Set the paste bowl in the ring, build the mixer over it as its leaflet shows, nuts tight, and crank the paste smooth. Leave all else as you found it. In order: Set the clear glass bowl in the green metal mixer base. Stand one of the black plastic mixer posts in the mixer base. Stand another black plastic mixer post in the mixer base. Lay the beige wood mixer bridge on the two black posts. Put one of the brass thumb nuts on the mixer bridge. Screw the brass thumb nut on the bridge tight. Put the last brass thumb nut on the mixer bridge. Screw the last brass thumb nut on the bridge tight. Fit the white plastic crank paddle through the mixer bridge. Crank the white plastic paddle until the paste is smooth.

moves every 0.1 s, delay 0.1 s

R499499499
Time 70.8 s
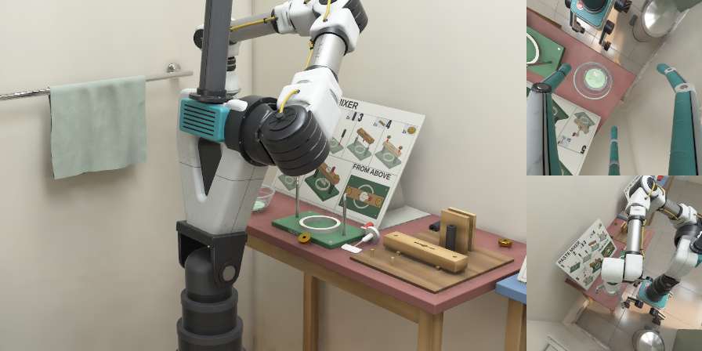C517 R475634766500600500435500576175t500404700i583548700m417548700e540543704

hold
R499500499
Re500498500
Re499495500
Re498492500
Re498491501
Re497490501
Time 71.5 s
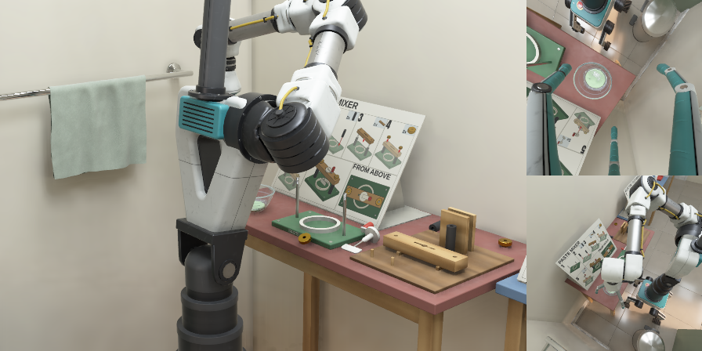C517 R475634765500600500435500576175t500404700i583548700m417548700e540541704

Re497488501
Re496487501
R500500500e496485501
Re495484501
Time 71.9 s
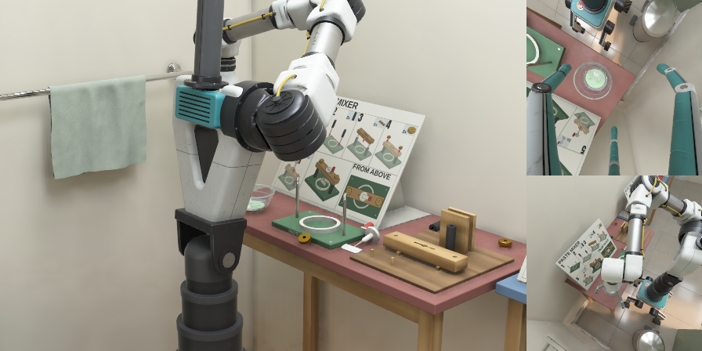C517 R475634766500600500435500576175t500404700i583548700m417548700e538536704

R500500499e496484502
Re496485502
Re501491504
Re505497506
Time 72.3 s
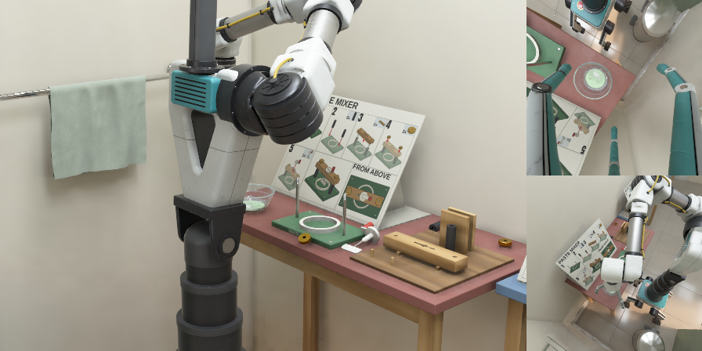C517 R475634766500600500435500576175t500404700i583548700m417548700e537531705

Re508501507
Re509503507
Re508503506
R499499499e507504506
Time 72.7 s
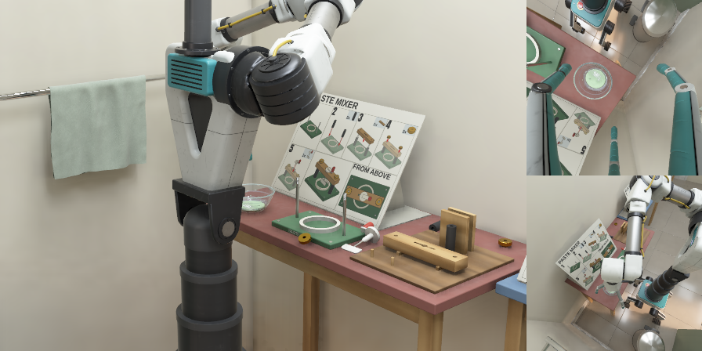C517 R475634766500600500435500576175t500404700i583548700m417548700e539532707

Re506503505
Re506502504
Re504501504
Re504500503
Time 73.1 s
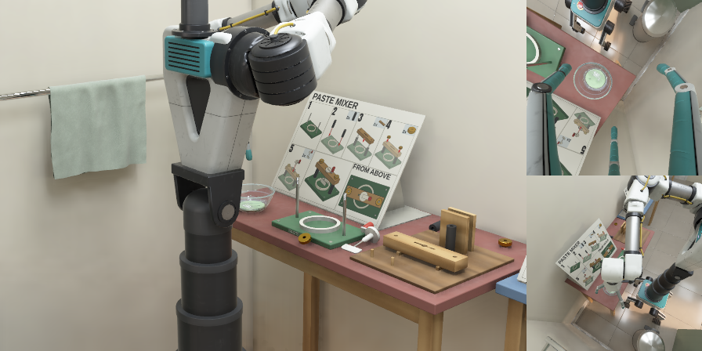C517 R475634766500600500435500576175t500404700i583548700m417548700e541532708

Re503500503
R499499499
R499498499e502501501
Re503502500
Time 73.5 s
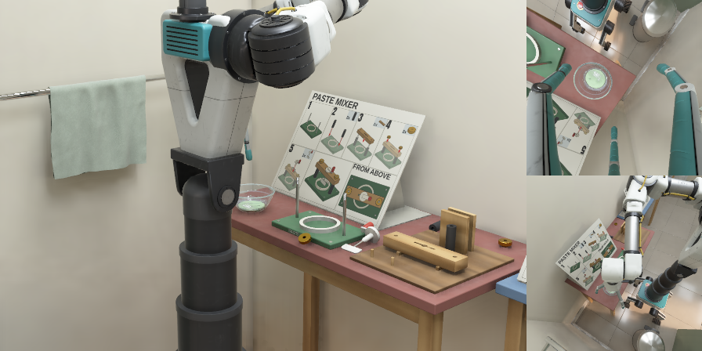C517 R475634766500600500435500576175t500404700i583548700m417548700e541532709

hold
hold
hold
hold
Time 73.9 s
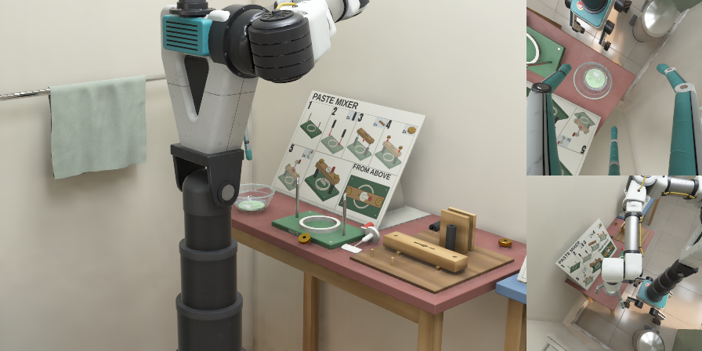C517 R475634766500600500435500576175t500404700i583548700m417548700e542533709

hold
R500499500
R502499500 B499500502
R504499501500501500500 B498499503
R506499502 B497499504
R507499502 B496499506
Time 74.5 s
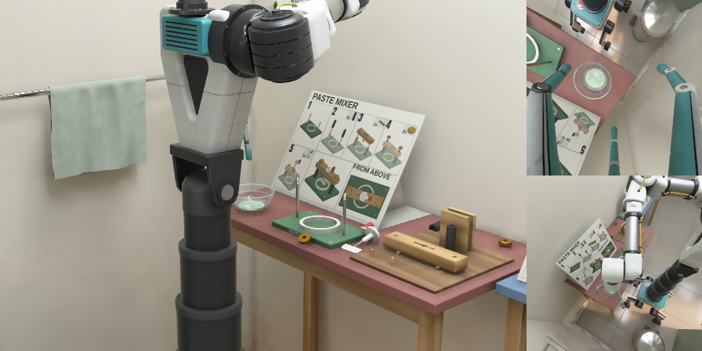C517 R475634766500600500435500576175t500404700i583548700m417548700e542533709

R510499503500502500500 B495499507
R511499504 B494499508
R514498506500503500500 B493499510
R516499507500503500500 B493498511
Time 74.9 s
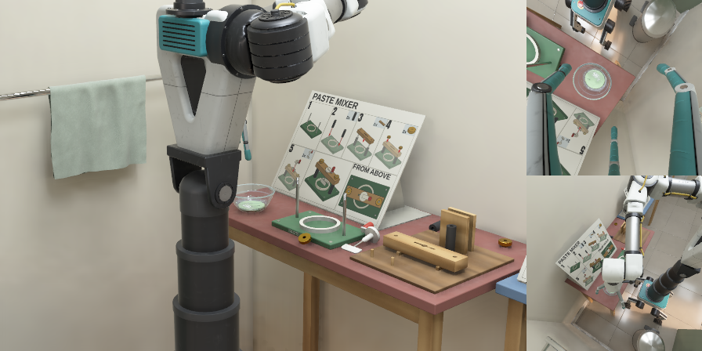C517 R474634765500600500434500576175t500404700i583548700m417548700e540533708

R518499508500503500500 B492498512
R520499507500503500500 B491498513
R522499508501504499500e509497496 B490497514
R523499509501504499500 B490497515
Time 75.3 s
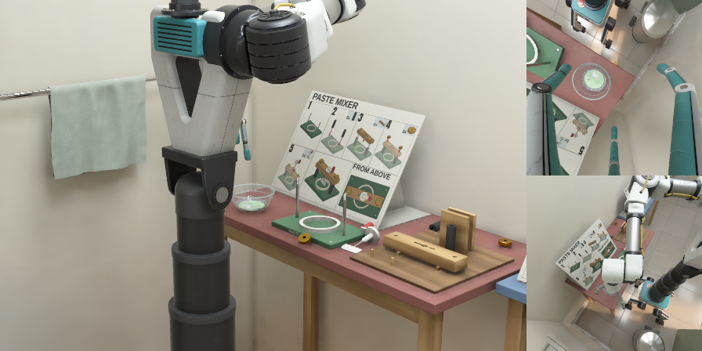C517 R474634765500600499434500575175t500404700i583548700m417548700e539534707

R525498510501505500500 B489497516
R526499511500505500500 B488497518
R528499511500505500500 B487497519
R529499512500505500500 B487497519
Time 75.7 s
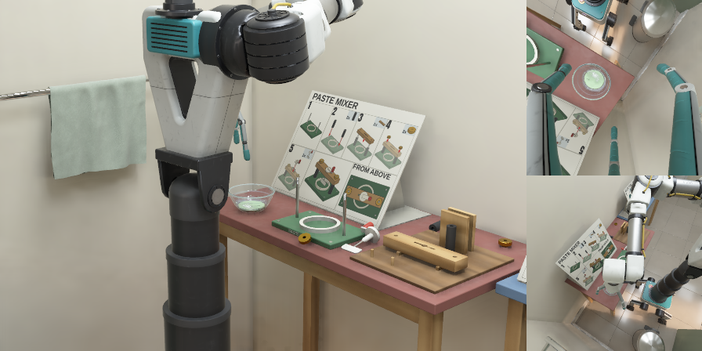C517 R473634765500600500435500576175t500404700i583548700m417548700e537533705

R531499513500505500500 B486497520
R532499513500505500500 B486496521
R533499513500505499500e513499494 B485496521
R535499513500506499500 B485496522
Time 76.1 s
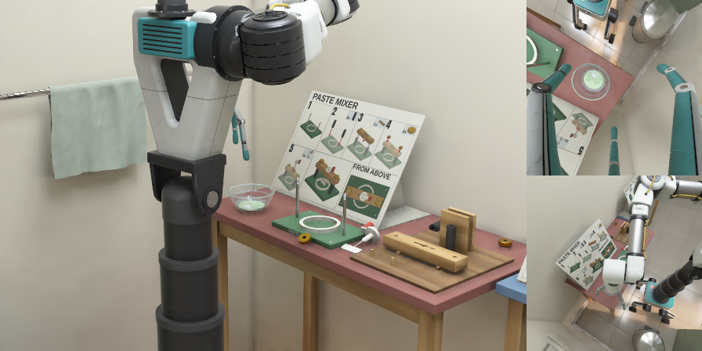C517 R473634765500600500434500575175t500404700i583548700m417548700e535534702

R536498514500506500500 B484496523
R536499515500506500500 B484496524
R537499515500506500500 B484496524
R538499516501507500500 B484496524
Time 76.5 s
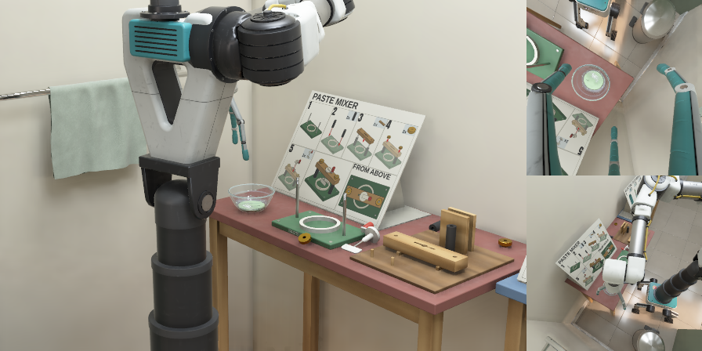C517 R473634765500600499434500575175t500404700i583548700m417548700e533535699

R538499516501507500500 B483495524
R539498516501507499500e512502497 B483495525
R539498516500506499500e511501496 B483495525
R540499516500507500500 B483496525
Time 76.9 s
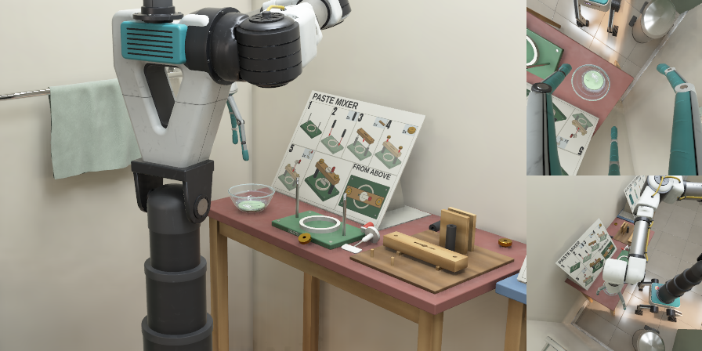C517 R473634764500600500434500575175t500404700i583548700m417548700e530536696

R540499517500507500500 B483496525
R539500516500507500500 B483496525
R539499516500507499500 B483495525
R539499516500507499500 B483495525
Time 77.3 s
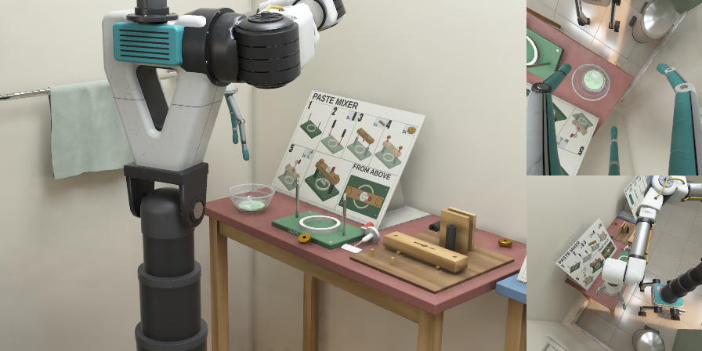C517 R473634764500600499434500575175t500404700i583548700m417548700e527537693

R539499516500506500500e510503497 B483496525
R539499516501506500500 B483496525
R537499516501506500500 B483496524
R536498515501507499500 B484496524
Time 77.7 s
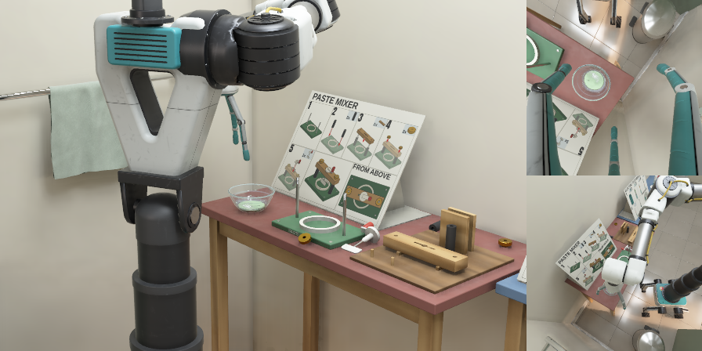C517 R473634765499600500434500575175t500404700i583548700m417548700e524538691

R536498515500507499500 B484496523
R535499515500506500500 B485496522
R534499514500506500500 B485496522
R533499514500505500500 B485496522
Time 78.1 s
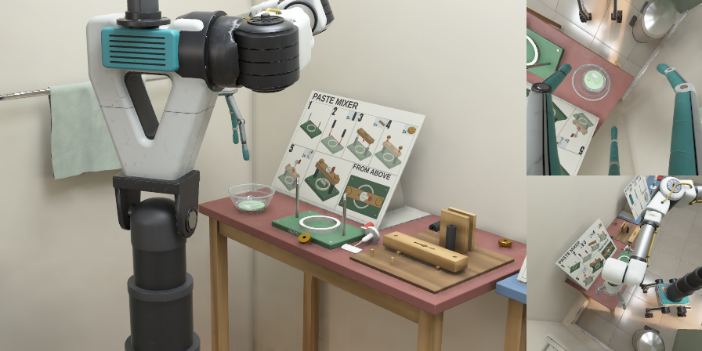C517 R473634765499600500434500575175t500404700i583548700m417548700e521540688

R532499513500505499500 B486496521
R530499512500505499500 B487497519
R529499513500505500500e502503499 B487497518
R528499512500505500500 B487497518
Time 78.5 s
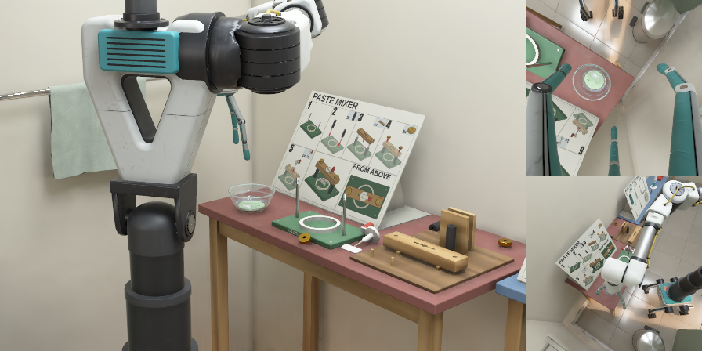C517 R473634765500600499434500575175t500404700i583548700m417548700e517542686

R526498511501505500500 B489497517
R525499510501505500500 B490497516
R524500510 B490497515
R521499509500504499500 B490497514
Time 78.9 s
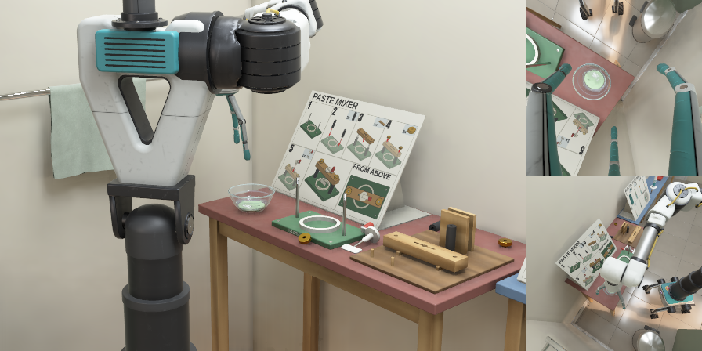C517 R474634765499600500435500576175t500404700i583548700m417548700e515542684

R519498507500503499500 B491498513
R517498507500503499500 B492498511
R515499506500503500500 B493499510
R514499505500503500500 B494499509
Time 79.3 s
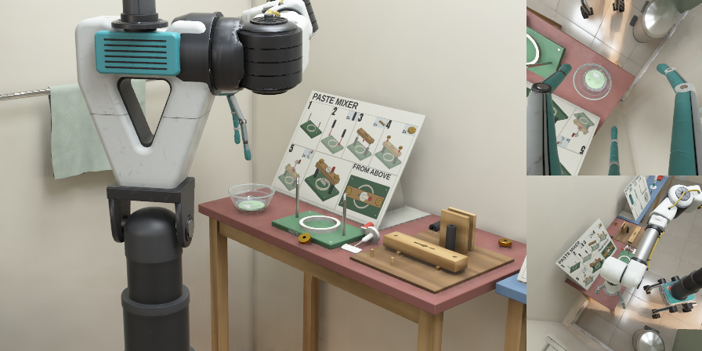C517 R474634765500600500435500576175t500404700i583548700m417548700e512544682

R512499504 B495499508
R510499504500502500500 B496498506
R508499503 B496499505
R506499502 B497499504
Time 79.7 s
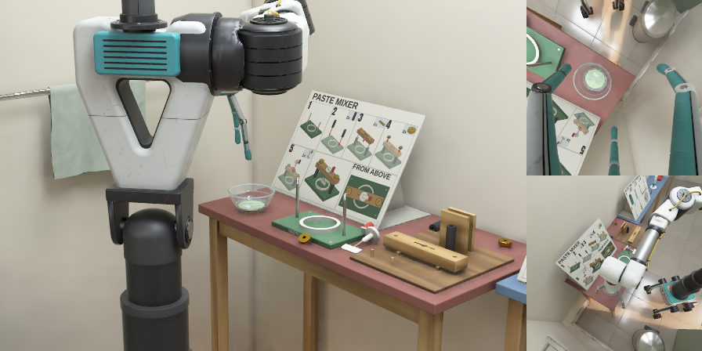C517 R475634765500600499435500576175t500404700i583548700m417548700e511544682

R504499500501501500500
hold
R501499499
hold
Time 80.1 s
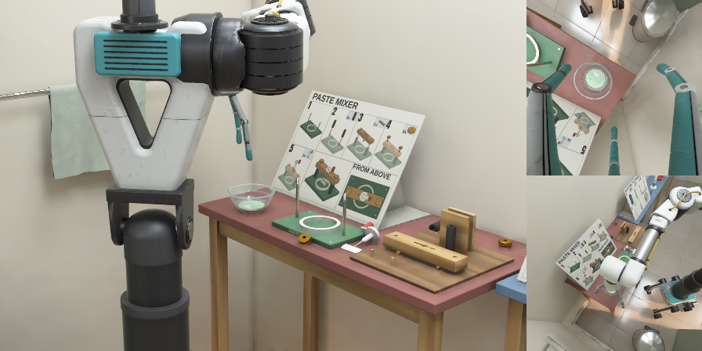C517 R475634765499600500435500576175t500404700i583548700m417548700e512544681

hold
hold
R504505498t500501500i499499500m501499500
R510513497t500507500i494497500m506497500
R520526495t500512500i490494500m510494500
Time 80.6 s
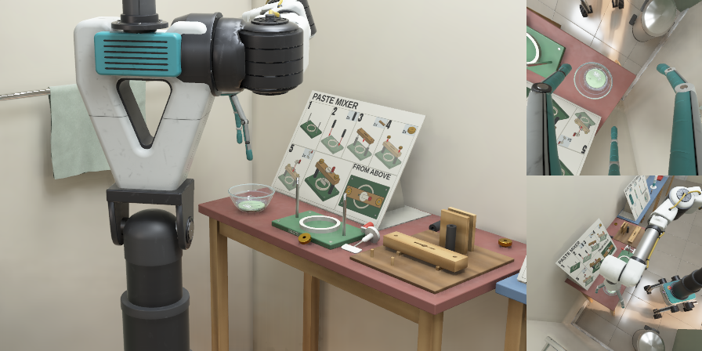C517 R476635765499600500435499576175t500405700i582547700m418547700e513545681

R528535493t500511500i490495500m510495500
R532541493500500499500t500501500i499499500m501499500
R532540493t500512502i485491503m515491503e517522497
R525533494t500502500i499499500m501499500e511517497
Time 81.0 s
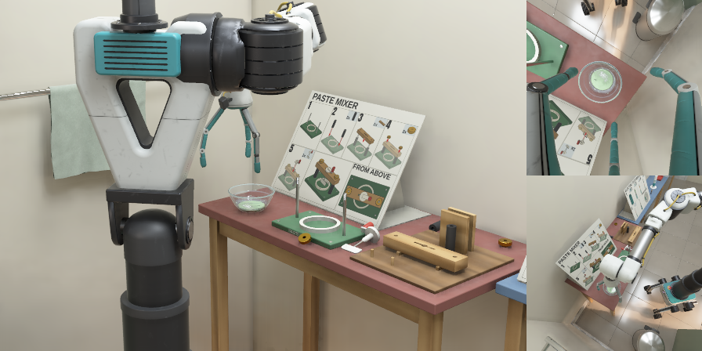C517 R485646764500600500435500576157t500415700i573542700m427542700e520551680

R518523495t500502499i499499499m501499499
R512514496t500507500i491495500m509495500
R507508498t500527502i467481501m533481501
Rt500503500i497499500m503499500
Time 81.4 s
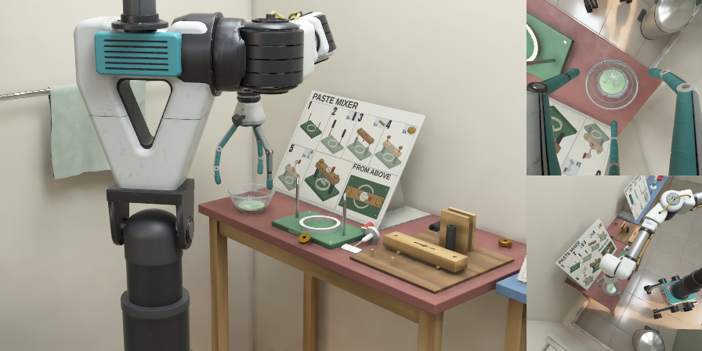C517 R491654763500600500435500576130t500426701i561535701m439535701e522554680

Rt500488498i515509498m485509498
hold
hold
hold
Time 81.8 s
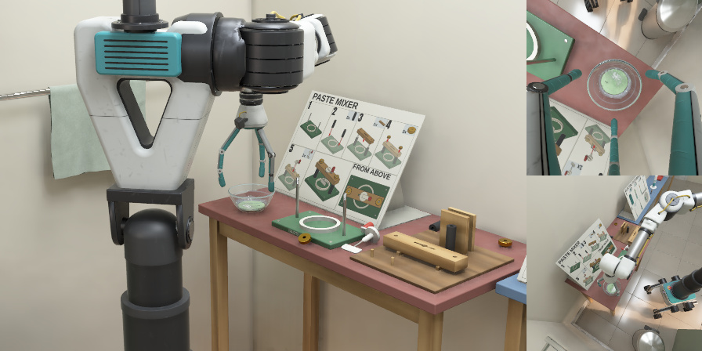C517 R492655763500600500435500576144t500421699i568539700m432539700e522554680

hold
hold
R499498498
R498497497
R498497497
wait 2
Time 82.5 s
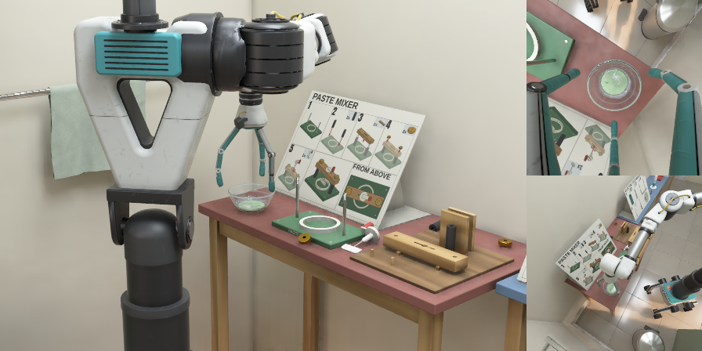C517 R492654762500600500435500576146t500421699i569540700m431540700e523554679

hold
R499507499
R499515499
R498521498
R498521499
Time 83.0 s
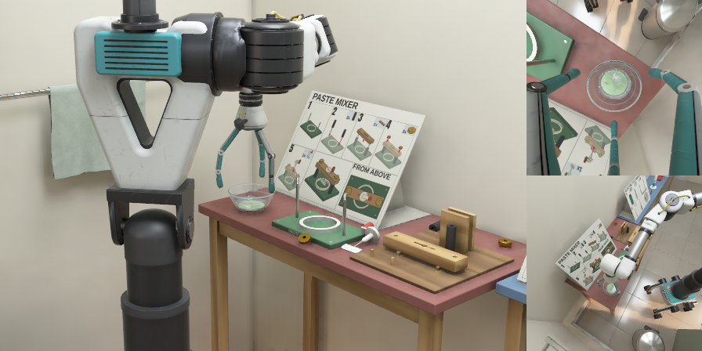C517 R492657762500600500435500576146t500421699i569540700m431540700e522557680

R498516499
R499511499
hold
hold
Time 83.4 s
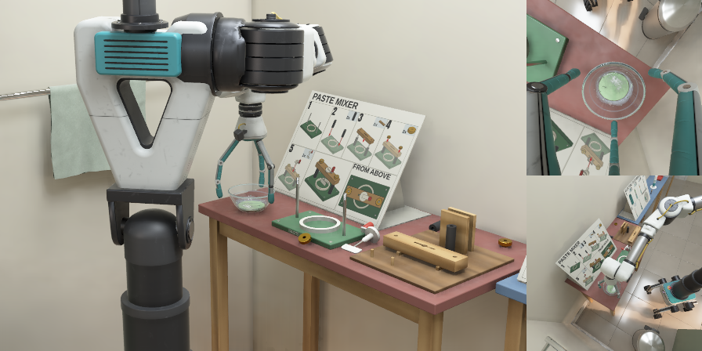C517 R491663763500600500435500576146t500421699i569540700m431540700e520560680

hold
R499499498
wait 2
Rt500506500i496498500m504498500
Rt500512500i491495500m509495500
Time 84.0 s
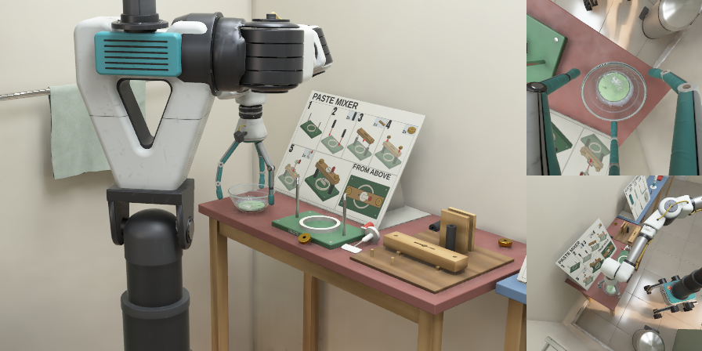C517 R491663762500600500435500576143t500422699i568539700m432539700e520560679

Rt500512500i490494500m510494500
Rt500512500i490494500m510494500
Rt500512500i490494500m510494500
Rt500512500i490494500m510494500
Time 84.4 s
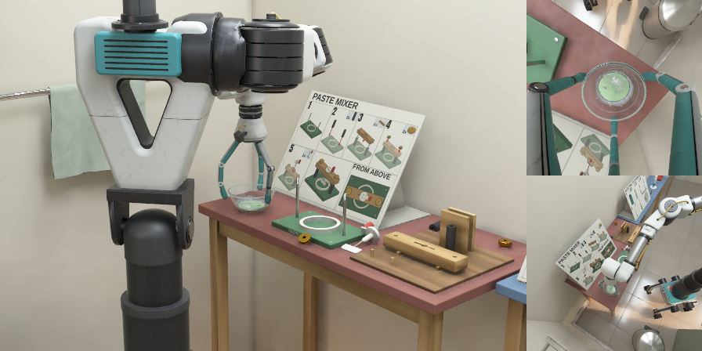C517 R491663762500600500435500576112t500439699i554531700m445532700e520560679

Rt500498500i490494500m499500500
Rt500507500m509494500
Rt500516499i481489499m521488499
Rt500526498i474485497m532484497
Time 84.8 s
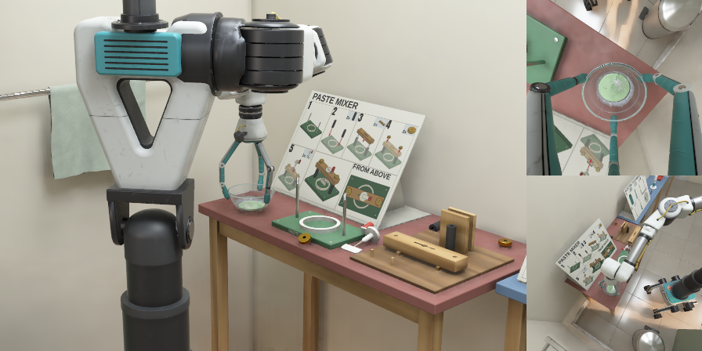C517 R491663762500600500435500576108t500441699i552530700m446531699e520560679

R499493499
R499484498t500522499i473484498m529482498
R500469498500499500500t500520499i472483497e507480500
R501452497
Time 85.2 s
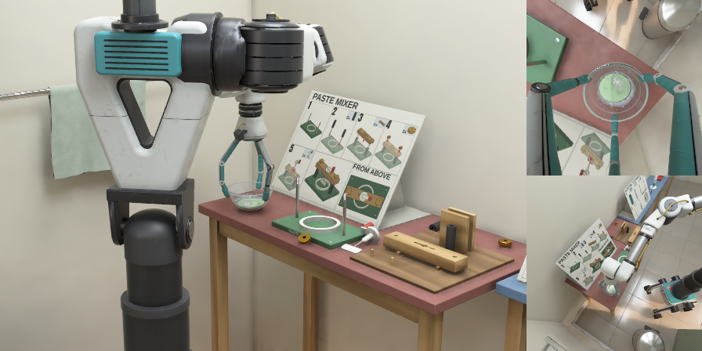C517 R491660762500600500435500576106t500443699i551530700m447531699e522558679

R504438494500497500500
R509431488500496500500
R518433480500494500500
R527439471500492500500e547457482
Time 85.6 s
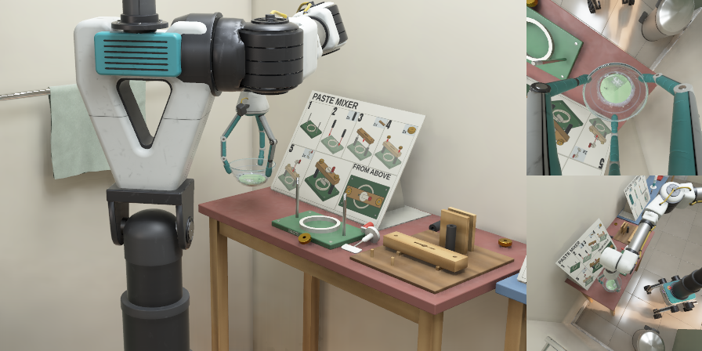C517 R494640760500600501432500573106t500443699i551530699m447531699e531545677

R536452462499491500500
R543466455499491500500
R548480450499491500500
R550488448499491500500e561489459
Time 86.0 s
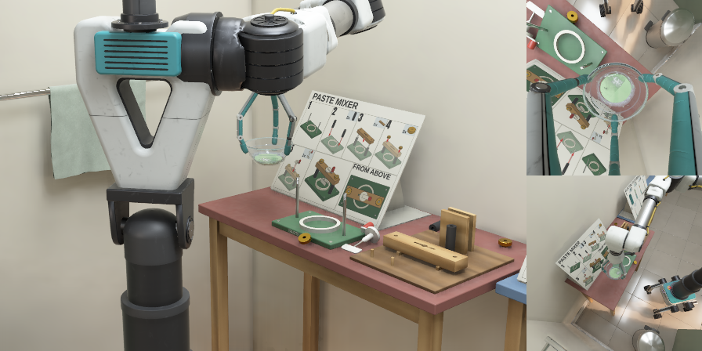C517 R507628747500600501425500566106t500443699i551530699m447531699e551534668

R551495447499491500500e557492457
R550501447499491500500e553496455
R547513450499491500500e547503457
R542528455499491500500
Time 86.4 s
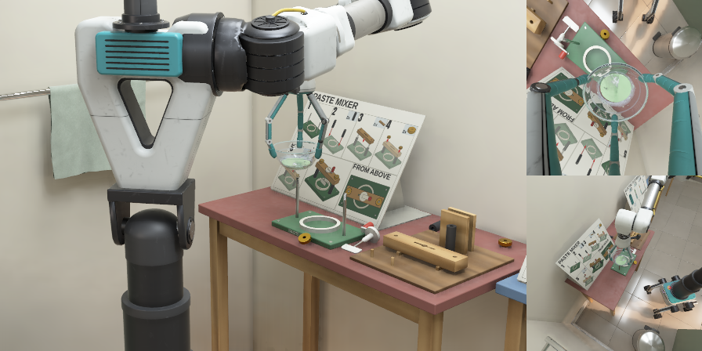C517 R526629729500600501418500557106t500443699i551530699m447531699e569532653

R533542464499493500500
R522553475499495500500t500521499i472484497
R512551485
R505542492e501520502
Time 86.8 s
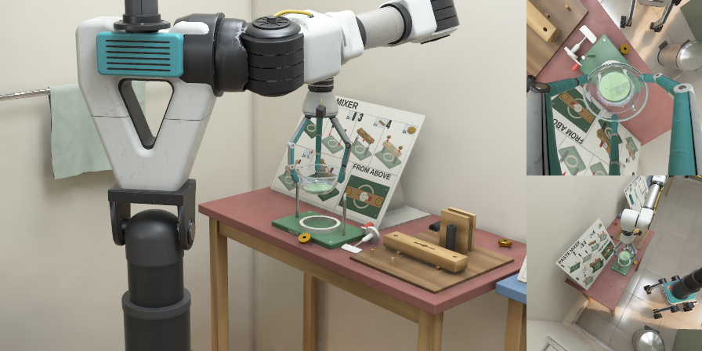C517 R533643722500600500415500553106t500443699i551531699m447531699e576539647

R501528496
R499517498
R499509499
hold
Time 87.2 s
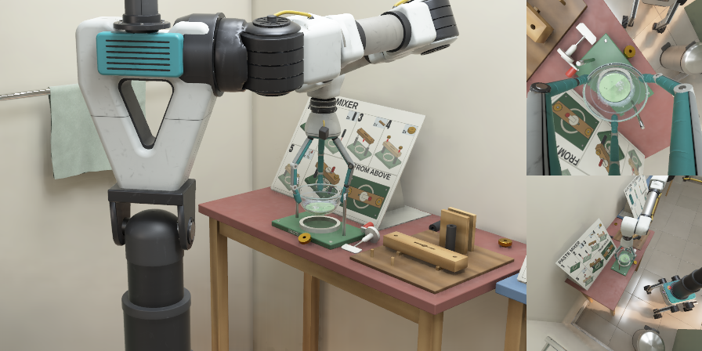C517 R534651721500600500415500553106t500443699i551531699m447531699e576542647

hold
hold
hold
hold
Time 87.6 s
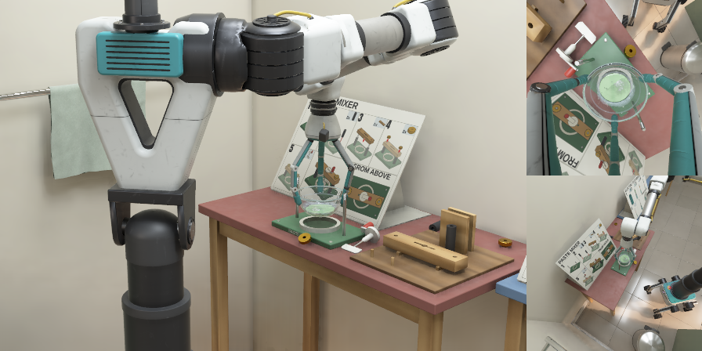C517 R534652721500600500415500553106t500443699i551531699m447531699e576542648

R499506499
R500514499
R500519499
R500519499
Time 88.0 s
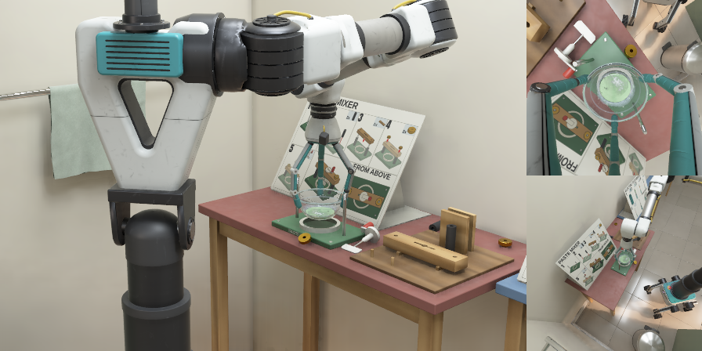C517 R534656721500600499415500553106t500443699i551531699m447531699e576544648

R499514499
R499509498
R499504499
R499501499
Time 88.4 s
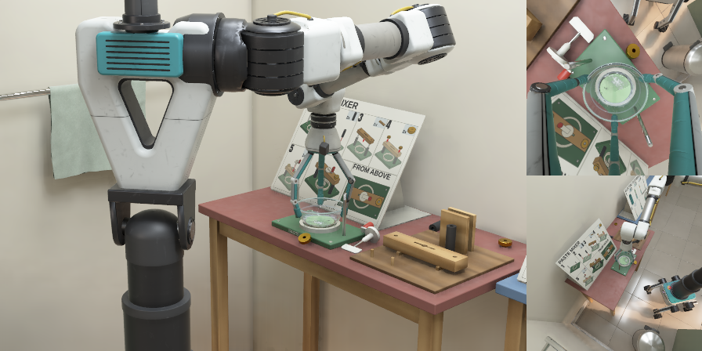C517 R534660721500600500415500553106t500443699i551531699m447531699e575547649

hold
hold
Rt500510500i486492500m515491500
Rt500501500i500500501m500500501
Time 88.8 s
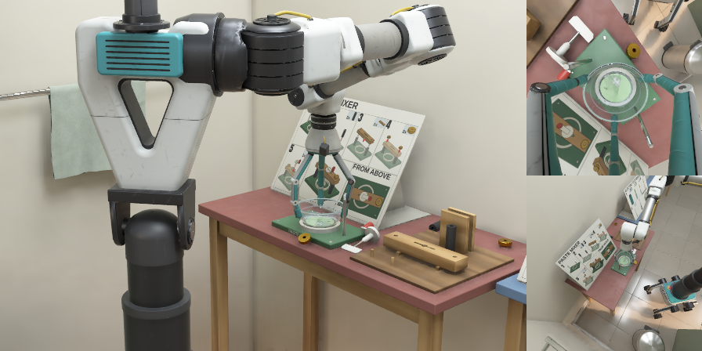C517 R534660721500600500415500553106t500443699i551531699m447531699e575547649

Rt500499500i501500500m499501500
Rt500499500i501501500m499501500
Rt500498500i501500500m499501500
Rt500497500i502501500m498501500
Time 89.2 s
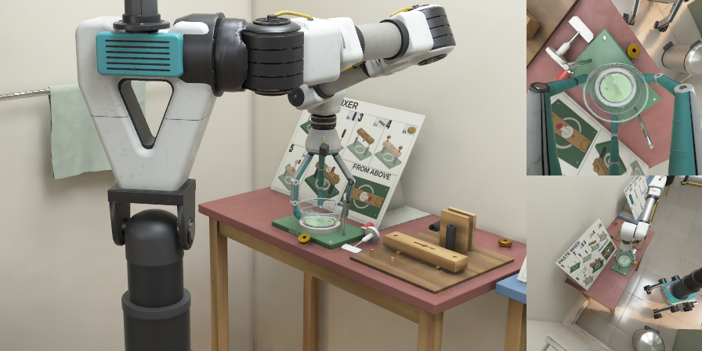C517 R534660721500600500415500553111t500440699i553532700m445533700e575547649

Rt500490500i507503500m493503500
Rt500486501i511506500m489506500
Ri508504500m492504500
Rm498501500
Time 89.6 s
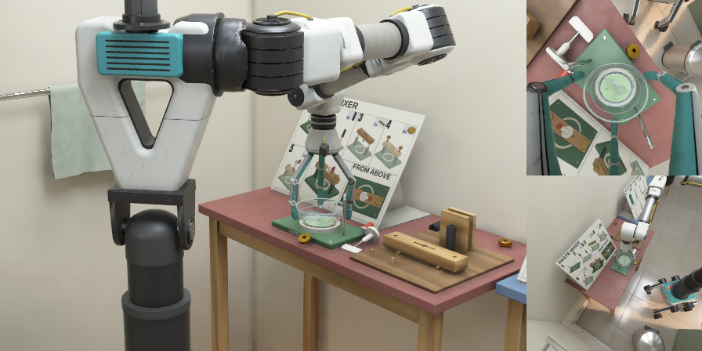C517 R534660721500600500415500553135t500426699i563537700m435538700e575547649

hold
hold
R499494499t500501500
R499486499
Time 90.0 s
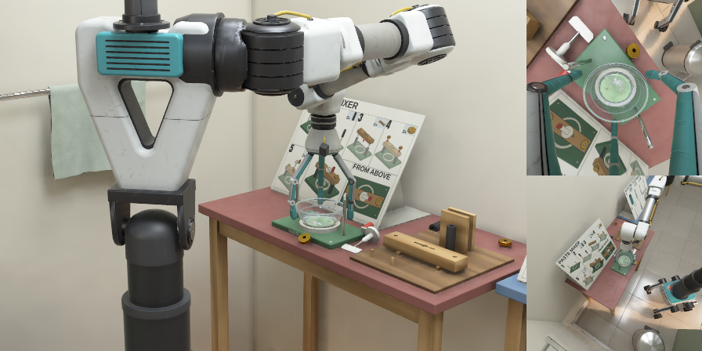C517 R534660721500600500415500553135t500426700i563537700m436537700e575547649

R506477495501499500500
R518472488501499499500
R533474478501498498500t500505500i496497500m504497500e523485468
R546480470502497496500t500511500i492495500m509495500e529488457
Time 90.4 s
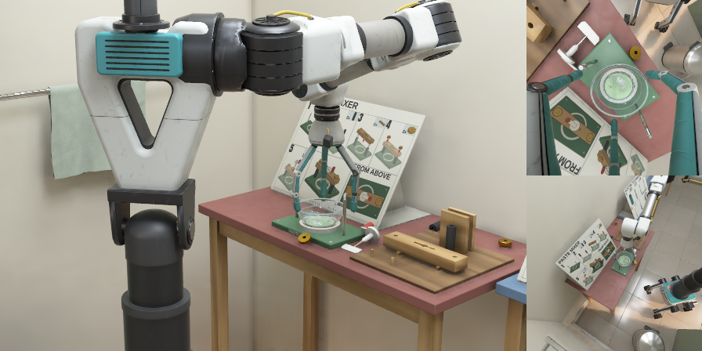C517 R539653718501600501414500552132t500428700i563536700m437537700e579543643

R554487465504496495500t500512500i491494500m510494500e531493450
R558492463505494493500t500512500i490494500m510494500e532499443
R559495462505494492500t500512500i490494500m510494500e531509439
R559496462505493492500t500512500i490494500m510494500e527515438
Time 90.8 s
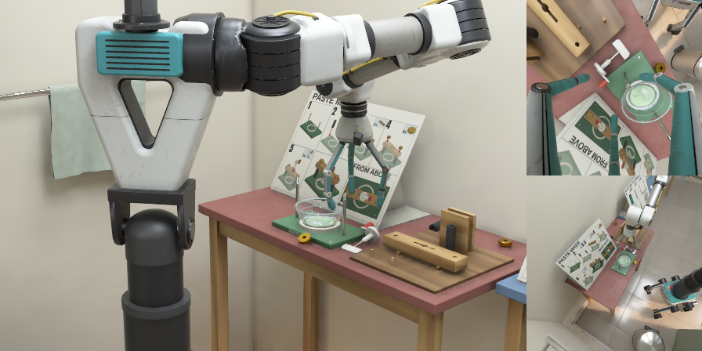C517 R558649708507600506412503547101t500444700i550529700m450529700e590542626

R559496462505494492500t500512500i490494500m510494500
R559496461505494491500t500512500i490494500m510494500
R559495461505494491500t500512500i490494500m510494500
R558496462505494491500t500512500i489494500m510494500
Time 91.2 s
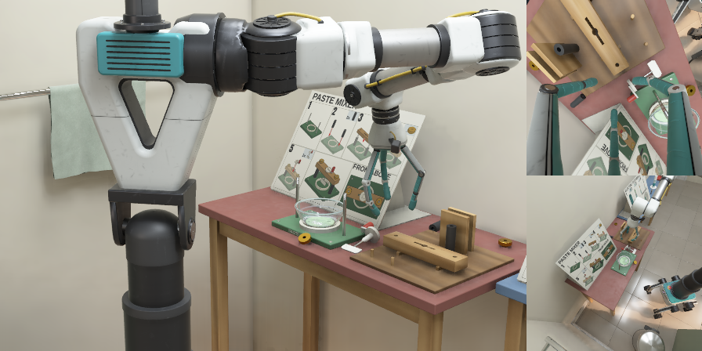C517 R578649696515598512409508541070t500461700i537521700m463521700e597547605

R557498463505494492500t500512500i489494500m511494500
R554500465504495493500t500505500i489494500m511494500
R547502470503497495500t500505500i495497500m505497500
R535504477501498496500t500504500i495497500m505497500
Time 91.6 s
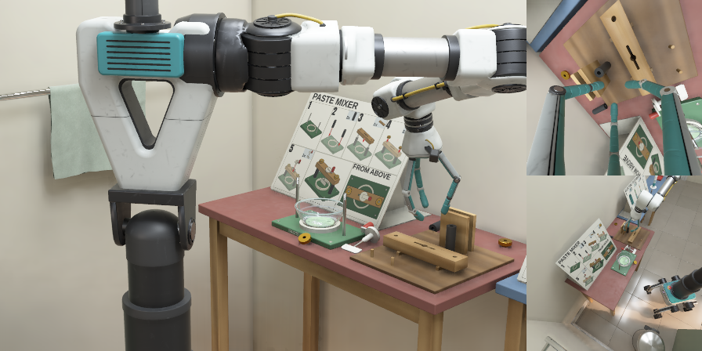C517 R598649684521596519408514536044t500472700i524514700m475514700e599550587

R523505485t500510498i489494497m510494497
R512505492t500501500i498499500m502499500
R505504496
hold
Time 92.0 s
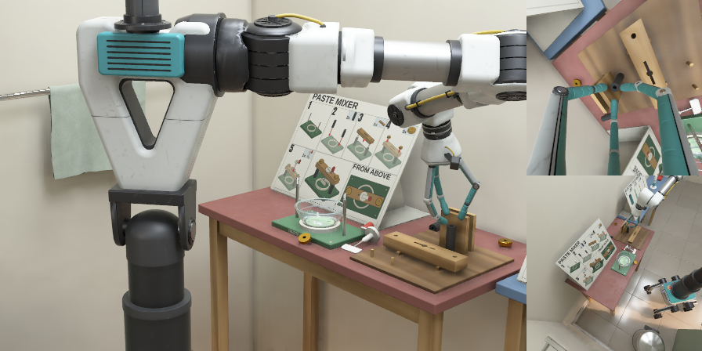C517 R603650682523596519408515535036t500475699i520512699m479512699e599551582

hold
R499499499
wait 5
R499499500
hold
hold
R498504500502501499500t500503500i497498500m502498500
R497510500503501498500t500507499i491495498m508495498
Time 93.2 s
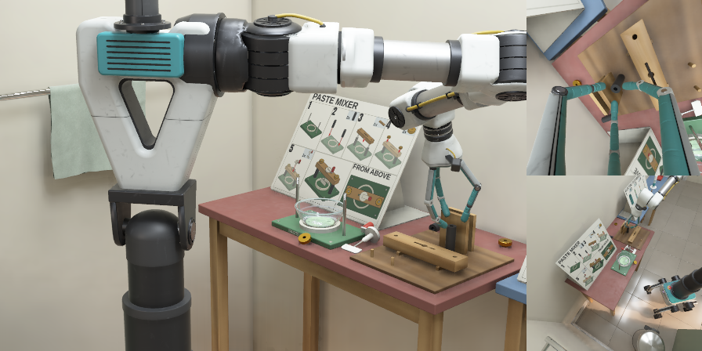C517 R603651682523596519408515536038t500475700i522513700m479513699e599551583

R497516500t500516495i480488493m519488493
R497518499t500522492i472484488m527484489
R498515499501500499500t500495502i507504503m494504503
R499513498t500491504
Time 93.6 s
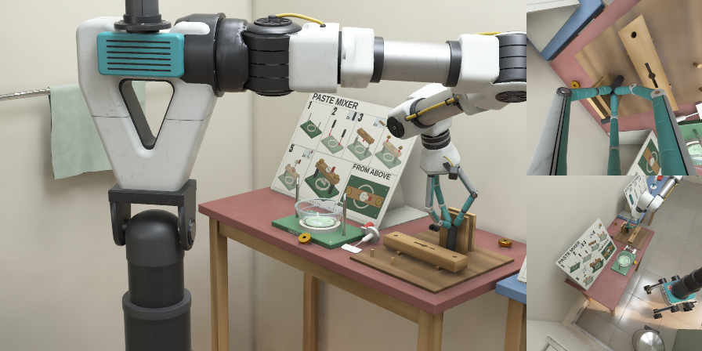C517 R603655683525594521408516537001t500490695i505503694m496501693e599552583

R501514499t500487506i513507505m484511507
Rt500494503i504502501m487513507
R503512497t500500501m492511507
Rt500503499
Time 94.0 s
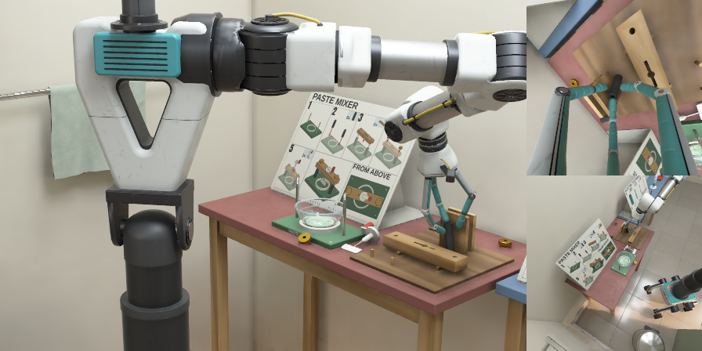C517 R602657682525594521408516537033t500476701i518510700m478512700e599552584

Rm502497500
R499497500m502494498
Rm503493498
Rm501494498
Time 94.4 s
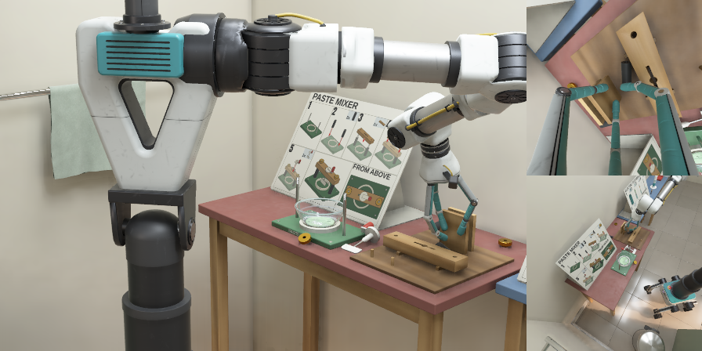C517 R603659682525594521408516536029t500480700i518510700m482514700e599552585

Rm500494499
R495493497499499500500
R491489493498496500500t500498500i501501500m496497500
R484488490493483501500t500492500i506504500m490502500
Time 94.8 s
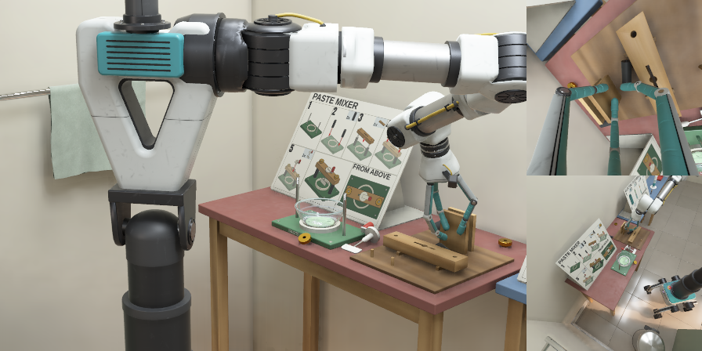C517 R603658682525595521408516536026t500480700i518510700m483508699e599552584

R478490488487468503500t500487500i511506500m488508500
R474493488482454504500t500484500i514508500m487511500
R474496489480446506500t500484500i515508500m487511501
R475498490482445507500t500487500i512507500m489508501
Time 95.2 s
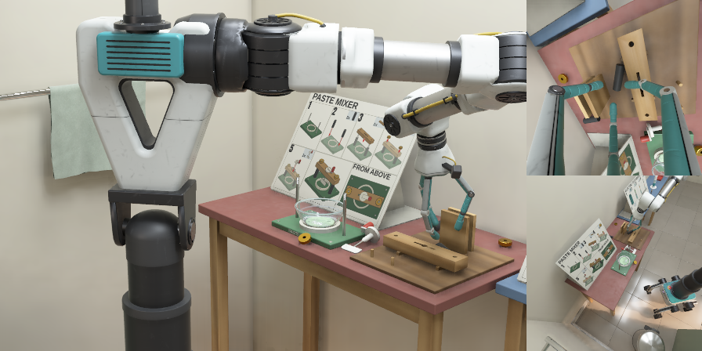C517 R596656678516598515401516500059t500464700i531518700m469517699e599551584

R476499490484447509500m493504500
R479499490488457508500
R482499492492468506500
R486499494496481504500
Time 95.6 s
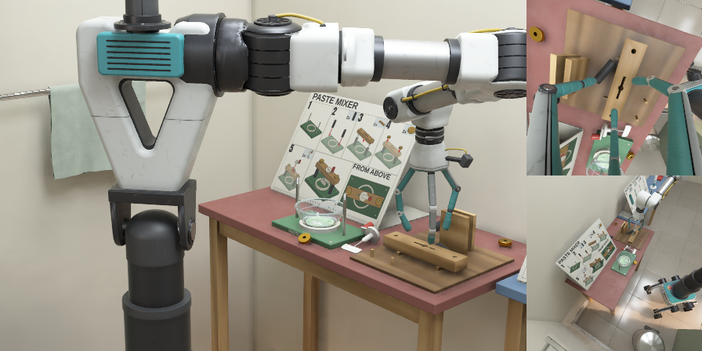C517 R588656675503600503416504446079t500454700i540523700m460523700e599551587

R489499495498490502500
R493499496
hold
hold
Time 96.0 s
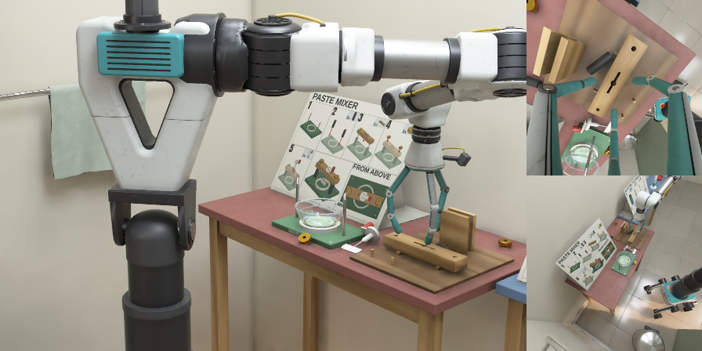C517 R585656673500600501423500436080t500454700i540523700m460523700e599551588

hold
R497508500500499500500
R495517500
R495523500e500501513
R497523500
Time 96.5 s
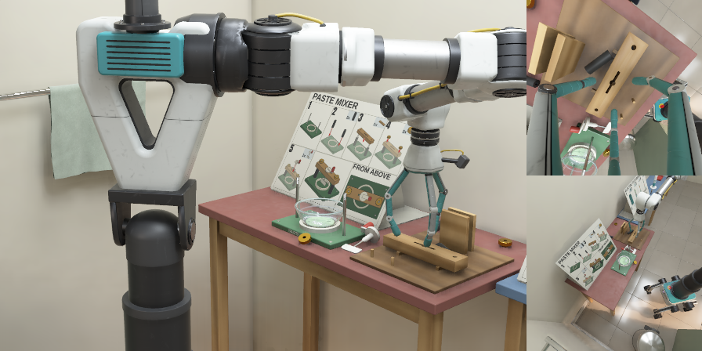C517 R584660673500600500424500435080t500454700i540523700m460523700e599551590

R498517500500500500500
R499511499
R499506499
hold
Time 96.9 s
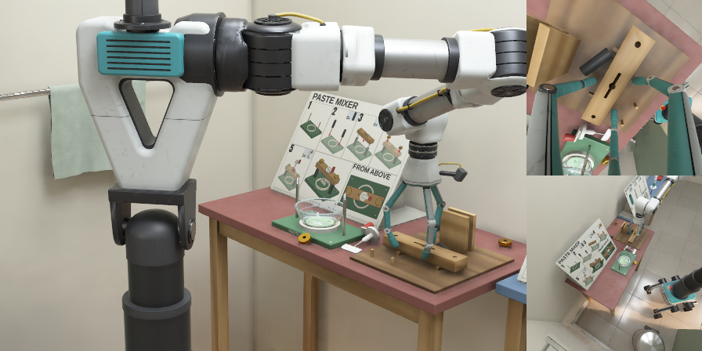C517 R584665673500600500424500435080t500453700i540523700m460523700e599551592

hold
hold
hold
Rt500506500i495497500m505497500
Rt500511500i490494500m510494500
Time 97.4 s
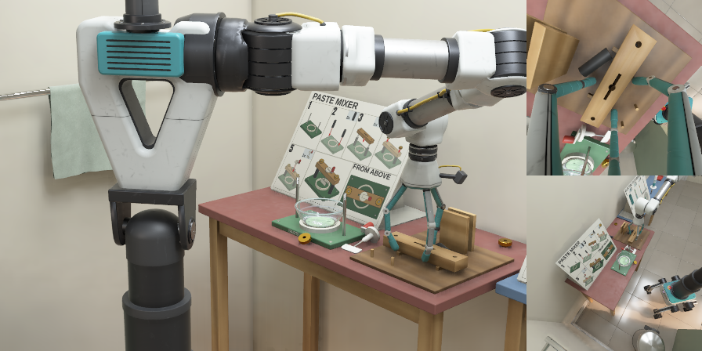C517 R584666673500600500424500435077t500455700i539522700m461522700e599551592

Rt500512500i489494500m510494500
Rt500512500i489494500m511494500
Rt500499500i489494500m511494500
Rt500516496i483488495m517489495
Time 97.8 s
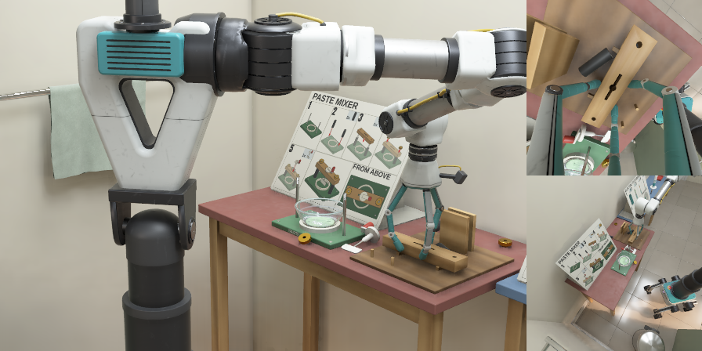C517 R584666673500600500424500435051t500462700i524516700m476516700e599551592

Rt500533489i468478486m532478486
Rt500549482i459471477m540472478
R498494499t500548481i470470481m530470482
R498487499t500545484i487469489m514468489
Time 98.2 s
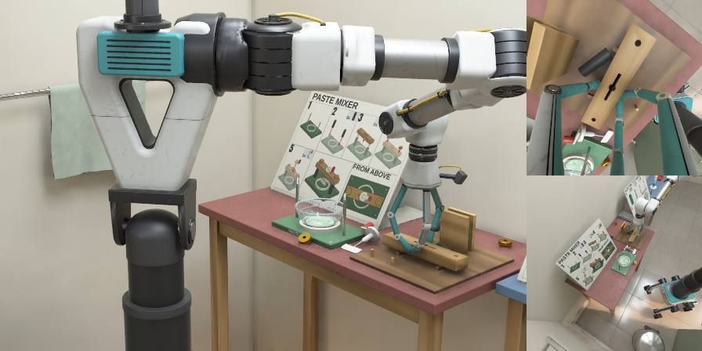C517 R584666673500600500424500435032t500466699i504515693m495516694e599551592

R498482489t500543484i489467489m512466489
R498482473t500544484i491467490m510466489
R497486456i492467490m508466490
R496492443i494468491m506467491
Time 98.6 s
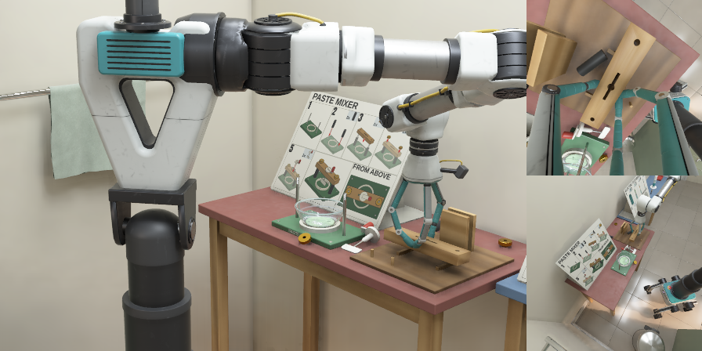C517 R583661667500600500424500435030t500463699i505513693m495513694e599551584

R496498441i496468492m504466491
R496502444t500547483i497467492m502466491e491506445
R497505455i499466492m501465491e491506455
R497507468e493505469
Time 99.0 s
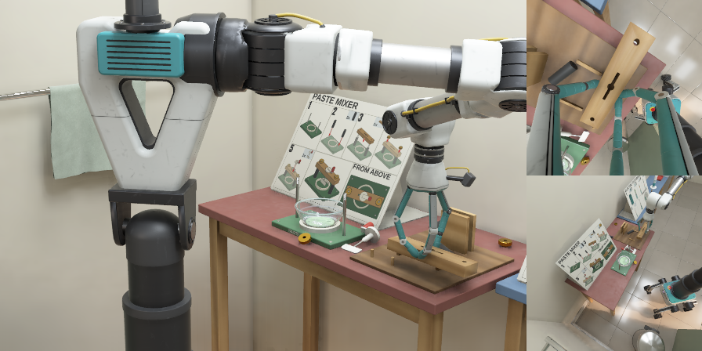C517 R583661649500600500424500435030t500462699i505512694m495513694e597553565

R497507480e497499485
R498506490
R498504494
R499502498
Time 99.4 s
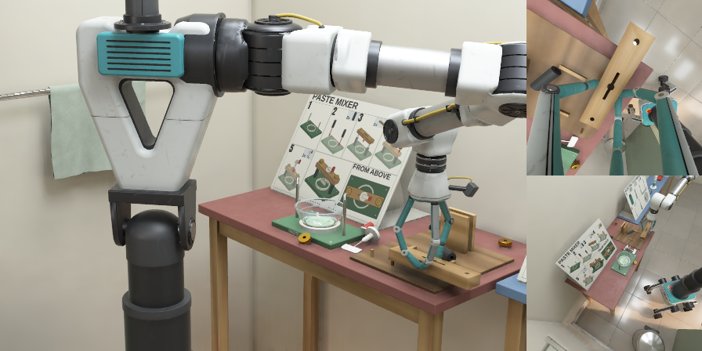C517 R582664644500600500424500435030t500462699i505512694m495513694e596553562

R499500499
hold
hold
R498502499501500497500
R498506499502500495500
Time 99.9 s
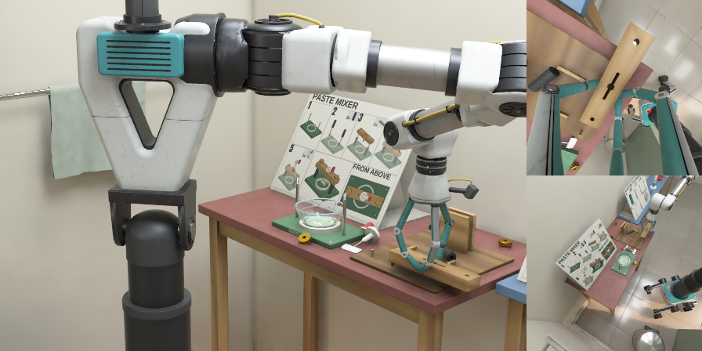C517 R582664644500600500424500435030t500462699i505512694m495513694e596552562

R497509498t500548482m501466492
R497509499
R498507499501500498500
R499504499
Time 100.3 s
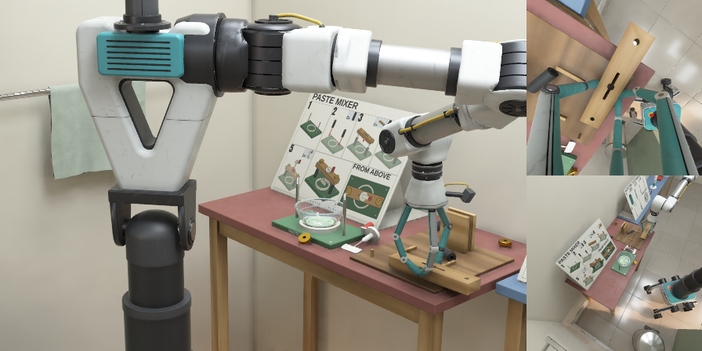C517 R582667644504600502424504435030t500462699i505513694m495513694e596552563

R499502499
hold
hold
hold
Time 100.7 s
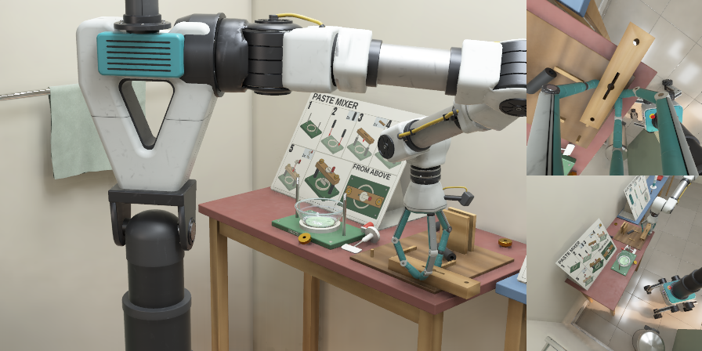C517 R582668644505600502424505435030t500462698i505512694m495512694e596552564

Rt500526493i499484497m501483497
Rt500501500i499500500m500500501
Rt500499500i500501500m499501500
Rt500499500i501501500m499501500
Rt500499500i502500500m498500500
Rt500499500i503501500m498501500
R499499499t500492501i518505503m482505503
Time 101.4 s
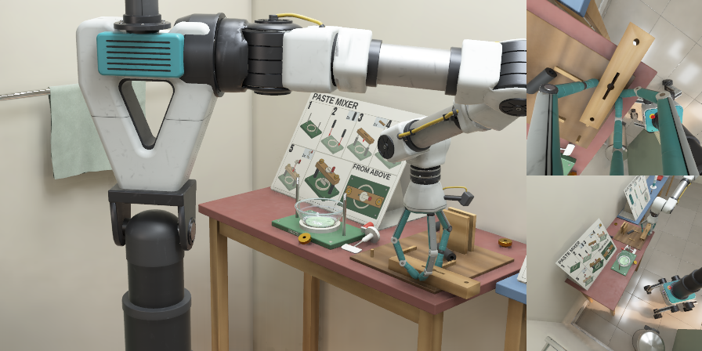C517 R582668644505600502424505435036t500459699i507515694m493515695e596552564

Rt500489501i527508504m472508504
Rt500493501i523506504m476506504
Rt500499500i512503502
R499495499t500503500i505500501m496500501
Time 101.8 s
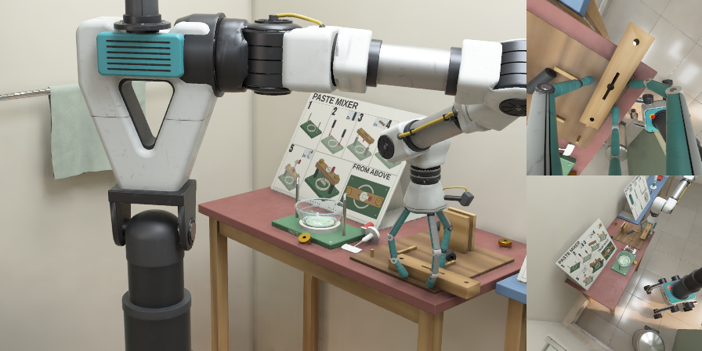C517 R582669644505600502424505435075t500450700i534522699m465522699e596552564

R499487499t500504500
R501477503503496501500t500504500
R506469508507489502500t500504500m499500500
R510469514512480502500t500504500i495497500m505496500
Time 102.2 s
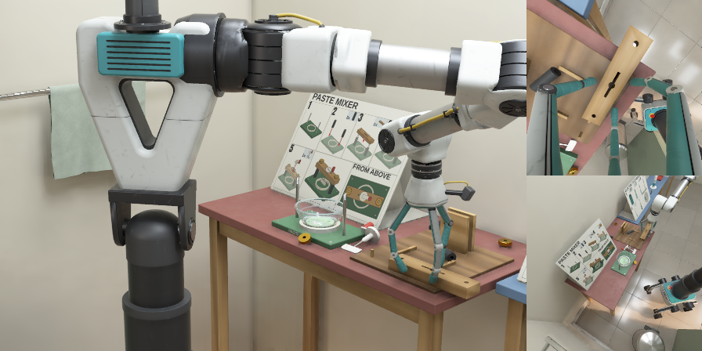C517 R583663645504600505426506433073t500455700i536521700m464521700e595552560

R515475518517473501500t500509500i490494500m510494500e488501465
R517484521521468500500t500512500i490494500m510494500e487502464
R519490522524466499500t500512500i491495500m505497500
R519495522525466497500t500511500i495497500m505497500
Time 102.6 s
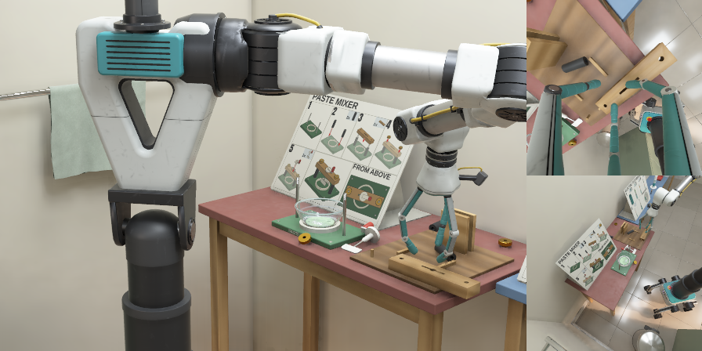C517 R588657653497597525451521415049t500468700i525515700m474515700e592552549

R519497523527466494500t500505500
R516498520524472493500t500504499i495497499m506497499
R512498513517481494500t500501500i499500500m501499500
R506498507510489496500i501500500e501494500
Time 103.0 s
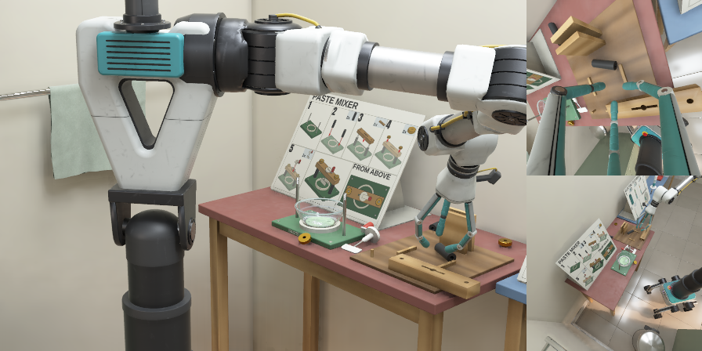C517 R593656661491587548483546413037t500474699i521512699m479512699e590552544

R503499504506493497500
R501499504505495498500
R501500503504496498500
R501500503504496498500
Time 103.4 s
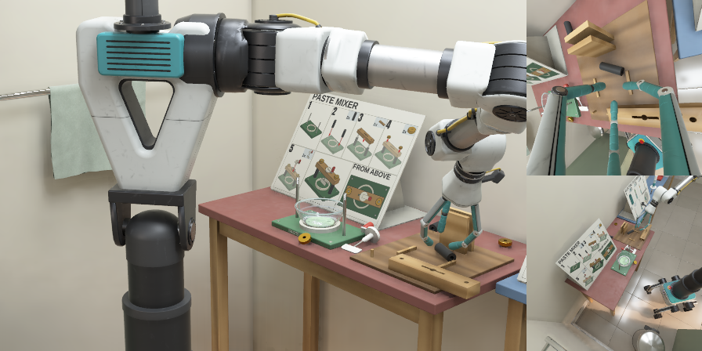C517 R594656663490585552488551415039t500474700i523513699m478513700e590550545

R502500502504496498500
R503499501504496498500
R503498501504496498500
R501499503504496498500e508467523
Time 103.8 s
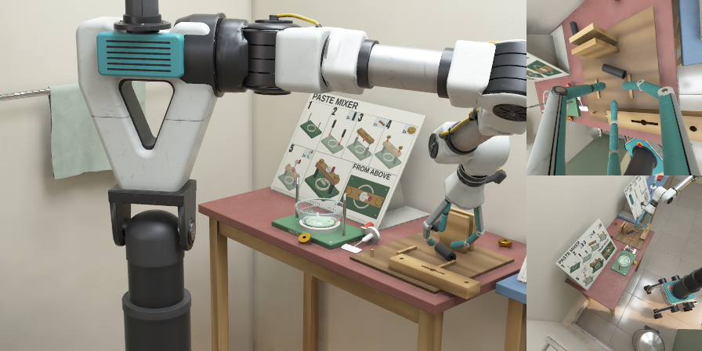C517 R596656664489583555493555417039t500474700i523513699m478513700e590550544

R501500504504496498500e512456534
R501500504503496499500e512453538
R500500505504495499500e509458538
R497501506504495499500e509465540
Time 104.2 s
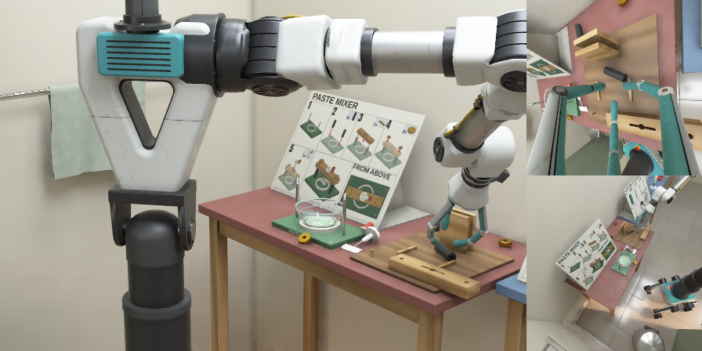C517 R597655665488581558498558418039t500474700i523513699m478513700e593537553

R498503507506494498500e508472541
R500504508507493497500e507481538
R501504509509492496500e506490531
R500503510509491495500e505500523
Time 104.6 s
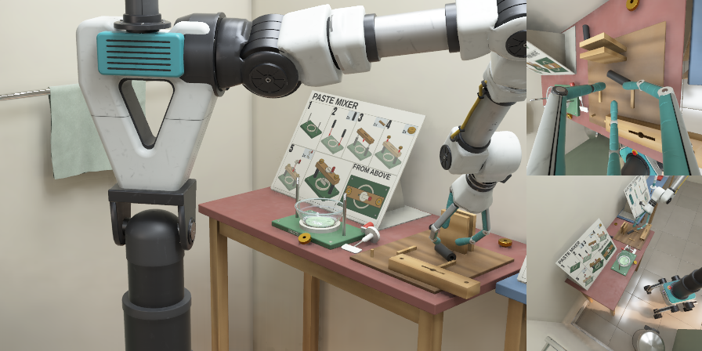C517 R599656668486577562505563423039t500474700i523513699m478513700e595529564

R501503510509491495500e505508517
R503505510508492496500e505514512
R504507509506494497500e504515507
R503507506504497498500e504516507
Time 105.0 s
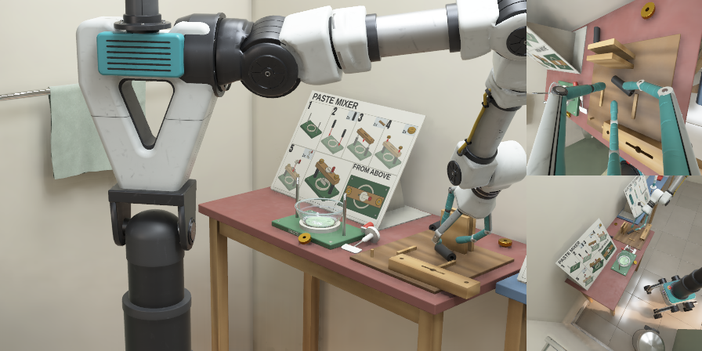C517 R600657672483572567515569430039t500474700i523513699m478513700e596532568

R501506504
R499503502502500499500
R499501500501500499500
hold
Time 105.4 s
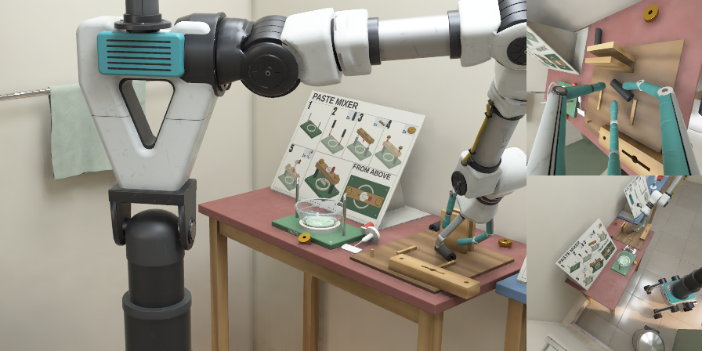C517 R601659673483571569517571431039t500474700i523513699m478513700e596535568

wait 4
R496498499
hold
hold
hold
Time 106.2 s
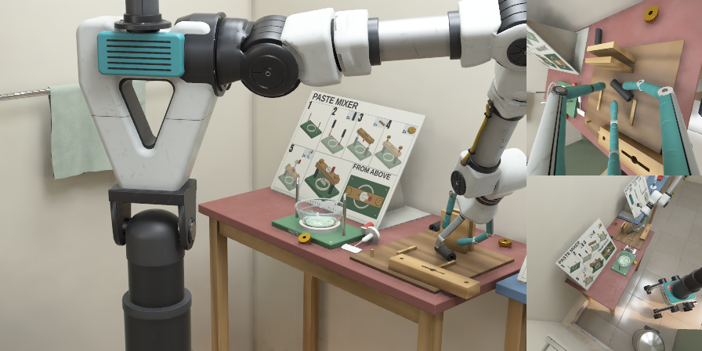C517 R601659673483571569517571431039t500474700i523513699m478513700e596535568

R497501499
R496507499
R496515499501500500500
R496519499
R497519499
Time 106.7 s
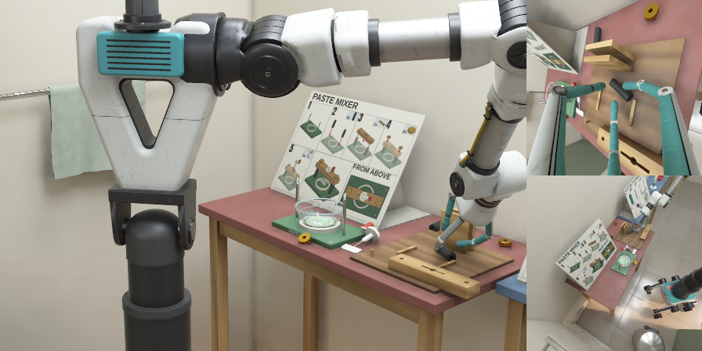C517 R600662673483570569517571432039t500474700i523513699m478513700e597538568

R497514499
R497510499
hold
R497502499500499499500
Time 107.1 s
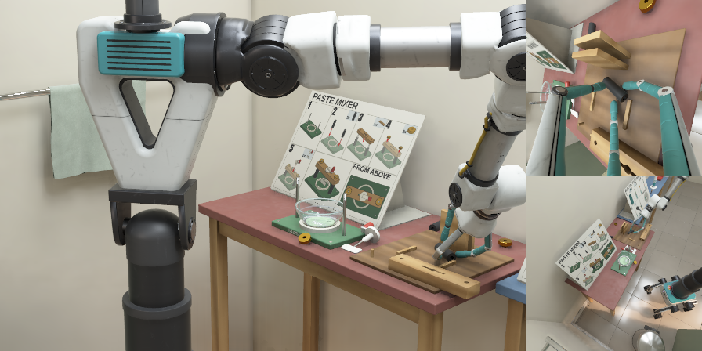C517 R600667673483570569516571432039t500474700i523513699m478513700e597542569

hold
hold
hold
Rm500501500
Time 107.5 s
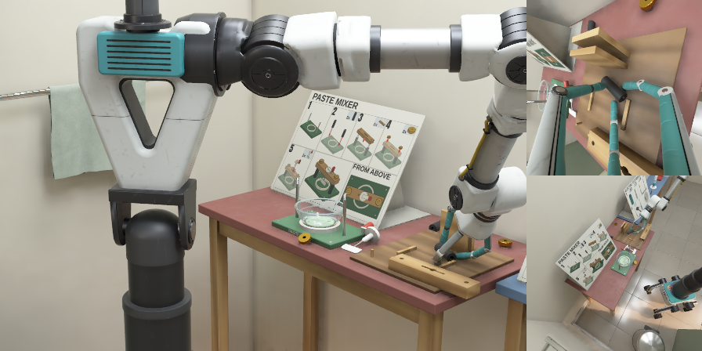C517 R600667673483570569517571432039t500474700i523513699m478512700e597542569

R497498499
R497497499
Rt500506500i495498500m505497500
Rt500511500i490495500m509495500
Rt500510497i488493496m513493496
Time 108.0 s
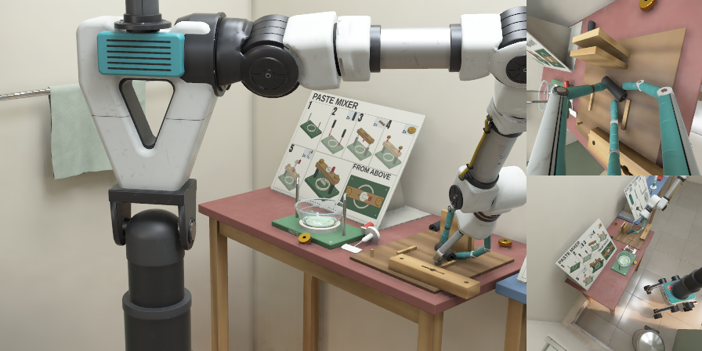C517 R600667673483570569517571432028t500480700i518510699m482510700e597541569

Rt500501500i499500500m501499500
Rt500502500i497499499m504498499
Rt500516495i478489492m522489492
Rt500532486i460477479m540478479
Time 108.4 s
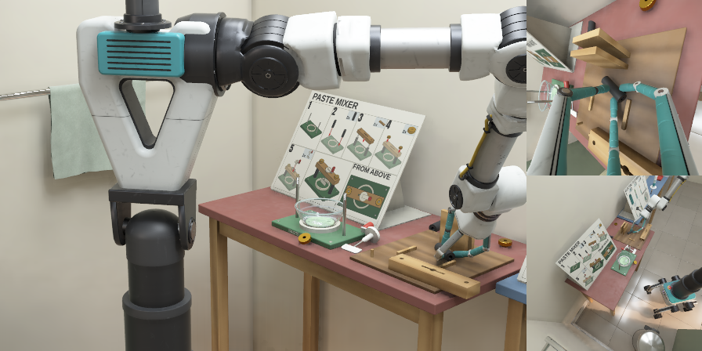C517 R600667673483570569517571432015t500489698i515507698m486506699e597541569

Rt500531485i455476475m544477474
R497494499t500518493i464483482m536483482
R496489498t500499502i483499494m519494492
R490482502498504504500t500475512i519521512m489511506
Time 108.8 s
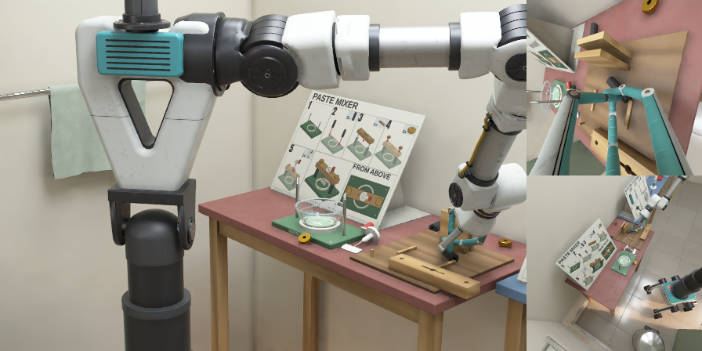C517 R600665673483570569517571432005t500510688i496488690m497498695e597540569

R480472511498509510500t500474512i518520511
R480475511498510510500i516515508
R484485507i503508502
R491494502499503503500i500503500
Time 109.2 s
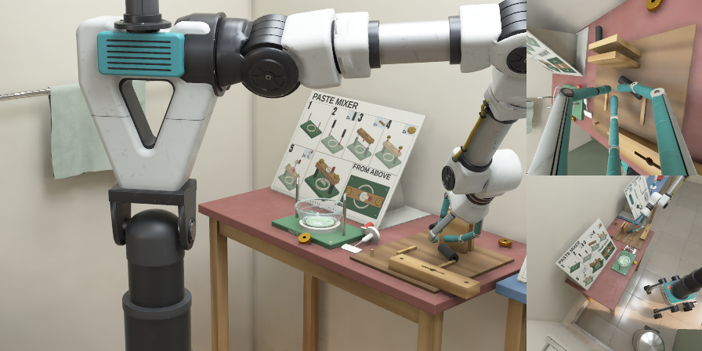C517 R596658676482570569505571429016t500485699i514505699m488507700e596537566

hold
hold
hold
hold
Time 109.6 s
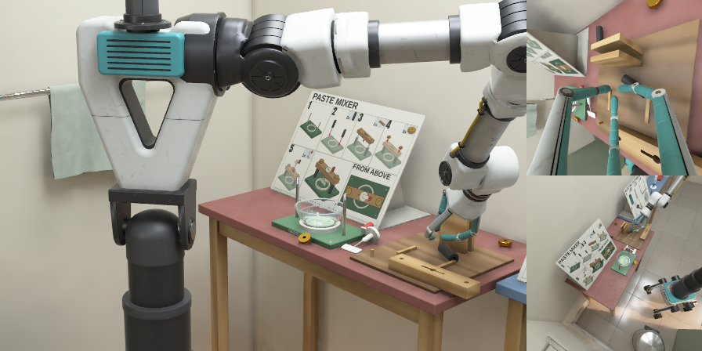C517 R595658676482570569503570429017t500485699i513508699m488508700e596537567

R502502495501499497500t500496500i504502500m496502500
R508505491502497494500t500491500i508504500m492504500e500508496
R512508489503496492500e499513489
R512509489503496491500e499517488
R508512492e500519492
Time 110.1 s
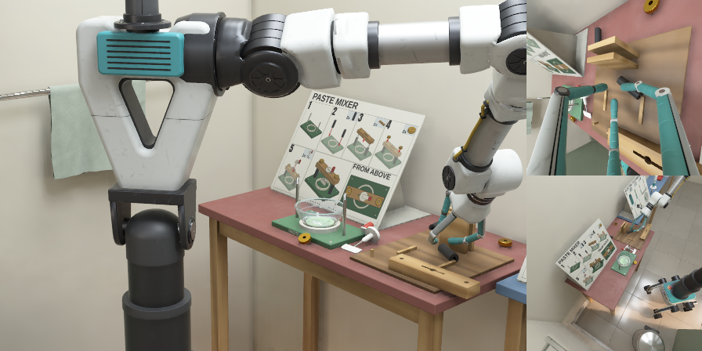C517 R599660674484570570510571431033t500477699i520511699m480511700e596539563

R503515495e501520497
R499516498e501518499
R498514500e502517502
R497510500
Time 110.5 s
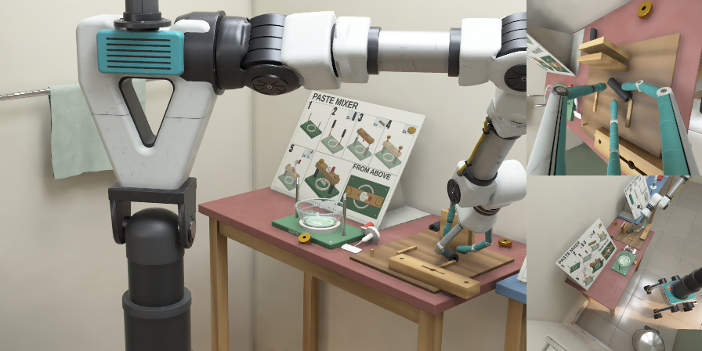C517 R601665673485570570514572432034t500476699i520512699m480512700e596545562

R497506499
R497504499
hold
hold
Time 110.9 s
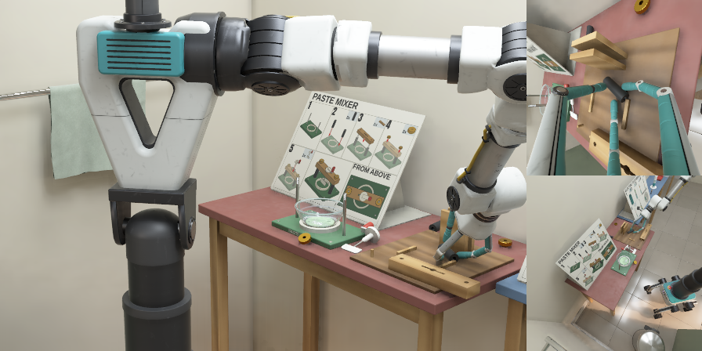C517 R601667673486570570514572432034t500476699i520512699m480512700e596547562

hold
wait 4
R496500500
hold
hold
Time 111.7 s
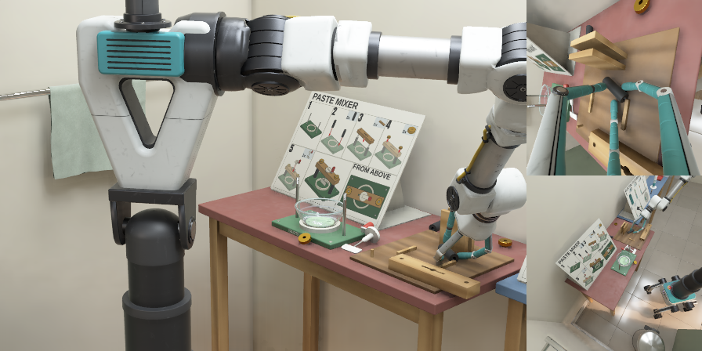C517 R601667673486570570514572432034t500476699i520512699m480512700e596547562

hold
R498499499
R499499500e501503502
hold
hold
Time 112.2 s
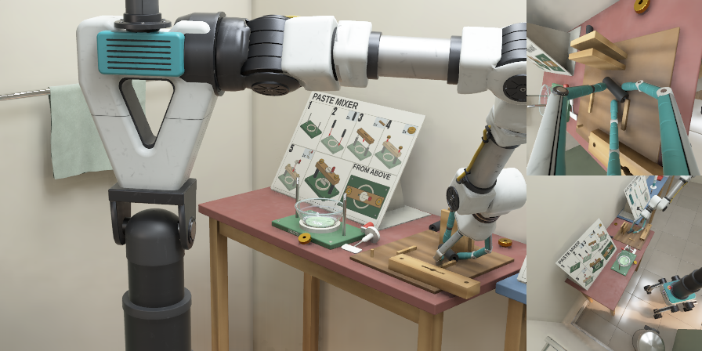C517 R601667673486570570514572432034t500476699i520512699m480512700e596547562

hold
hold
hold
Rt500504500i496498500m505497500
hold
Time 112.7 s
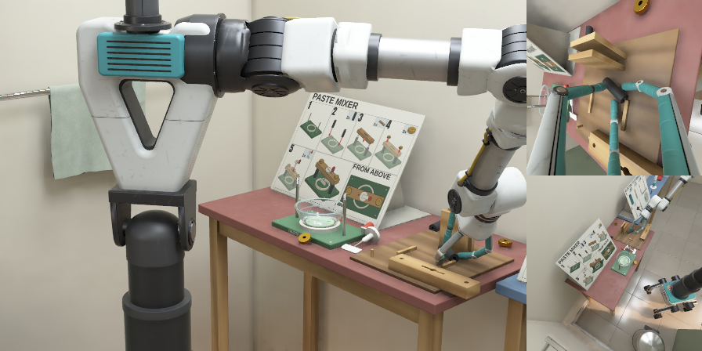C517 R601667673486570570514572432032t500477699i520511699m481511700e596547562

Rt500504500i496498500m505497500
Rt500504500i496498500m504498500
Rt500504500i496498500
Rt500501500i499499500m502499499
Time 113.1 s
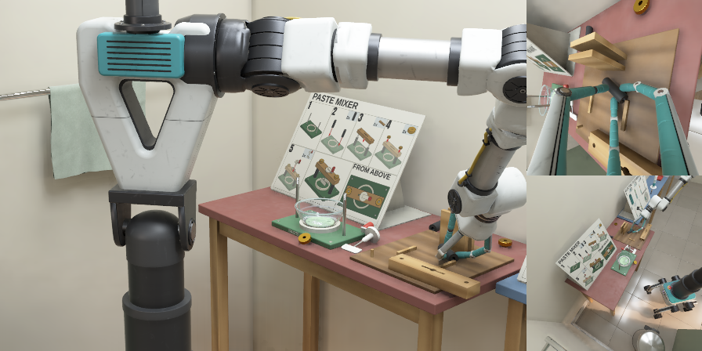C517 R601667673486570570514572432022t500483699i516509700m485508700e596547562

Rt500506497i490494496m512494495
Rt500514494i479488491m522488490
Rt500521492i470484486m530484486
Rt500521491i464483482m536483482
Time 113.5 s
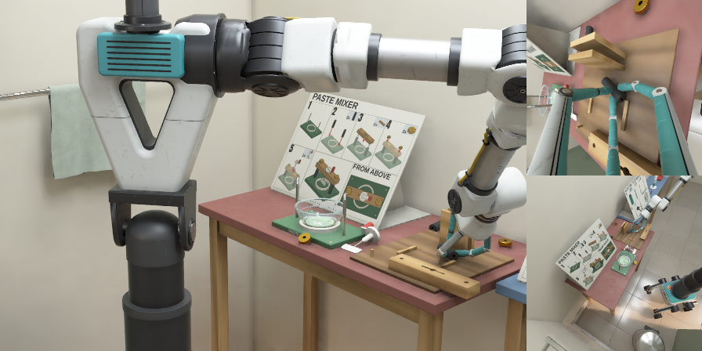C517 R601667673486570570514572432012t500492695i515505698m488504698e596547562

Rt500517493
Rt500514495i465485484m534486484
Rt500506498i472492488m528490487
Rt500502501i483499495m519496493
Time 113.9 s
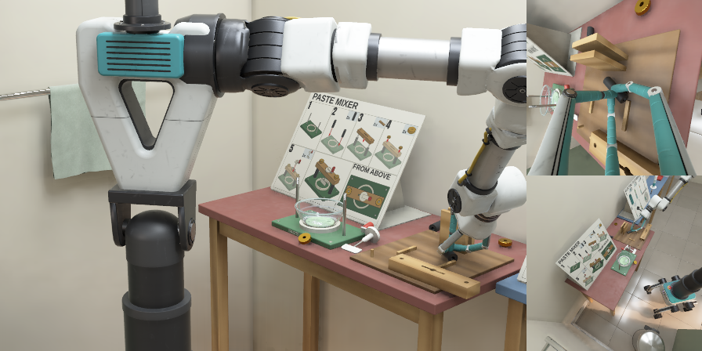C517 R601666673486569571514572432000t500501692i508495695m493497696e596547562

Rt500496504i490503499m512501498
Rt500491505i496507501m506504500
Ri497504501m506503500
R498498499t500487505i502507502m500506500
R498493499t500478505i511512503m490511501
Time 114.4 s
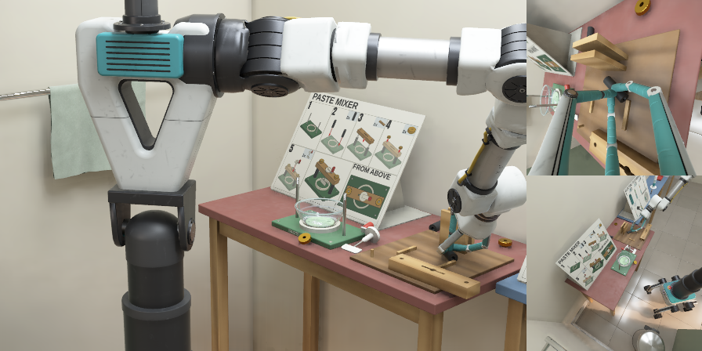C517 R601666673486569571514572432002t500498694i510495696m491498698e596547561

R497486499499502501500t500473505i517516503m484515501
R496481499497504502500t500483502i516516503m485512502
R495480498494507505500i507509501m492507501
R493483498492510508500t500498500
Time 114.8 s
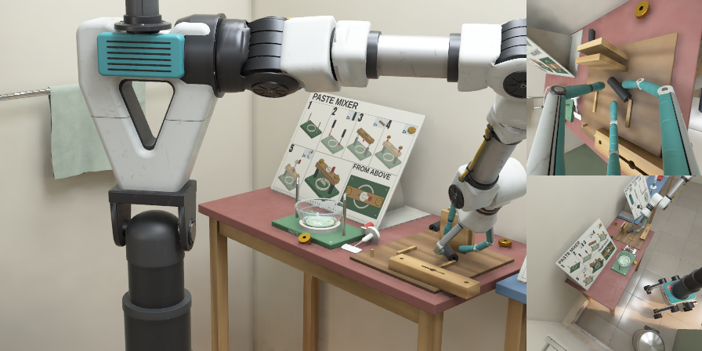C517 R601661673487571569510570430045t500471700i526513700m475514700e595543560

R492487497490513510500
R491489497489514510500
R489490496486518512500
R486491495482524515500
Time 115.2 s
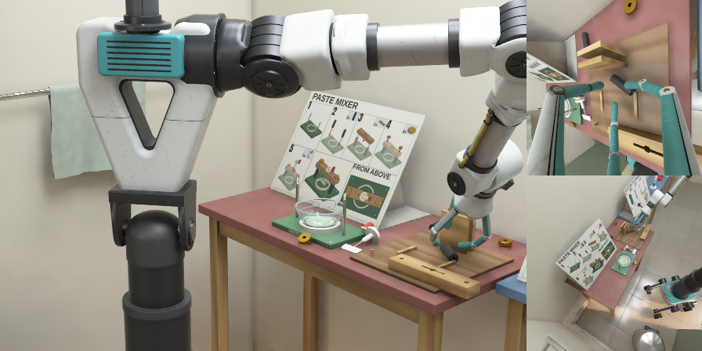C517 R600658671488578562491561421046t500470699i526515700m475515700e595535563

R481493494478531517500e501471526
R477496492475536518500e501484520
R477499492474540517500
R481504495473542515500
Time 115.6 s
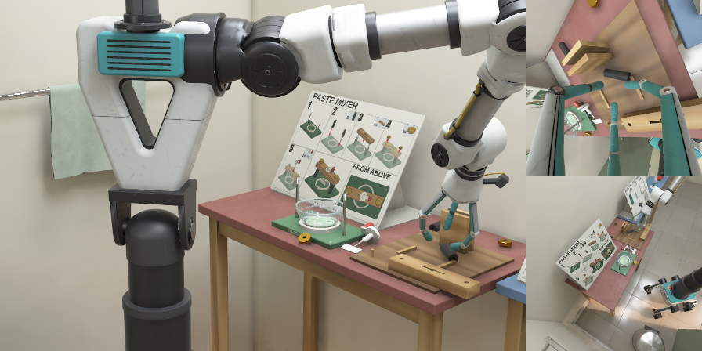C517 R595657668492589544451535420046t500470699i526515700m475515700e596529569

R488506501473544513500
R498505510474545510500
R506504515475545506500
R510503518477543503500
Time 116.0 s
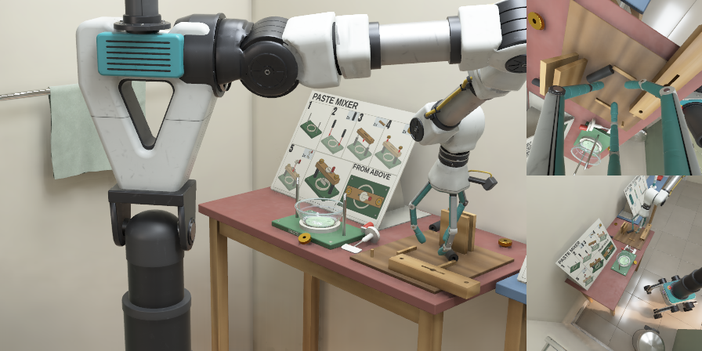C517 R594660669496598520415507448046t500470699i526515700m475515700e598543574

R511502517480538501500
R511501515485528499500
R509501511490519499500
R507500507494510499500
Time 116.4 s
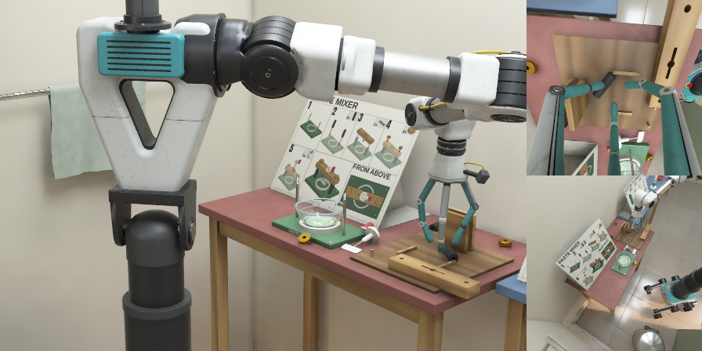C517 R598661673499600502402499481046t500470699i526515700m475515700e598563583

R505500505497505499500
hold
hold
hold
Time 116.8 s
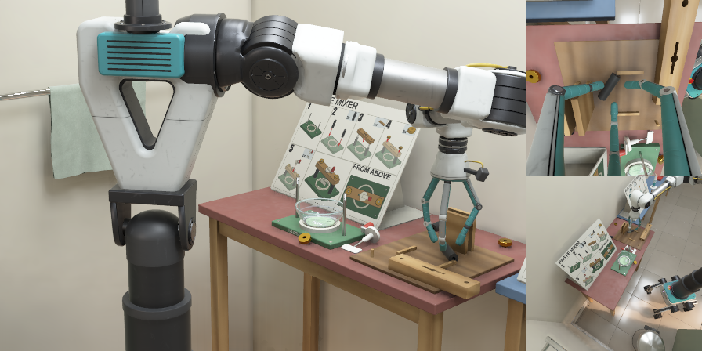C517 R599662674500600500401499485046t500470699i526515700m475515700e597566585

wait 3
R500498499
R501498499
hold
R500498499
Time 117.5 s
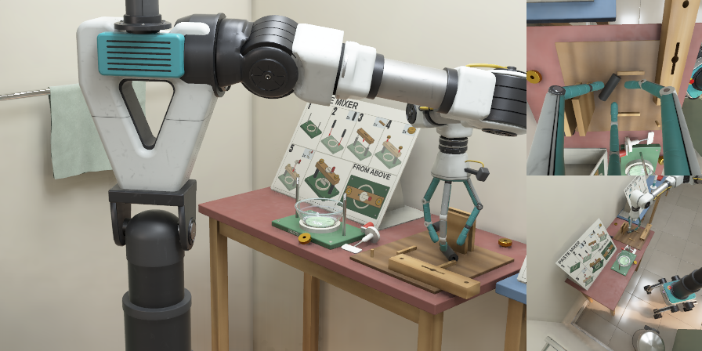C517 R600662674500600500401500485046t500470699i526515700m475515700e597566585

hold
hold
R500504499500502500500
R500510499500504499500
R500515499500505499500
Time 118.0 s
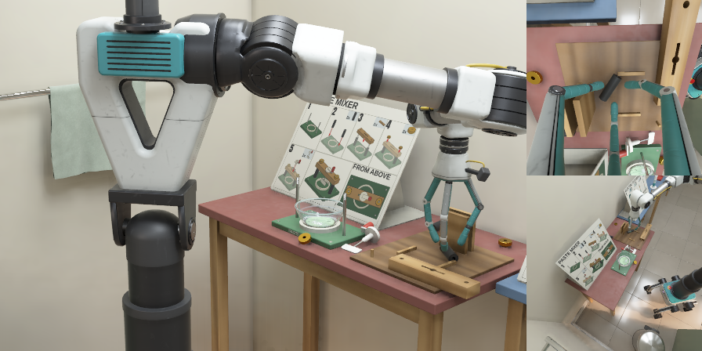C517 R600663674500600500401500487046t500470699i526515700m475515700e597567585

R499515499
R499512499
R499508499
hold
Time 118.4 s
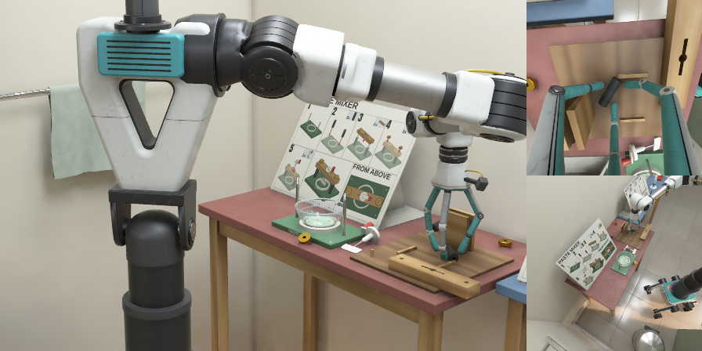C517 R600668674500600499401500490046t500470699i526515700m475515700e597569586

hold
hold
R499499499
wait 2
Rt500505500i495497500m505497500
Rt500511500i490494500m510494500
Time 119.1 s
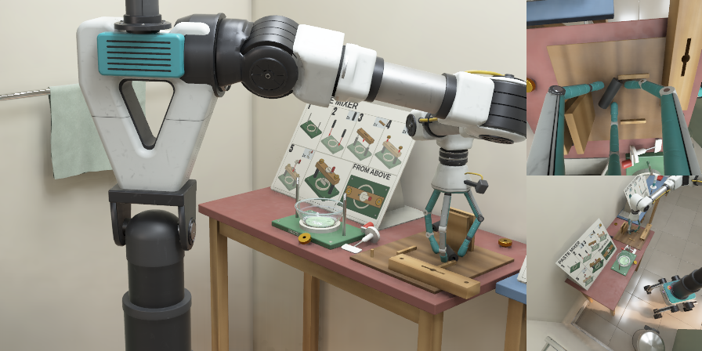C517 R600668674500600500401500490044t500472699i525514700m476514700e597569586

Rt500512500i489494500m510494500
Rt500505499i493496498m507496498
Rt500511496i486491494m514491494
Rt500519493i479486490m522486490
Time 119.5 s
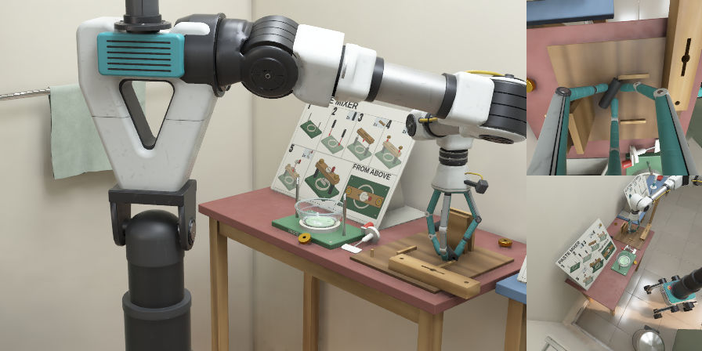C517 R600668674500600500401500490022t500480699i513509698m487509698e597569586

R498495500500501500500t500521493i481486492m519486492
R497488500500503500500t500524492i490486495m510486495
R494484501500511500500t500522493i486487493m513487493
R490486501500523500500t500521493m514487493
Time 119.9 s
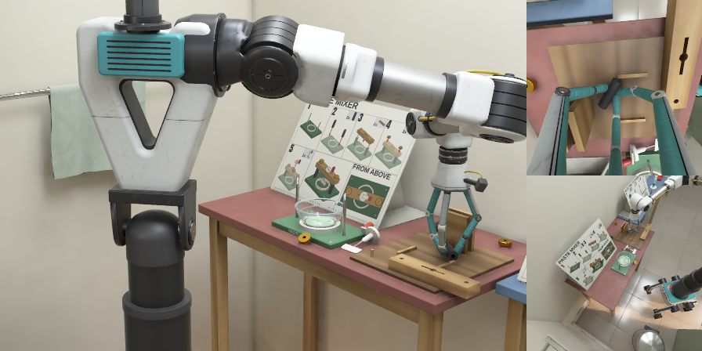C517 R600666674500600499400500493012t500481699i505508696m496508696e597569586

R486491502500533500500
R484495503500540500500
R483498503500541500500
R484499503500541500500
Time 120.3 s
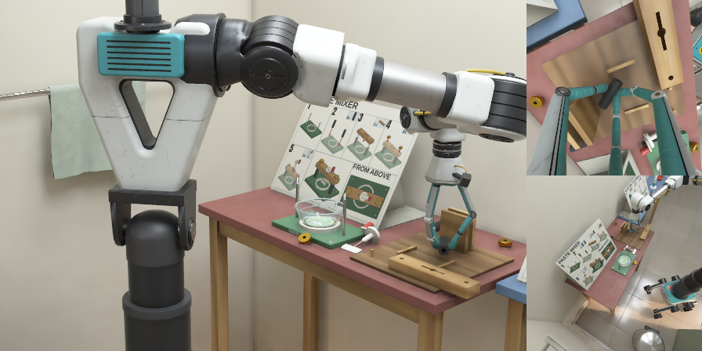C517 R596664675500600499405500532012t500481699i505508696m496508696e597569586

R485500502500535500500
R487500501500528500500
R490500501500519500500
R491500501500512500500
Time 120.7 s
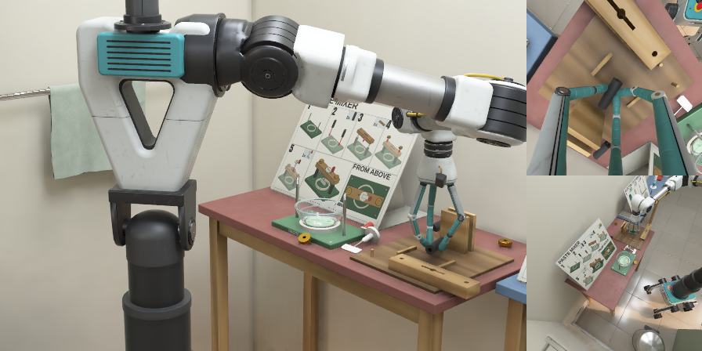C517 R592665676500600499422501562012t500481699i505508696m496508696e596571587

hold
R495499500
hold
hold
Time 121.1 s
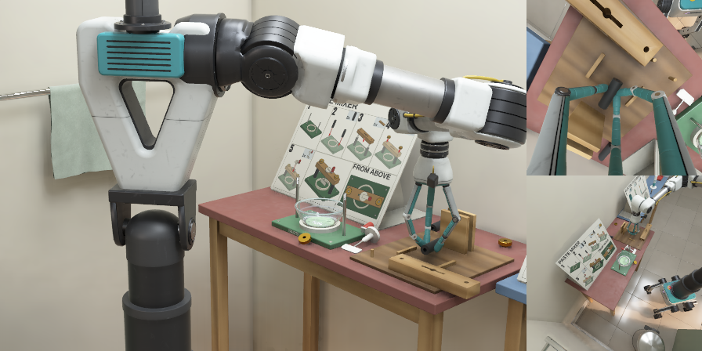C517 R590665676500600499425501566012t500481699i505508696m496508696e596572587

hold
R499504499501500500500
R499509499501500499500
R499510499
R499508499501500499500
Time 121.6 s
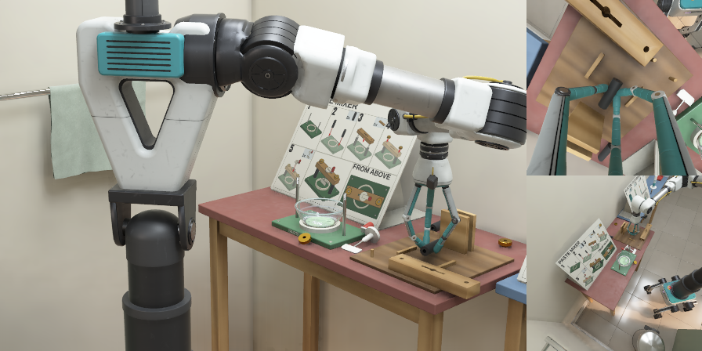C517 R590667676500600500425500566012t500481699i505508696m496508696e596573587

R498505499
R498502499
hold
hold
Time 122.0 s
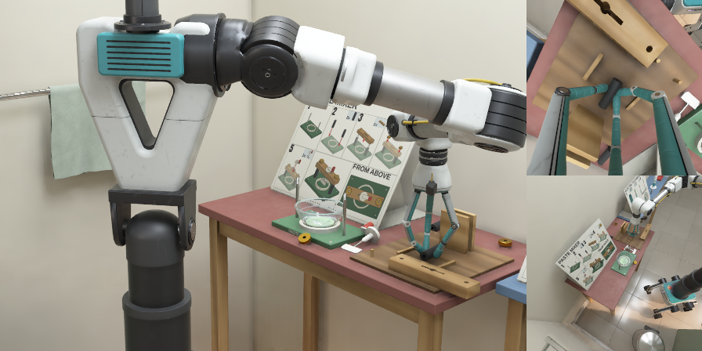C517 R590669676501600501425500566012t500481699i505508696m496508696e596573587

Rt500511497i493493497m507493497
Rt500501500i500500501m500500501
Rt500499500i501500500m499500500
Rt500498500i501500500m499500500
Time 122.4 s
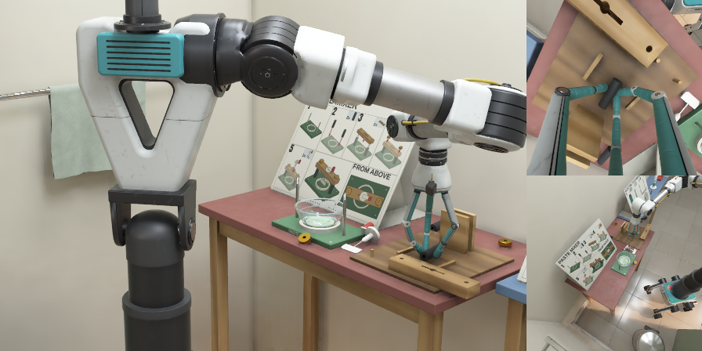C517 R590668676501600501425500566016t500479699i506509697m495509697e596573587

Ri502500499m498500499
Rt500498500i502501500m498501500
Rt500493500i512504501m487504501
Ri513504502m486504502
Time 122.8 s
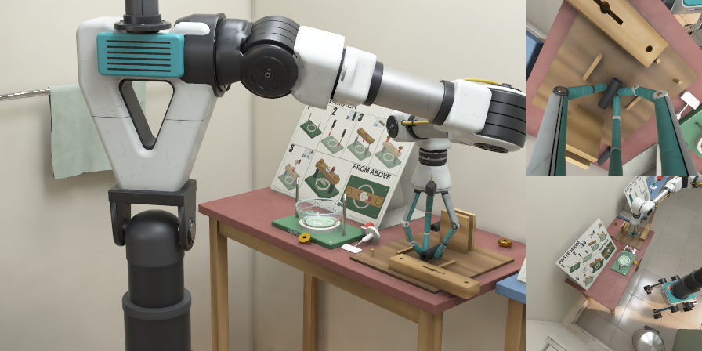C517 R590669676501600501425500566023t500475699i510511697m490511696e596573587

Rt500497500i511503502m488503502
Rt500502500i506501502m494501502
R499494499
R499486499
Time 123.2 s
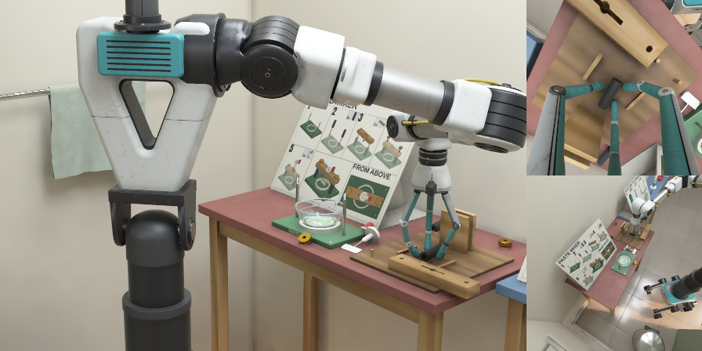C517 R590668676501600501425500566040t500473699i522513699m478514699e596573587

R499481499503492497500i500499500m500499500
R498482498507480492500t500507499i491494498m509494498
R497486496511468486500t500502500i499499500m501499500
R495490494512460482500t500507498i492495498m508495498
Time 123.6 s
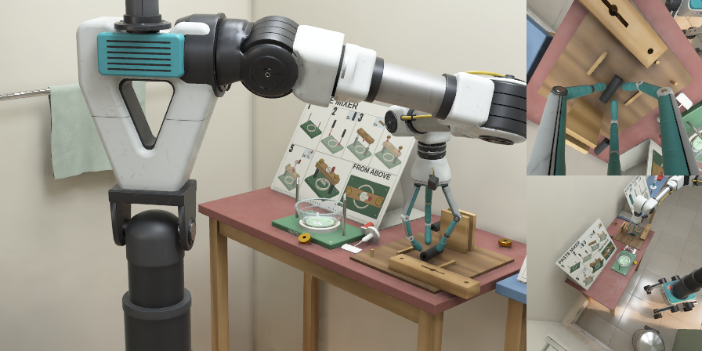C517 R591664676507599507415502553028t500478699i517510698m483510698e597567583

R494491494512457478500t500498501i504502501m496502501
R494492495510456476500
R493494494508456474500
R493495494506457471500
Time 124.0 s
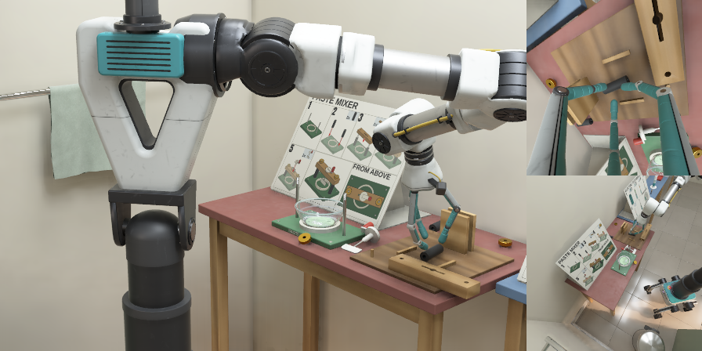C517 R591661676524593526403523510035t500476700i520512699m479512699e598556577

R492495493505458469500
R493496493503459467500
R493497492502462466500
R493499492500466466500
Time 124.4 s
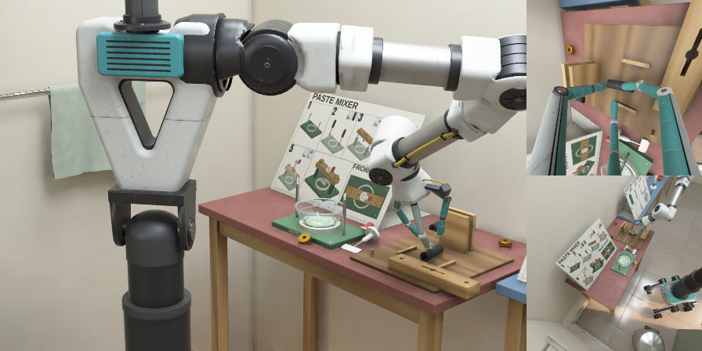C517 R590659675541579546426558466035t500476700i521512699m479512699e598553575

R493500493500473470500
R494500494500480477500
R496500495500487484500
R497500496500492490500
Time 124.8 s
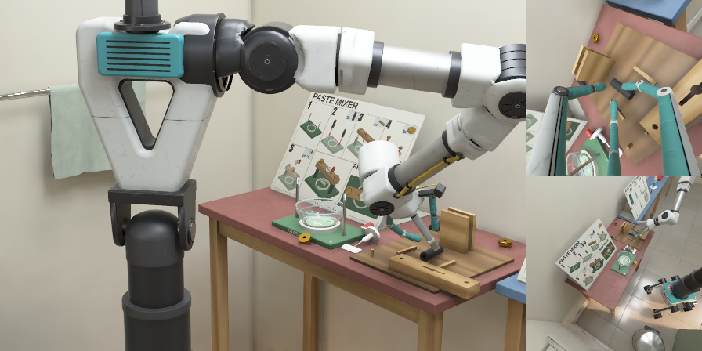C517 R590659674548568555451573453035t500476700i521512699m479512699e598557574

R498501497500495494500
hold
R499499499
hold
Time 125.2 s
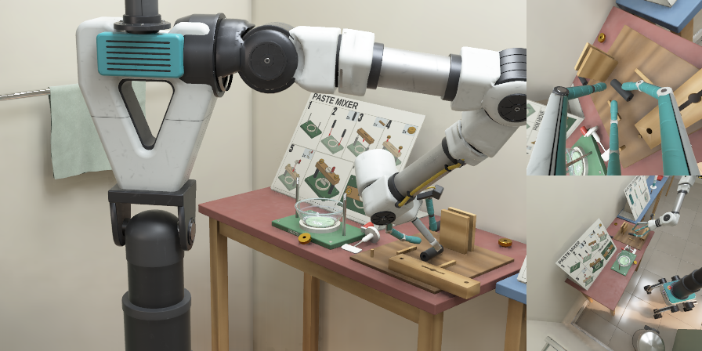C517 R589659673549566557457575450035t500476700i521512699m479512699e598558574

hold
R498506499500500499500
R498513499500499499500
R498518499
R499517499
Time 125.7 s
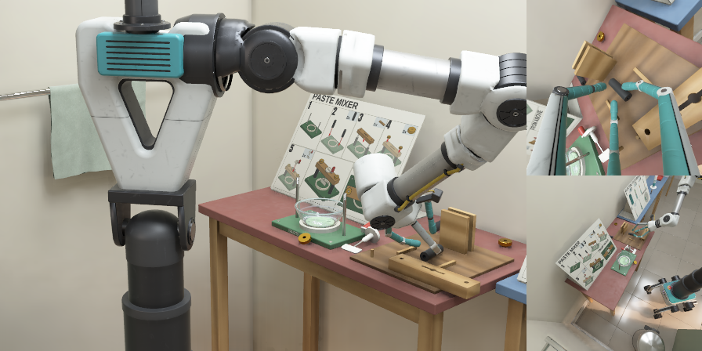C517 R589662673549566558458576450035t500476700i521512699m479512699e597561574

R499514499
R499509499t500502500i498499501m502499501
R499506499t500505499i495498499m505498499
Rt500513496i485491495m515491495
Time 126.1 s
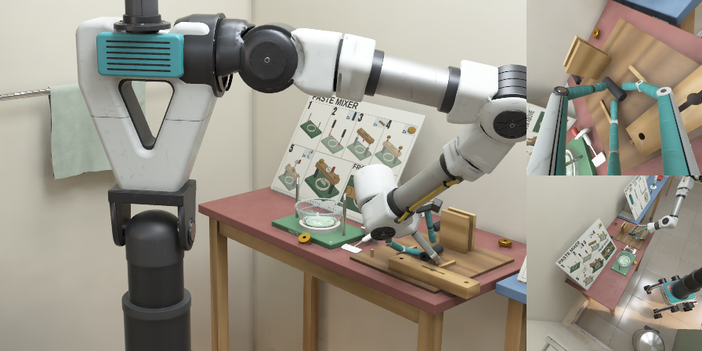C517 R589666673549565558458576450031t500478699i519511700m481511699e597565574

Rt500501500i499500500m501500500
Rt500496502i504502502m496502502
Rt500493502i505505502m496504502
Ri502502501
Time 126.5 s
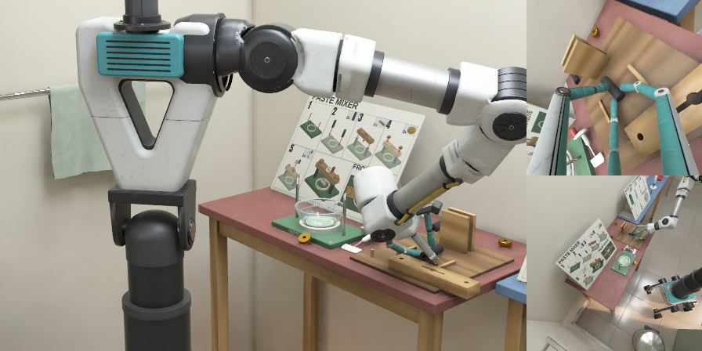C517 R589667673549566558458576450030t500479700i519511700m481510700e597565574

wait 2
R499499500i500499499
Rt500502500i497498499m503498500
Rt500505500i495497500m505497500
R499499499i496498500
Rt500501500i499500500m502499500
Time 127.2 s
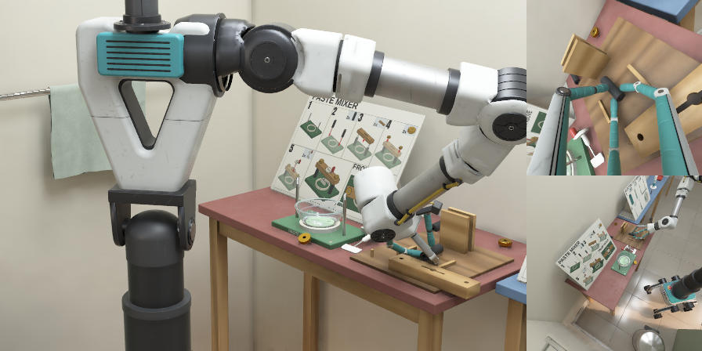C517 R589667673549566558458576450023t500483699i516509700m484509700e597566574

Rt500503499i495497498m506497498
Rt500507498i489494496m511494496
Rt500509497i487493495m514493495
Rm513494495
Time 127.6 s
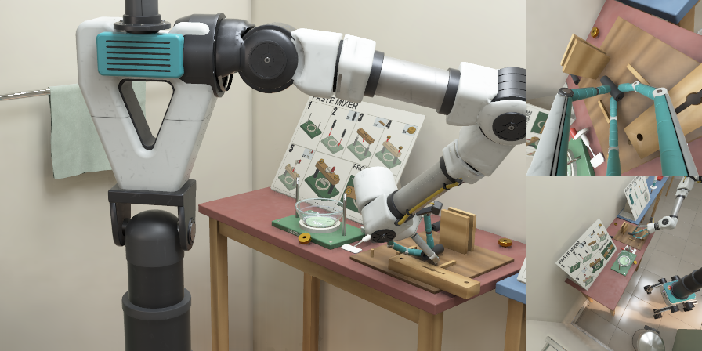C517 R589667673549566558458576450017t500487698i515506699m486506699e597565574

Ri487495495m513495495
hold
hold
R498491500i487496496
R499483500t500503499m513496495
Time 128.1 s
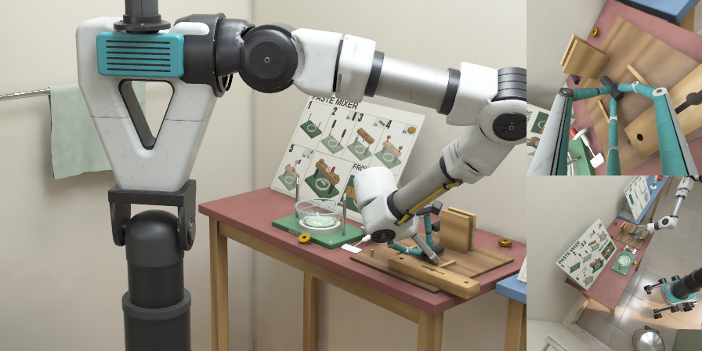C517 R589667673549566558458576450016t500488697i515506698m486506699e597565574

R499473500
R498469499
R499469499m514497496
R499474499
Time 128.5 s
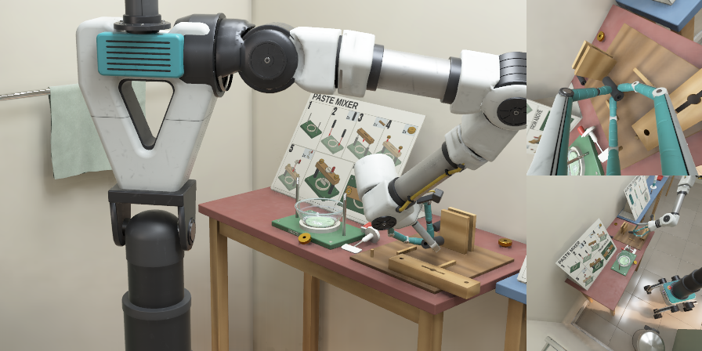C517 R589659673549566558458576450015t500488697i515506698m486505698e598557574

R499481500
R498487500
R499492500i486497495m514497495
hold
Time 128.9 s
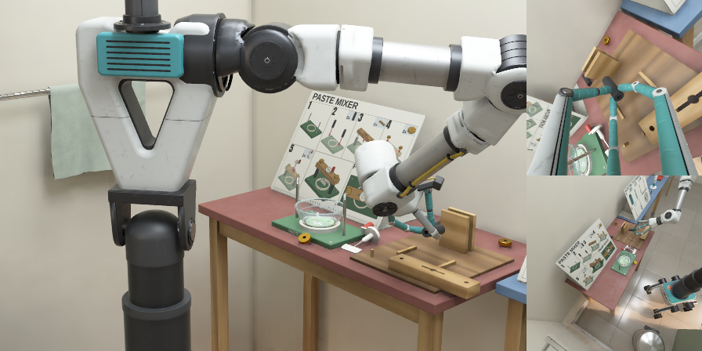C517 R589654673549566558458576450015t500488697i515506698m486506699e598552574

hold
Ri486497496
hold
Rm515498495
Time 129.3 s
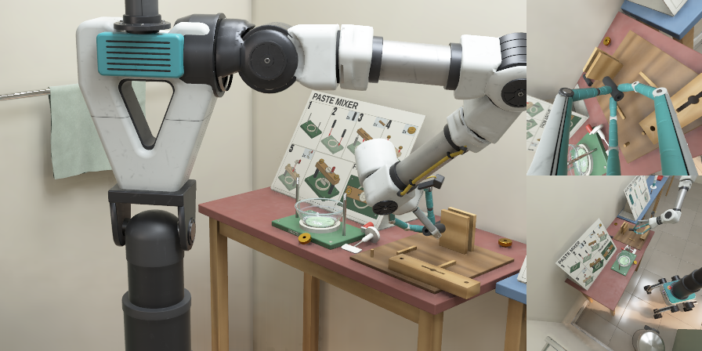C517 R589654673549566558458576450015t500488697i515506698m486505699e598552574

R495496502
R490492507501501502500i485497495
R482486513503504509500
R476480519505509518500
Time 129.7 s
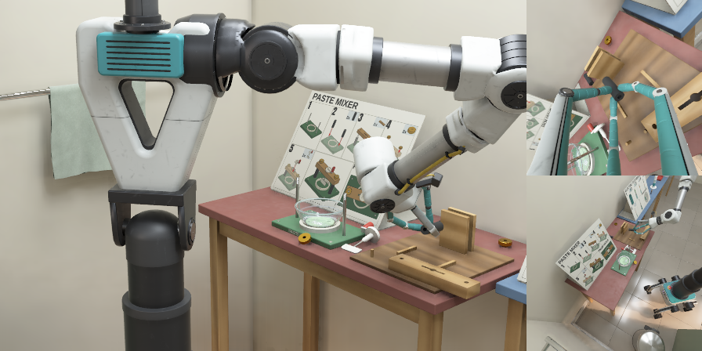C517 R587652675548566558455575451015t500489697i515506699m487506699e598553575

R473477522507514528500
R473475523509518535500
R475477522508521539500t500501500
R476477521507523541500
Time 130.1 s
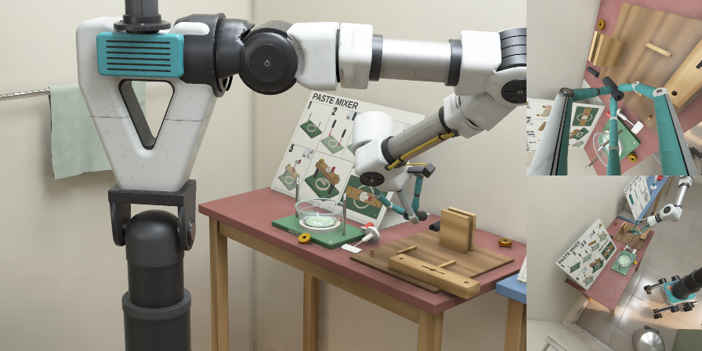C517 R578646682533576556425557468015t500489697i515507699m487506699e598548575

R477477521505524542500
R477477521502525542500i484498495
R477478521500525541500
R477478522497526540500
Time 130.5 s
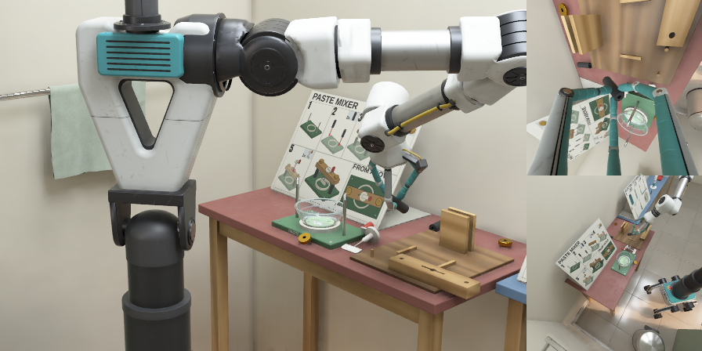C517 R570640689511584553402517494016t500488697i514507699m486506699e598543575

R477479522495527540500i485497495
R477479522492527539500
R477480522490528539500m515498495
R475480522488527538500
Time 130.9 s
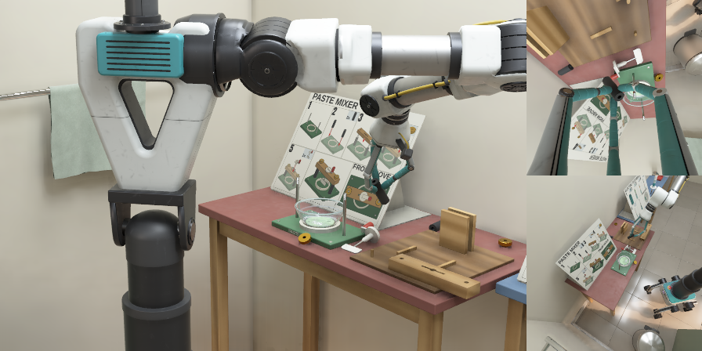C517 R562634696489588547406475524016t500488697i514507699m486506699e599549577

R473481522486526536500e499540521
R470481524485523532500e497543528
R471483523487518525500t500501500e495541530
R474487520490512517500e495533526
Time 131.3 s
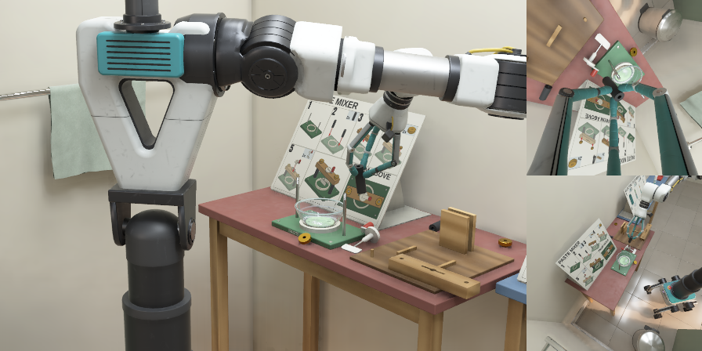C517 R553628703468586539431451553016t500488697i514507699m486506699e598562585

R480493514494507509500
R487498508
R492501504
hold
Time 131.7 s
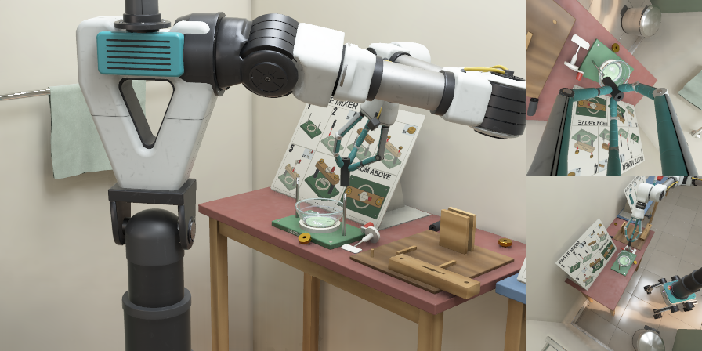C517 R547627706464586537438448560016t500488698i514507699m486506699e596569591

hold
Ri484498495
Rt500500499
hold
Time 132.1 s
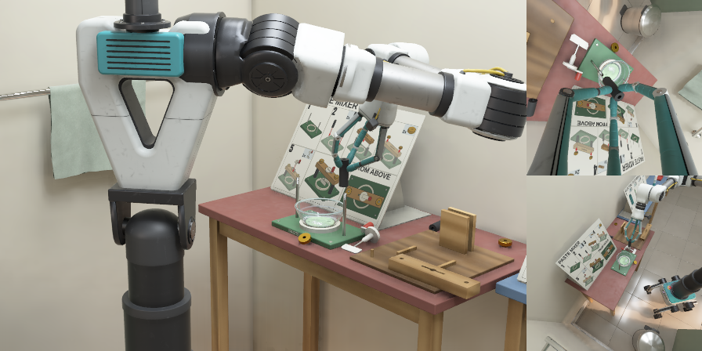C517 R547628707464586537438448560016t500488697i514507699m486506699e596569591

Ri485497495m515499495
hold
Rt500500501
Rm516498495
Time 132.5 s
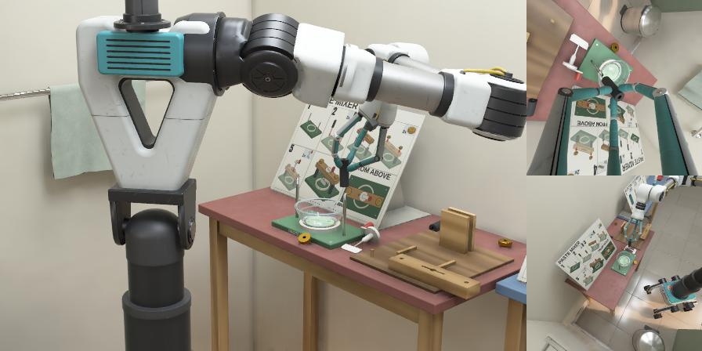C517 R547628707464586537438448560016t500488697i514507699m486507699e596569591

R499499498500500501500i484497495
R500503495502500502500
R502506492503500504500i485498495
R502508492503500503500m515499495
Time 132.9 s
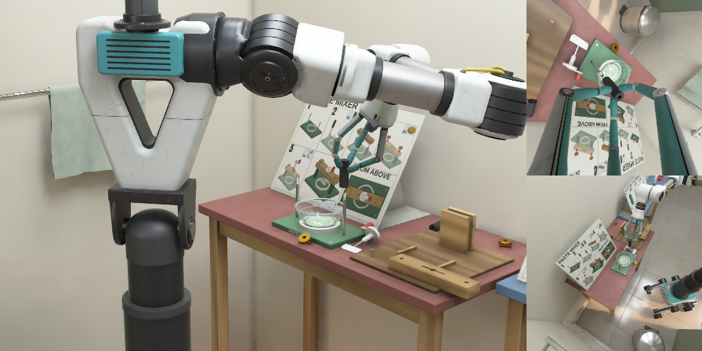C517 R547629706462584538439446559016t500488698i514507699m486507699e597568589

R502507494503500502500
R500505497
R499504499i484497495m516498495
R498503499500500500500
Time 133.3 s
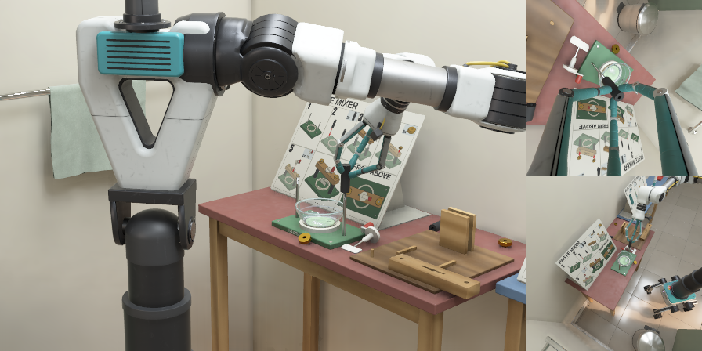C517 R548631705461583540440444557016t500488698i514507699m486507699e597565586

R499503499
R499503499i485498495
R499503499
hold
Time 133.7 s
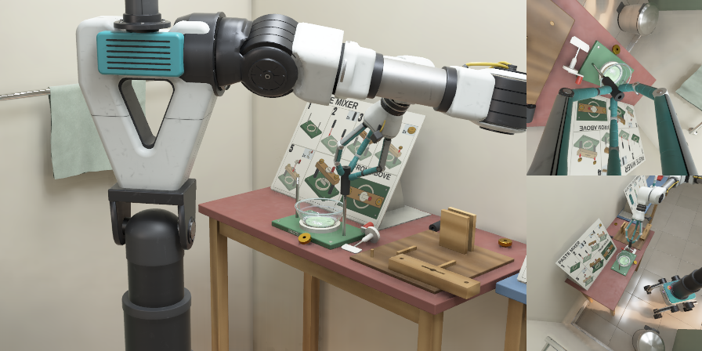C517 R548632705461583540440444558016t500488698i514507699m486507699e597566586

Ri484497495
hold
hold
R498507499
R498517499
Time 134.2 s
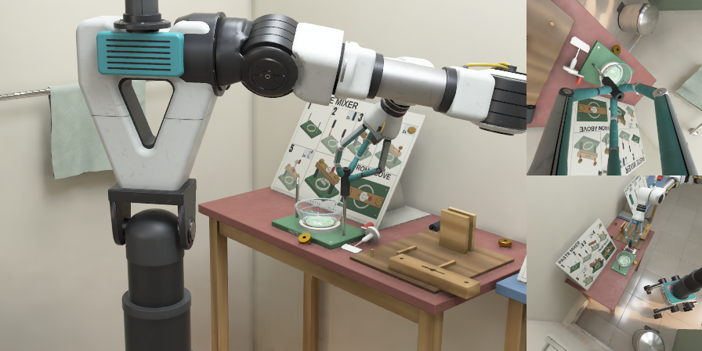C517 R548633705461583540440444558016t500488698i514507699m486507699e597566586

R498531499
R499541500m515499496
R499547500
R499546499
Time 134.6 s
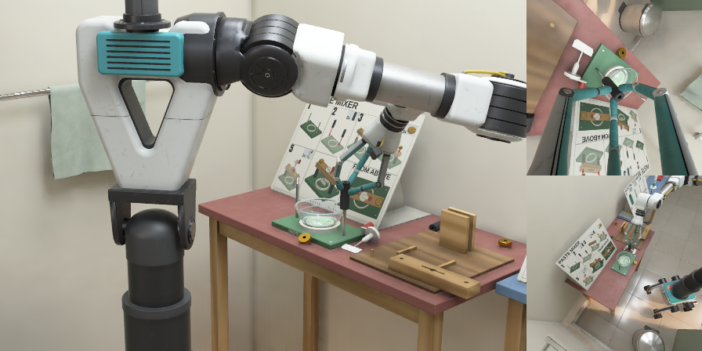C517 R548645705460583539441444558016t500488698i514507699m486507699e596571587

R499539499m516498495
R498529499
R499519499i484498495
R498511499
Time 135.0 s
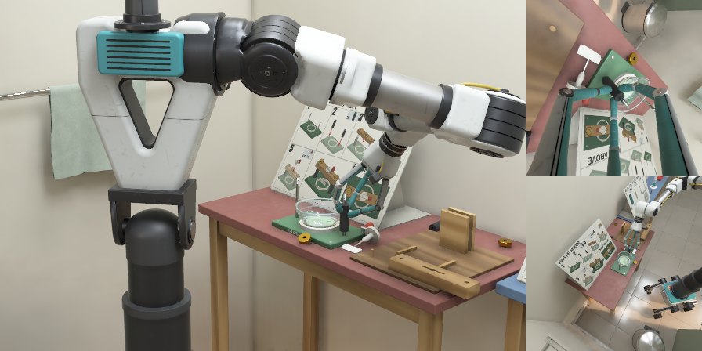C517 R548657705460583540440444558016t500488698i514507699m486507699e594577588

hold
hold
R499500499
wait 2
Rt500504498i488494496m512494496
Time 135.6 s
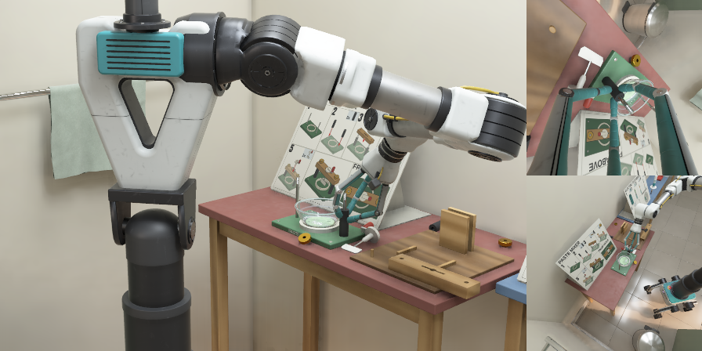C517 R548657705461583540440444558015t500489697i514507699m486506699e594577588

hold
Rt500500499i492496497m508496497
Rt500493502i499501500m501501500
Rt500489503i504504501m495505501
Ri505505501m495505501
Ri505504501m495505501
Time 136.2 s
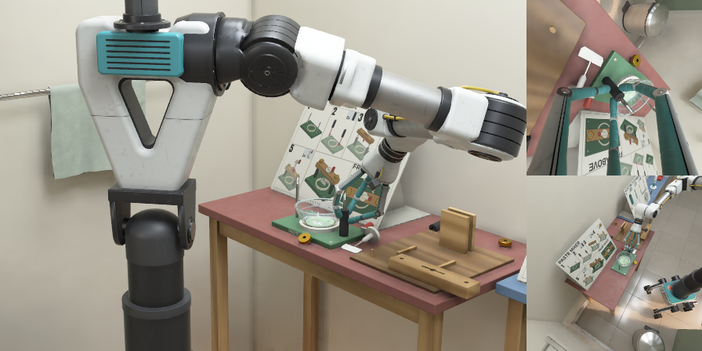C517 R548658704461583540440444558028t500479699i518510699m482510700e594577588

Ri502502500m498502500
hold
R498497500i499499500m500499500
R498489499
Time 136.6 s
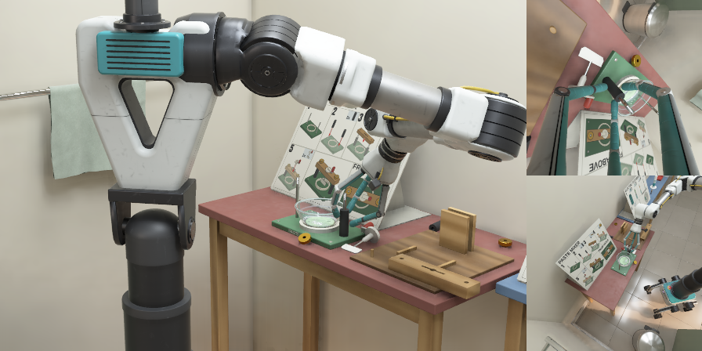C517 R548658705461583540440444558033t500478700i520512699m480512700e594577588

R498479499
R499462498502498497500
R498450495504495493500t500498500i502501500m499501500
R498451486508489485500
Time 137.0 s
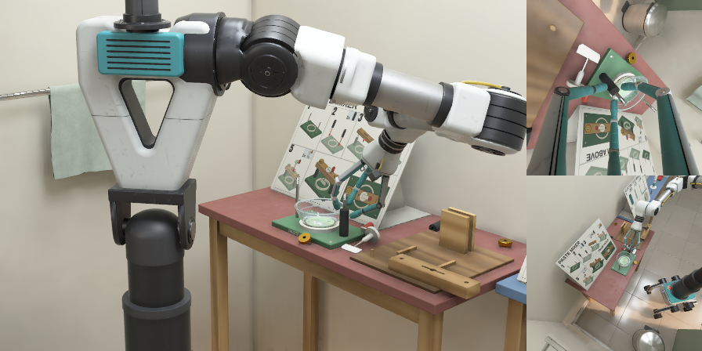C517 R548646704463583541437445555034t500477700i520511700m480512700e596572586

R498463476511484477500t500498500
R504489473513478470500
R511512477513475465500
R522525490511473463500
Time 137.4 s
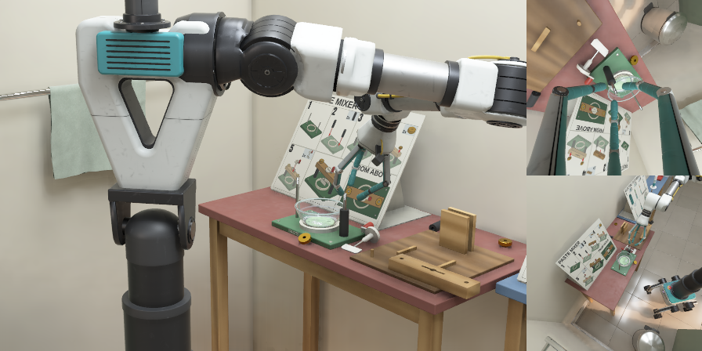C517 R552643697481587546411465530036t500476700i521512700m479512700e598561581

R531526502509473462500
R537522513507473461500
R541518519505473460500
R542515524502474459500
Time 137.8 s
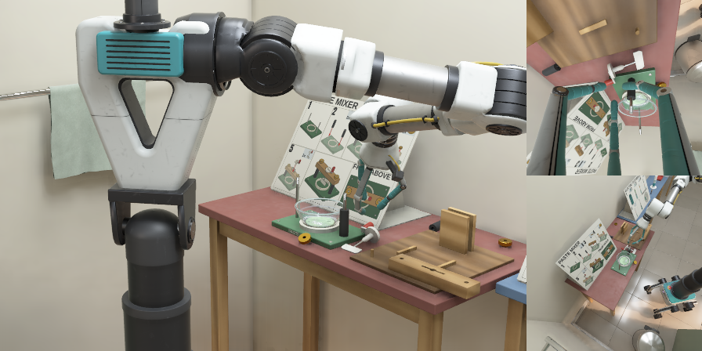C517 R564650700501587550400499503036t500475700i521512700m479512700e597567582

R542514526499474459500
R542513527497475459500
R542513526495476459500
R543513527492477459500
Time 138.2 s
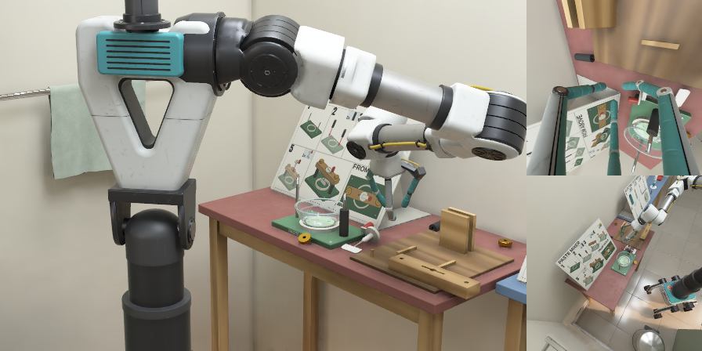C517 R579655709524582552413542475036t500475700i521512700m479512700e594579588

R543513527491478460500
R544513528490482465500
R543513527492486472500
R536510522494491482500
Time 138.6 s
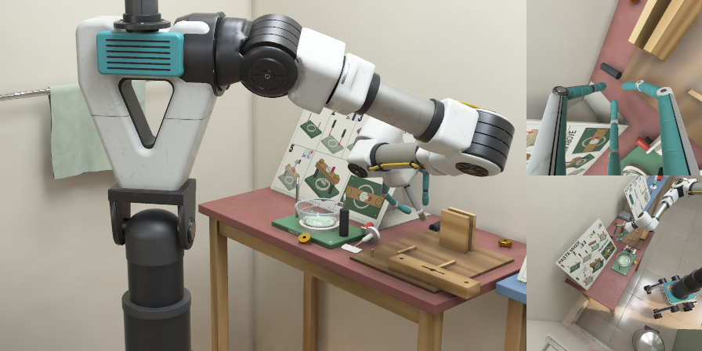C517 R595659718544574551443567453036t500475700i521512700m479512700e590587596

R527507516497495490500
R517503510
R511501505500499498500
hold
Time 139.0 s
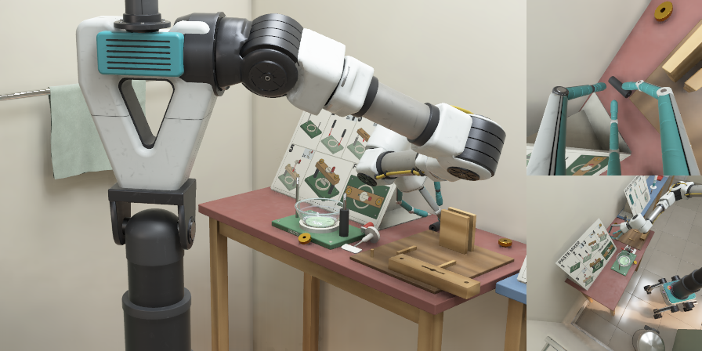C517 R603661723548571551451570448036t500475700i521512700m479512700e589589599

hold
hold
hold
R499506499500500499500
R499513499
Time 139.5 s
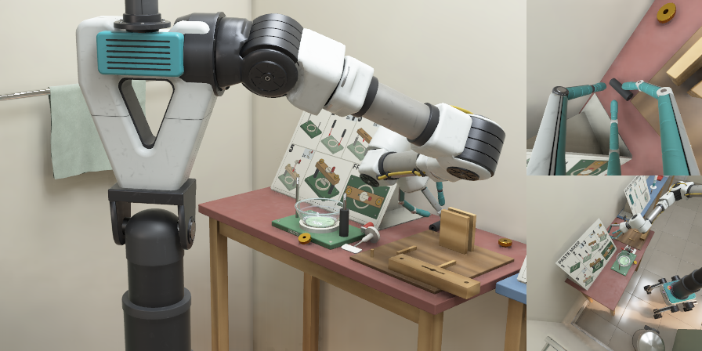C517 R604661723548571551451570448036t500475700i521512700m479512700e588589599

R499518499500499499500
R499517500
R499513499
R499509499t500503500i498499500m502499500
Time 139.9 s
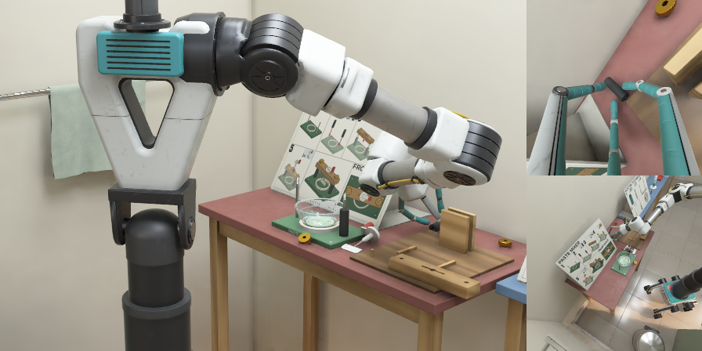C517 R604668723548571552452571448036t500476700i521512700m479512700e587592600

R499505499t500506498i492496497m508495497
R499503499t500502500i498499500m502499500
hold
R499500499
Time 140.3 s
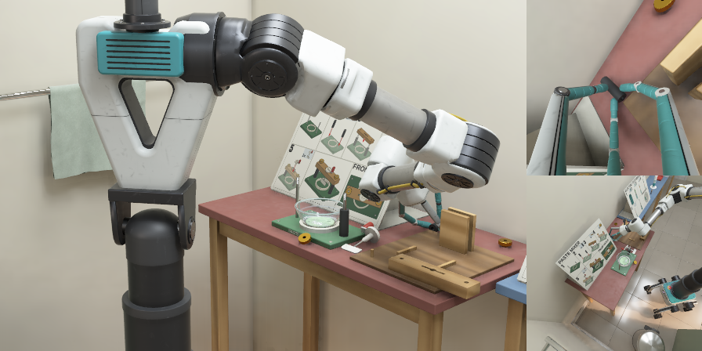C517 R604669723548571552452571448030t500478700i518511699m482511700e587593600

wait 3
Rt500503500i497498500m503498500
Rt500505500i495497500m505497500
Rt500505500
Rt500503499i496498499m505497499
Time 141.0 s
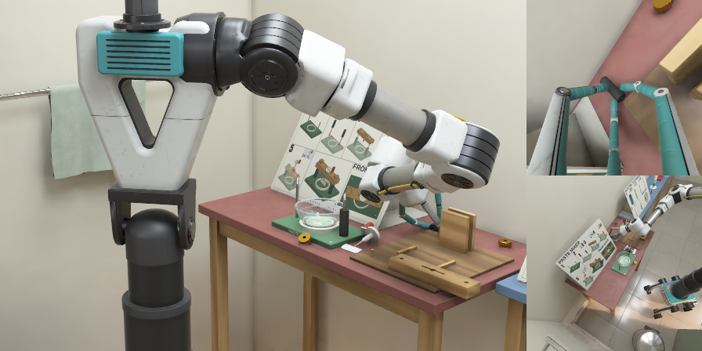C517 R604669723548571552452571448023t500482700i516509700m484509700e587593600

Rt500506497i491495496m509495496
Rt500501500i498499499m502500499
R499497499t500501500i495499499m505498499
R499491499t500505499i490496497m511496497
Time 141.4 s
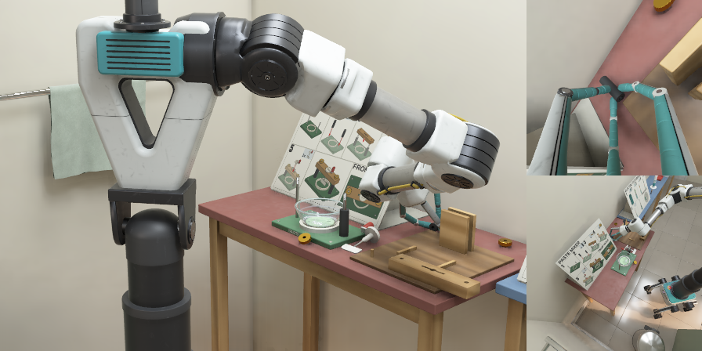C517 R604669723548571552452571448019t500485699i515507699m485507699e587593600

R499484499t500509497i484493495m516492494
R499476500
R498471500t500505498i486495495m514495495
R499471499t500503499i487497496m513497496
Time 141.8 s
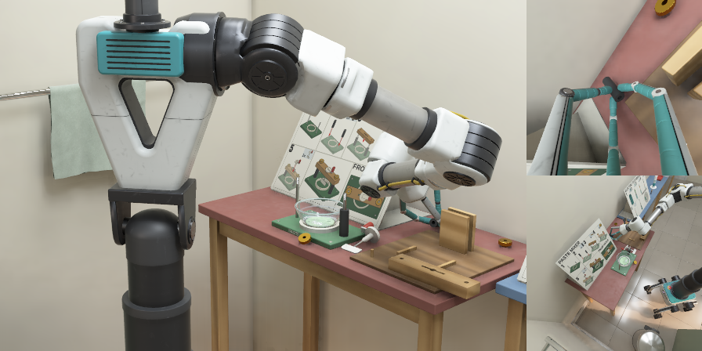C517 R604665723548571552452571448015t500489697i514506699m486505699e588590599

R499476499t500501500i488497497m512498497
R499482499i489498496
R499488499m512498496
Rt500501500i489499497m511499497
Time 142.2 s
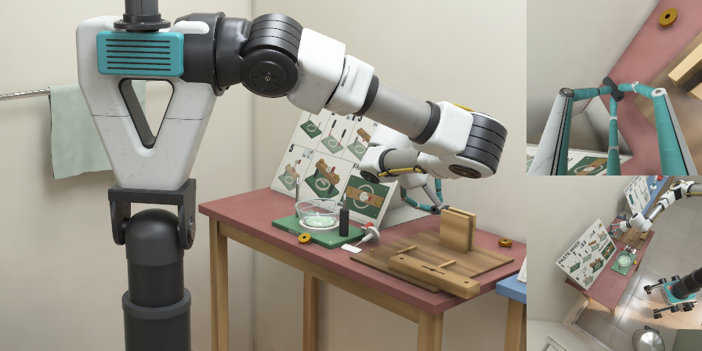C517 R604657723548571552452571448016t500488698i515506699m486506699e589587599

Rt500500501i490499497m510499497
hold
Rt500499500
Rt500498500i492500498m508500498
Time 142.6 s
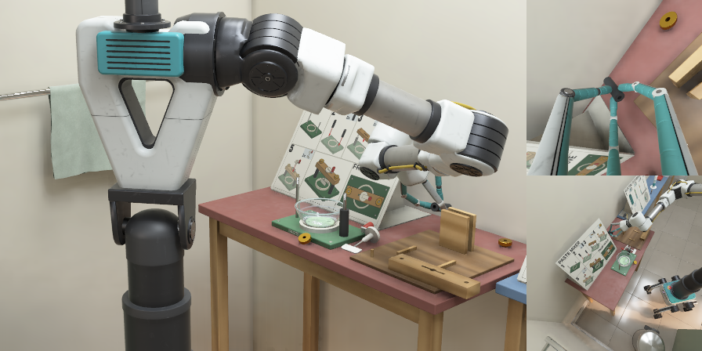C517 R604657723548571552452571448016t500488699i515507699m486507699e590587599

Ri494501499m506501499
R499493499501501500500t500503499i491496497m509496497
R498484499501501501500t500508497i486493495m515493494
R494471499503505504500i485492494m515492494
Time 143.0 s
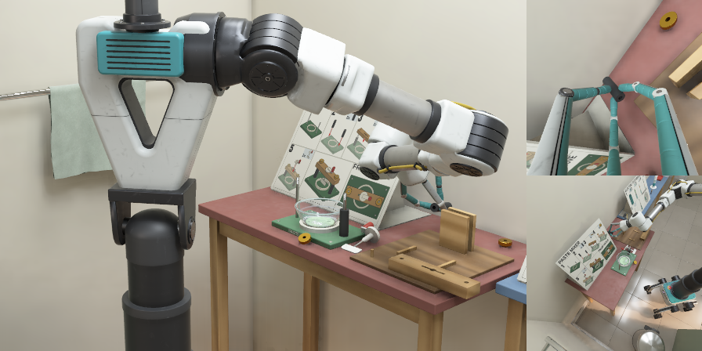C517 R604656723548571552452571448016t500488698i515507699m486506700e590587599

R488457499507510509500i485494495m515494495
R479450498511518516500i484495495
R471452497515525522500
R464461497517530527500
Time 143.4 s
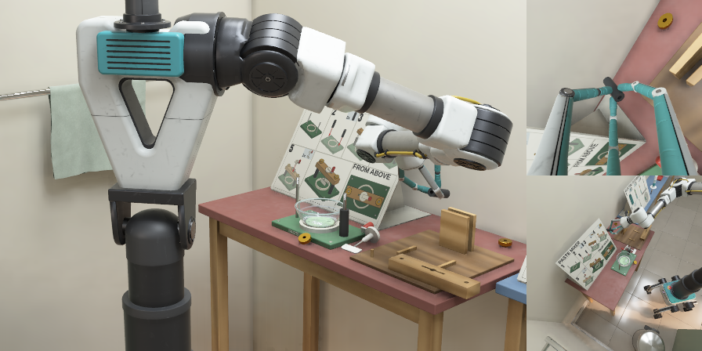C517 R600644723547572552438568461014t500490697i514506699m486506699e591583598

R459471497518533529500
R456479496518535530500m516495495
R454485496518535530500
R453490496517536530500
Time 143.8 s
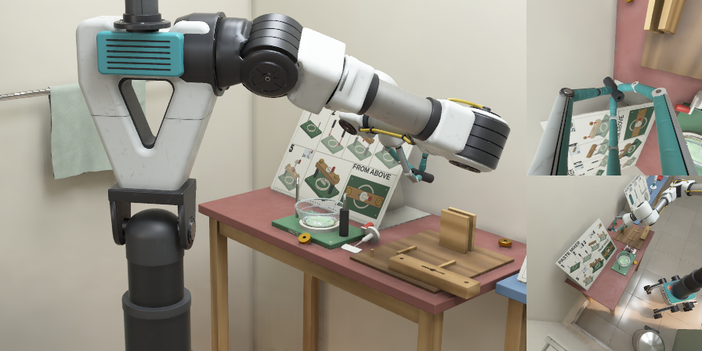C517 R587635722541576550412548500014t500490697i514506699m486506699e588589601

R453493496516537530500t500504499
R453494497516537530500
R453494498515538530500
R452494499514538529500m516496495
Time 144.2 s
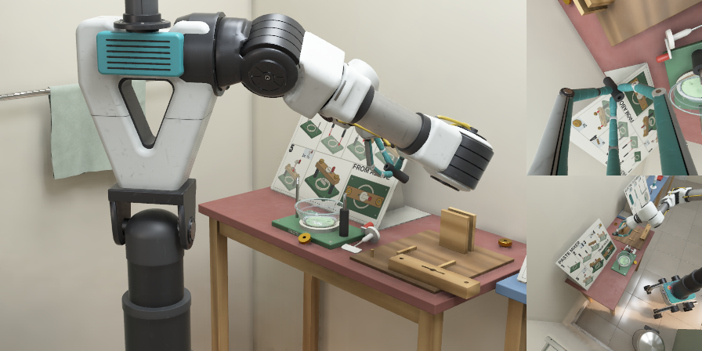C517 R572633721535580549411513543014t500489697i514506699m486506699e581600606

R453494501513539529500i484496495
R453494504513539529500
R453494506512539529500
R454494509511540528500
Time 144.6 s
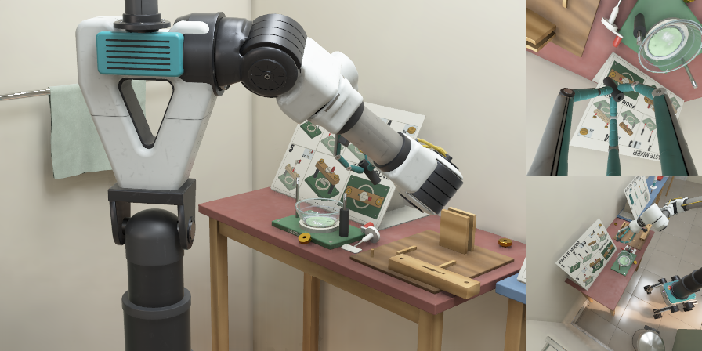C517 R557632721529583547438478576014t500490697i514506699m486506699e568613614

R454493512510540528500
R454493516510541528500m517496494
R453492519509540527500
R452492522508537525500
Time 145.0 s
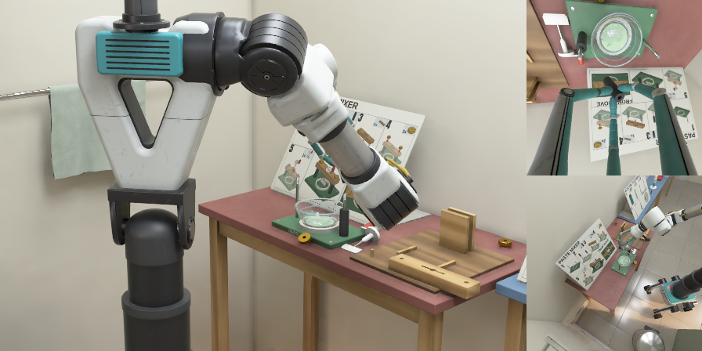C517 R542631725523586545487456589014t500490697i514506699m486506699e549622625

R451492526506532521500e444507538
R455492526505524515500
R464493522503515509500
R474495515502508505500
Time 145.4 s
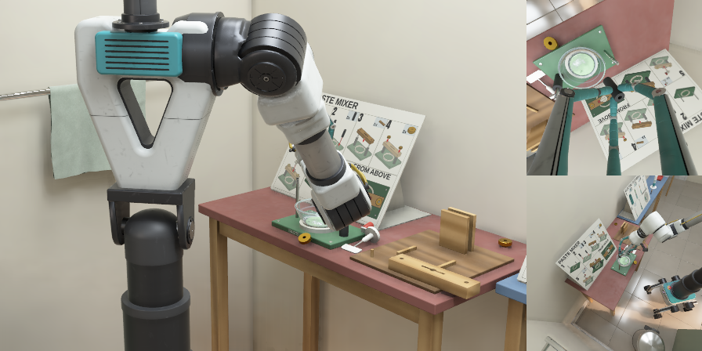C517 R527629733519588544527452584014t500490697i515506699m486506699e532624637

R484496509
R490498505i483496494
R495498502t500503499
hold
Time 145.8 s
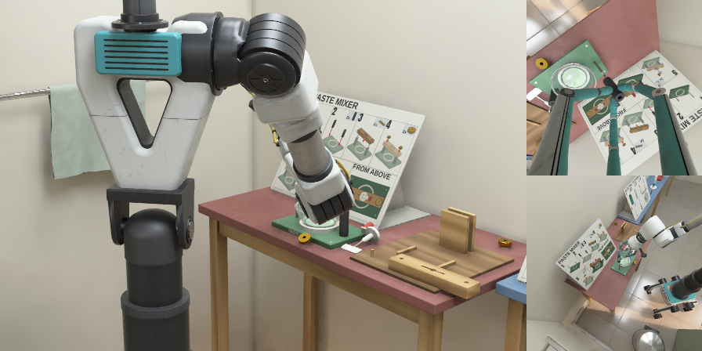C517 R522628737518588544533452582014t500490697i514506699m486506699e529623639

hold
hold
hold
R496503496501500499500i483497494
R494506494502500498500
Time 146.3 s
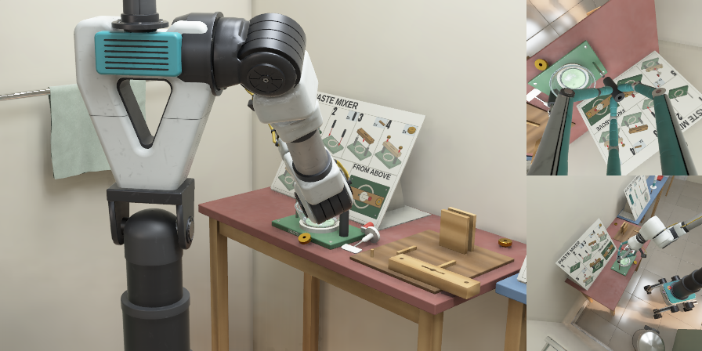C517 R521628737518588544532452582014t500490697i514507699m486506699e529624639

R494508493502500498500
R495507495m517496494
R497505497
R498503499
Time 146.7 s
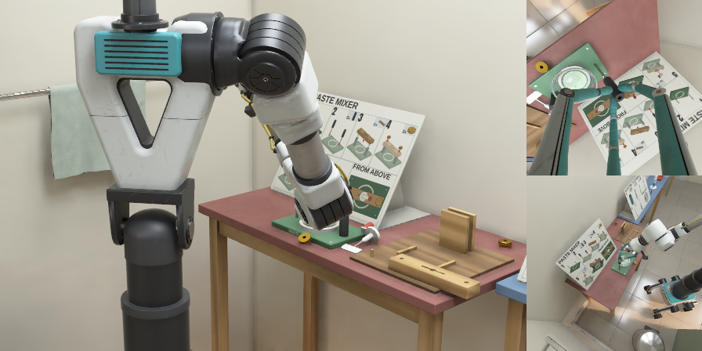C517 R520631736519587546532450581015t500490697i514507699m486506699e529626636

R499503499
R499503499
R499503499
R499503499
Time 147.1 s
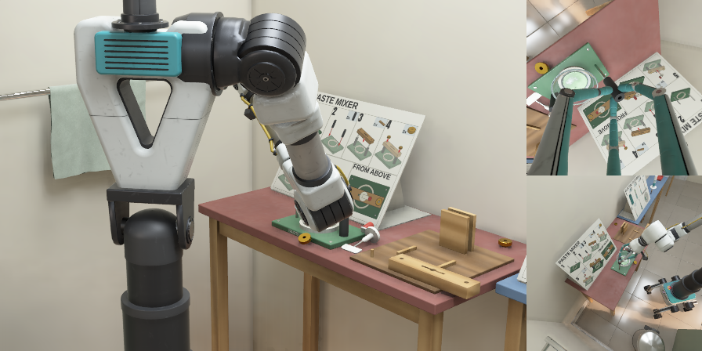C517 R520632736519587546532450581015t500490697i514507699m486506699e529626635

Rt500502499
hold
Rt500502500m517497494
hold
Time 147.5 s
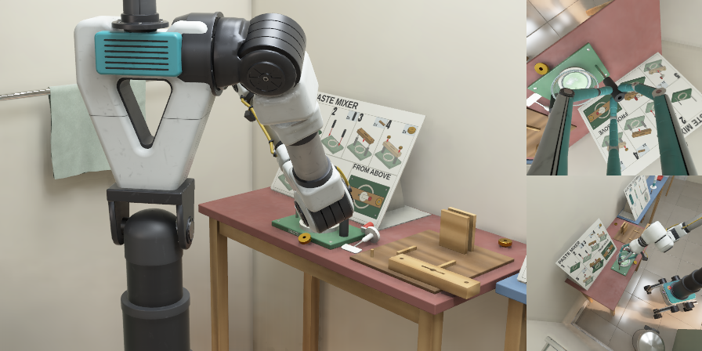C517 R520633735519587546532450581015t500489697i514507699m486506699e529626635

hold
hold
R499507499
R499517499
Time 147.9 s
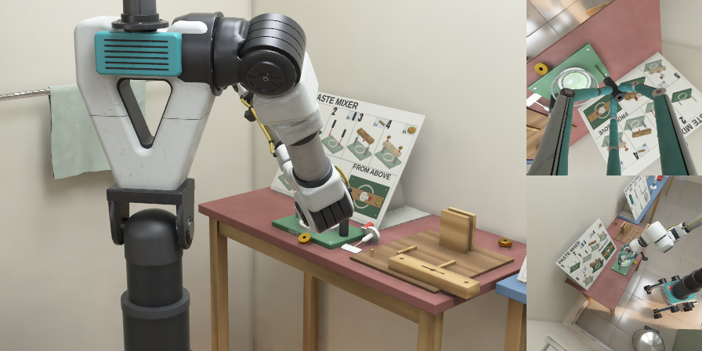C517 R520633736519587546532450581015t500490698i514507699m486506699e529626635

R499531499
R499540499
R498547499
R498546499e504511477
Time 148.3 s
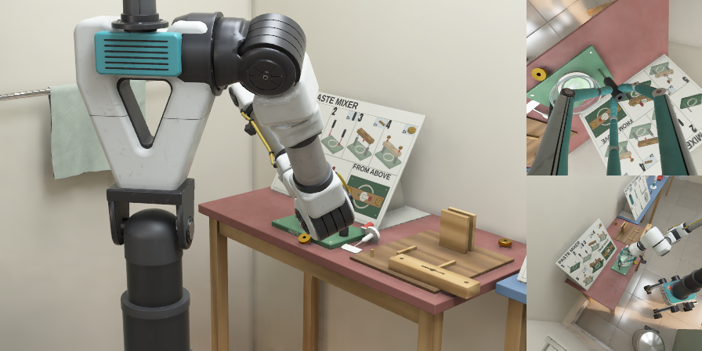C517 R520645736519587546532450581015t500490698i514507699m486507699e529630629

R499539499
R499529499
R499519499
R499512499
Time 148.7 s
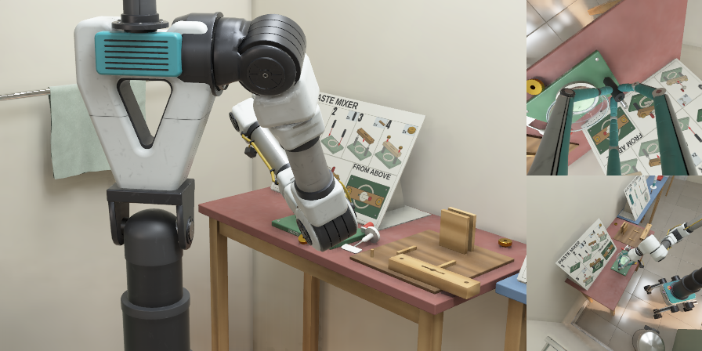C517 R520656736519587546532450581015t500490698i514507699m486507699e530632624

R499506499
hold
hold
hold
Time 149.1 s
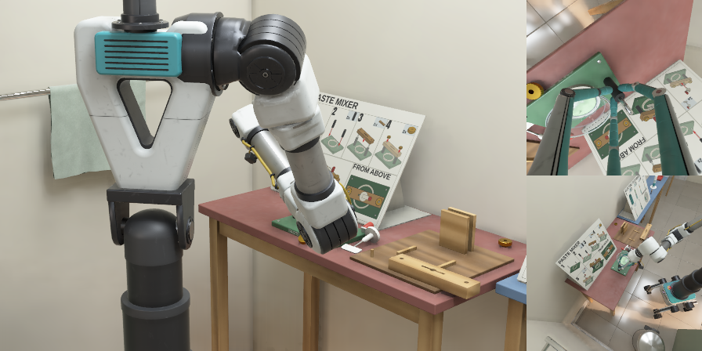C517 R520658735519587546532450581015t500490698i514507699m486507699e530633623

Rt500501500i491498498m509498498
Rt500499500i500500501m500500501
Ri501500500m499501500
Rt500498500i501501499m499501499
Rt500497500i501501499m499501499
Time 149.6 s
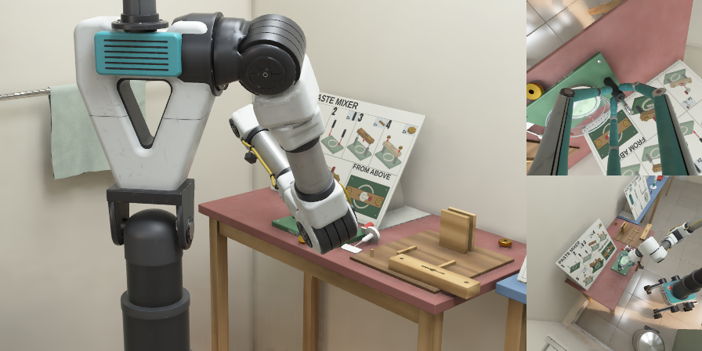C517 R520658735519587546532450581018t500489698i516507700m485507700e530633623

Rt500497500i502502500m498501500
Rt500497500m498501500
Rt500497500m498501500
R499493499t500496501i500501500m499501500
R499484499t500496501m500501500
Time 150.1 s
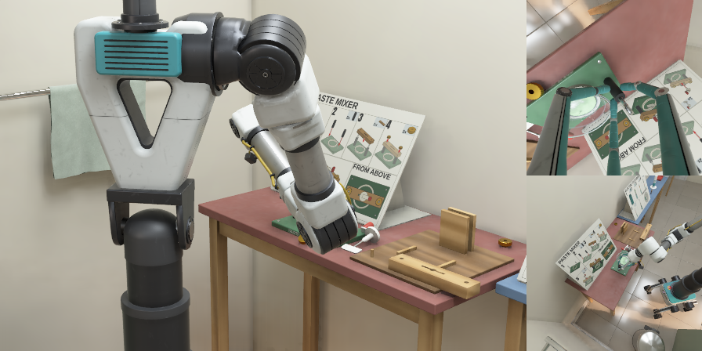C517 R520658735519587546532450581025t500483698i518509699m482509699e530633623

R499469499t500497501
R498453500
R501447492
R506452478
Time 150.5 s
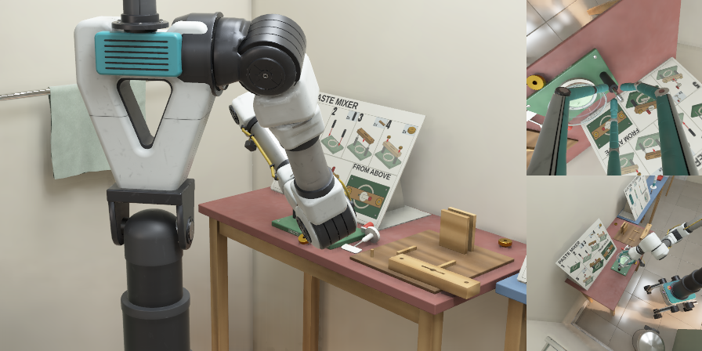C517 R520646735519587546532450581027t500480699i518510699m482510699e529630628

R513467461498502501500t500493500i505503500m495503500
R519485446497503503500t500488500i510506500m490506500e515508473
R523499438495505505500t500484500i514508500m486508500e515512462
R525507434493507506500t500484500i515509500m485509500e531506455
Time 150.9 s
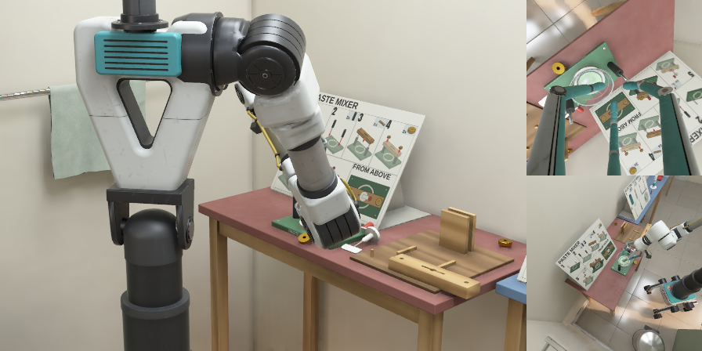C517 R525639721518588544535453581050t500468699i527516699m473515699e533632622

R525510433492509507500t500486500i513508500m487508500e554492453
R525511433490510508500i508505500e569481450
R527512434490510508500e567477448
R530512435489510508500e555478446
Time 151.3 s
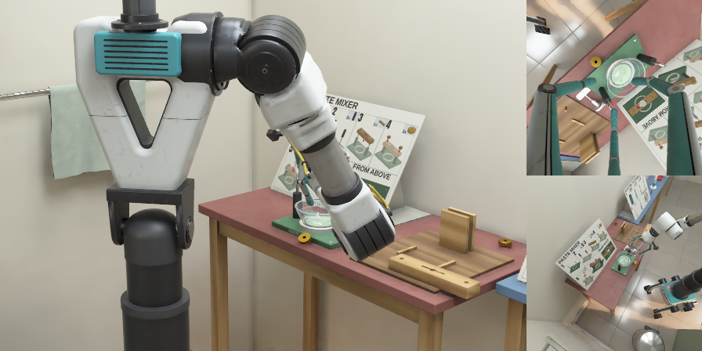C517 R534643699514593534547463580079t500454699i540523699m460523699e551629606

R533513438489510508500e553472442
R538512441489510508500e557461439
R543512444489510507500e561448438
R548512448489510507500e561436438
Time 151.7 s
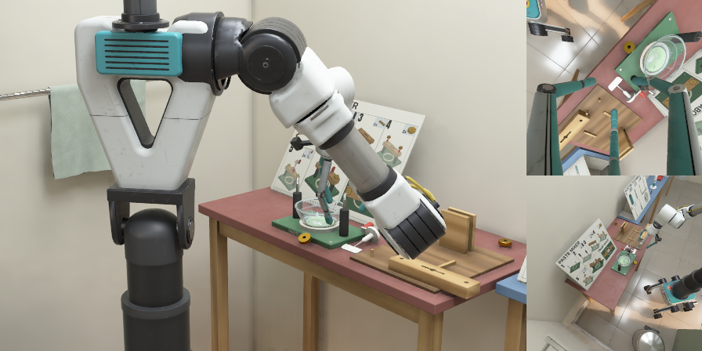C517 R548648677509597520559478578079t500454699i540523699m460523699e569618587

R552512452489511507500e555429442
R555511456489511507500e539440448
R556511459490511506500
R557511460491510505500
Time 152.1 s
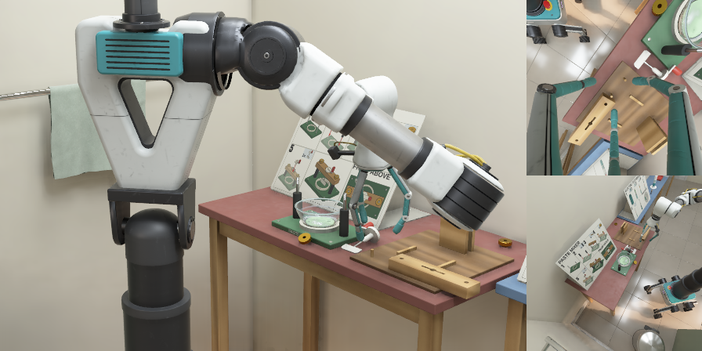C517 R563652663504599509568491572079t500454699i540523699m460523699e583599570

R557512460492508504500e506474462
R556512461493506503500e503478465
R548510466495504501500e500485471
R536507473497503500500e495495478
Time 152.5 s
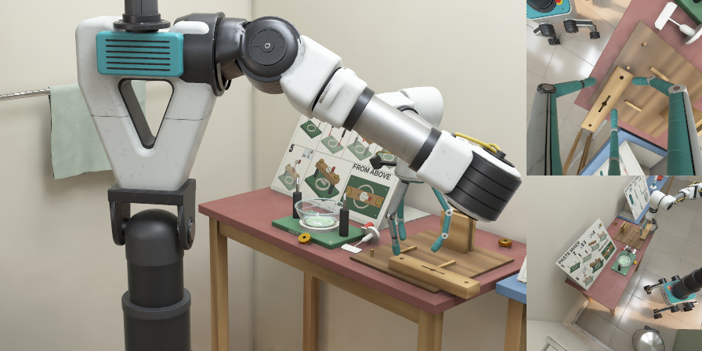C517 R581656651500600501574499567079t500454699i540523699m460523699e584593558

R524504481
R515502488
R508501493
hold
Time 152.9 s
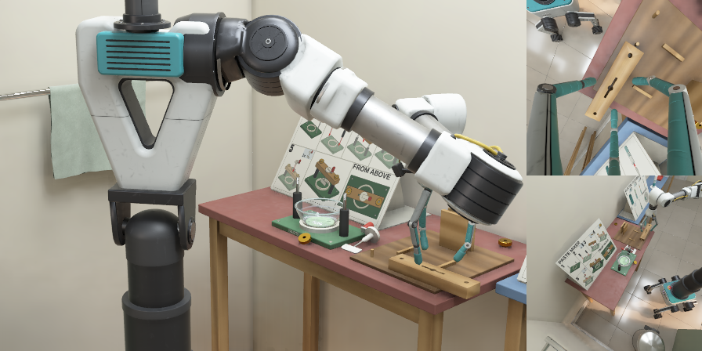C517 R588658646500600500575500566079t500454699i540523699m460523699e582593554

hold
hold
hold
R499508499500500498500
R500517499501500497500
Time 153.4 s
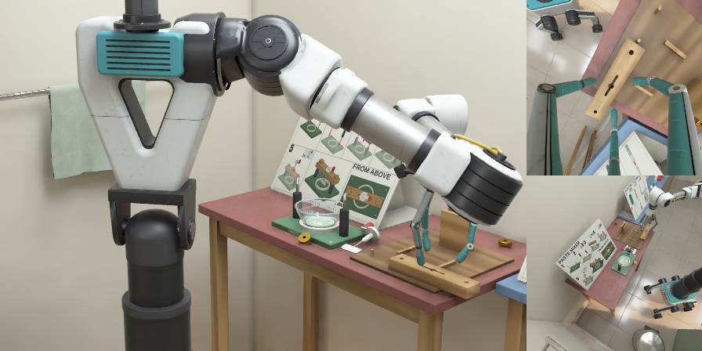C517 R588658646501600500575499566079t500454699i540523699m460523699e582593554

R500523499501500497500
R500522499
R499518500
R499512500500500499500
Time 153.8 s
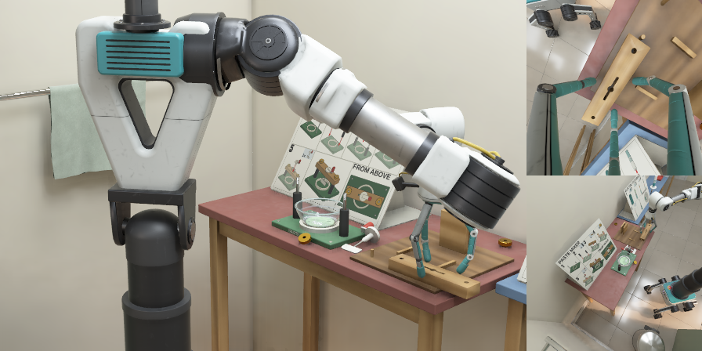C517 R589666646503600501575497566079t500454699i540523699m460523699e581594553

R498506500
hold
hold
R499499499
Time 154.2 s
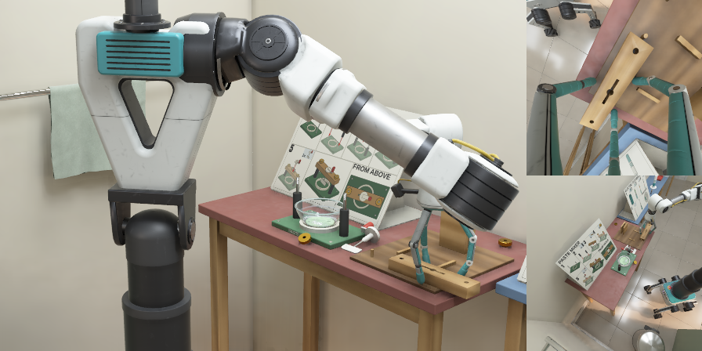C517 R589668646503600501575497566079t500454699i540523699m460523699e581595553

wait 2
Rt500505500i495497500m505497500
Rt500511500i490494500m510494500
Rt500512500i490494500m510494500
Rt500512500i490494500m510494500
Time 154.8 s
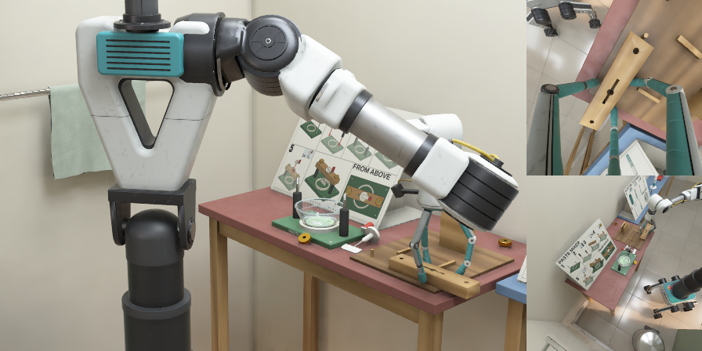C517 R589668646503600501575497566060t500464699i532518699m468518700e580595553

Rt500499500i490494500m500499500
Rt500507498i492494498m508494498
R499499500t500524493i476483491m527482490
Rt500541487i460475480m545473480
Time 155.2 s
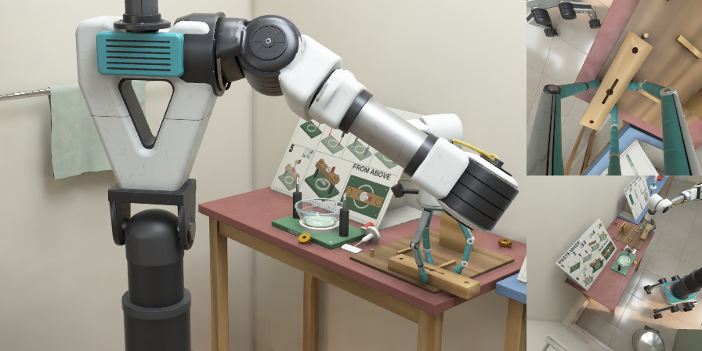C517 R589668646503600501575497566047t500464699i521516698m478516698e580595553

R498494500t500546484i459471478m541471479
R497486501t500548482i476471485m521471487
R489477508t500544485i486470490m512470491
R476471518t500544484i488469490m511469490
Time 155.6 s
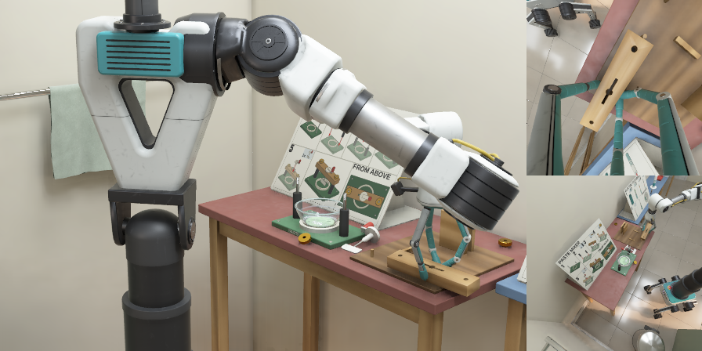C517 R587664647504600501575497566031t500464699i503514693m494514694e581594554

R463469530i489468490m510468490
R451469541501500501500i495469491m514469488
R444471548i485477487m536477480e519489551
R444473550501501502500i491480491e520483556
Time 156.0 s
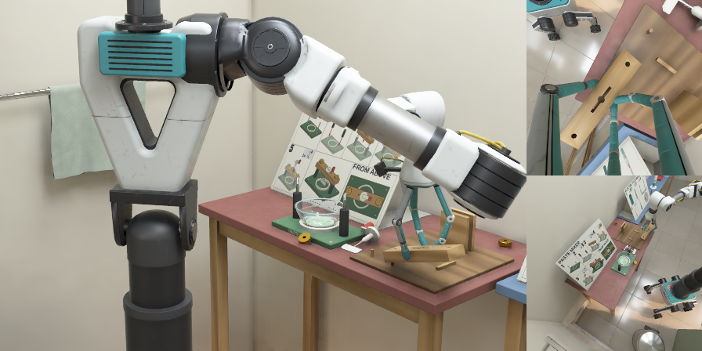C517 R576655655504600500574497567035t500461698i489510687m483509696e587591566

R446476550501502502500e512494559
R450478551t500545486i494478494m537477480e500511562
R454477553i491475492m535474480e494515566
R459474555500501502500e494505569
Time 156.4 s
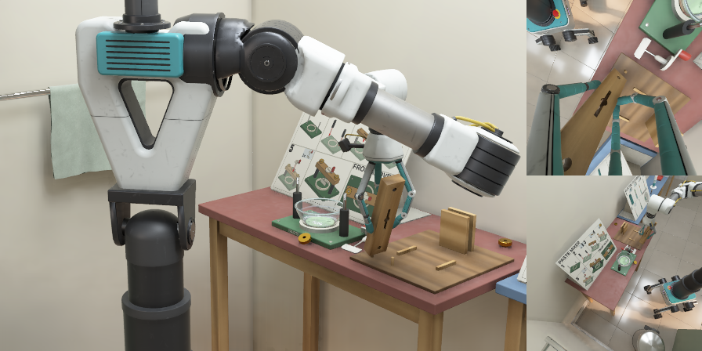C517 R560648671503600500576498565034t500464698i491514688m486513696e588593587

R465473558t500543487i489474490e496492570
R471474561e495484569
R476474563e494478567
R481474565501501501500e492473564
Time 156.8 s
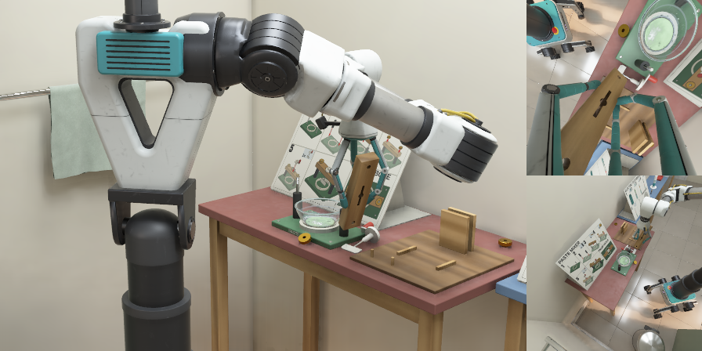C517 R550641691502600499576499565034t500464698i491514688m486513696e585590611

R484475566e491468561
R486476567501501501500m534472479e487465561
R486480567e481472558
R485485569t500544486i493476492m538474478e475483553
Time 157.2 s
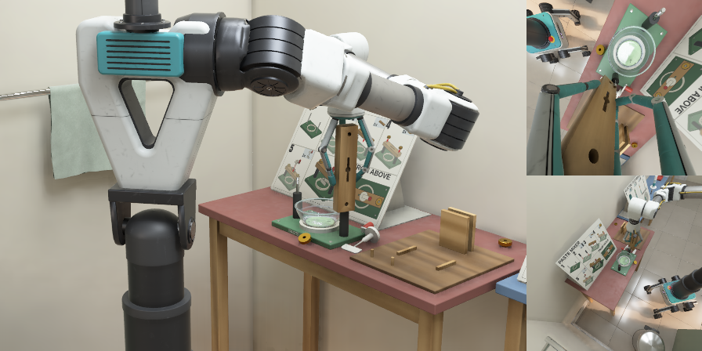C517 R545634712501600498577501564035t500463698i489512687m484511697e581580631

R487496557502500501500
R491505539i491476490m536474478
R495509522
R497510509
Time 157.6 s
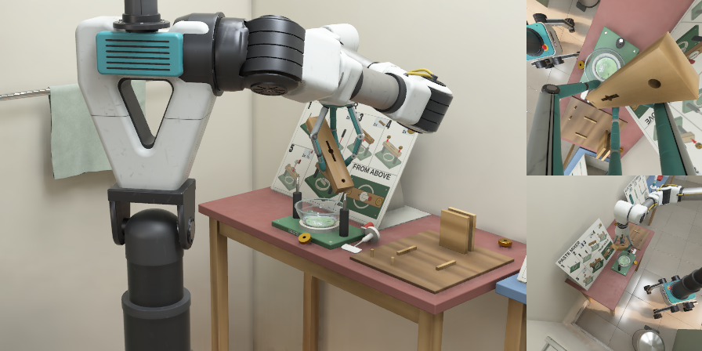C517 R542634727500600499577501564034t500464698i491513688m486512697e573579643

R499507503i489475490m534473479
hold
hold
hold
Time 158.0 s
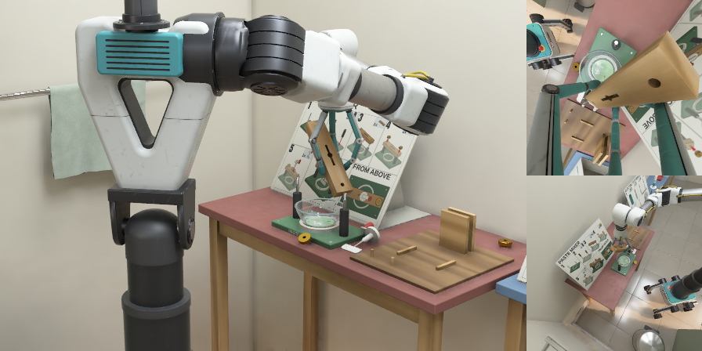C517 R542636728500600500577500564035t500464698i491513688m485512697e573580643

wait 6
Rm534472479
hold
hold
hold
R506498495t500525494i492489494m520483490
R516496490t500502500i499499500m502498500
R532494481499499500500t500499500i501500500m499500500
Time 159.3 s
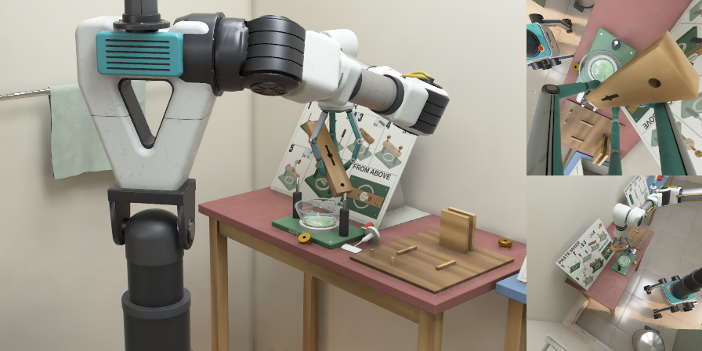C517 R543636728500600500577500564035t500463698i490513688m485512697e574580642

R546492474t500499500i502500501m499500500
R556491469499498501500t500499499i502500500m499501499
R561491467498497501500t500499499i502501500m498501499
R563490466498496501500t500492501i518504506m488505501
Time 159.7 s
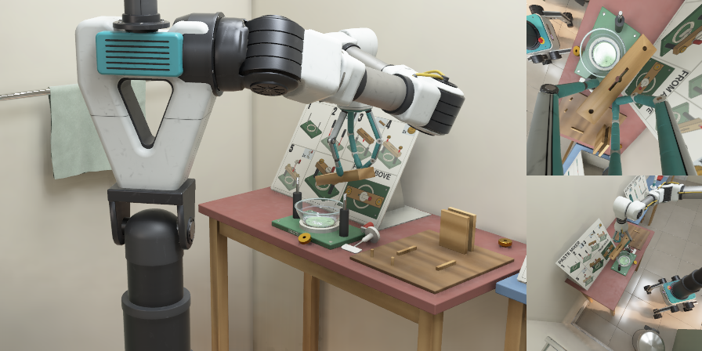C517 R557634720499600499576501565038t500461698i492514688m483513697e582577631

R563490466497496501500t500487501i535508509m480509502e523483464
R564490466497496501500t500488501i538508508m481508502e521481466
R564490466497495501500t500495501i527506505
R564490466497495501500t500501501i514502502m495502501
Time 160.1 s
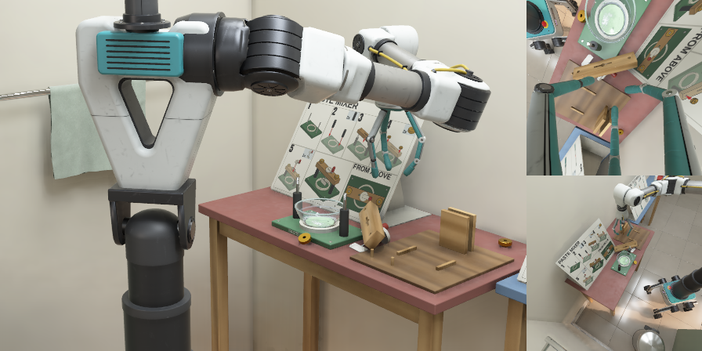C517 R578632710498600496573504569075t500448699i530522698m463522699e589571620

R564490465497495501500t500503500
R563490465497495501500t500504500i503500501
R563493465497496501500t500504500
R561503467498496501500i501500500
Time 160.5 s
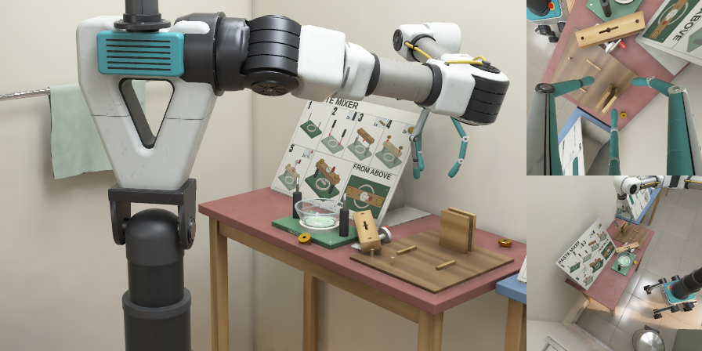C517 R599629699497600493568508573081t500451699i539523700m460523700e593567611

R558516469498496502500
R549533473498495501500t500501500
R539548478498496501500
R526557485498496500500
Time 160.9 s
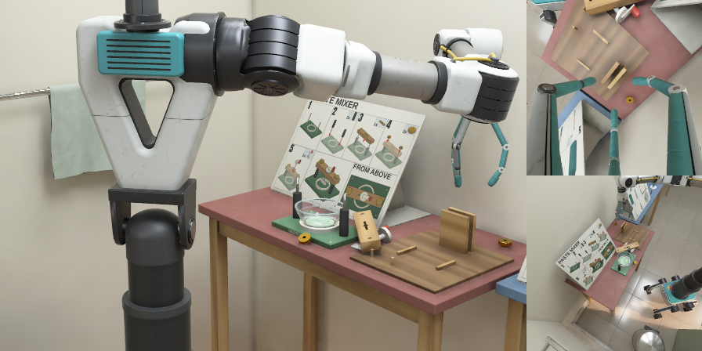C517 R617636689494599490565511575080t500453700i540523699m460523700e594567607

R516558490e495516507
R508548495
R503535497
R500522498
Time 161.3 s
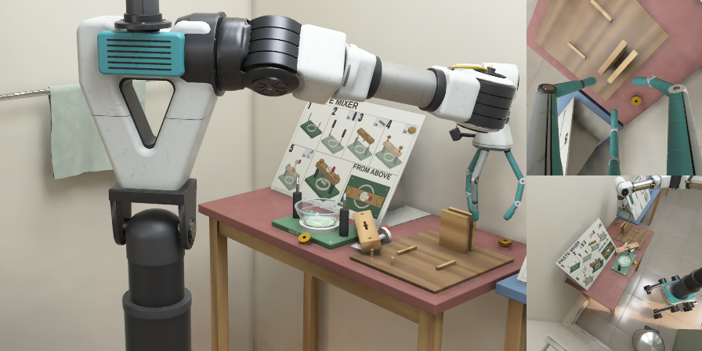C517 R623653686494599488563513577080t500454700i540523699m460523700e593571609

R499513498500500500500
R498507499
R498502499
hold
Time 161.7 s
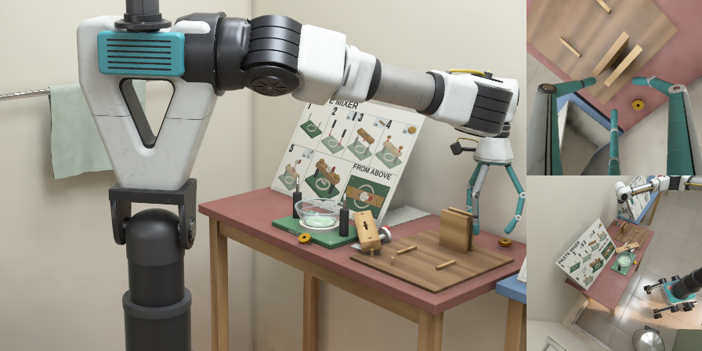C517 R623658686494599488562513577080t500454700i540523699m460523700e592573609

hold
hold
R498488499
R496477497
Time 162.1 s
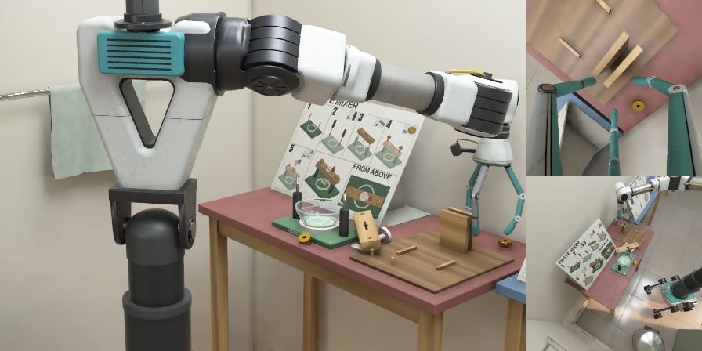C517 R623658686494599488562513577080t500454700i540523699m460523700e593572609

R490461492502502498500
R481453483503503497500
R468458471504505496500
R456472460504506495500
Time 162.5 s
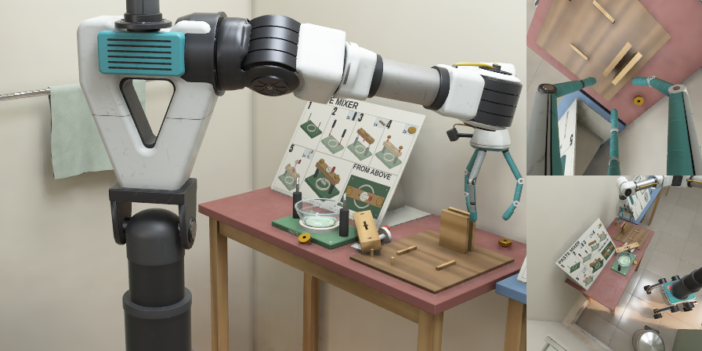C517 R619646682497600491565509576080t500454700i540523699m460523700e596566599

R446491454505507495500
R442505451505508495500
R441514450505508496500
R441518449506508496500
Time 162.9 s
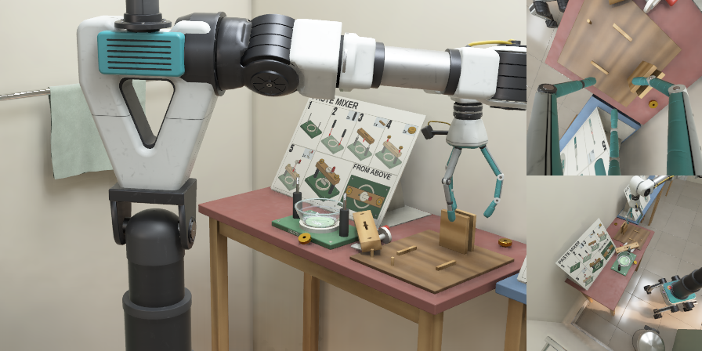C517 R603645668504600497571499570080t500454700i540523699m460523700e599552580

R441520449506508496500
R441520449506508497500
R443521452505507498500e495473474
R447521456504505498500e496481481
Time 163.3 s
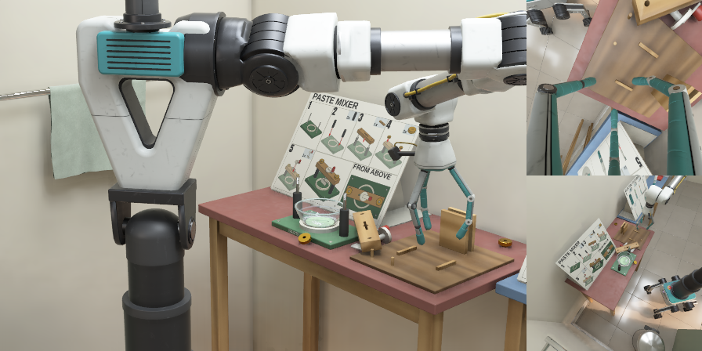C517 R585652653509600503577491564080t500454700i540523699m460523700e597540570

R458519466503503499500
R470517475
R482513485
R490509492
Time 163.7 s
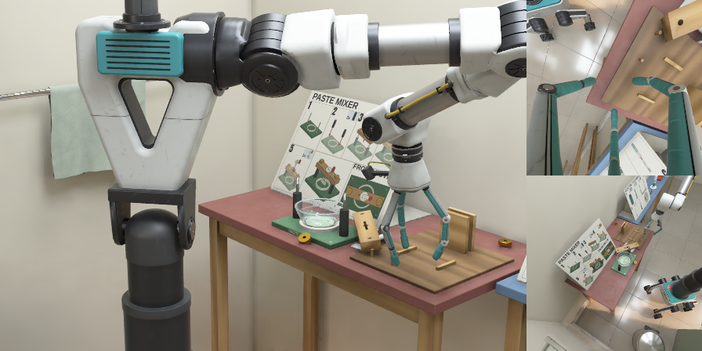C517 R575658644510599505578489561080t500454700i540523699m460523700e597538567

R495505496
hold
hold
hold
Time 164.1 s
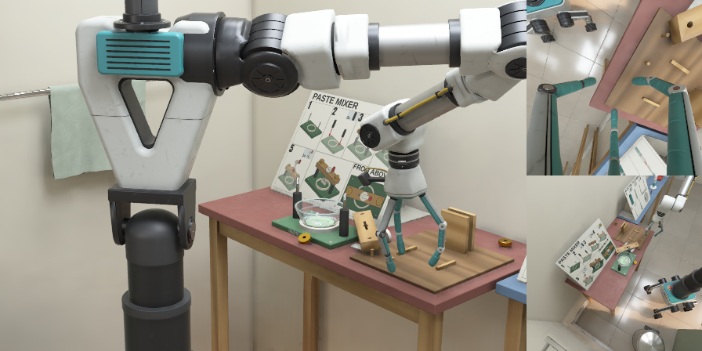C517 R574659643510599505578489561080t500454700i540523699m460523700e597539567

R499498502503498499500
R499496505506496497500
R499496506508494496500
R499496506508494496500
R499497505506495497500
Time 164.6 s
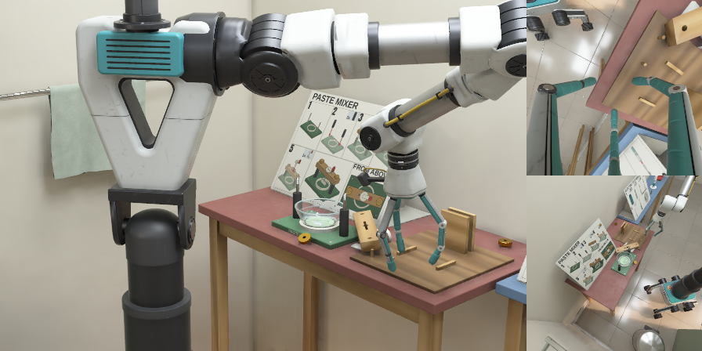C517 R574659645512599511575483564080t500454700i540523699m460523700e596537566

R499497504504497498500
R499497502503498499500
hold
hold
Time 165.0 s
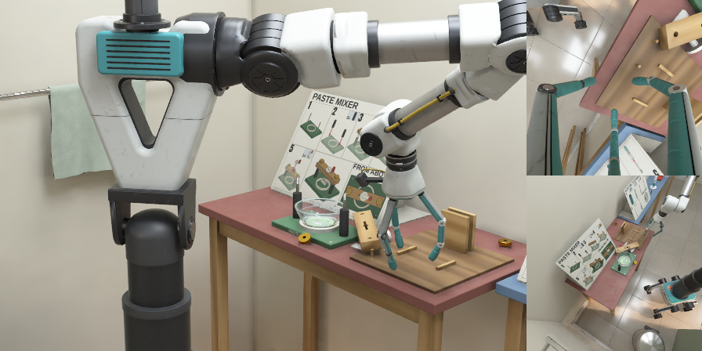C517 R574658646514598516572479565080t500454700i540523699m460523700e596536566

hold
hold
R496499509500501500500
R494498520500503500500
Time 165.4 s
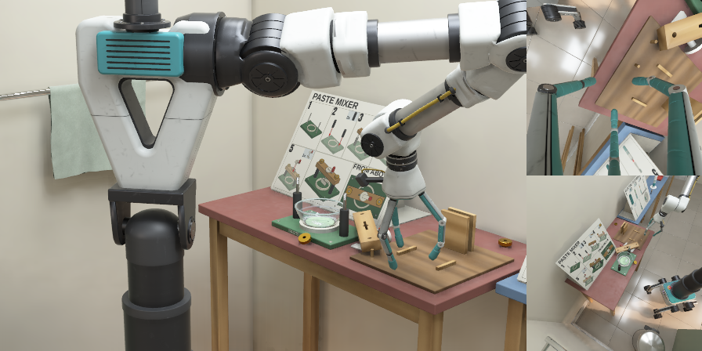C517 R574658647514598517572478565080t500454700i540523699m460523700e596536566

R490498538499510502500
R487497553498518503500
R484496564498526504500
R482495569497532504500
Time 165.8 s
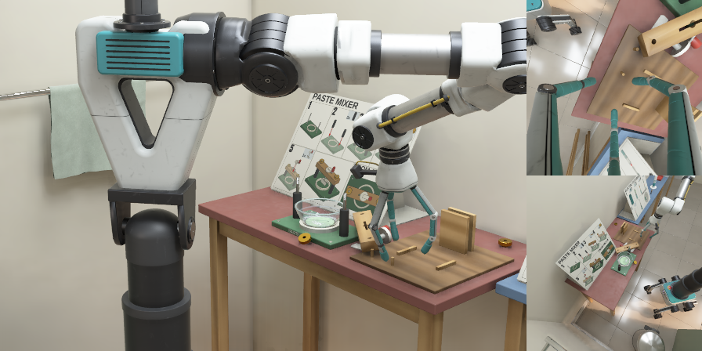C517 R571658661514598513583481553080t500454700i540523699m460523700e598551576

R481495572497535504500
R481494572497536504500
R481495570497533503500
R482495564498529502500e479540566
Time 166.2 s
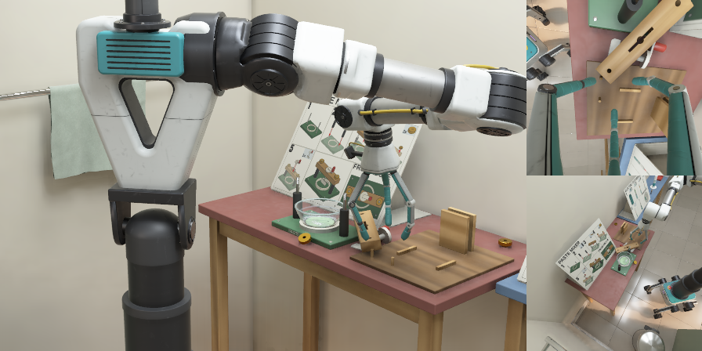C517 R566657684512599505597487518080t500454700i540523699m460523700e595572598

R485495551499520500500
R489496537500512499500
R493496523500506499500
R496497514
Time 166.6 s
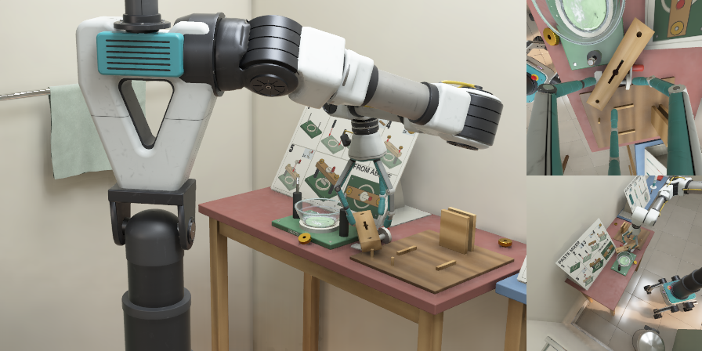C517 R562656698512599501599488501080t500454700i540523699m460523700e589580613

R497498507
R498499503
hold
hold
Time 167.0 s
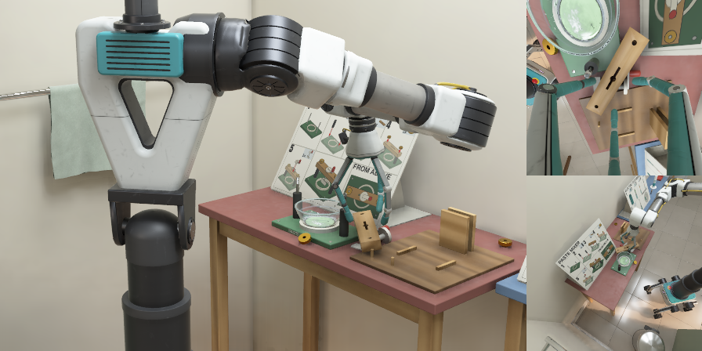C517 R561656700513599501599487500080t500454700i540523699m460523700e588581615

R499507498
R498516497
R498521497
R499521498
R499516499
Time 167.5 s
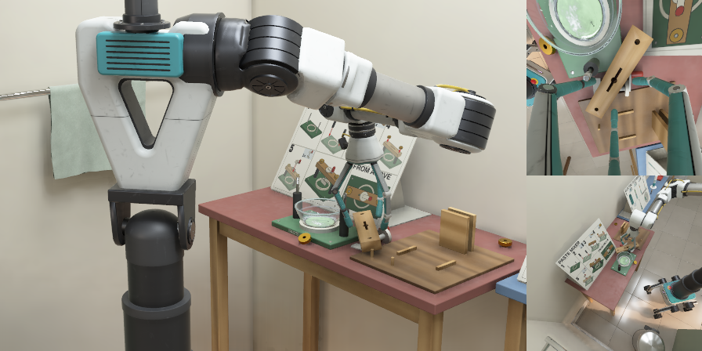C517 R561661699513599501599487500080t500454700i540523699m460523700e588583615

R499512499
hold
hold
hold
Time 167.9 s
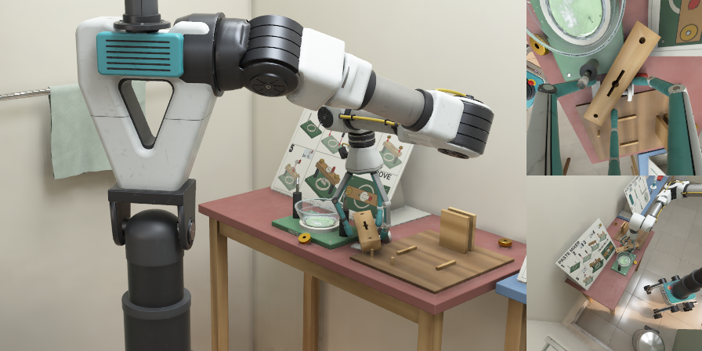C517 R561665699513599501599487500080t500454700i540523699m460523700e587584614

hold
Rt500503500i498499500m502498500
Rt500508500i493496500m507496500
Rt500512500i490494500m510494500
Rt500512500i490494500m511494500
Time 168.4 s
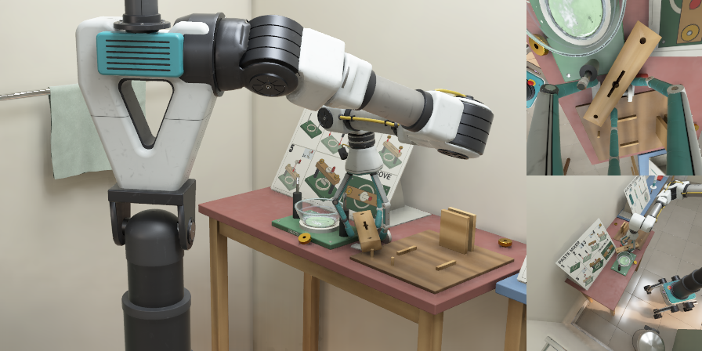C517 R561665699513599501599487500065t500462700i534520699m466520700e587584614

Rt500512500i490494500m511494500
Rt500499500i490493500m499500500
Rt500509497i492493497m508493497
Rt500527492i475482490m528480489
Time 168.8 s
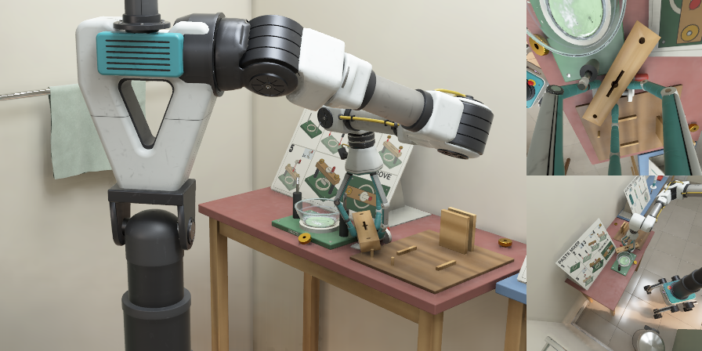C517 R561665699513599501599487500053t500463700i524517700m472517699e587584614

Rt500544485i461473481m545472479
Rt500545484i458471478m543471477
R499497499i470473482m530472481
R499490499i479473486m524470484
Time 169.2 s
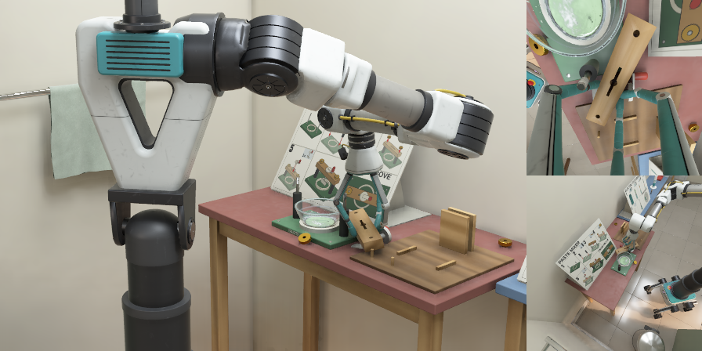C517 R561665699513599501599487500032t500465699i504515693m495516694e587584614

R499480499i480472487m523469484
R498464500499496501500
R498451501499491501500t500545484i481472487m522468484
R497440504498483503500
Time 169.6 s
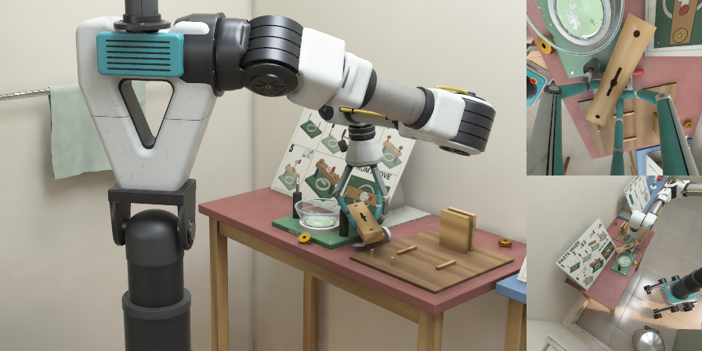C517 R561656699512599501599488503032t500465699i504515693m495516694e588581615

R495435508497476504500i482471487m522467484e506474508
R490435515497472505500
R485441523497470506500
R477458534498469506500i483470487m521466484
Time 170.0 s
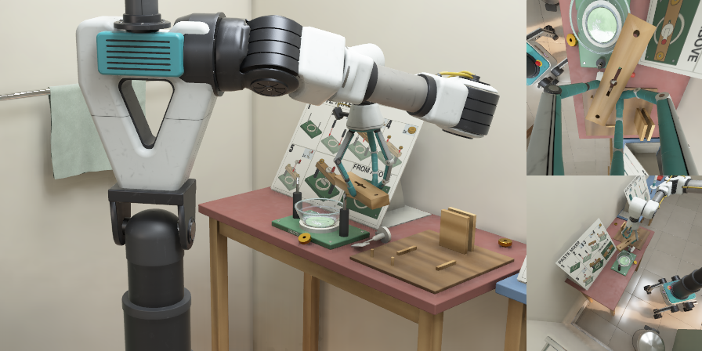C517 R559637704507600501595493531032t500465699i504515693m495516694e589574619

R472477543498469506500
R470496546499473505500i484470487m520466484
R471508543500479504500
R477512533500486502500i485470488m519465485
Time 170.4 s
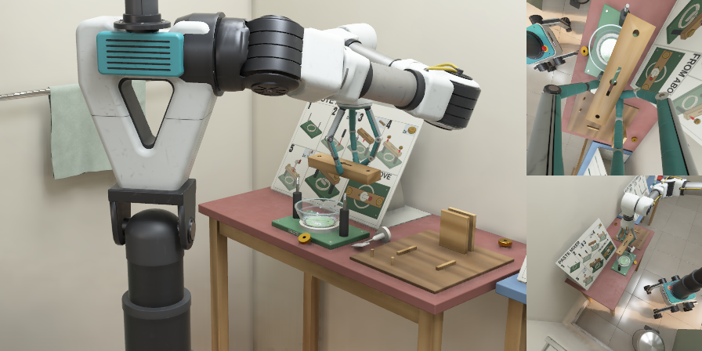C517 R550633717500600500581500559032t500464699i504514693m495515694e582575633

R483510523501492501500
R489507514
R493504508t500546483i486470488m517465484
hold
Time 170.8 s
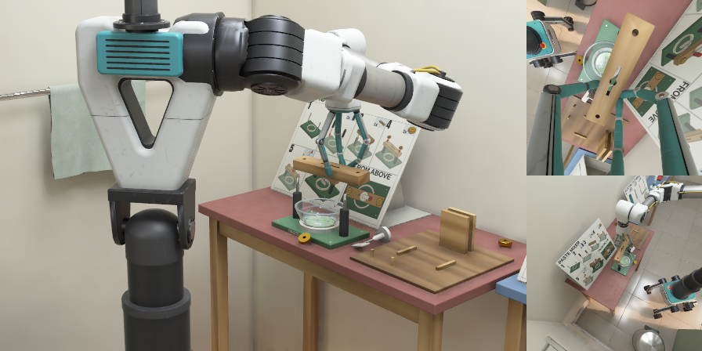C517 R545636724499600500577500564031t500463699i504513694m495514694e577577639

R498500501i487470489m516465485
hold
Ri489471489m515465485
hold
hold
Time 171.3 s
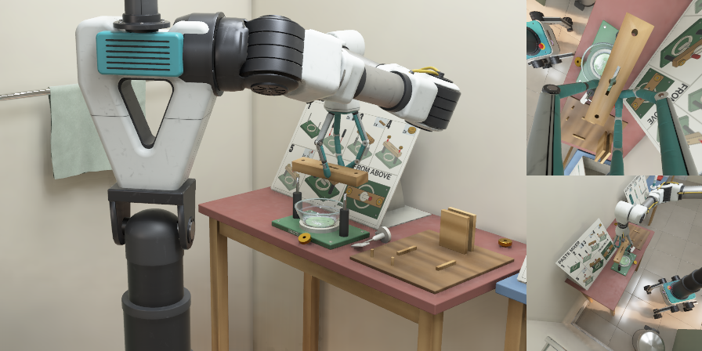C517 R545637725500600500577500564031t500463699i504513694m495514694e577577639

Rt500548483i490471490m514465486
hold
Ri491471491m513464486
hold
Ri492470491
hold
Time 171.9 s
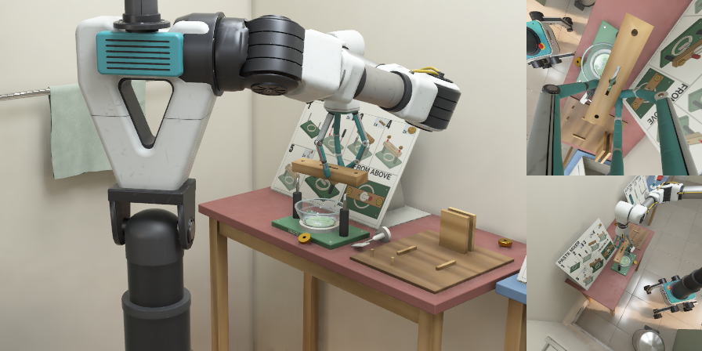C517 R545637725500600500577500564031t500463699i504513694m495514694e577577639

hold
Ri493470491m512464487
R503498497t500526494i494487496m508483494
R511498493t500501500i499500500m500500501
R525498486t500499500i501500500m499500500
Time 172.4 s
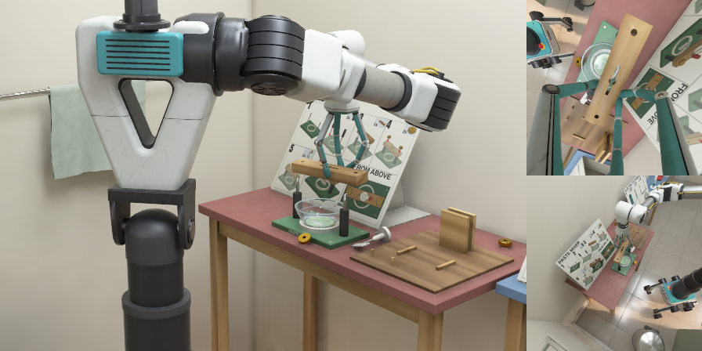C517 R546637724500600500577500564032t500462699i505513694m495514694e578577638

R540498478500499500500t500498500i501500500m498500500
R553497472500498501500t500499500i502500500m498500500
R561497469500497501500t500498500i502501500m498501500e527485457
R564498467500496501500t500492500i518506503m482506503
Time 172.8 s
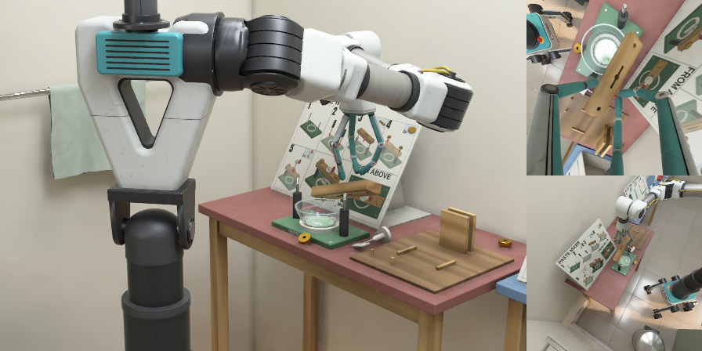C517 R559636718499600500576500565035t500459699i507513694m493514695e585574628

R566498466501496501500t500487500i528510504m472509504
R566498466501496501500i527508504m474507504
R566497466501496501500t500496501i516505502m485504502
R566498465500495501500t500502501i507501501m493501501
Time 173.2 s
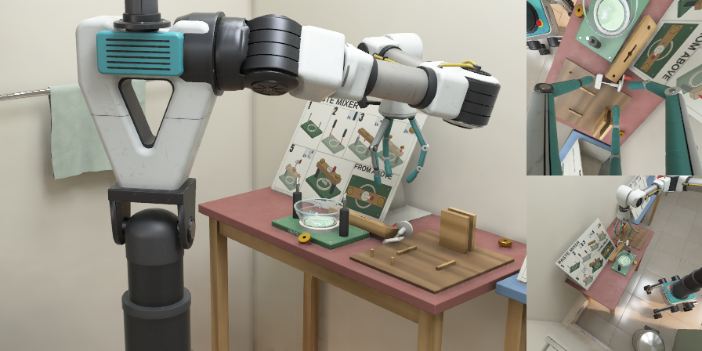C517 R580636708498600501573501568079t500447699i535523699m465523699e592569614

R566497466500495500500t500504500m497500500
R565499466500495500500t500504500
R566500466501496500500t500504500i501500500m499500500
R563508467501496501500t500503500
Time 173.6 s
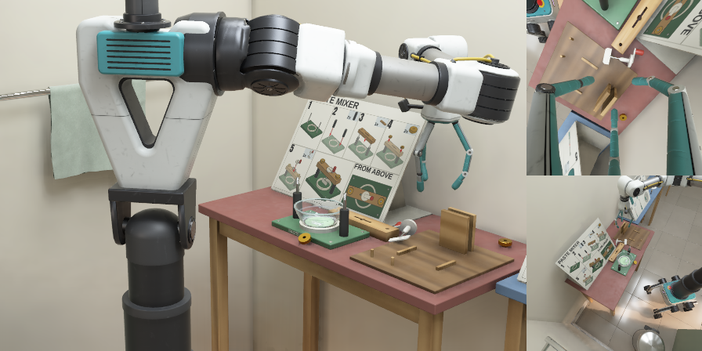C517 R601636697497600501569502572081t500451700i539523700m461523700e596564603

R560519468501496501500
R551533473500496501500
R539546479500497500500
R525547486e498510502
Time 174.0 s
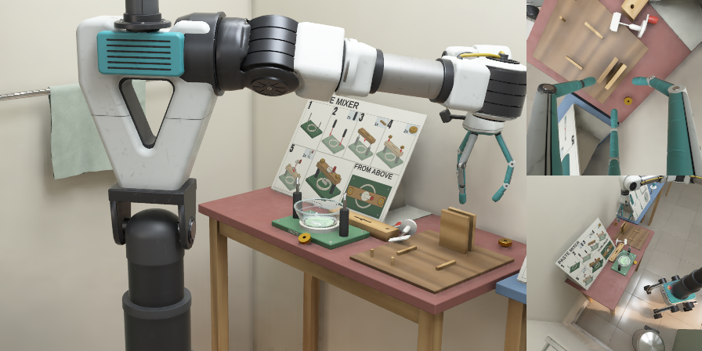C517 R622645687494600502566503575080t500453700i540523700m460523700e597564598

R513540492
R505527495
R501517497
R499510498
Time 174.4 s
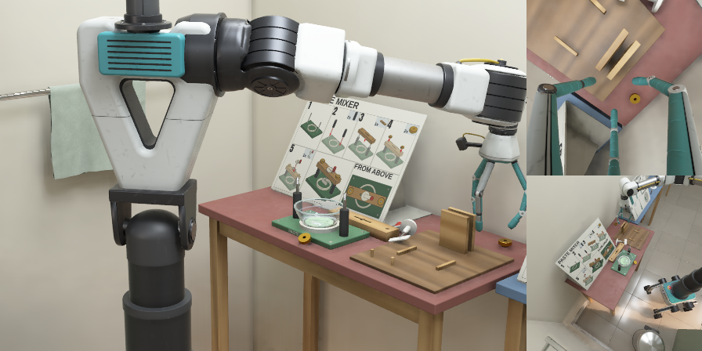C517 R625656685495600501565502576080t500453700i540523700m460523700e596566599

hold
hold
hold
hold
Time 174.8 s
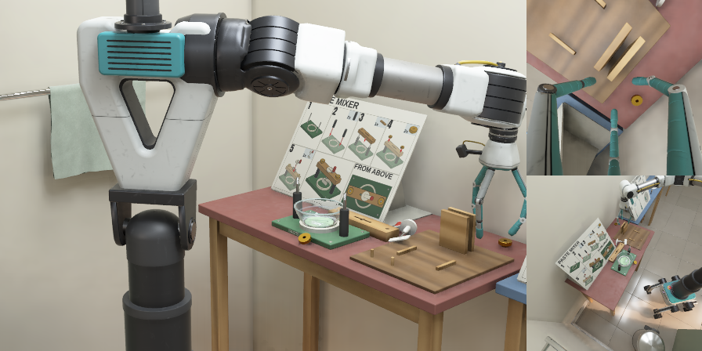C517 R626658685495600502565502576080t500453700i540523700m460523700e596567599

R498489499
R496478498
R490463493501500499500
R481454486502501497500
R468459475504503495500
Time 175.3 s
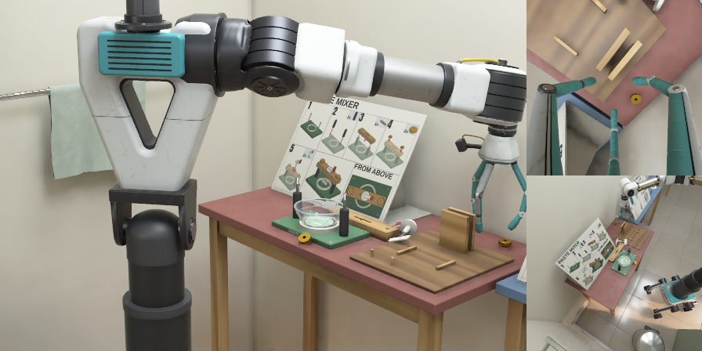C517 R624651684496600502565501576080t500453700i540523700m460523700e597562594

R454473465504504494500
R445492459505504494500
R441506456505504495500
R440516456505505495500
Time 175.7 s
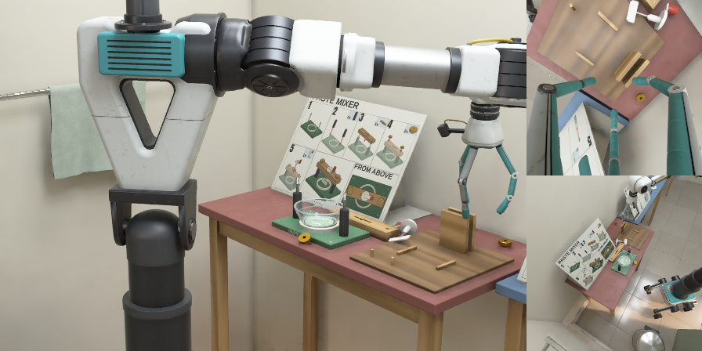C517 R611644674504600507568492573080t500453700i540523700m460523700e599550577

R439520456505505495500
R439522456505505495500
R440522457506504495500
R442520459505503496500
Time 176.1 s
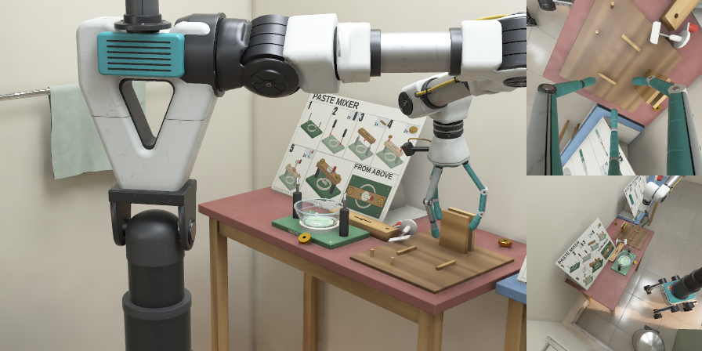C517 R594650661511599512571483568080t500453700i540523700m460523700e597540568

R446519462504503497500
R457515469
R468511478502501500500
R480506486
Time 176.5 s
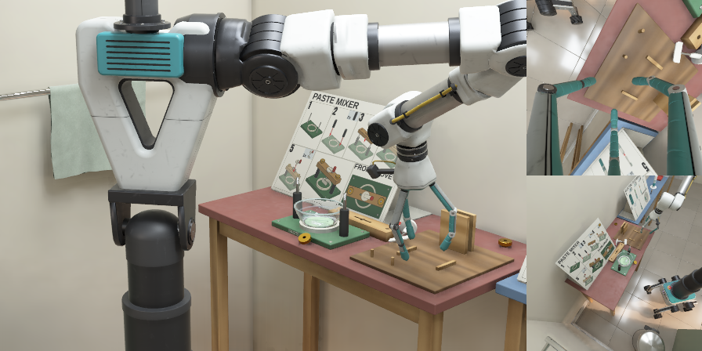C517 R578656650516597516572478565080t500453700i540523700m460523700e596537566

R487503491
hold
R496500497
hold
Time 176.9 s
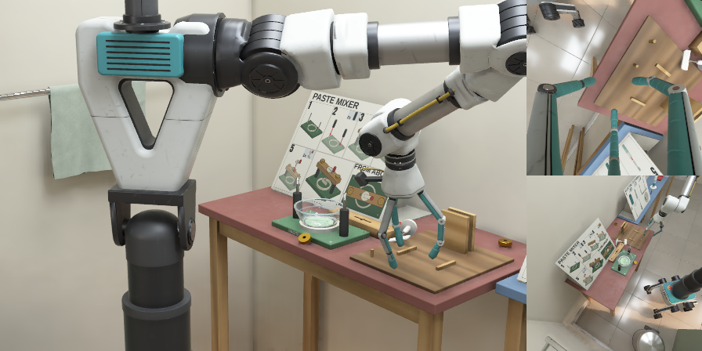C517 R574658647515597517572477565080t500453700i540523700m460523700e596537566

hold
hold
R498493506
R497488515
R494483531
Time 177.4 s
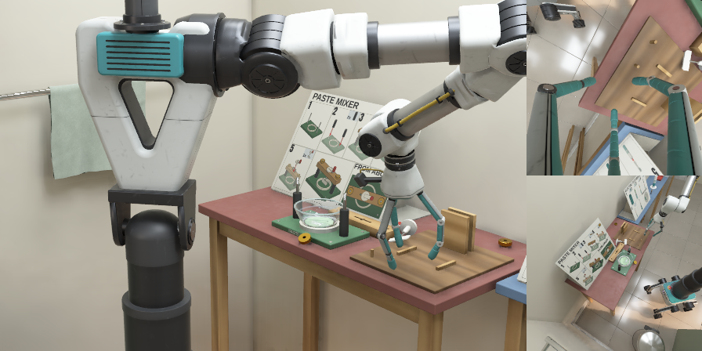C517 R574657648515597517572478565080t500453700i540523700m460523700e596538566

R492482545
R489482558499501499500
R488482564
R487482567499502499500
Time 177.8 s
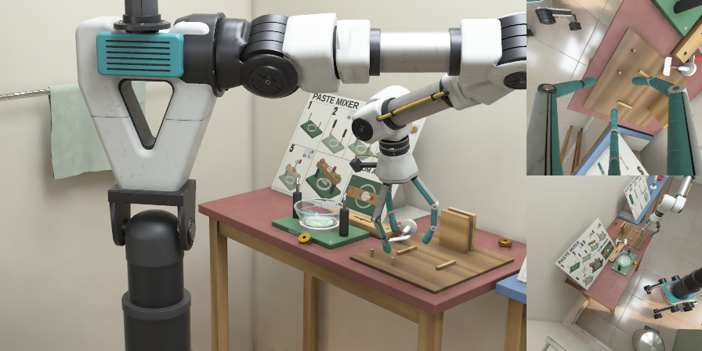C517 R572652662515597516573478565080t500453700i540523700m460523700e598550576

R488483568e498547554
R487483569500502499500
R488483569500502499500
R487483569500502499500
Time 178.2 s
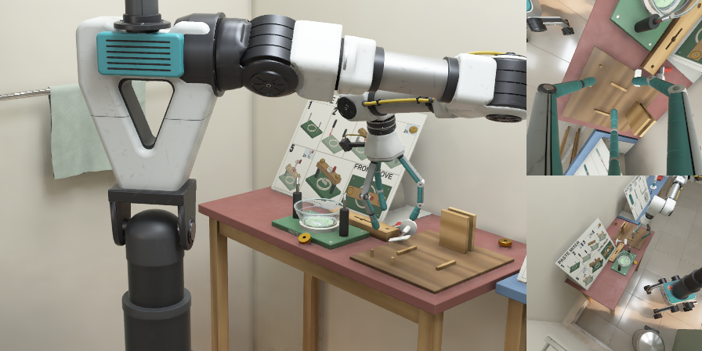C517 R568647684516598515574478564080t500453700i540523700m460523700e597566594

R487483568500502499500
R487485568500502499500
R488490568e476519562
R488502566501502499500
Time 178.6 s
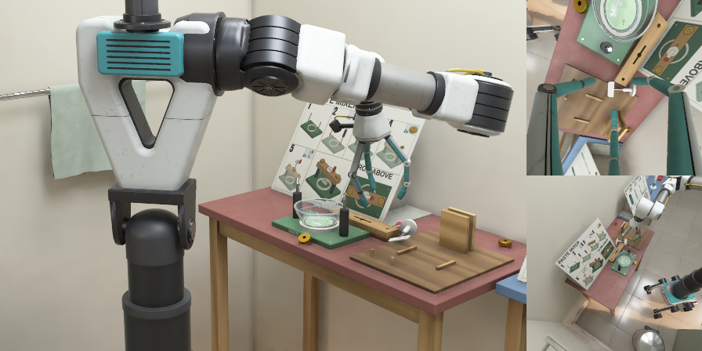C517 R565643706517598514575478562080t500453700i540523700m460523700e590575615

R489516561
R491532547
R493541532501501499500
R496539517
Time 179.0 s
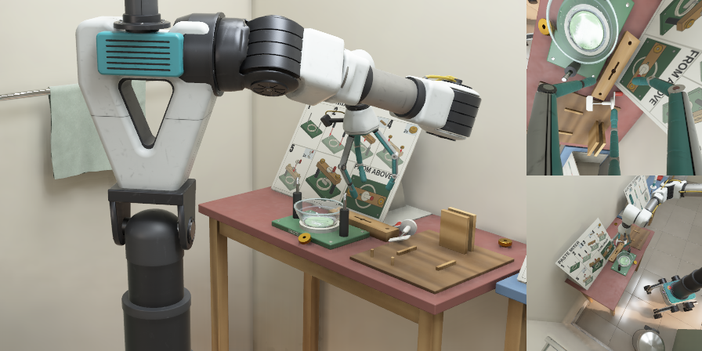C517 R562648725517598514576478561080t500453700i540523700m460523700e581581630

R498531508
R499520503
R498513500
hold
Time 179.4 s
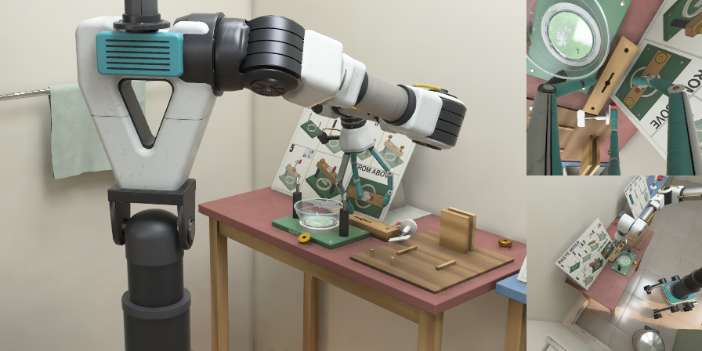C517 R561659728518597514576477561080t500453700i540523700m460523700e579585631

R499502499500500500500
R499499499
hold
hold
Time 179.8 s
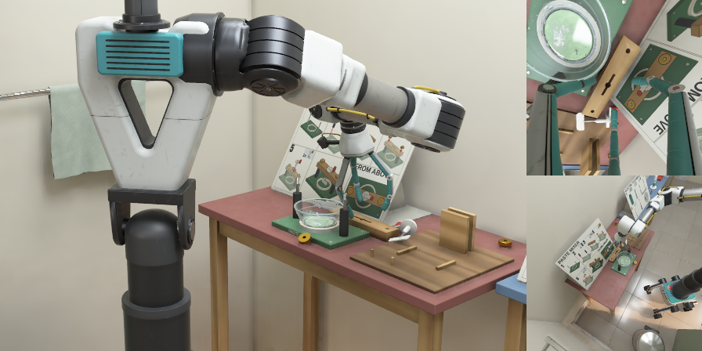C517 R561660728518597514576477561080t500453700i540523700m460523700e579585631

R499496499t500503500i498499500m502498500
R499494499t500508500i493496500m507496500
R499492499500497500500t500512500i490494500m511494500
R498492499499492500500t500512500i490494500m511494500
R498493500497484500500t500512500i490494500m511494500
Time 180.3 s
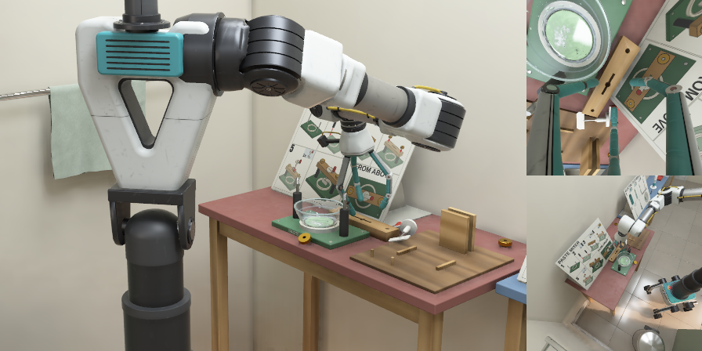C517 R561658728517597514575478562060t500464700i532518700m469518700e579585631

R498494500496477500500t500512500i489494500m511494500e504490501
R499496501496472500500t500513500i489494500m511494500e505489500
R498497500496468500500t500513500i489494500m511494500
R498498500496467500500t500511500i489494500m510494500
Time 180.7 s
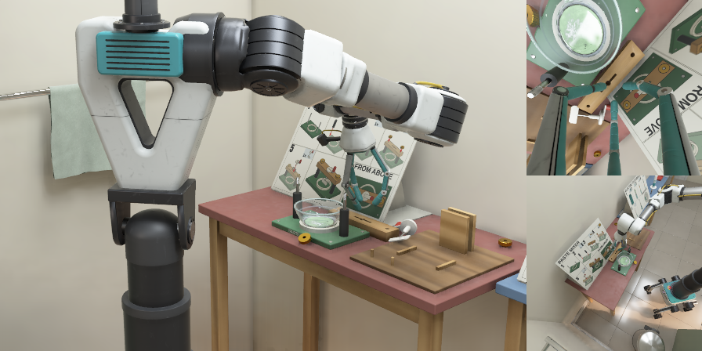C517 R561657729514598514558480579028t500480700i518511700m482510700e580582631

R498500500496466500500t500510497i487493496m513492496
R498501500496466500500t500502500i499499500m502499500
R498502501497466500500t500503499i496497499m504497499
R498503501497466500500t500515494i482489492m517490492
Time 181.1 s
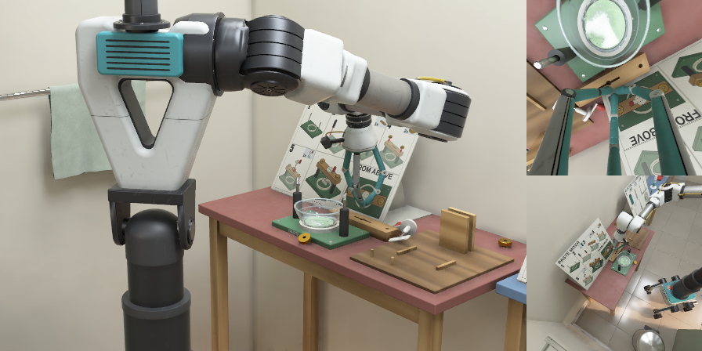C517 R560658729509599514524484596007t500490699i509505698m492505699e581580631

R498504500498468500500t500499501i500500501m499501501
R498505500498474500500m495503502
R498506499499482500500
R498506499500489500500
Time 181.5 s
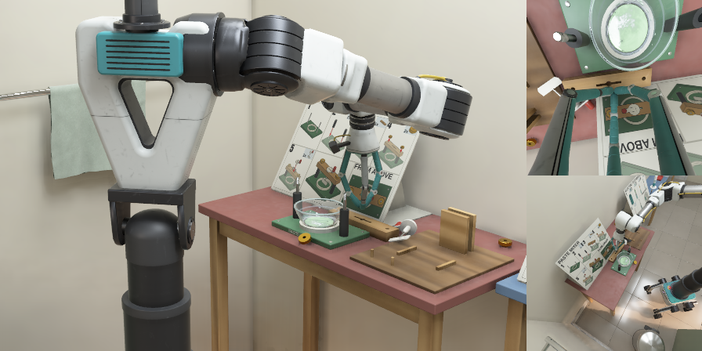C517 R560659729504599513491487599006t500490700i508504699m492505699e581579631

R498506499
hold
R499501499500500500500
hold
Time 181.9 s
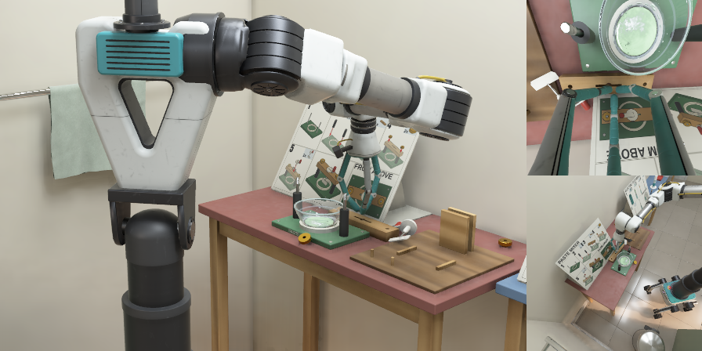C517 R559662729503599514485487598008t500489700i509505700m491505699e581580631

hold
hold
R499504500
R499509500
R499511499
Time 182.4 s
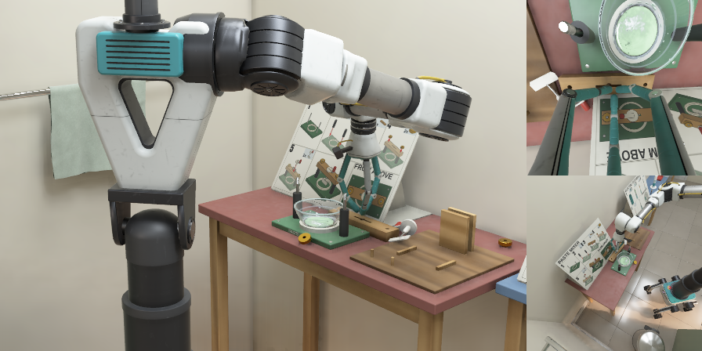C517 R559664729503599513485487598008t500489700i509505700m491505699e581580631

R499509499
R499505499
hold
Ri501500500
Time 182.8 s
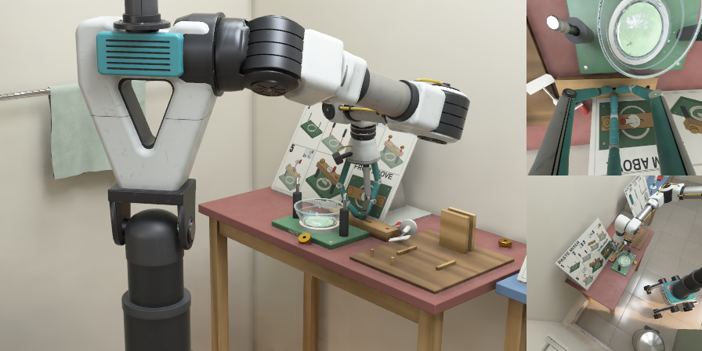C517 R559665729503599514485487598008t500489700i508505699m491505699e580581631

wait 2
R495500504i502501501
R490500510e493500512
R484500517
R480500521i502501501m500501501
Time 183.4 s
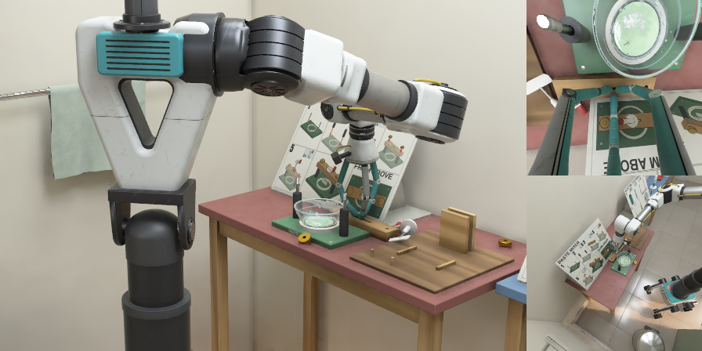C517 R558665732503599514485487598008t500489700i509505699m491505699e579582634

R478500523m500501500
R477501524i502502501
R477501525
R477501525t500501499i503502501
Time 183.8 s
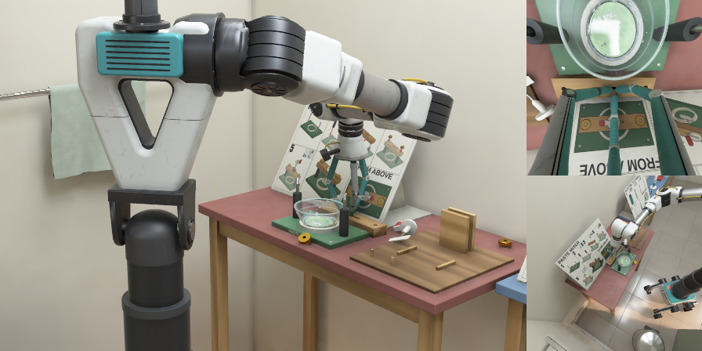C517 R550665740503599513485487598008t500489700i509505699m491506699e573583641

R477501524
R477501524
R477501524
R477500524i504503502
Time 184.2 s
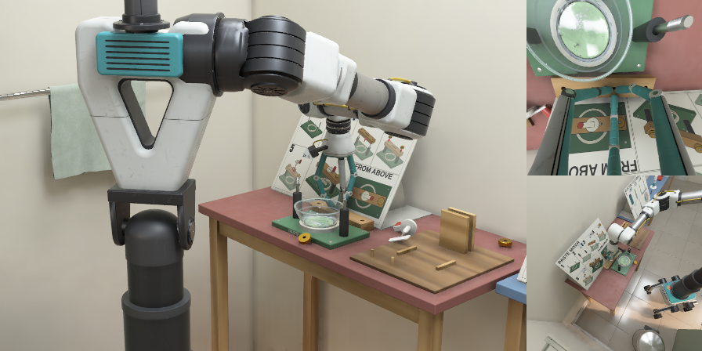C517 R544665747503599513485487598008t500489699i509505699m491505699e566584649

R476500523
R476500523t500500501
R475501523
R475501523t500502499i496498499m504498499
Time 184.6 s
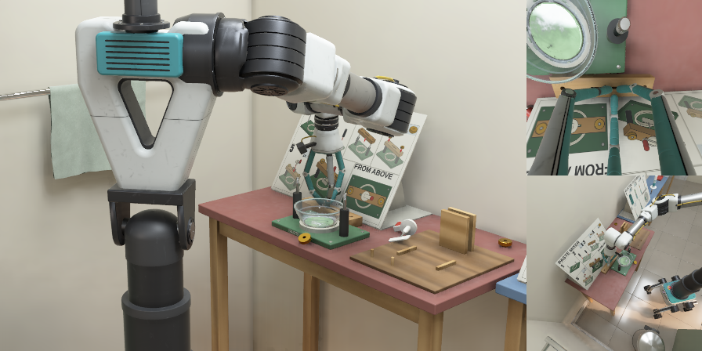C517 R538665754503599513485487598011t500488700i511506700m491506699e558584656

R477502521t500507497i490494496m509495497
R479502518t500508497i489494495m509494496
R484500513t500506499i494496498m505497498
R488500509t500502500i497499499m503499499
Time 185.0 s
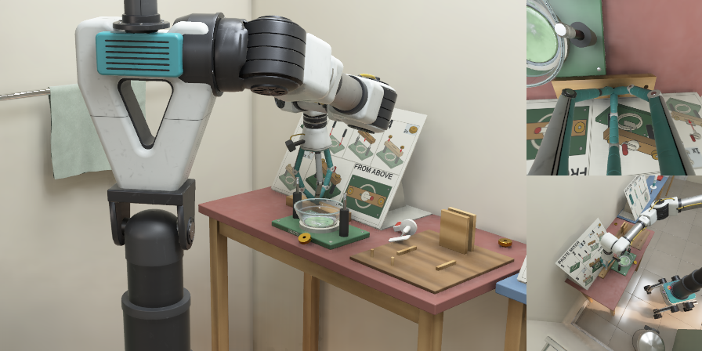C517 R532666761503599513485488598000t500492698i505502697m495502697e550584662

Rt500501500i498500500m501500500
Rt500499500i500501500m500501500
Ri501501500m499501500
Rt500498501i501502501m499501501
Ri501501501m499501501
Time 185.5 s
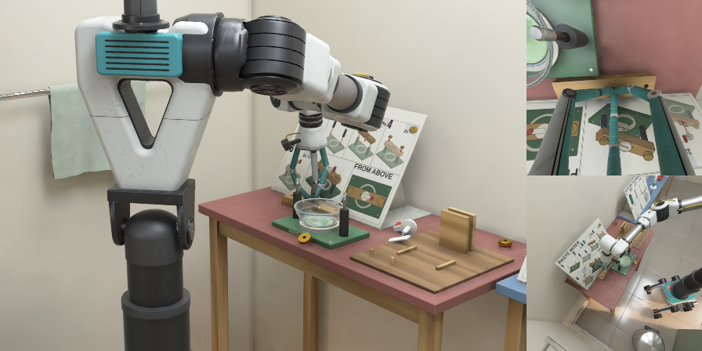C517 R530666762503599513485487598002t500492698i506503698m494503698e548583663

Rt500501500i499500500m501500500
R498499499t500499500
R498497499i500501500m500501500
R498494499t500496501i503502501m497502501e501495501
R498491499t500485502i514508502m486508502
R499489499500502500500t500473501i525515501m475514501
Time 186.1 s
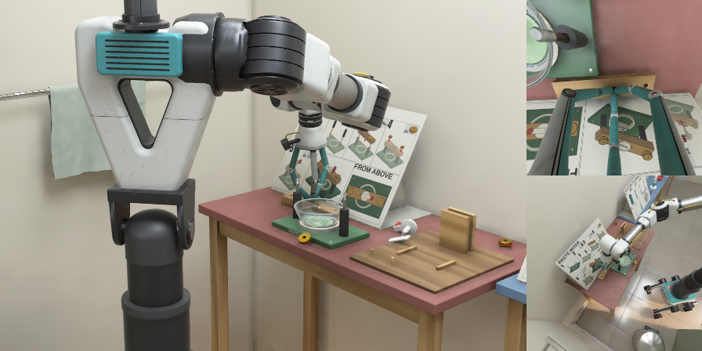C517 R530665762503599513485487598013t500486699i510506699m489506699e549582663

R500489498500505501500t500473500i526515500m475515500
R500491498499511502500
R501494498498518503500i507504500
R501496498497525504500m498501500
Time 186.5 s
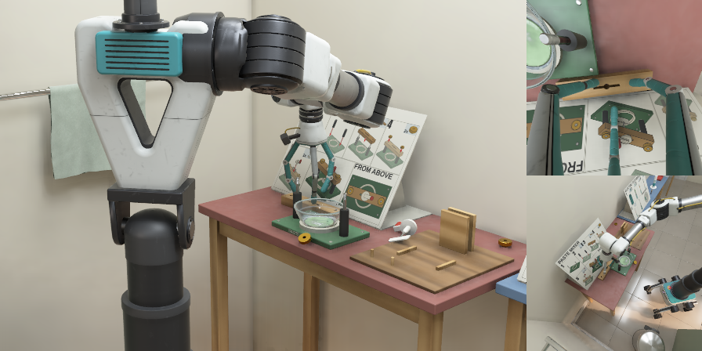C517 R531662762502599512495488599069t500459699i536521699m465521699e549581663

R502498498497529504500
R502498498496532504500
R502498498496533503500
R502499497496533503500
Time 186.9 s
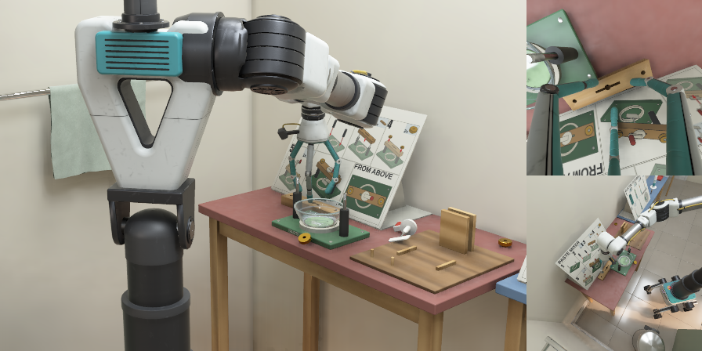C517 R532662761501600508529493595070t500459699i536521699m464521699e546582665

R501498498496533502500e487496508
R503499497496532502500
R502498498496531501500
R501498498497528501500
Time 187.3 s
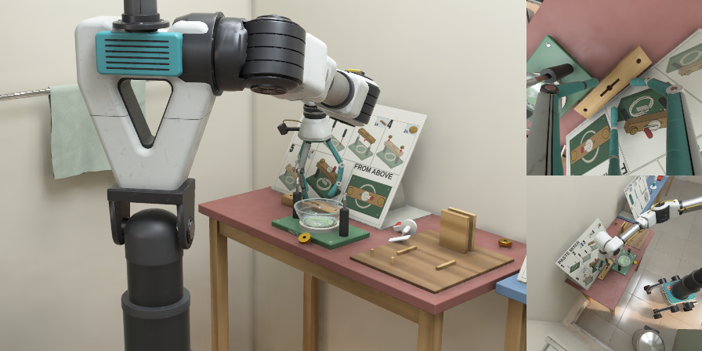C517 R532662760500600503561498579070t500459699i536521699m464521699e542581667

R501498498498522501500
R500498498499514500500
R500499498499507500500
hold
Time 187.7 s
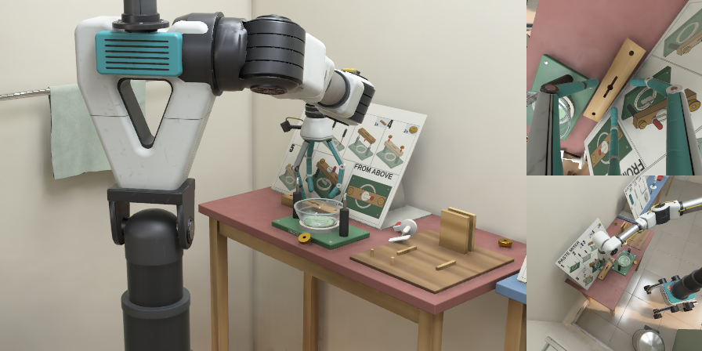C517 R533662760500600500575500566070t500459699i536521699m464521699e540581668

hold
R499498498
hold
hold
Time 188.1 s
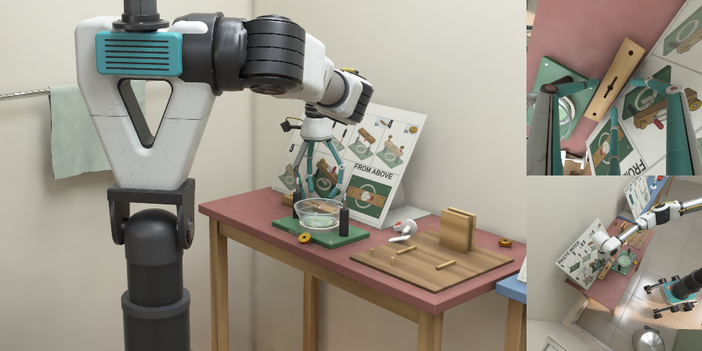C517 R533662760500600500576500565070t500459699i536521699m464521699e540581668

hold
R499506498t500502500i498499500m502499500
R500513498t500504499i494497499m506496499
R500517498500499500500t500517497i479488495m521488495
R500517498t500502500i497498500m503498500
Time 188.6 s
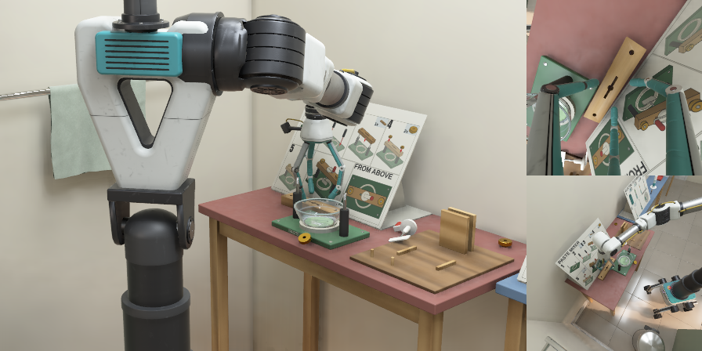C517 R533665760500600500576500565052t500466698i527516698m473516698e539582668

R499513498t500496502i505503502m494503502
R499512497i513507503m487508503
Rt500494502i514508504m486509504
Rt500499500i516508504m484509504
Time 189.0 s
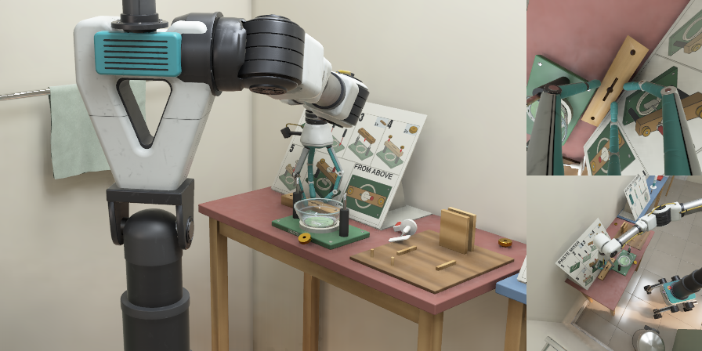C517 R533666760500600501575499566048t500462700i523514697m477513696e538583668

Ri518509505m482510505
Rt500501499i519509504m481511505
Ri520509504m479512505
R500513497i522509504m478512505
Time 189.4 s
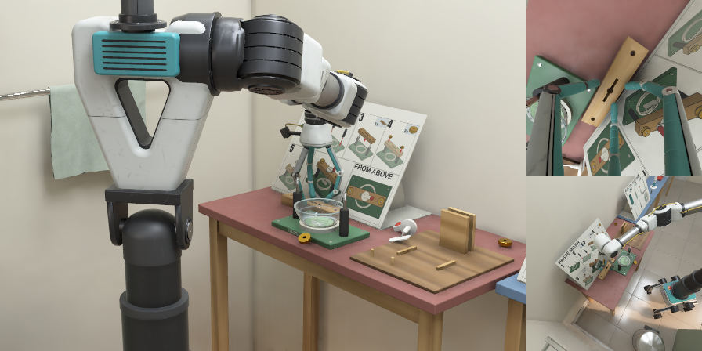C517 R533666760501600502575498566053t500462699i525518698m475517697e538582668

Ri522505503m479506504
Ri501499500m495502500
Ri490495498m501501499
Rt500501500i487494498m505499499
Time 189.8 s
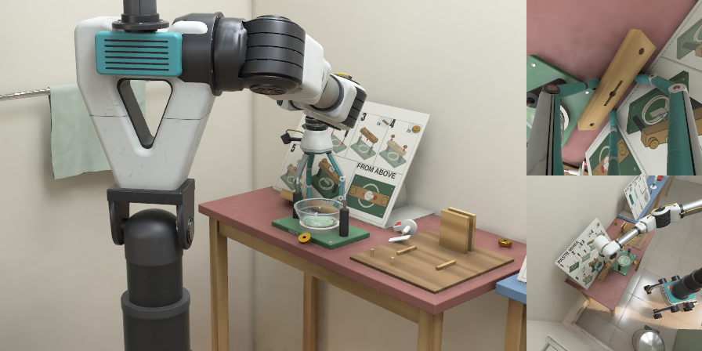C517 R533670760500600500575500566081t500461699i544524701m454524702e537584668

Rm509496499
Rm510495499
Rt500510498i488494498m511494497
Rt500524494i471483492m525486493
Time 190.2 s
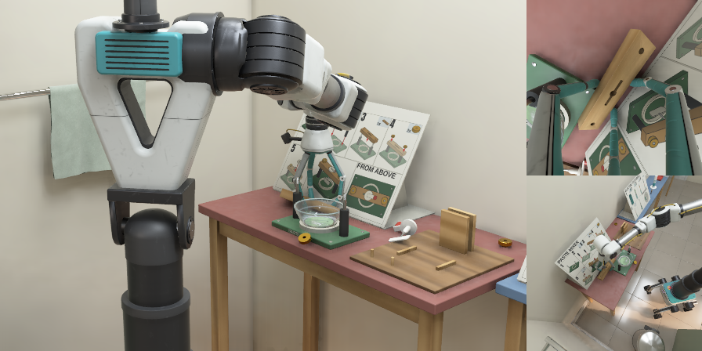C517 R533670760500600500575500566066t500462699i534519699m465520700e537584668

Rt500530491i464478487m531482489
Rt500517496i484487494m514489496
Rt500510501i495495501m505496501
Rt500503504i504502506m496502505
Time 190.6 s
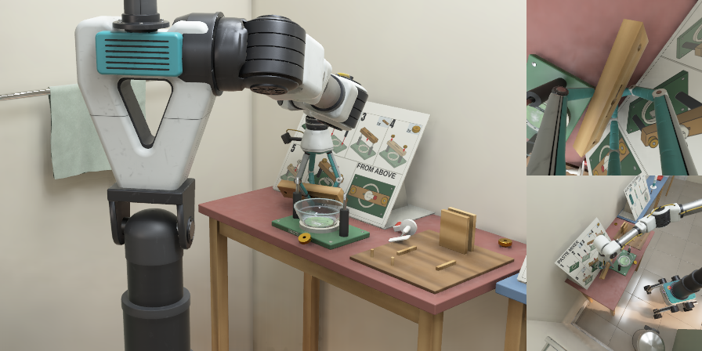C517 R533670760500600500575500566006t500487693i503502690m490506692e537584668

Rt500502503i504502505m495503504
Rt500501501m496502502
Rt500501501i502500502
Rt500501501i502500501m497501501
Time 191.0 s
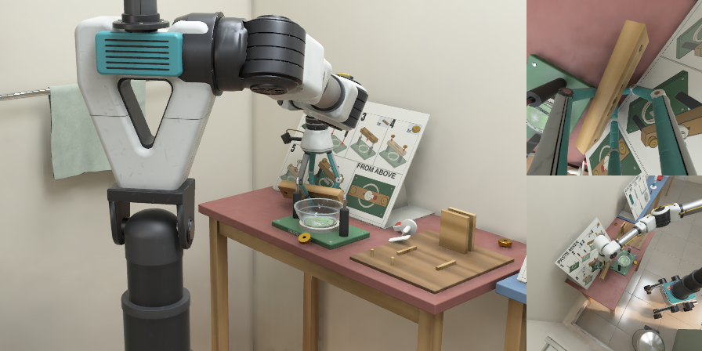C517 R533670760500600500575500566013t500488697i508505697m485509697e537584668

Rt500500501i502500501
Rt500501500i501499500m499500501
R499496498t500503499i499499500m501499500
R496496501
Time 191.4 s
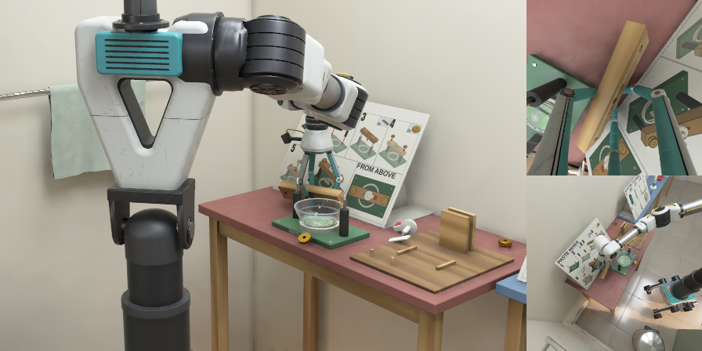C517 R533670760500600500575500566016t500488699i509506698m483510698e538584668

R492495506501500499500
R485496511503500497500i499498500
R480496515505500494500
R476496516507500491500
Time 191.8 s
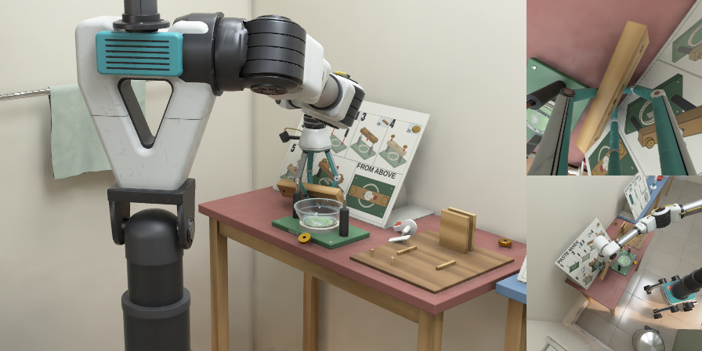C517 R531669762502600502575498566015t500489698i509506698m484510698e534583670

R474496517509500490500t500503500m502498500
R472497515509500489500
R471497514509500489500e484504502
R470498512509500489500e484504503
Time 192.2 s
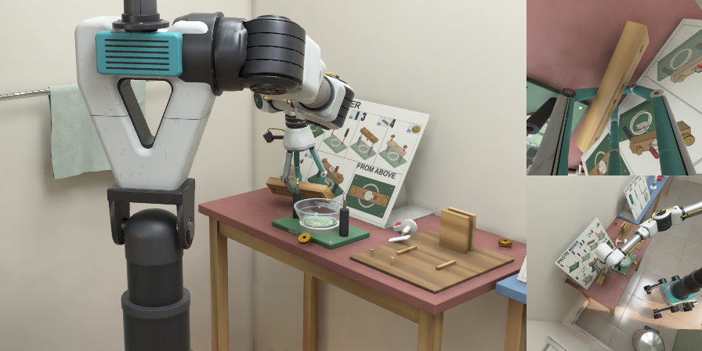C517 R524668769512599510574484565014t500489699i509506698m485510698e529585671

R469498510510500489500e485506502
R470498507509500491500e486506502
R473498504507500493500
R478498502
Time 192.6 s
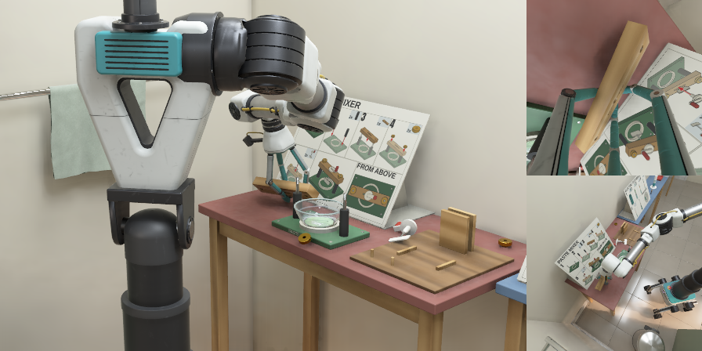C517 R515668773523595520572469563014t500489699i509506698m485509698e525586671

R485499500502500497500
R491499499
hold
R497498498
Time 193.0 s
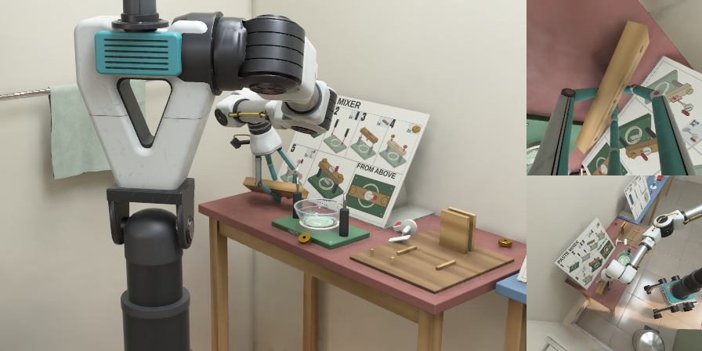C517 R511668773527594522571465562014t500489699i509506698m485509698e522587671

hold
hold
R499498499
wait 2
R499499499
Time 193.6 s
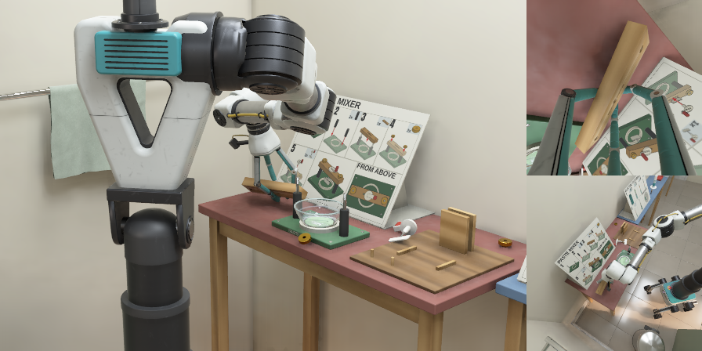C517 R511668773527594522571465562014t500489699i509506698m485509698e522587671

R499501499
R499502499t500493501i507503501m494503501
R499503498t500476501i522511502m482510501
Rt500467500i531517501m475514501
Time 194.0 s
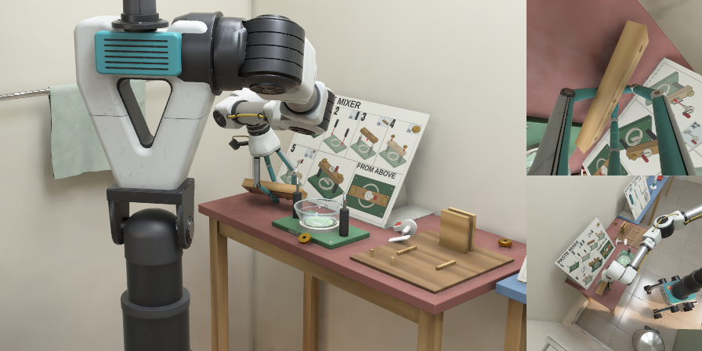C517 R511669773527594522571465562032t500478700i517510700m478513699e522587671

R499500498499500501500t500471499i525514500m480511500
R498501497t500475499
R497503497498500502500t500479500
R496503496498500502500t500481500
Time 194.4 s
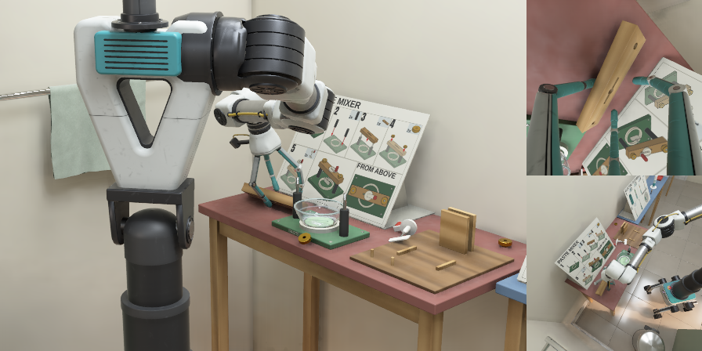C517 R511668773525594522571467562081t500456698i542524700m459524699e522587672

R496503496497500503500t500483501
R495503495496500504500
R495503495496500505500t500487501
R495503495495500505500t500489501
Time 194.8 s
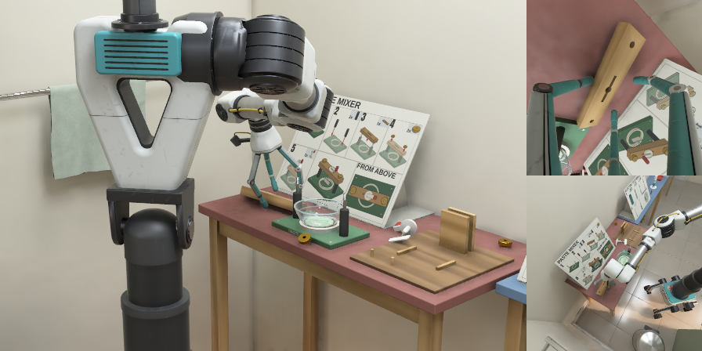C517 R510668773521596518572473563086t500448698i542524699m458524699e521586672

R495503495495500506500t500491501
R495502495495500506500t500493501
R495502495495500506500t500496501
R496501496494500506500t500499501
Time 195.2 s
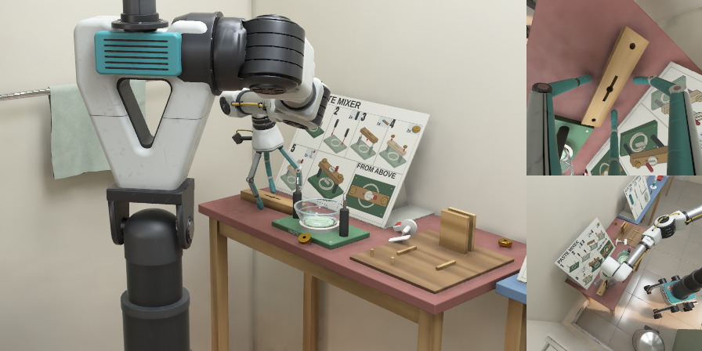C517 R508669771514598512574481565089t500443700i542524699m458524699e519584673

R496500496494500507500t500501501
R496499497494500507500t500503500
R496499496494500507500t500505500
R493503492494499506500t500507499e465478512
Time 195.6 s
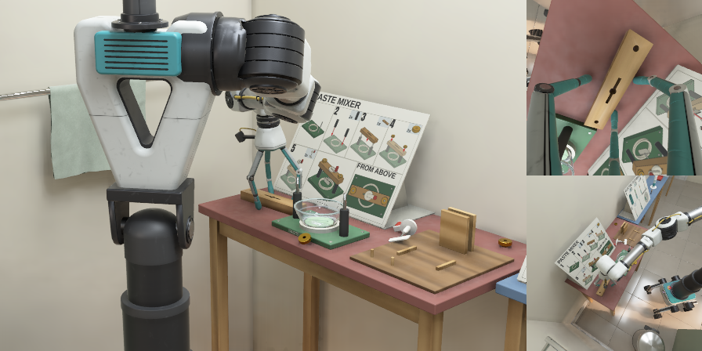C517 R507669770506600505575492566088t500446700i542524699m458525699e511580676

R496500494496500505500e467474510
R501495497e477477507
Rt500501500e486486504
hold
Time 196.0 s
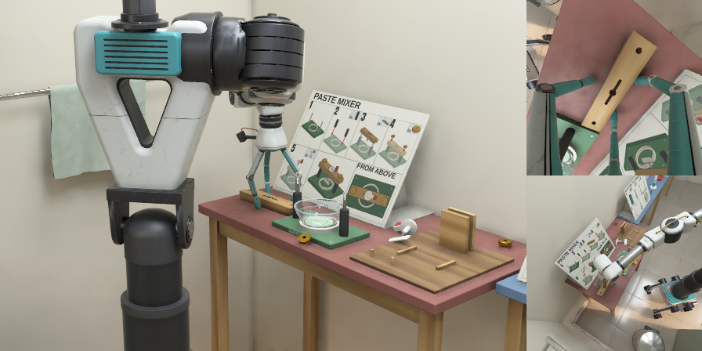C517 R506670770502600501575497566085t500451699i542524700m458524699e503573679

hold
hold
R499498496
hold
hold
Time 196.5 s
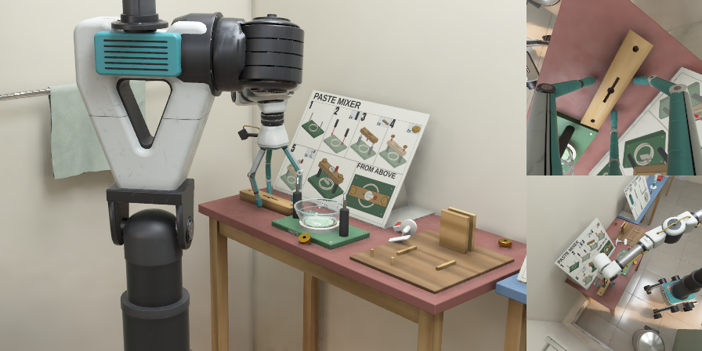C517 R506669770502600502575498566084t500451699i542524700m458524699e502573679

hold
hold
hold
R498498496
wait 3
R499498496
Rt500502500i498499500m502499500
R499498498502499499500t500506499i492496499m508495499e520498501
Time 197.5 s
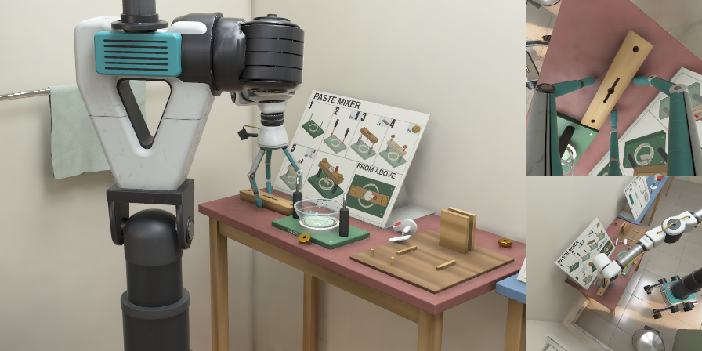C517 R506669770502600501575498566084t500452700i542524700m458524699e503573679

R498498497502498498500t500502500i498499500m502499500e535496498
R498498496502498498500
hold
hold
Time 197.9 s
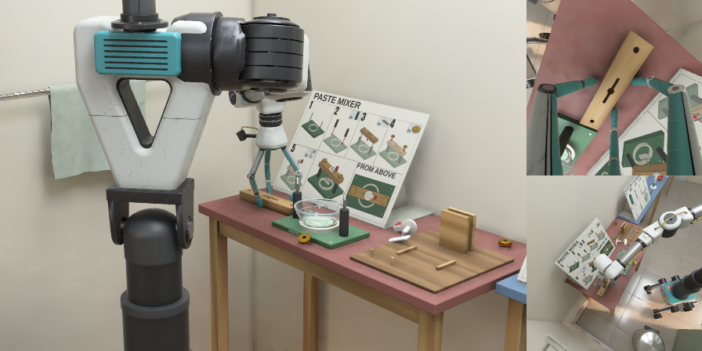C517 R506670770504600503574495567079t500454699i539523699m461523699e513572678

hold
hold
hold
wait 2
R499498495
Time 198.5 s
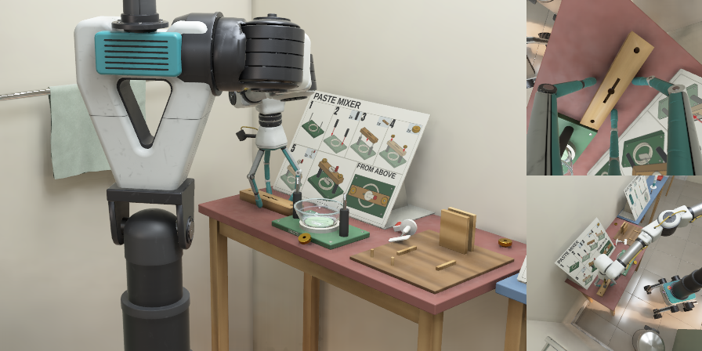C517 R506669770504600504574495567079t500454699i540523699m460523699e513571678

hold
hold
hold
hold
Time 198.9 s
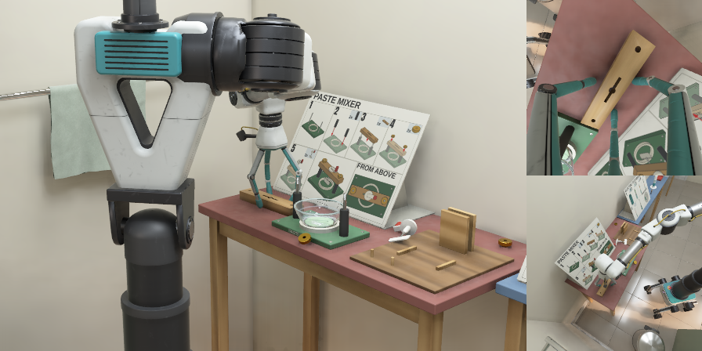C517 R506669769504600504574495567079t500454699i540523699m460523699e516571678

R499498497
hold
R499498498
R499499499
R498500500
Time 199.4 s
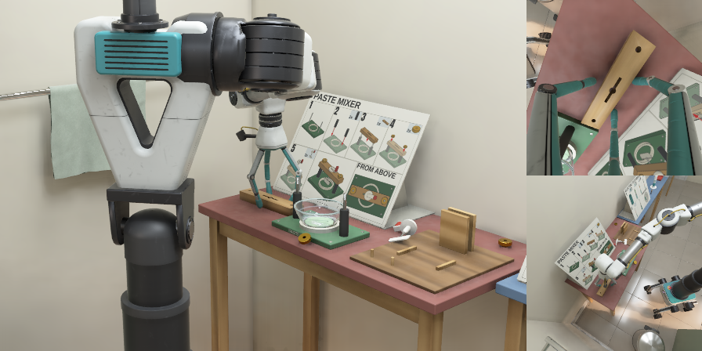C517 R506669769504600504574495567079t500454699i540523699m460523699e515571678

hold
hold
hold
Rt500506500i495497500m505497500
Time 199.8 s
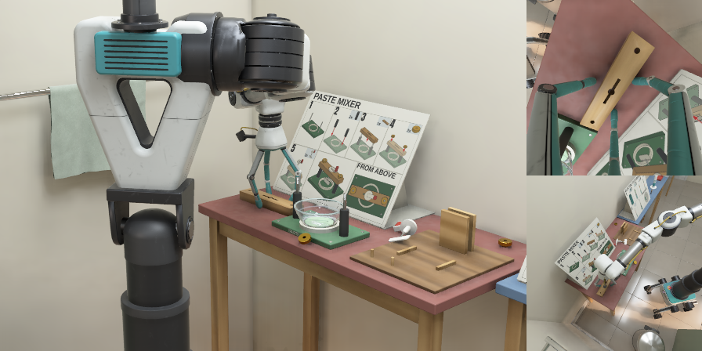C517 R506670770504600503574495567079t500454699i540523699m460523699e512572678

Rt500511500i490494500m510494500
Rt500512500i490494500m510494500
Rt500512500i490494500m510494500
Rt500499500i490494500m499500500
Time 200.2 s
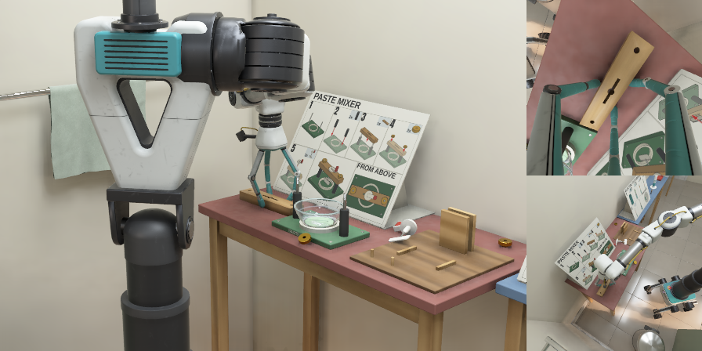C517 R506670770504600503574495567059t500464700i531518700m470518699e512572678

Rt500515496i483488495m517489495
Rt500532490i467478486m535477486
Rt500546483i455471475m548470476
Rt500546483i466470481m532471483
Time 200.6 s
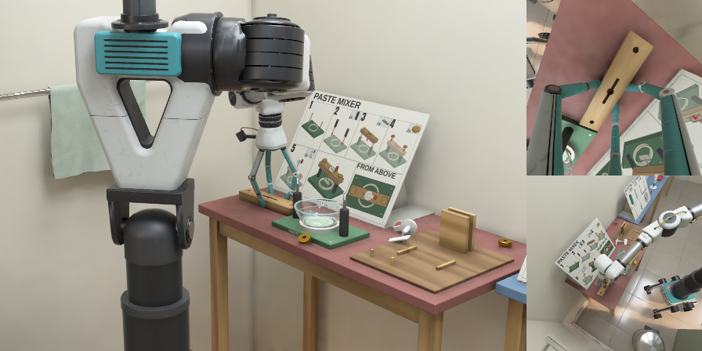C517 R506670770504600503574495567035t500465699i510516695m489516695e512572678

Ri485470489m514471490
Rt500543485i477473485m525473485
Rm525473484
hold
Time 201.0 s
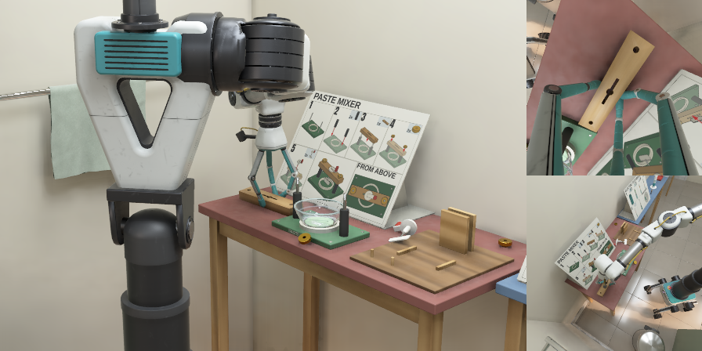C517 R506670770504600503574495567032t500466699i504516693m495516693e512572678

hold
R500491495
R500485493
R501481492
R501483492
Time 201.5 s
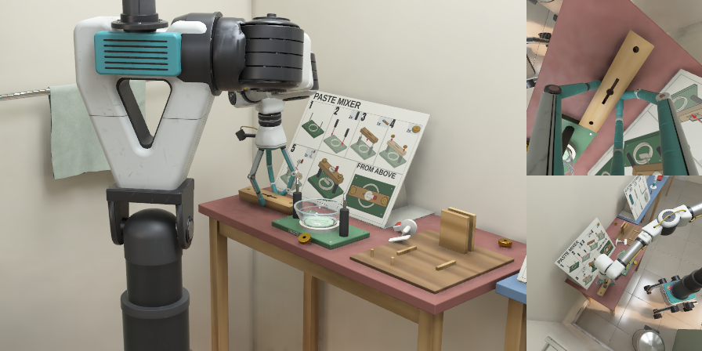C517 R506668769504600504574495567032t500466699i504516693m495516693e519570678

R500486493
R499489495
R499492496
hold
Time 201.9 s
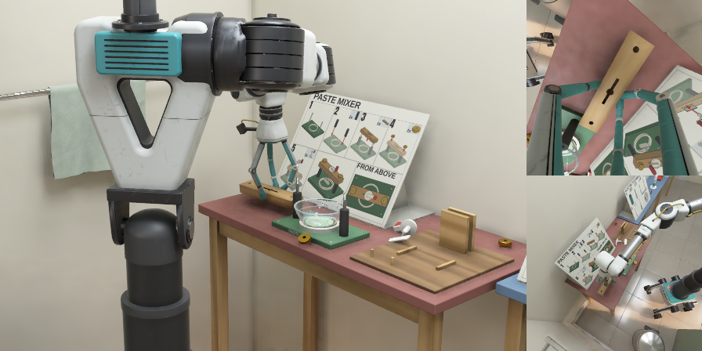C517 R506664768504600504574495567032t500466699i504516693m495516693e524567677

hold
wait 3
Ri477472484m524472484
R498499499
hold
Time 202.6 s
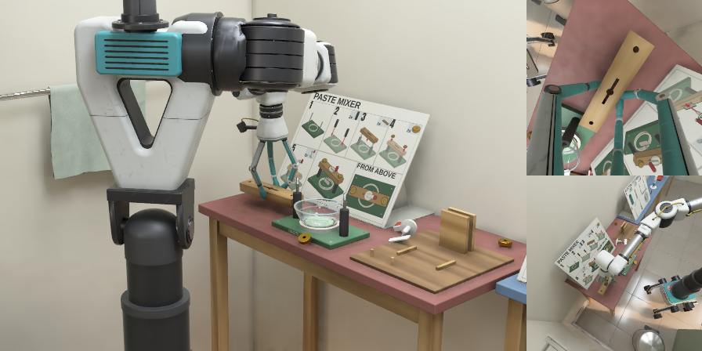C517 R506663768504600504574495567032t500466699i504516693m495516693e524567677

hold
hold
hold
R500489498
R500479497
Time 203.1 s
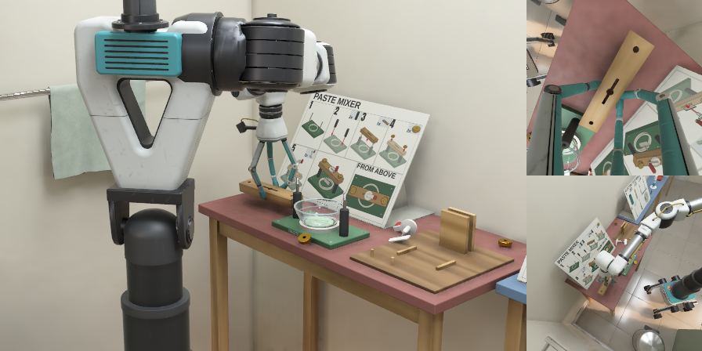C517 R506664768504600504574495567032t500466699i504516693m495516693e524567678

R502463496
R503451493500501501500e523473498
R508443488499501501500e530468495
R513441483499501502500e537467491
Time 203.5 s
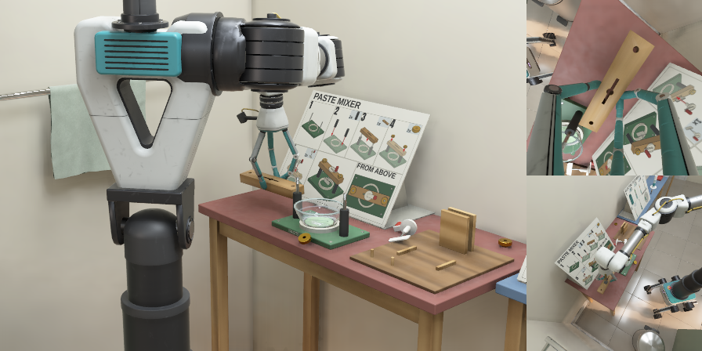C517 R507653767504600504574495567032t500466699i504516693m495516693e532560677

R520446475498501502500e543471486
R526452468498501502500e548474481
R532463461498501502500
R536473457498501502500
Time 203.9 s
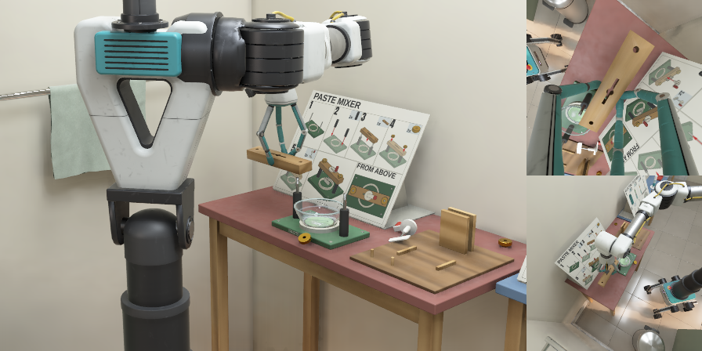C517 R514636760502600503575497566032t500466699i504516693m495516693e548550670

R539483453498501502500
R540488452498502502500
R540493451498502502500e548495461
R540496452498501502500
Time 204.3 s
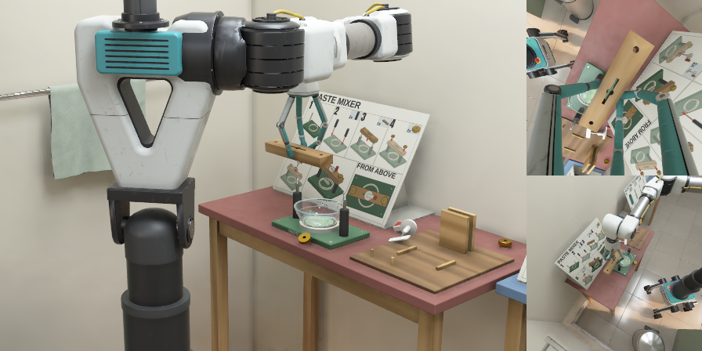C517 R527631745500600501576499565032t500466699i504516693m495516693e566548658

R538503454498501502500
R534509458
R525514469
R515515480
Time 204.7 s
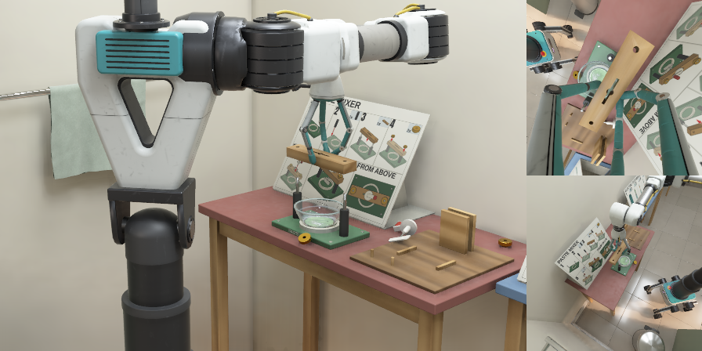C517 R539632731498600500577502564032t500466699i504516693m495516693e578548646

R507513489498500500500
R502509495
R500504498499500500500
R499501499
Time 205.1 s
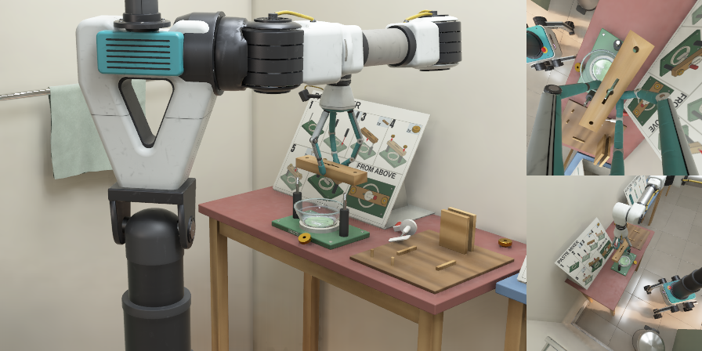C517 R542637727498600499577503564032t500466699i504516693m495516693e579550644

hold
hold
hold
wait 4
R493500495
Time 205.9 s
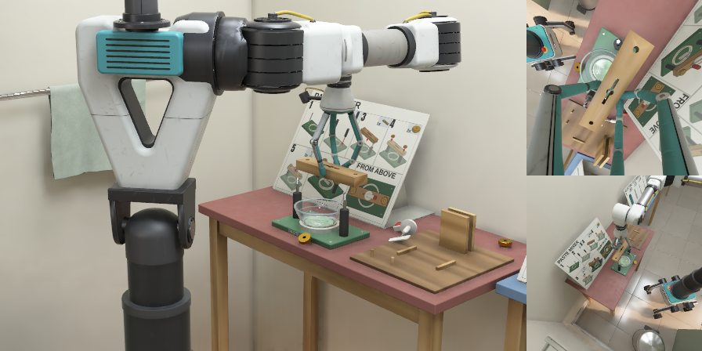C517 R542637727498600498577503564032t500466699i504516693m495516693e579550644

R488501491
R483504487
R481505485
R485506488
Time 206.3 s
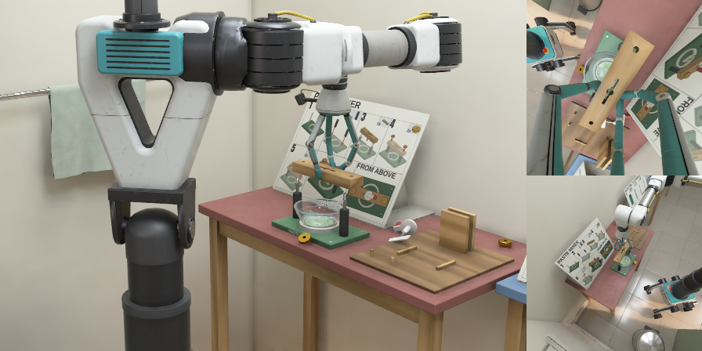C517 R538639724498600499577503564032t500466699i504516693m495516693e579551643

R490505492
R495505496
R498505498
R498505499e501501498
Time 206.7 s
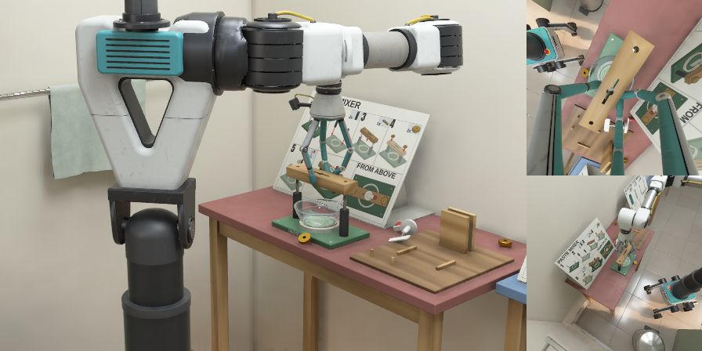C517 R536641723498600498577503564032t500466699i504516693m495516693e579552643

R499505499
R499503499501500500500
hold
hold
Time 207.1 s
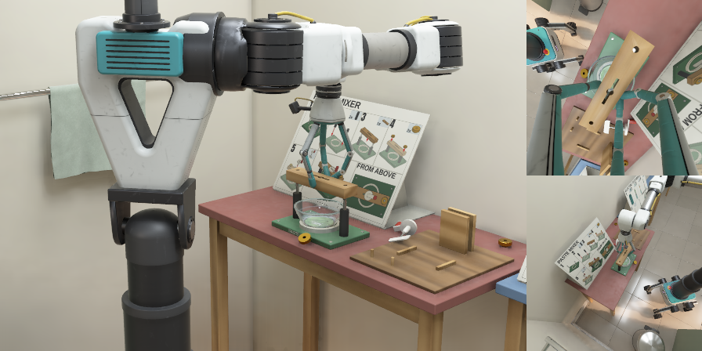C517 R536643723497600499577503564032t500466699i504516693m495516693e580552643

hold
R499507499
R498514499
R498520499
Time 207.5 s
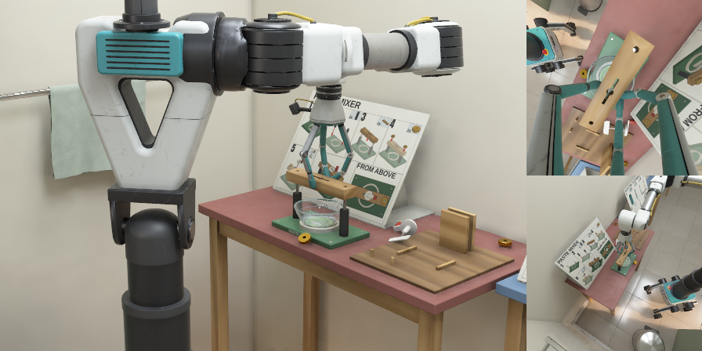C517 R536645723497600499577502564032t500466699i504516693m495516693e579553643

R498519499
R499515499
R499509499
R499505499
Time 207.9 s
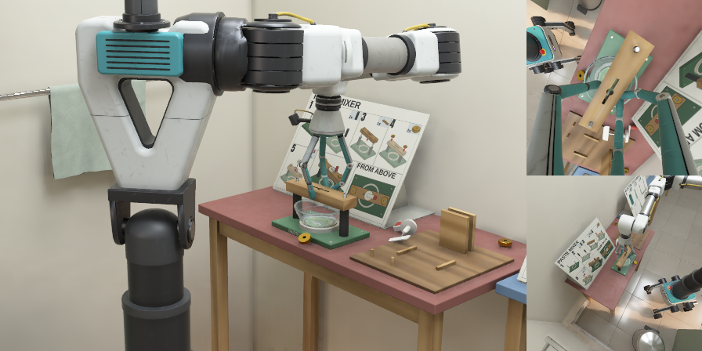C517 R536650723497600499577502564032t500466699i504516693m495516693e579556644

hold
hold
hold
Rt500523494i487487493m513486493
Rt500499500i500500501m500500501
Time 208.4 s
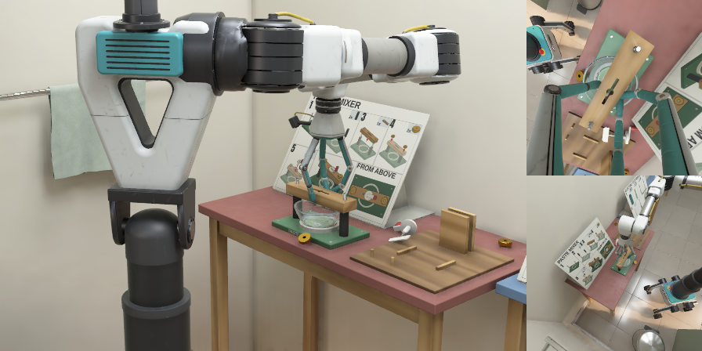C517 R536651723497600499577503564032t500466699i504516693m495516693e579556644

Ri501500500m499500500
Rt500499500i501500500m499500500
Rt500499500i501500500m499500500
Rt500498500i502501500m498501500
Rt500492500i518504503m482504503
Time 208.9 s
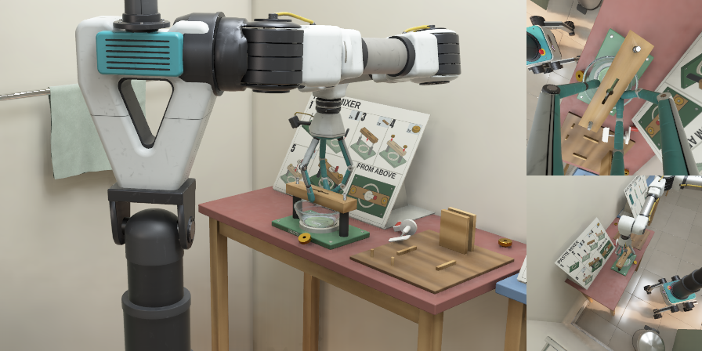C517 R536651723497600499577502564038t500462699i506518694m493518694e579556644

Rt500488500i530506504m470506504
Rt500492501i525504504m476504504
Rt500499501i513501502m488501502
R499494499t500504500i504499501m497499501
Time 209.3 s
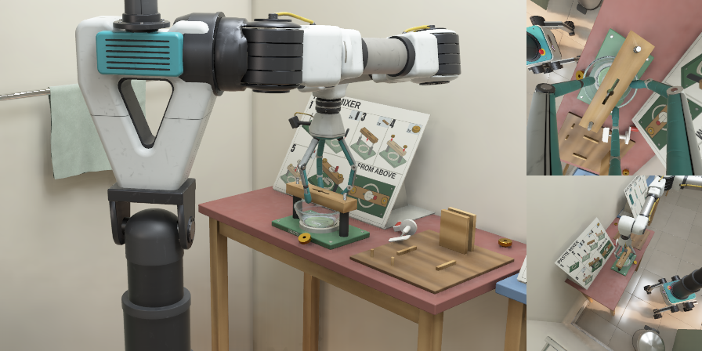C517 R536651723497600499577502564075t500452700i535522699m465522699e579556644

R499486499t500504500
R493477493t500504500i496496501m504496501e504488496
R483471482501499499500t500508500i491494500m509494500
R471475469503498497500t500512500i490494500m510494500
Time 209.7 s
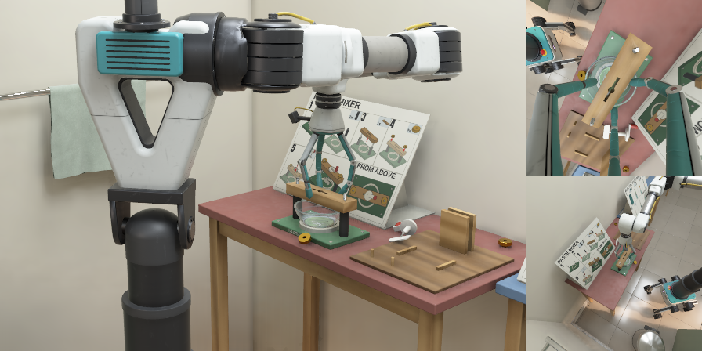C517 R535646721498600500577502564067t500458700i532521700m467521700e580554643

R460487457505497495500t500512500i502498500m509492500
R456502450506497493500t500504499i496497499m504497499
R457515447507496493500t500516495i477486493m521488493
R469528455506496493500t500504500i495498500m501499500e504514493
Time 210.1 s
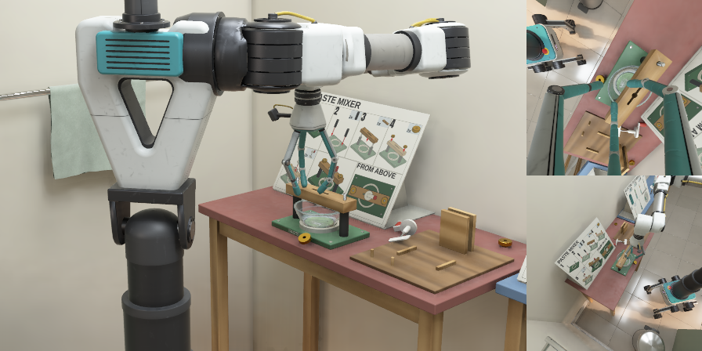C517 R521646705505600507574491567025t500477697i515508696m486508696e582554639

R488538469506497494500t500503500i497498500m503498500
R501541483504498496500t500495503i509506504m490506504
R506536493503498497500i504502501m495503501
R504526497t500498501
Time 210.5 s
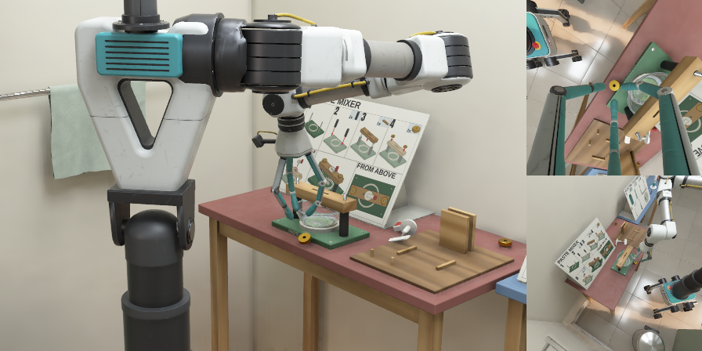C517 R521657700510599512572485568039t500473699i522513699m478513699e583560637

R501516498
R499509499
hold
hold
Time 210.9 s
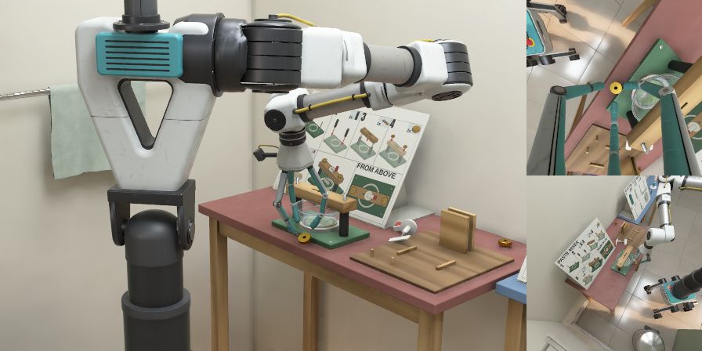C517 R521661700510599512571484568042t500473700i524514699m477514699e583562637

hold
hold
R499507499500498500500t500498500i502501500m498501500
R500516498500497500500
R500522498500497500500t500499500i501501500
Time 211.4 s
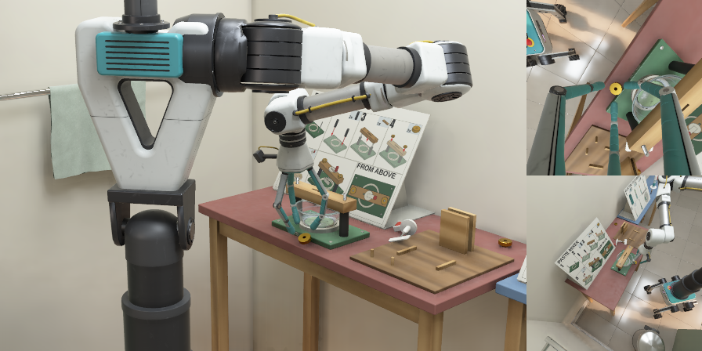C517 R521663700510599512570484570045t500471700i525514699m475514699e582563637

R500522499500498500500
R499517499
R499511499
R499506499
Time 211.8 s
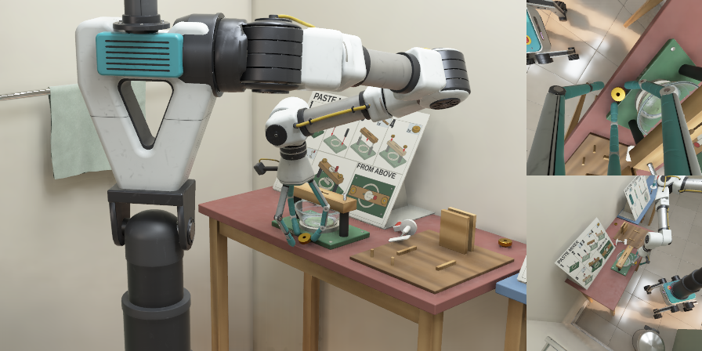C517 R522670700510599512569484571045t500471700i525515699m475515699e582566637

hold
hold
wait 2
Rt500505500i496498500m504498500
hold
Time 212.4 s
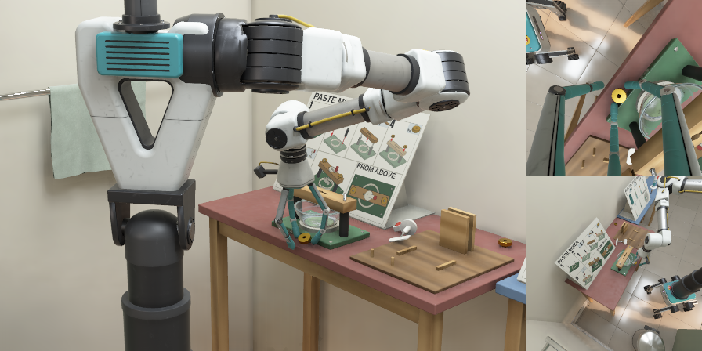C517 R522671700510599513569484571045t500471700i525515699m475515699e581567637

Rt500505500i496498500m504498500
Rt500505500i496498500m504498500
Rt500501500i500499500m500499500
Rt500505499i494496499m506496499
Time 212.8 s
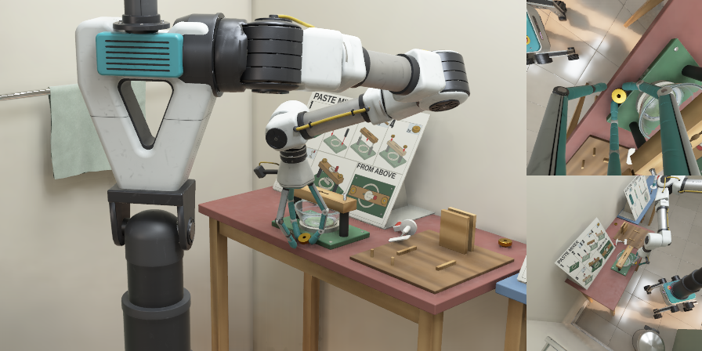C517 R522671700510599513569484571032t500479700i520512699m480512699e581567637

Rt500509497i488493496m512493496
Rt500514496i482490494m518490494
Rt500497502i499501501m501501501
Rt500492503i500504502m501504502
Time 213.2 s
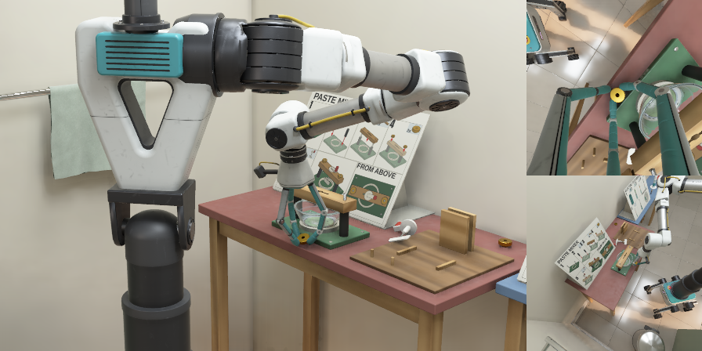C517 R522671700510599513569484571020t500488697i518506698m482506698e581567637

R498495499t500491502i499505501m501505501e501494500
R498489498t500497500
R497484498
R497484497t500501500m503501499
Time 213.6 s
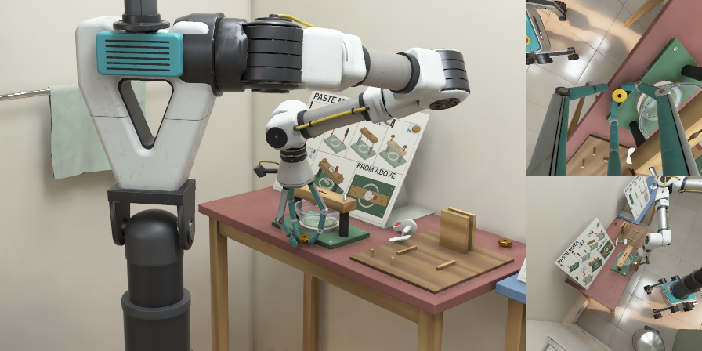C517 R521668700510599513569484571031t500479699i519512700m481512700e582565638

R497488498i497500499m503500499
Ri497499499
R499496499m503499499
Ri497499499
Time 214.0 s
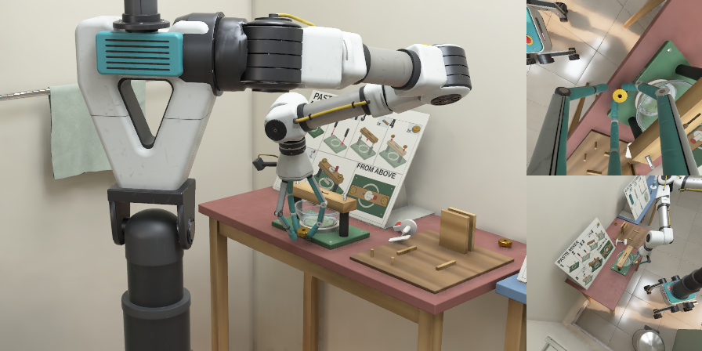C517 R521666699510599513569484571031t500480699i519512700m481512700e582564637

R499498499i496499499m504498499
hold
Ri496498499m504498499
hold
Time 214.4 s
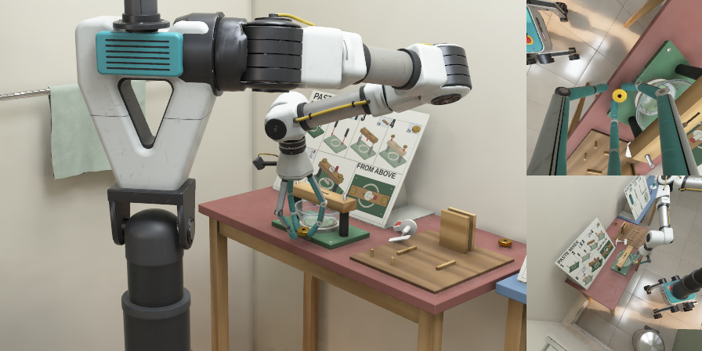C517 R521666699510599513569484571030t500480699i519511700m481511700e582564637

R499497499i495498499
R498489499m505499499
R497478500500499500500
R494464503500497500500
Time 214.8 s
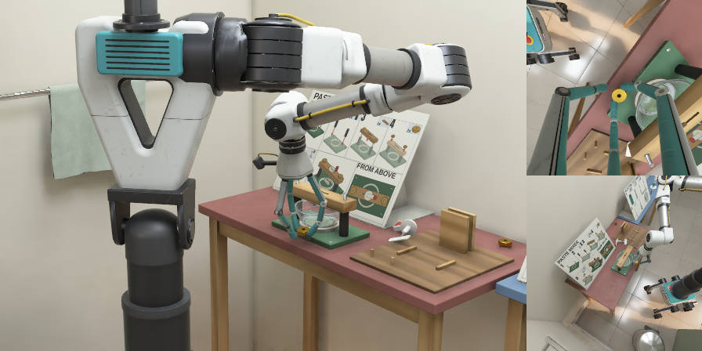C517 R521664699510599513569484571029t500480699i519510700m481510700e582563637

R492454506499492499500
R490455511498478497500m506499499e498475508
R489462513496463496500i495499499e495473512
R490472514495452495500
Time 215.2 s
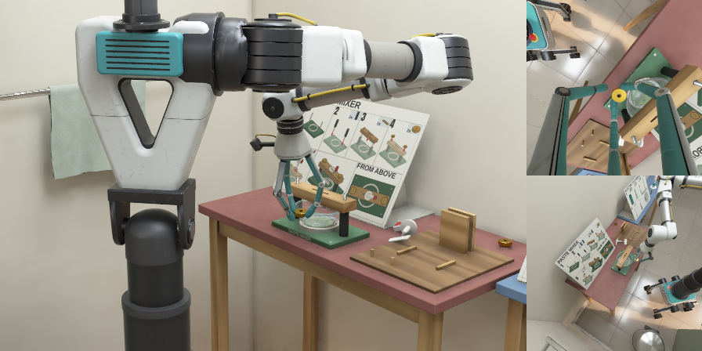C517 R519651702509599513558484580029t500480699i519510700m482510700e582556639

R491479513494447495500i494499498
R492484512494445495500m506499498
R492486512494443495500
R492488513495443495500i494500498e494486508
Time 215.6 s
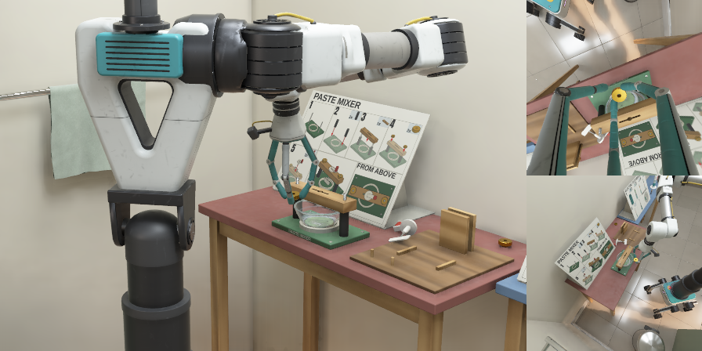C517 R516645706507599512504488599029t500480699i519510699m482510700e580550643

R492488513495443495500e493485510
R492489513496443495500e492485510
R492490513496443495500i493500499
R492489514496443495500i493499499
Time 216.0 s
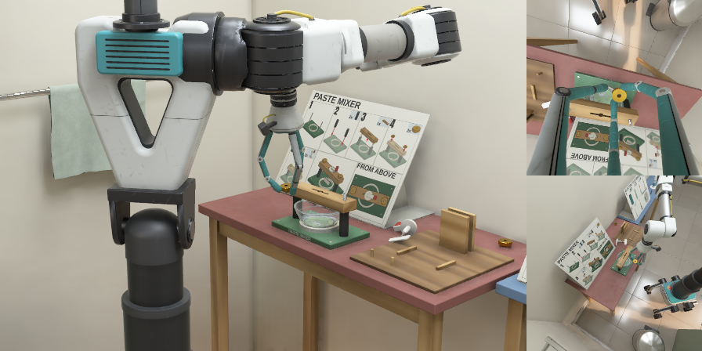C517 R514642710506599510444495583029t500480699i519510699m482510699e577546646

R493490514496443495500
R494490514496443496500
R494490515497443496500i492499498m507499498
R495490515497443496500e493490507
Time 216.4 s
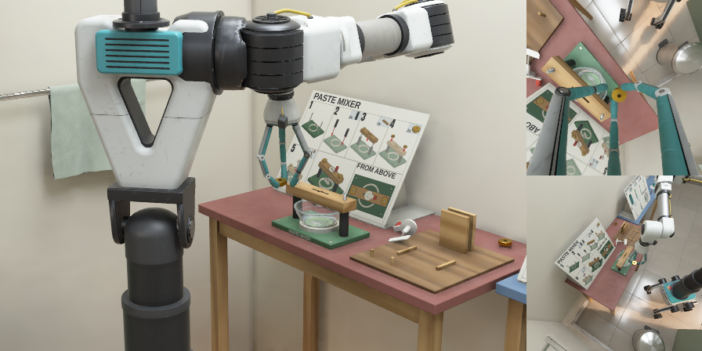C517 R512639715504600509406501534029t500480699i518511700m482510700e574543650

R496491515497443496500e492491508
R497492516497443496500i492498498m507500498e493491507
R498492517498443497500e493495507
R499493517498443497500e493495506
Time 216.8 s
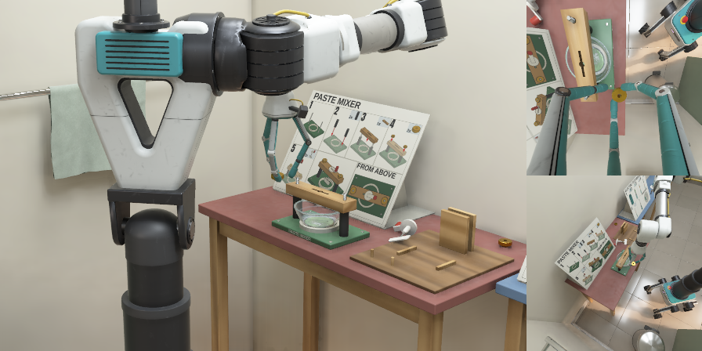C517 R511637720503600508404505472029t500480699i518511700m482510699e571540652

R500494516498443497500e494498506
R502495516498443497500e494499506
R503494517499443497500m508499499e494499506
R504496516499443497500e494501506
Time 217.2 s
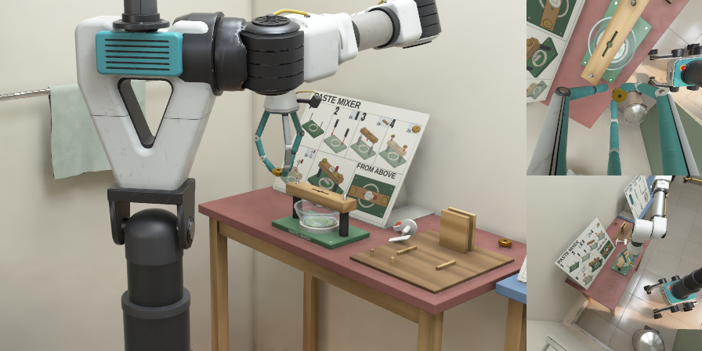C517 R511635726501600507439506421029t500480699i518511700m482511699e569539655

R506497517499443497500i491498498e495500504
R509497519499444498500e495502505
R511497520499447498500e494503506
R511497520500457498500e495504505
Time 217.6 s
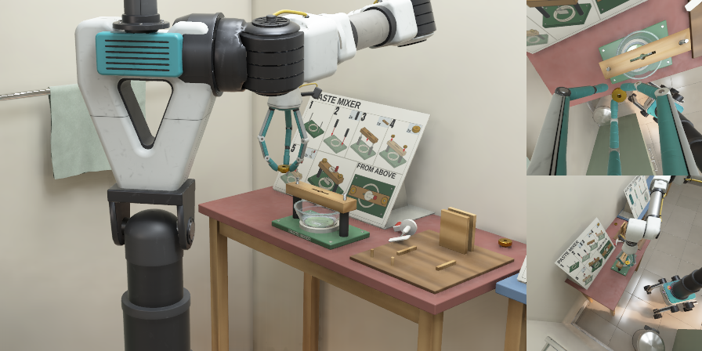C517 R514634733500600505505505400029t500480699i518510700m481511700e567540657

R511499518500468499500m509498497e495505505
R509500514500481499500e495504505
R507499509
R503499505501496500500
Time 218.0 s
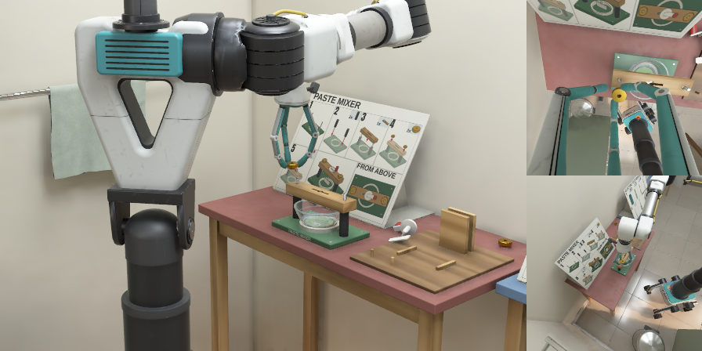C517 R517634738499600505532505405029t500480699i518510700m482510700e565540658

hold
Rm509498498
hold
hold
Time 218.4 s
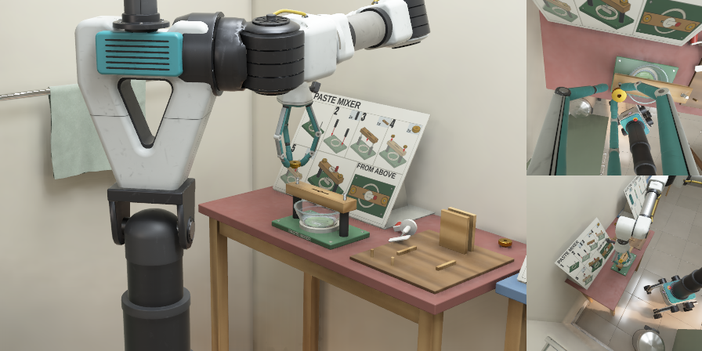C517 R518635739499600506534506406029t500480699i518510700m482510700e565541658

R502506501498500498500m510498497
R505512504496500498500
R505516504496500498500
R502513503
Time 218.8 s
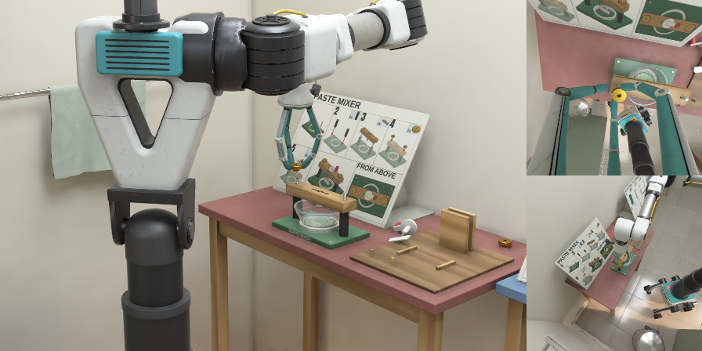C517 R519638740500600502534502406028t500480699i518510700m482510699e563542660

R500509500499500499500
R499506499i490498497
R499504499
R499504499m510499498
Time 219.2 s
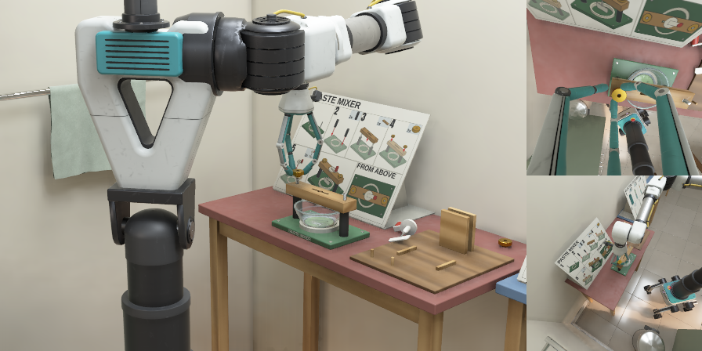C517 R520641740501600501534501406028t500480699i518510700m482510699e562544661

R499503499
R499502499
hold
R498500499
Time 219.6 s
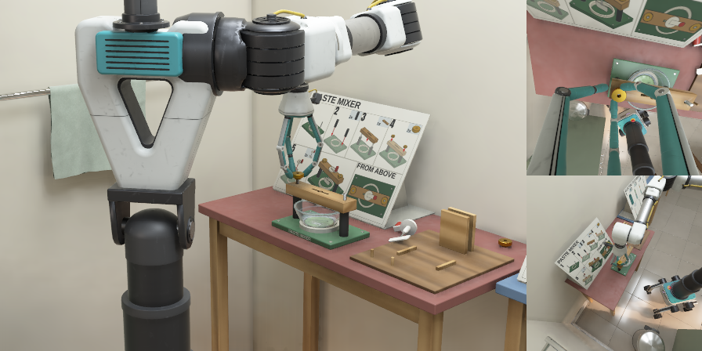C517 R520642740501600501534501406028t500480699i518510699m482510700e562545661

Ri490499497
Rm511499497
hold
Ri490499498
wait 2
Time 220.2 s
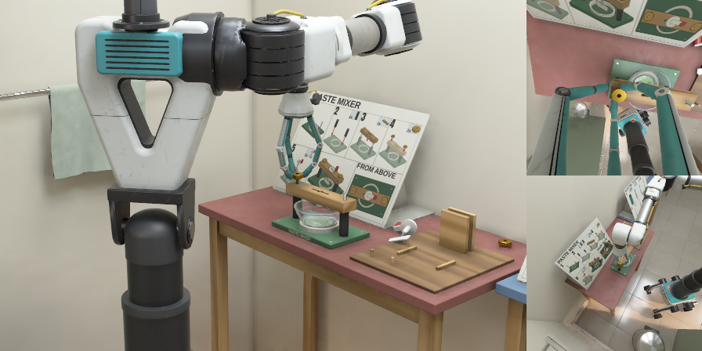C517 R519642740501600501534501406028t500480699i518510699m482510700e562545661

R499502499
R499505499t500497500i492501497m508500497
R499505499t500491500i498504498m502503498
Rt500491500i501505498m499505498
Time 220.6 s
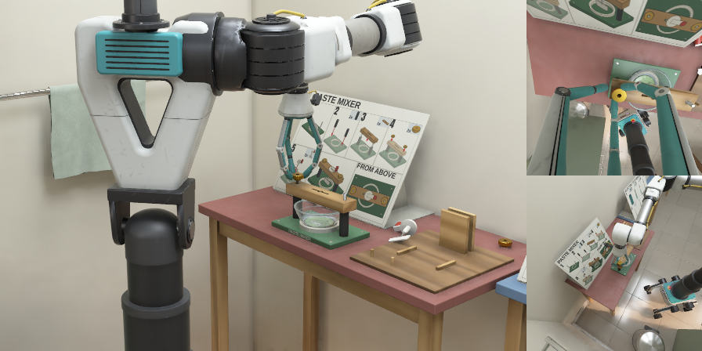C517 R519644740501600501534501406032t500476699i519512699m482511699e562546661

Rt500494500i502505499m498505499
Ri503504499m497504499
Ri503502500m496502500
Ri505499501m495500501
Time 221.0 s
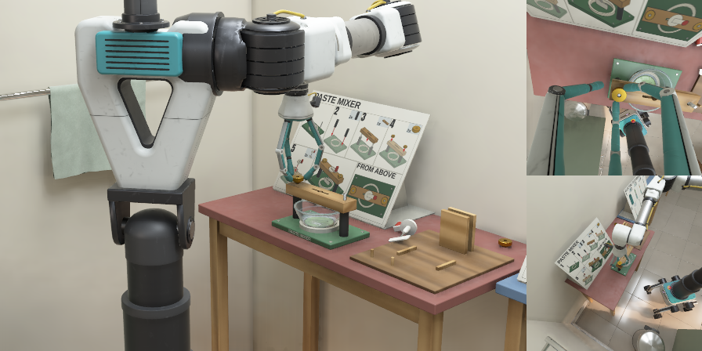C517 R519644740501600501534501406043t500470700i521517698m479516697e562546661

R499499499500501500500i504499502m496499502
R499499498m497499502
R501499494499498500500
R502499490499493500500t500503500i498498500m502498500
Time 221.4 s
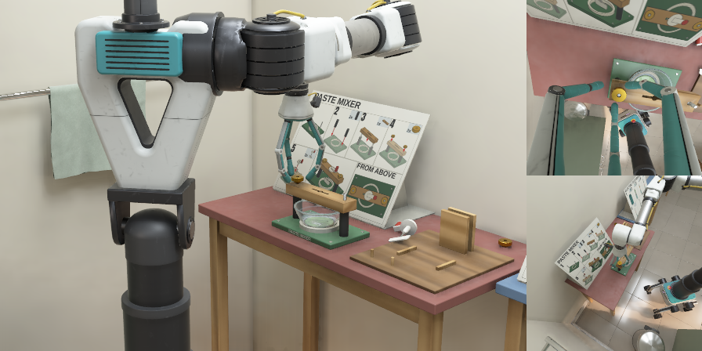C517 R520644740501600501533501406048t500470700i526516699m474516700e562546661

R502499490499485500500t500505500i496497500m505497500e505498496
R500499493499480500500i496497500
R499499497499483500500t500504499i495496499m506496499
Rt500501500i499499500m501499500
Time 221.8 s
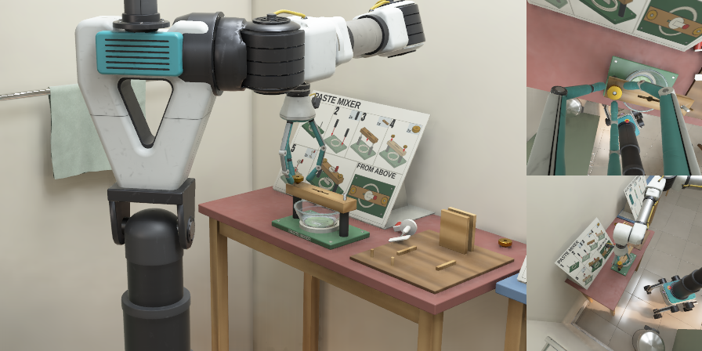C517 R520644737501600500547500412038t500475699i522513699m478513700e563545660

hold
R499498499
Rm499501500
hold
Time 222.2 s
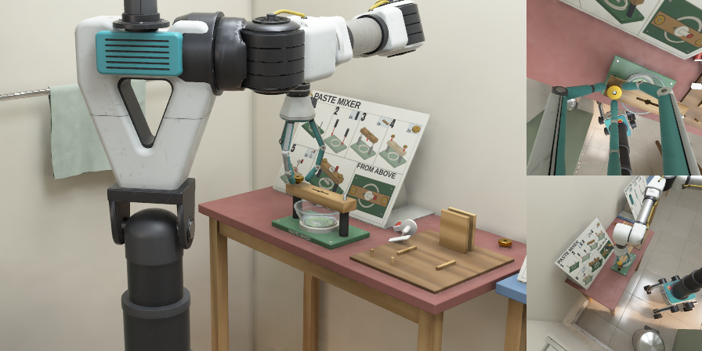C517 R520644737501600500552499415036t500475699i521512699m479512700e563545660

Rt500505500i495497500m505497500
R499499499500501500500t500511500i491495500m509495500
R499499499500502500500t500506499i492496498m508495498
R499499499500503500500t500513495i482490493m517490493
R499499499500515500500t500518492i476486489m522487489
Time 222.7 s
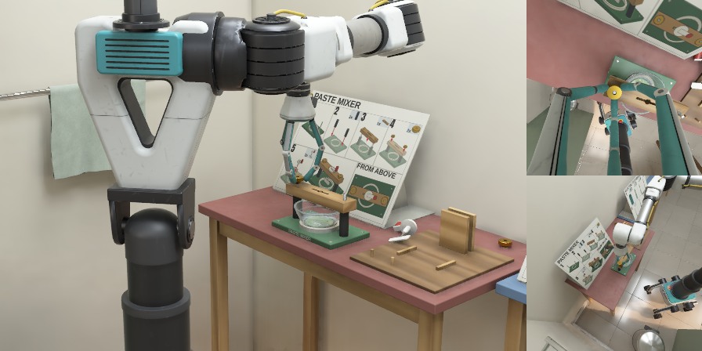C517 R520644737501600500550499414024t500481699i517509699m485509699e563545660

R499498499501535500500m521488491
R499498499501554500500t500516494i477489490
R499498499500566500500i476489491
R499498499500571500500m519487491
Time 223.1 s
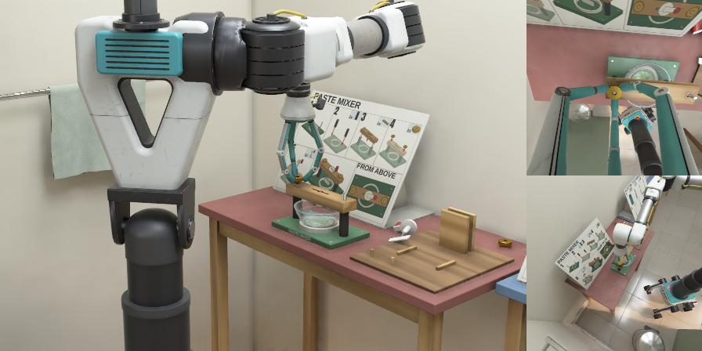C517 R520644737500600500506500400023t500482698i517508699m486509698e564546660

R499498499500573500500t500516495i476490491
R499498499500573500500
R499498499500573500500
R499498499500573500500
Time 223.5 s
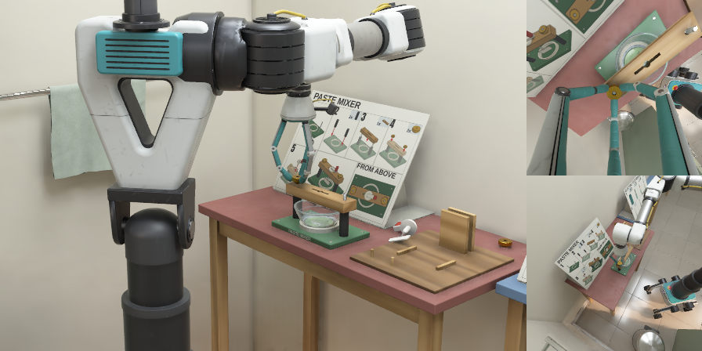C517 R520644737500600499432499426023t500482698i516509699m485509698e564548660

R498498498500573500500e496485504
R498498498500573500500
R498498499500573500500
R498498499500573500500e498494502
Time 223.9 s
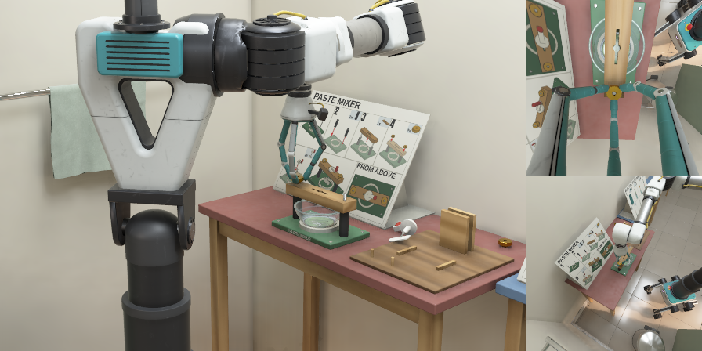C517 R520645737500600500400500498023t500482698i516509699m485508698e563544660

R498498499500574500500
R498498499500574500500
R498498499500573500500
R499498499500573500500
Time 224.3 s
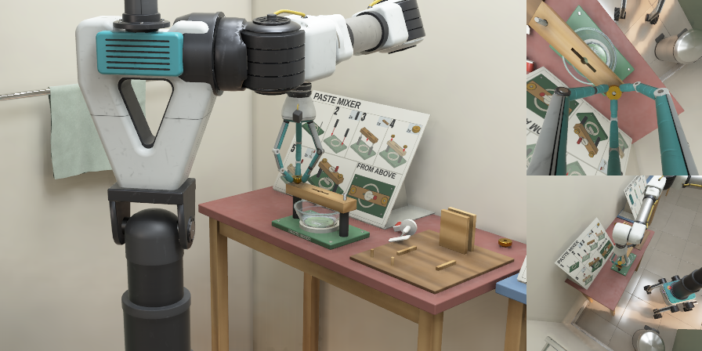C517 R520645737499600500430500571023t500482698i515509699m484508698e563543660

R499498499500573500500t500518494i475487489m525486489
R499498499500573500500t500516495i478489491m522488491
R498498499500573500500
R498498499500573500500
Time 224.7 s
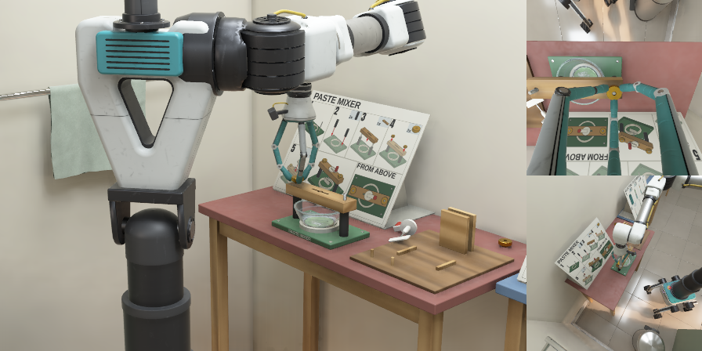C517 R520645737500600500502500600023t500482698i516509699m485509698e564544660

R498498499500573500500
R498498499500573500500
R498498499500573500500
R499498499500574500500
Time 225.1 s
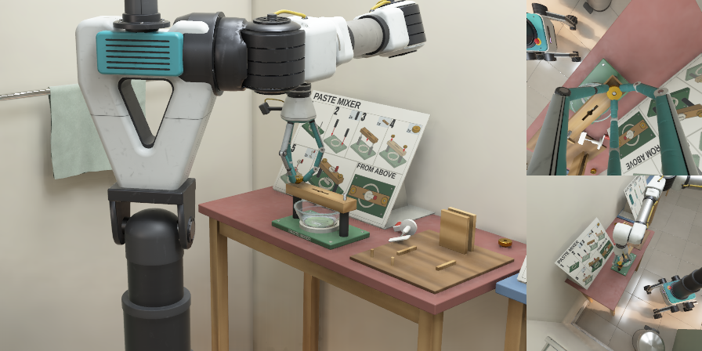C517 R520645737500600500574500567023t500482698i516509699m485509698e564546660

R499498499500574500500t500516495i476488490m523486490
R499498499500573500500t500519494i472486488m527484488
R499498499500573500500t500516495i475488490m523486490
R498498499500562500500t500508498i487494496m512493496
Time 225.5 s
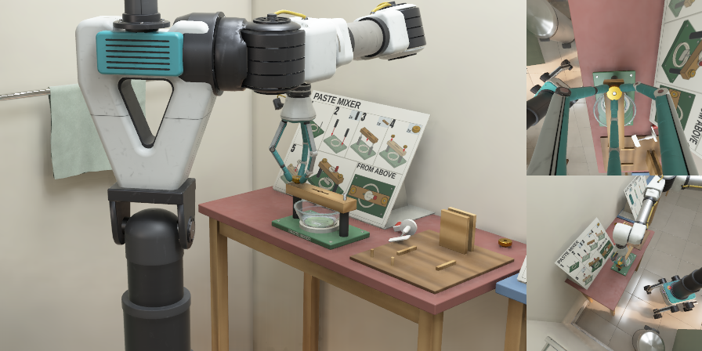C517 R520645737500600500600500493023t500483698i516509699m485509698e564547660

R498498498500541500500t500499500i500500501m500500501
R498498498501509500500i501500500m499500500
R499499498500474500500t500498500i501501500m499500500
R499499499500448500500t500498500i500501499m498500499
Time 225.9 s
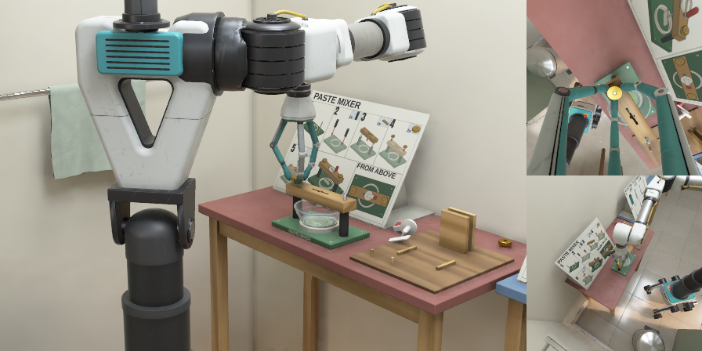C517 R520644737500600500597500476028t500480698i518510699m483510699e564548659

R499499499500434499500t500498499i501501499m498501499
R499499499500429500500t500498500
R499498499500427500500t500499500
R499498499500426500500i502501500m499501500
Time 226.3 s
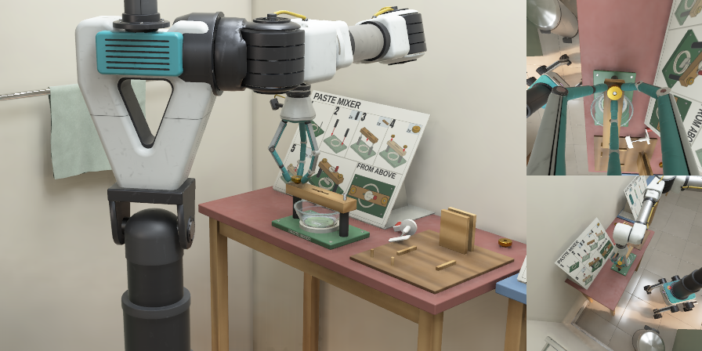C517 R520644737500600500591500542031t500478698i519511699m481511698e565550659

R499499499500426500500t500499501m498501501
R499499499500426500500t500498501i502501501
R499499499500426500500m498501501
R499499499500426500500
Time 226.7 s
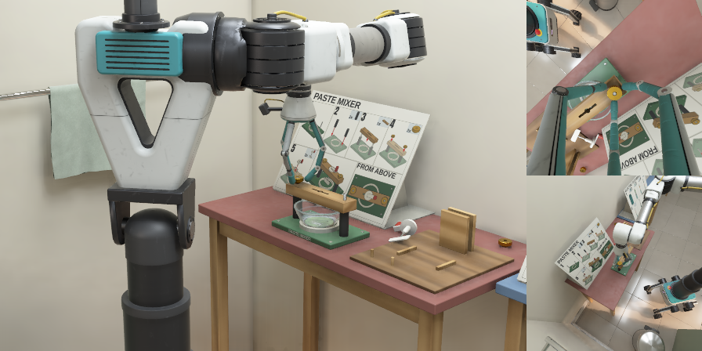C517 R520645737499600500531500595035t500476699i521512699m479512699e565551659

R499498499500426500500t500499500
R499498499500426500500
R499499499500426500500e492466507
R499499499500426500500
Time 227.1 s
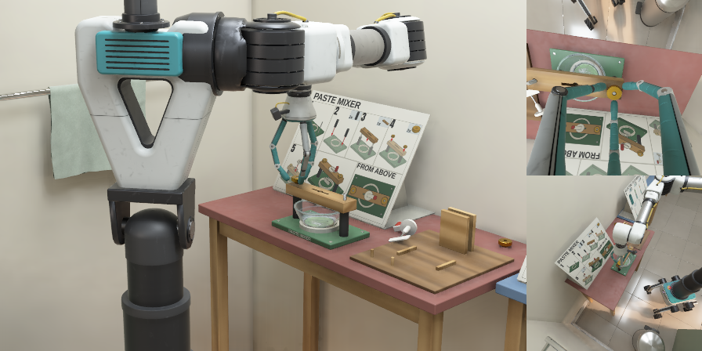C517 R520645737499600499452500588037t500475699i521512700m479512699e565551659

R499497500501426500500e493472506
R500498499500426500500
R500499499500426500500e499500501
R499499500500426500500
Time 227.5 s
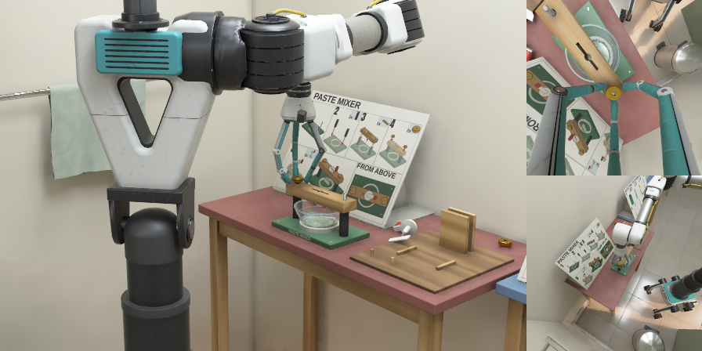C517 R520645737499600499401500515037t500475699i521512700m479512699e563544660

R498499499500426500500e499502501
R498498499500426500500
R499498499501426500500
R499498499501426500500e500503501
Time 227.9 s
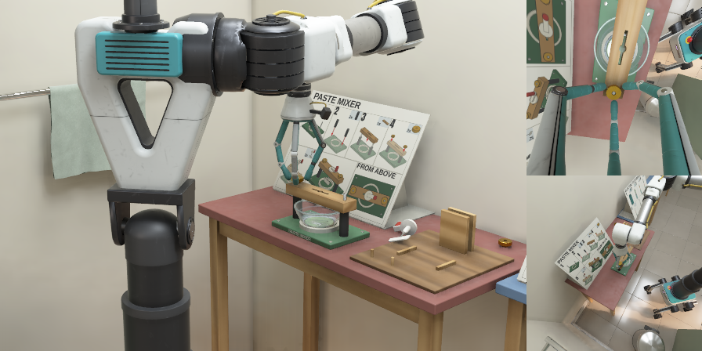C517 R520644737500600499416499446037t500475699i521512700m479512699e563545660

R499499499500426500500
R499499499500426500500
R498499499500426500500e500503500
R499499499501426500500
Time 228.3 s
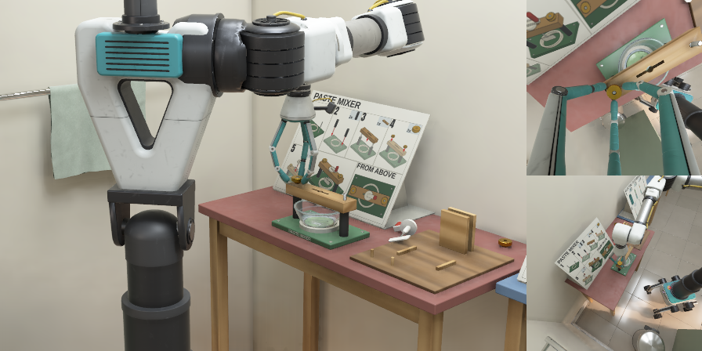C517 R520645737500600499482499402037t500475699i521512700m479512699e563545660

R499498499501426500500e502501498
R499499499501438500500
R499499499500460500500
hold
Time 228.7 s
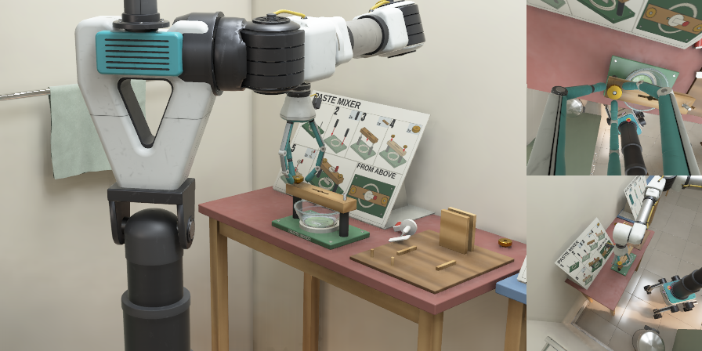C517 R520645737500600500550500413037t500475699i521512700m479512699e564546660

hold
hold
hold
R499498499500501499500t500502500i498499500m502499500
R499498499500502499500t500507500i493496500m507496500
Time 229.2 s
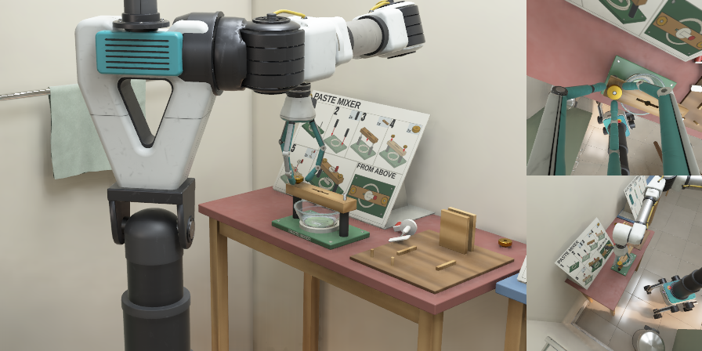C517 R520645737500600500554500416036t500475699i521512700m479512699e563546660

R499498499500503500500t500503501i499499500m501499500
R499499499500507500500t500507498i490494497m509494497
R499499499500525500500t500515495i480488492m519489492
R499499499500545500500t500516494i479488492m520488492e499499501
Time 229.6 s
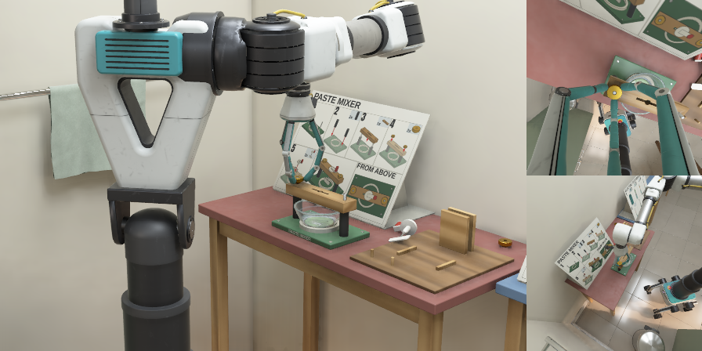C517 R520645737500600500550499413025t500481699i517509699m484509698e563546660

R498499499500562500500t500517495i477489492m521488492
R499498499500569500500t500518494i475489490m522486491
R499498499500572500500i474489490m523485491e499498501
R499499498500573499500t500518494i473488489m523485490
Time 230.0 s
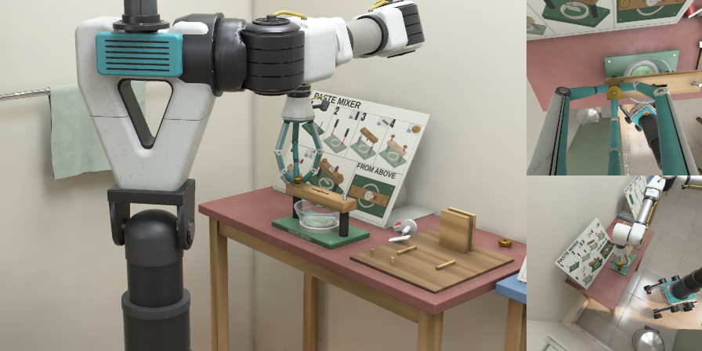C517 R520645737500600499478499403023t500482698i516508699m485509698e563545660

R498498498500574499500m524484490
R498499498500574499500e498498502
R498499499500574500500t500520493i472488488m526484488
R498498499500573500500t500523492i469486487m529482487
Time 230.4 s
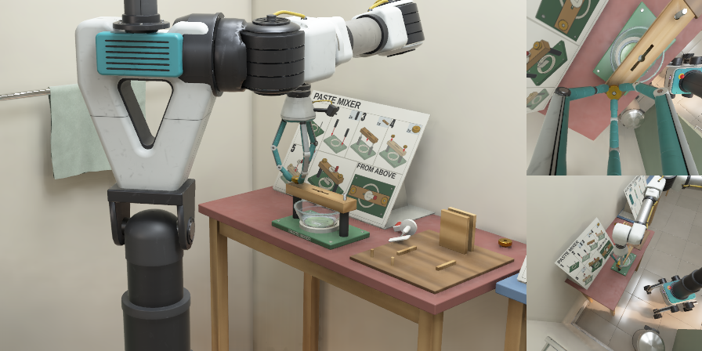C517 R520645737500600499419500441022t500482698i516507699m485508698e563544660

R498498499500573500500e500497500
R498499499500573500500t500524491i467486485m531481485
R498499499500574500500
R498499499500574500500e500499501
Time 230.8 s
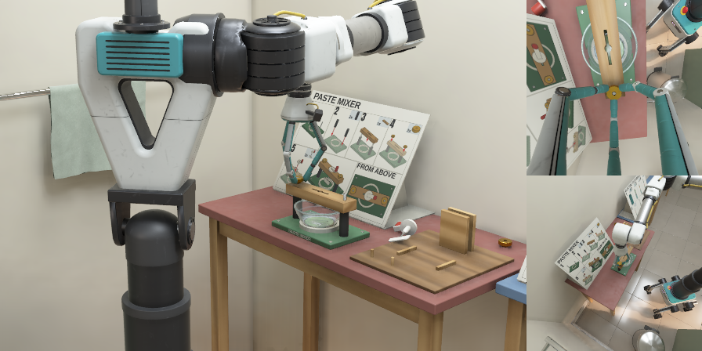C517 R520645737500600499402500517022t500482698i515507699m485508698e563544660

R499498499500574500500t500525491i466485485m533480484
R499498499500573500500e499497501
R499499499500573500500t500522492i470487487m530482486
R499499499500573500500t500516495i476491491m523486491e499498501
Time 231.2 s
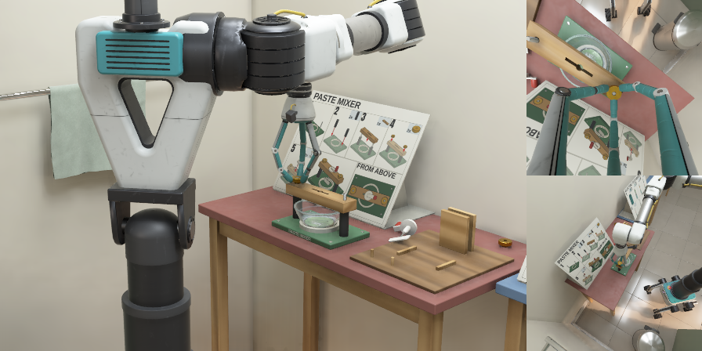C517 R520645737499600500445500583022t500482698i515508699m484508698e563543660

R499499499500574500500m523486490
R499498499500574500500
R499499499500574500500e499496500
R499499499500574500500m524485490
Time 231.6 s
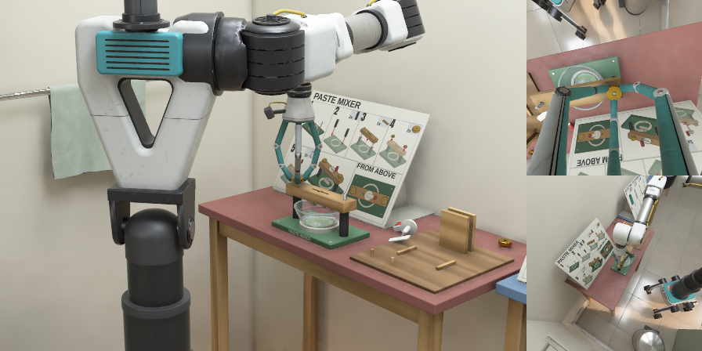C517 R520645737499600500532500595022t500482698i515509699m484508699e563542660

R499499499500573500500
R499499499500573500500t500518495i474489490m526485489e499497500
R499499499500573500500t500516495i476490491m524485490
R498499498500574500500e497495502
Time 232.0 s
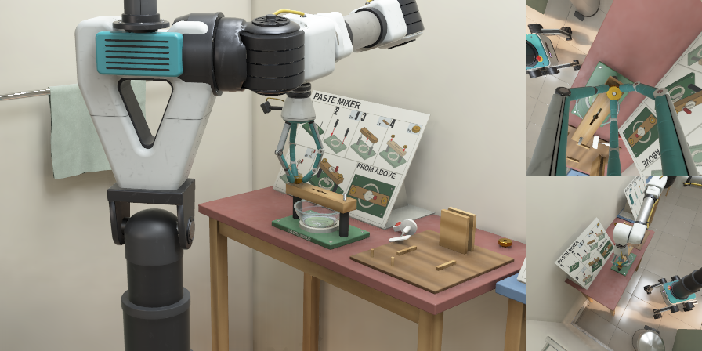C517 R520645737500600501586500551022t500482698i515508699m484508699e562540661

R499499498500574500500
R499499498500570500500t500512496i481493493m518489493
R499499498500552500500t500504499i493497498m506496498
R499499498500527500500t500499500i500501500m499500500
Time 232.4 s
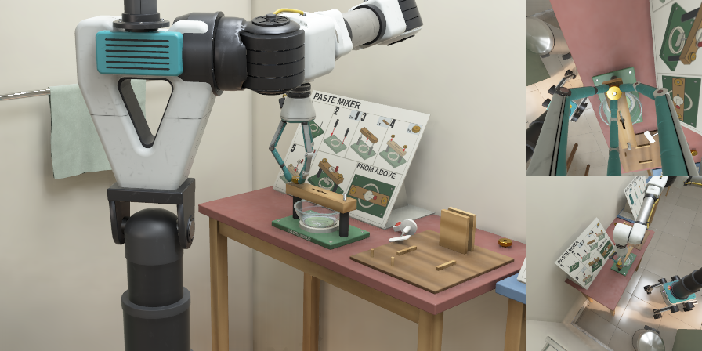C517 R520645737500600500597500474023t500482698i516509699m484509699e562539661

R499499499500491500500t500499500i500501500m498500500e499501501
R499499499500460500500t500498500i500501500m498500500
R499499499500440500500t500498500i501501500m498501500e501502499
R499498499500431500500t500497500i502501500m498502500
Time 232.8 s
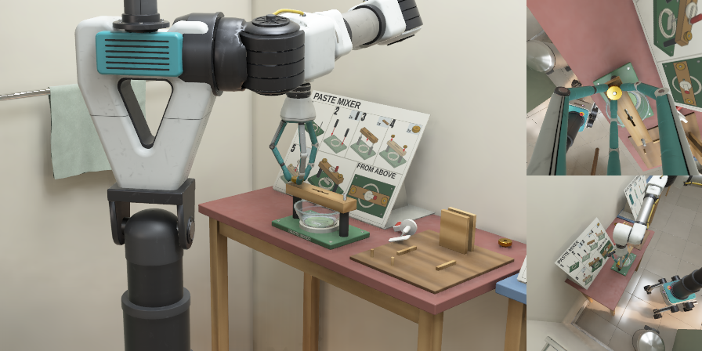C517 R520645737500600500599500484028t500479699i517510699m482509699e562540661

R499498499500427500500t500499500i502501500
R499498499500426500500e502507499
R499499499500426500500i502501500m499501500
R499499499500426500500t500499500m499501500e501503499
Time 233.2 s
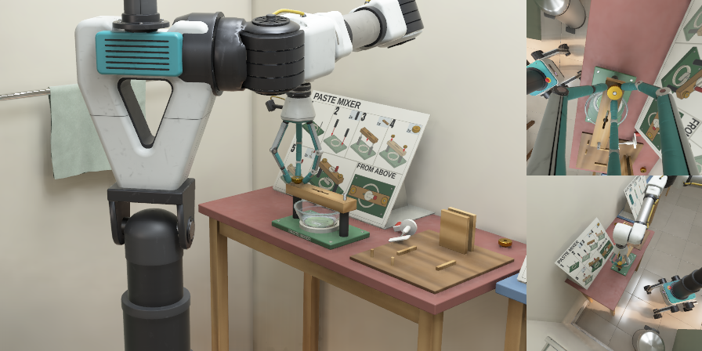C517 R520645737500600500581500559032t500478699i520511699m480511699e562541661

R498499499500426500500t500498501m498501501
R498498499500426500500t500498501
R499499499500426500500e500505500
R499499500501426500500t500499500
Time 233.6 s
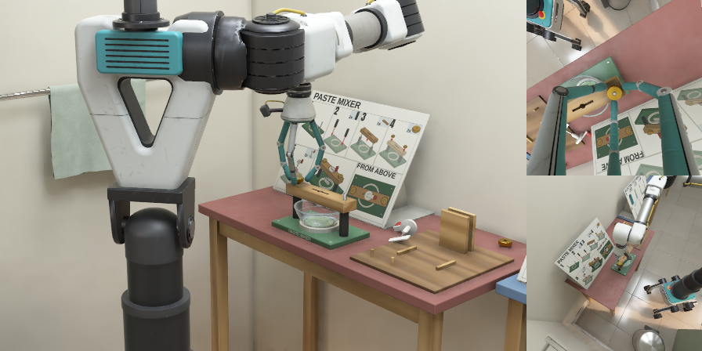C517 R520645737499600500512500599036t500476700i521512699m478512700e563542660

R499499500501426500500
R498498499500426500500e500504501
R499498499500426500500
R499499499500426499500e499502501
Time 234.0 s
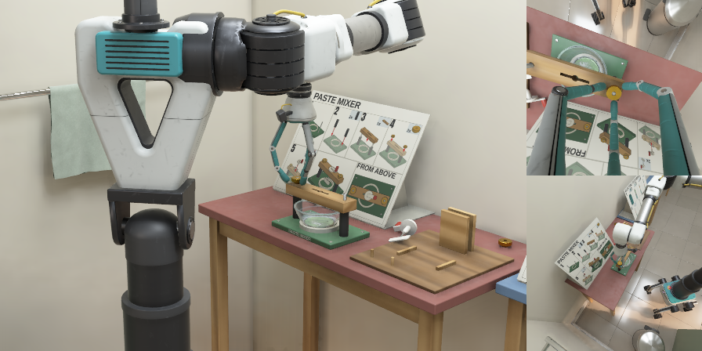C517 R520645737499600500436500577037t500475700i521512699m478512700e563543660

R499499499500426500500
R499499499500426500500e499502501
R498499499500426500500
R498498499500426500500
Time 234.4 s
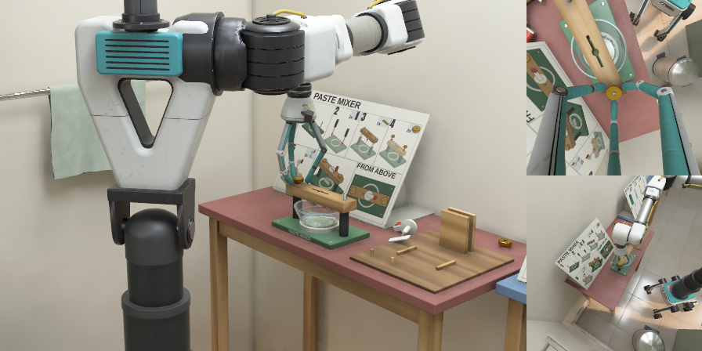C517 R520645737499600499400499505037t500475700i521512699m478512700e563544660

R498498499501426499500e501503499
R499498499501426500500
R499499499500426500500
R499499499500426500500e500502500
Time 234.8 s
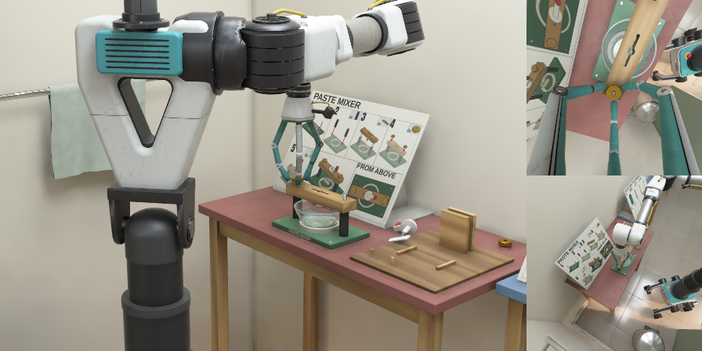C517 R520645737500600500428500431037t500475700i521512699m478512700e563545660

R499499499500426500500
R499498499501426500500
R499499499501426500500e501503500
R499499499500430500500
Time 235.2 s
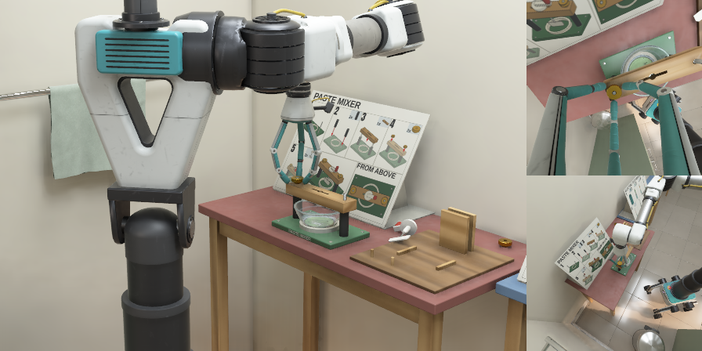C517 R520645737500600500511500401037t500475700i521512699m478512700e563546660

R499499499500449499500
R499498499500471499500
R499498499
R499498499500496500500
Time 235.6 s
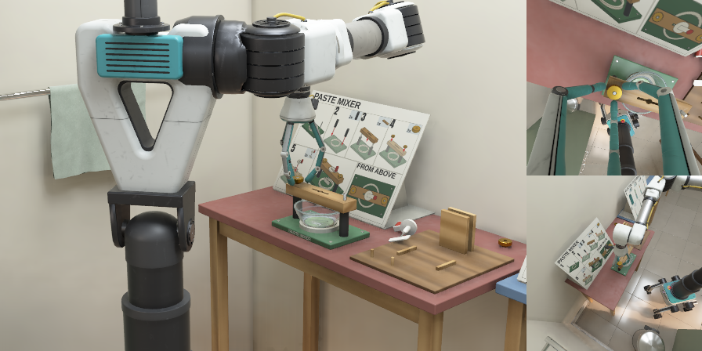C517 R520645737501600500552499415037t500475700i521512699m478512700e563546660

hold
hold
hold
R499499499500501500500t500506500i495497500m506497500
R499499499500502500500t500511500i491495500m510495500
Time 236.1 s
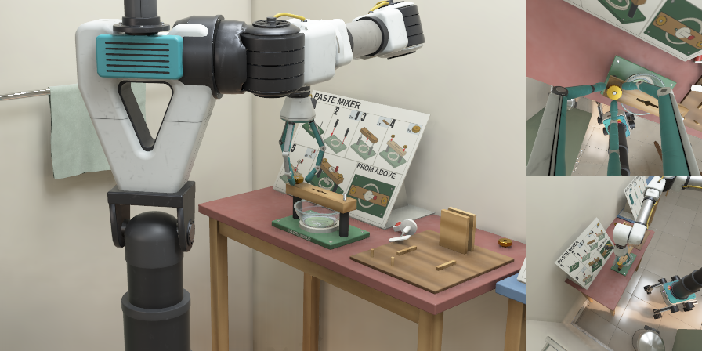C517 R520645737501600500554499416036t500475700i521512699m478512700e563546660

R499499499500503500500t500506498i492495497m509495497
R499499499500507500500t500515494i481489492m519489492
R499499499500525500500t500524490i469482485m530483485
R499498499501546500500t500526490i467482484m531482485e501500499
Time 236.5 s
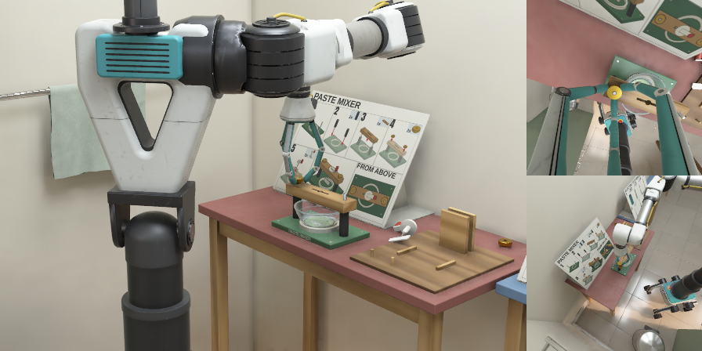C517 R520645737500600499550499413023t500481698i516509699m485508699e563546660

R499498499501562500500i467482484
R499498499500569500500e499498501
R499498499500572500500i467481484
R499498498500573500500t500517495i476486490m522489491
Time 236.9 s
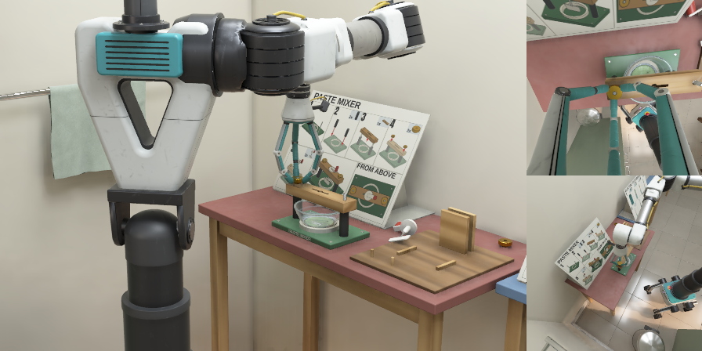C517 R520645737500600500487500401022t500482698i516509698m485507698e563546660

R499497498500573500500t500516495i477486491m521490491e500498500
R499498498500573500500
R499498498500574500500t500518494i475486490m523489490e498497502
R499498498500574500500t500521493i472484488m527487489
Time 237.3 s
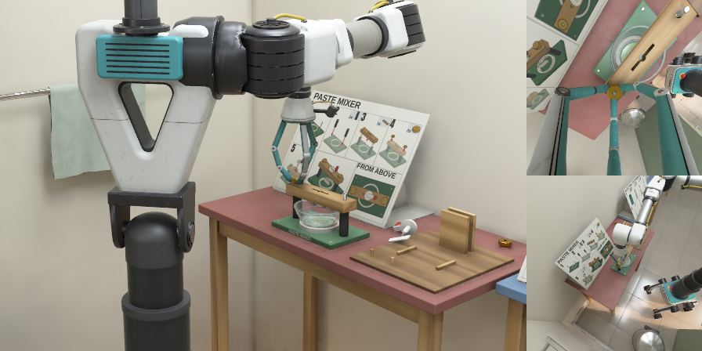C517 R520645737500600500419500441023t500482698i516509699m485508699e563545660

R499498498500574500500t500524491i469482485m530485486e499498501
R498498498500573500500t500525491i468481484m532484485
R498498498499573500500t500524491e499498502
R498498498500573500500
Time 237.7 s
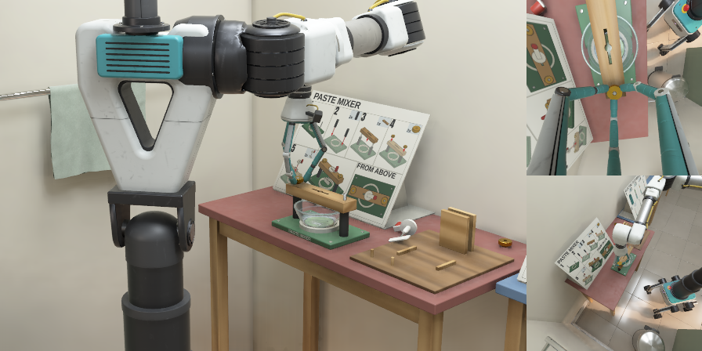C517 R521645737500600500404500528022t500482698i516509698m485508698e563544660

R498498498500573500500
R498498498500573500500
R497498498500573500500
R497498498500574500500
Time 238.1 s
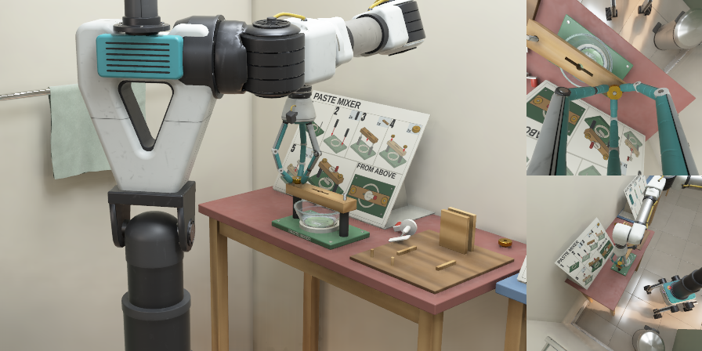C517 R521645737500600500445500583022t500483698i516509698m485508698e563545660

R497498498500574500500
R497498499500574500500
R497498499500573501500i467480484m532485485
R497498499501573500500
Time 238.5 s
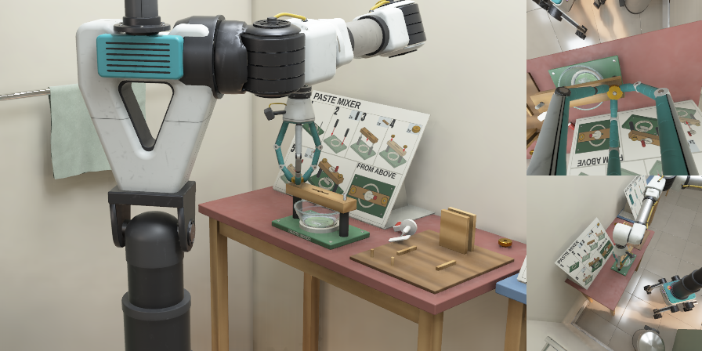C517 R521645737500600500523500597022t500483698i516509698m485508698e564546660

R498498499501573500500
R498498500500573500500
R498498500500573500500
R498498500500574500500
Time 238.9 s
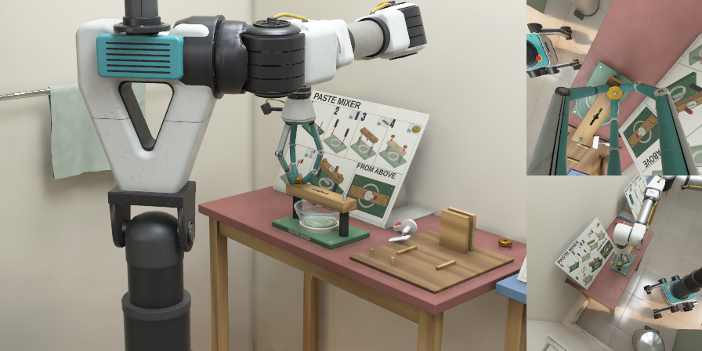C517 R521645737500600500586500551022t500483698i516509698m486508698e564547660

R498498500500574500500
R498498500501570500500t500518494i475485489m525489490
R499498500501552500500t500506498i491495497m509496497
R499498500501527500500t500499500i501500500m499500500
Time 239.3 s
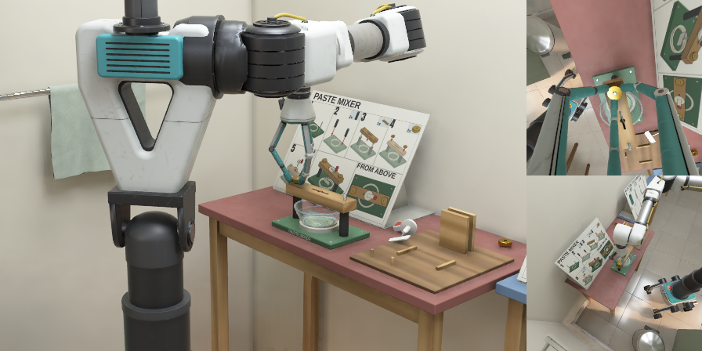C517 R520645737500600500597500474022t500483698i516509699m486509699e564548660

R499498500500492500500t500499500i501500500m499500500
R499498499500463500500t500499500i501501500m499500500
R499498499500443500500t500498500i502501500m499500500
R499499498500435500500m500501500
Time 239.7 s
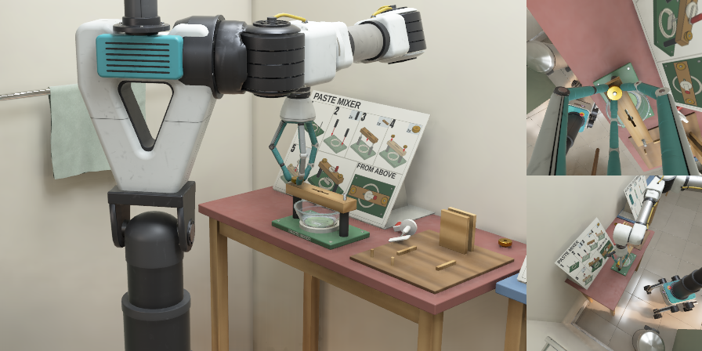C517 R520645737500600500598500482027t500481698i518510699m482509699e564549659

R499499499500432500500t500499500m500502499
R499499499500431500500t500501500
R499499499500430500500t500499500i501501500m497502500
R499499499500430500500
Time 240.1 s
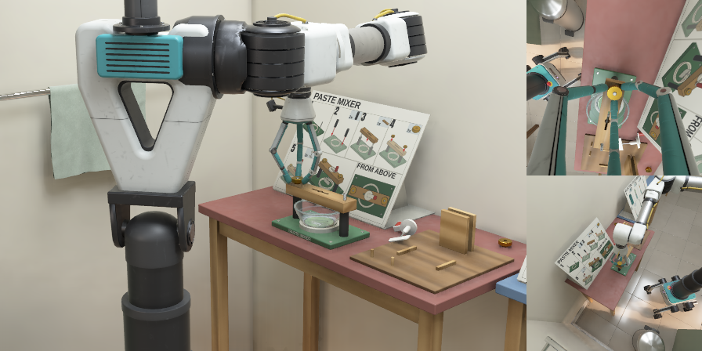C517 R520645737500600500584500554030t500479698i520511699m481511698e565551659

R499499499500430500500
R499499499500430500500t500498501i501501500
R499499499500431499500t500498501
R499499499501431499500t500498501
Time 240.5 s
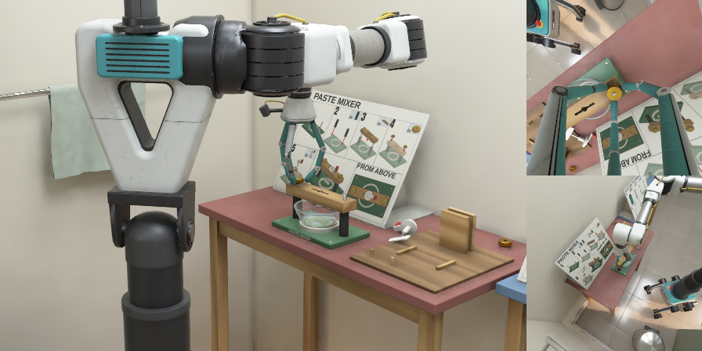C517 R520645737499600500522500597035t500477699i521512699m479512699e565552659

R499498499501431500500m499500501
R499498499500430500500e492465507
R499499499500430500500
R500497500500430499500e492471507
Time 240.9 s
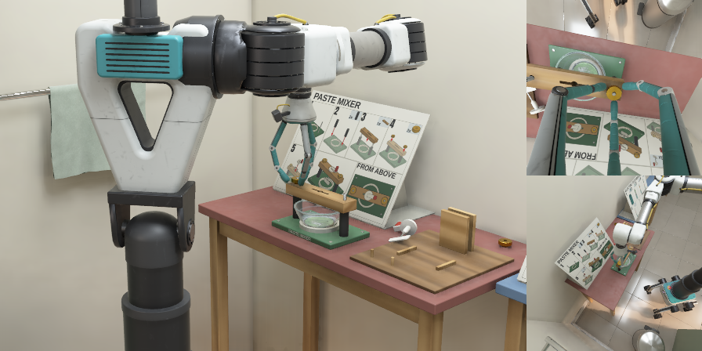C517 R520646737499600500448500586036t500476699i521512699m478512700e564546660

R500499499500431500500
R500499499500431500500e499500501
R499498499500431500500
R499498499500430499500
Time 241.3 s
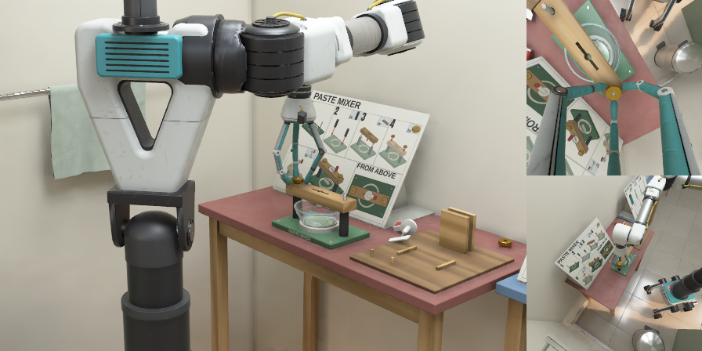C517 R520645737499600499401499517036t500476699i521512699m478512700e563544660

R498498499500430499500e499503501
R499499499500430500500
R499499499500430500500e500502500
R499499499500430500500
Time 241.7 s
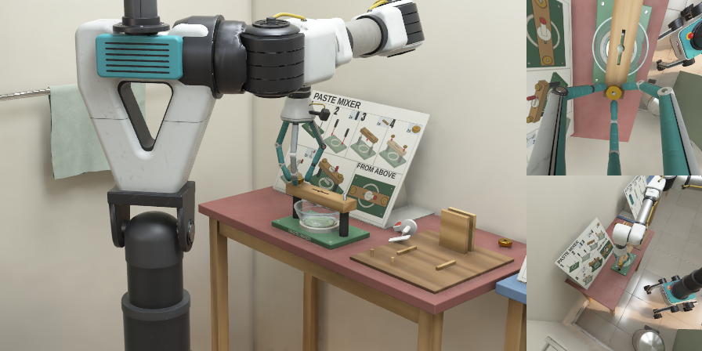C517 R520645737500600499413500451036t500476699i521512699m478512700e563545660

R499499499500430500500e500503500
R498499499500434500500
R499498499500452500500
hold
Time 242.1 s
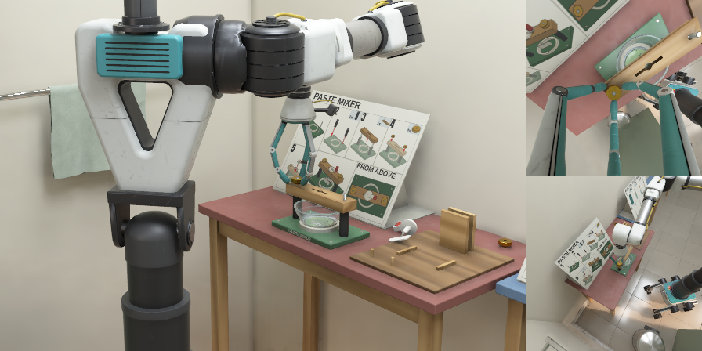C517 R520645737500600499470499405036t500476699i521512699m478512700e563546660

R499498499501489500500
hold
hold
R499499499
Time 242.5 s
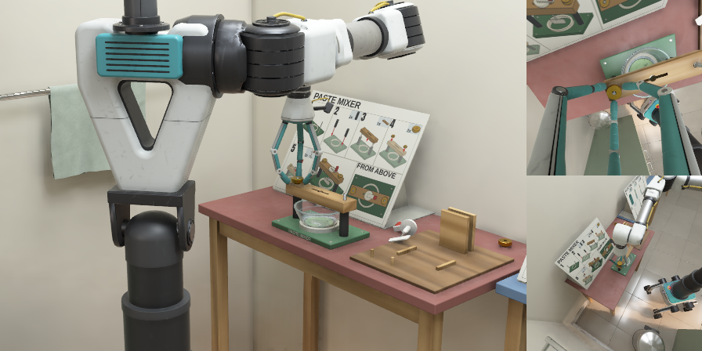C517 R520645737500600500485500401036t500476699i521512699m478512700e564546660

Rt500505500i496498500m506497499
R499499499500502500500t500510500i491495500m510495499
Rt500503499i496497499m506497498
R499499499500503500500t500511496i486492495m515491495
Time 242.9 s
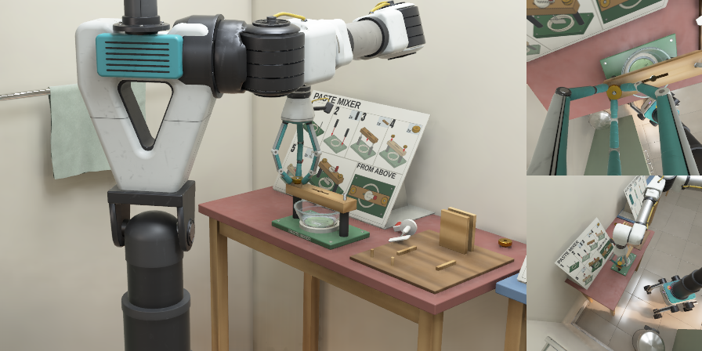C517 R520645737500600500484500401026t500481700i517510699m483510699e564546660

R499499499500513500500t500519492i476486489m525485489e499499501
R499498499500531500500t500523492i472484488m529483487
R499498499500548499500t500522492i472484487
R499498499500558500500t500523492i470483486m530483486e499499501
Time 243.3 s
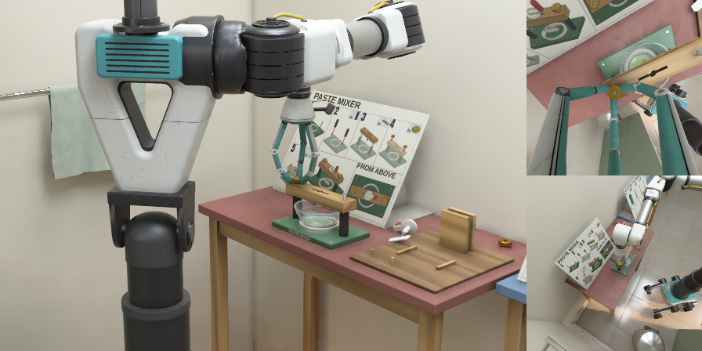C517 R520645737500600500451500413022t500482698i516509698m485508698e563546660

R499498498500562500500t500524491i468483485m531483485
R499498498500563500500e498497502
R499498498500563500500
R499498498500563500500
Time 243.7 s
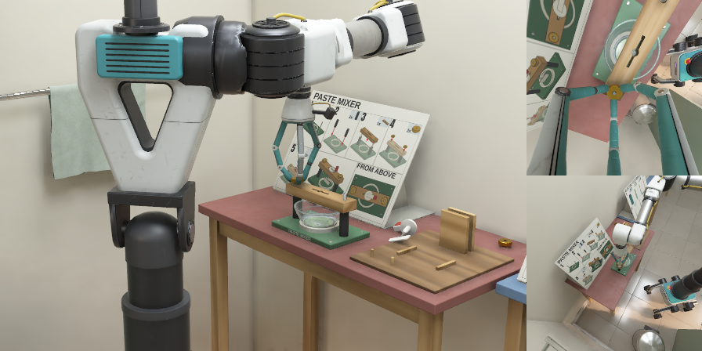C517 R520645737500600500410500456022t500483698i515509698m485508698e563545660

R499498498500564500500e499498501
R499498498500564500500
R498498498500564500500i469481485m532484484
R498498498500563500500e499499501
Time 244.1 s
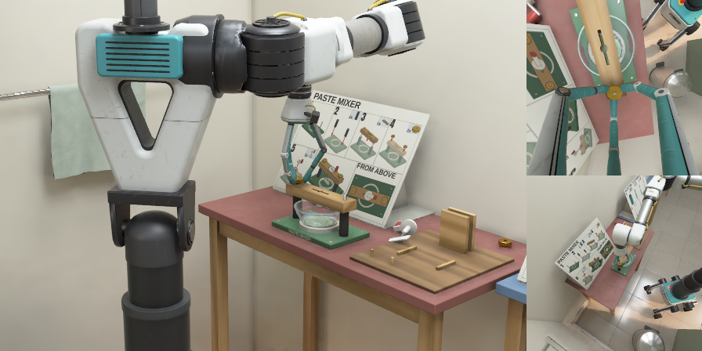C517 R521645737500600500403500524022t500483698i516509698m485508698e563544660

R498498498500558500500
R498498498500550500500
R498498498500542500500
R497498498500537500500
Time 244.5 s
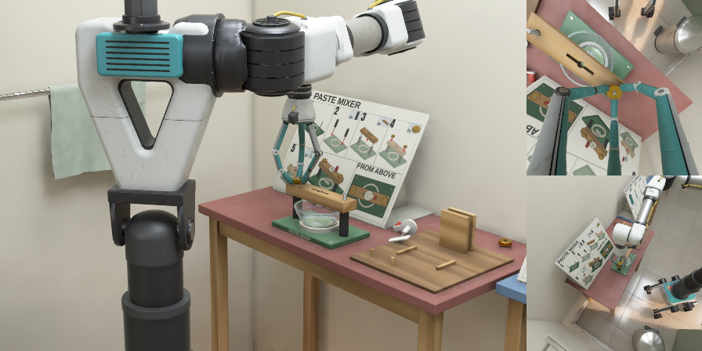C517 R521646737500600500433500574022t500483698i516509698m486508698e563544660

R497498498500535501500
R497498498500534501500
R497498498500534500500
R497498498500534500500i467483485m530482485
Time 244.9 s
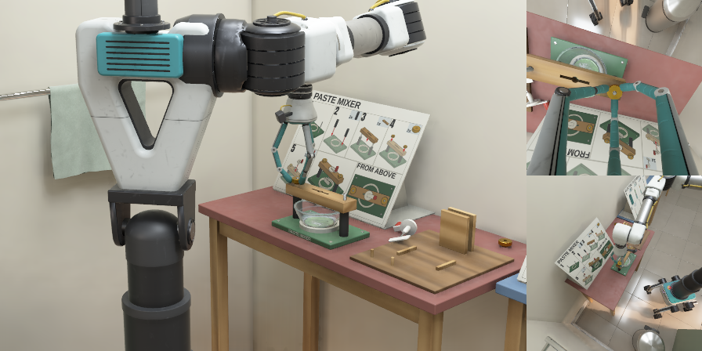C517 R521646737499600500466500594022t500483698i517508698m486509698e564545660

R497498498500534500500
R497498498500534500500
R497498499500534500500
R496498499500534500500t500523492i466484485m529480485
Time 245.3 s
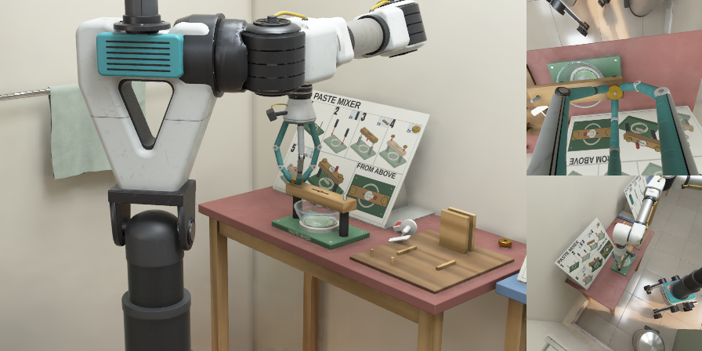C517 R521646737500600500508500600022t500483698i517507698m487510698e564545660

R496498499500530500500
R496498499500524500500i465486485
R496498499500518500500
R499499499500493500500m527478485
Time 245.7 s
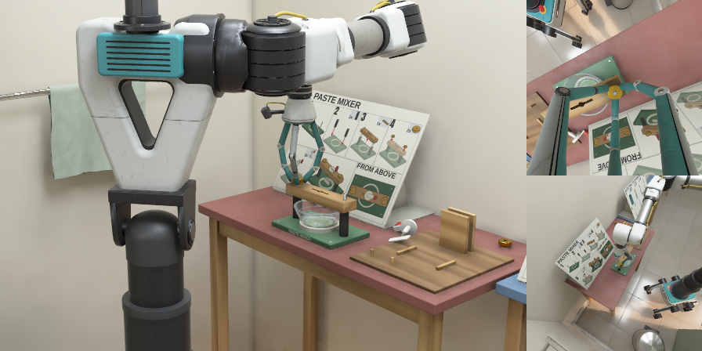C517 R521646737500600500532500595022t500483698i518507699m487510698e564546660

hold
Ri464487484
hold
Ri465485484m529482486
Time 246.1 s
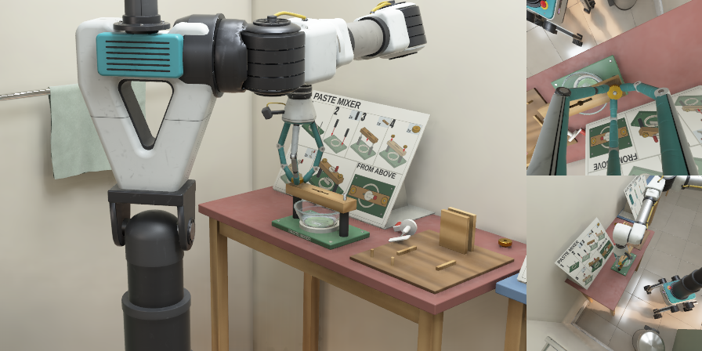C517 R521646737500600500521500598021t500483698i516509698m485507698e564546660

R499498499500503500500t501528489i458480478m537479480
R499498499500509500500t501529488i457479477m539479479
R499498499500513500500i456479477
R498498500500516500500i456479476e498499502
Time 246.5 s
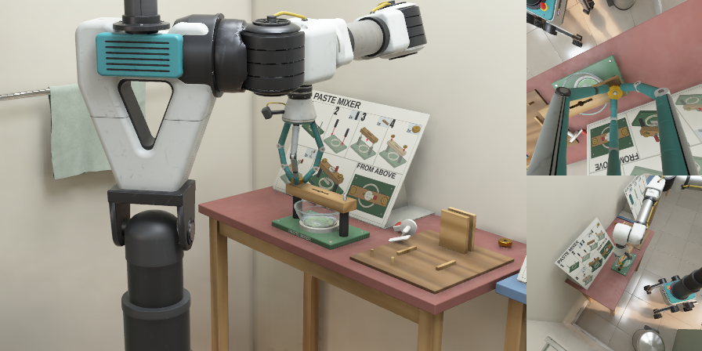C517 R521646737500600500528500596021t500484697i517508698m487507698e564546659

R498498500500517500500i456480477
R498498500500518499500
R498498500500518499500t501529488i454483476m536476479
R497498500500518500500
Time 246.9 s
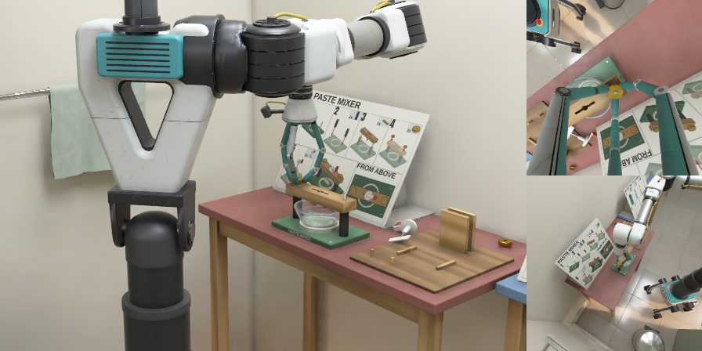C517 R521646737500600500545500589021t500484697i520506698m489509698e564546660

R497498500500517500500t501529488i451485476m533474480
R498498501500517500500
R498498501500518500500
R498498501501518500500t501529489i450486476m533473480e499497501
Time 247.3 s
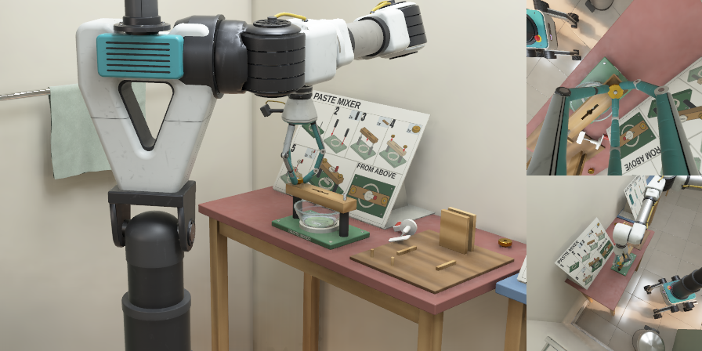C517 R521646736500600500560500580021t500484697i520506698m489509698e564546660

R498498501501518500500
R498498501501518500500t501529489i450488476
R498498501500515500500t501529489i449488476m532472480
R498498502500511500500t501529489i449489476
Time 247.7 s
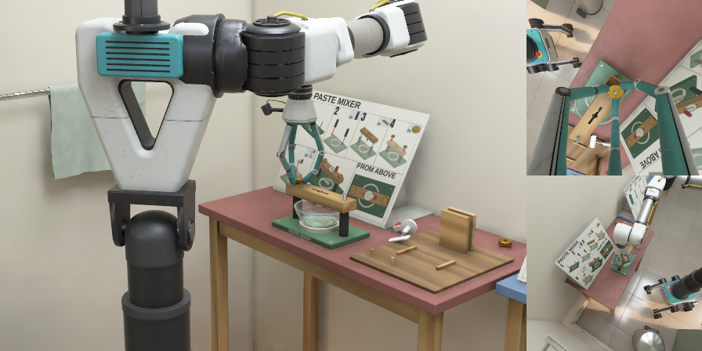C517 R521646736500600500574500568021t500484697i520506698m489509698e564545660

Rt501529489
Rt501529489i448489475
Rt502529489i448490475m532471480
Rt502529489m531471480
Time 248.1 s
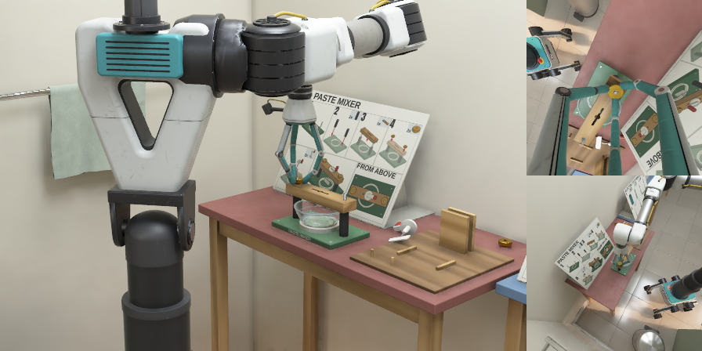C517 R521646736500600500576500564021t500484697i520506698m489509698e564545660

R499499500500500500500t502529489i447491475
Rt502529489
Rt502528489m532471480
R499499500t502528489i447491475
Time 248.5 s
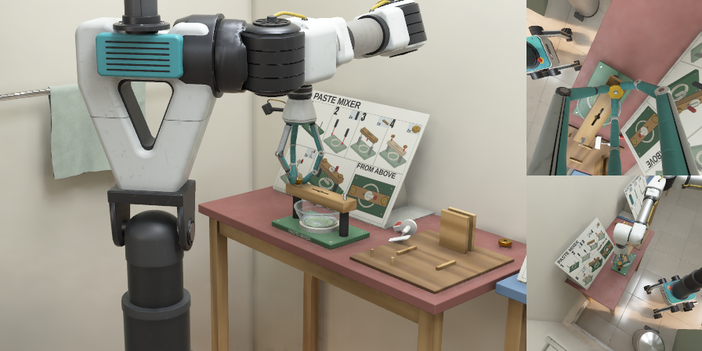C517 R521646736500600500576500565021t500484697i519507698m488508698e564545660

R499499499500500500500t502528489
Rt502528489
Rt502527489i446491474
Rt502527489i446491474
Rt502525490i448489475m533476481
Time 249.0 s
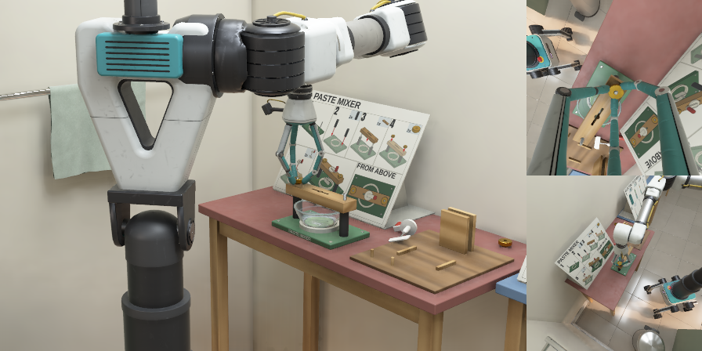C517 R521646736499600500575500566021t500484697i519508699m488508698e564545659

Rt501512496i476492492m516487493
Rt500499500i500500501m500500501
Ri500501500m499500500
Rt500499500i500502500m498500500
Rt500499500i500502500m498500500
Rt500498500i501502500m498501500
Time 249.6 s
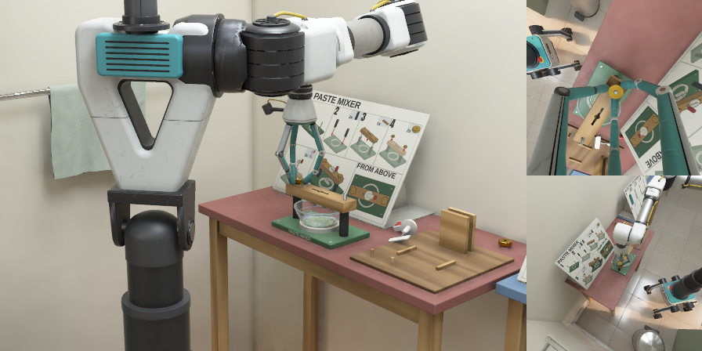C517 R521646736499600500576501565026t500482698i522508699m486509698e564545659

Rt500498500m498501500
Ri501502499
Rt500500499i501501500
Rt500499500i500501500m497502500
R499493500500501499500t500497501i499501500m496502500
R499484501500502499500t500496502i499501500m495503501
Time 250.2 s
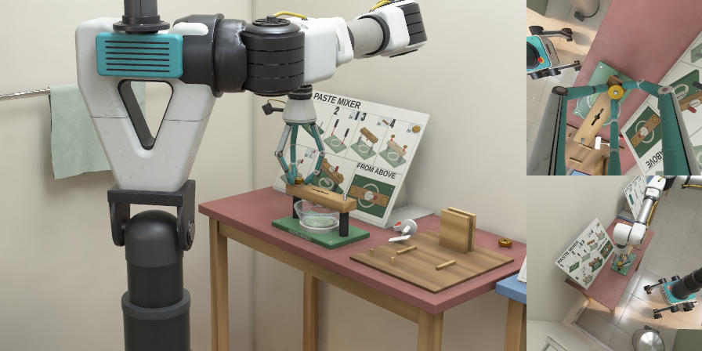C517 R521646736500600500576500565033t500478698i523511699m481511698e564545660

R499468501501501499500t500493502i502503501m494504501
R501453500501499500500t500494501m495503501
R508441496500494500500e509474489
R517436494500489500500i501501500e512471485
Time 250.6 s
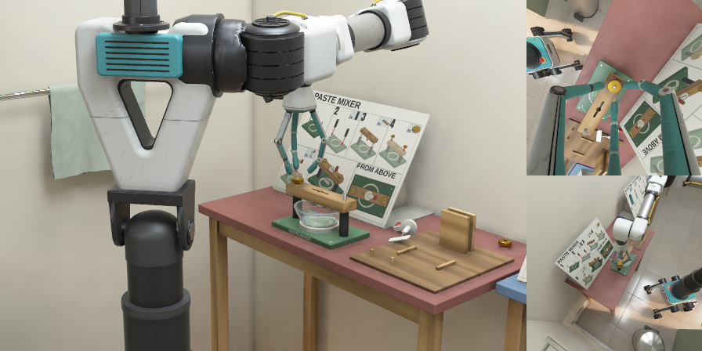C517 R522633737500600501575500566044t500471699i525514700m475515700e566540658

R530444488500482499500
R544459483500477499500
R555479479500472499500
R561498478500469499500
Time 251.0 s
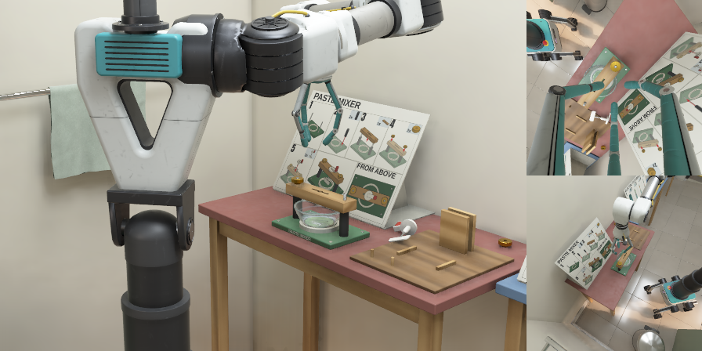C517 R534619733500600501559499581045t500471699i525514700m475515700e573534649

R563511478500467498500e529509465
R562518477500466498500
R562520477500465498500
R562520477500465498500
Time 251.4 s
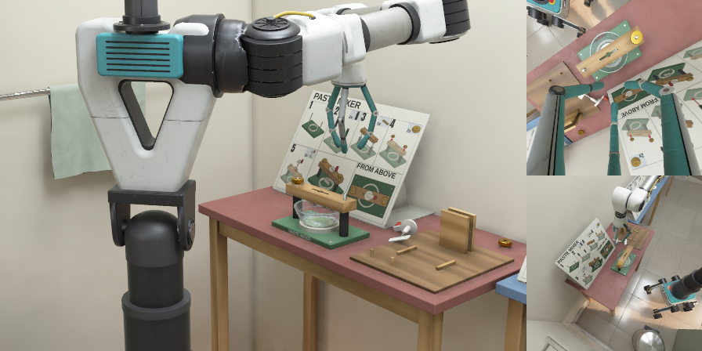C517 R555623726501600502525498597045t500471699i525514700m475515700e583537638

R563521477500465498500
R563521477500465497500e518513469
R562521477500465497500e515511473
R562521477500465497500e513510475
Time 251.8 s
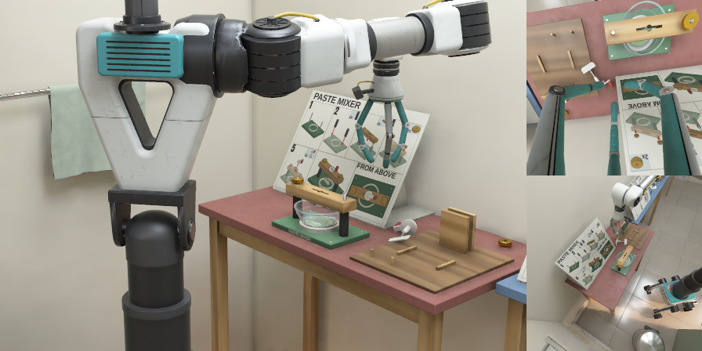C517 R575631719502600503487498599045t500471699i525514700m475515700e589541627

R562521477499465498500e511510476
R563521477499465498500
R563521477500465497500
R563521477500465497500
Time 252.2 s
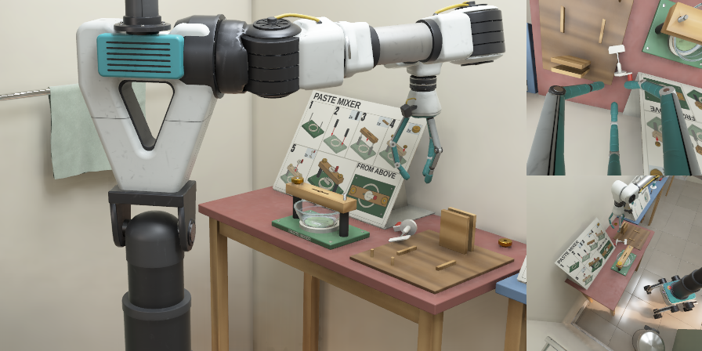C517 R596638712503600503450499587045t500471699i525514700m475515700e593544620

R563521477500466497500
R563520477499466497500
R562522477499469497500e502510495
R562523477500473497500e501510499
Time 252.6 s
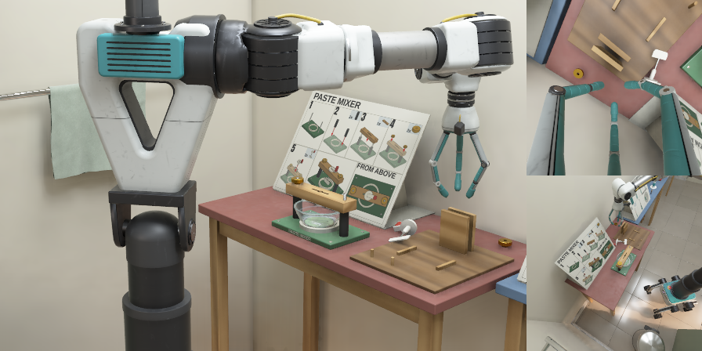C517 R617645706504600504422501562045t500471699i525514700m475515700e594548615

R558527478500478498500e498510503
R552531480500484498500
R540531485500489498500
R526527490
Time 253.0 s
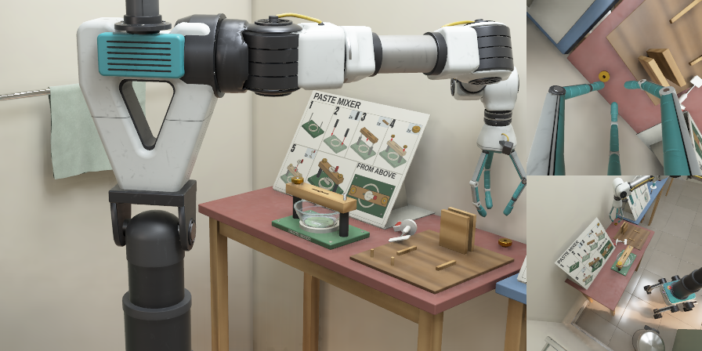C517 R634655699504600504411502545045t500471699i525514700m475515700e594552616

R513519494
R505512497
R501507497
hold
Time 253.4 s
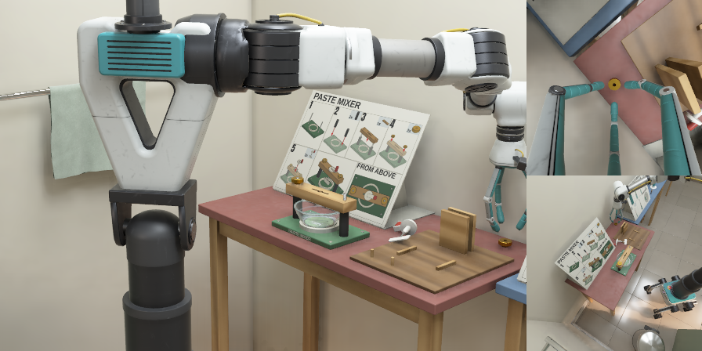C517 R638661698505600505410503543045t500471699i525514700m475515700e593554618

hold
hold
R498498499
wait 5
R497497498
hold
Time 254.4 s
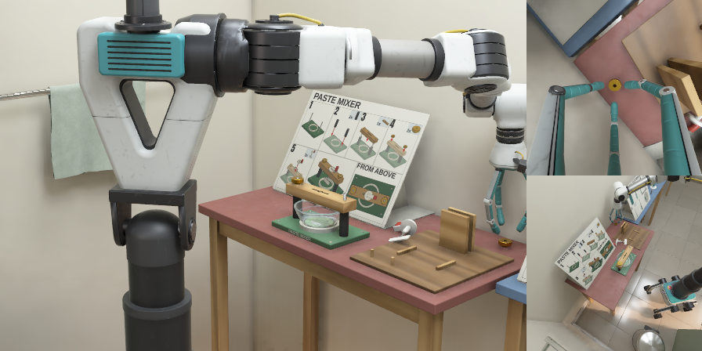C517 R638661698505600505410503543045t500471699i525514700m475515700e593554618

hold
hold
R499499499500499500500
R499503499500497500500
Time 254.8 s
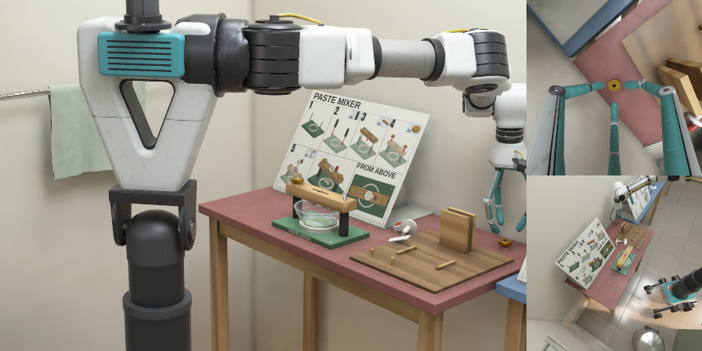C517 R638661698505600505410503543045t500471699i525514700m475515700e593554618

R499508498500494500500
R499513498499490499500
R499516498499488499500
R498517499499490499500
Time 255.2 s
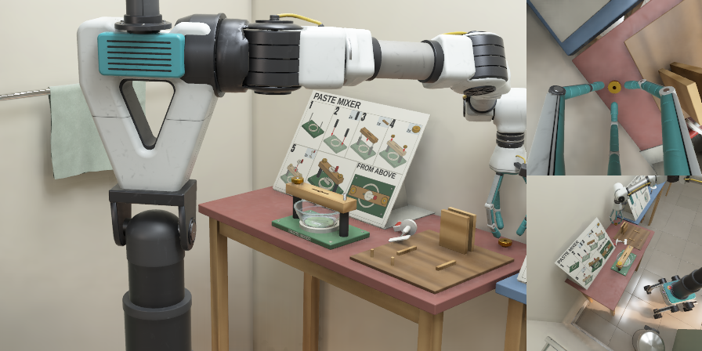C517 R638665698505600504406503535045t500471699i525514700m475515700e592556619

R498515499
R498511499
R498507498
hold
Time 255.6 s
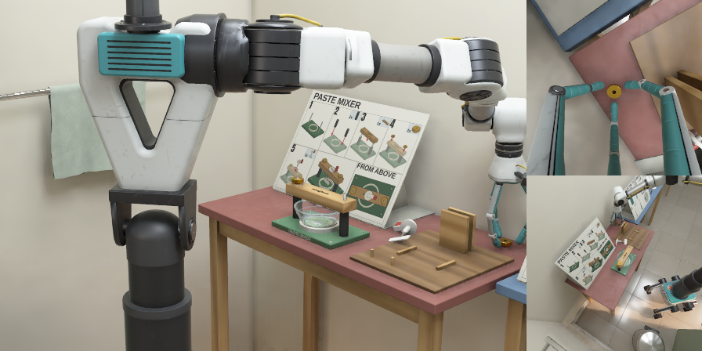C517 R638670698505600504405504530045t500471699i525514700m475515700e591559621

hold
R498499499
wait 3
Rt500505500i494497500m505497500
Rt500511500i490494500m510494500
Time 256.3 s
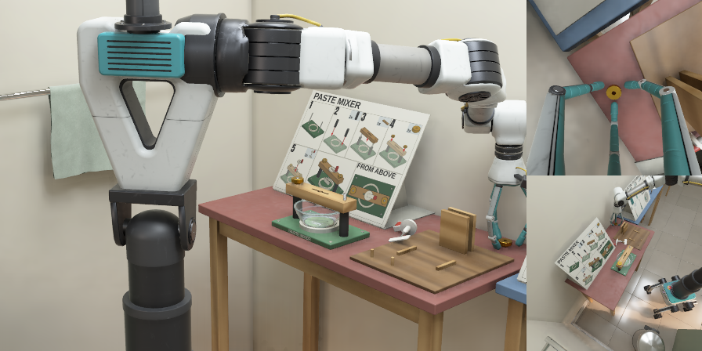C517 R638671698505600504405504530043t500472699i524514700m476514700e591559621

Rt500512500i489494500m511494500
Rt500501499i498499499m502499499
Rt500504498i493496497m506496497
Rt500510496i486492494m513492494
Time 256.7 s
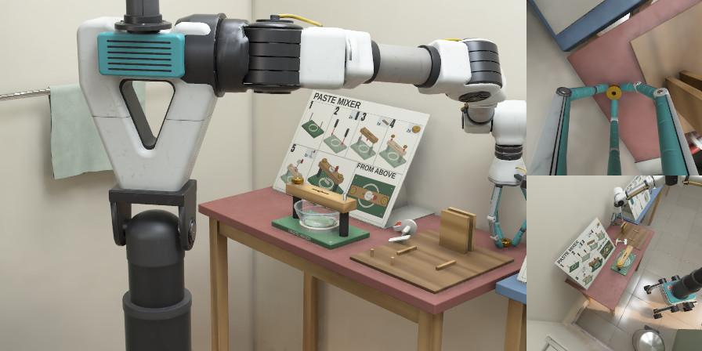C517 R638671698505600504405504530027t500479699i517510700m483510699e591559621

Rt500515496i481489493m518490493
hold
R498493498m518490494
R498484498t500512496
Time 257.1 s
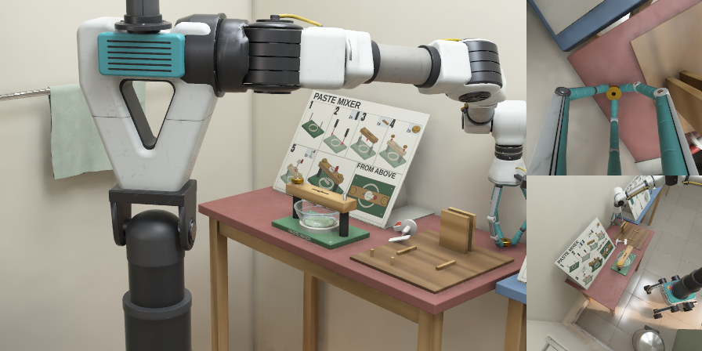C517 R638671698505600504405504530023t500482698i515509699m484510698e591559621

R496470499500497500500
R491454499500493500500m518489493e506480487
R483445500500486500500
R471442500499477501500
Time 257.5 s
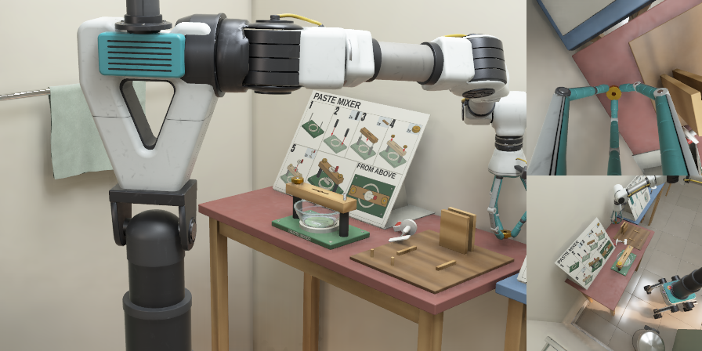C517 R637661698505600504403504526023t500482698i515508699m484510699e594553616

R459447501498468501500i482491494
R449455502497460501500
R443465503498456500500t500513496i480490493m520488492
R438474504498453501500
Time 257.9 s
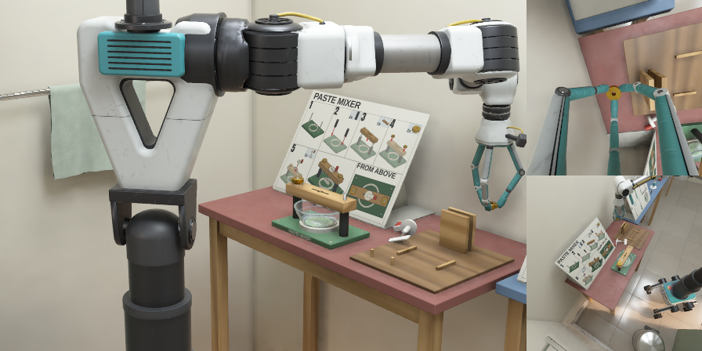C517 R625646699503600504401504491023t500482698i515509699m484509699e596548609

R436480504498453501500m521488492
R435483504498452501500
R434484504499453501500
R435484503500453502500
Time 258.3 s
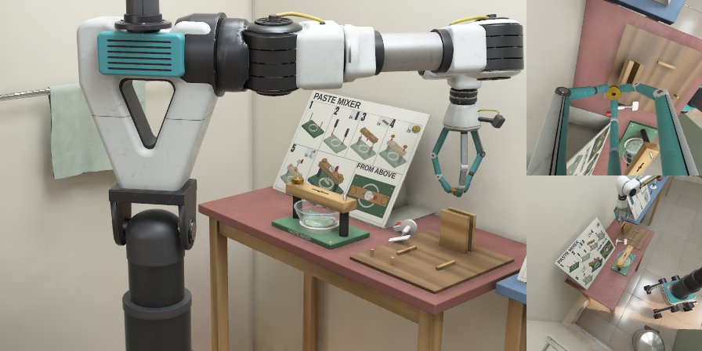C517 R604639700501600503419503442023t500482698i515509699m484509699e596547607

R435484503500453502500
R435484504500452502500
R434484504500452502500
R434484504501452502500
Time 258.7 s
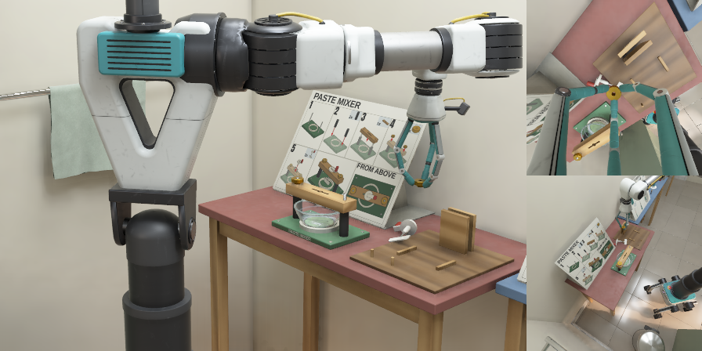C517 R584635702498600503459502409023t500482698i515509699m484509699e596547610

R434485503501454502500
R433486503501456502500
R433490504501463502500
R435497504501471501500
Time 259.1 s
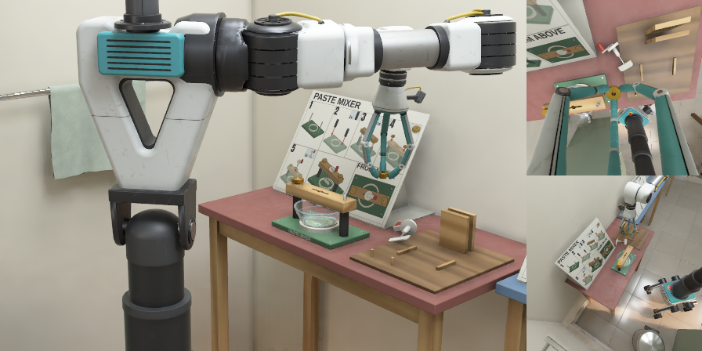C517 R563630703495600502509502400023t500482698i515509699m484509699e594546616

R446504503501480501500
R461510502501488501500
R478513500
R489511499i480491492m521489492
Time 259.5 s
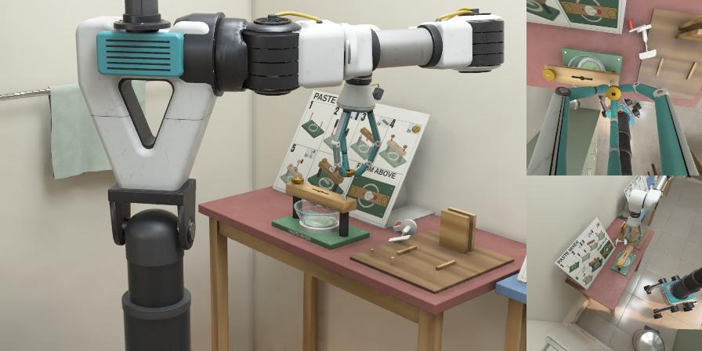C517 R546632704494600501531503405023t500482698i515509699m484509699e592547622

R495507499
hold
R498501499
hold
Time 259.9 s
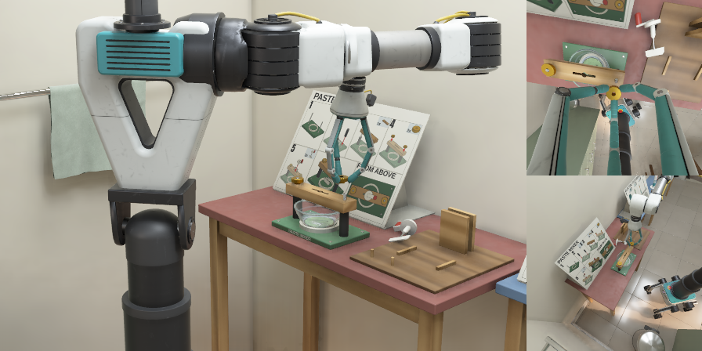C517 R545635704493600502532504405023t500482698i514509699m484509699e591548622

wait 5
R500499499
hold
hold
Re498482503
Rt499513496m522490491
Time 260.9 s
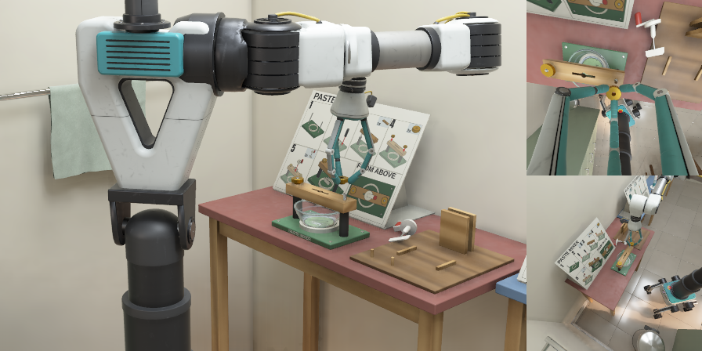C517 R545635704493600502532504405023t500482698i514509699m484509699e592548622

hold
R499499500
R502505502501500500500
R505511504502500500500
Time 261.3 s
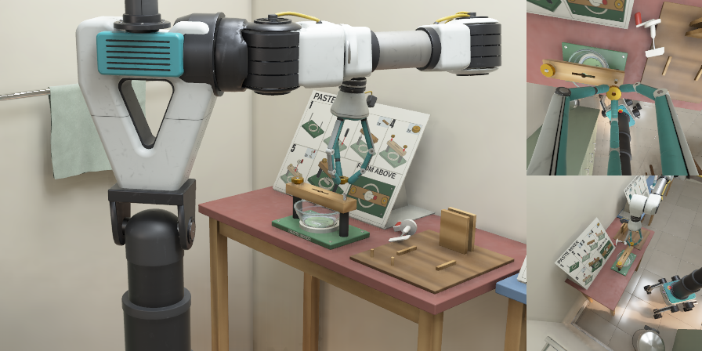C517 R545635704493600502532504405023t500482698i515509699m484510699e592549622

R505514504
R503512502
R501509500
R500507500
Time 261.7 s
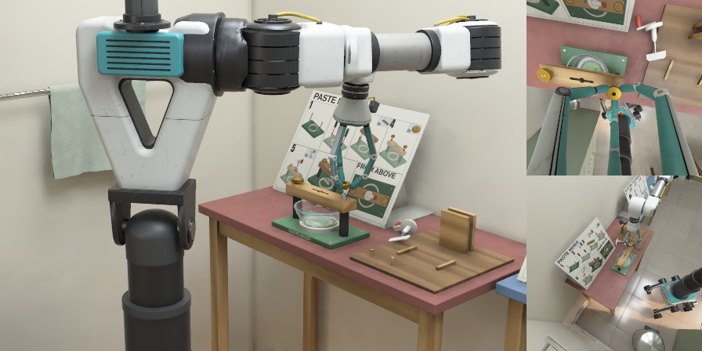C517 R547640706493600503532505405023t500482698i515509699m484510699e592550622

R499506499
R499505499
hold
hold
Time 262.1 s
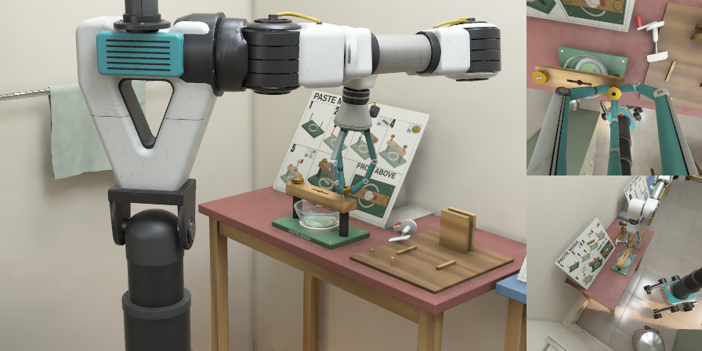C517 R547642706493600503532505405023t500482698i515509699m484510699e591551622

hold
hold
R499503499
R498506499t499509497i485493494m516492494
R498506499t500503499i495498498m506497498
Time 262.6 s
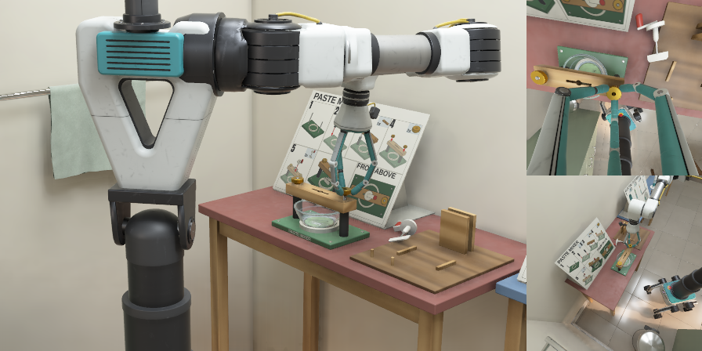C517 R547643706493600503532505405023t500482698i515509699m484510699e591552622

Rt500499500i501500500m499500500
Rt500499500i501500500m499501500
Rt500498500i501500500m498501500
R499499499t500498500i501501500m498501500
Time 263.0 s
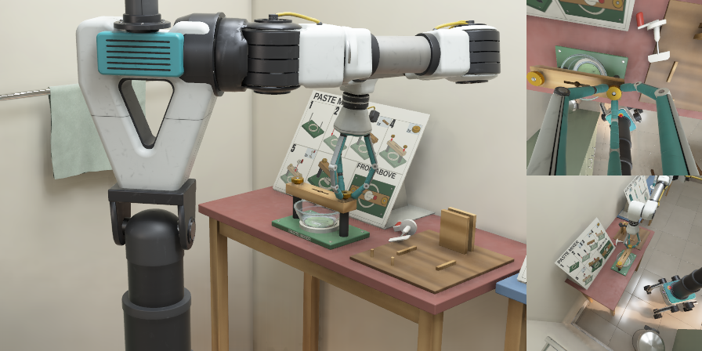C517 R547644706493600503532505405029t500479698i518511699m482512699e591552623

Rt500498500i501501500m498501500
Rt500499500i501501500
Rt500499500i503501500m499500500
R499499499500501500500t500498501i503501500m498500500
R498498500
R497498500498498496500t500498501
R495497500496493493500
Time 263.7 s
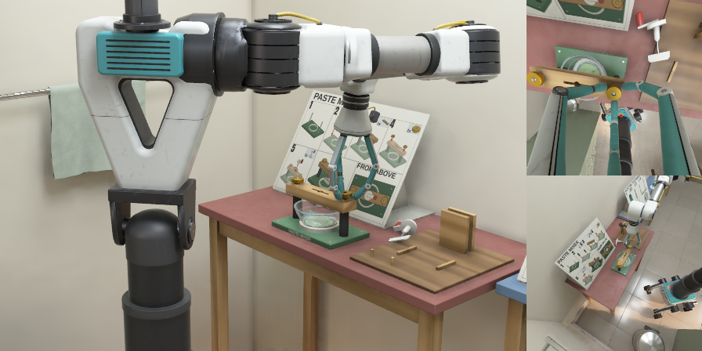C517 R547644706493600503531505405035t500476699i521512699m479512699e591552623

R495498500496488493500t500499500
R496498500498485495500
R498499499499488497500
R499499499500493499500
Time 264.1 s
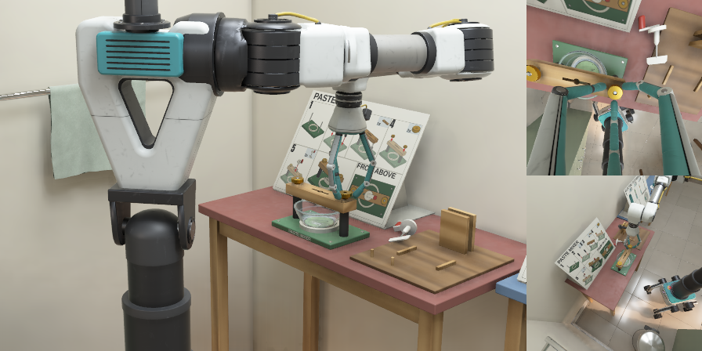C517 R546644706499600499543500410036t500475699i521512699m479512699e589552627

R499499499
hold
hold
hold
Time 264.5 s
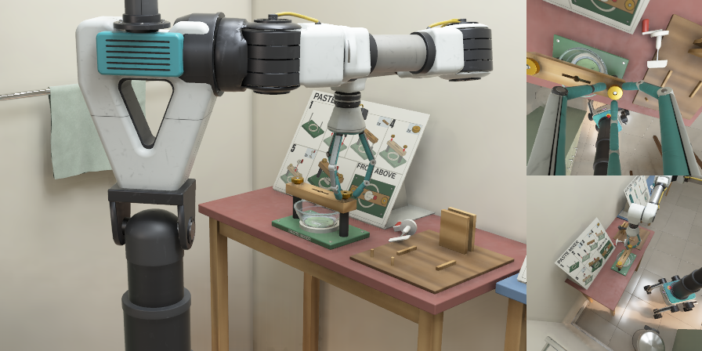C517 R546644706500600499546499411036t500475699i521512699m479512699e589552627

R499498499500501500500t500505500i496497500m504498500
R499498499500502500500t500511500i491495500m509495500
R499498499500503500500t500504499i495497499m505497499
R499499499500507500500t500510496i485492494m513492495
R499499499500524500500t500518493i475486489m523487490e500499500
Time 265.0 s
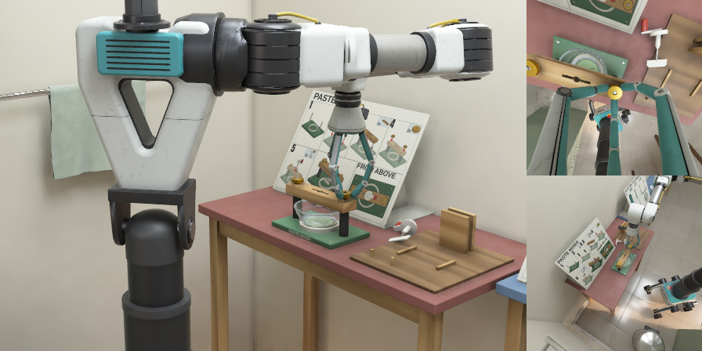C517 R546644706500600499543499410025t500481699i517509699m484509699e589552627

R499499499500545500500t500521492i472485487m526485488
R499498499500561500500i471486488m526484488
R499498499500569500500e501500498
R499498498500571499500m525483488
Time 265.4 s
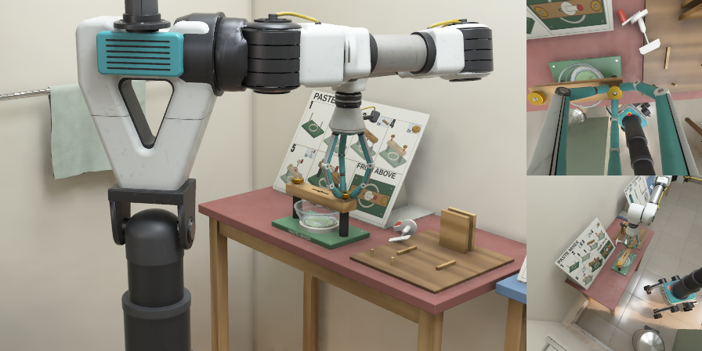C517 R547644706499600499489499401022t500483698i517507698m486510698e589552627

R498498498500572499500i470488488
R498498499500572500500
R498498499500573500500t500521493i469487487m527482487
R498498499500573500500t500523491i467486485m529481485e501501498
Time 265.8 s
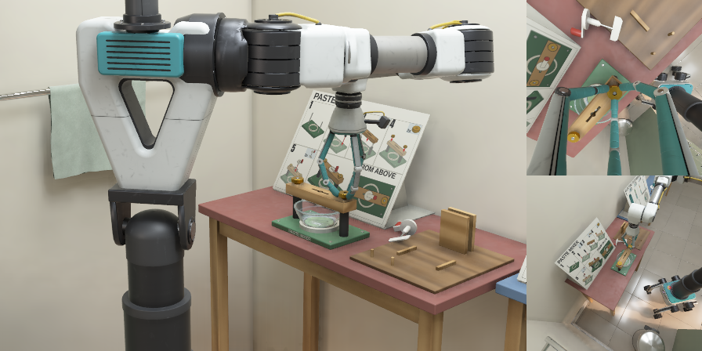C517 R547644706499600500421499439022t500483698i516507698m485509698e590553626

R497498499500573500500
R497498499500572500500
R497498499500572500500t500522492i466487485
R497498499500572500500e501503497
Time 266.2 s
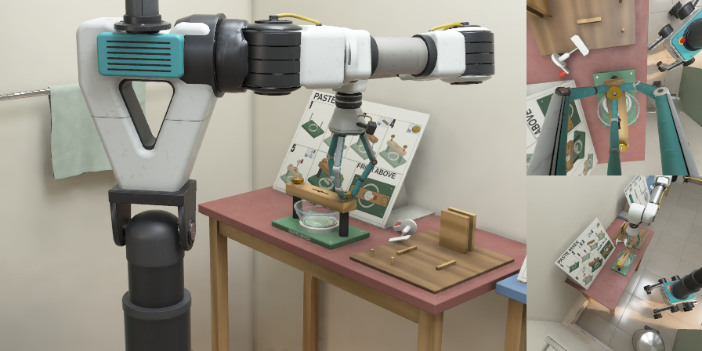C517 R547645706500600500403500524022t500483698i516507698m485509698e590554626

R497498499500573500500
R497498500500573500500
R498498500500573500500e500501500
R498498500500573500500
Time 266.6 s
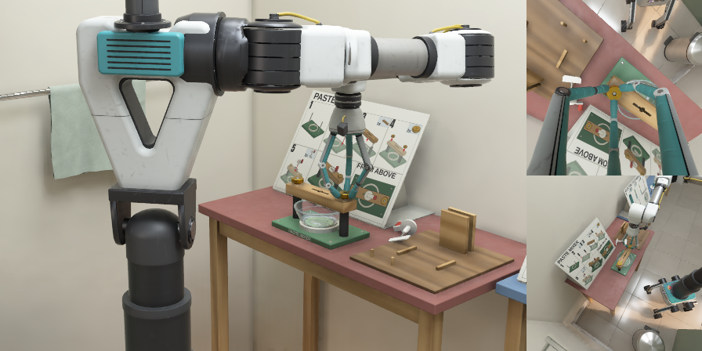C517 R547645705500600500441500581022t500483698i515508698m484508698e590554626

R498498500501573500500
R498498500501572500500
R498498500500572500500e500503499
R498498500500572500500
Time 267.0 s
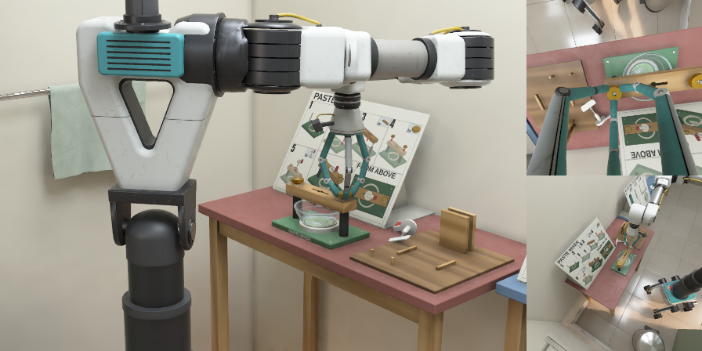C517 R547645705500600501517499599022t500483698i515508698m484508698e590555626

R499498500500573500500t500515495i477491491m523486490
R499498500500573500500t500514496i478492492m522487491e500501500
R499498500500573500500t500517495i475490490m526486489
R499498500500573500500t500514496i478491492m522487491
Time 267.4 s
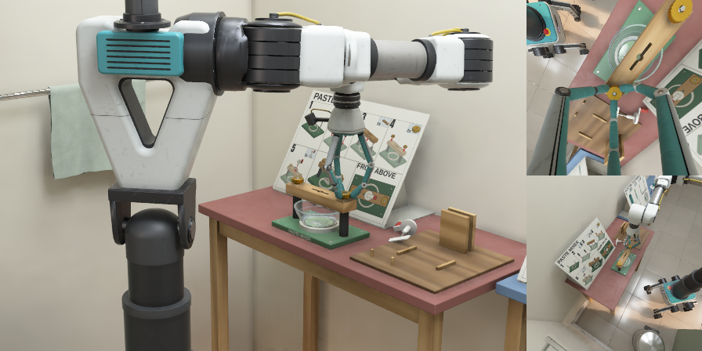C517 R546645706500600500583500556022t500483698i515509698m484508698e589556627

R499498499500573500500
R499498499500572500500e501501498
R499498499500569500500t500511497i483493494m517491494
R499498499500551499500t500504499i494498498m506497498
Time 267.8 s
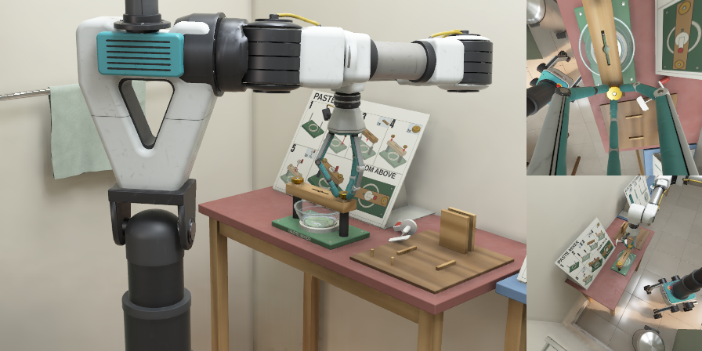C517 R547645706500600499598500480023t500483698i515509699m484509698e589557627

R499498499500527499500t500499500i500501500m499500500
R498499499500491500500t500499500i501501500
R499499499500460500500t500498500i501501500m498500500
R499499498500440500500t500498500i501501500m498500500
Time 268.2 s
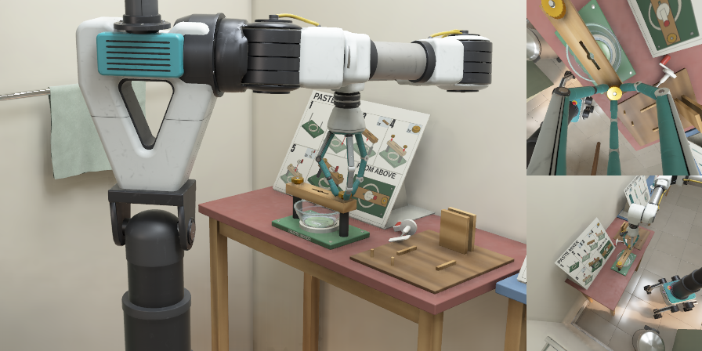C517 R546645706500600499598500482028t500480698i517510699m481509699e589557627

R499499498500430500500t500498500m498501500e501497498
R499499499500427500500
R498498499500426500500
R498498499500426500500e501495499
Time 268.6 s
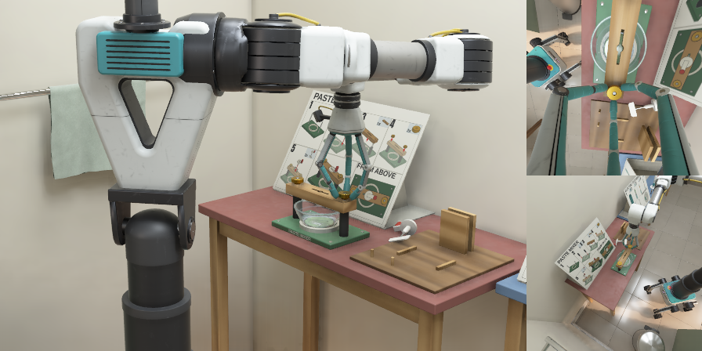C517 R547645706501600500587500549031t500479698i518511699m480510699e589556626

R498498499500426500500t500499500i502501500m500501500
R499499499500426500500t500498500i503501500m499502500
R499499499500426500500t500497501m499502501
R499499499500426500500e501498498
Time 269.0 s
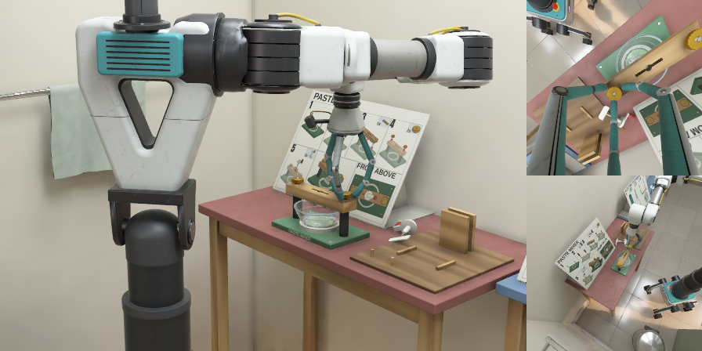C517 R546645706501600500524500597035t500477699i521512699m479512699e589555626

R499498499500426500500
R499498499500426500500i501501500
R499499499500426500500e501495499
R499499499500426500500
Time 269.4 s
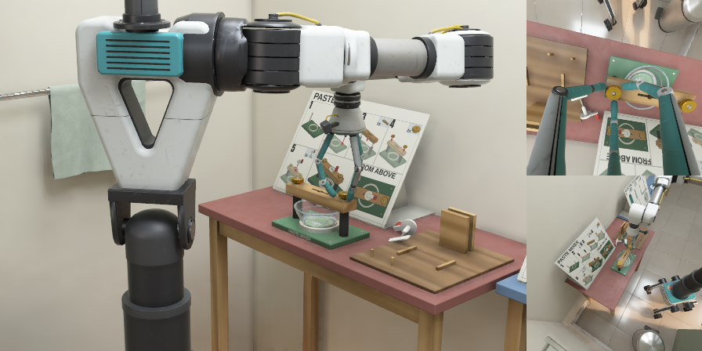C517 R546644706500600500446500584037t500475699i522512699m478512700e590554626

R499499500500426500500
R499498500500426500500
R499499499500426500500
R499499499500426500500e500497500
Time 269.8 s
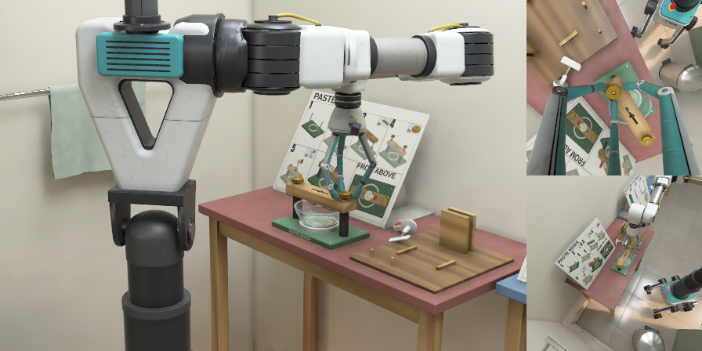C517 R547644706499600500402499518037t500475699i522513699m478512700e590554626

R499499499500426500500
R499498499501426500500
R499499499501426500500
R499498499500426500500e500498500
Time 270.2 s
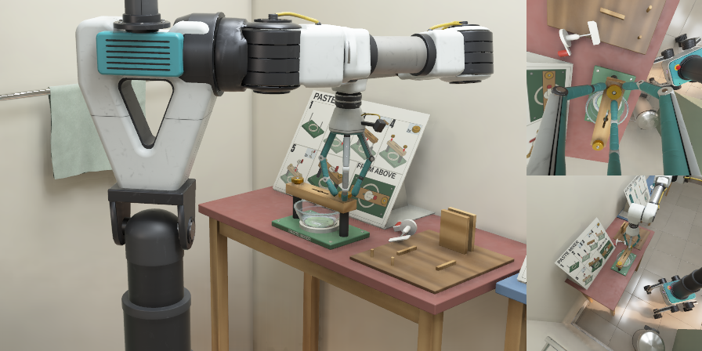C517 R547645706499600500420499440037t500475699i522513699m478512700e590553626

R499499499500426500500
R498498499500426500500
R498499500501426500500e500495501
R499498499501426500500
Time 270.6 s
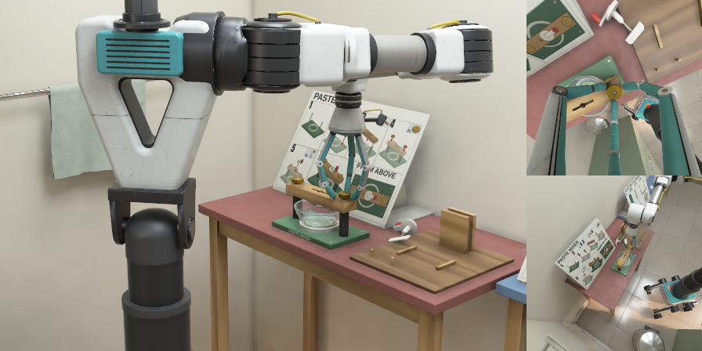C517 R546645706499600499489499401037t500475699i522513699m478512700e589552627

R499498499501430500500
R498498499500449500500
R499499499500471500500
hold
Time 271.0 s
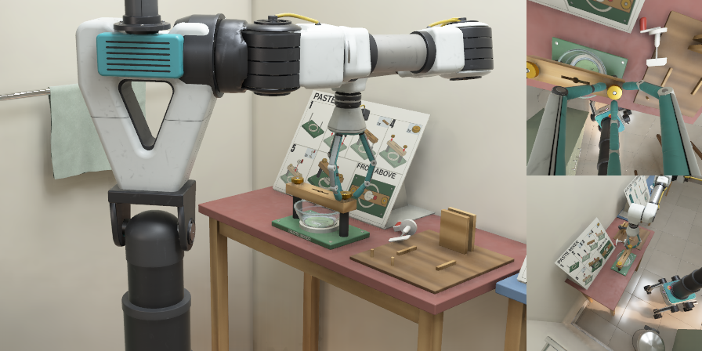C517 R546644706500600499549499413037t500475699i522513699m478512700e589551627

hold
hold
hold
R498498499500501499500t500505500i496498500m505497500
R498498499500502499500t500511500i491495500m510495500
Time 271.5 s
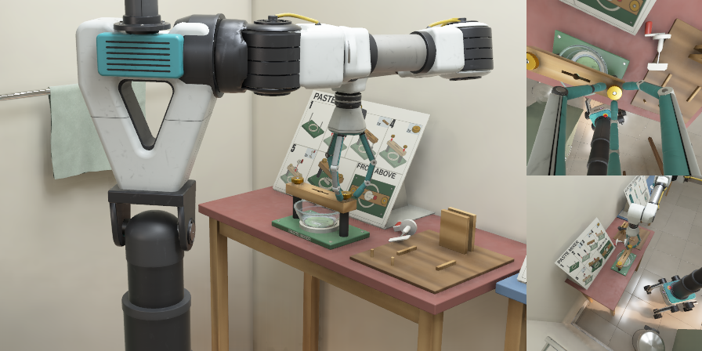C517 R547645706500600499552499414035t500477699i521512699m480512700e589551627

R498498499500503500500t500501500i499499500m502499499
R499499499500506500500t500507497i491495497m509495496
R499499499500525500500t500516493i479488491m521487490
R499499499500545500500t500526490i467481485m532481485
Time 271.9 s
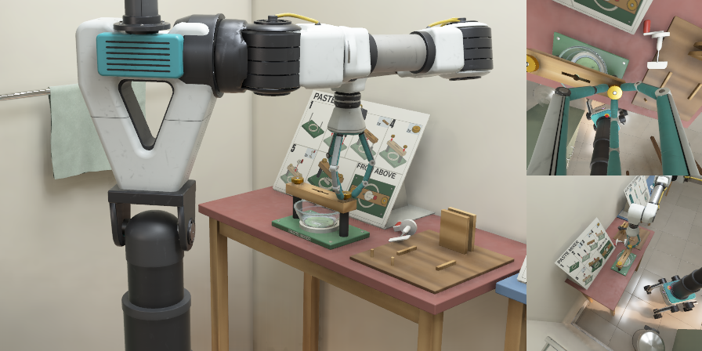C517 R546645706500600499544499410024t500482698i517509699m485509698e589552627

R499498499500562500500e501502497
R500498499500570500500i467482485
R500498499500572500500m531484486
R499498499500573499500e501501498
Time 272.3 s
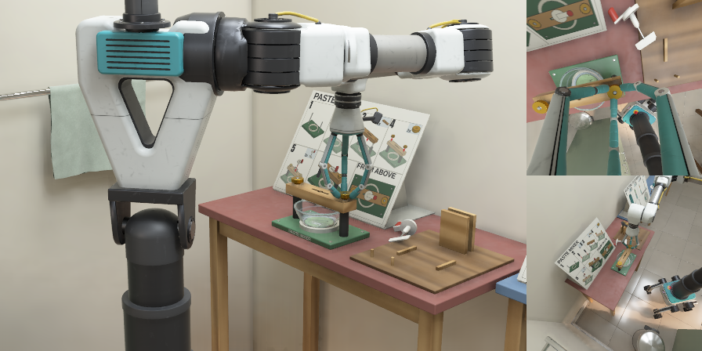C517 R546645706499600499475499403022t500483698i516509698m486507698e589552627

R499498499500573499500
R499498498500574500500
R499498498500574500500e501500498
R499498498500574500500
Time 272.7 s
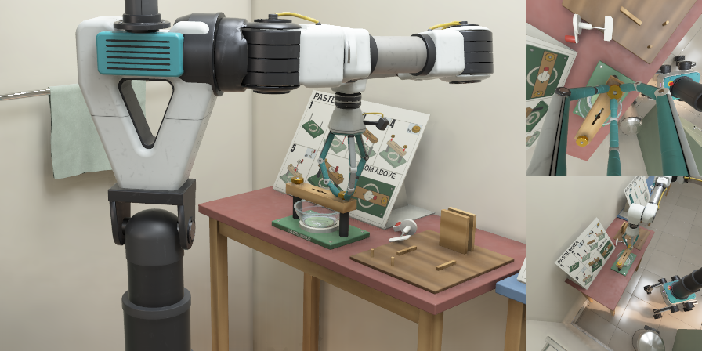C517 R547645706499600500412499452022t500483698i516509698m486507698e590553626

R498498498500573500500
R498498498500573500500
R497498498500573500500m532485485
R497498498500573500500e500501500
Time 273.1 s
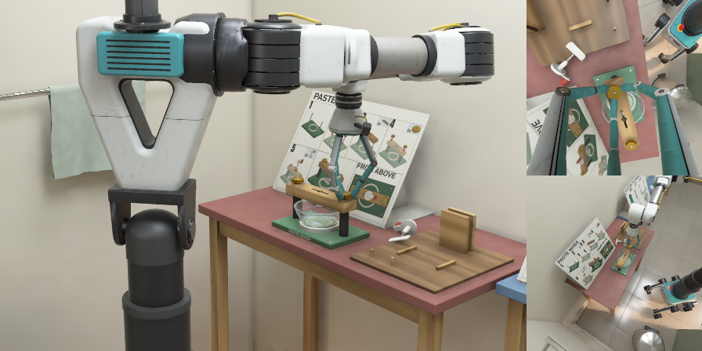C517 R547645706500600501405499530022t500483698i516509698m486508698e590554626

R497498498500573500500
R497498499500573500500
R497498499500573500500
R496498499500574500500
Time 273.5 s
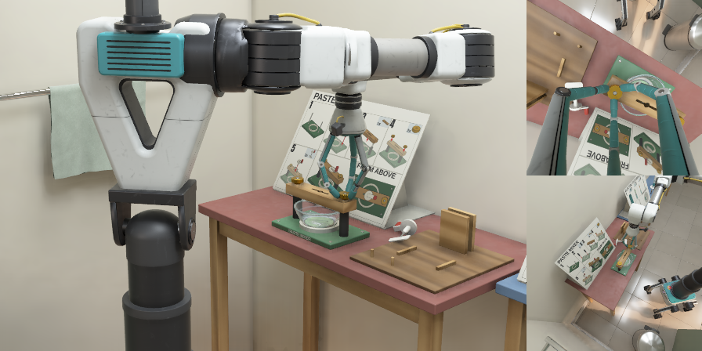C517 R547645706500600500456500590022t500483698i516509698m486508698e590554626

R496498500500574500500e500501500
R496498500500573500500
R497498500501573500500
R497498500501573500500i468481485m533486485
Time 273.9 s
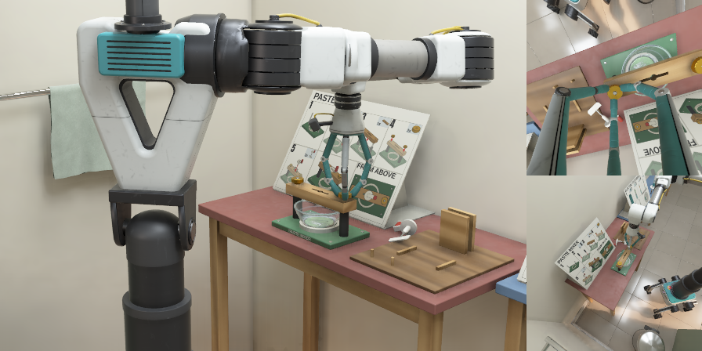C517 R547645705501600500535500594022t500483698i516509698m486508698e589555626

R497498500501573500500e500503499
R497498501500573500500
R497498501500574500500
R498498501500574500500e500501500
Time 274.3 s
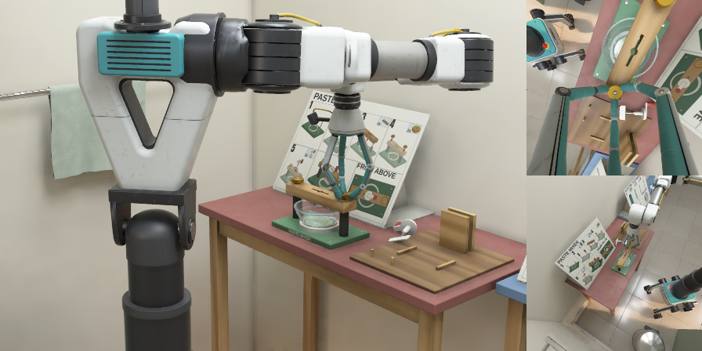C517 R547645705501600499592499540022t500483698i517509698m486509698e589556626

R498498501501574500500
R498498501501570500500t500517494i474486489m524488490
R499498501501552500500t500506498i491495497m508496497
R499498501500527500500t500499500i501500500m499500500
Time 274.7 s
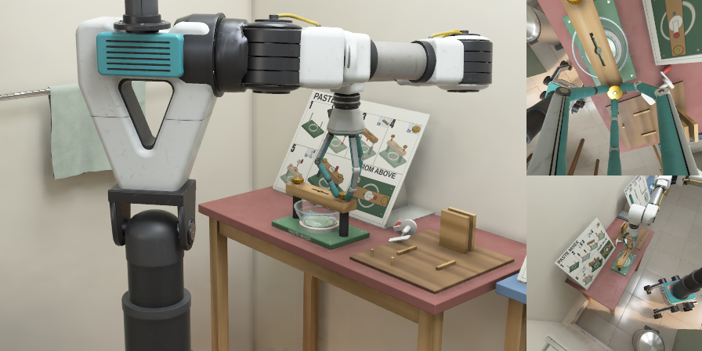C517 R546645705500600499594499466023t500483698i517509699m486509698e589557626

R499498501500491500500t500499500i501500500m499501500
R499499500500460500500t500499500i502501500m499501500
R499499500500439500500t500498500i502501500m500501500e501495499
R499499499500430500500m500501500
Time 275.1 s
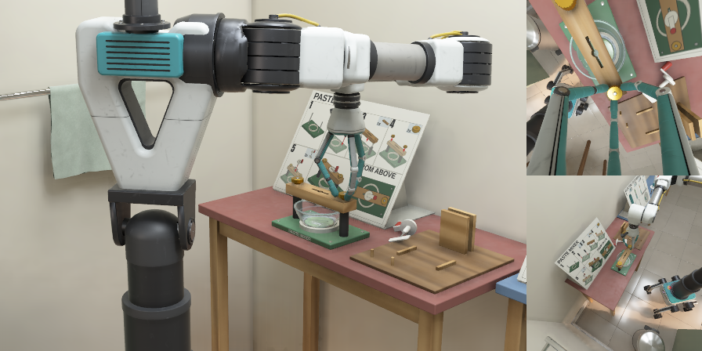C517 R547645706501600499600499500029t500480698i520510699m482511699e589557627

R499498499500427500500t500499500m501501499
R498499499500426500500
R499499499500426500500
R499499499500426500500e501497498
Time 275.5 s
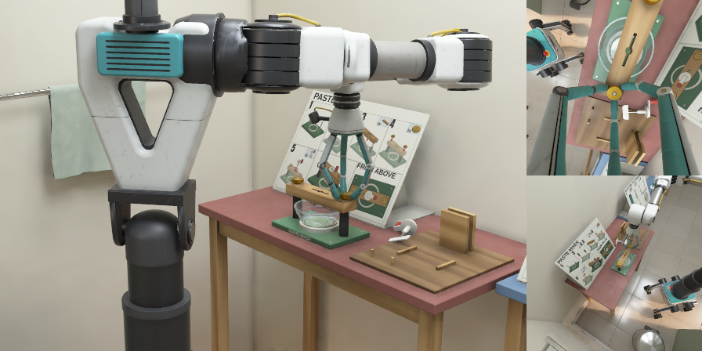C517 R547645706501600500576499566030t500479698i520511699m482511698e589556627

R499499499500426500500
R499498499500426500500t500499500i501501500m498501501
R499499499500426500500t500498501e501495499
R499498499500426500500m498501501
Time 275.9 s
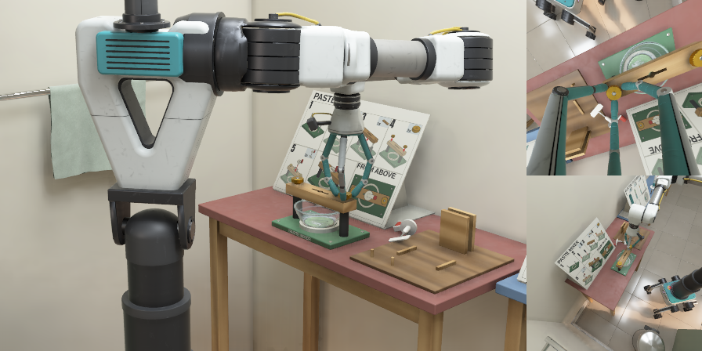C517 R547645706500600500504500600032t500478698i521511699m481512699e590555626

R499498499500426500500t500498501
R498498499500426500500m498500500
R499499499500426500500t500499500
R499499499500426500500t500499500m499500500e500498500
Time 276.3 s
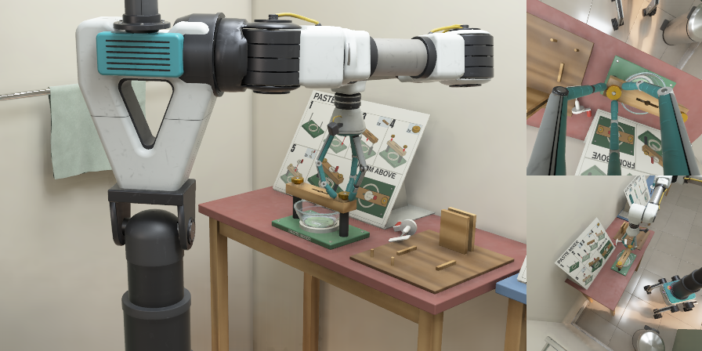C517 R546645706500600501430499571035t500476699i521512699m479512699e590554626

R499499499500426500500i501501500
R499499499500426500500i501501501
R498498500500426500500e500495501
R499499500500426500500
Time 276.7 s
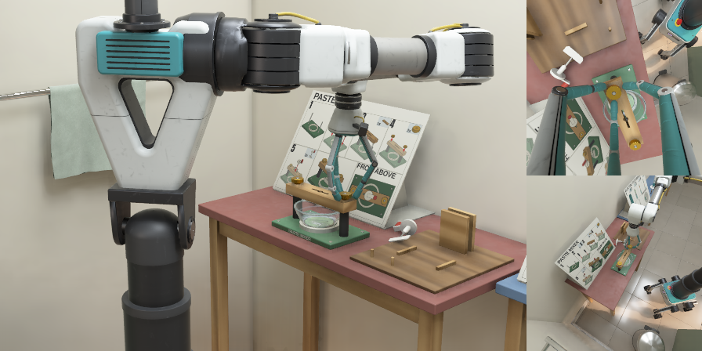C517 R547645706499600500400499497037t500476699i522513700m479512699e590554626

R499498500501426500500
R499499499501426500500
R499498499501426500500e500497500
R499498499500426500500
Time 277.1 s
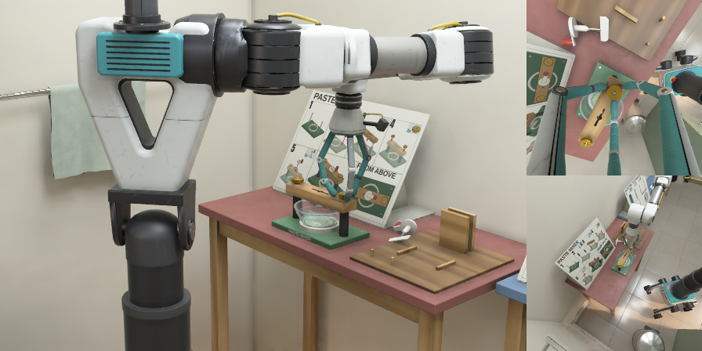C517 R547645706499600500434499425037t500476699i522513700m479512699e590553627

R498498499500426499500
R498499499500426499500
R499499499500426500500e500499500
R499499499500430500500
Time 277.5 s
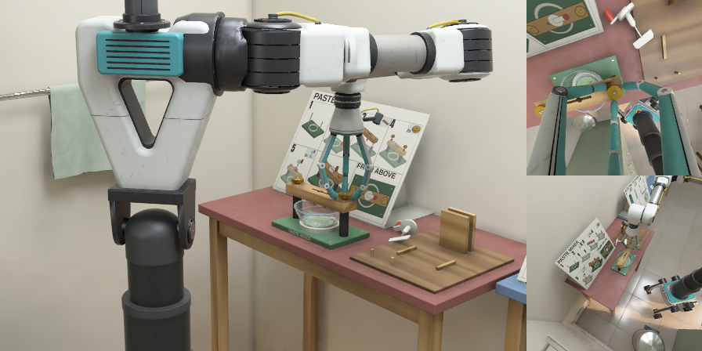C517 R547645706500600499519499402037t500476699i522513700m479512699e589552627

R499499499500449500500
R499499499500471500500
hold
hold
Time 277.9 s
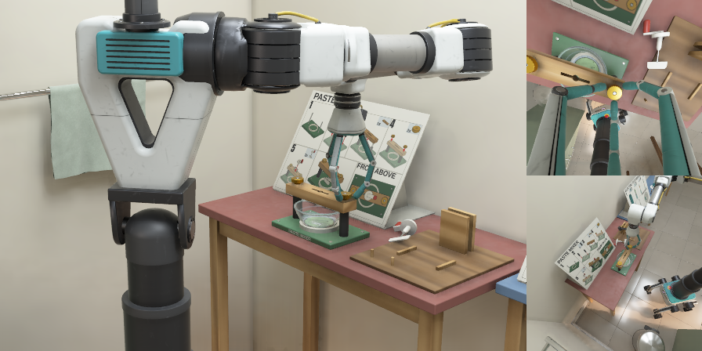C517 R547645706500600499551499414037t500476699i522513700m479512699e589552628

hold
hold
R498498499501501500500t500505501i495497500m504498501
R498498499501502500500t500510501i490494500m509495501
R498498499500503500500t500504499i494497498m505497499
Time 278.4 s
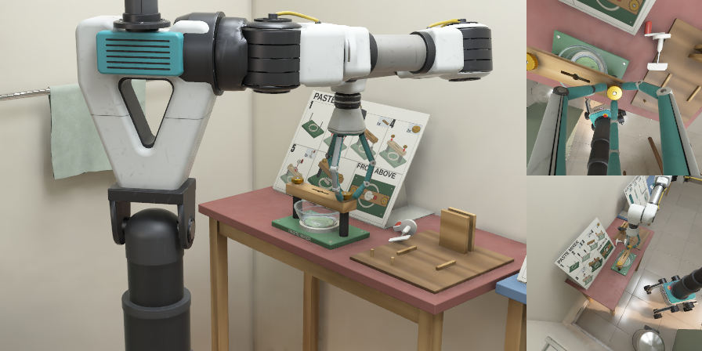C517 R546645706500600499551500414026t500482700i517510700m483510700e589552627

R499499499500506500500t500512496i483491494m516491494
R499499500500524500500t500522491i471484487m527484487e500500500
R499498500500545500500t500527489i465480483m533481484
R499498499500562500500
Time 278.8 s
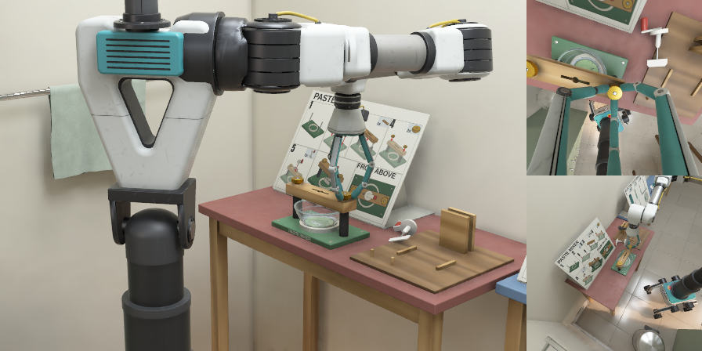C517 R546645706500600499532499405022t500483698i516509699m485508699e589552627

R499498499500570500500t500525490e501501498
R499498498500572500500t500524491i465480483
R499498498500573500500m532483485
R499498498500573500500e501500498
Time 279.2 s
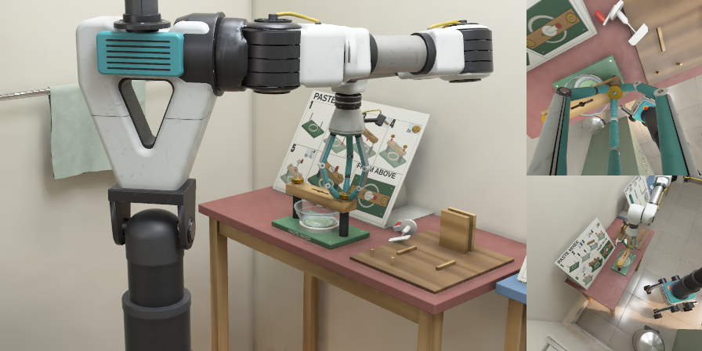C517 R547645706499600500456499410022t500484698i516509699m485508699e589553627

R499498498500574500500
R498498498500574500500
R498498498500574500500
R498498498500573500500
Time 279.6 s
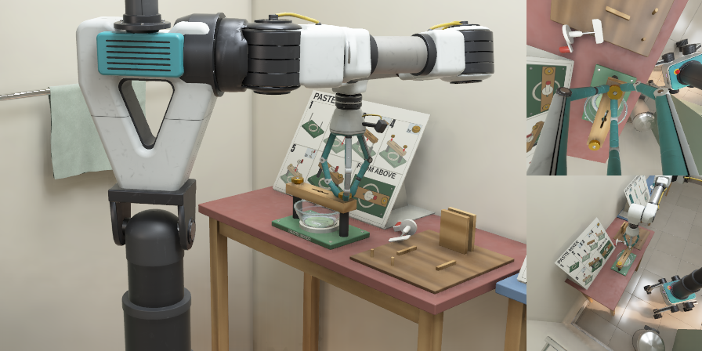C517 R547645706499600501402499480022t500484698i516509699m485508699e590553626

R497498498500573500500e500501500
R497498498500573500500
R497498498500573500500
R497498499500573500500
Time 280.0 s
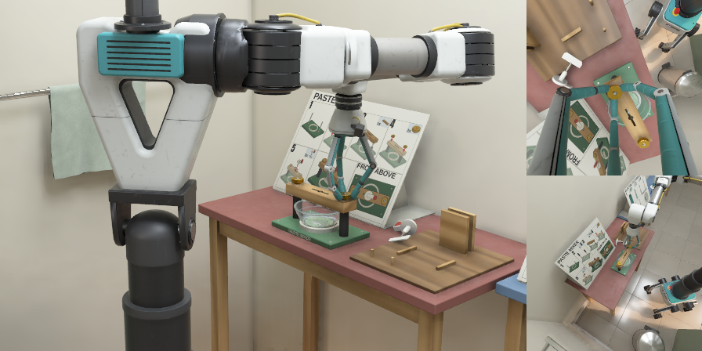C517 R547645706500600501413499549022t500484698i516509699m485508699e590554626

R497498499500573500500
R496498499500573500500e500503499
R496498500500574500500e500500500
R496498500500574500500i465479483m533484485
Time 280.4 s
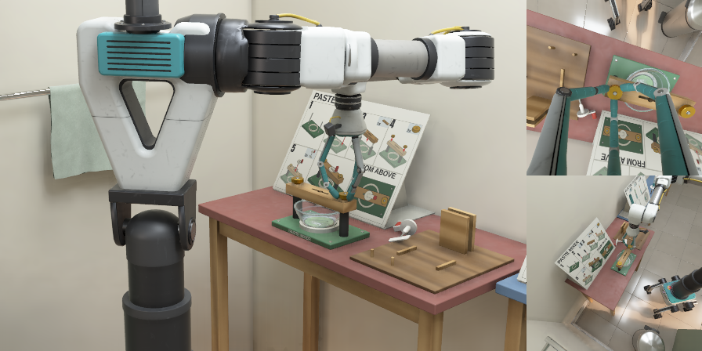C517 R547645706501600500475500597022t500484698i516509699m485508699e590555626

R497498500500573500500
R497498500501573500500
R497498500501573500500e500503499
R497498501501573500500
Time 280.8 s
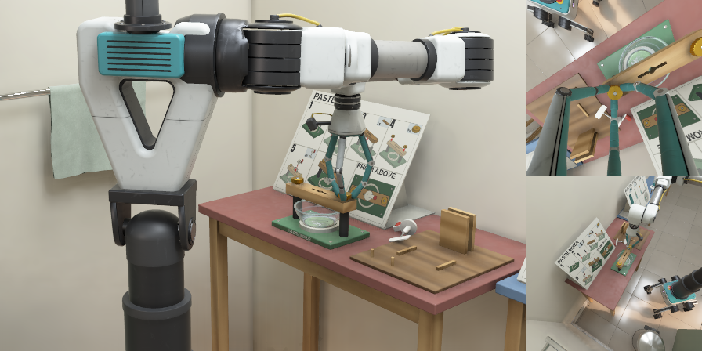C517 R547645705501600500553499585022t500484698i517509699m486509699e589556626

R497498501500573500500
R498498501500574500500
R498498501500574500500e500501500
R498498501501574500500
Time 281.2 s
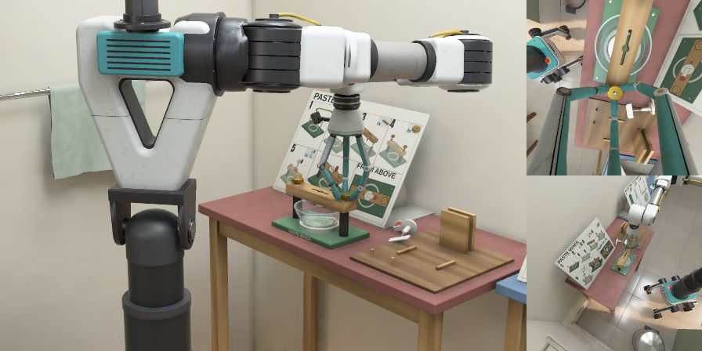C517 R547645705501600499598499520022t500484698i517509699m486509699e589557627

R499498501501570500500t500518494i473485488m525487489
R499498501501552500500t500506498i490495497m509496497
R499498500500527500500t500499500i501500500m499500500
R499498500500492500500t500499500i501500500m499500500
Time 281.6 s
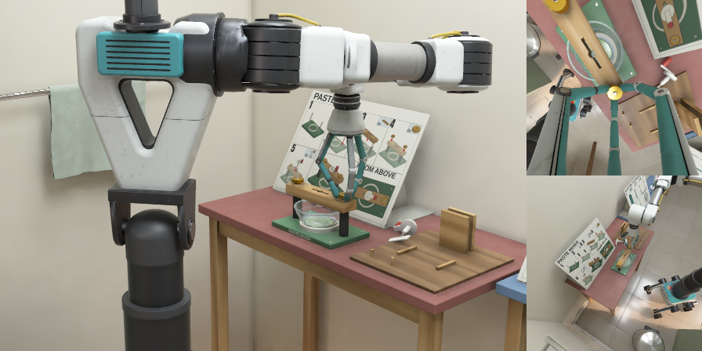C517 R546645706500600499591499459024t500482698i517509699m484509699e589558626

R499498500500462500500t500499500i502501500m499500500
R499499500500442500500t500498500i502501500m499501500e501496499
R499499499500434500500t500496500i503501500m499502500
R499499499500431500500t500498500i502501500m499502500
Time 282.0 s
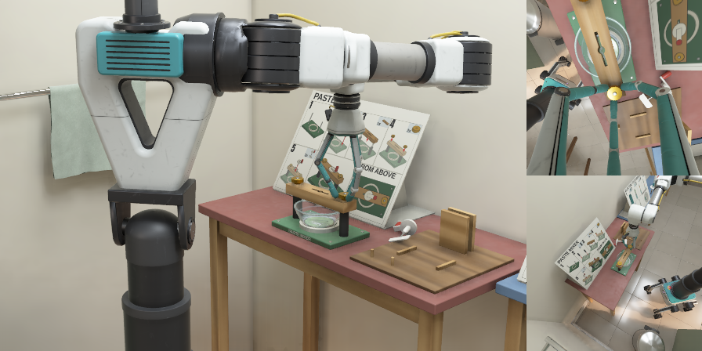C517 R547645706501600499600499508030t500479698i520511699m482511699e589557627

R498499499500430500500t500499500m498502500
R499498499500430500500t500499501i501501500m498501500e501497498
R499498499500430500500t500498501
R499498499500430500500t500498501m499500500
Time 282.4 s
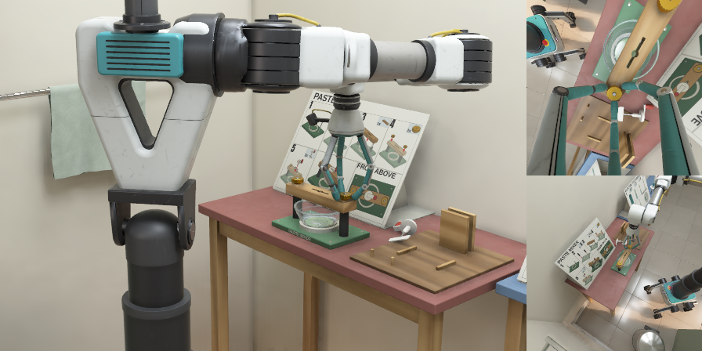C517 R547645706501600500566499575035t500477699i522512699m479512699e589556626

R499499499500430500500t500498500i500501500e501495499
R499499498500429500500
R499499499500429500500
R499498499500429500500
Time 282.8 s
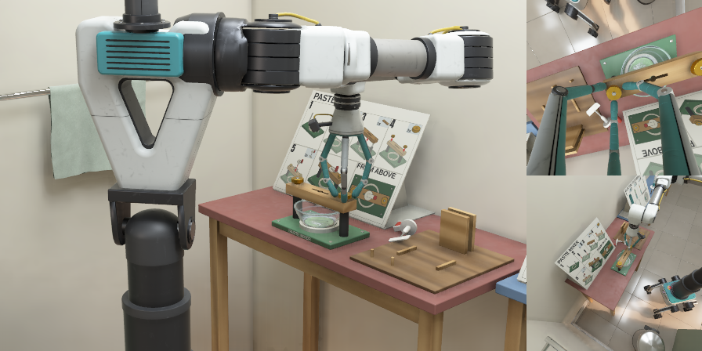C517 R547645706500600501494500600036t500475699i522513699m479512699e590555626

R499499499500430500500
R499499499500430500500e501498498
R499499499500430500500
R499498500500430500500
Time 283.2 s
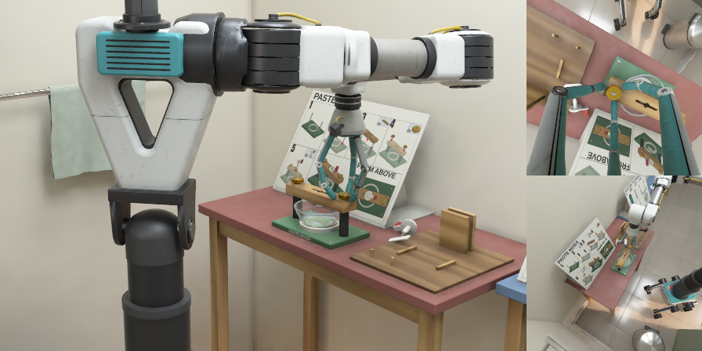C517 R547645706499600500420499560036t500475699i522513699m479512699e590554626

R498499499500430500500e500495501
R498499499500430500500
R499499499501430500500
R499498499501429500500
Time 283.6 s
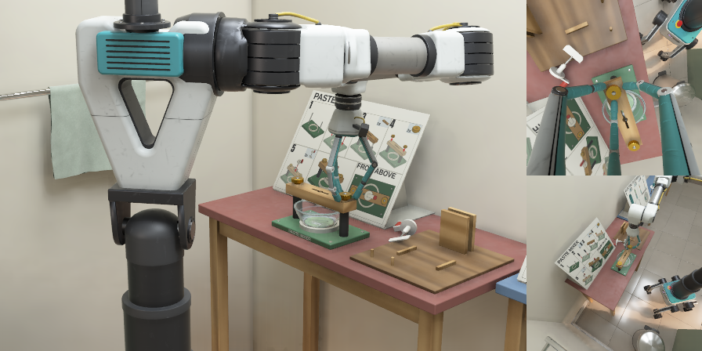C517 R546645706499600500400499496036t500475699i522513699m479512699e590553627

R499498499501429500500
R499498499500429500500e500498500
R499499499500430499500
R499499500500430499500
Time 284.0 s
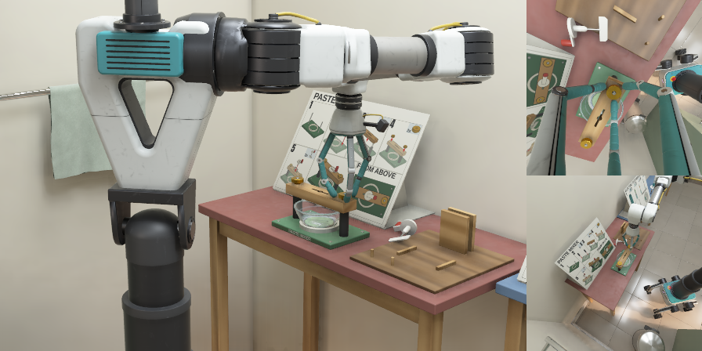C517 R547645706499600500439499421036t500475699i522513699m479512699e589553627

R498499500500434500500e500496501
R498499499500451500500
hold
R499498499
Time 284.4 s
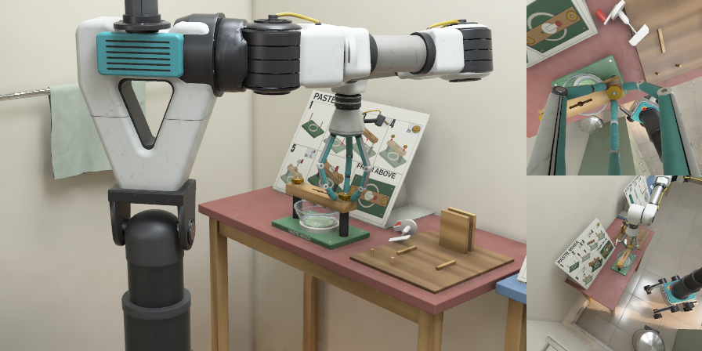C517 R546645706499600499484499401036t500475699i522513699m479512699e589552627

hold
hold
hold
Rt500505500i495497500m505497500
R499498499500502500500t500511500i490494500m509495500
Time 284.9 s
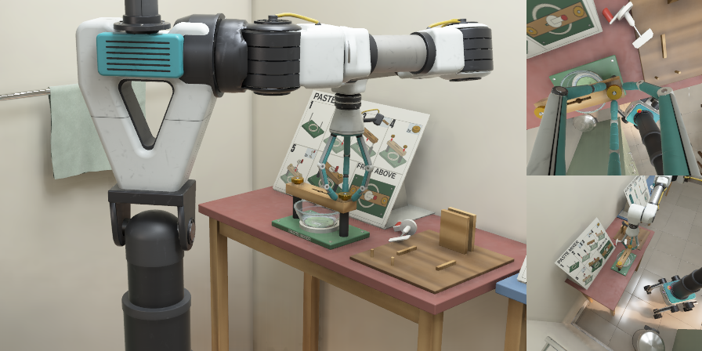C517 R547645706499600499487499401034t500476699i521512699m480512699e589552627

R499498499500503500500t500504499i495497498m505497498
R499499500500506500500t500510496i485491494m515492494
R498499500500522500500t500520492i473485488m526485488
R498498500500540500500t500526490i468481485m532481485
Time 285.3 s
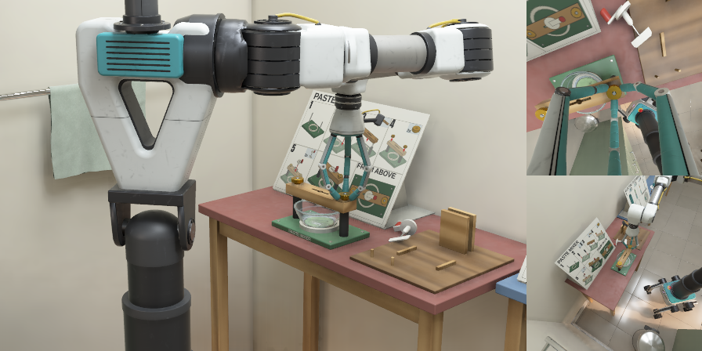C517 R546645706499600499474499403022t500482698i516509699m486510698e589552627

R499498499500555500500m530480485
R499498499500562500500t500524491i468482485e501502497
R499498499500564499500m528479486
R499498499500565499500
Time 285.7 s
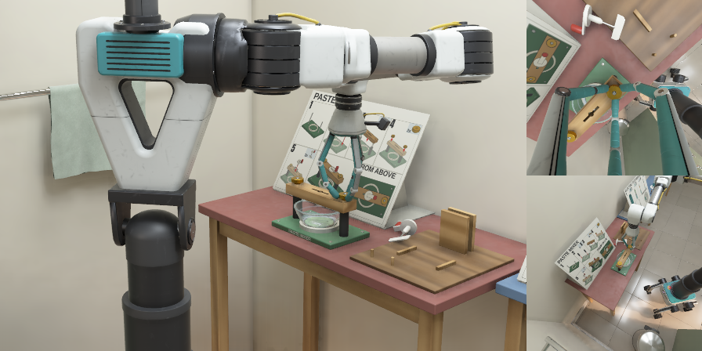C517 R546645706499600500426499433022t500482698i515509698m487510698e589553627

R499498499500565499500
R499498499500565500500e502501496
R499498499500565500500
R499498499500565500500
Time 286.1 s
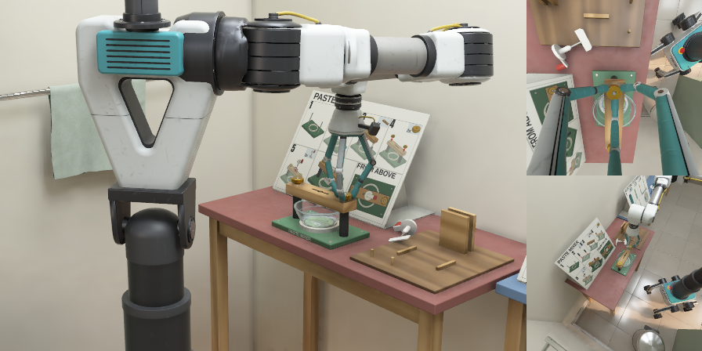C517 R547646706499600500400499499022t500482698i515509698m486509698e590554626

R498498499500565500500m528478485
R498498499500564500500e501500498
R498498499500556500500
R498498499500546500500
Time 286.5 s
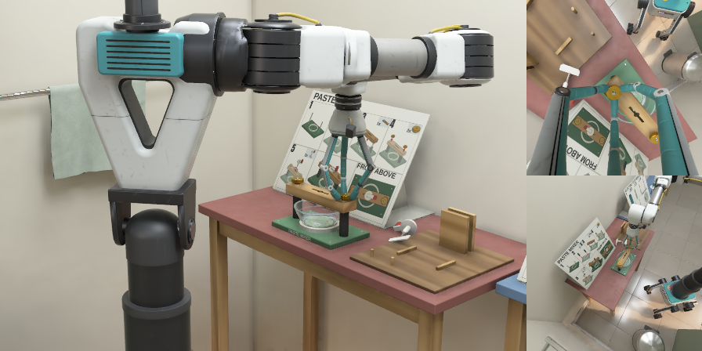C517 R547646706499600501423499563022t500482698i515509698m486509698e590554626

R498498499500539500500
R498498499500536500500
R498498499500535500500i470481485
R498498498500534500500
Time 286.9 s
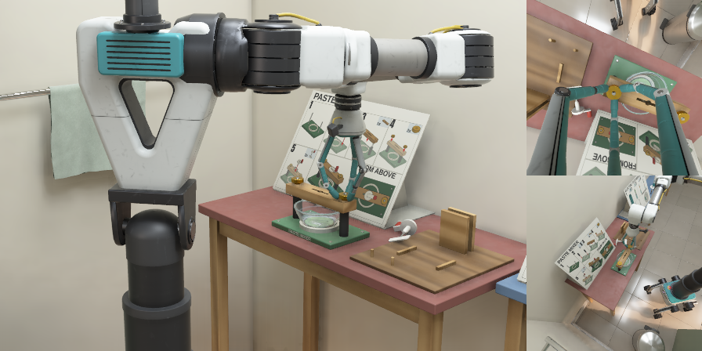C517 R547646706500600501455499589022t500482698i515509698m486509698e590555626

R498498498500534500500
R498498498500533500500
R498498499500527500500e500499500
R498498499500520500500m527477485
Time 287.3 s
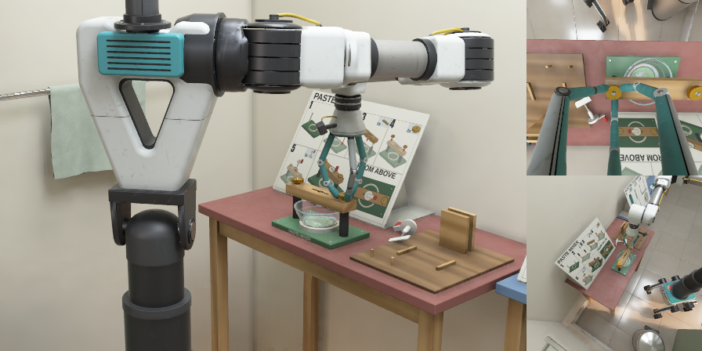C517 R547646706500600501492499600022t500482698i515508698m486509698e590556626

R497498499500515500500
R497498499500513500500
R499498499500499500500
hold
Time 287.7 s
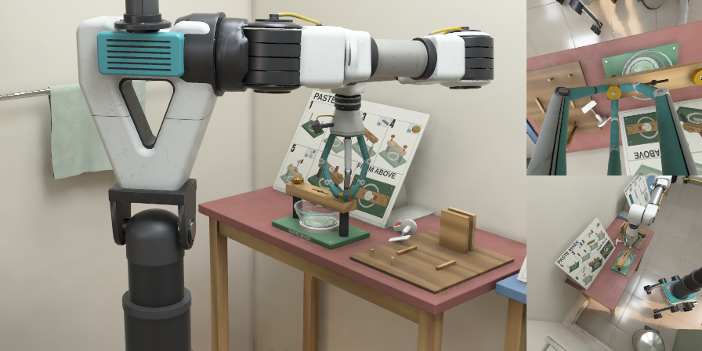C517 R547646706500600501503499600022t500482698i515508698m486509698e590555626

hold
hold
hold
R498498499500505500500m527476485
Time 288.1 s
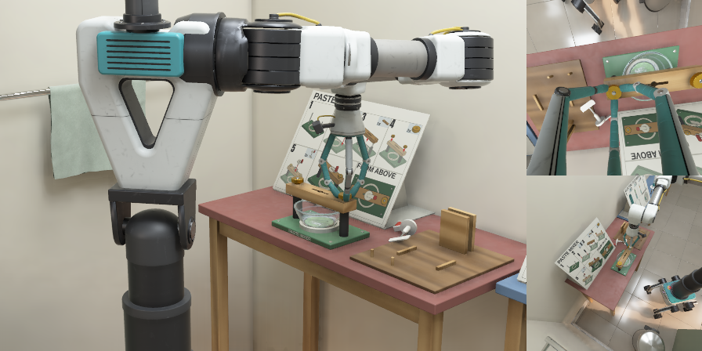C517 R547646706500600501498499600022t500482698i515509698m486508698e590555626

R498498499500510500500t500531487i463478480m534473480
R498498499500515500500t500532487i461477479m535472479
R498498499500517500500m535471479
R498498499500517500500
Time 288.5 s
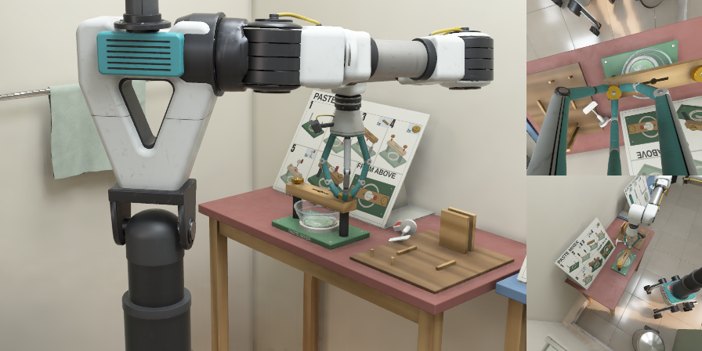C517 R547646706500600501511499599021t500482698i515508698m486509698e590556626

R498498499500517500500m535470479
R498498499500517500500
R498498499500518500500
R498498499500518500500i459479479m533469479
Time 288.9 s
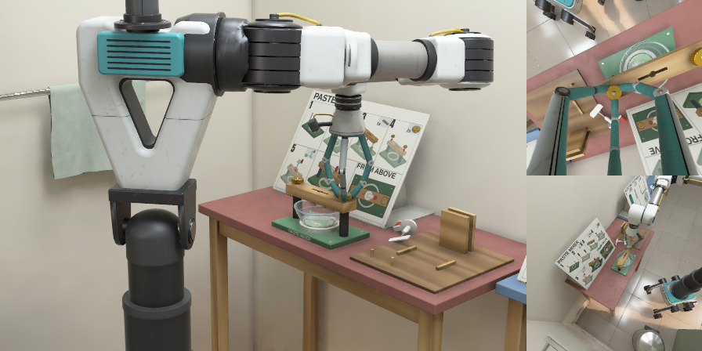C517 R547646706500600500529499596021t500482698i516507698m487509698e590556626

R498498499500518500500
R497498499500518500500m532468479
R497498499500518499500i458481479m532467479
R497498499500518499500e500499500
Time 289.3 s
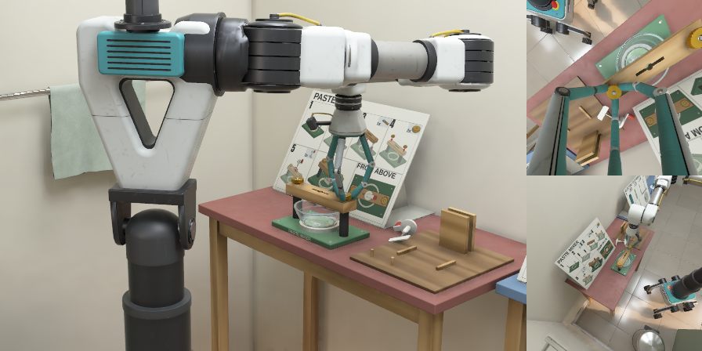C517 R547646706501600500548499587021t500482698i516507698m488510698e589557626

R497498499500517500500
R497498499500512500500i458482478m531466478
hold
Rm530464479
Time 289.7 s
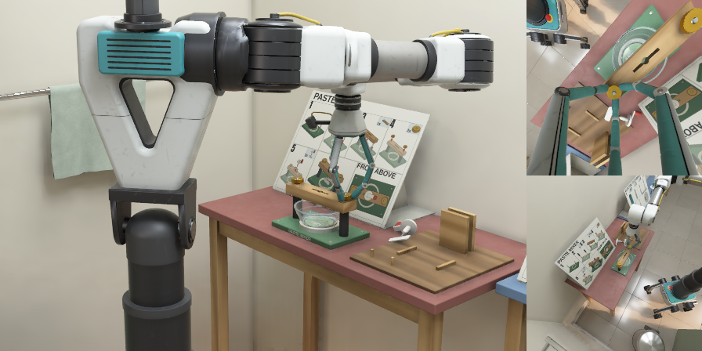C517 R547646706501600500558499581022t500482698i516506698m488510698e589556626

hold
Ri457483479
hold
R497498500500504500500i457484479m529463478
R497498500500508500500
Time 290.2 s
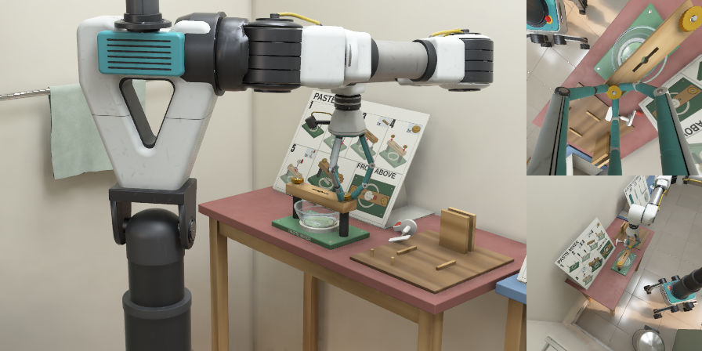C517 R547646706501600500559499581022t500482698i516507698m488510698e589556626

R497498500500512500500
R497498499501514500500
R497498500501512500500t501532487i457485479m529462478
hold
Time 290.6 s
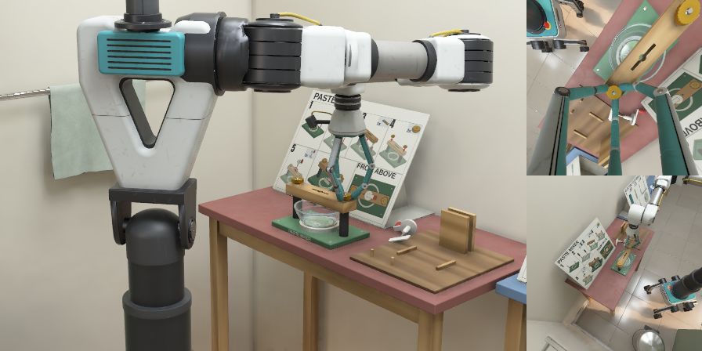C517 R547646706501600500567499574022t500482698i516507698m488510698e589557626

R497498500500505500500t501532486i457486479m528461477
hold
hold
Rt501533487i459484480m528460478
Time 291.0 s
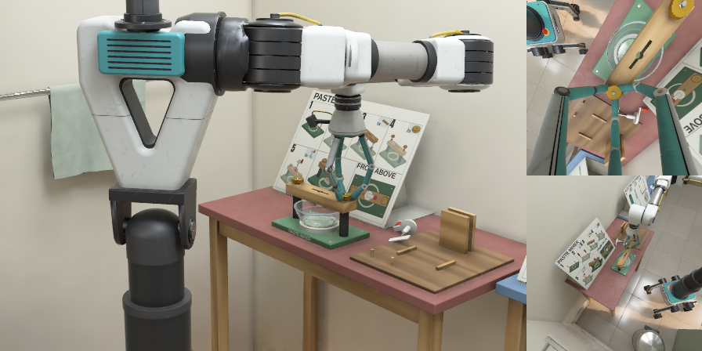C517 R547646706501600500571499571021t500481698i515508698m488510698e589557626

R498498499500500500500
hold
hold
Rt501533487i459485480m527459478
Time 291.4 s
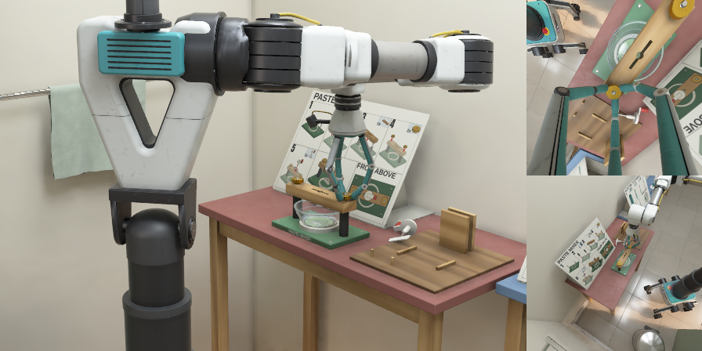C517 R547646706501600500570499571021t500481698i515508698m488509698e589557626

Rt501528489i465485484m523465482
Rt500512497i485494495m512487495
Rt500499500i500500501m501502500
Rt500496501i502498500m492521507
Rt500495501i503497500m491520506
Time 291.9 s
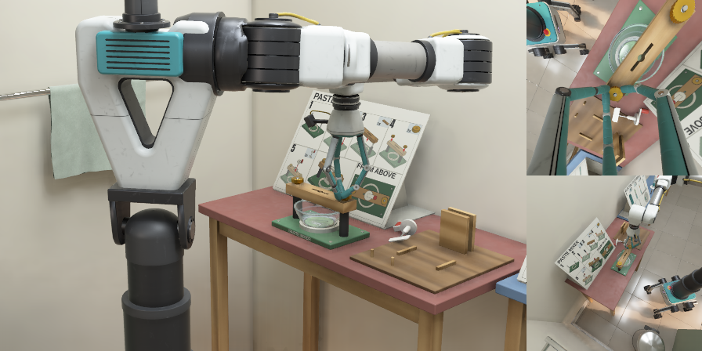C517 R546645705501600500570500571022t500483697i515512699m491487692e589557626

Rt500496500i502499499
R505500501t500497500i502500499m490521506
Rt500499500m488525506
Rt500501500m486528507
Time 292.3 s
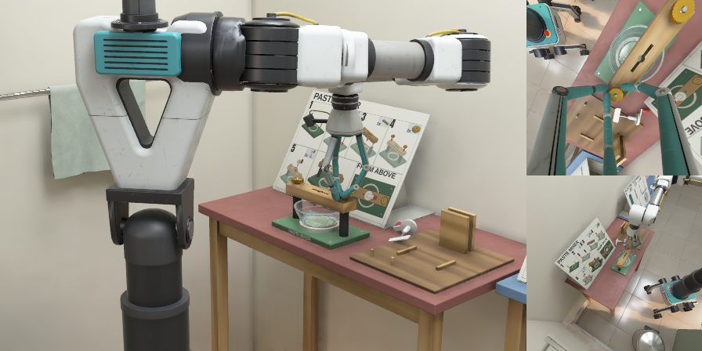C517 R545645705500600500571500571026t500478698i518510698m491488693e589557626

Rt500501500m484532508
Rm482535508
Rm481538508
Rm479541508
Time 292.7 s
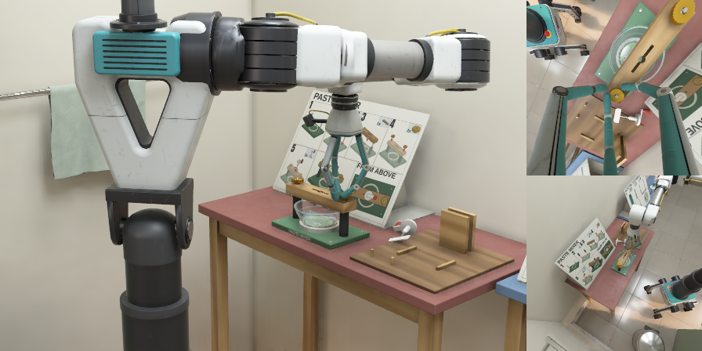C517 R545645705500600499571500570025t500479698i519511698m490491693e589557626

Rm478543508
Rm476546508
Rm475549507
Rm474551507
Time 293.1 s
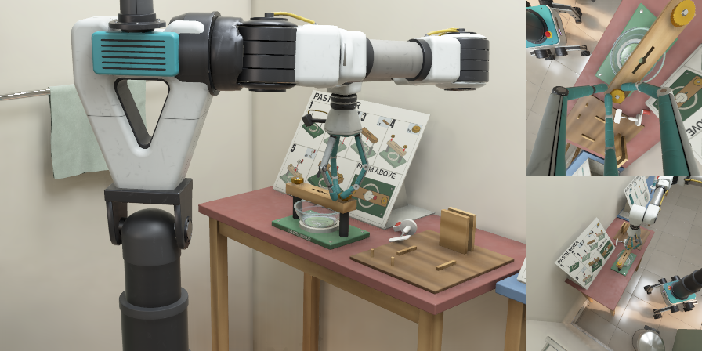C517 R544645705500600499571500570025t500479698i519511698m488494693e589557626

Rm473554507
Rm472557506
R510494503501500499500m472559506
R511485504
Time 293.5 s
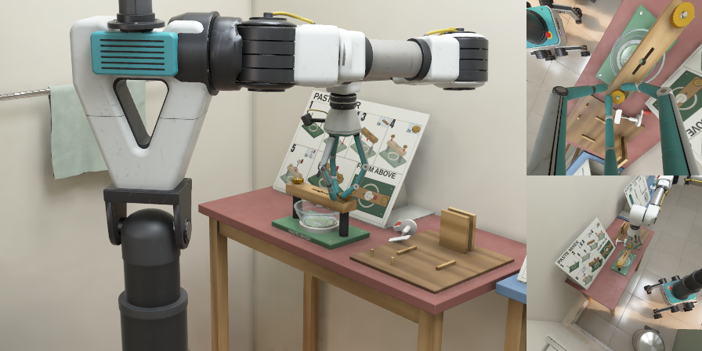C517 R544645705500600499571501570025t500479698i519511698m486495694e589557626

R519481506501492499500
R520481505499479501500t500496501i502501500m492491498
R524486505499463502500t500508498i487493496m512467498
R525494506498450503500t500496501i504502501m484486499
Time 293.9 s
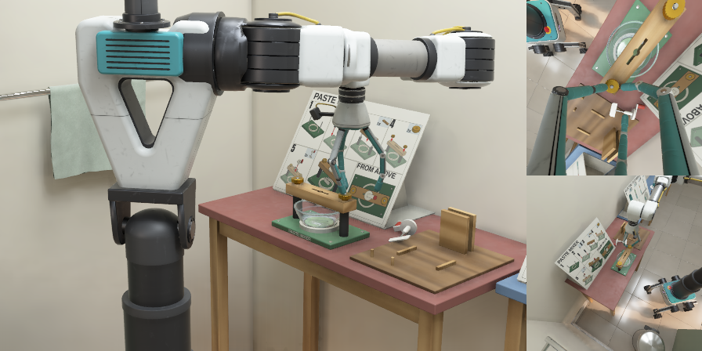C517 R551640707500600500562500578056t500477698i519511698m459541700e590555625

R523501506499441504500m487496500e500497501
R522505505499437505500m491501500
R521506505500435506500i503502501m508494500
R521507504500434506500m510494500
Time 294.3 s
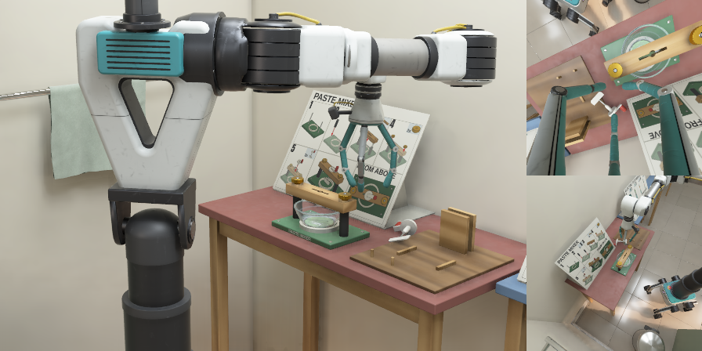C517 R558641709496600497504504600059t500474699i523513699m451528700e590554625

R521508504501434507500m510494500
R521507505502434507500m510494500e497503506
R520507505503435508500m510494500e497502506
R520508504503435508500m511494500e496502507
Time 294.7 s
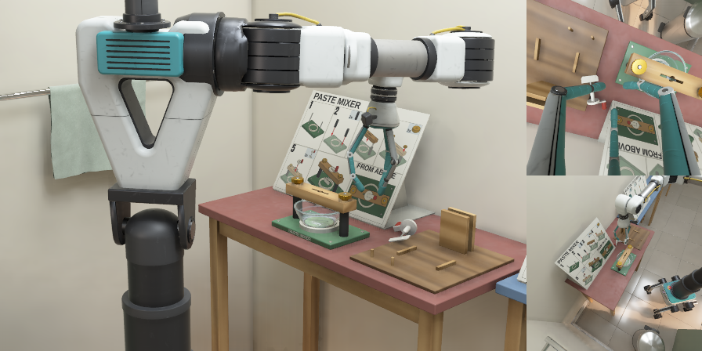C517 R565643710491599493436500577049t500474699i523513700m464520700e589555627

R520508504504435509500m511494500
R521508505505435510500t500512497i485491495m514492496
R520508505505435510500t500499500i499500500m501499500
R520508504506435511500t500497501i503502501m500500501
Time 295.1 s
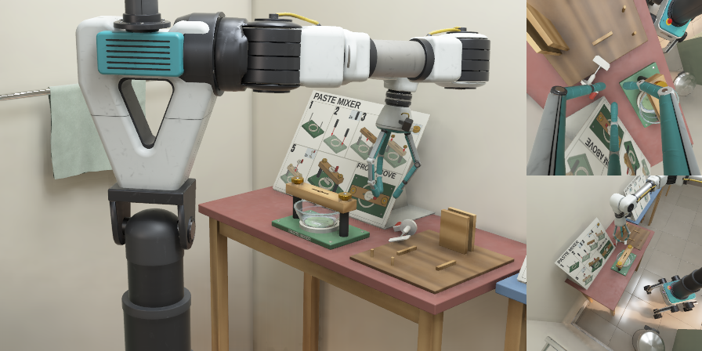C517 R572646712487599489402489516027t500481698i515508697m480512698e588557629

R520508504507435511500t500493502e492507514
R520509504507436512500e490507515
R522510505508438512500e488508518
R522512505508442512500e486510520
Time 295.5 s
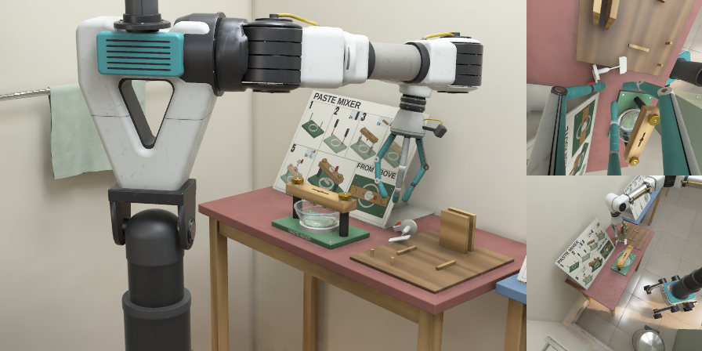C517 R579649713483597485417478448039t500474700i522513699m477513700e585559634

R520513504507454510500
R516513503505467507500
R511511501503481503500
R506508501502490501500
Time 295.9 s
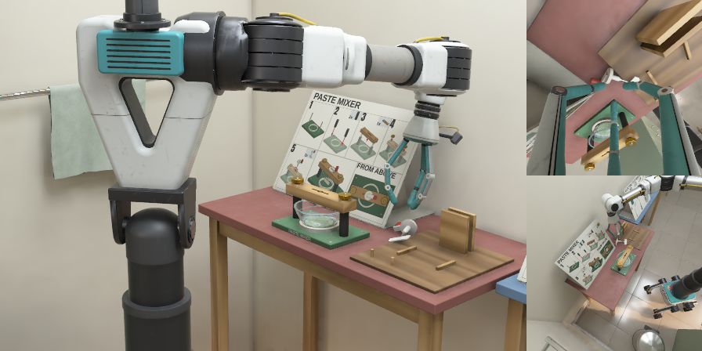C517 R585654715480596483455475414039t500474700i522513699m477513700e581562639

hold
hold
hold
R499499499
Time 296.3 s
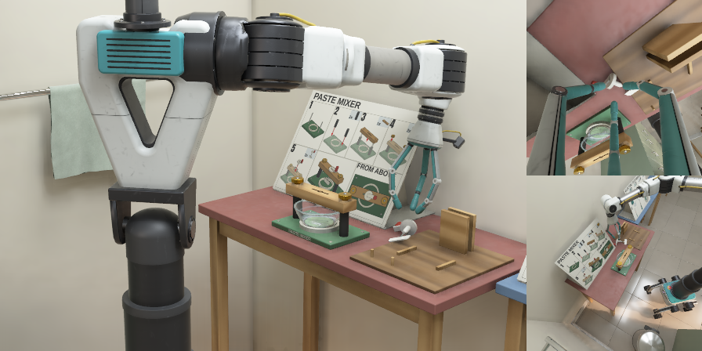C517 R586656715480597483460476412039t500474700i522513699m477513700e581563640

hold
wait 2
R497504499499500498500
R495511498498501495500
R495519498498501494500
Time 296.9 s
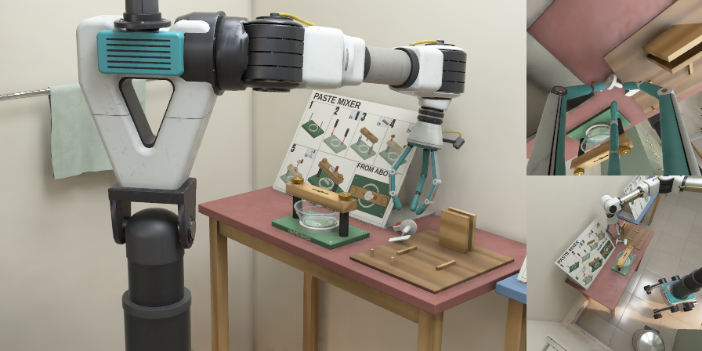C517 R586658715483597481459476412039t500474700i522513699m477513700e580563640

R495522499499501494500
R497520499
R498517499
R498511499500500499500
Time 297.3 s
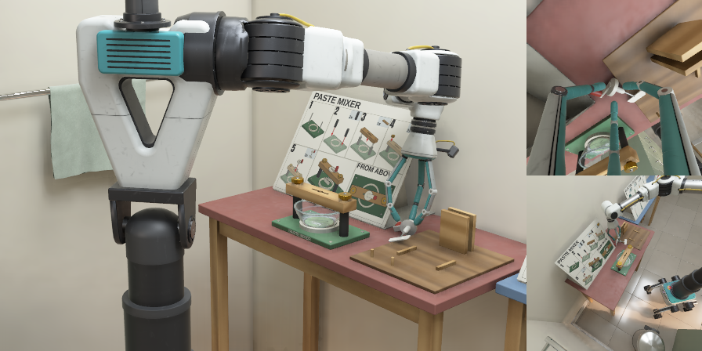C517 R586665715487597481457477413039t500474700i522513699m477513700e579566641

R498507499
hold
hold
hold
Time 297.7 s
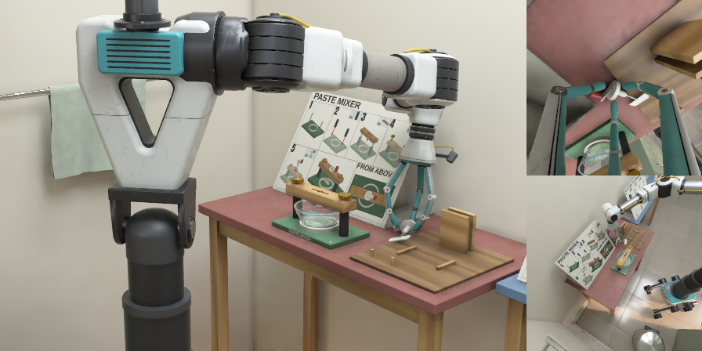C517 R586667715487597481457477412039t500474700i522513699m477513700e578567642

hold
Rt500503500i498499500m503498500
Rt500508500i493496500m508496500
Rt500512500i490494500m511494500
Rt500503499i497498499m504498499
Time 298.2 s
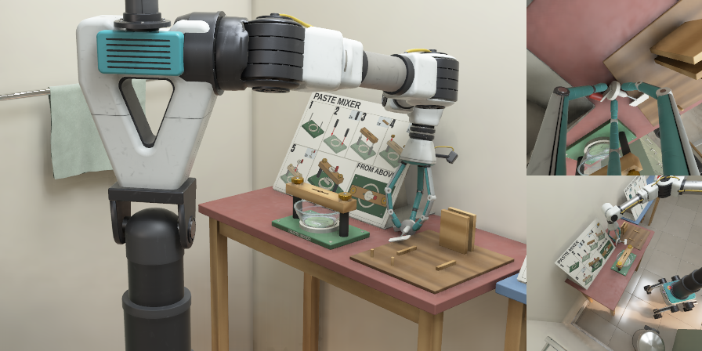C517 R586667715487597481457477412024t500482700i516509700m485509700e578568642

Rt500512496i485491494m515491494
Rt500522491i473484487m527484487
R499497499t500530488i466480482m534480482
R499492498i469481484m530481484
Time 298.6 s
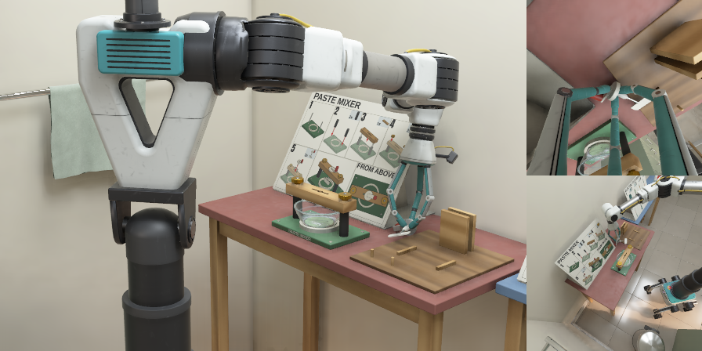C517 R586667715487597481457477412011t500486698i509507697m492506697e578568642

R498486498t500527489
R497480498m530480483
R497478498i469480483
R497480498e503491499
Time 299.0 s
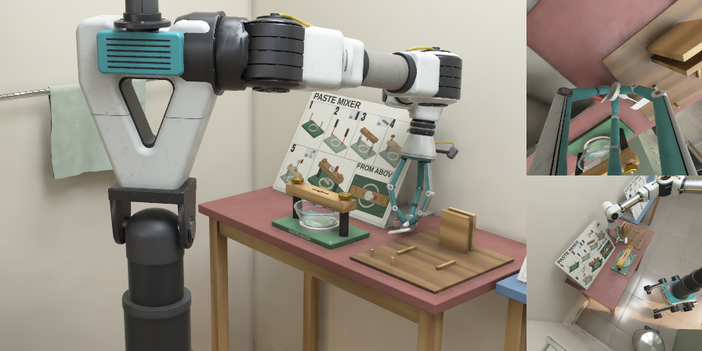C517 R585662715487597481457477412011t500486697i509507697m492507697e580566640

R498485498e501493502
R498491498
hold
hold
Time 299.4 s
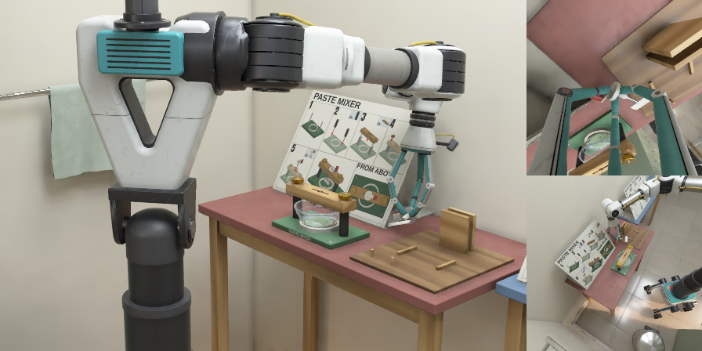C517 R585659715487597481457477412011t500486697i509507697m492507697e581563640

hold
R497489497
R495478496
R493461493503500498500
R490449490506500496500
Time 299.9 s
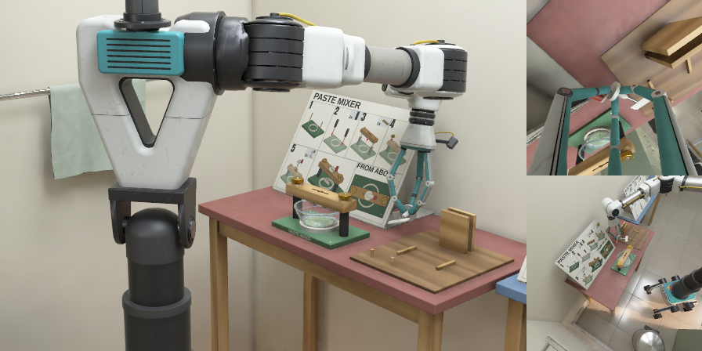C517 R585655714487597481457477412011t500486697i509507697m492507697e583561637

R487446489511500493500
R483450489516500490500
R480457491519499488500
R478464492521499487500e519488455
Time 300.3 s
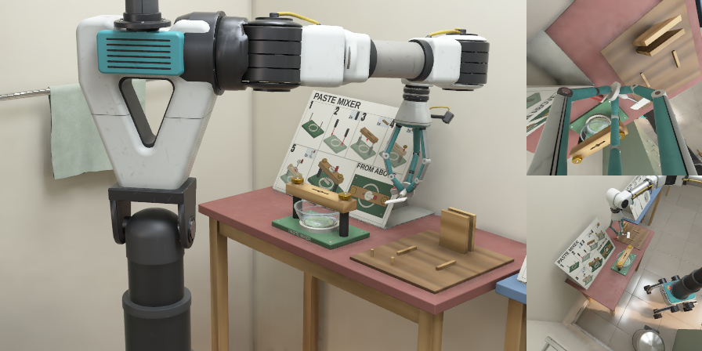C517 R582640712496600494456492410011t500486697i509507697m492507697e591555623

R475469494521499487500e515491459
R473472495521499487500e512495463
R471475496521499488500e509498469
R470477497521499487500
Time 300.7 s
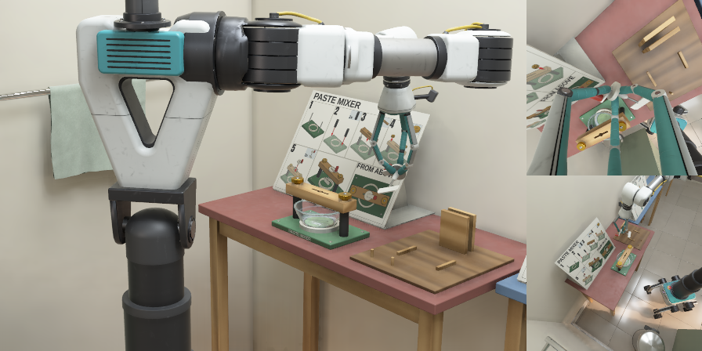C517 R575630712511598517458520411011t500486697i509507697m492507697e595552611

R468480498521499487500
R467482499522499487500
R466485500522499487500
R466486501522500487500
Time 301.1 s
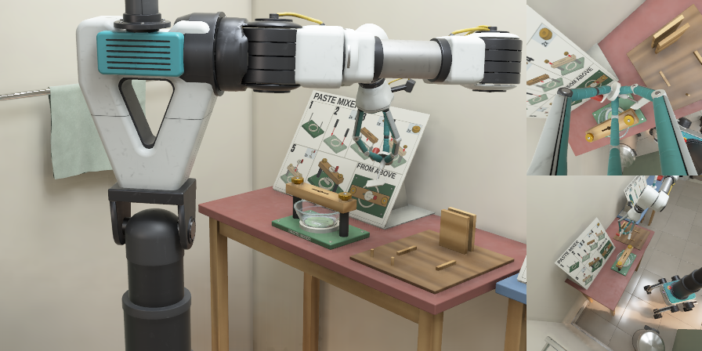C517 R567623713525589540464546419011t500486697i509507697m492507697e596554606

R465486501522500486500
R465487502522499486500
R465487502522499486500
R465488502521499486500
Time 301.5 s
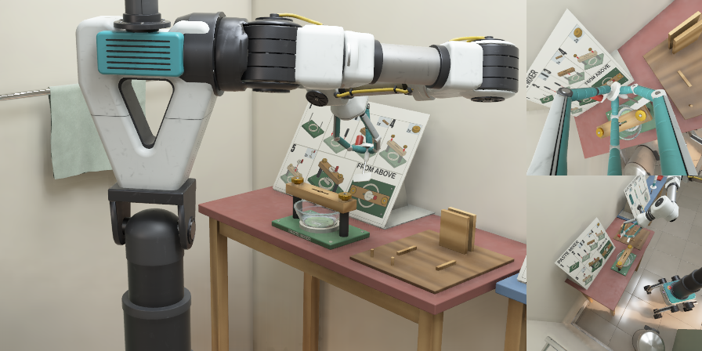C517 R557618715537572559473569433011t500486697i509507697m492507697e595560610

R465490502522500486500t500526490i469479482m531480482
R464492503522500486500e485527530
R463497504522500486500e480530535
R461502506521500486500
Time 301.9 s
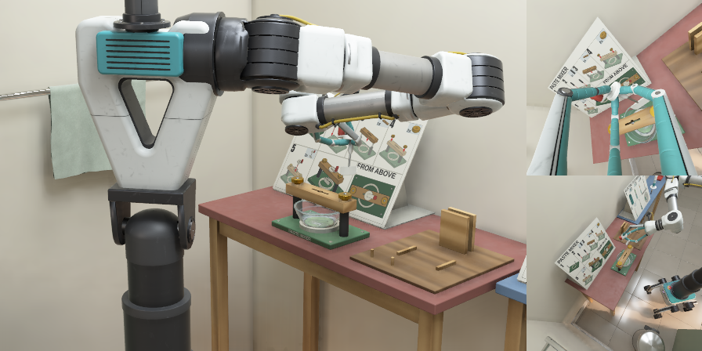C517 R547614717546550574485586451011t500486698i509507697m492507697e590568621

R459514507519500487500
R460525508517500489500
R467528507512499493500
R477525505507499496500
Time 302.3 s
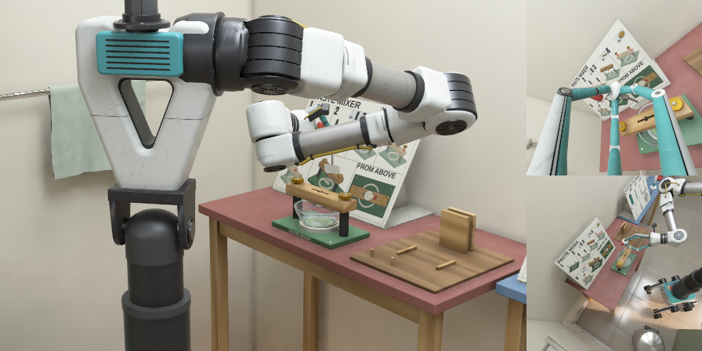C517 R535618720551527581497595470011t500486698i509507697m492507697e579581633

R486518503
R492512501
hold
hold
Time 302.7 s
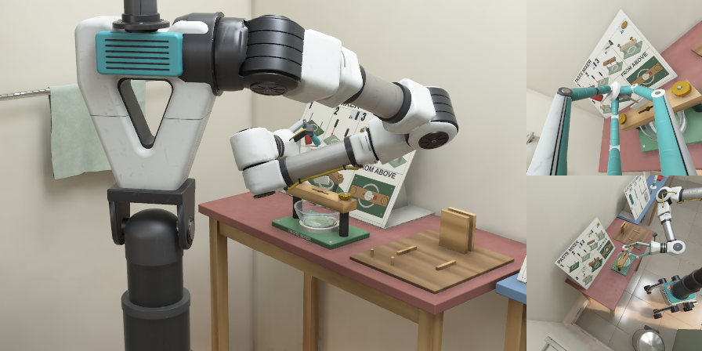C517 R531624722551523583500596474011t500486698i509507697m492507697e576585635

R498500499
hold
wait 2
R498501500500501500500
R498504500
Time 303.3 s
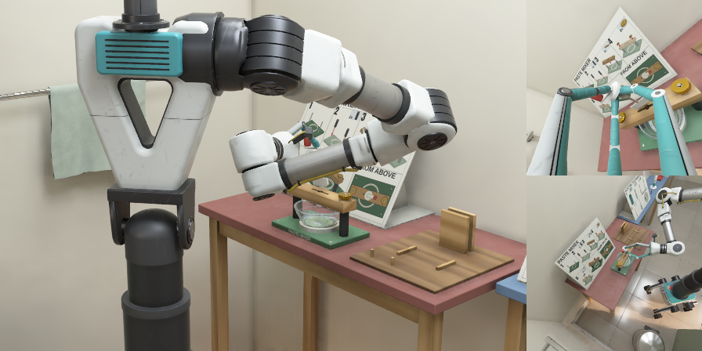C517 R531624722551523583500596474011t500486698i509507697m492507697e576585636

R498505500500501501500
R499504500
hold
hold
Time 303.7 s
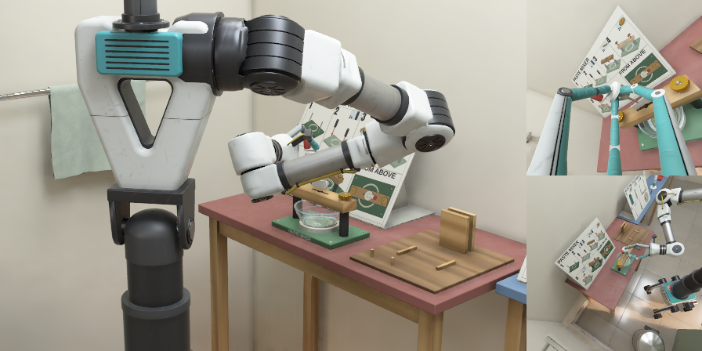C517 R531626722552523582499596473011t500486698i509507697m492507697e575586636

hold
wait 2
R499500499499501500500
hold
R499501499t500525491i469478482
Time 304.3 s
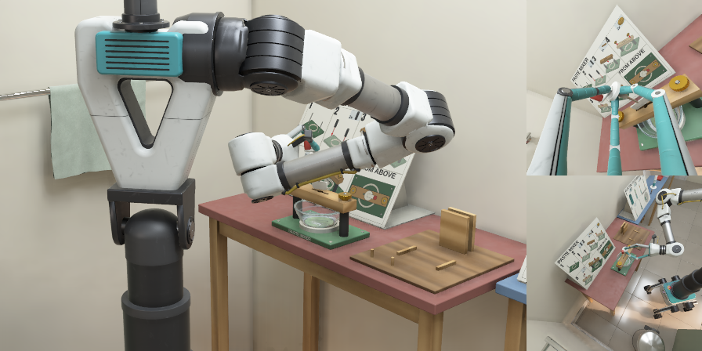C517 R531627722552524582498596473011t500486698i509507697m492507697e575586636

hold
R499501499
R499501500
R499502500
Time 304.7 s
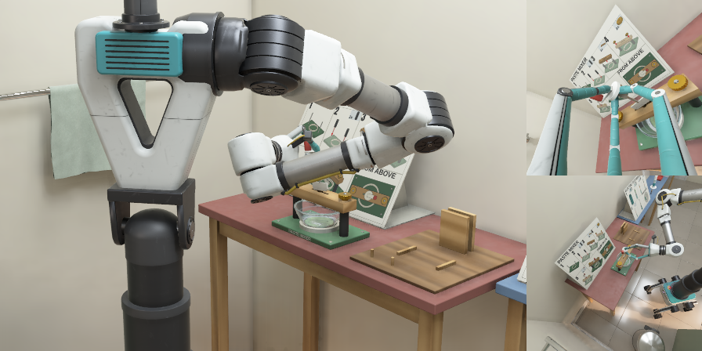C517 R531627722552524582498596472011t500486698i509506697m492506697e575587636

hold
R498501499
hold
hold
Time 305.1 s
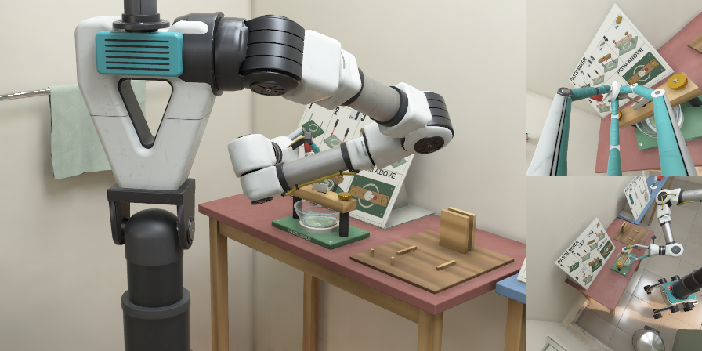C517 R531628722552524582498596473011t500486698i509506697m492506697e575587636

R499499499
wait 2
R499499499501500499500
R499501499
R499502499
R499503499501499500500
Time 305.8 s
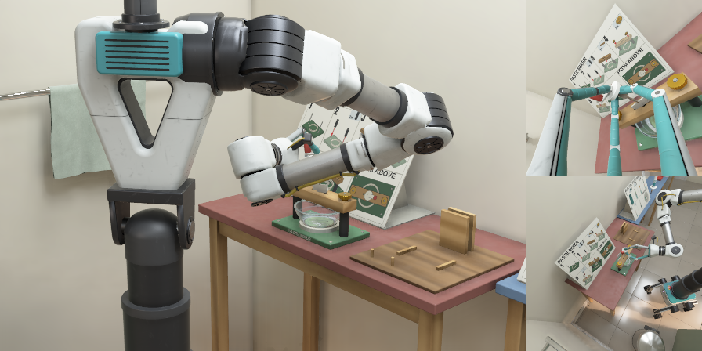C517 R531629722553523582499596473011t500486698i509506697m492506697e574587636

R500505497503499502500
R502506495505499504500
R504509493507500506500
R504511492508500506500e505503489
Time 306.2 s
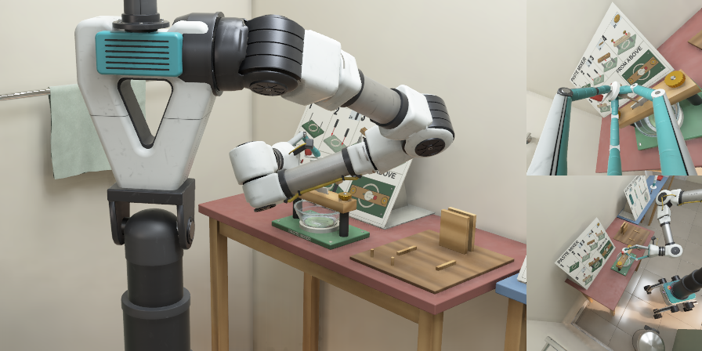C517 R532631721551522583496597477011t500486698i509506697m492506697e575588634

R503517494506500505500e502505492
R501522497e499507495
R499525499e496509498
R498524499
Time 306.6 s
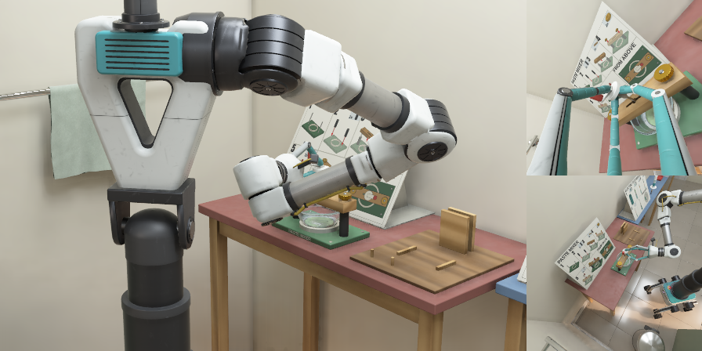C517 R533637720550520584491598482011t500486698i509506697m492506697e575591632

R499519499
R499512499
R499506499
hold
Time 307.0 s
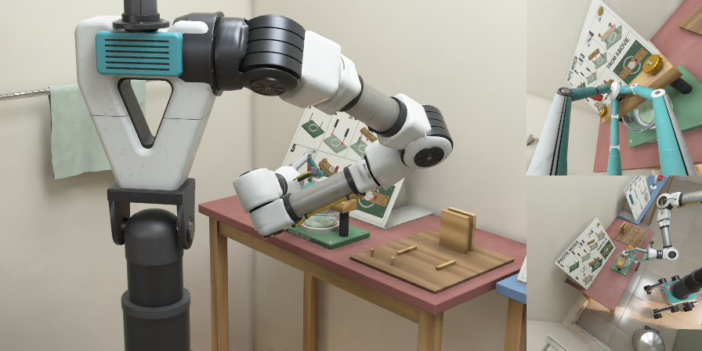C517 R533642720550520584491598482011t500486698i509506697m492506697e574593632

Rm530480483
hold
hold
R499498500t500513496i483489492m516489493
R499497500t500501500i499500500m500500501
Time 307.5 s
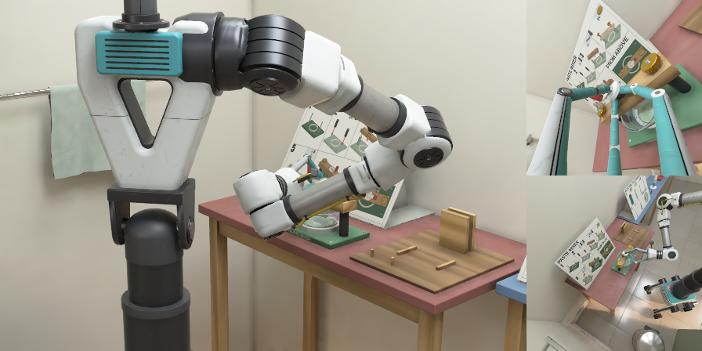C517 R532643720550520584491598482011t500485698i509506697m492506697e574593632

R499496499t500499500i501500500m499501500
R499496499t500499500i502501500m498501500
R499496499t500498499i503500500m498500499
R498496498t500498500i503501500m497500500
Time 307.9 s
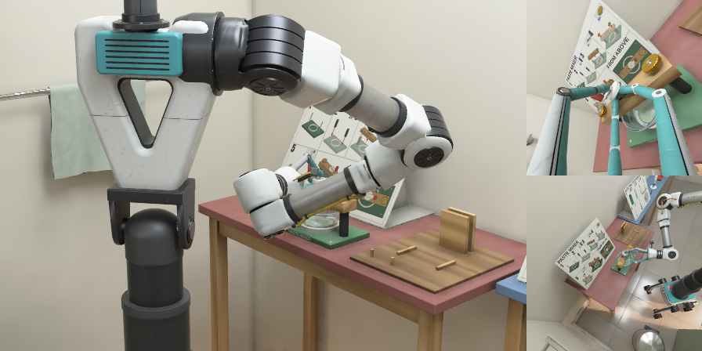C517 R533642720550520584491598482016t500483698i511508697m490508698e574593632

R494496492t500494501i507503501m491503501
R489495484i507504501m489504501
R482488474m489504502
R478480470498501502500t500497500i504502501m495502501
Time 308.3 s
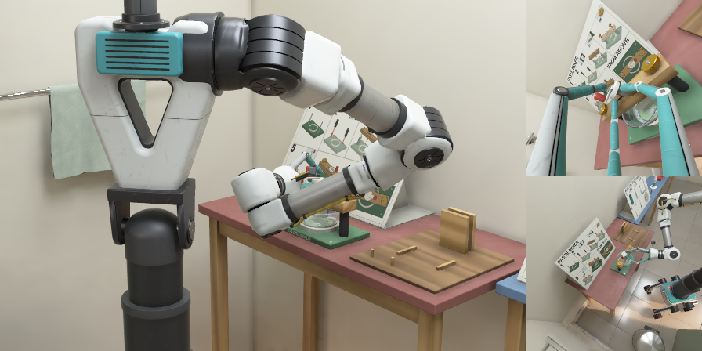C517 R530641716550520584491598482033t500477699i518511698m479512699e573594632

R478478475493501507500t500492500i508504501m494503501
R482480485487502513500t500487500i512506501m491505500
R487485493483502517500t500484500i515508500m487508500
R489488497481503519500t500484500i515509500m486509500
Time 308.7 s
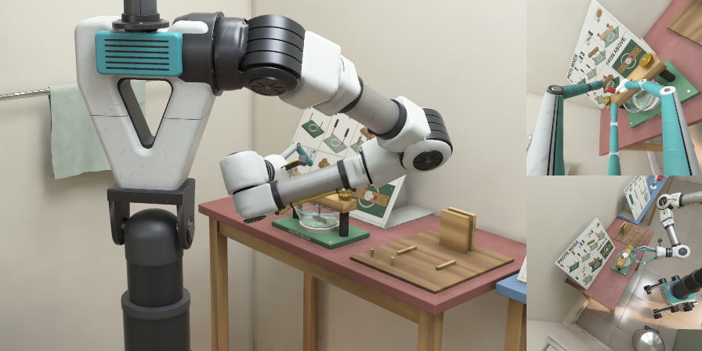C517 R524636710548535580480594472059t500463699i531517699m469518700e574593631

R490491498480503519500t500484500i515509500m485509500
R490492499480503519500t500484500i515509500m485509500
R491492500479504519500t500483500i515509500m485509500
R492492500479504519500t500483500i515509500m485508500
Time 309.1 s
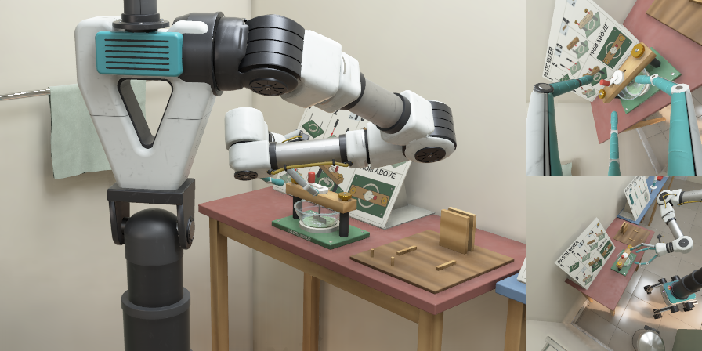C517 R521635709541561568460579453104t500441699i550529700m450529700e576589632

R492492500479505518500t500487500i512506500m488506500
R491493500479505518500
R491494500479505518500t500498500
R491495500478506518500
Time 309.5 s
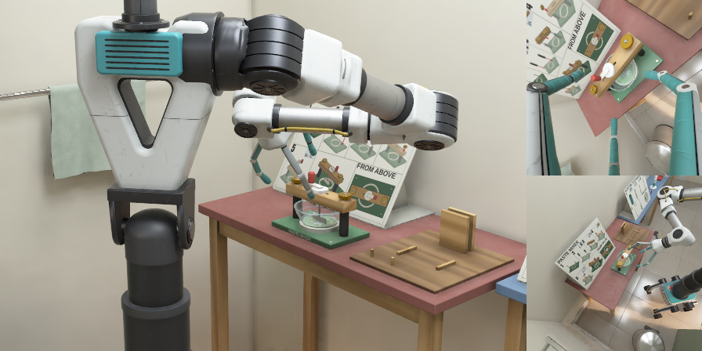C517 R518635708528584547442554439130t500429699i562535700m438535700e578584634

R492495501478506518500
R492496501477506517500
R492497501477506516500
R491498501477507516500
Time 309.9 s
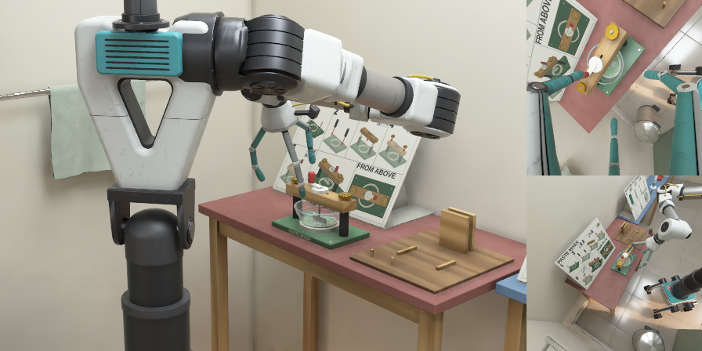C517 R515635707516595526431529434130t500429699i562535700m438535700e577580637

R491501501478507515500
R491505501480506514500
R492511500486504510500
R495515499
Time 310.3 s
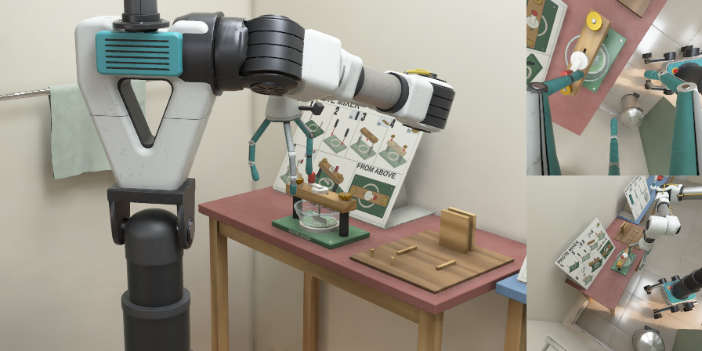C517 R512637706502600503424503435130t500429699i562535700m438535700e575579641

R497515498
R498511498
R499506499
hold
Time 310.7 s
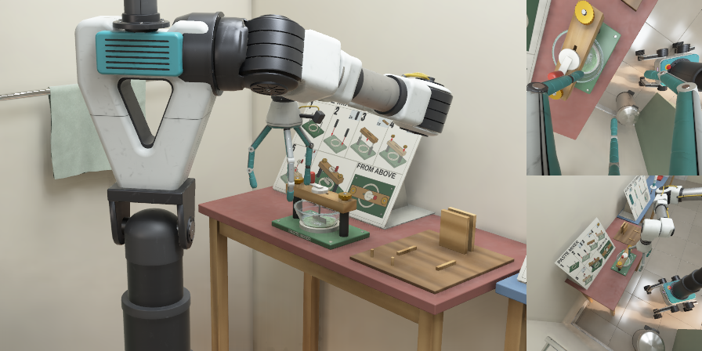C517 R511642706500600500423500436130t500429699i562535700m438535700e574580641

hold
hold
hold
R496499504
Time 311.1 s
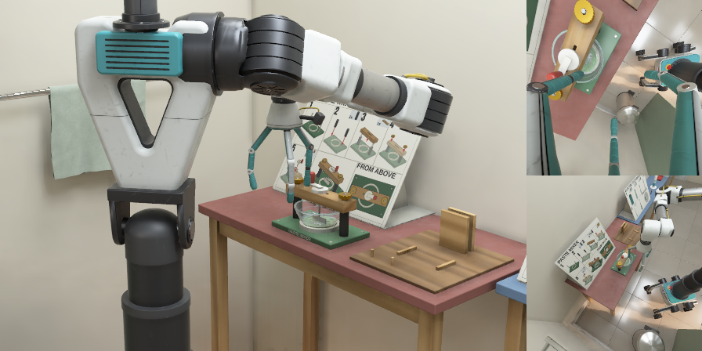C517 R512642706500600500423500436130t500429699i562535700m438535700e575581641

R495499510
R496499518
R501499524
R509498528
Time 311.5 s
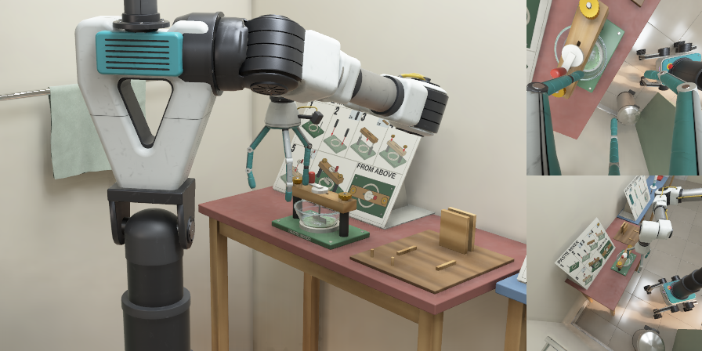C517 R511642711500600500423500436130t500429699i562535700m438535700e572581644

R518498527
R527498520
R533499510
R535499497
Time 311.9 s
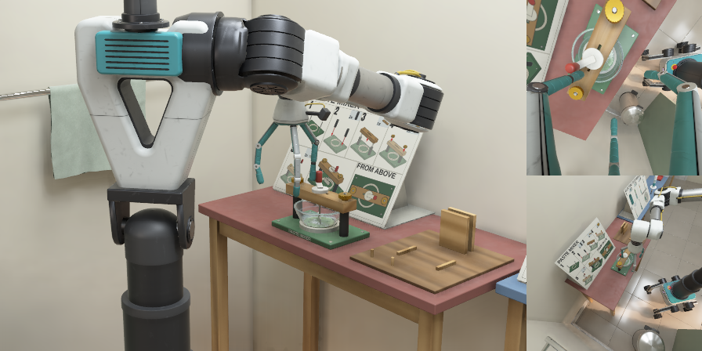C517 R518642718500600500423500436130t500429699i562535700m438535700e572579644

R534499486
R525499475
R516498467
R503498464
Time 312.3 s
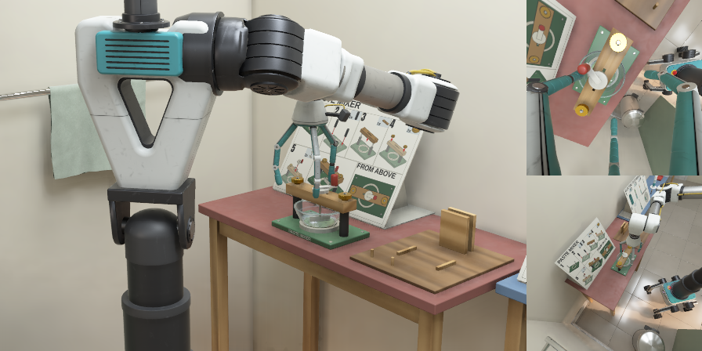C517 R528642712500600500423500436130t500429699i562535700m438535700e579578636

R491498464
R478499470
R469499477
R464499490
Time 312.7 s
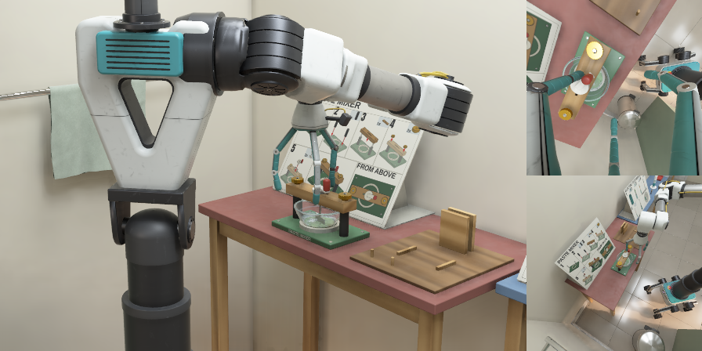C517 R523642702500600501423501436130t500429699i562535700m438535700e581578632

R462499502
R466499515
R473499525
R485499532
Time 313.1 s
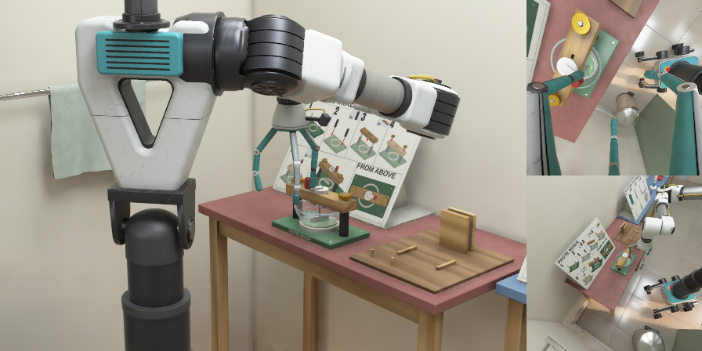C517 R513642705500600500423500436130t500429699i562535700m438535700e575581640

R496499535
R510499533
R520498528e499492506
R530498518e507491496
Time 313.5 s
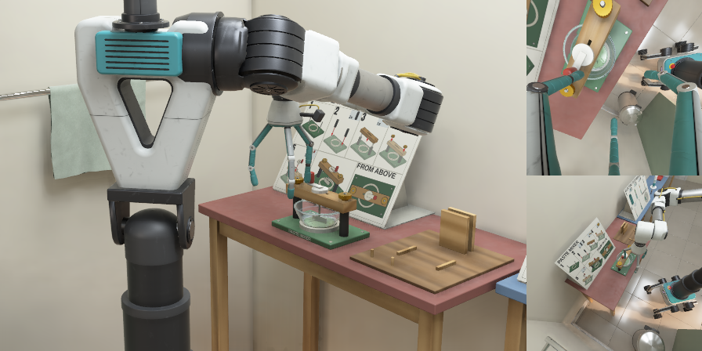C517 R514642716500600500423500436130t500429699i562535700m438535700e571580645

R534499507e514491488
R535499493
R531498482
R522498472
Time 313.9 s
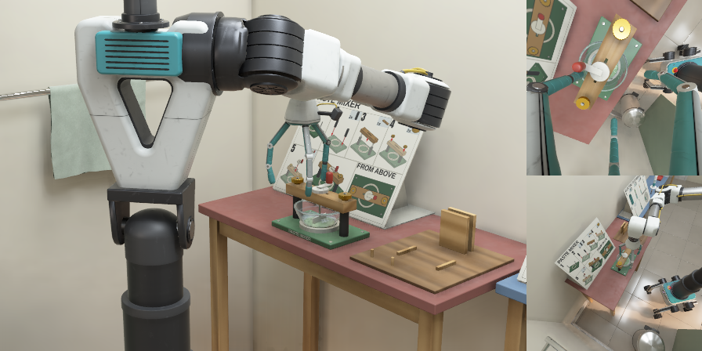C517 R525642716500600500423500436130t500429699i562535700m438535700e576578640

R512498466
R499499463
R487499465
R475499472
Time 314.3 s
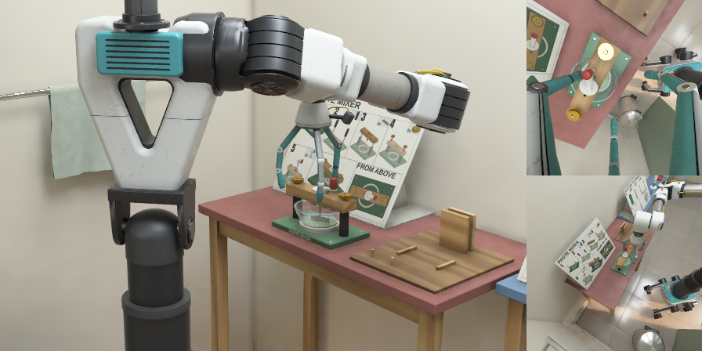C517 R527642706500600501423501436130t500429699i562535700m438535700e582577632

R468499481
R463499494
R463499506
R468499518
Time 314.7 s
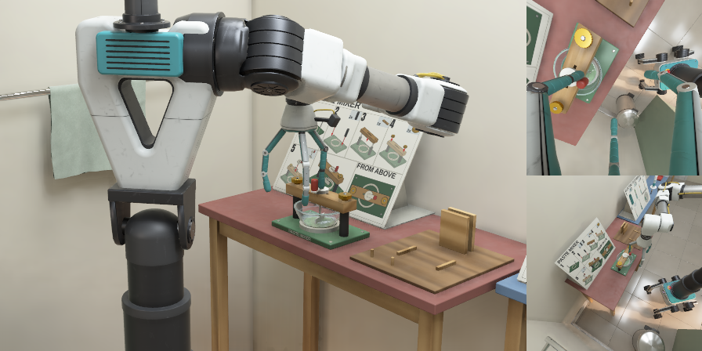C517 R517642702500600501423501436130t500429699i562535700m438535700e579579636

R476499527
R488499533
R500498535
R513498532
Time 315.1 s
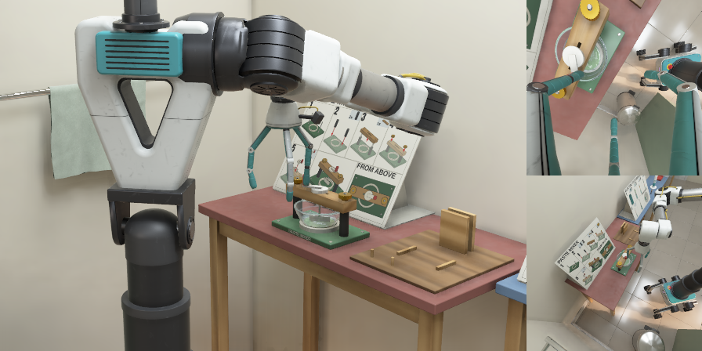C517 R512642713500600500423500436130t500429699i562535700m438535700e572580644

R523498526
R531499515
R535499503
R534499490
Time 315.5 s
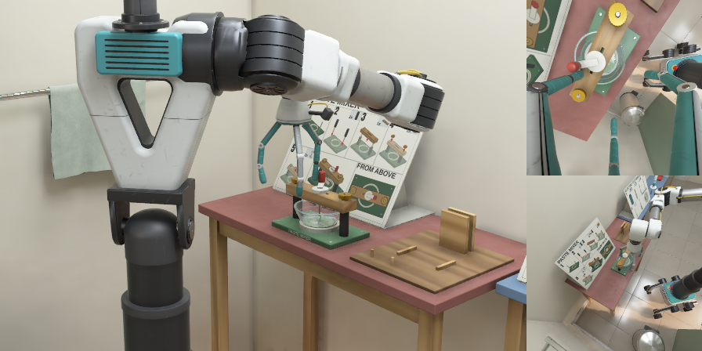C517 R520642718500600500423500436130t500429699i562535700m438535700e573579644

R530499478
R520498469
R509498464
R495498464
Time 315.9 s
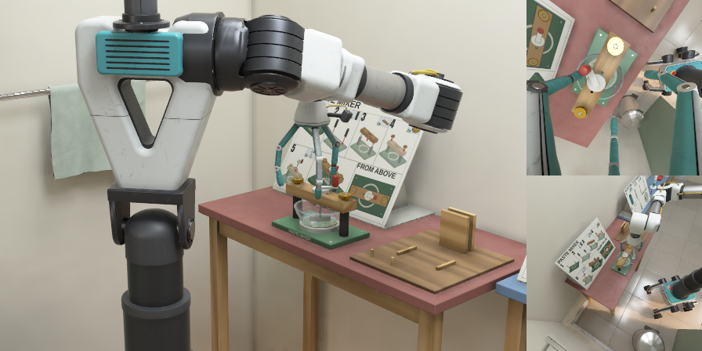C517 R528642710500600501423500436130t500429699i562535700m438535700e580578635

R483499467
R472499475
R465499484
R462499498e487505518
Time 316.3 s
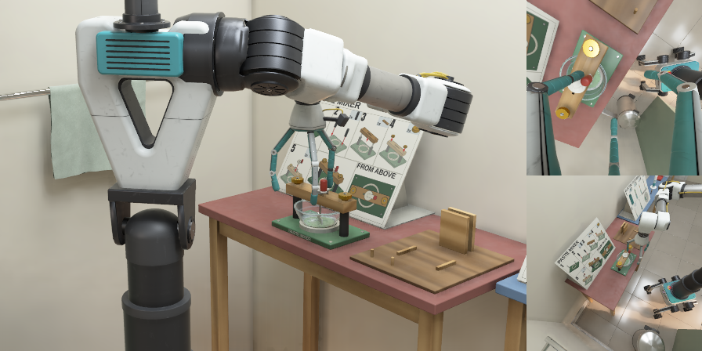C517 R522642702500600501423501436130t500429699i562535700m438535700e581579633

R464499509
R470499521
R479499529
R492499534
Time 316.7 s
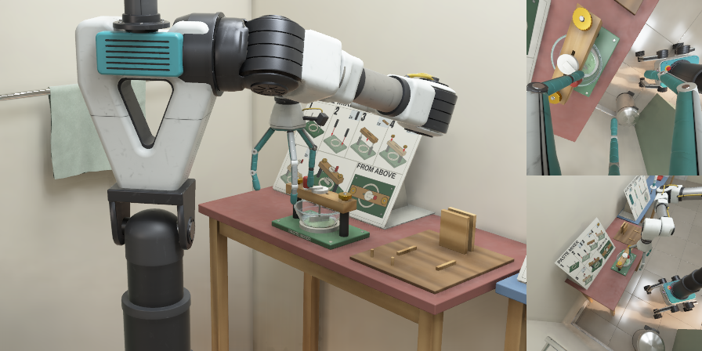C517 R512642707500600500423500436130t500429699i562535700m438535700e574580641

R504498535
R517498530
R526498523
R533498511
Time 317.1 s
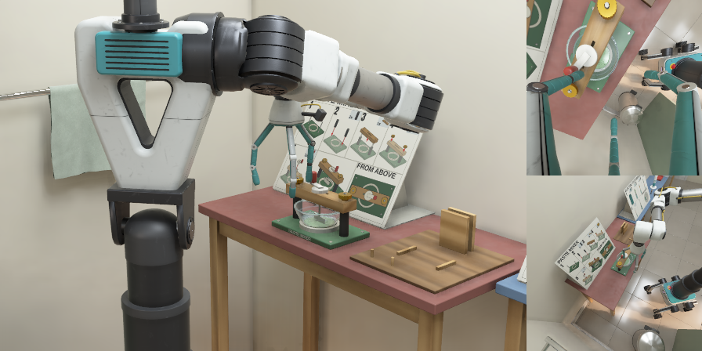C517 R515642717500600500423500436130t500429699i562535700m438535700e571579645

R536499500
R533499486
R527499476
R516499467
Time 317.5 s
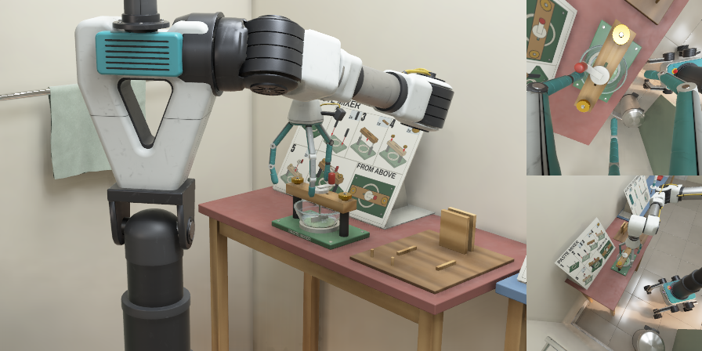C517 R526642715500600500423500436130t500429699i562535700m438535700e577578639

R504499463
R490499464
R480498469
R473499477
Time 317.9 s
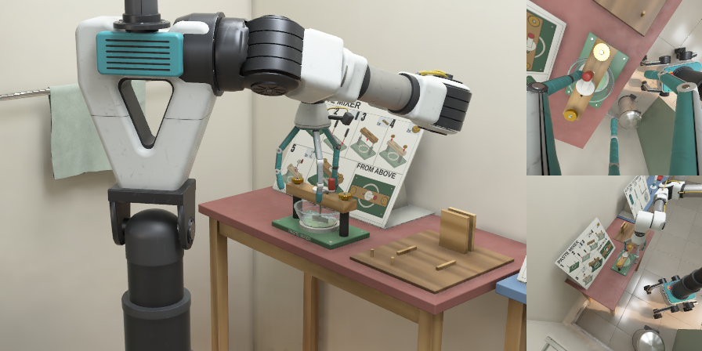C517 R526642704500600501423501436130t500429699i562535700m438535700e582578632

R470498486
R472499494
R477499500
R485499501
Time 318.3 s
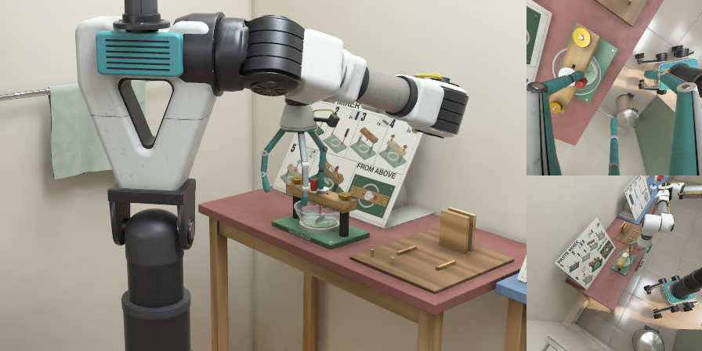C517 R517642701500600501423500436130t500429699i562535700m438535700e579580634

hold
hold
hold
hold
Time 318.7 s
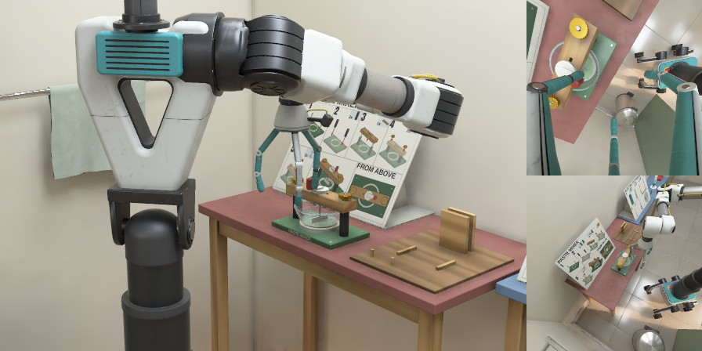C517 R516642701500600500423500436130t500429699i562535700m438535700e578580636

R494499502
R490499506
R485499513
R484498520
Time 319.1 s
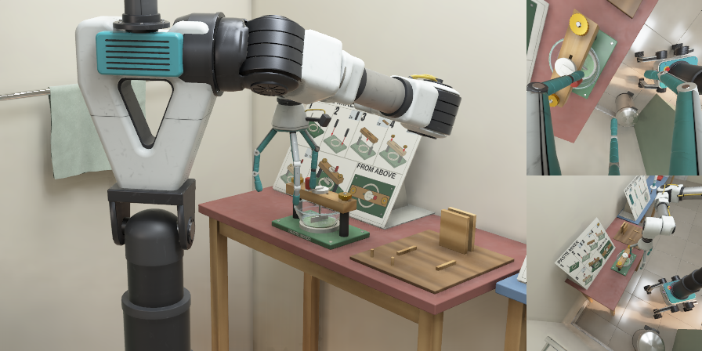C517 R514642703500600500423500436130t500429699i562535700m438535700e577581638

R489499528
R496499533
R507499534
R518498530
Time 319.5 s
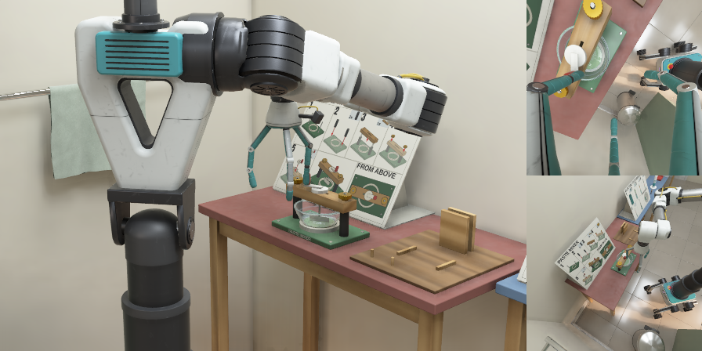C517 R512642713500600500423500436130t500429699i562535700m438535700e571581645

R528498521
R534498510e512491490
R535499497e518491482
R533499485
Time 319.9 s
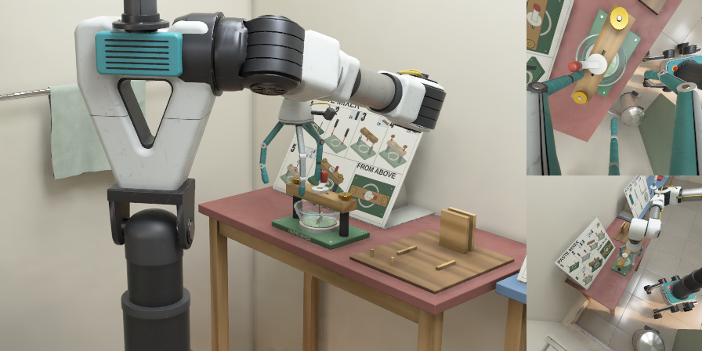C517 R522642718500600500423500436130t500429699i562535700m438535700e574578643

R524499474
R515498466
R502498463
R490499464
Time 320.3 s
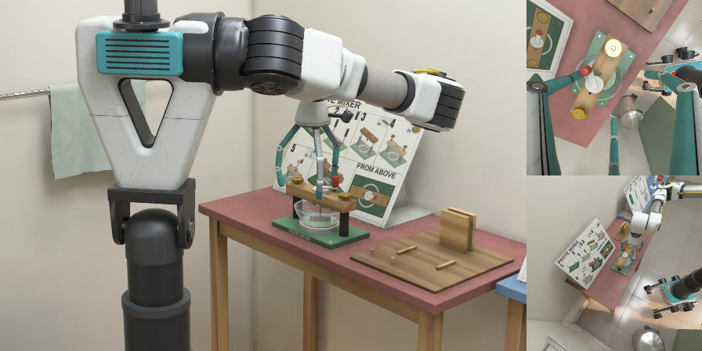C517 R528642709500600501423500436130t500429699i562535700m438535700e581577634

R477499470
R468499478
R463499491
R462499504
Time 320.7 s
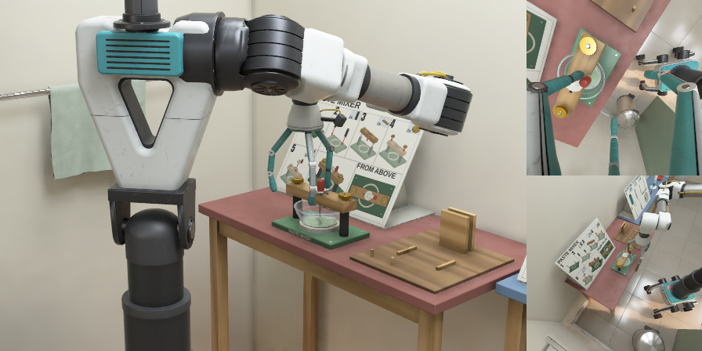C517 R520642701500600501423501436130t500429699i562535700m438535700e580578633

R467499517
R474499526
R486498532
R498498535
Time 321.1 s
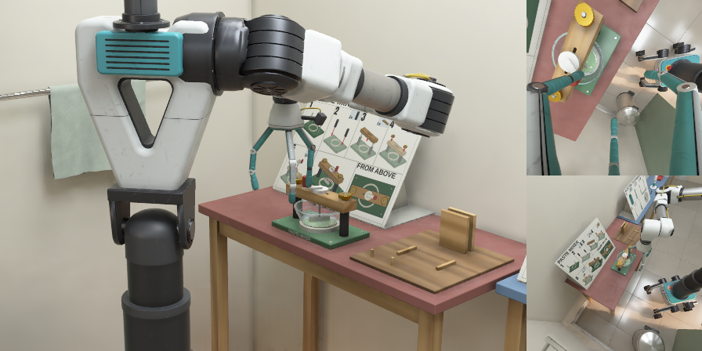C517 R511642708500600500423500436130t500429699i562535700m438535700e573581642

R511498533
R522499527
R530499516
R535499505
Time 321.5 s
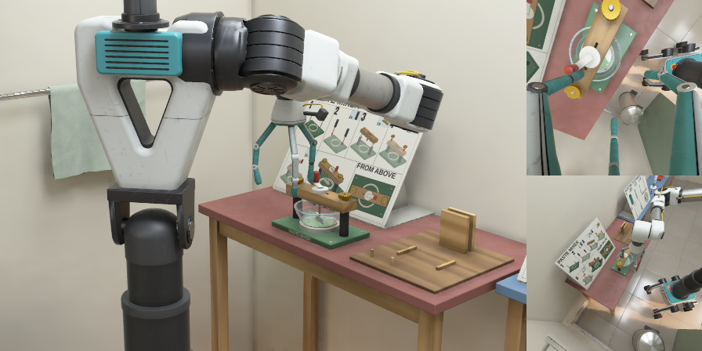C517 R518642718500600500423500436130t500429699i562535700m438535700e571579645

R535498492
R531499480
R521499470
R510499464
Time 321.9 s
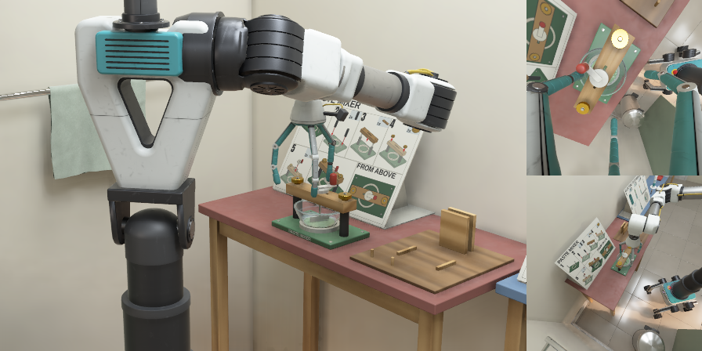C517 R527642714500600500423500436130t500429699i562535700m438535700e578578637

R496498464
R484498466
R473499474e502501496
R466499483
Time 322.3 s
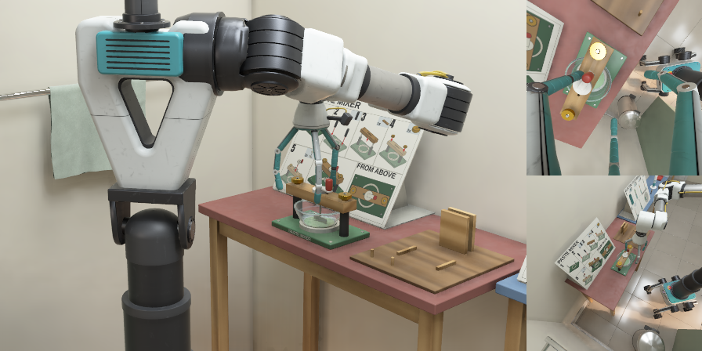C517 R525642703500600501423501436130t500429699i562535700m438535700e582578632

R463499497
R463499508
R469499520
R478499529
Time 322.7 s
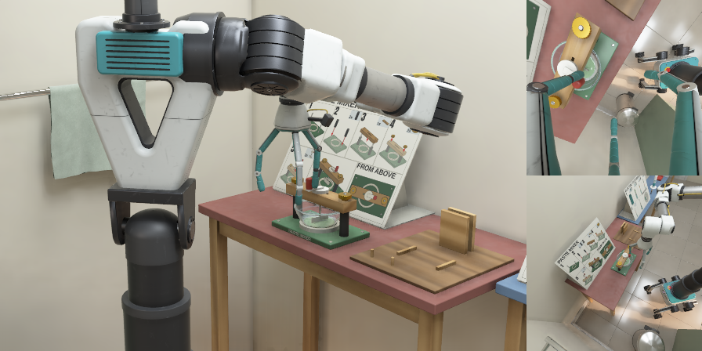C517 R513642704500600500423500436130t500429699i562535700m438535700e576580639

R491498534
R503498535
R516498531
R526499523
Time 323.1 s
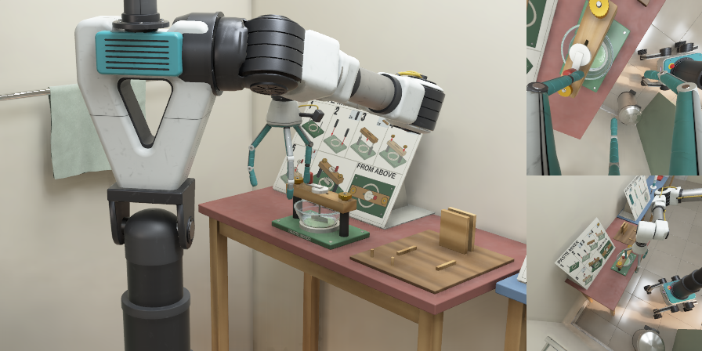C517 R513642715500600500423500436130t500429699i562535700m438535700e571580645

R533499512
R536499500
R533498487
R527498476
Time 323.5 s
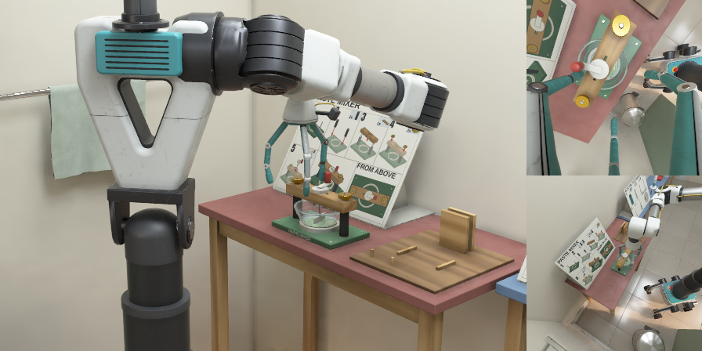C517 R525642716500600500423500436130t500429699i562535700m438535700e575578641

R516498468
R505499463
R491499464
R481499468
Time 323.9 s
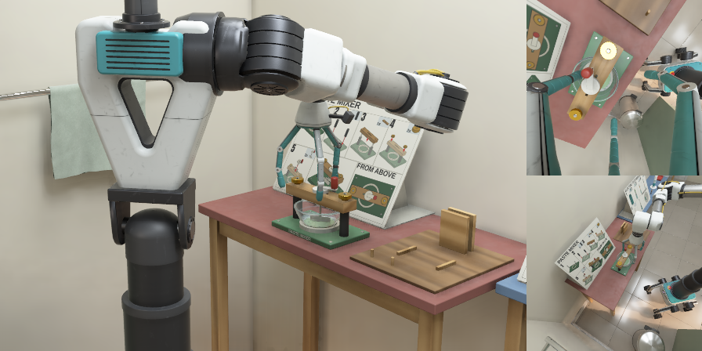C517 R527642707500600501423501436130t500429699i562535700m438535700e581577633

R473499477
R470499486
R471499494
R477499499
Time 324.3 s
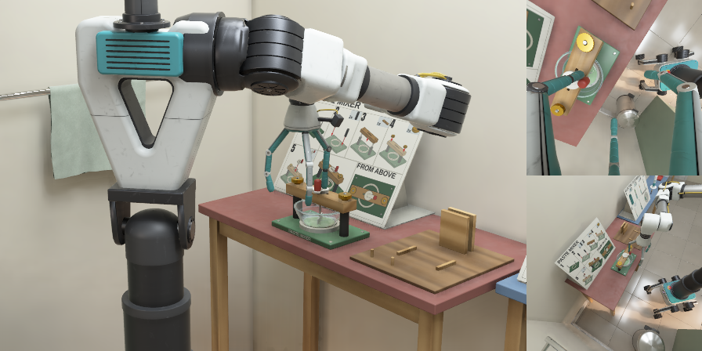C517 R519642701500600501423501436130t500429699i562535700m438535700e580579633

R485499501
hold
hold
hold
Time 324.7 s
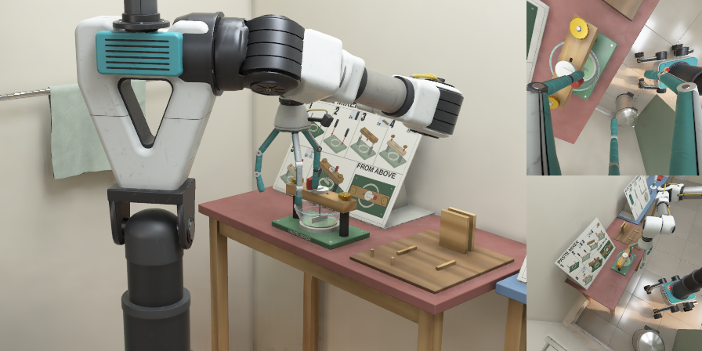C517 R516642702500600500423500436130t500429699i562535700m438535700e578580636

R498498499
hold
R498494499
R499486499
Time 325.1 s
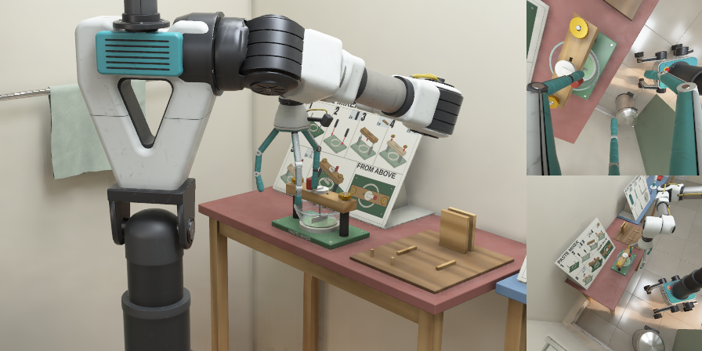C517 R516642701500600500423500436130t500429699i562535700m438535700e578580636

R496473497
R490459492e503482506
R482452486t500494500i505503500m495503500e503472510
R475450480t500489500i510506500m490506500e503465512
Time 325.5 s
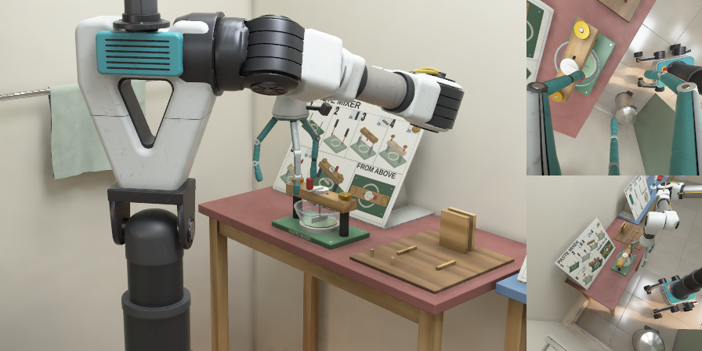C517 R513631700500600501423500436133t500427699i563536700m437536700e579575638

R475458478t500485500i513508500m487508500e503462511
R478468481t500484500i514509500m486509500e503467508
R484479486t500487500i512507500m489507500
R489487491
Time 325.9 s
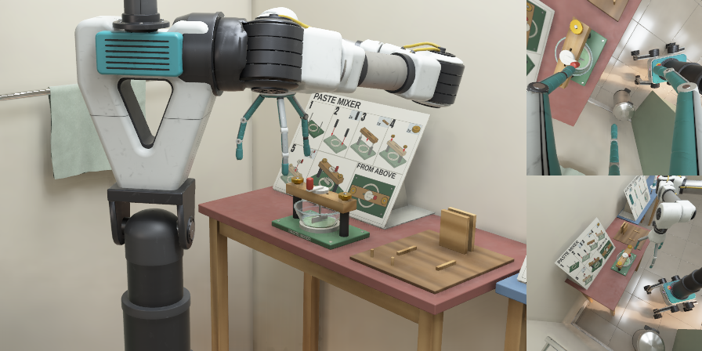C517 R507620694500600501423501436175t500406699i581547700m419547700e579564641

R493492495i502501500m498501500
R496495497
hold
hold
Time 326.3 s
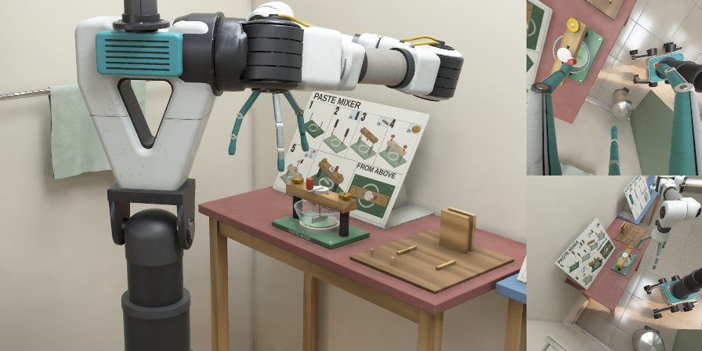C517 R505618693500600500423500436175t500404699i583548700m417548700e579563642

hold
hold
hold
hold
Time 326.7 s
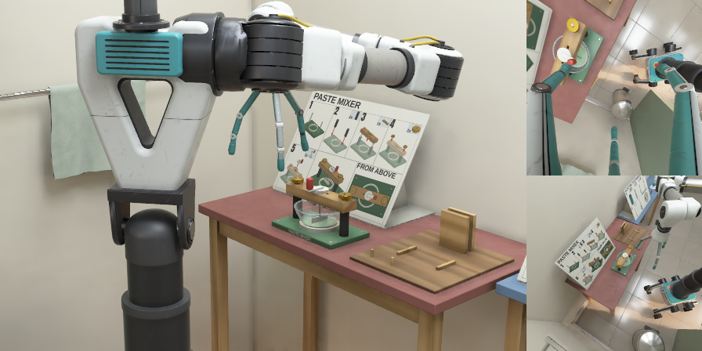C517 R505618693500600500423500436175t500404699i583548700m417548700e579563642

hold
hold
hold
hold
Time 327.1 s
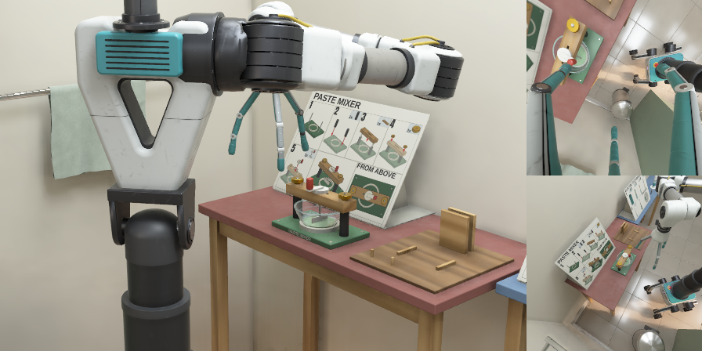C517 R505618693500600500423500436175t500404699i583548700m417548700e579563642

hold
hold
hold
hold
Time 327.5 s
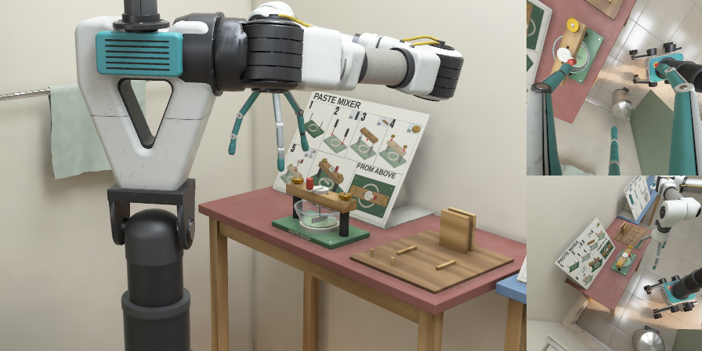C517 R505618693500600500423500436175t500404699i583548700m417548700e579563642

hold
hold
hold
hold
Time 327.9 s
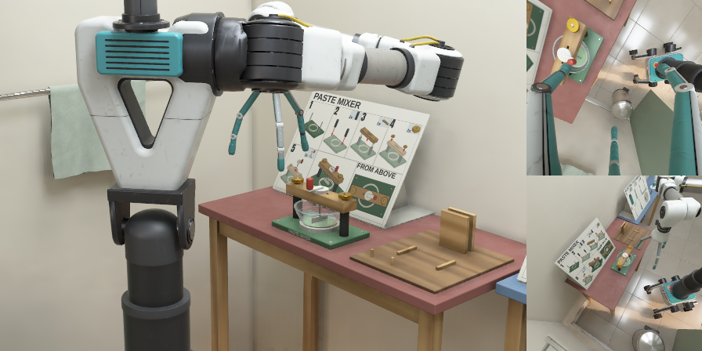C517 R505618693500600500423500436175t500404699i583548700m417548700e579563642

done
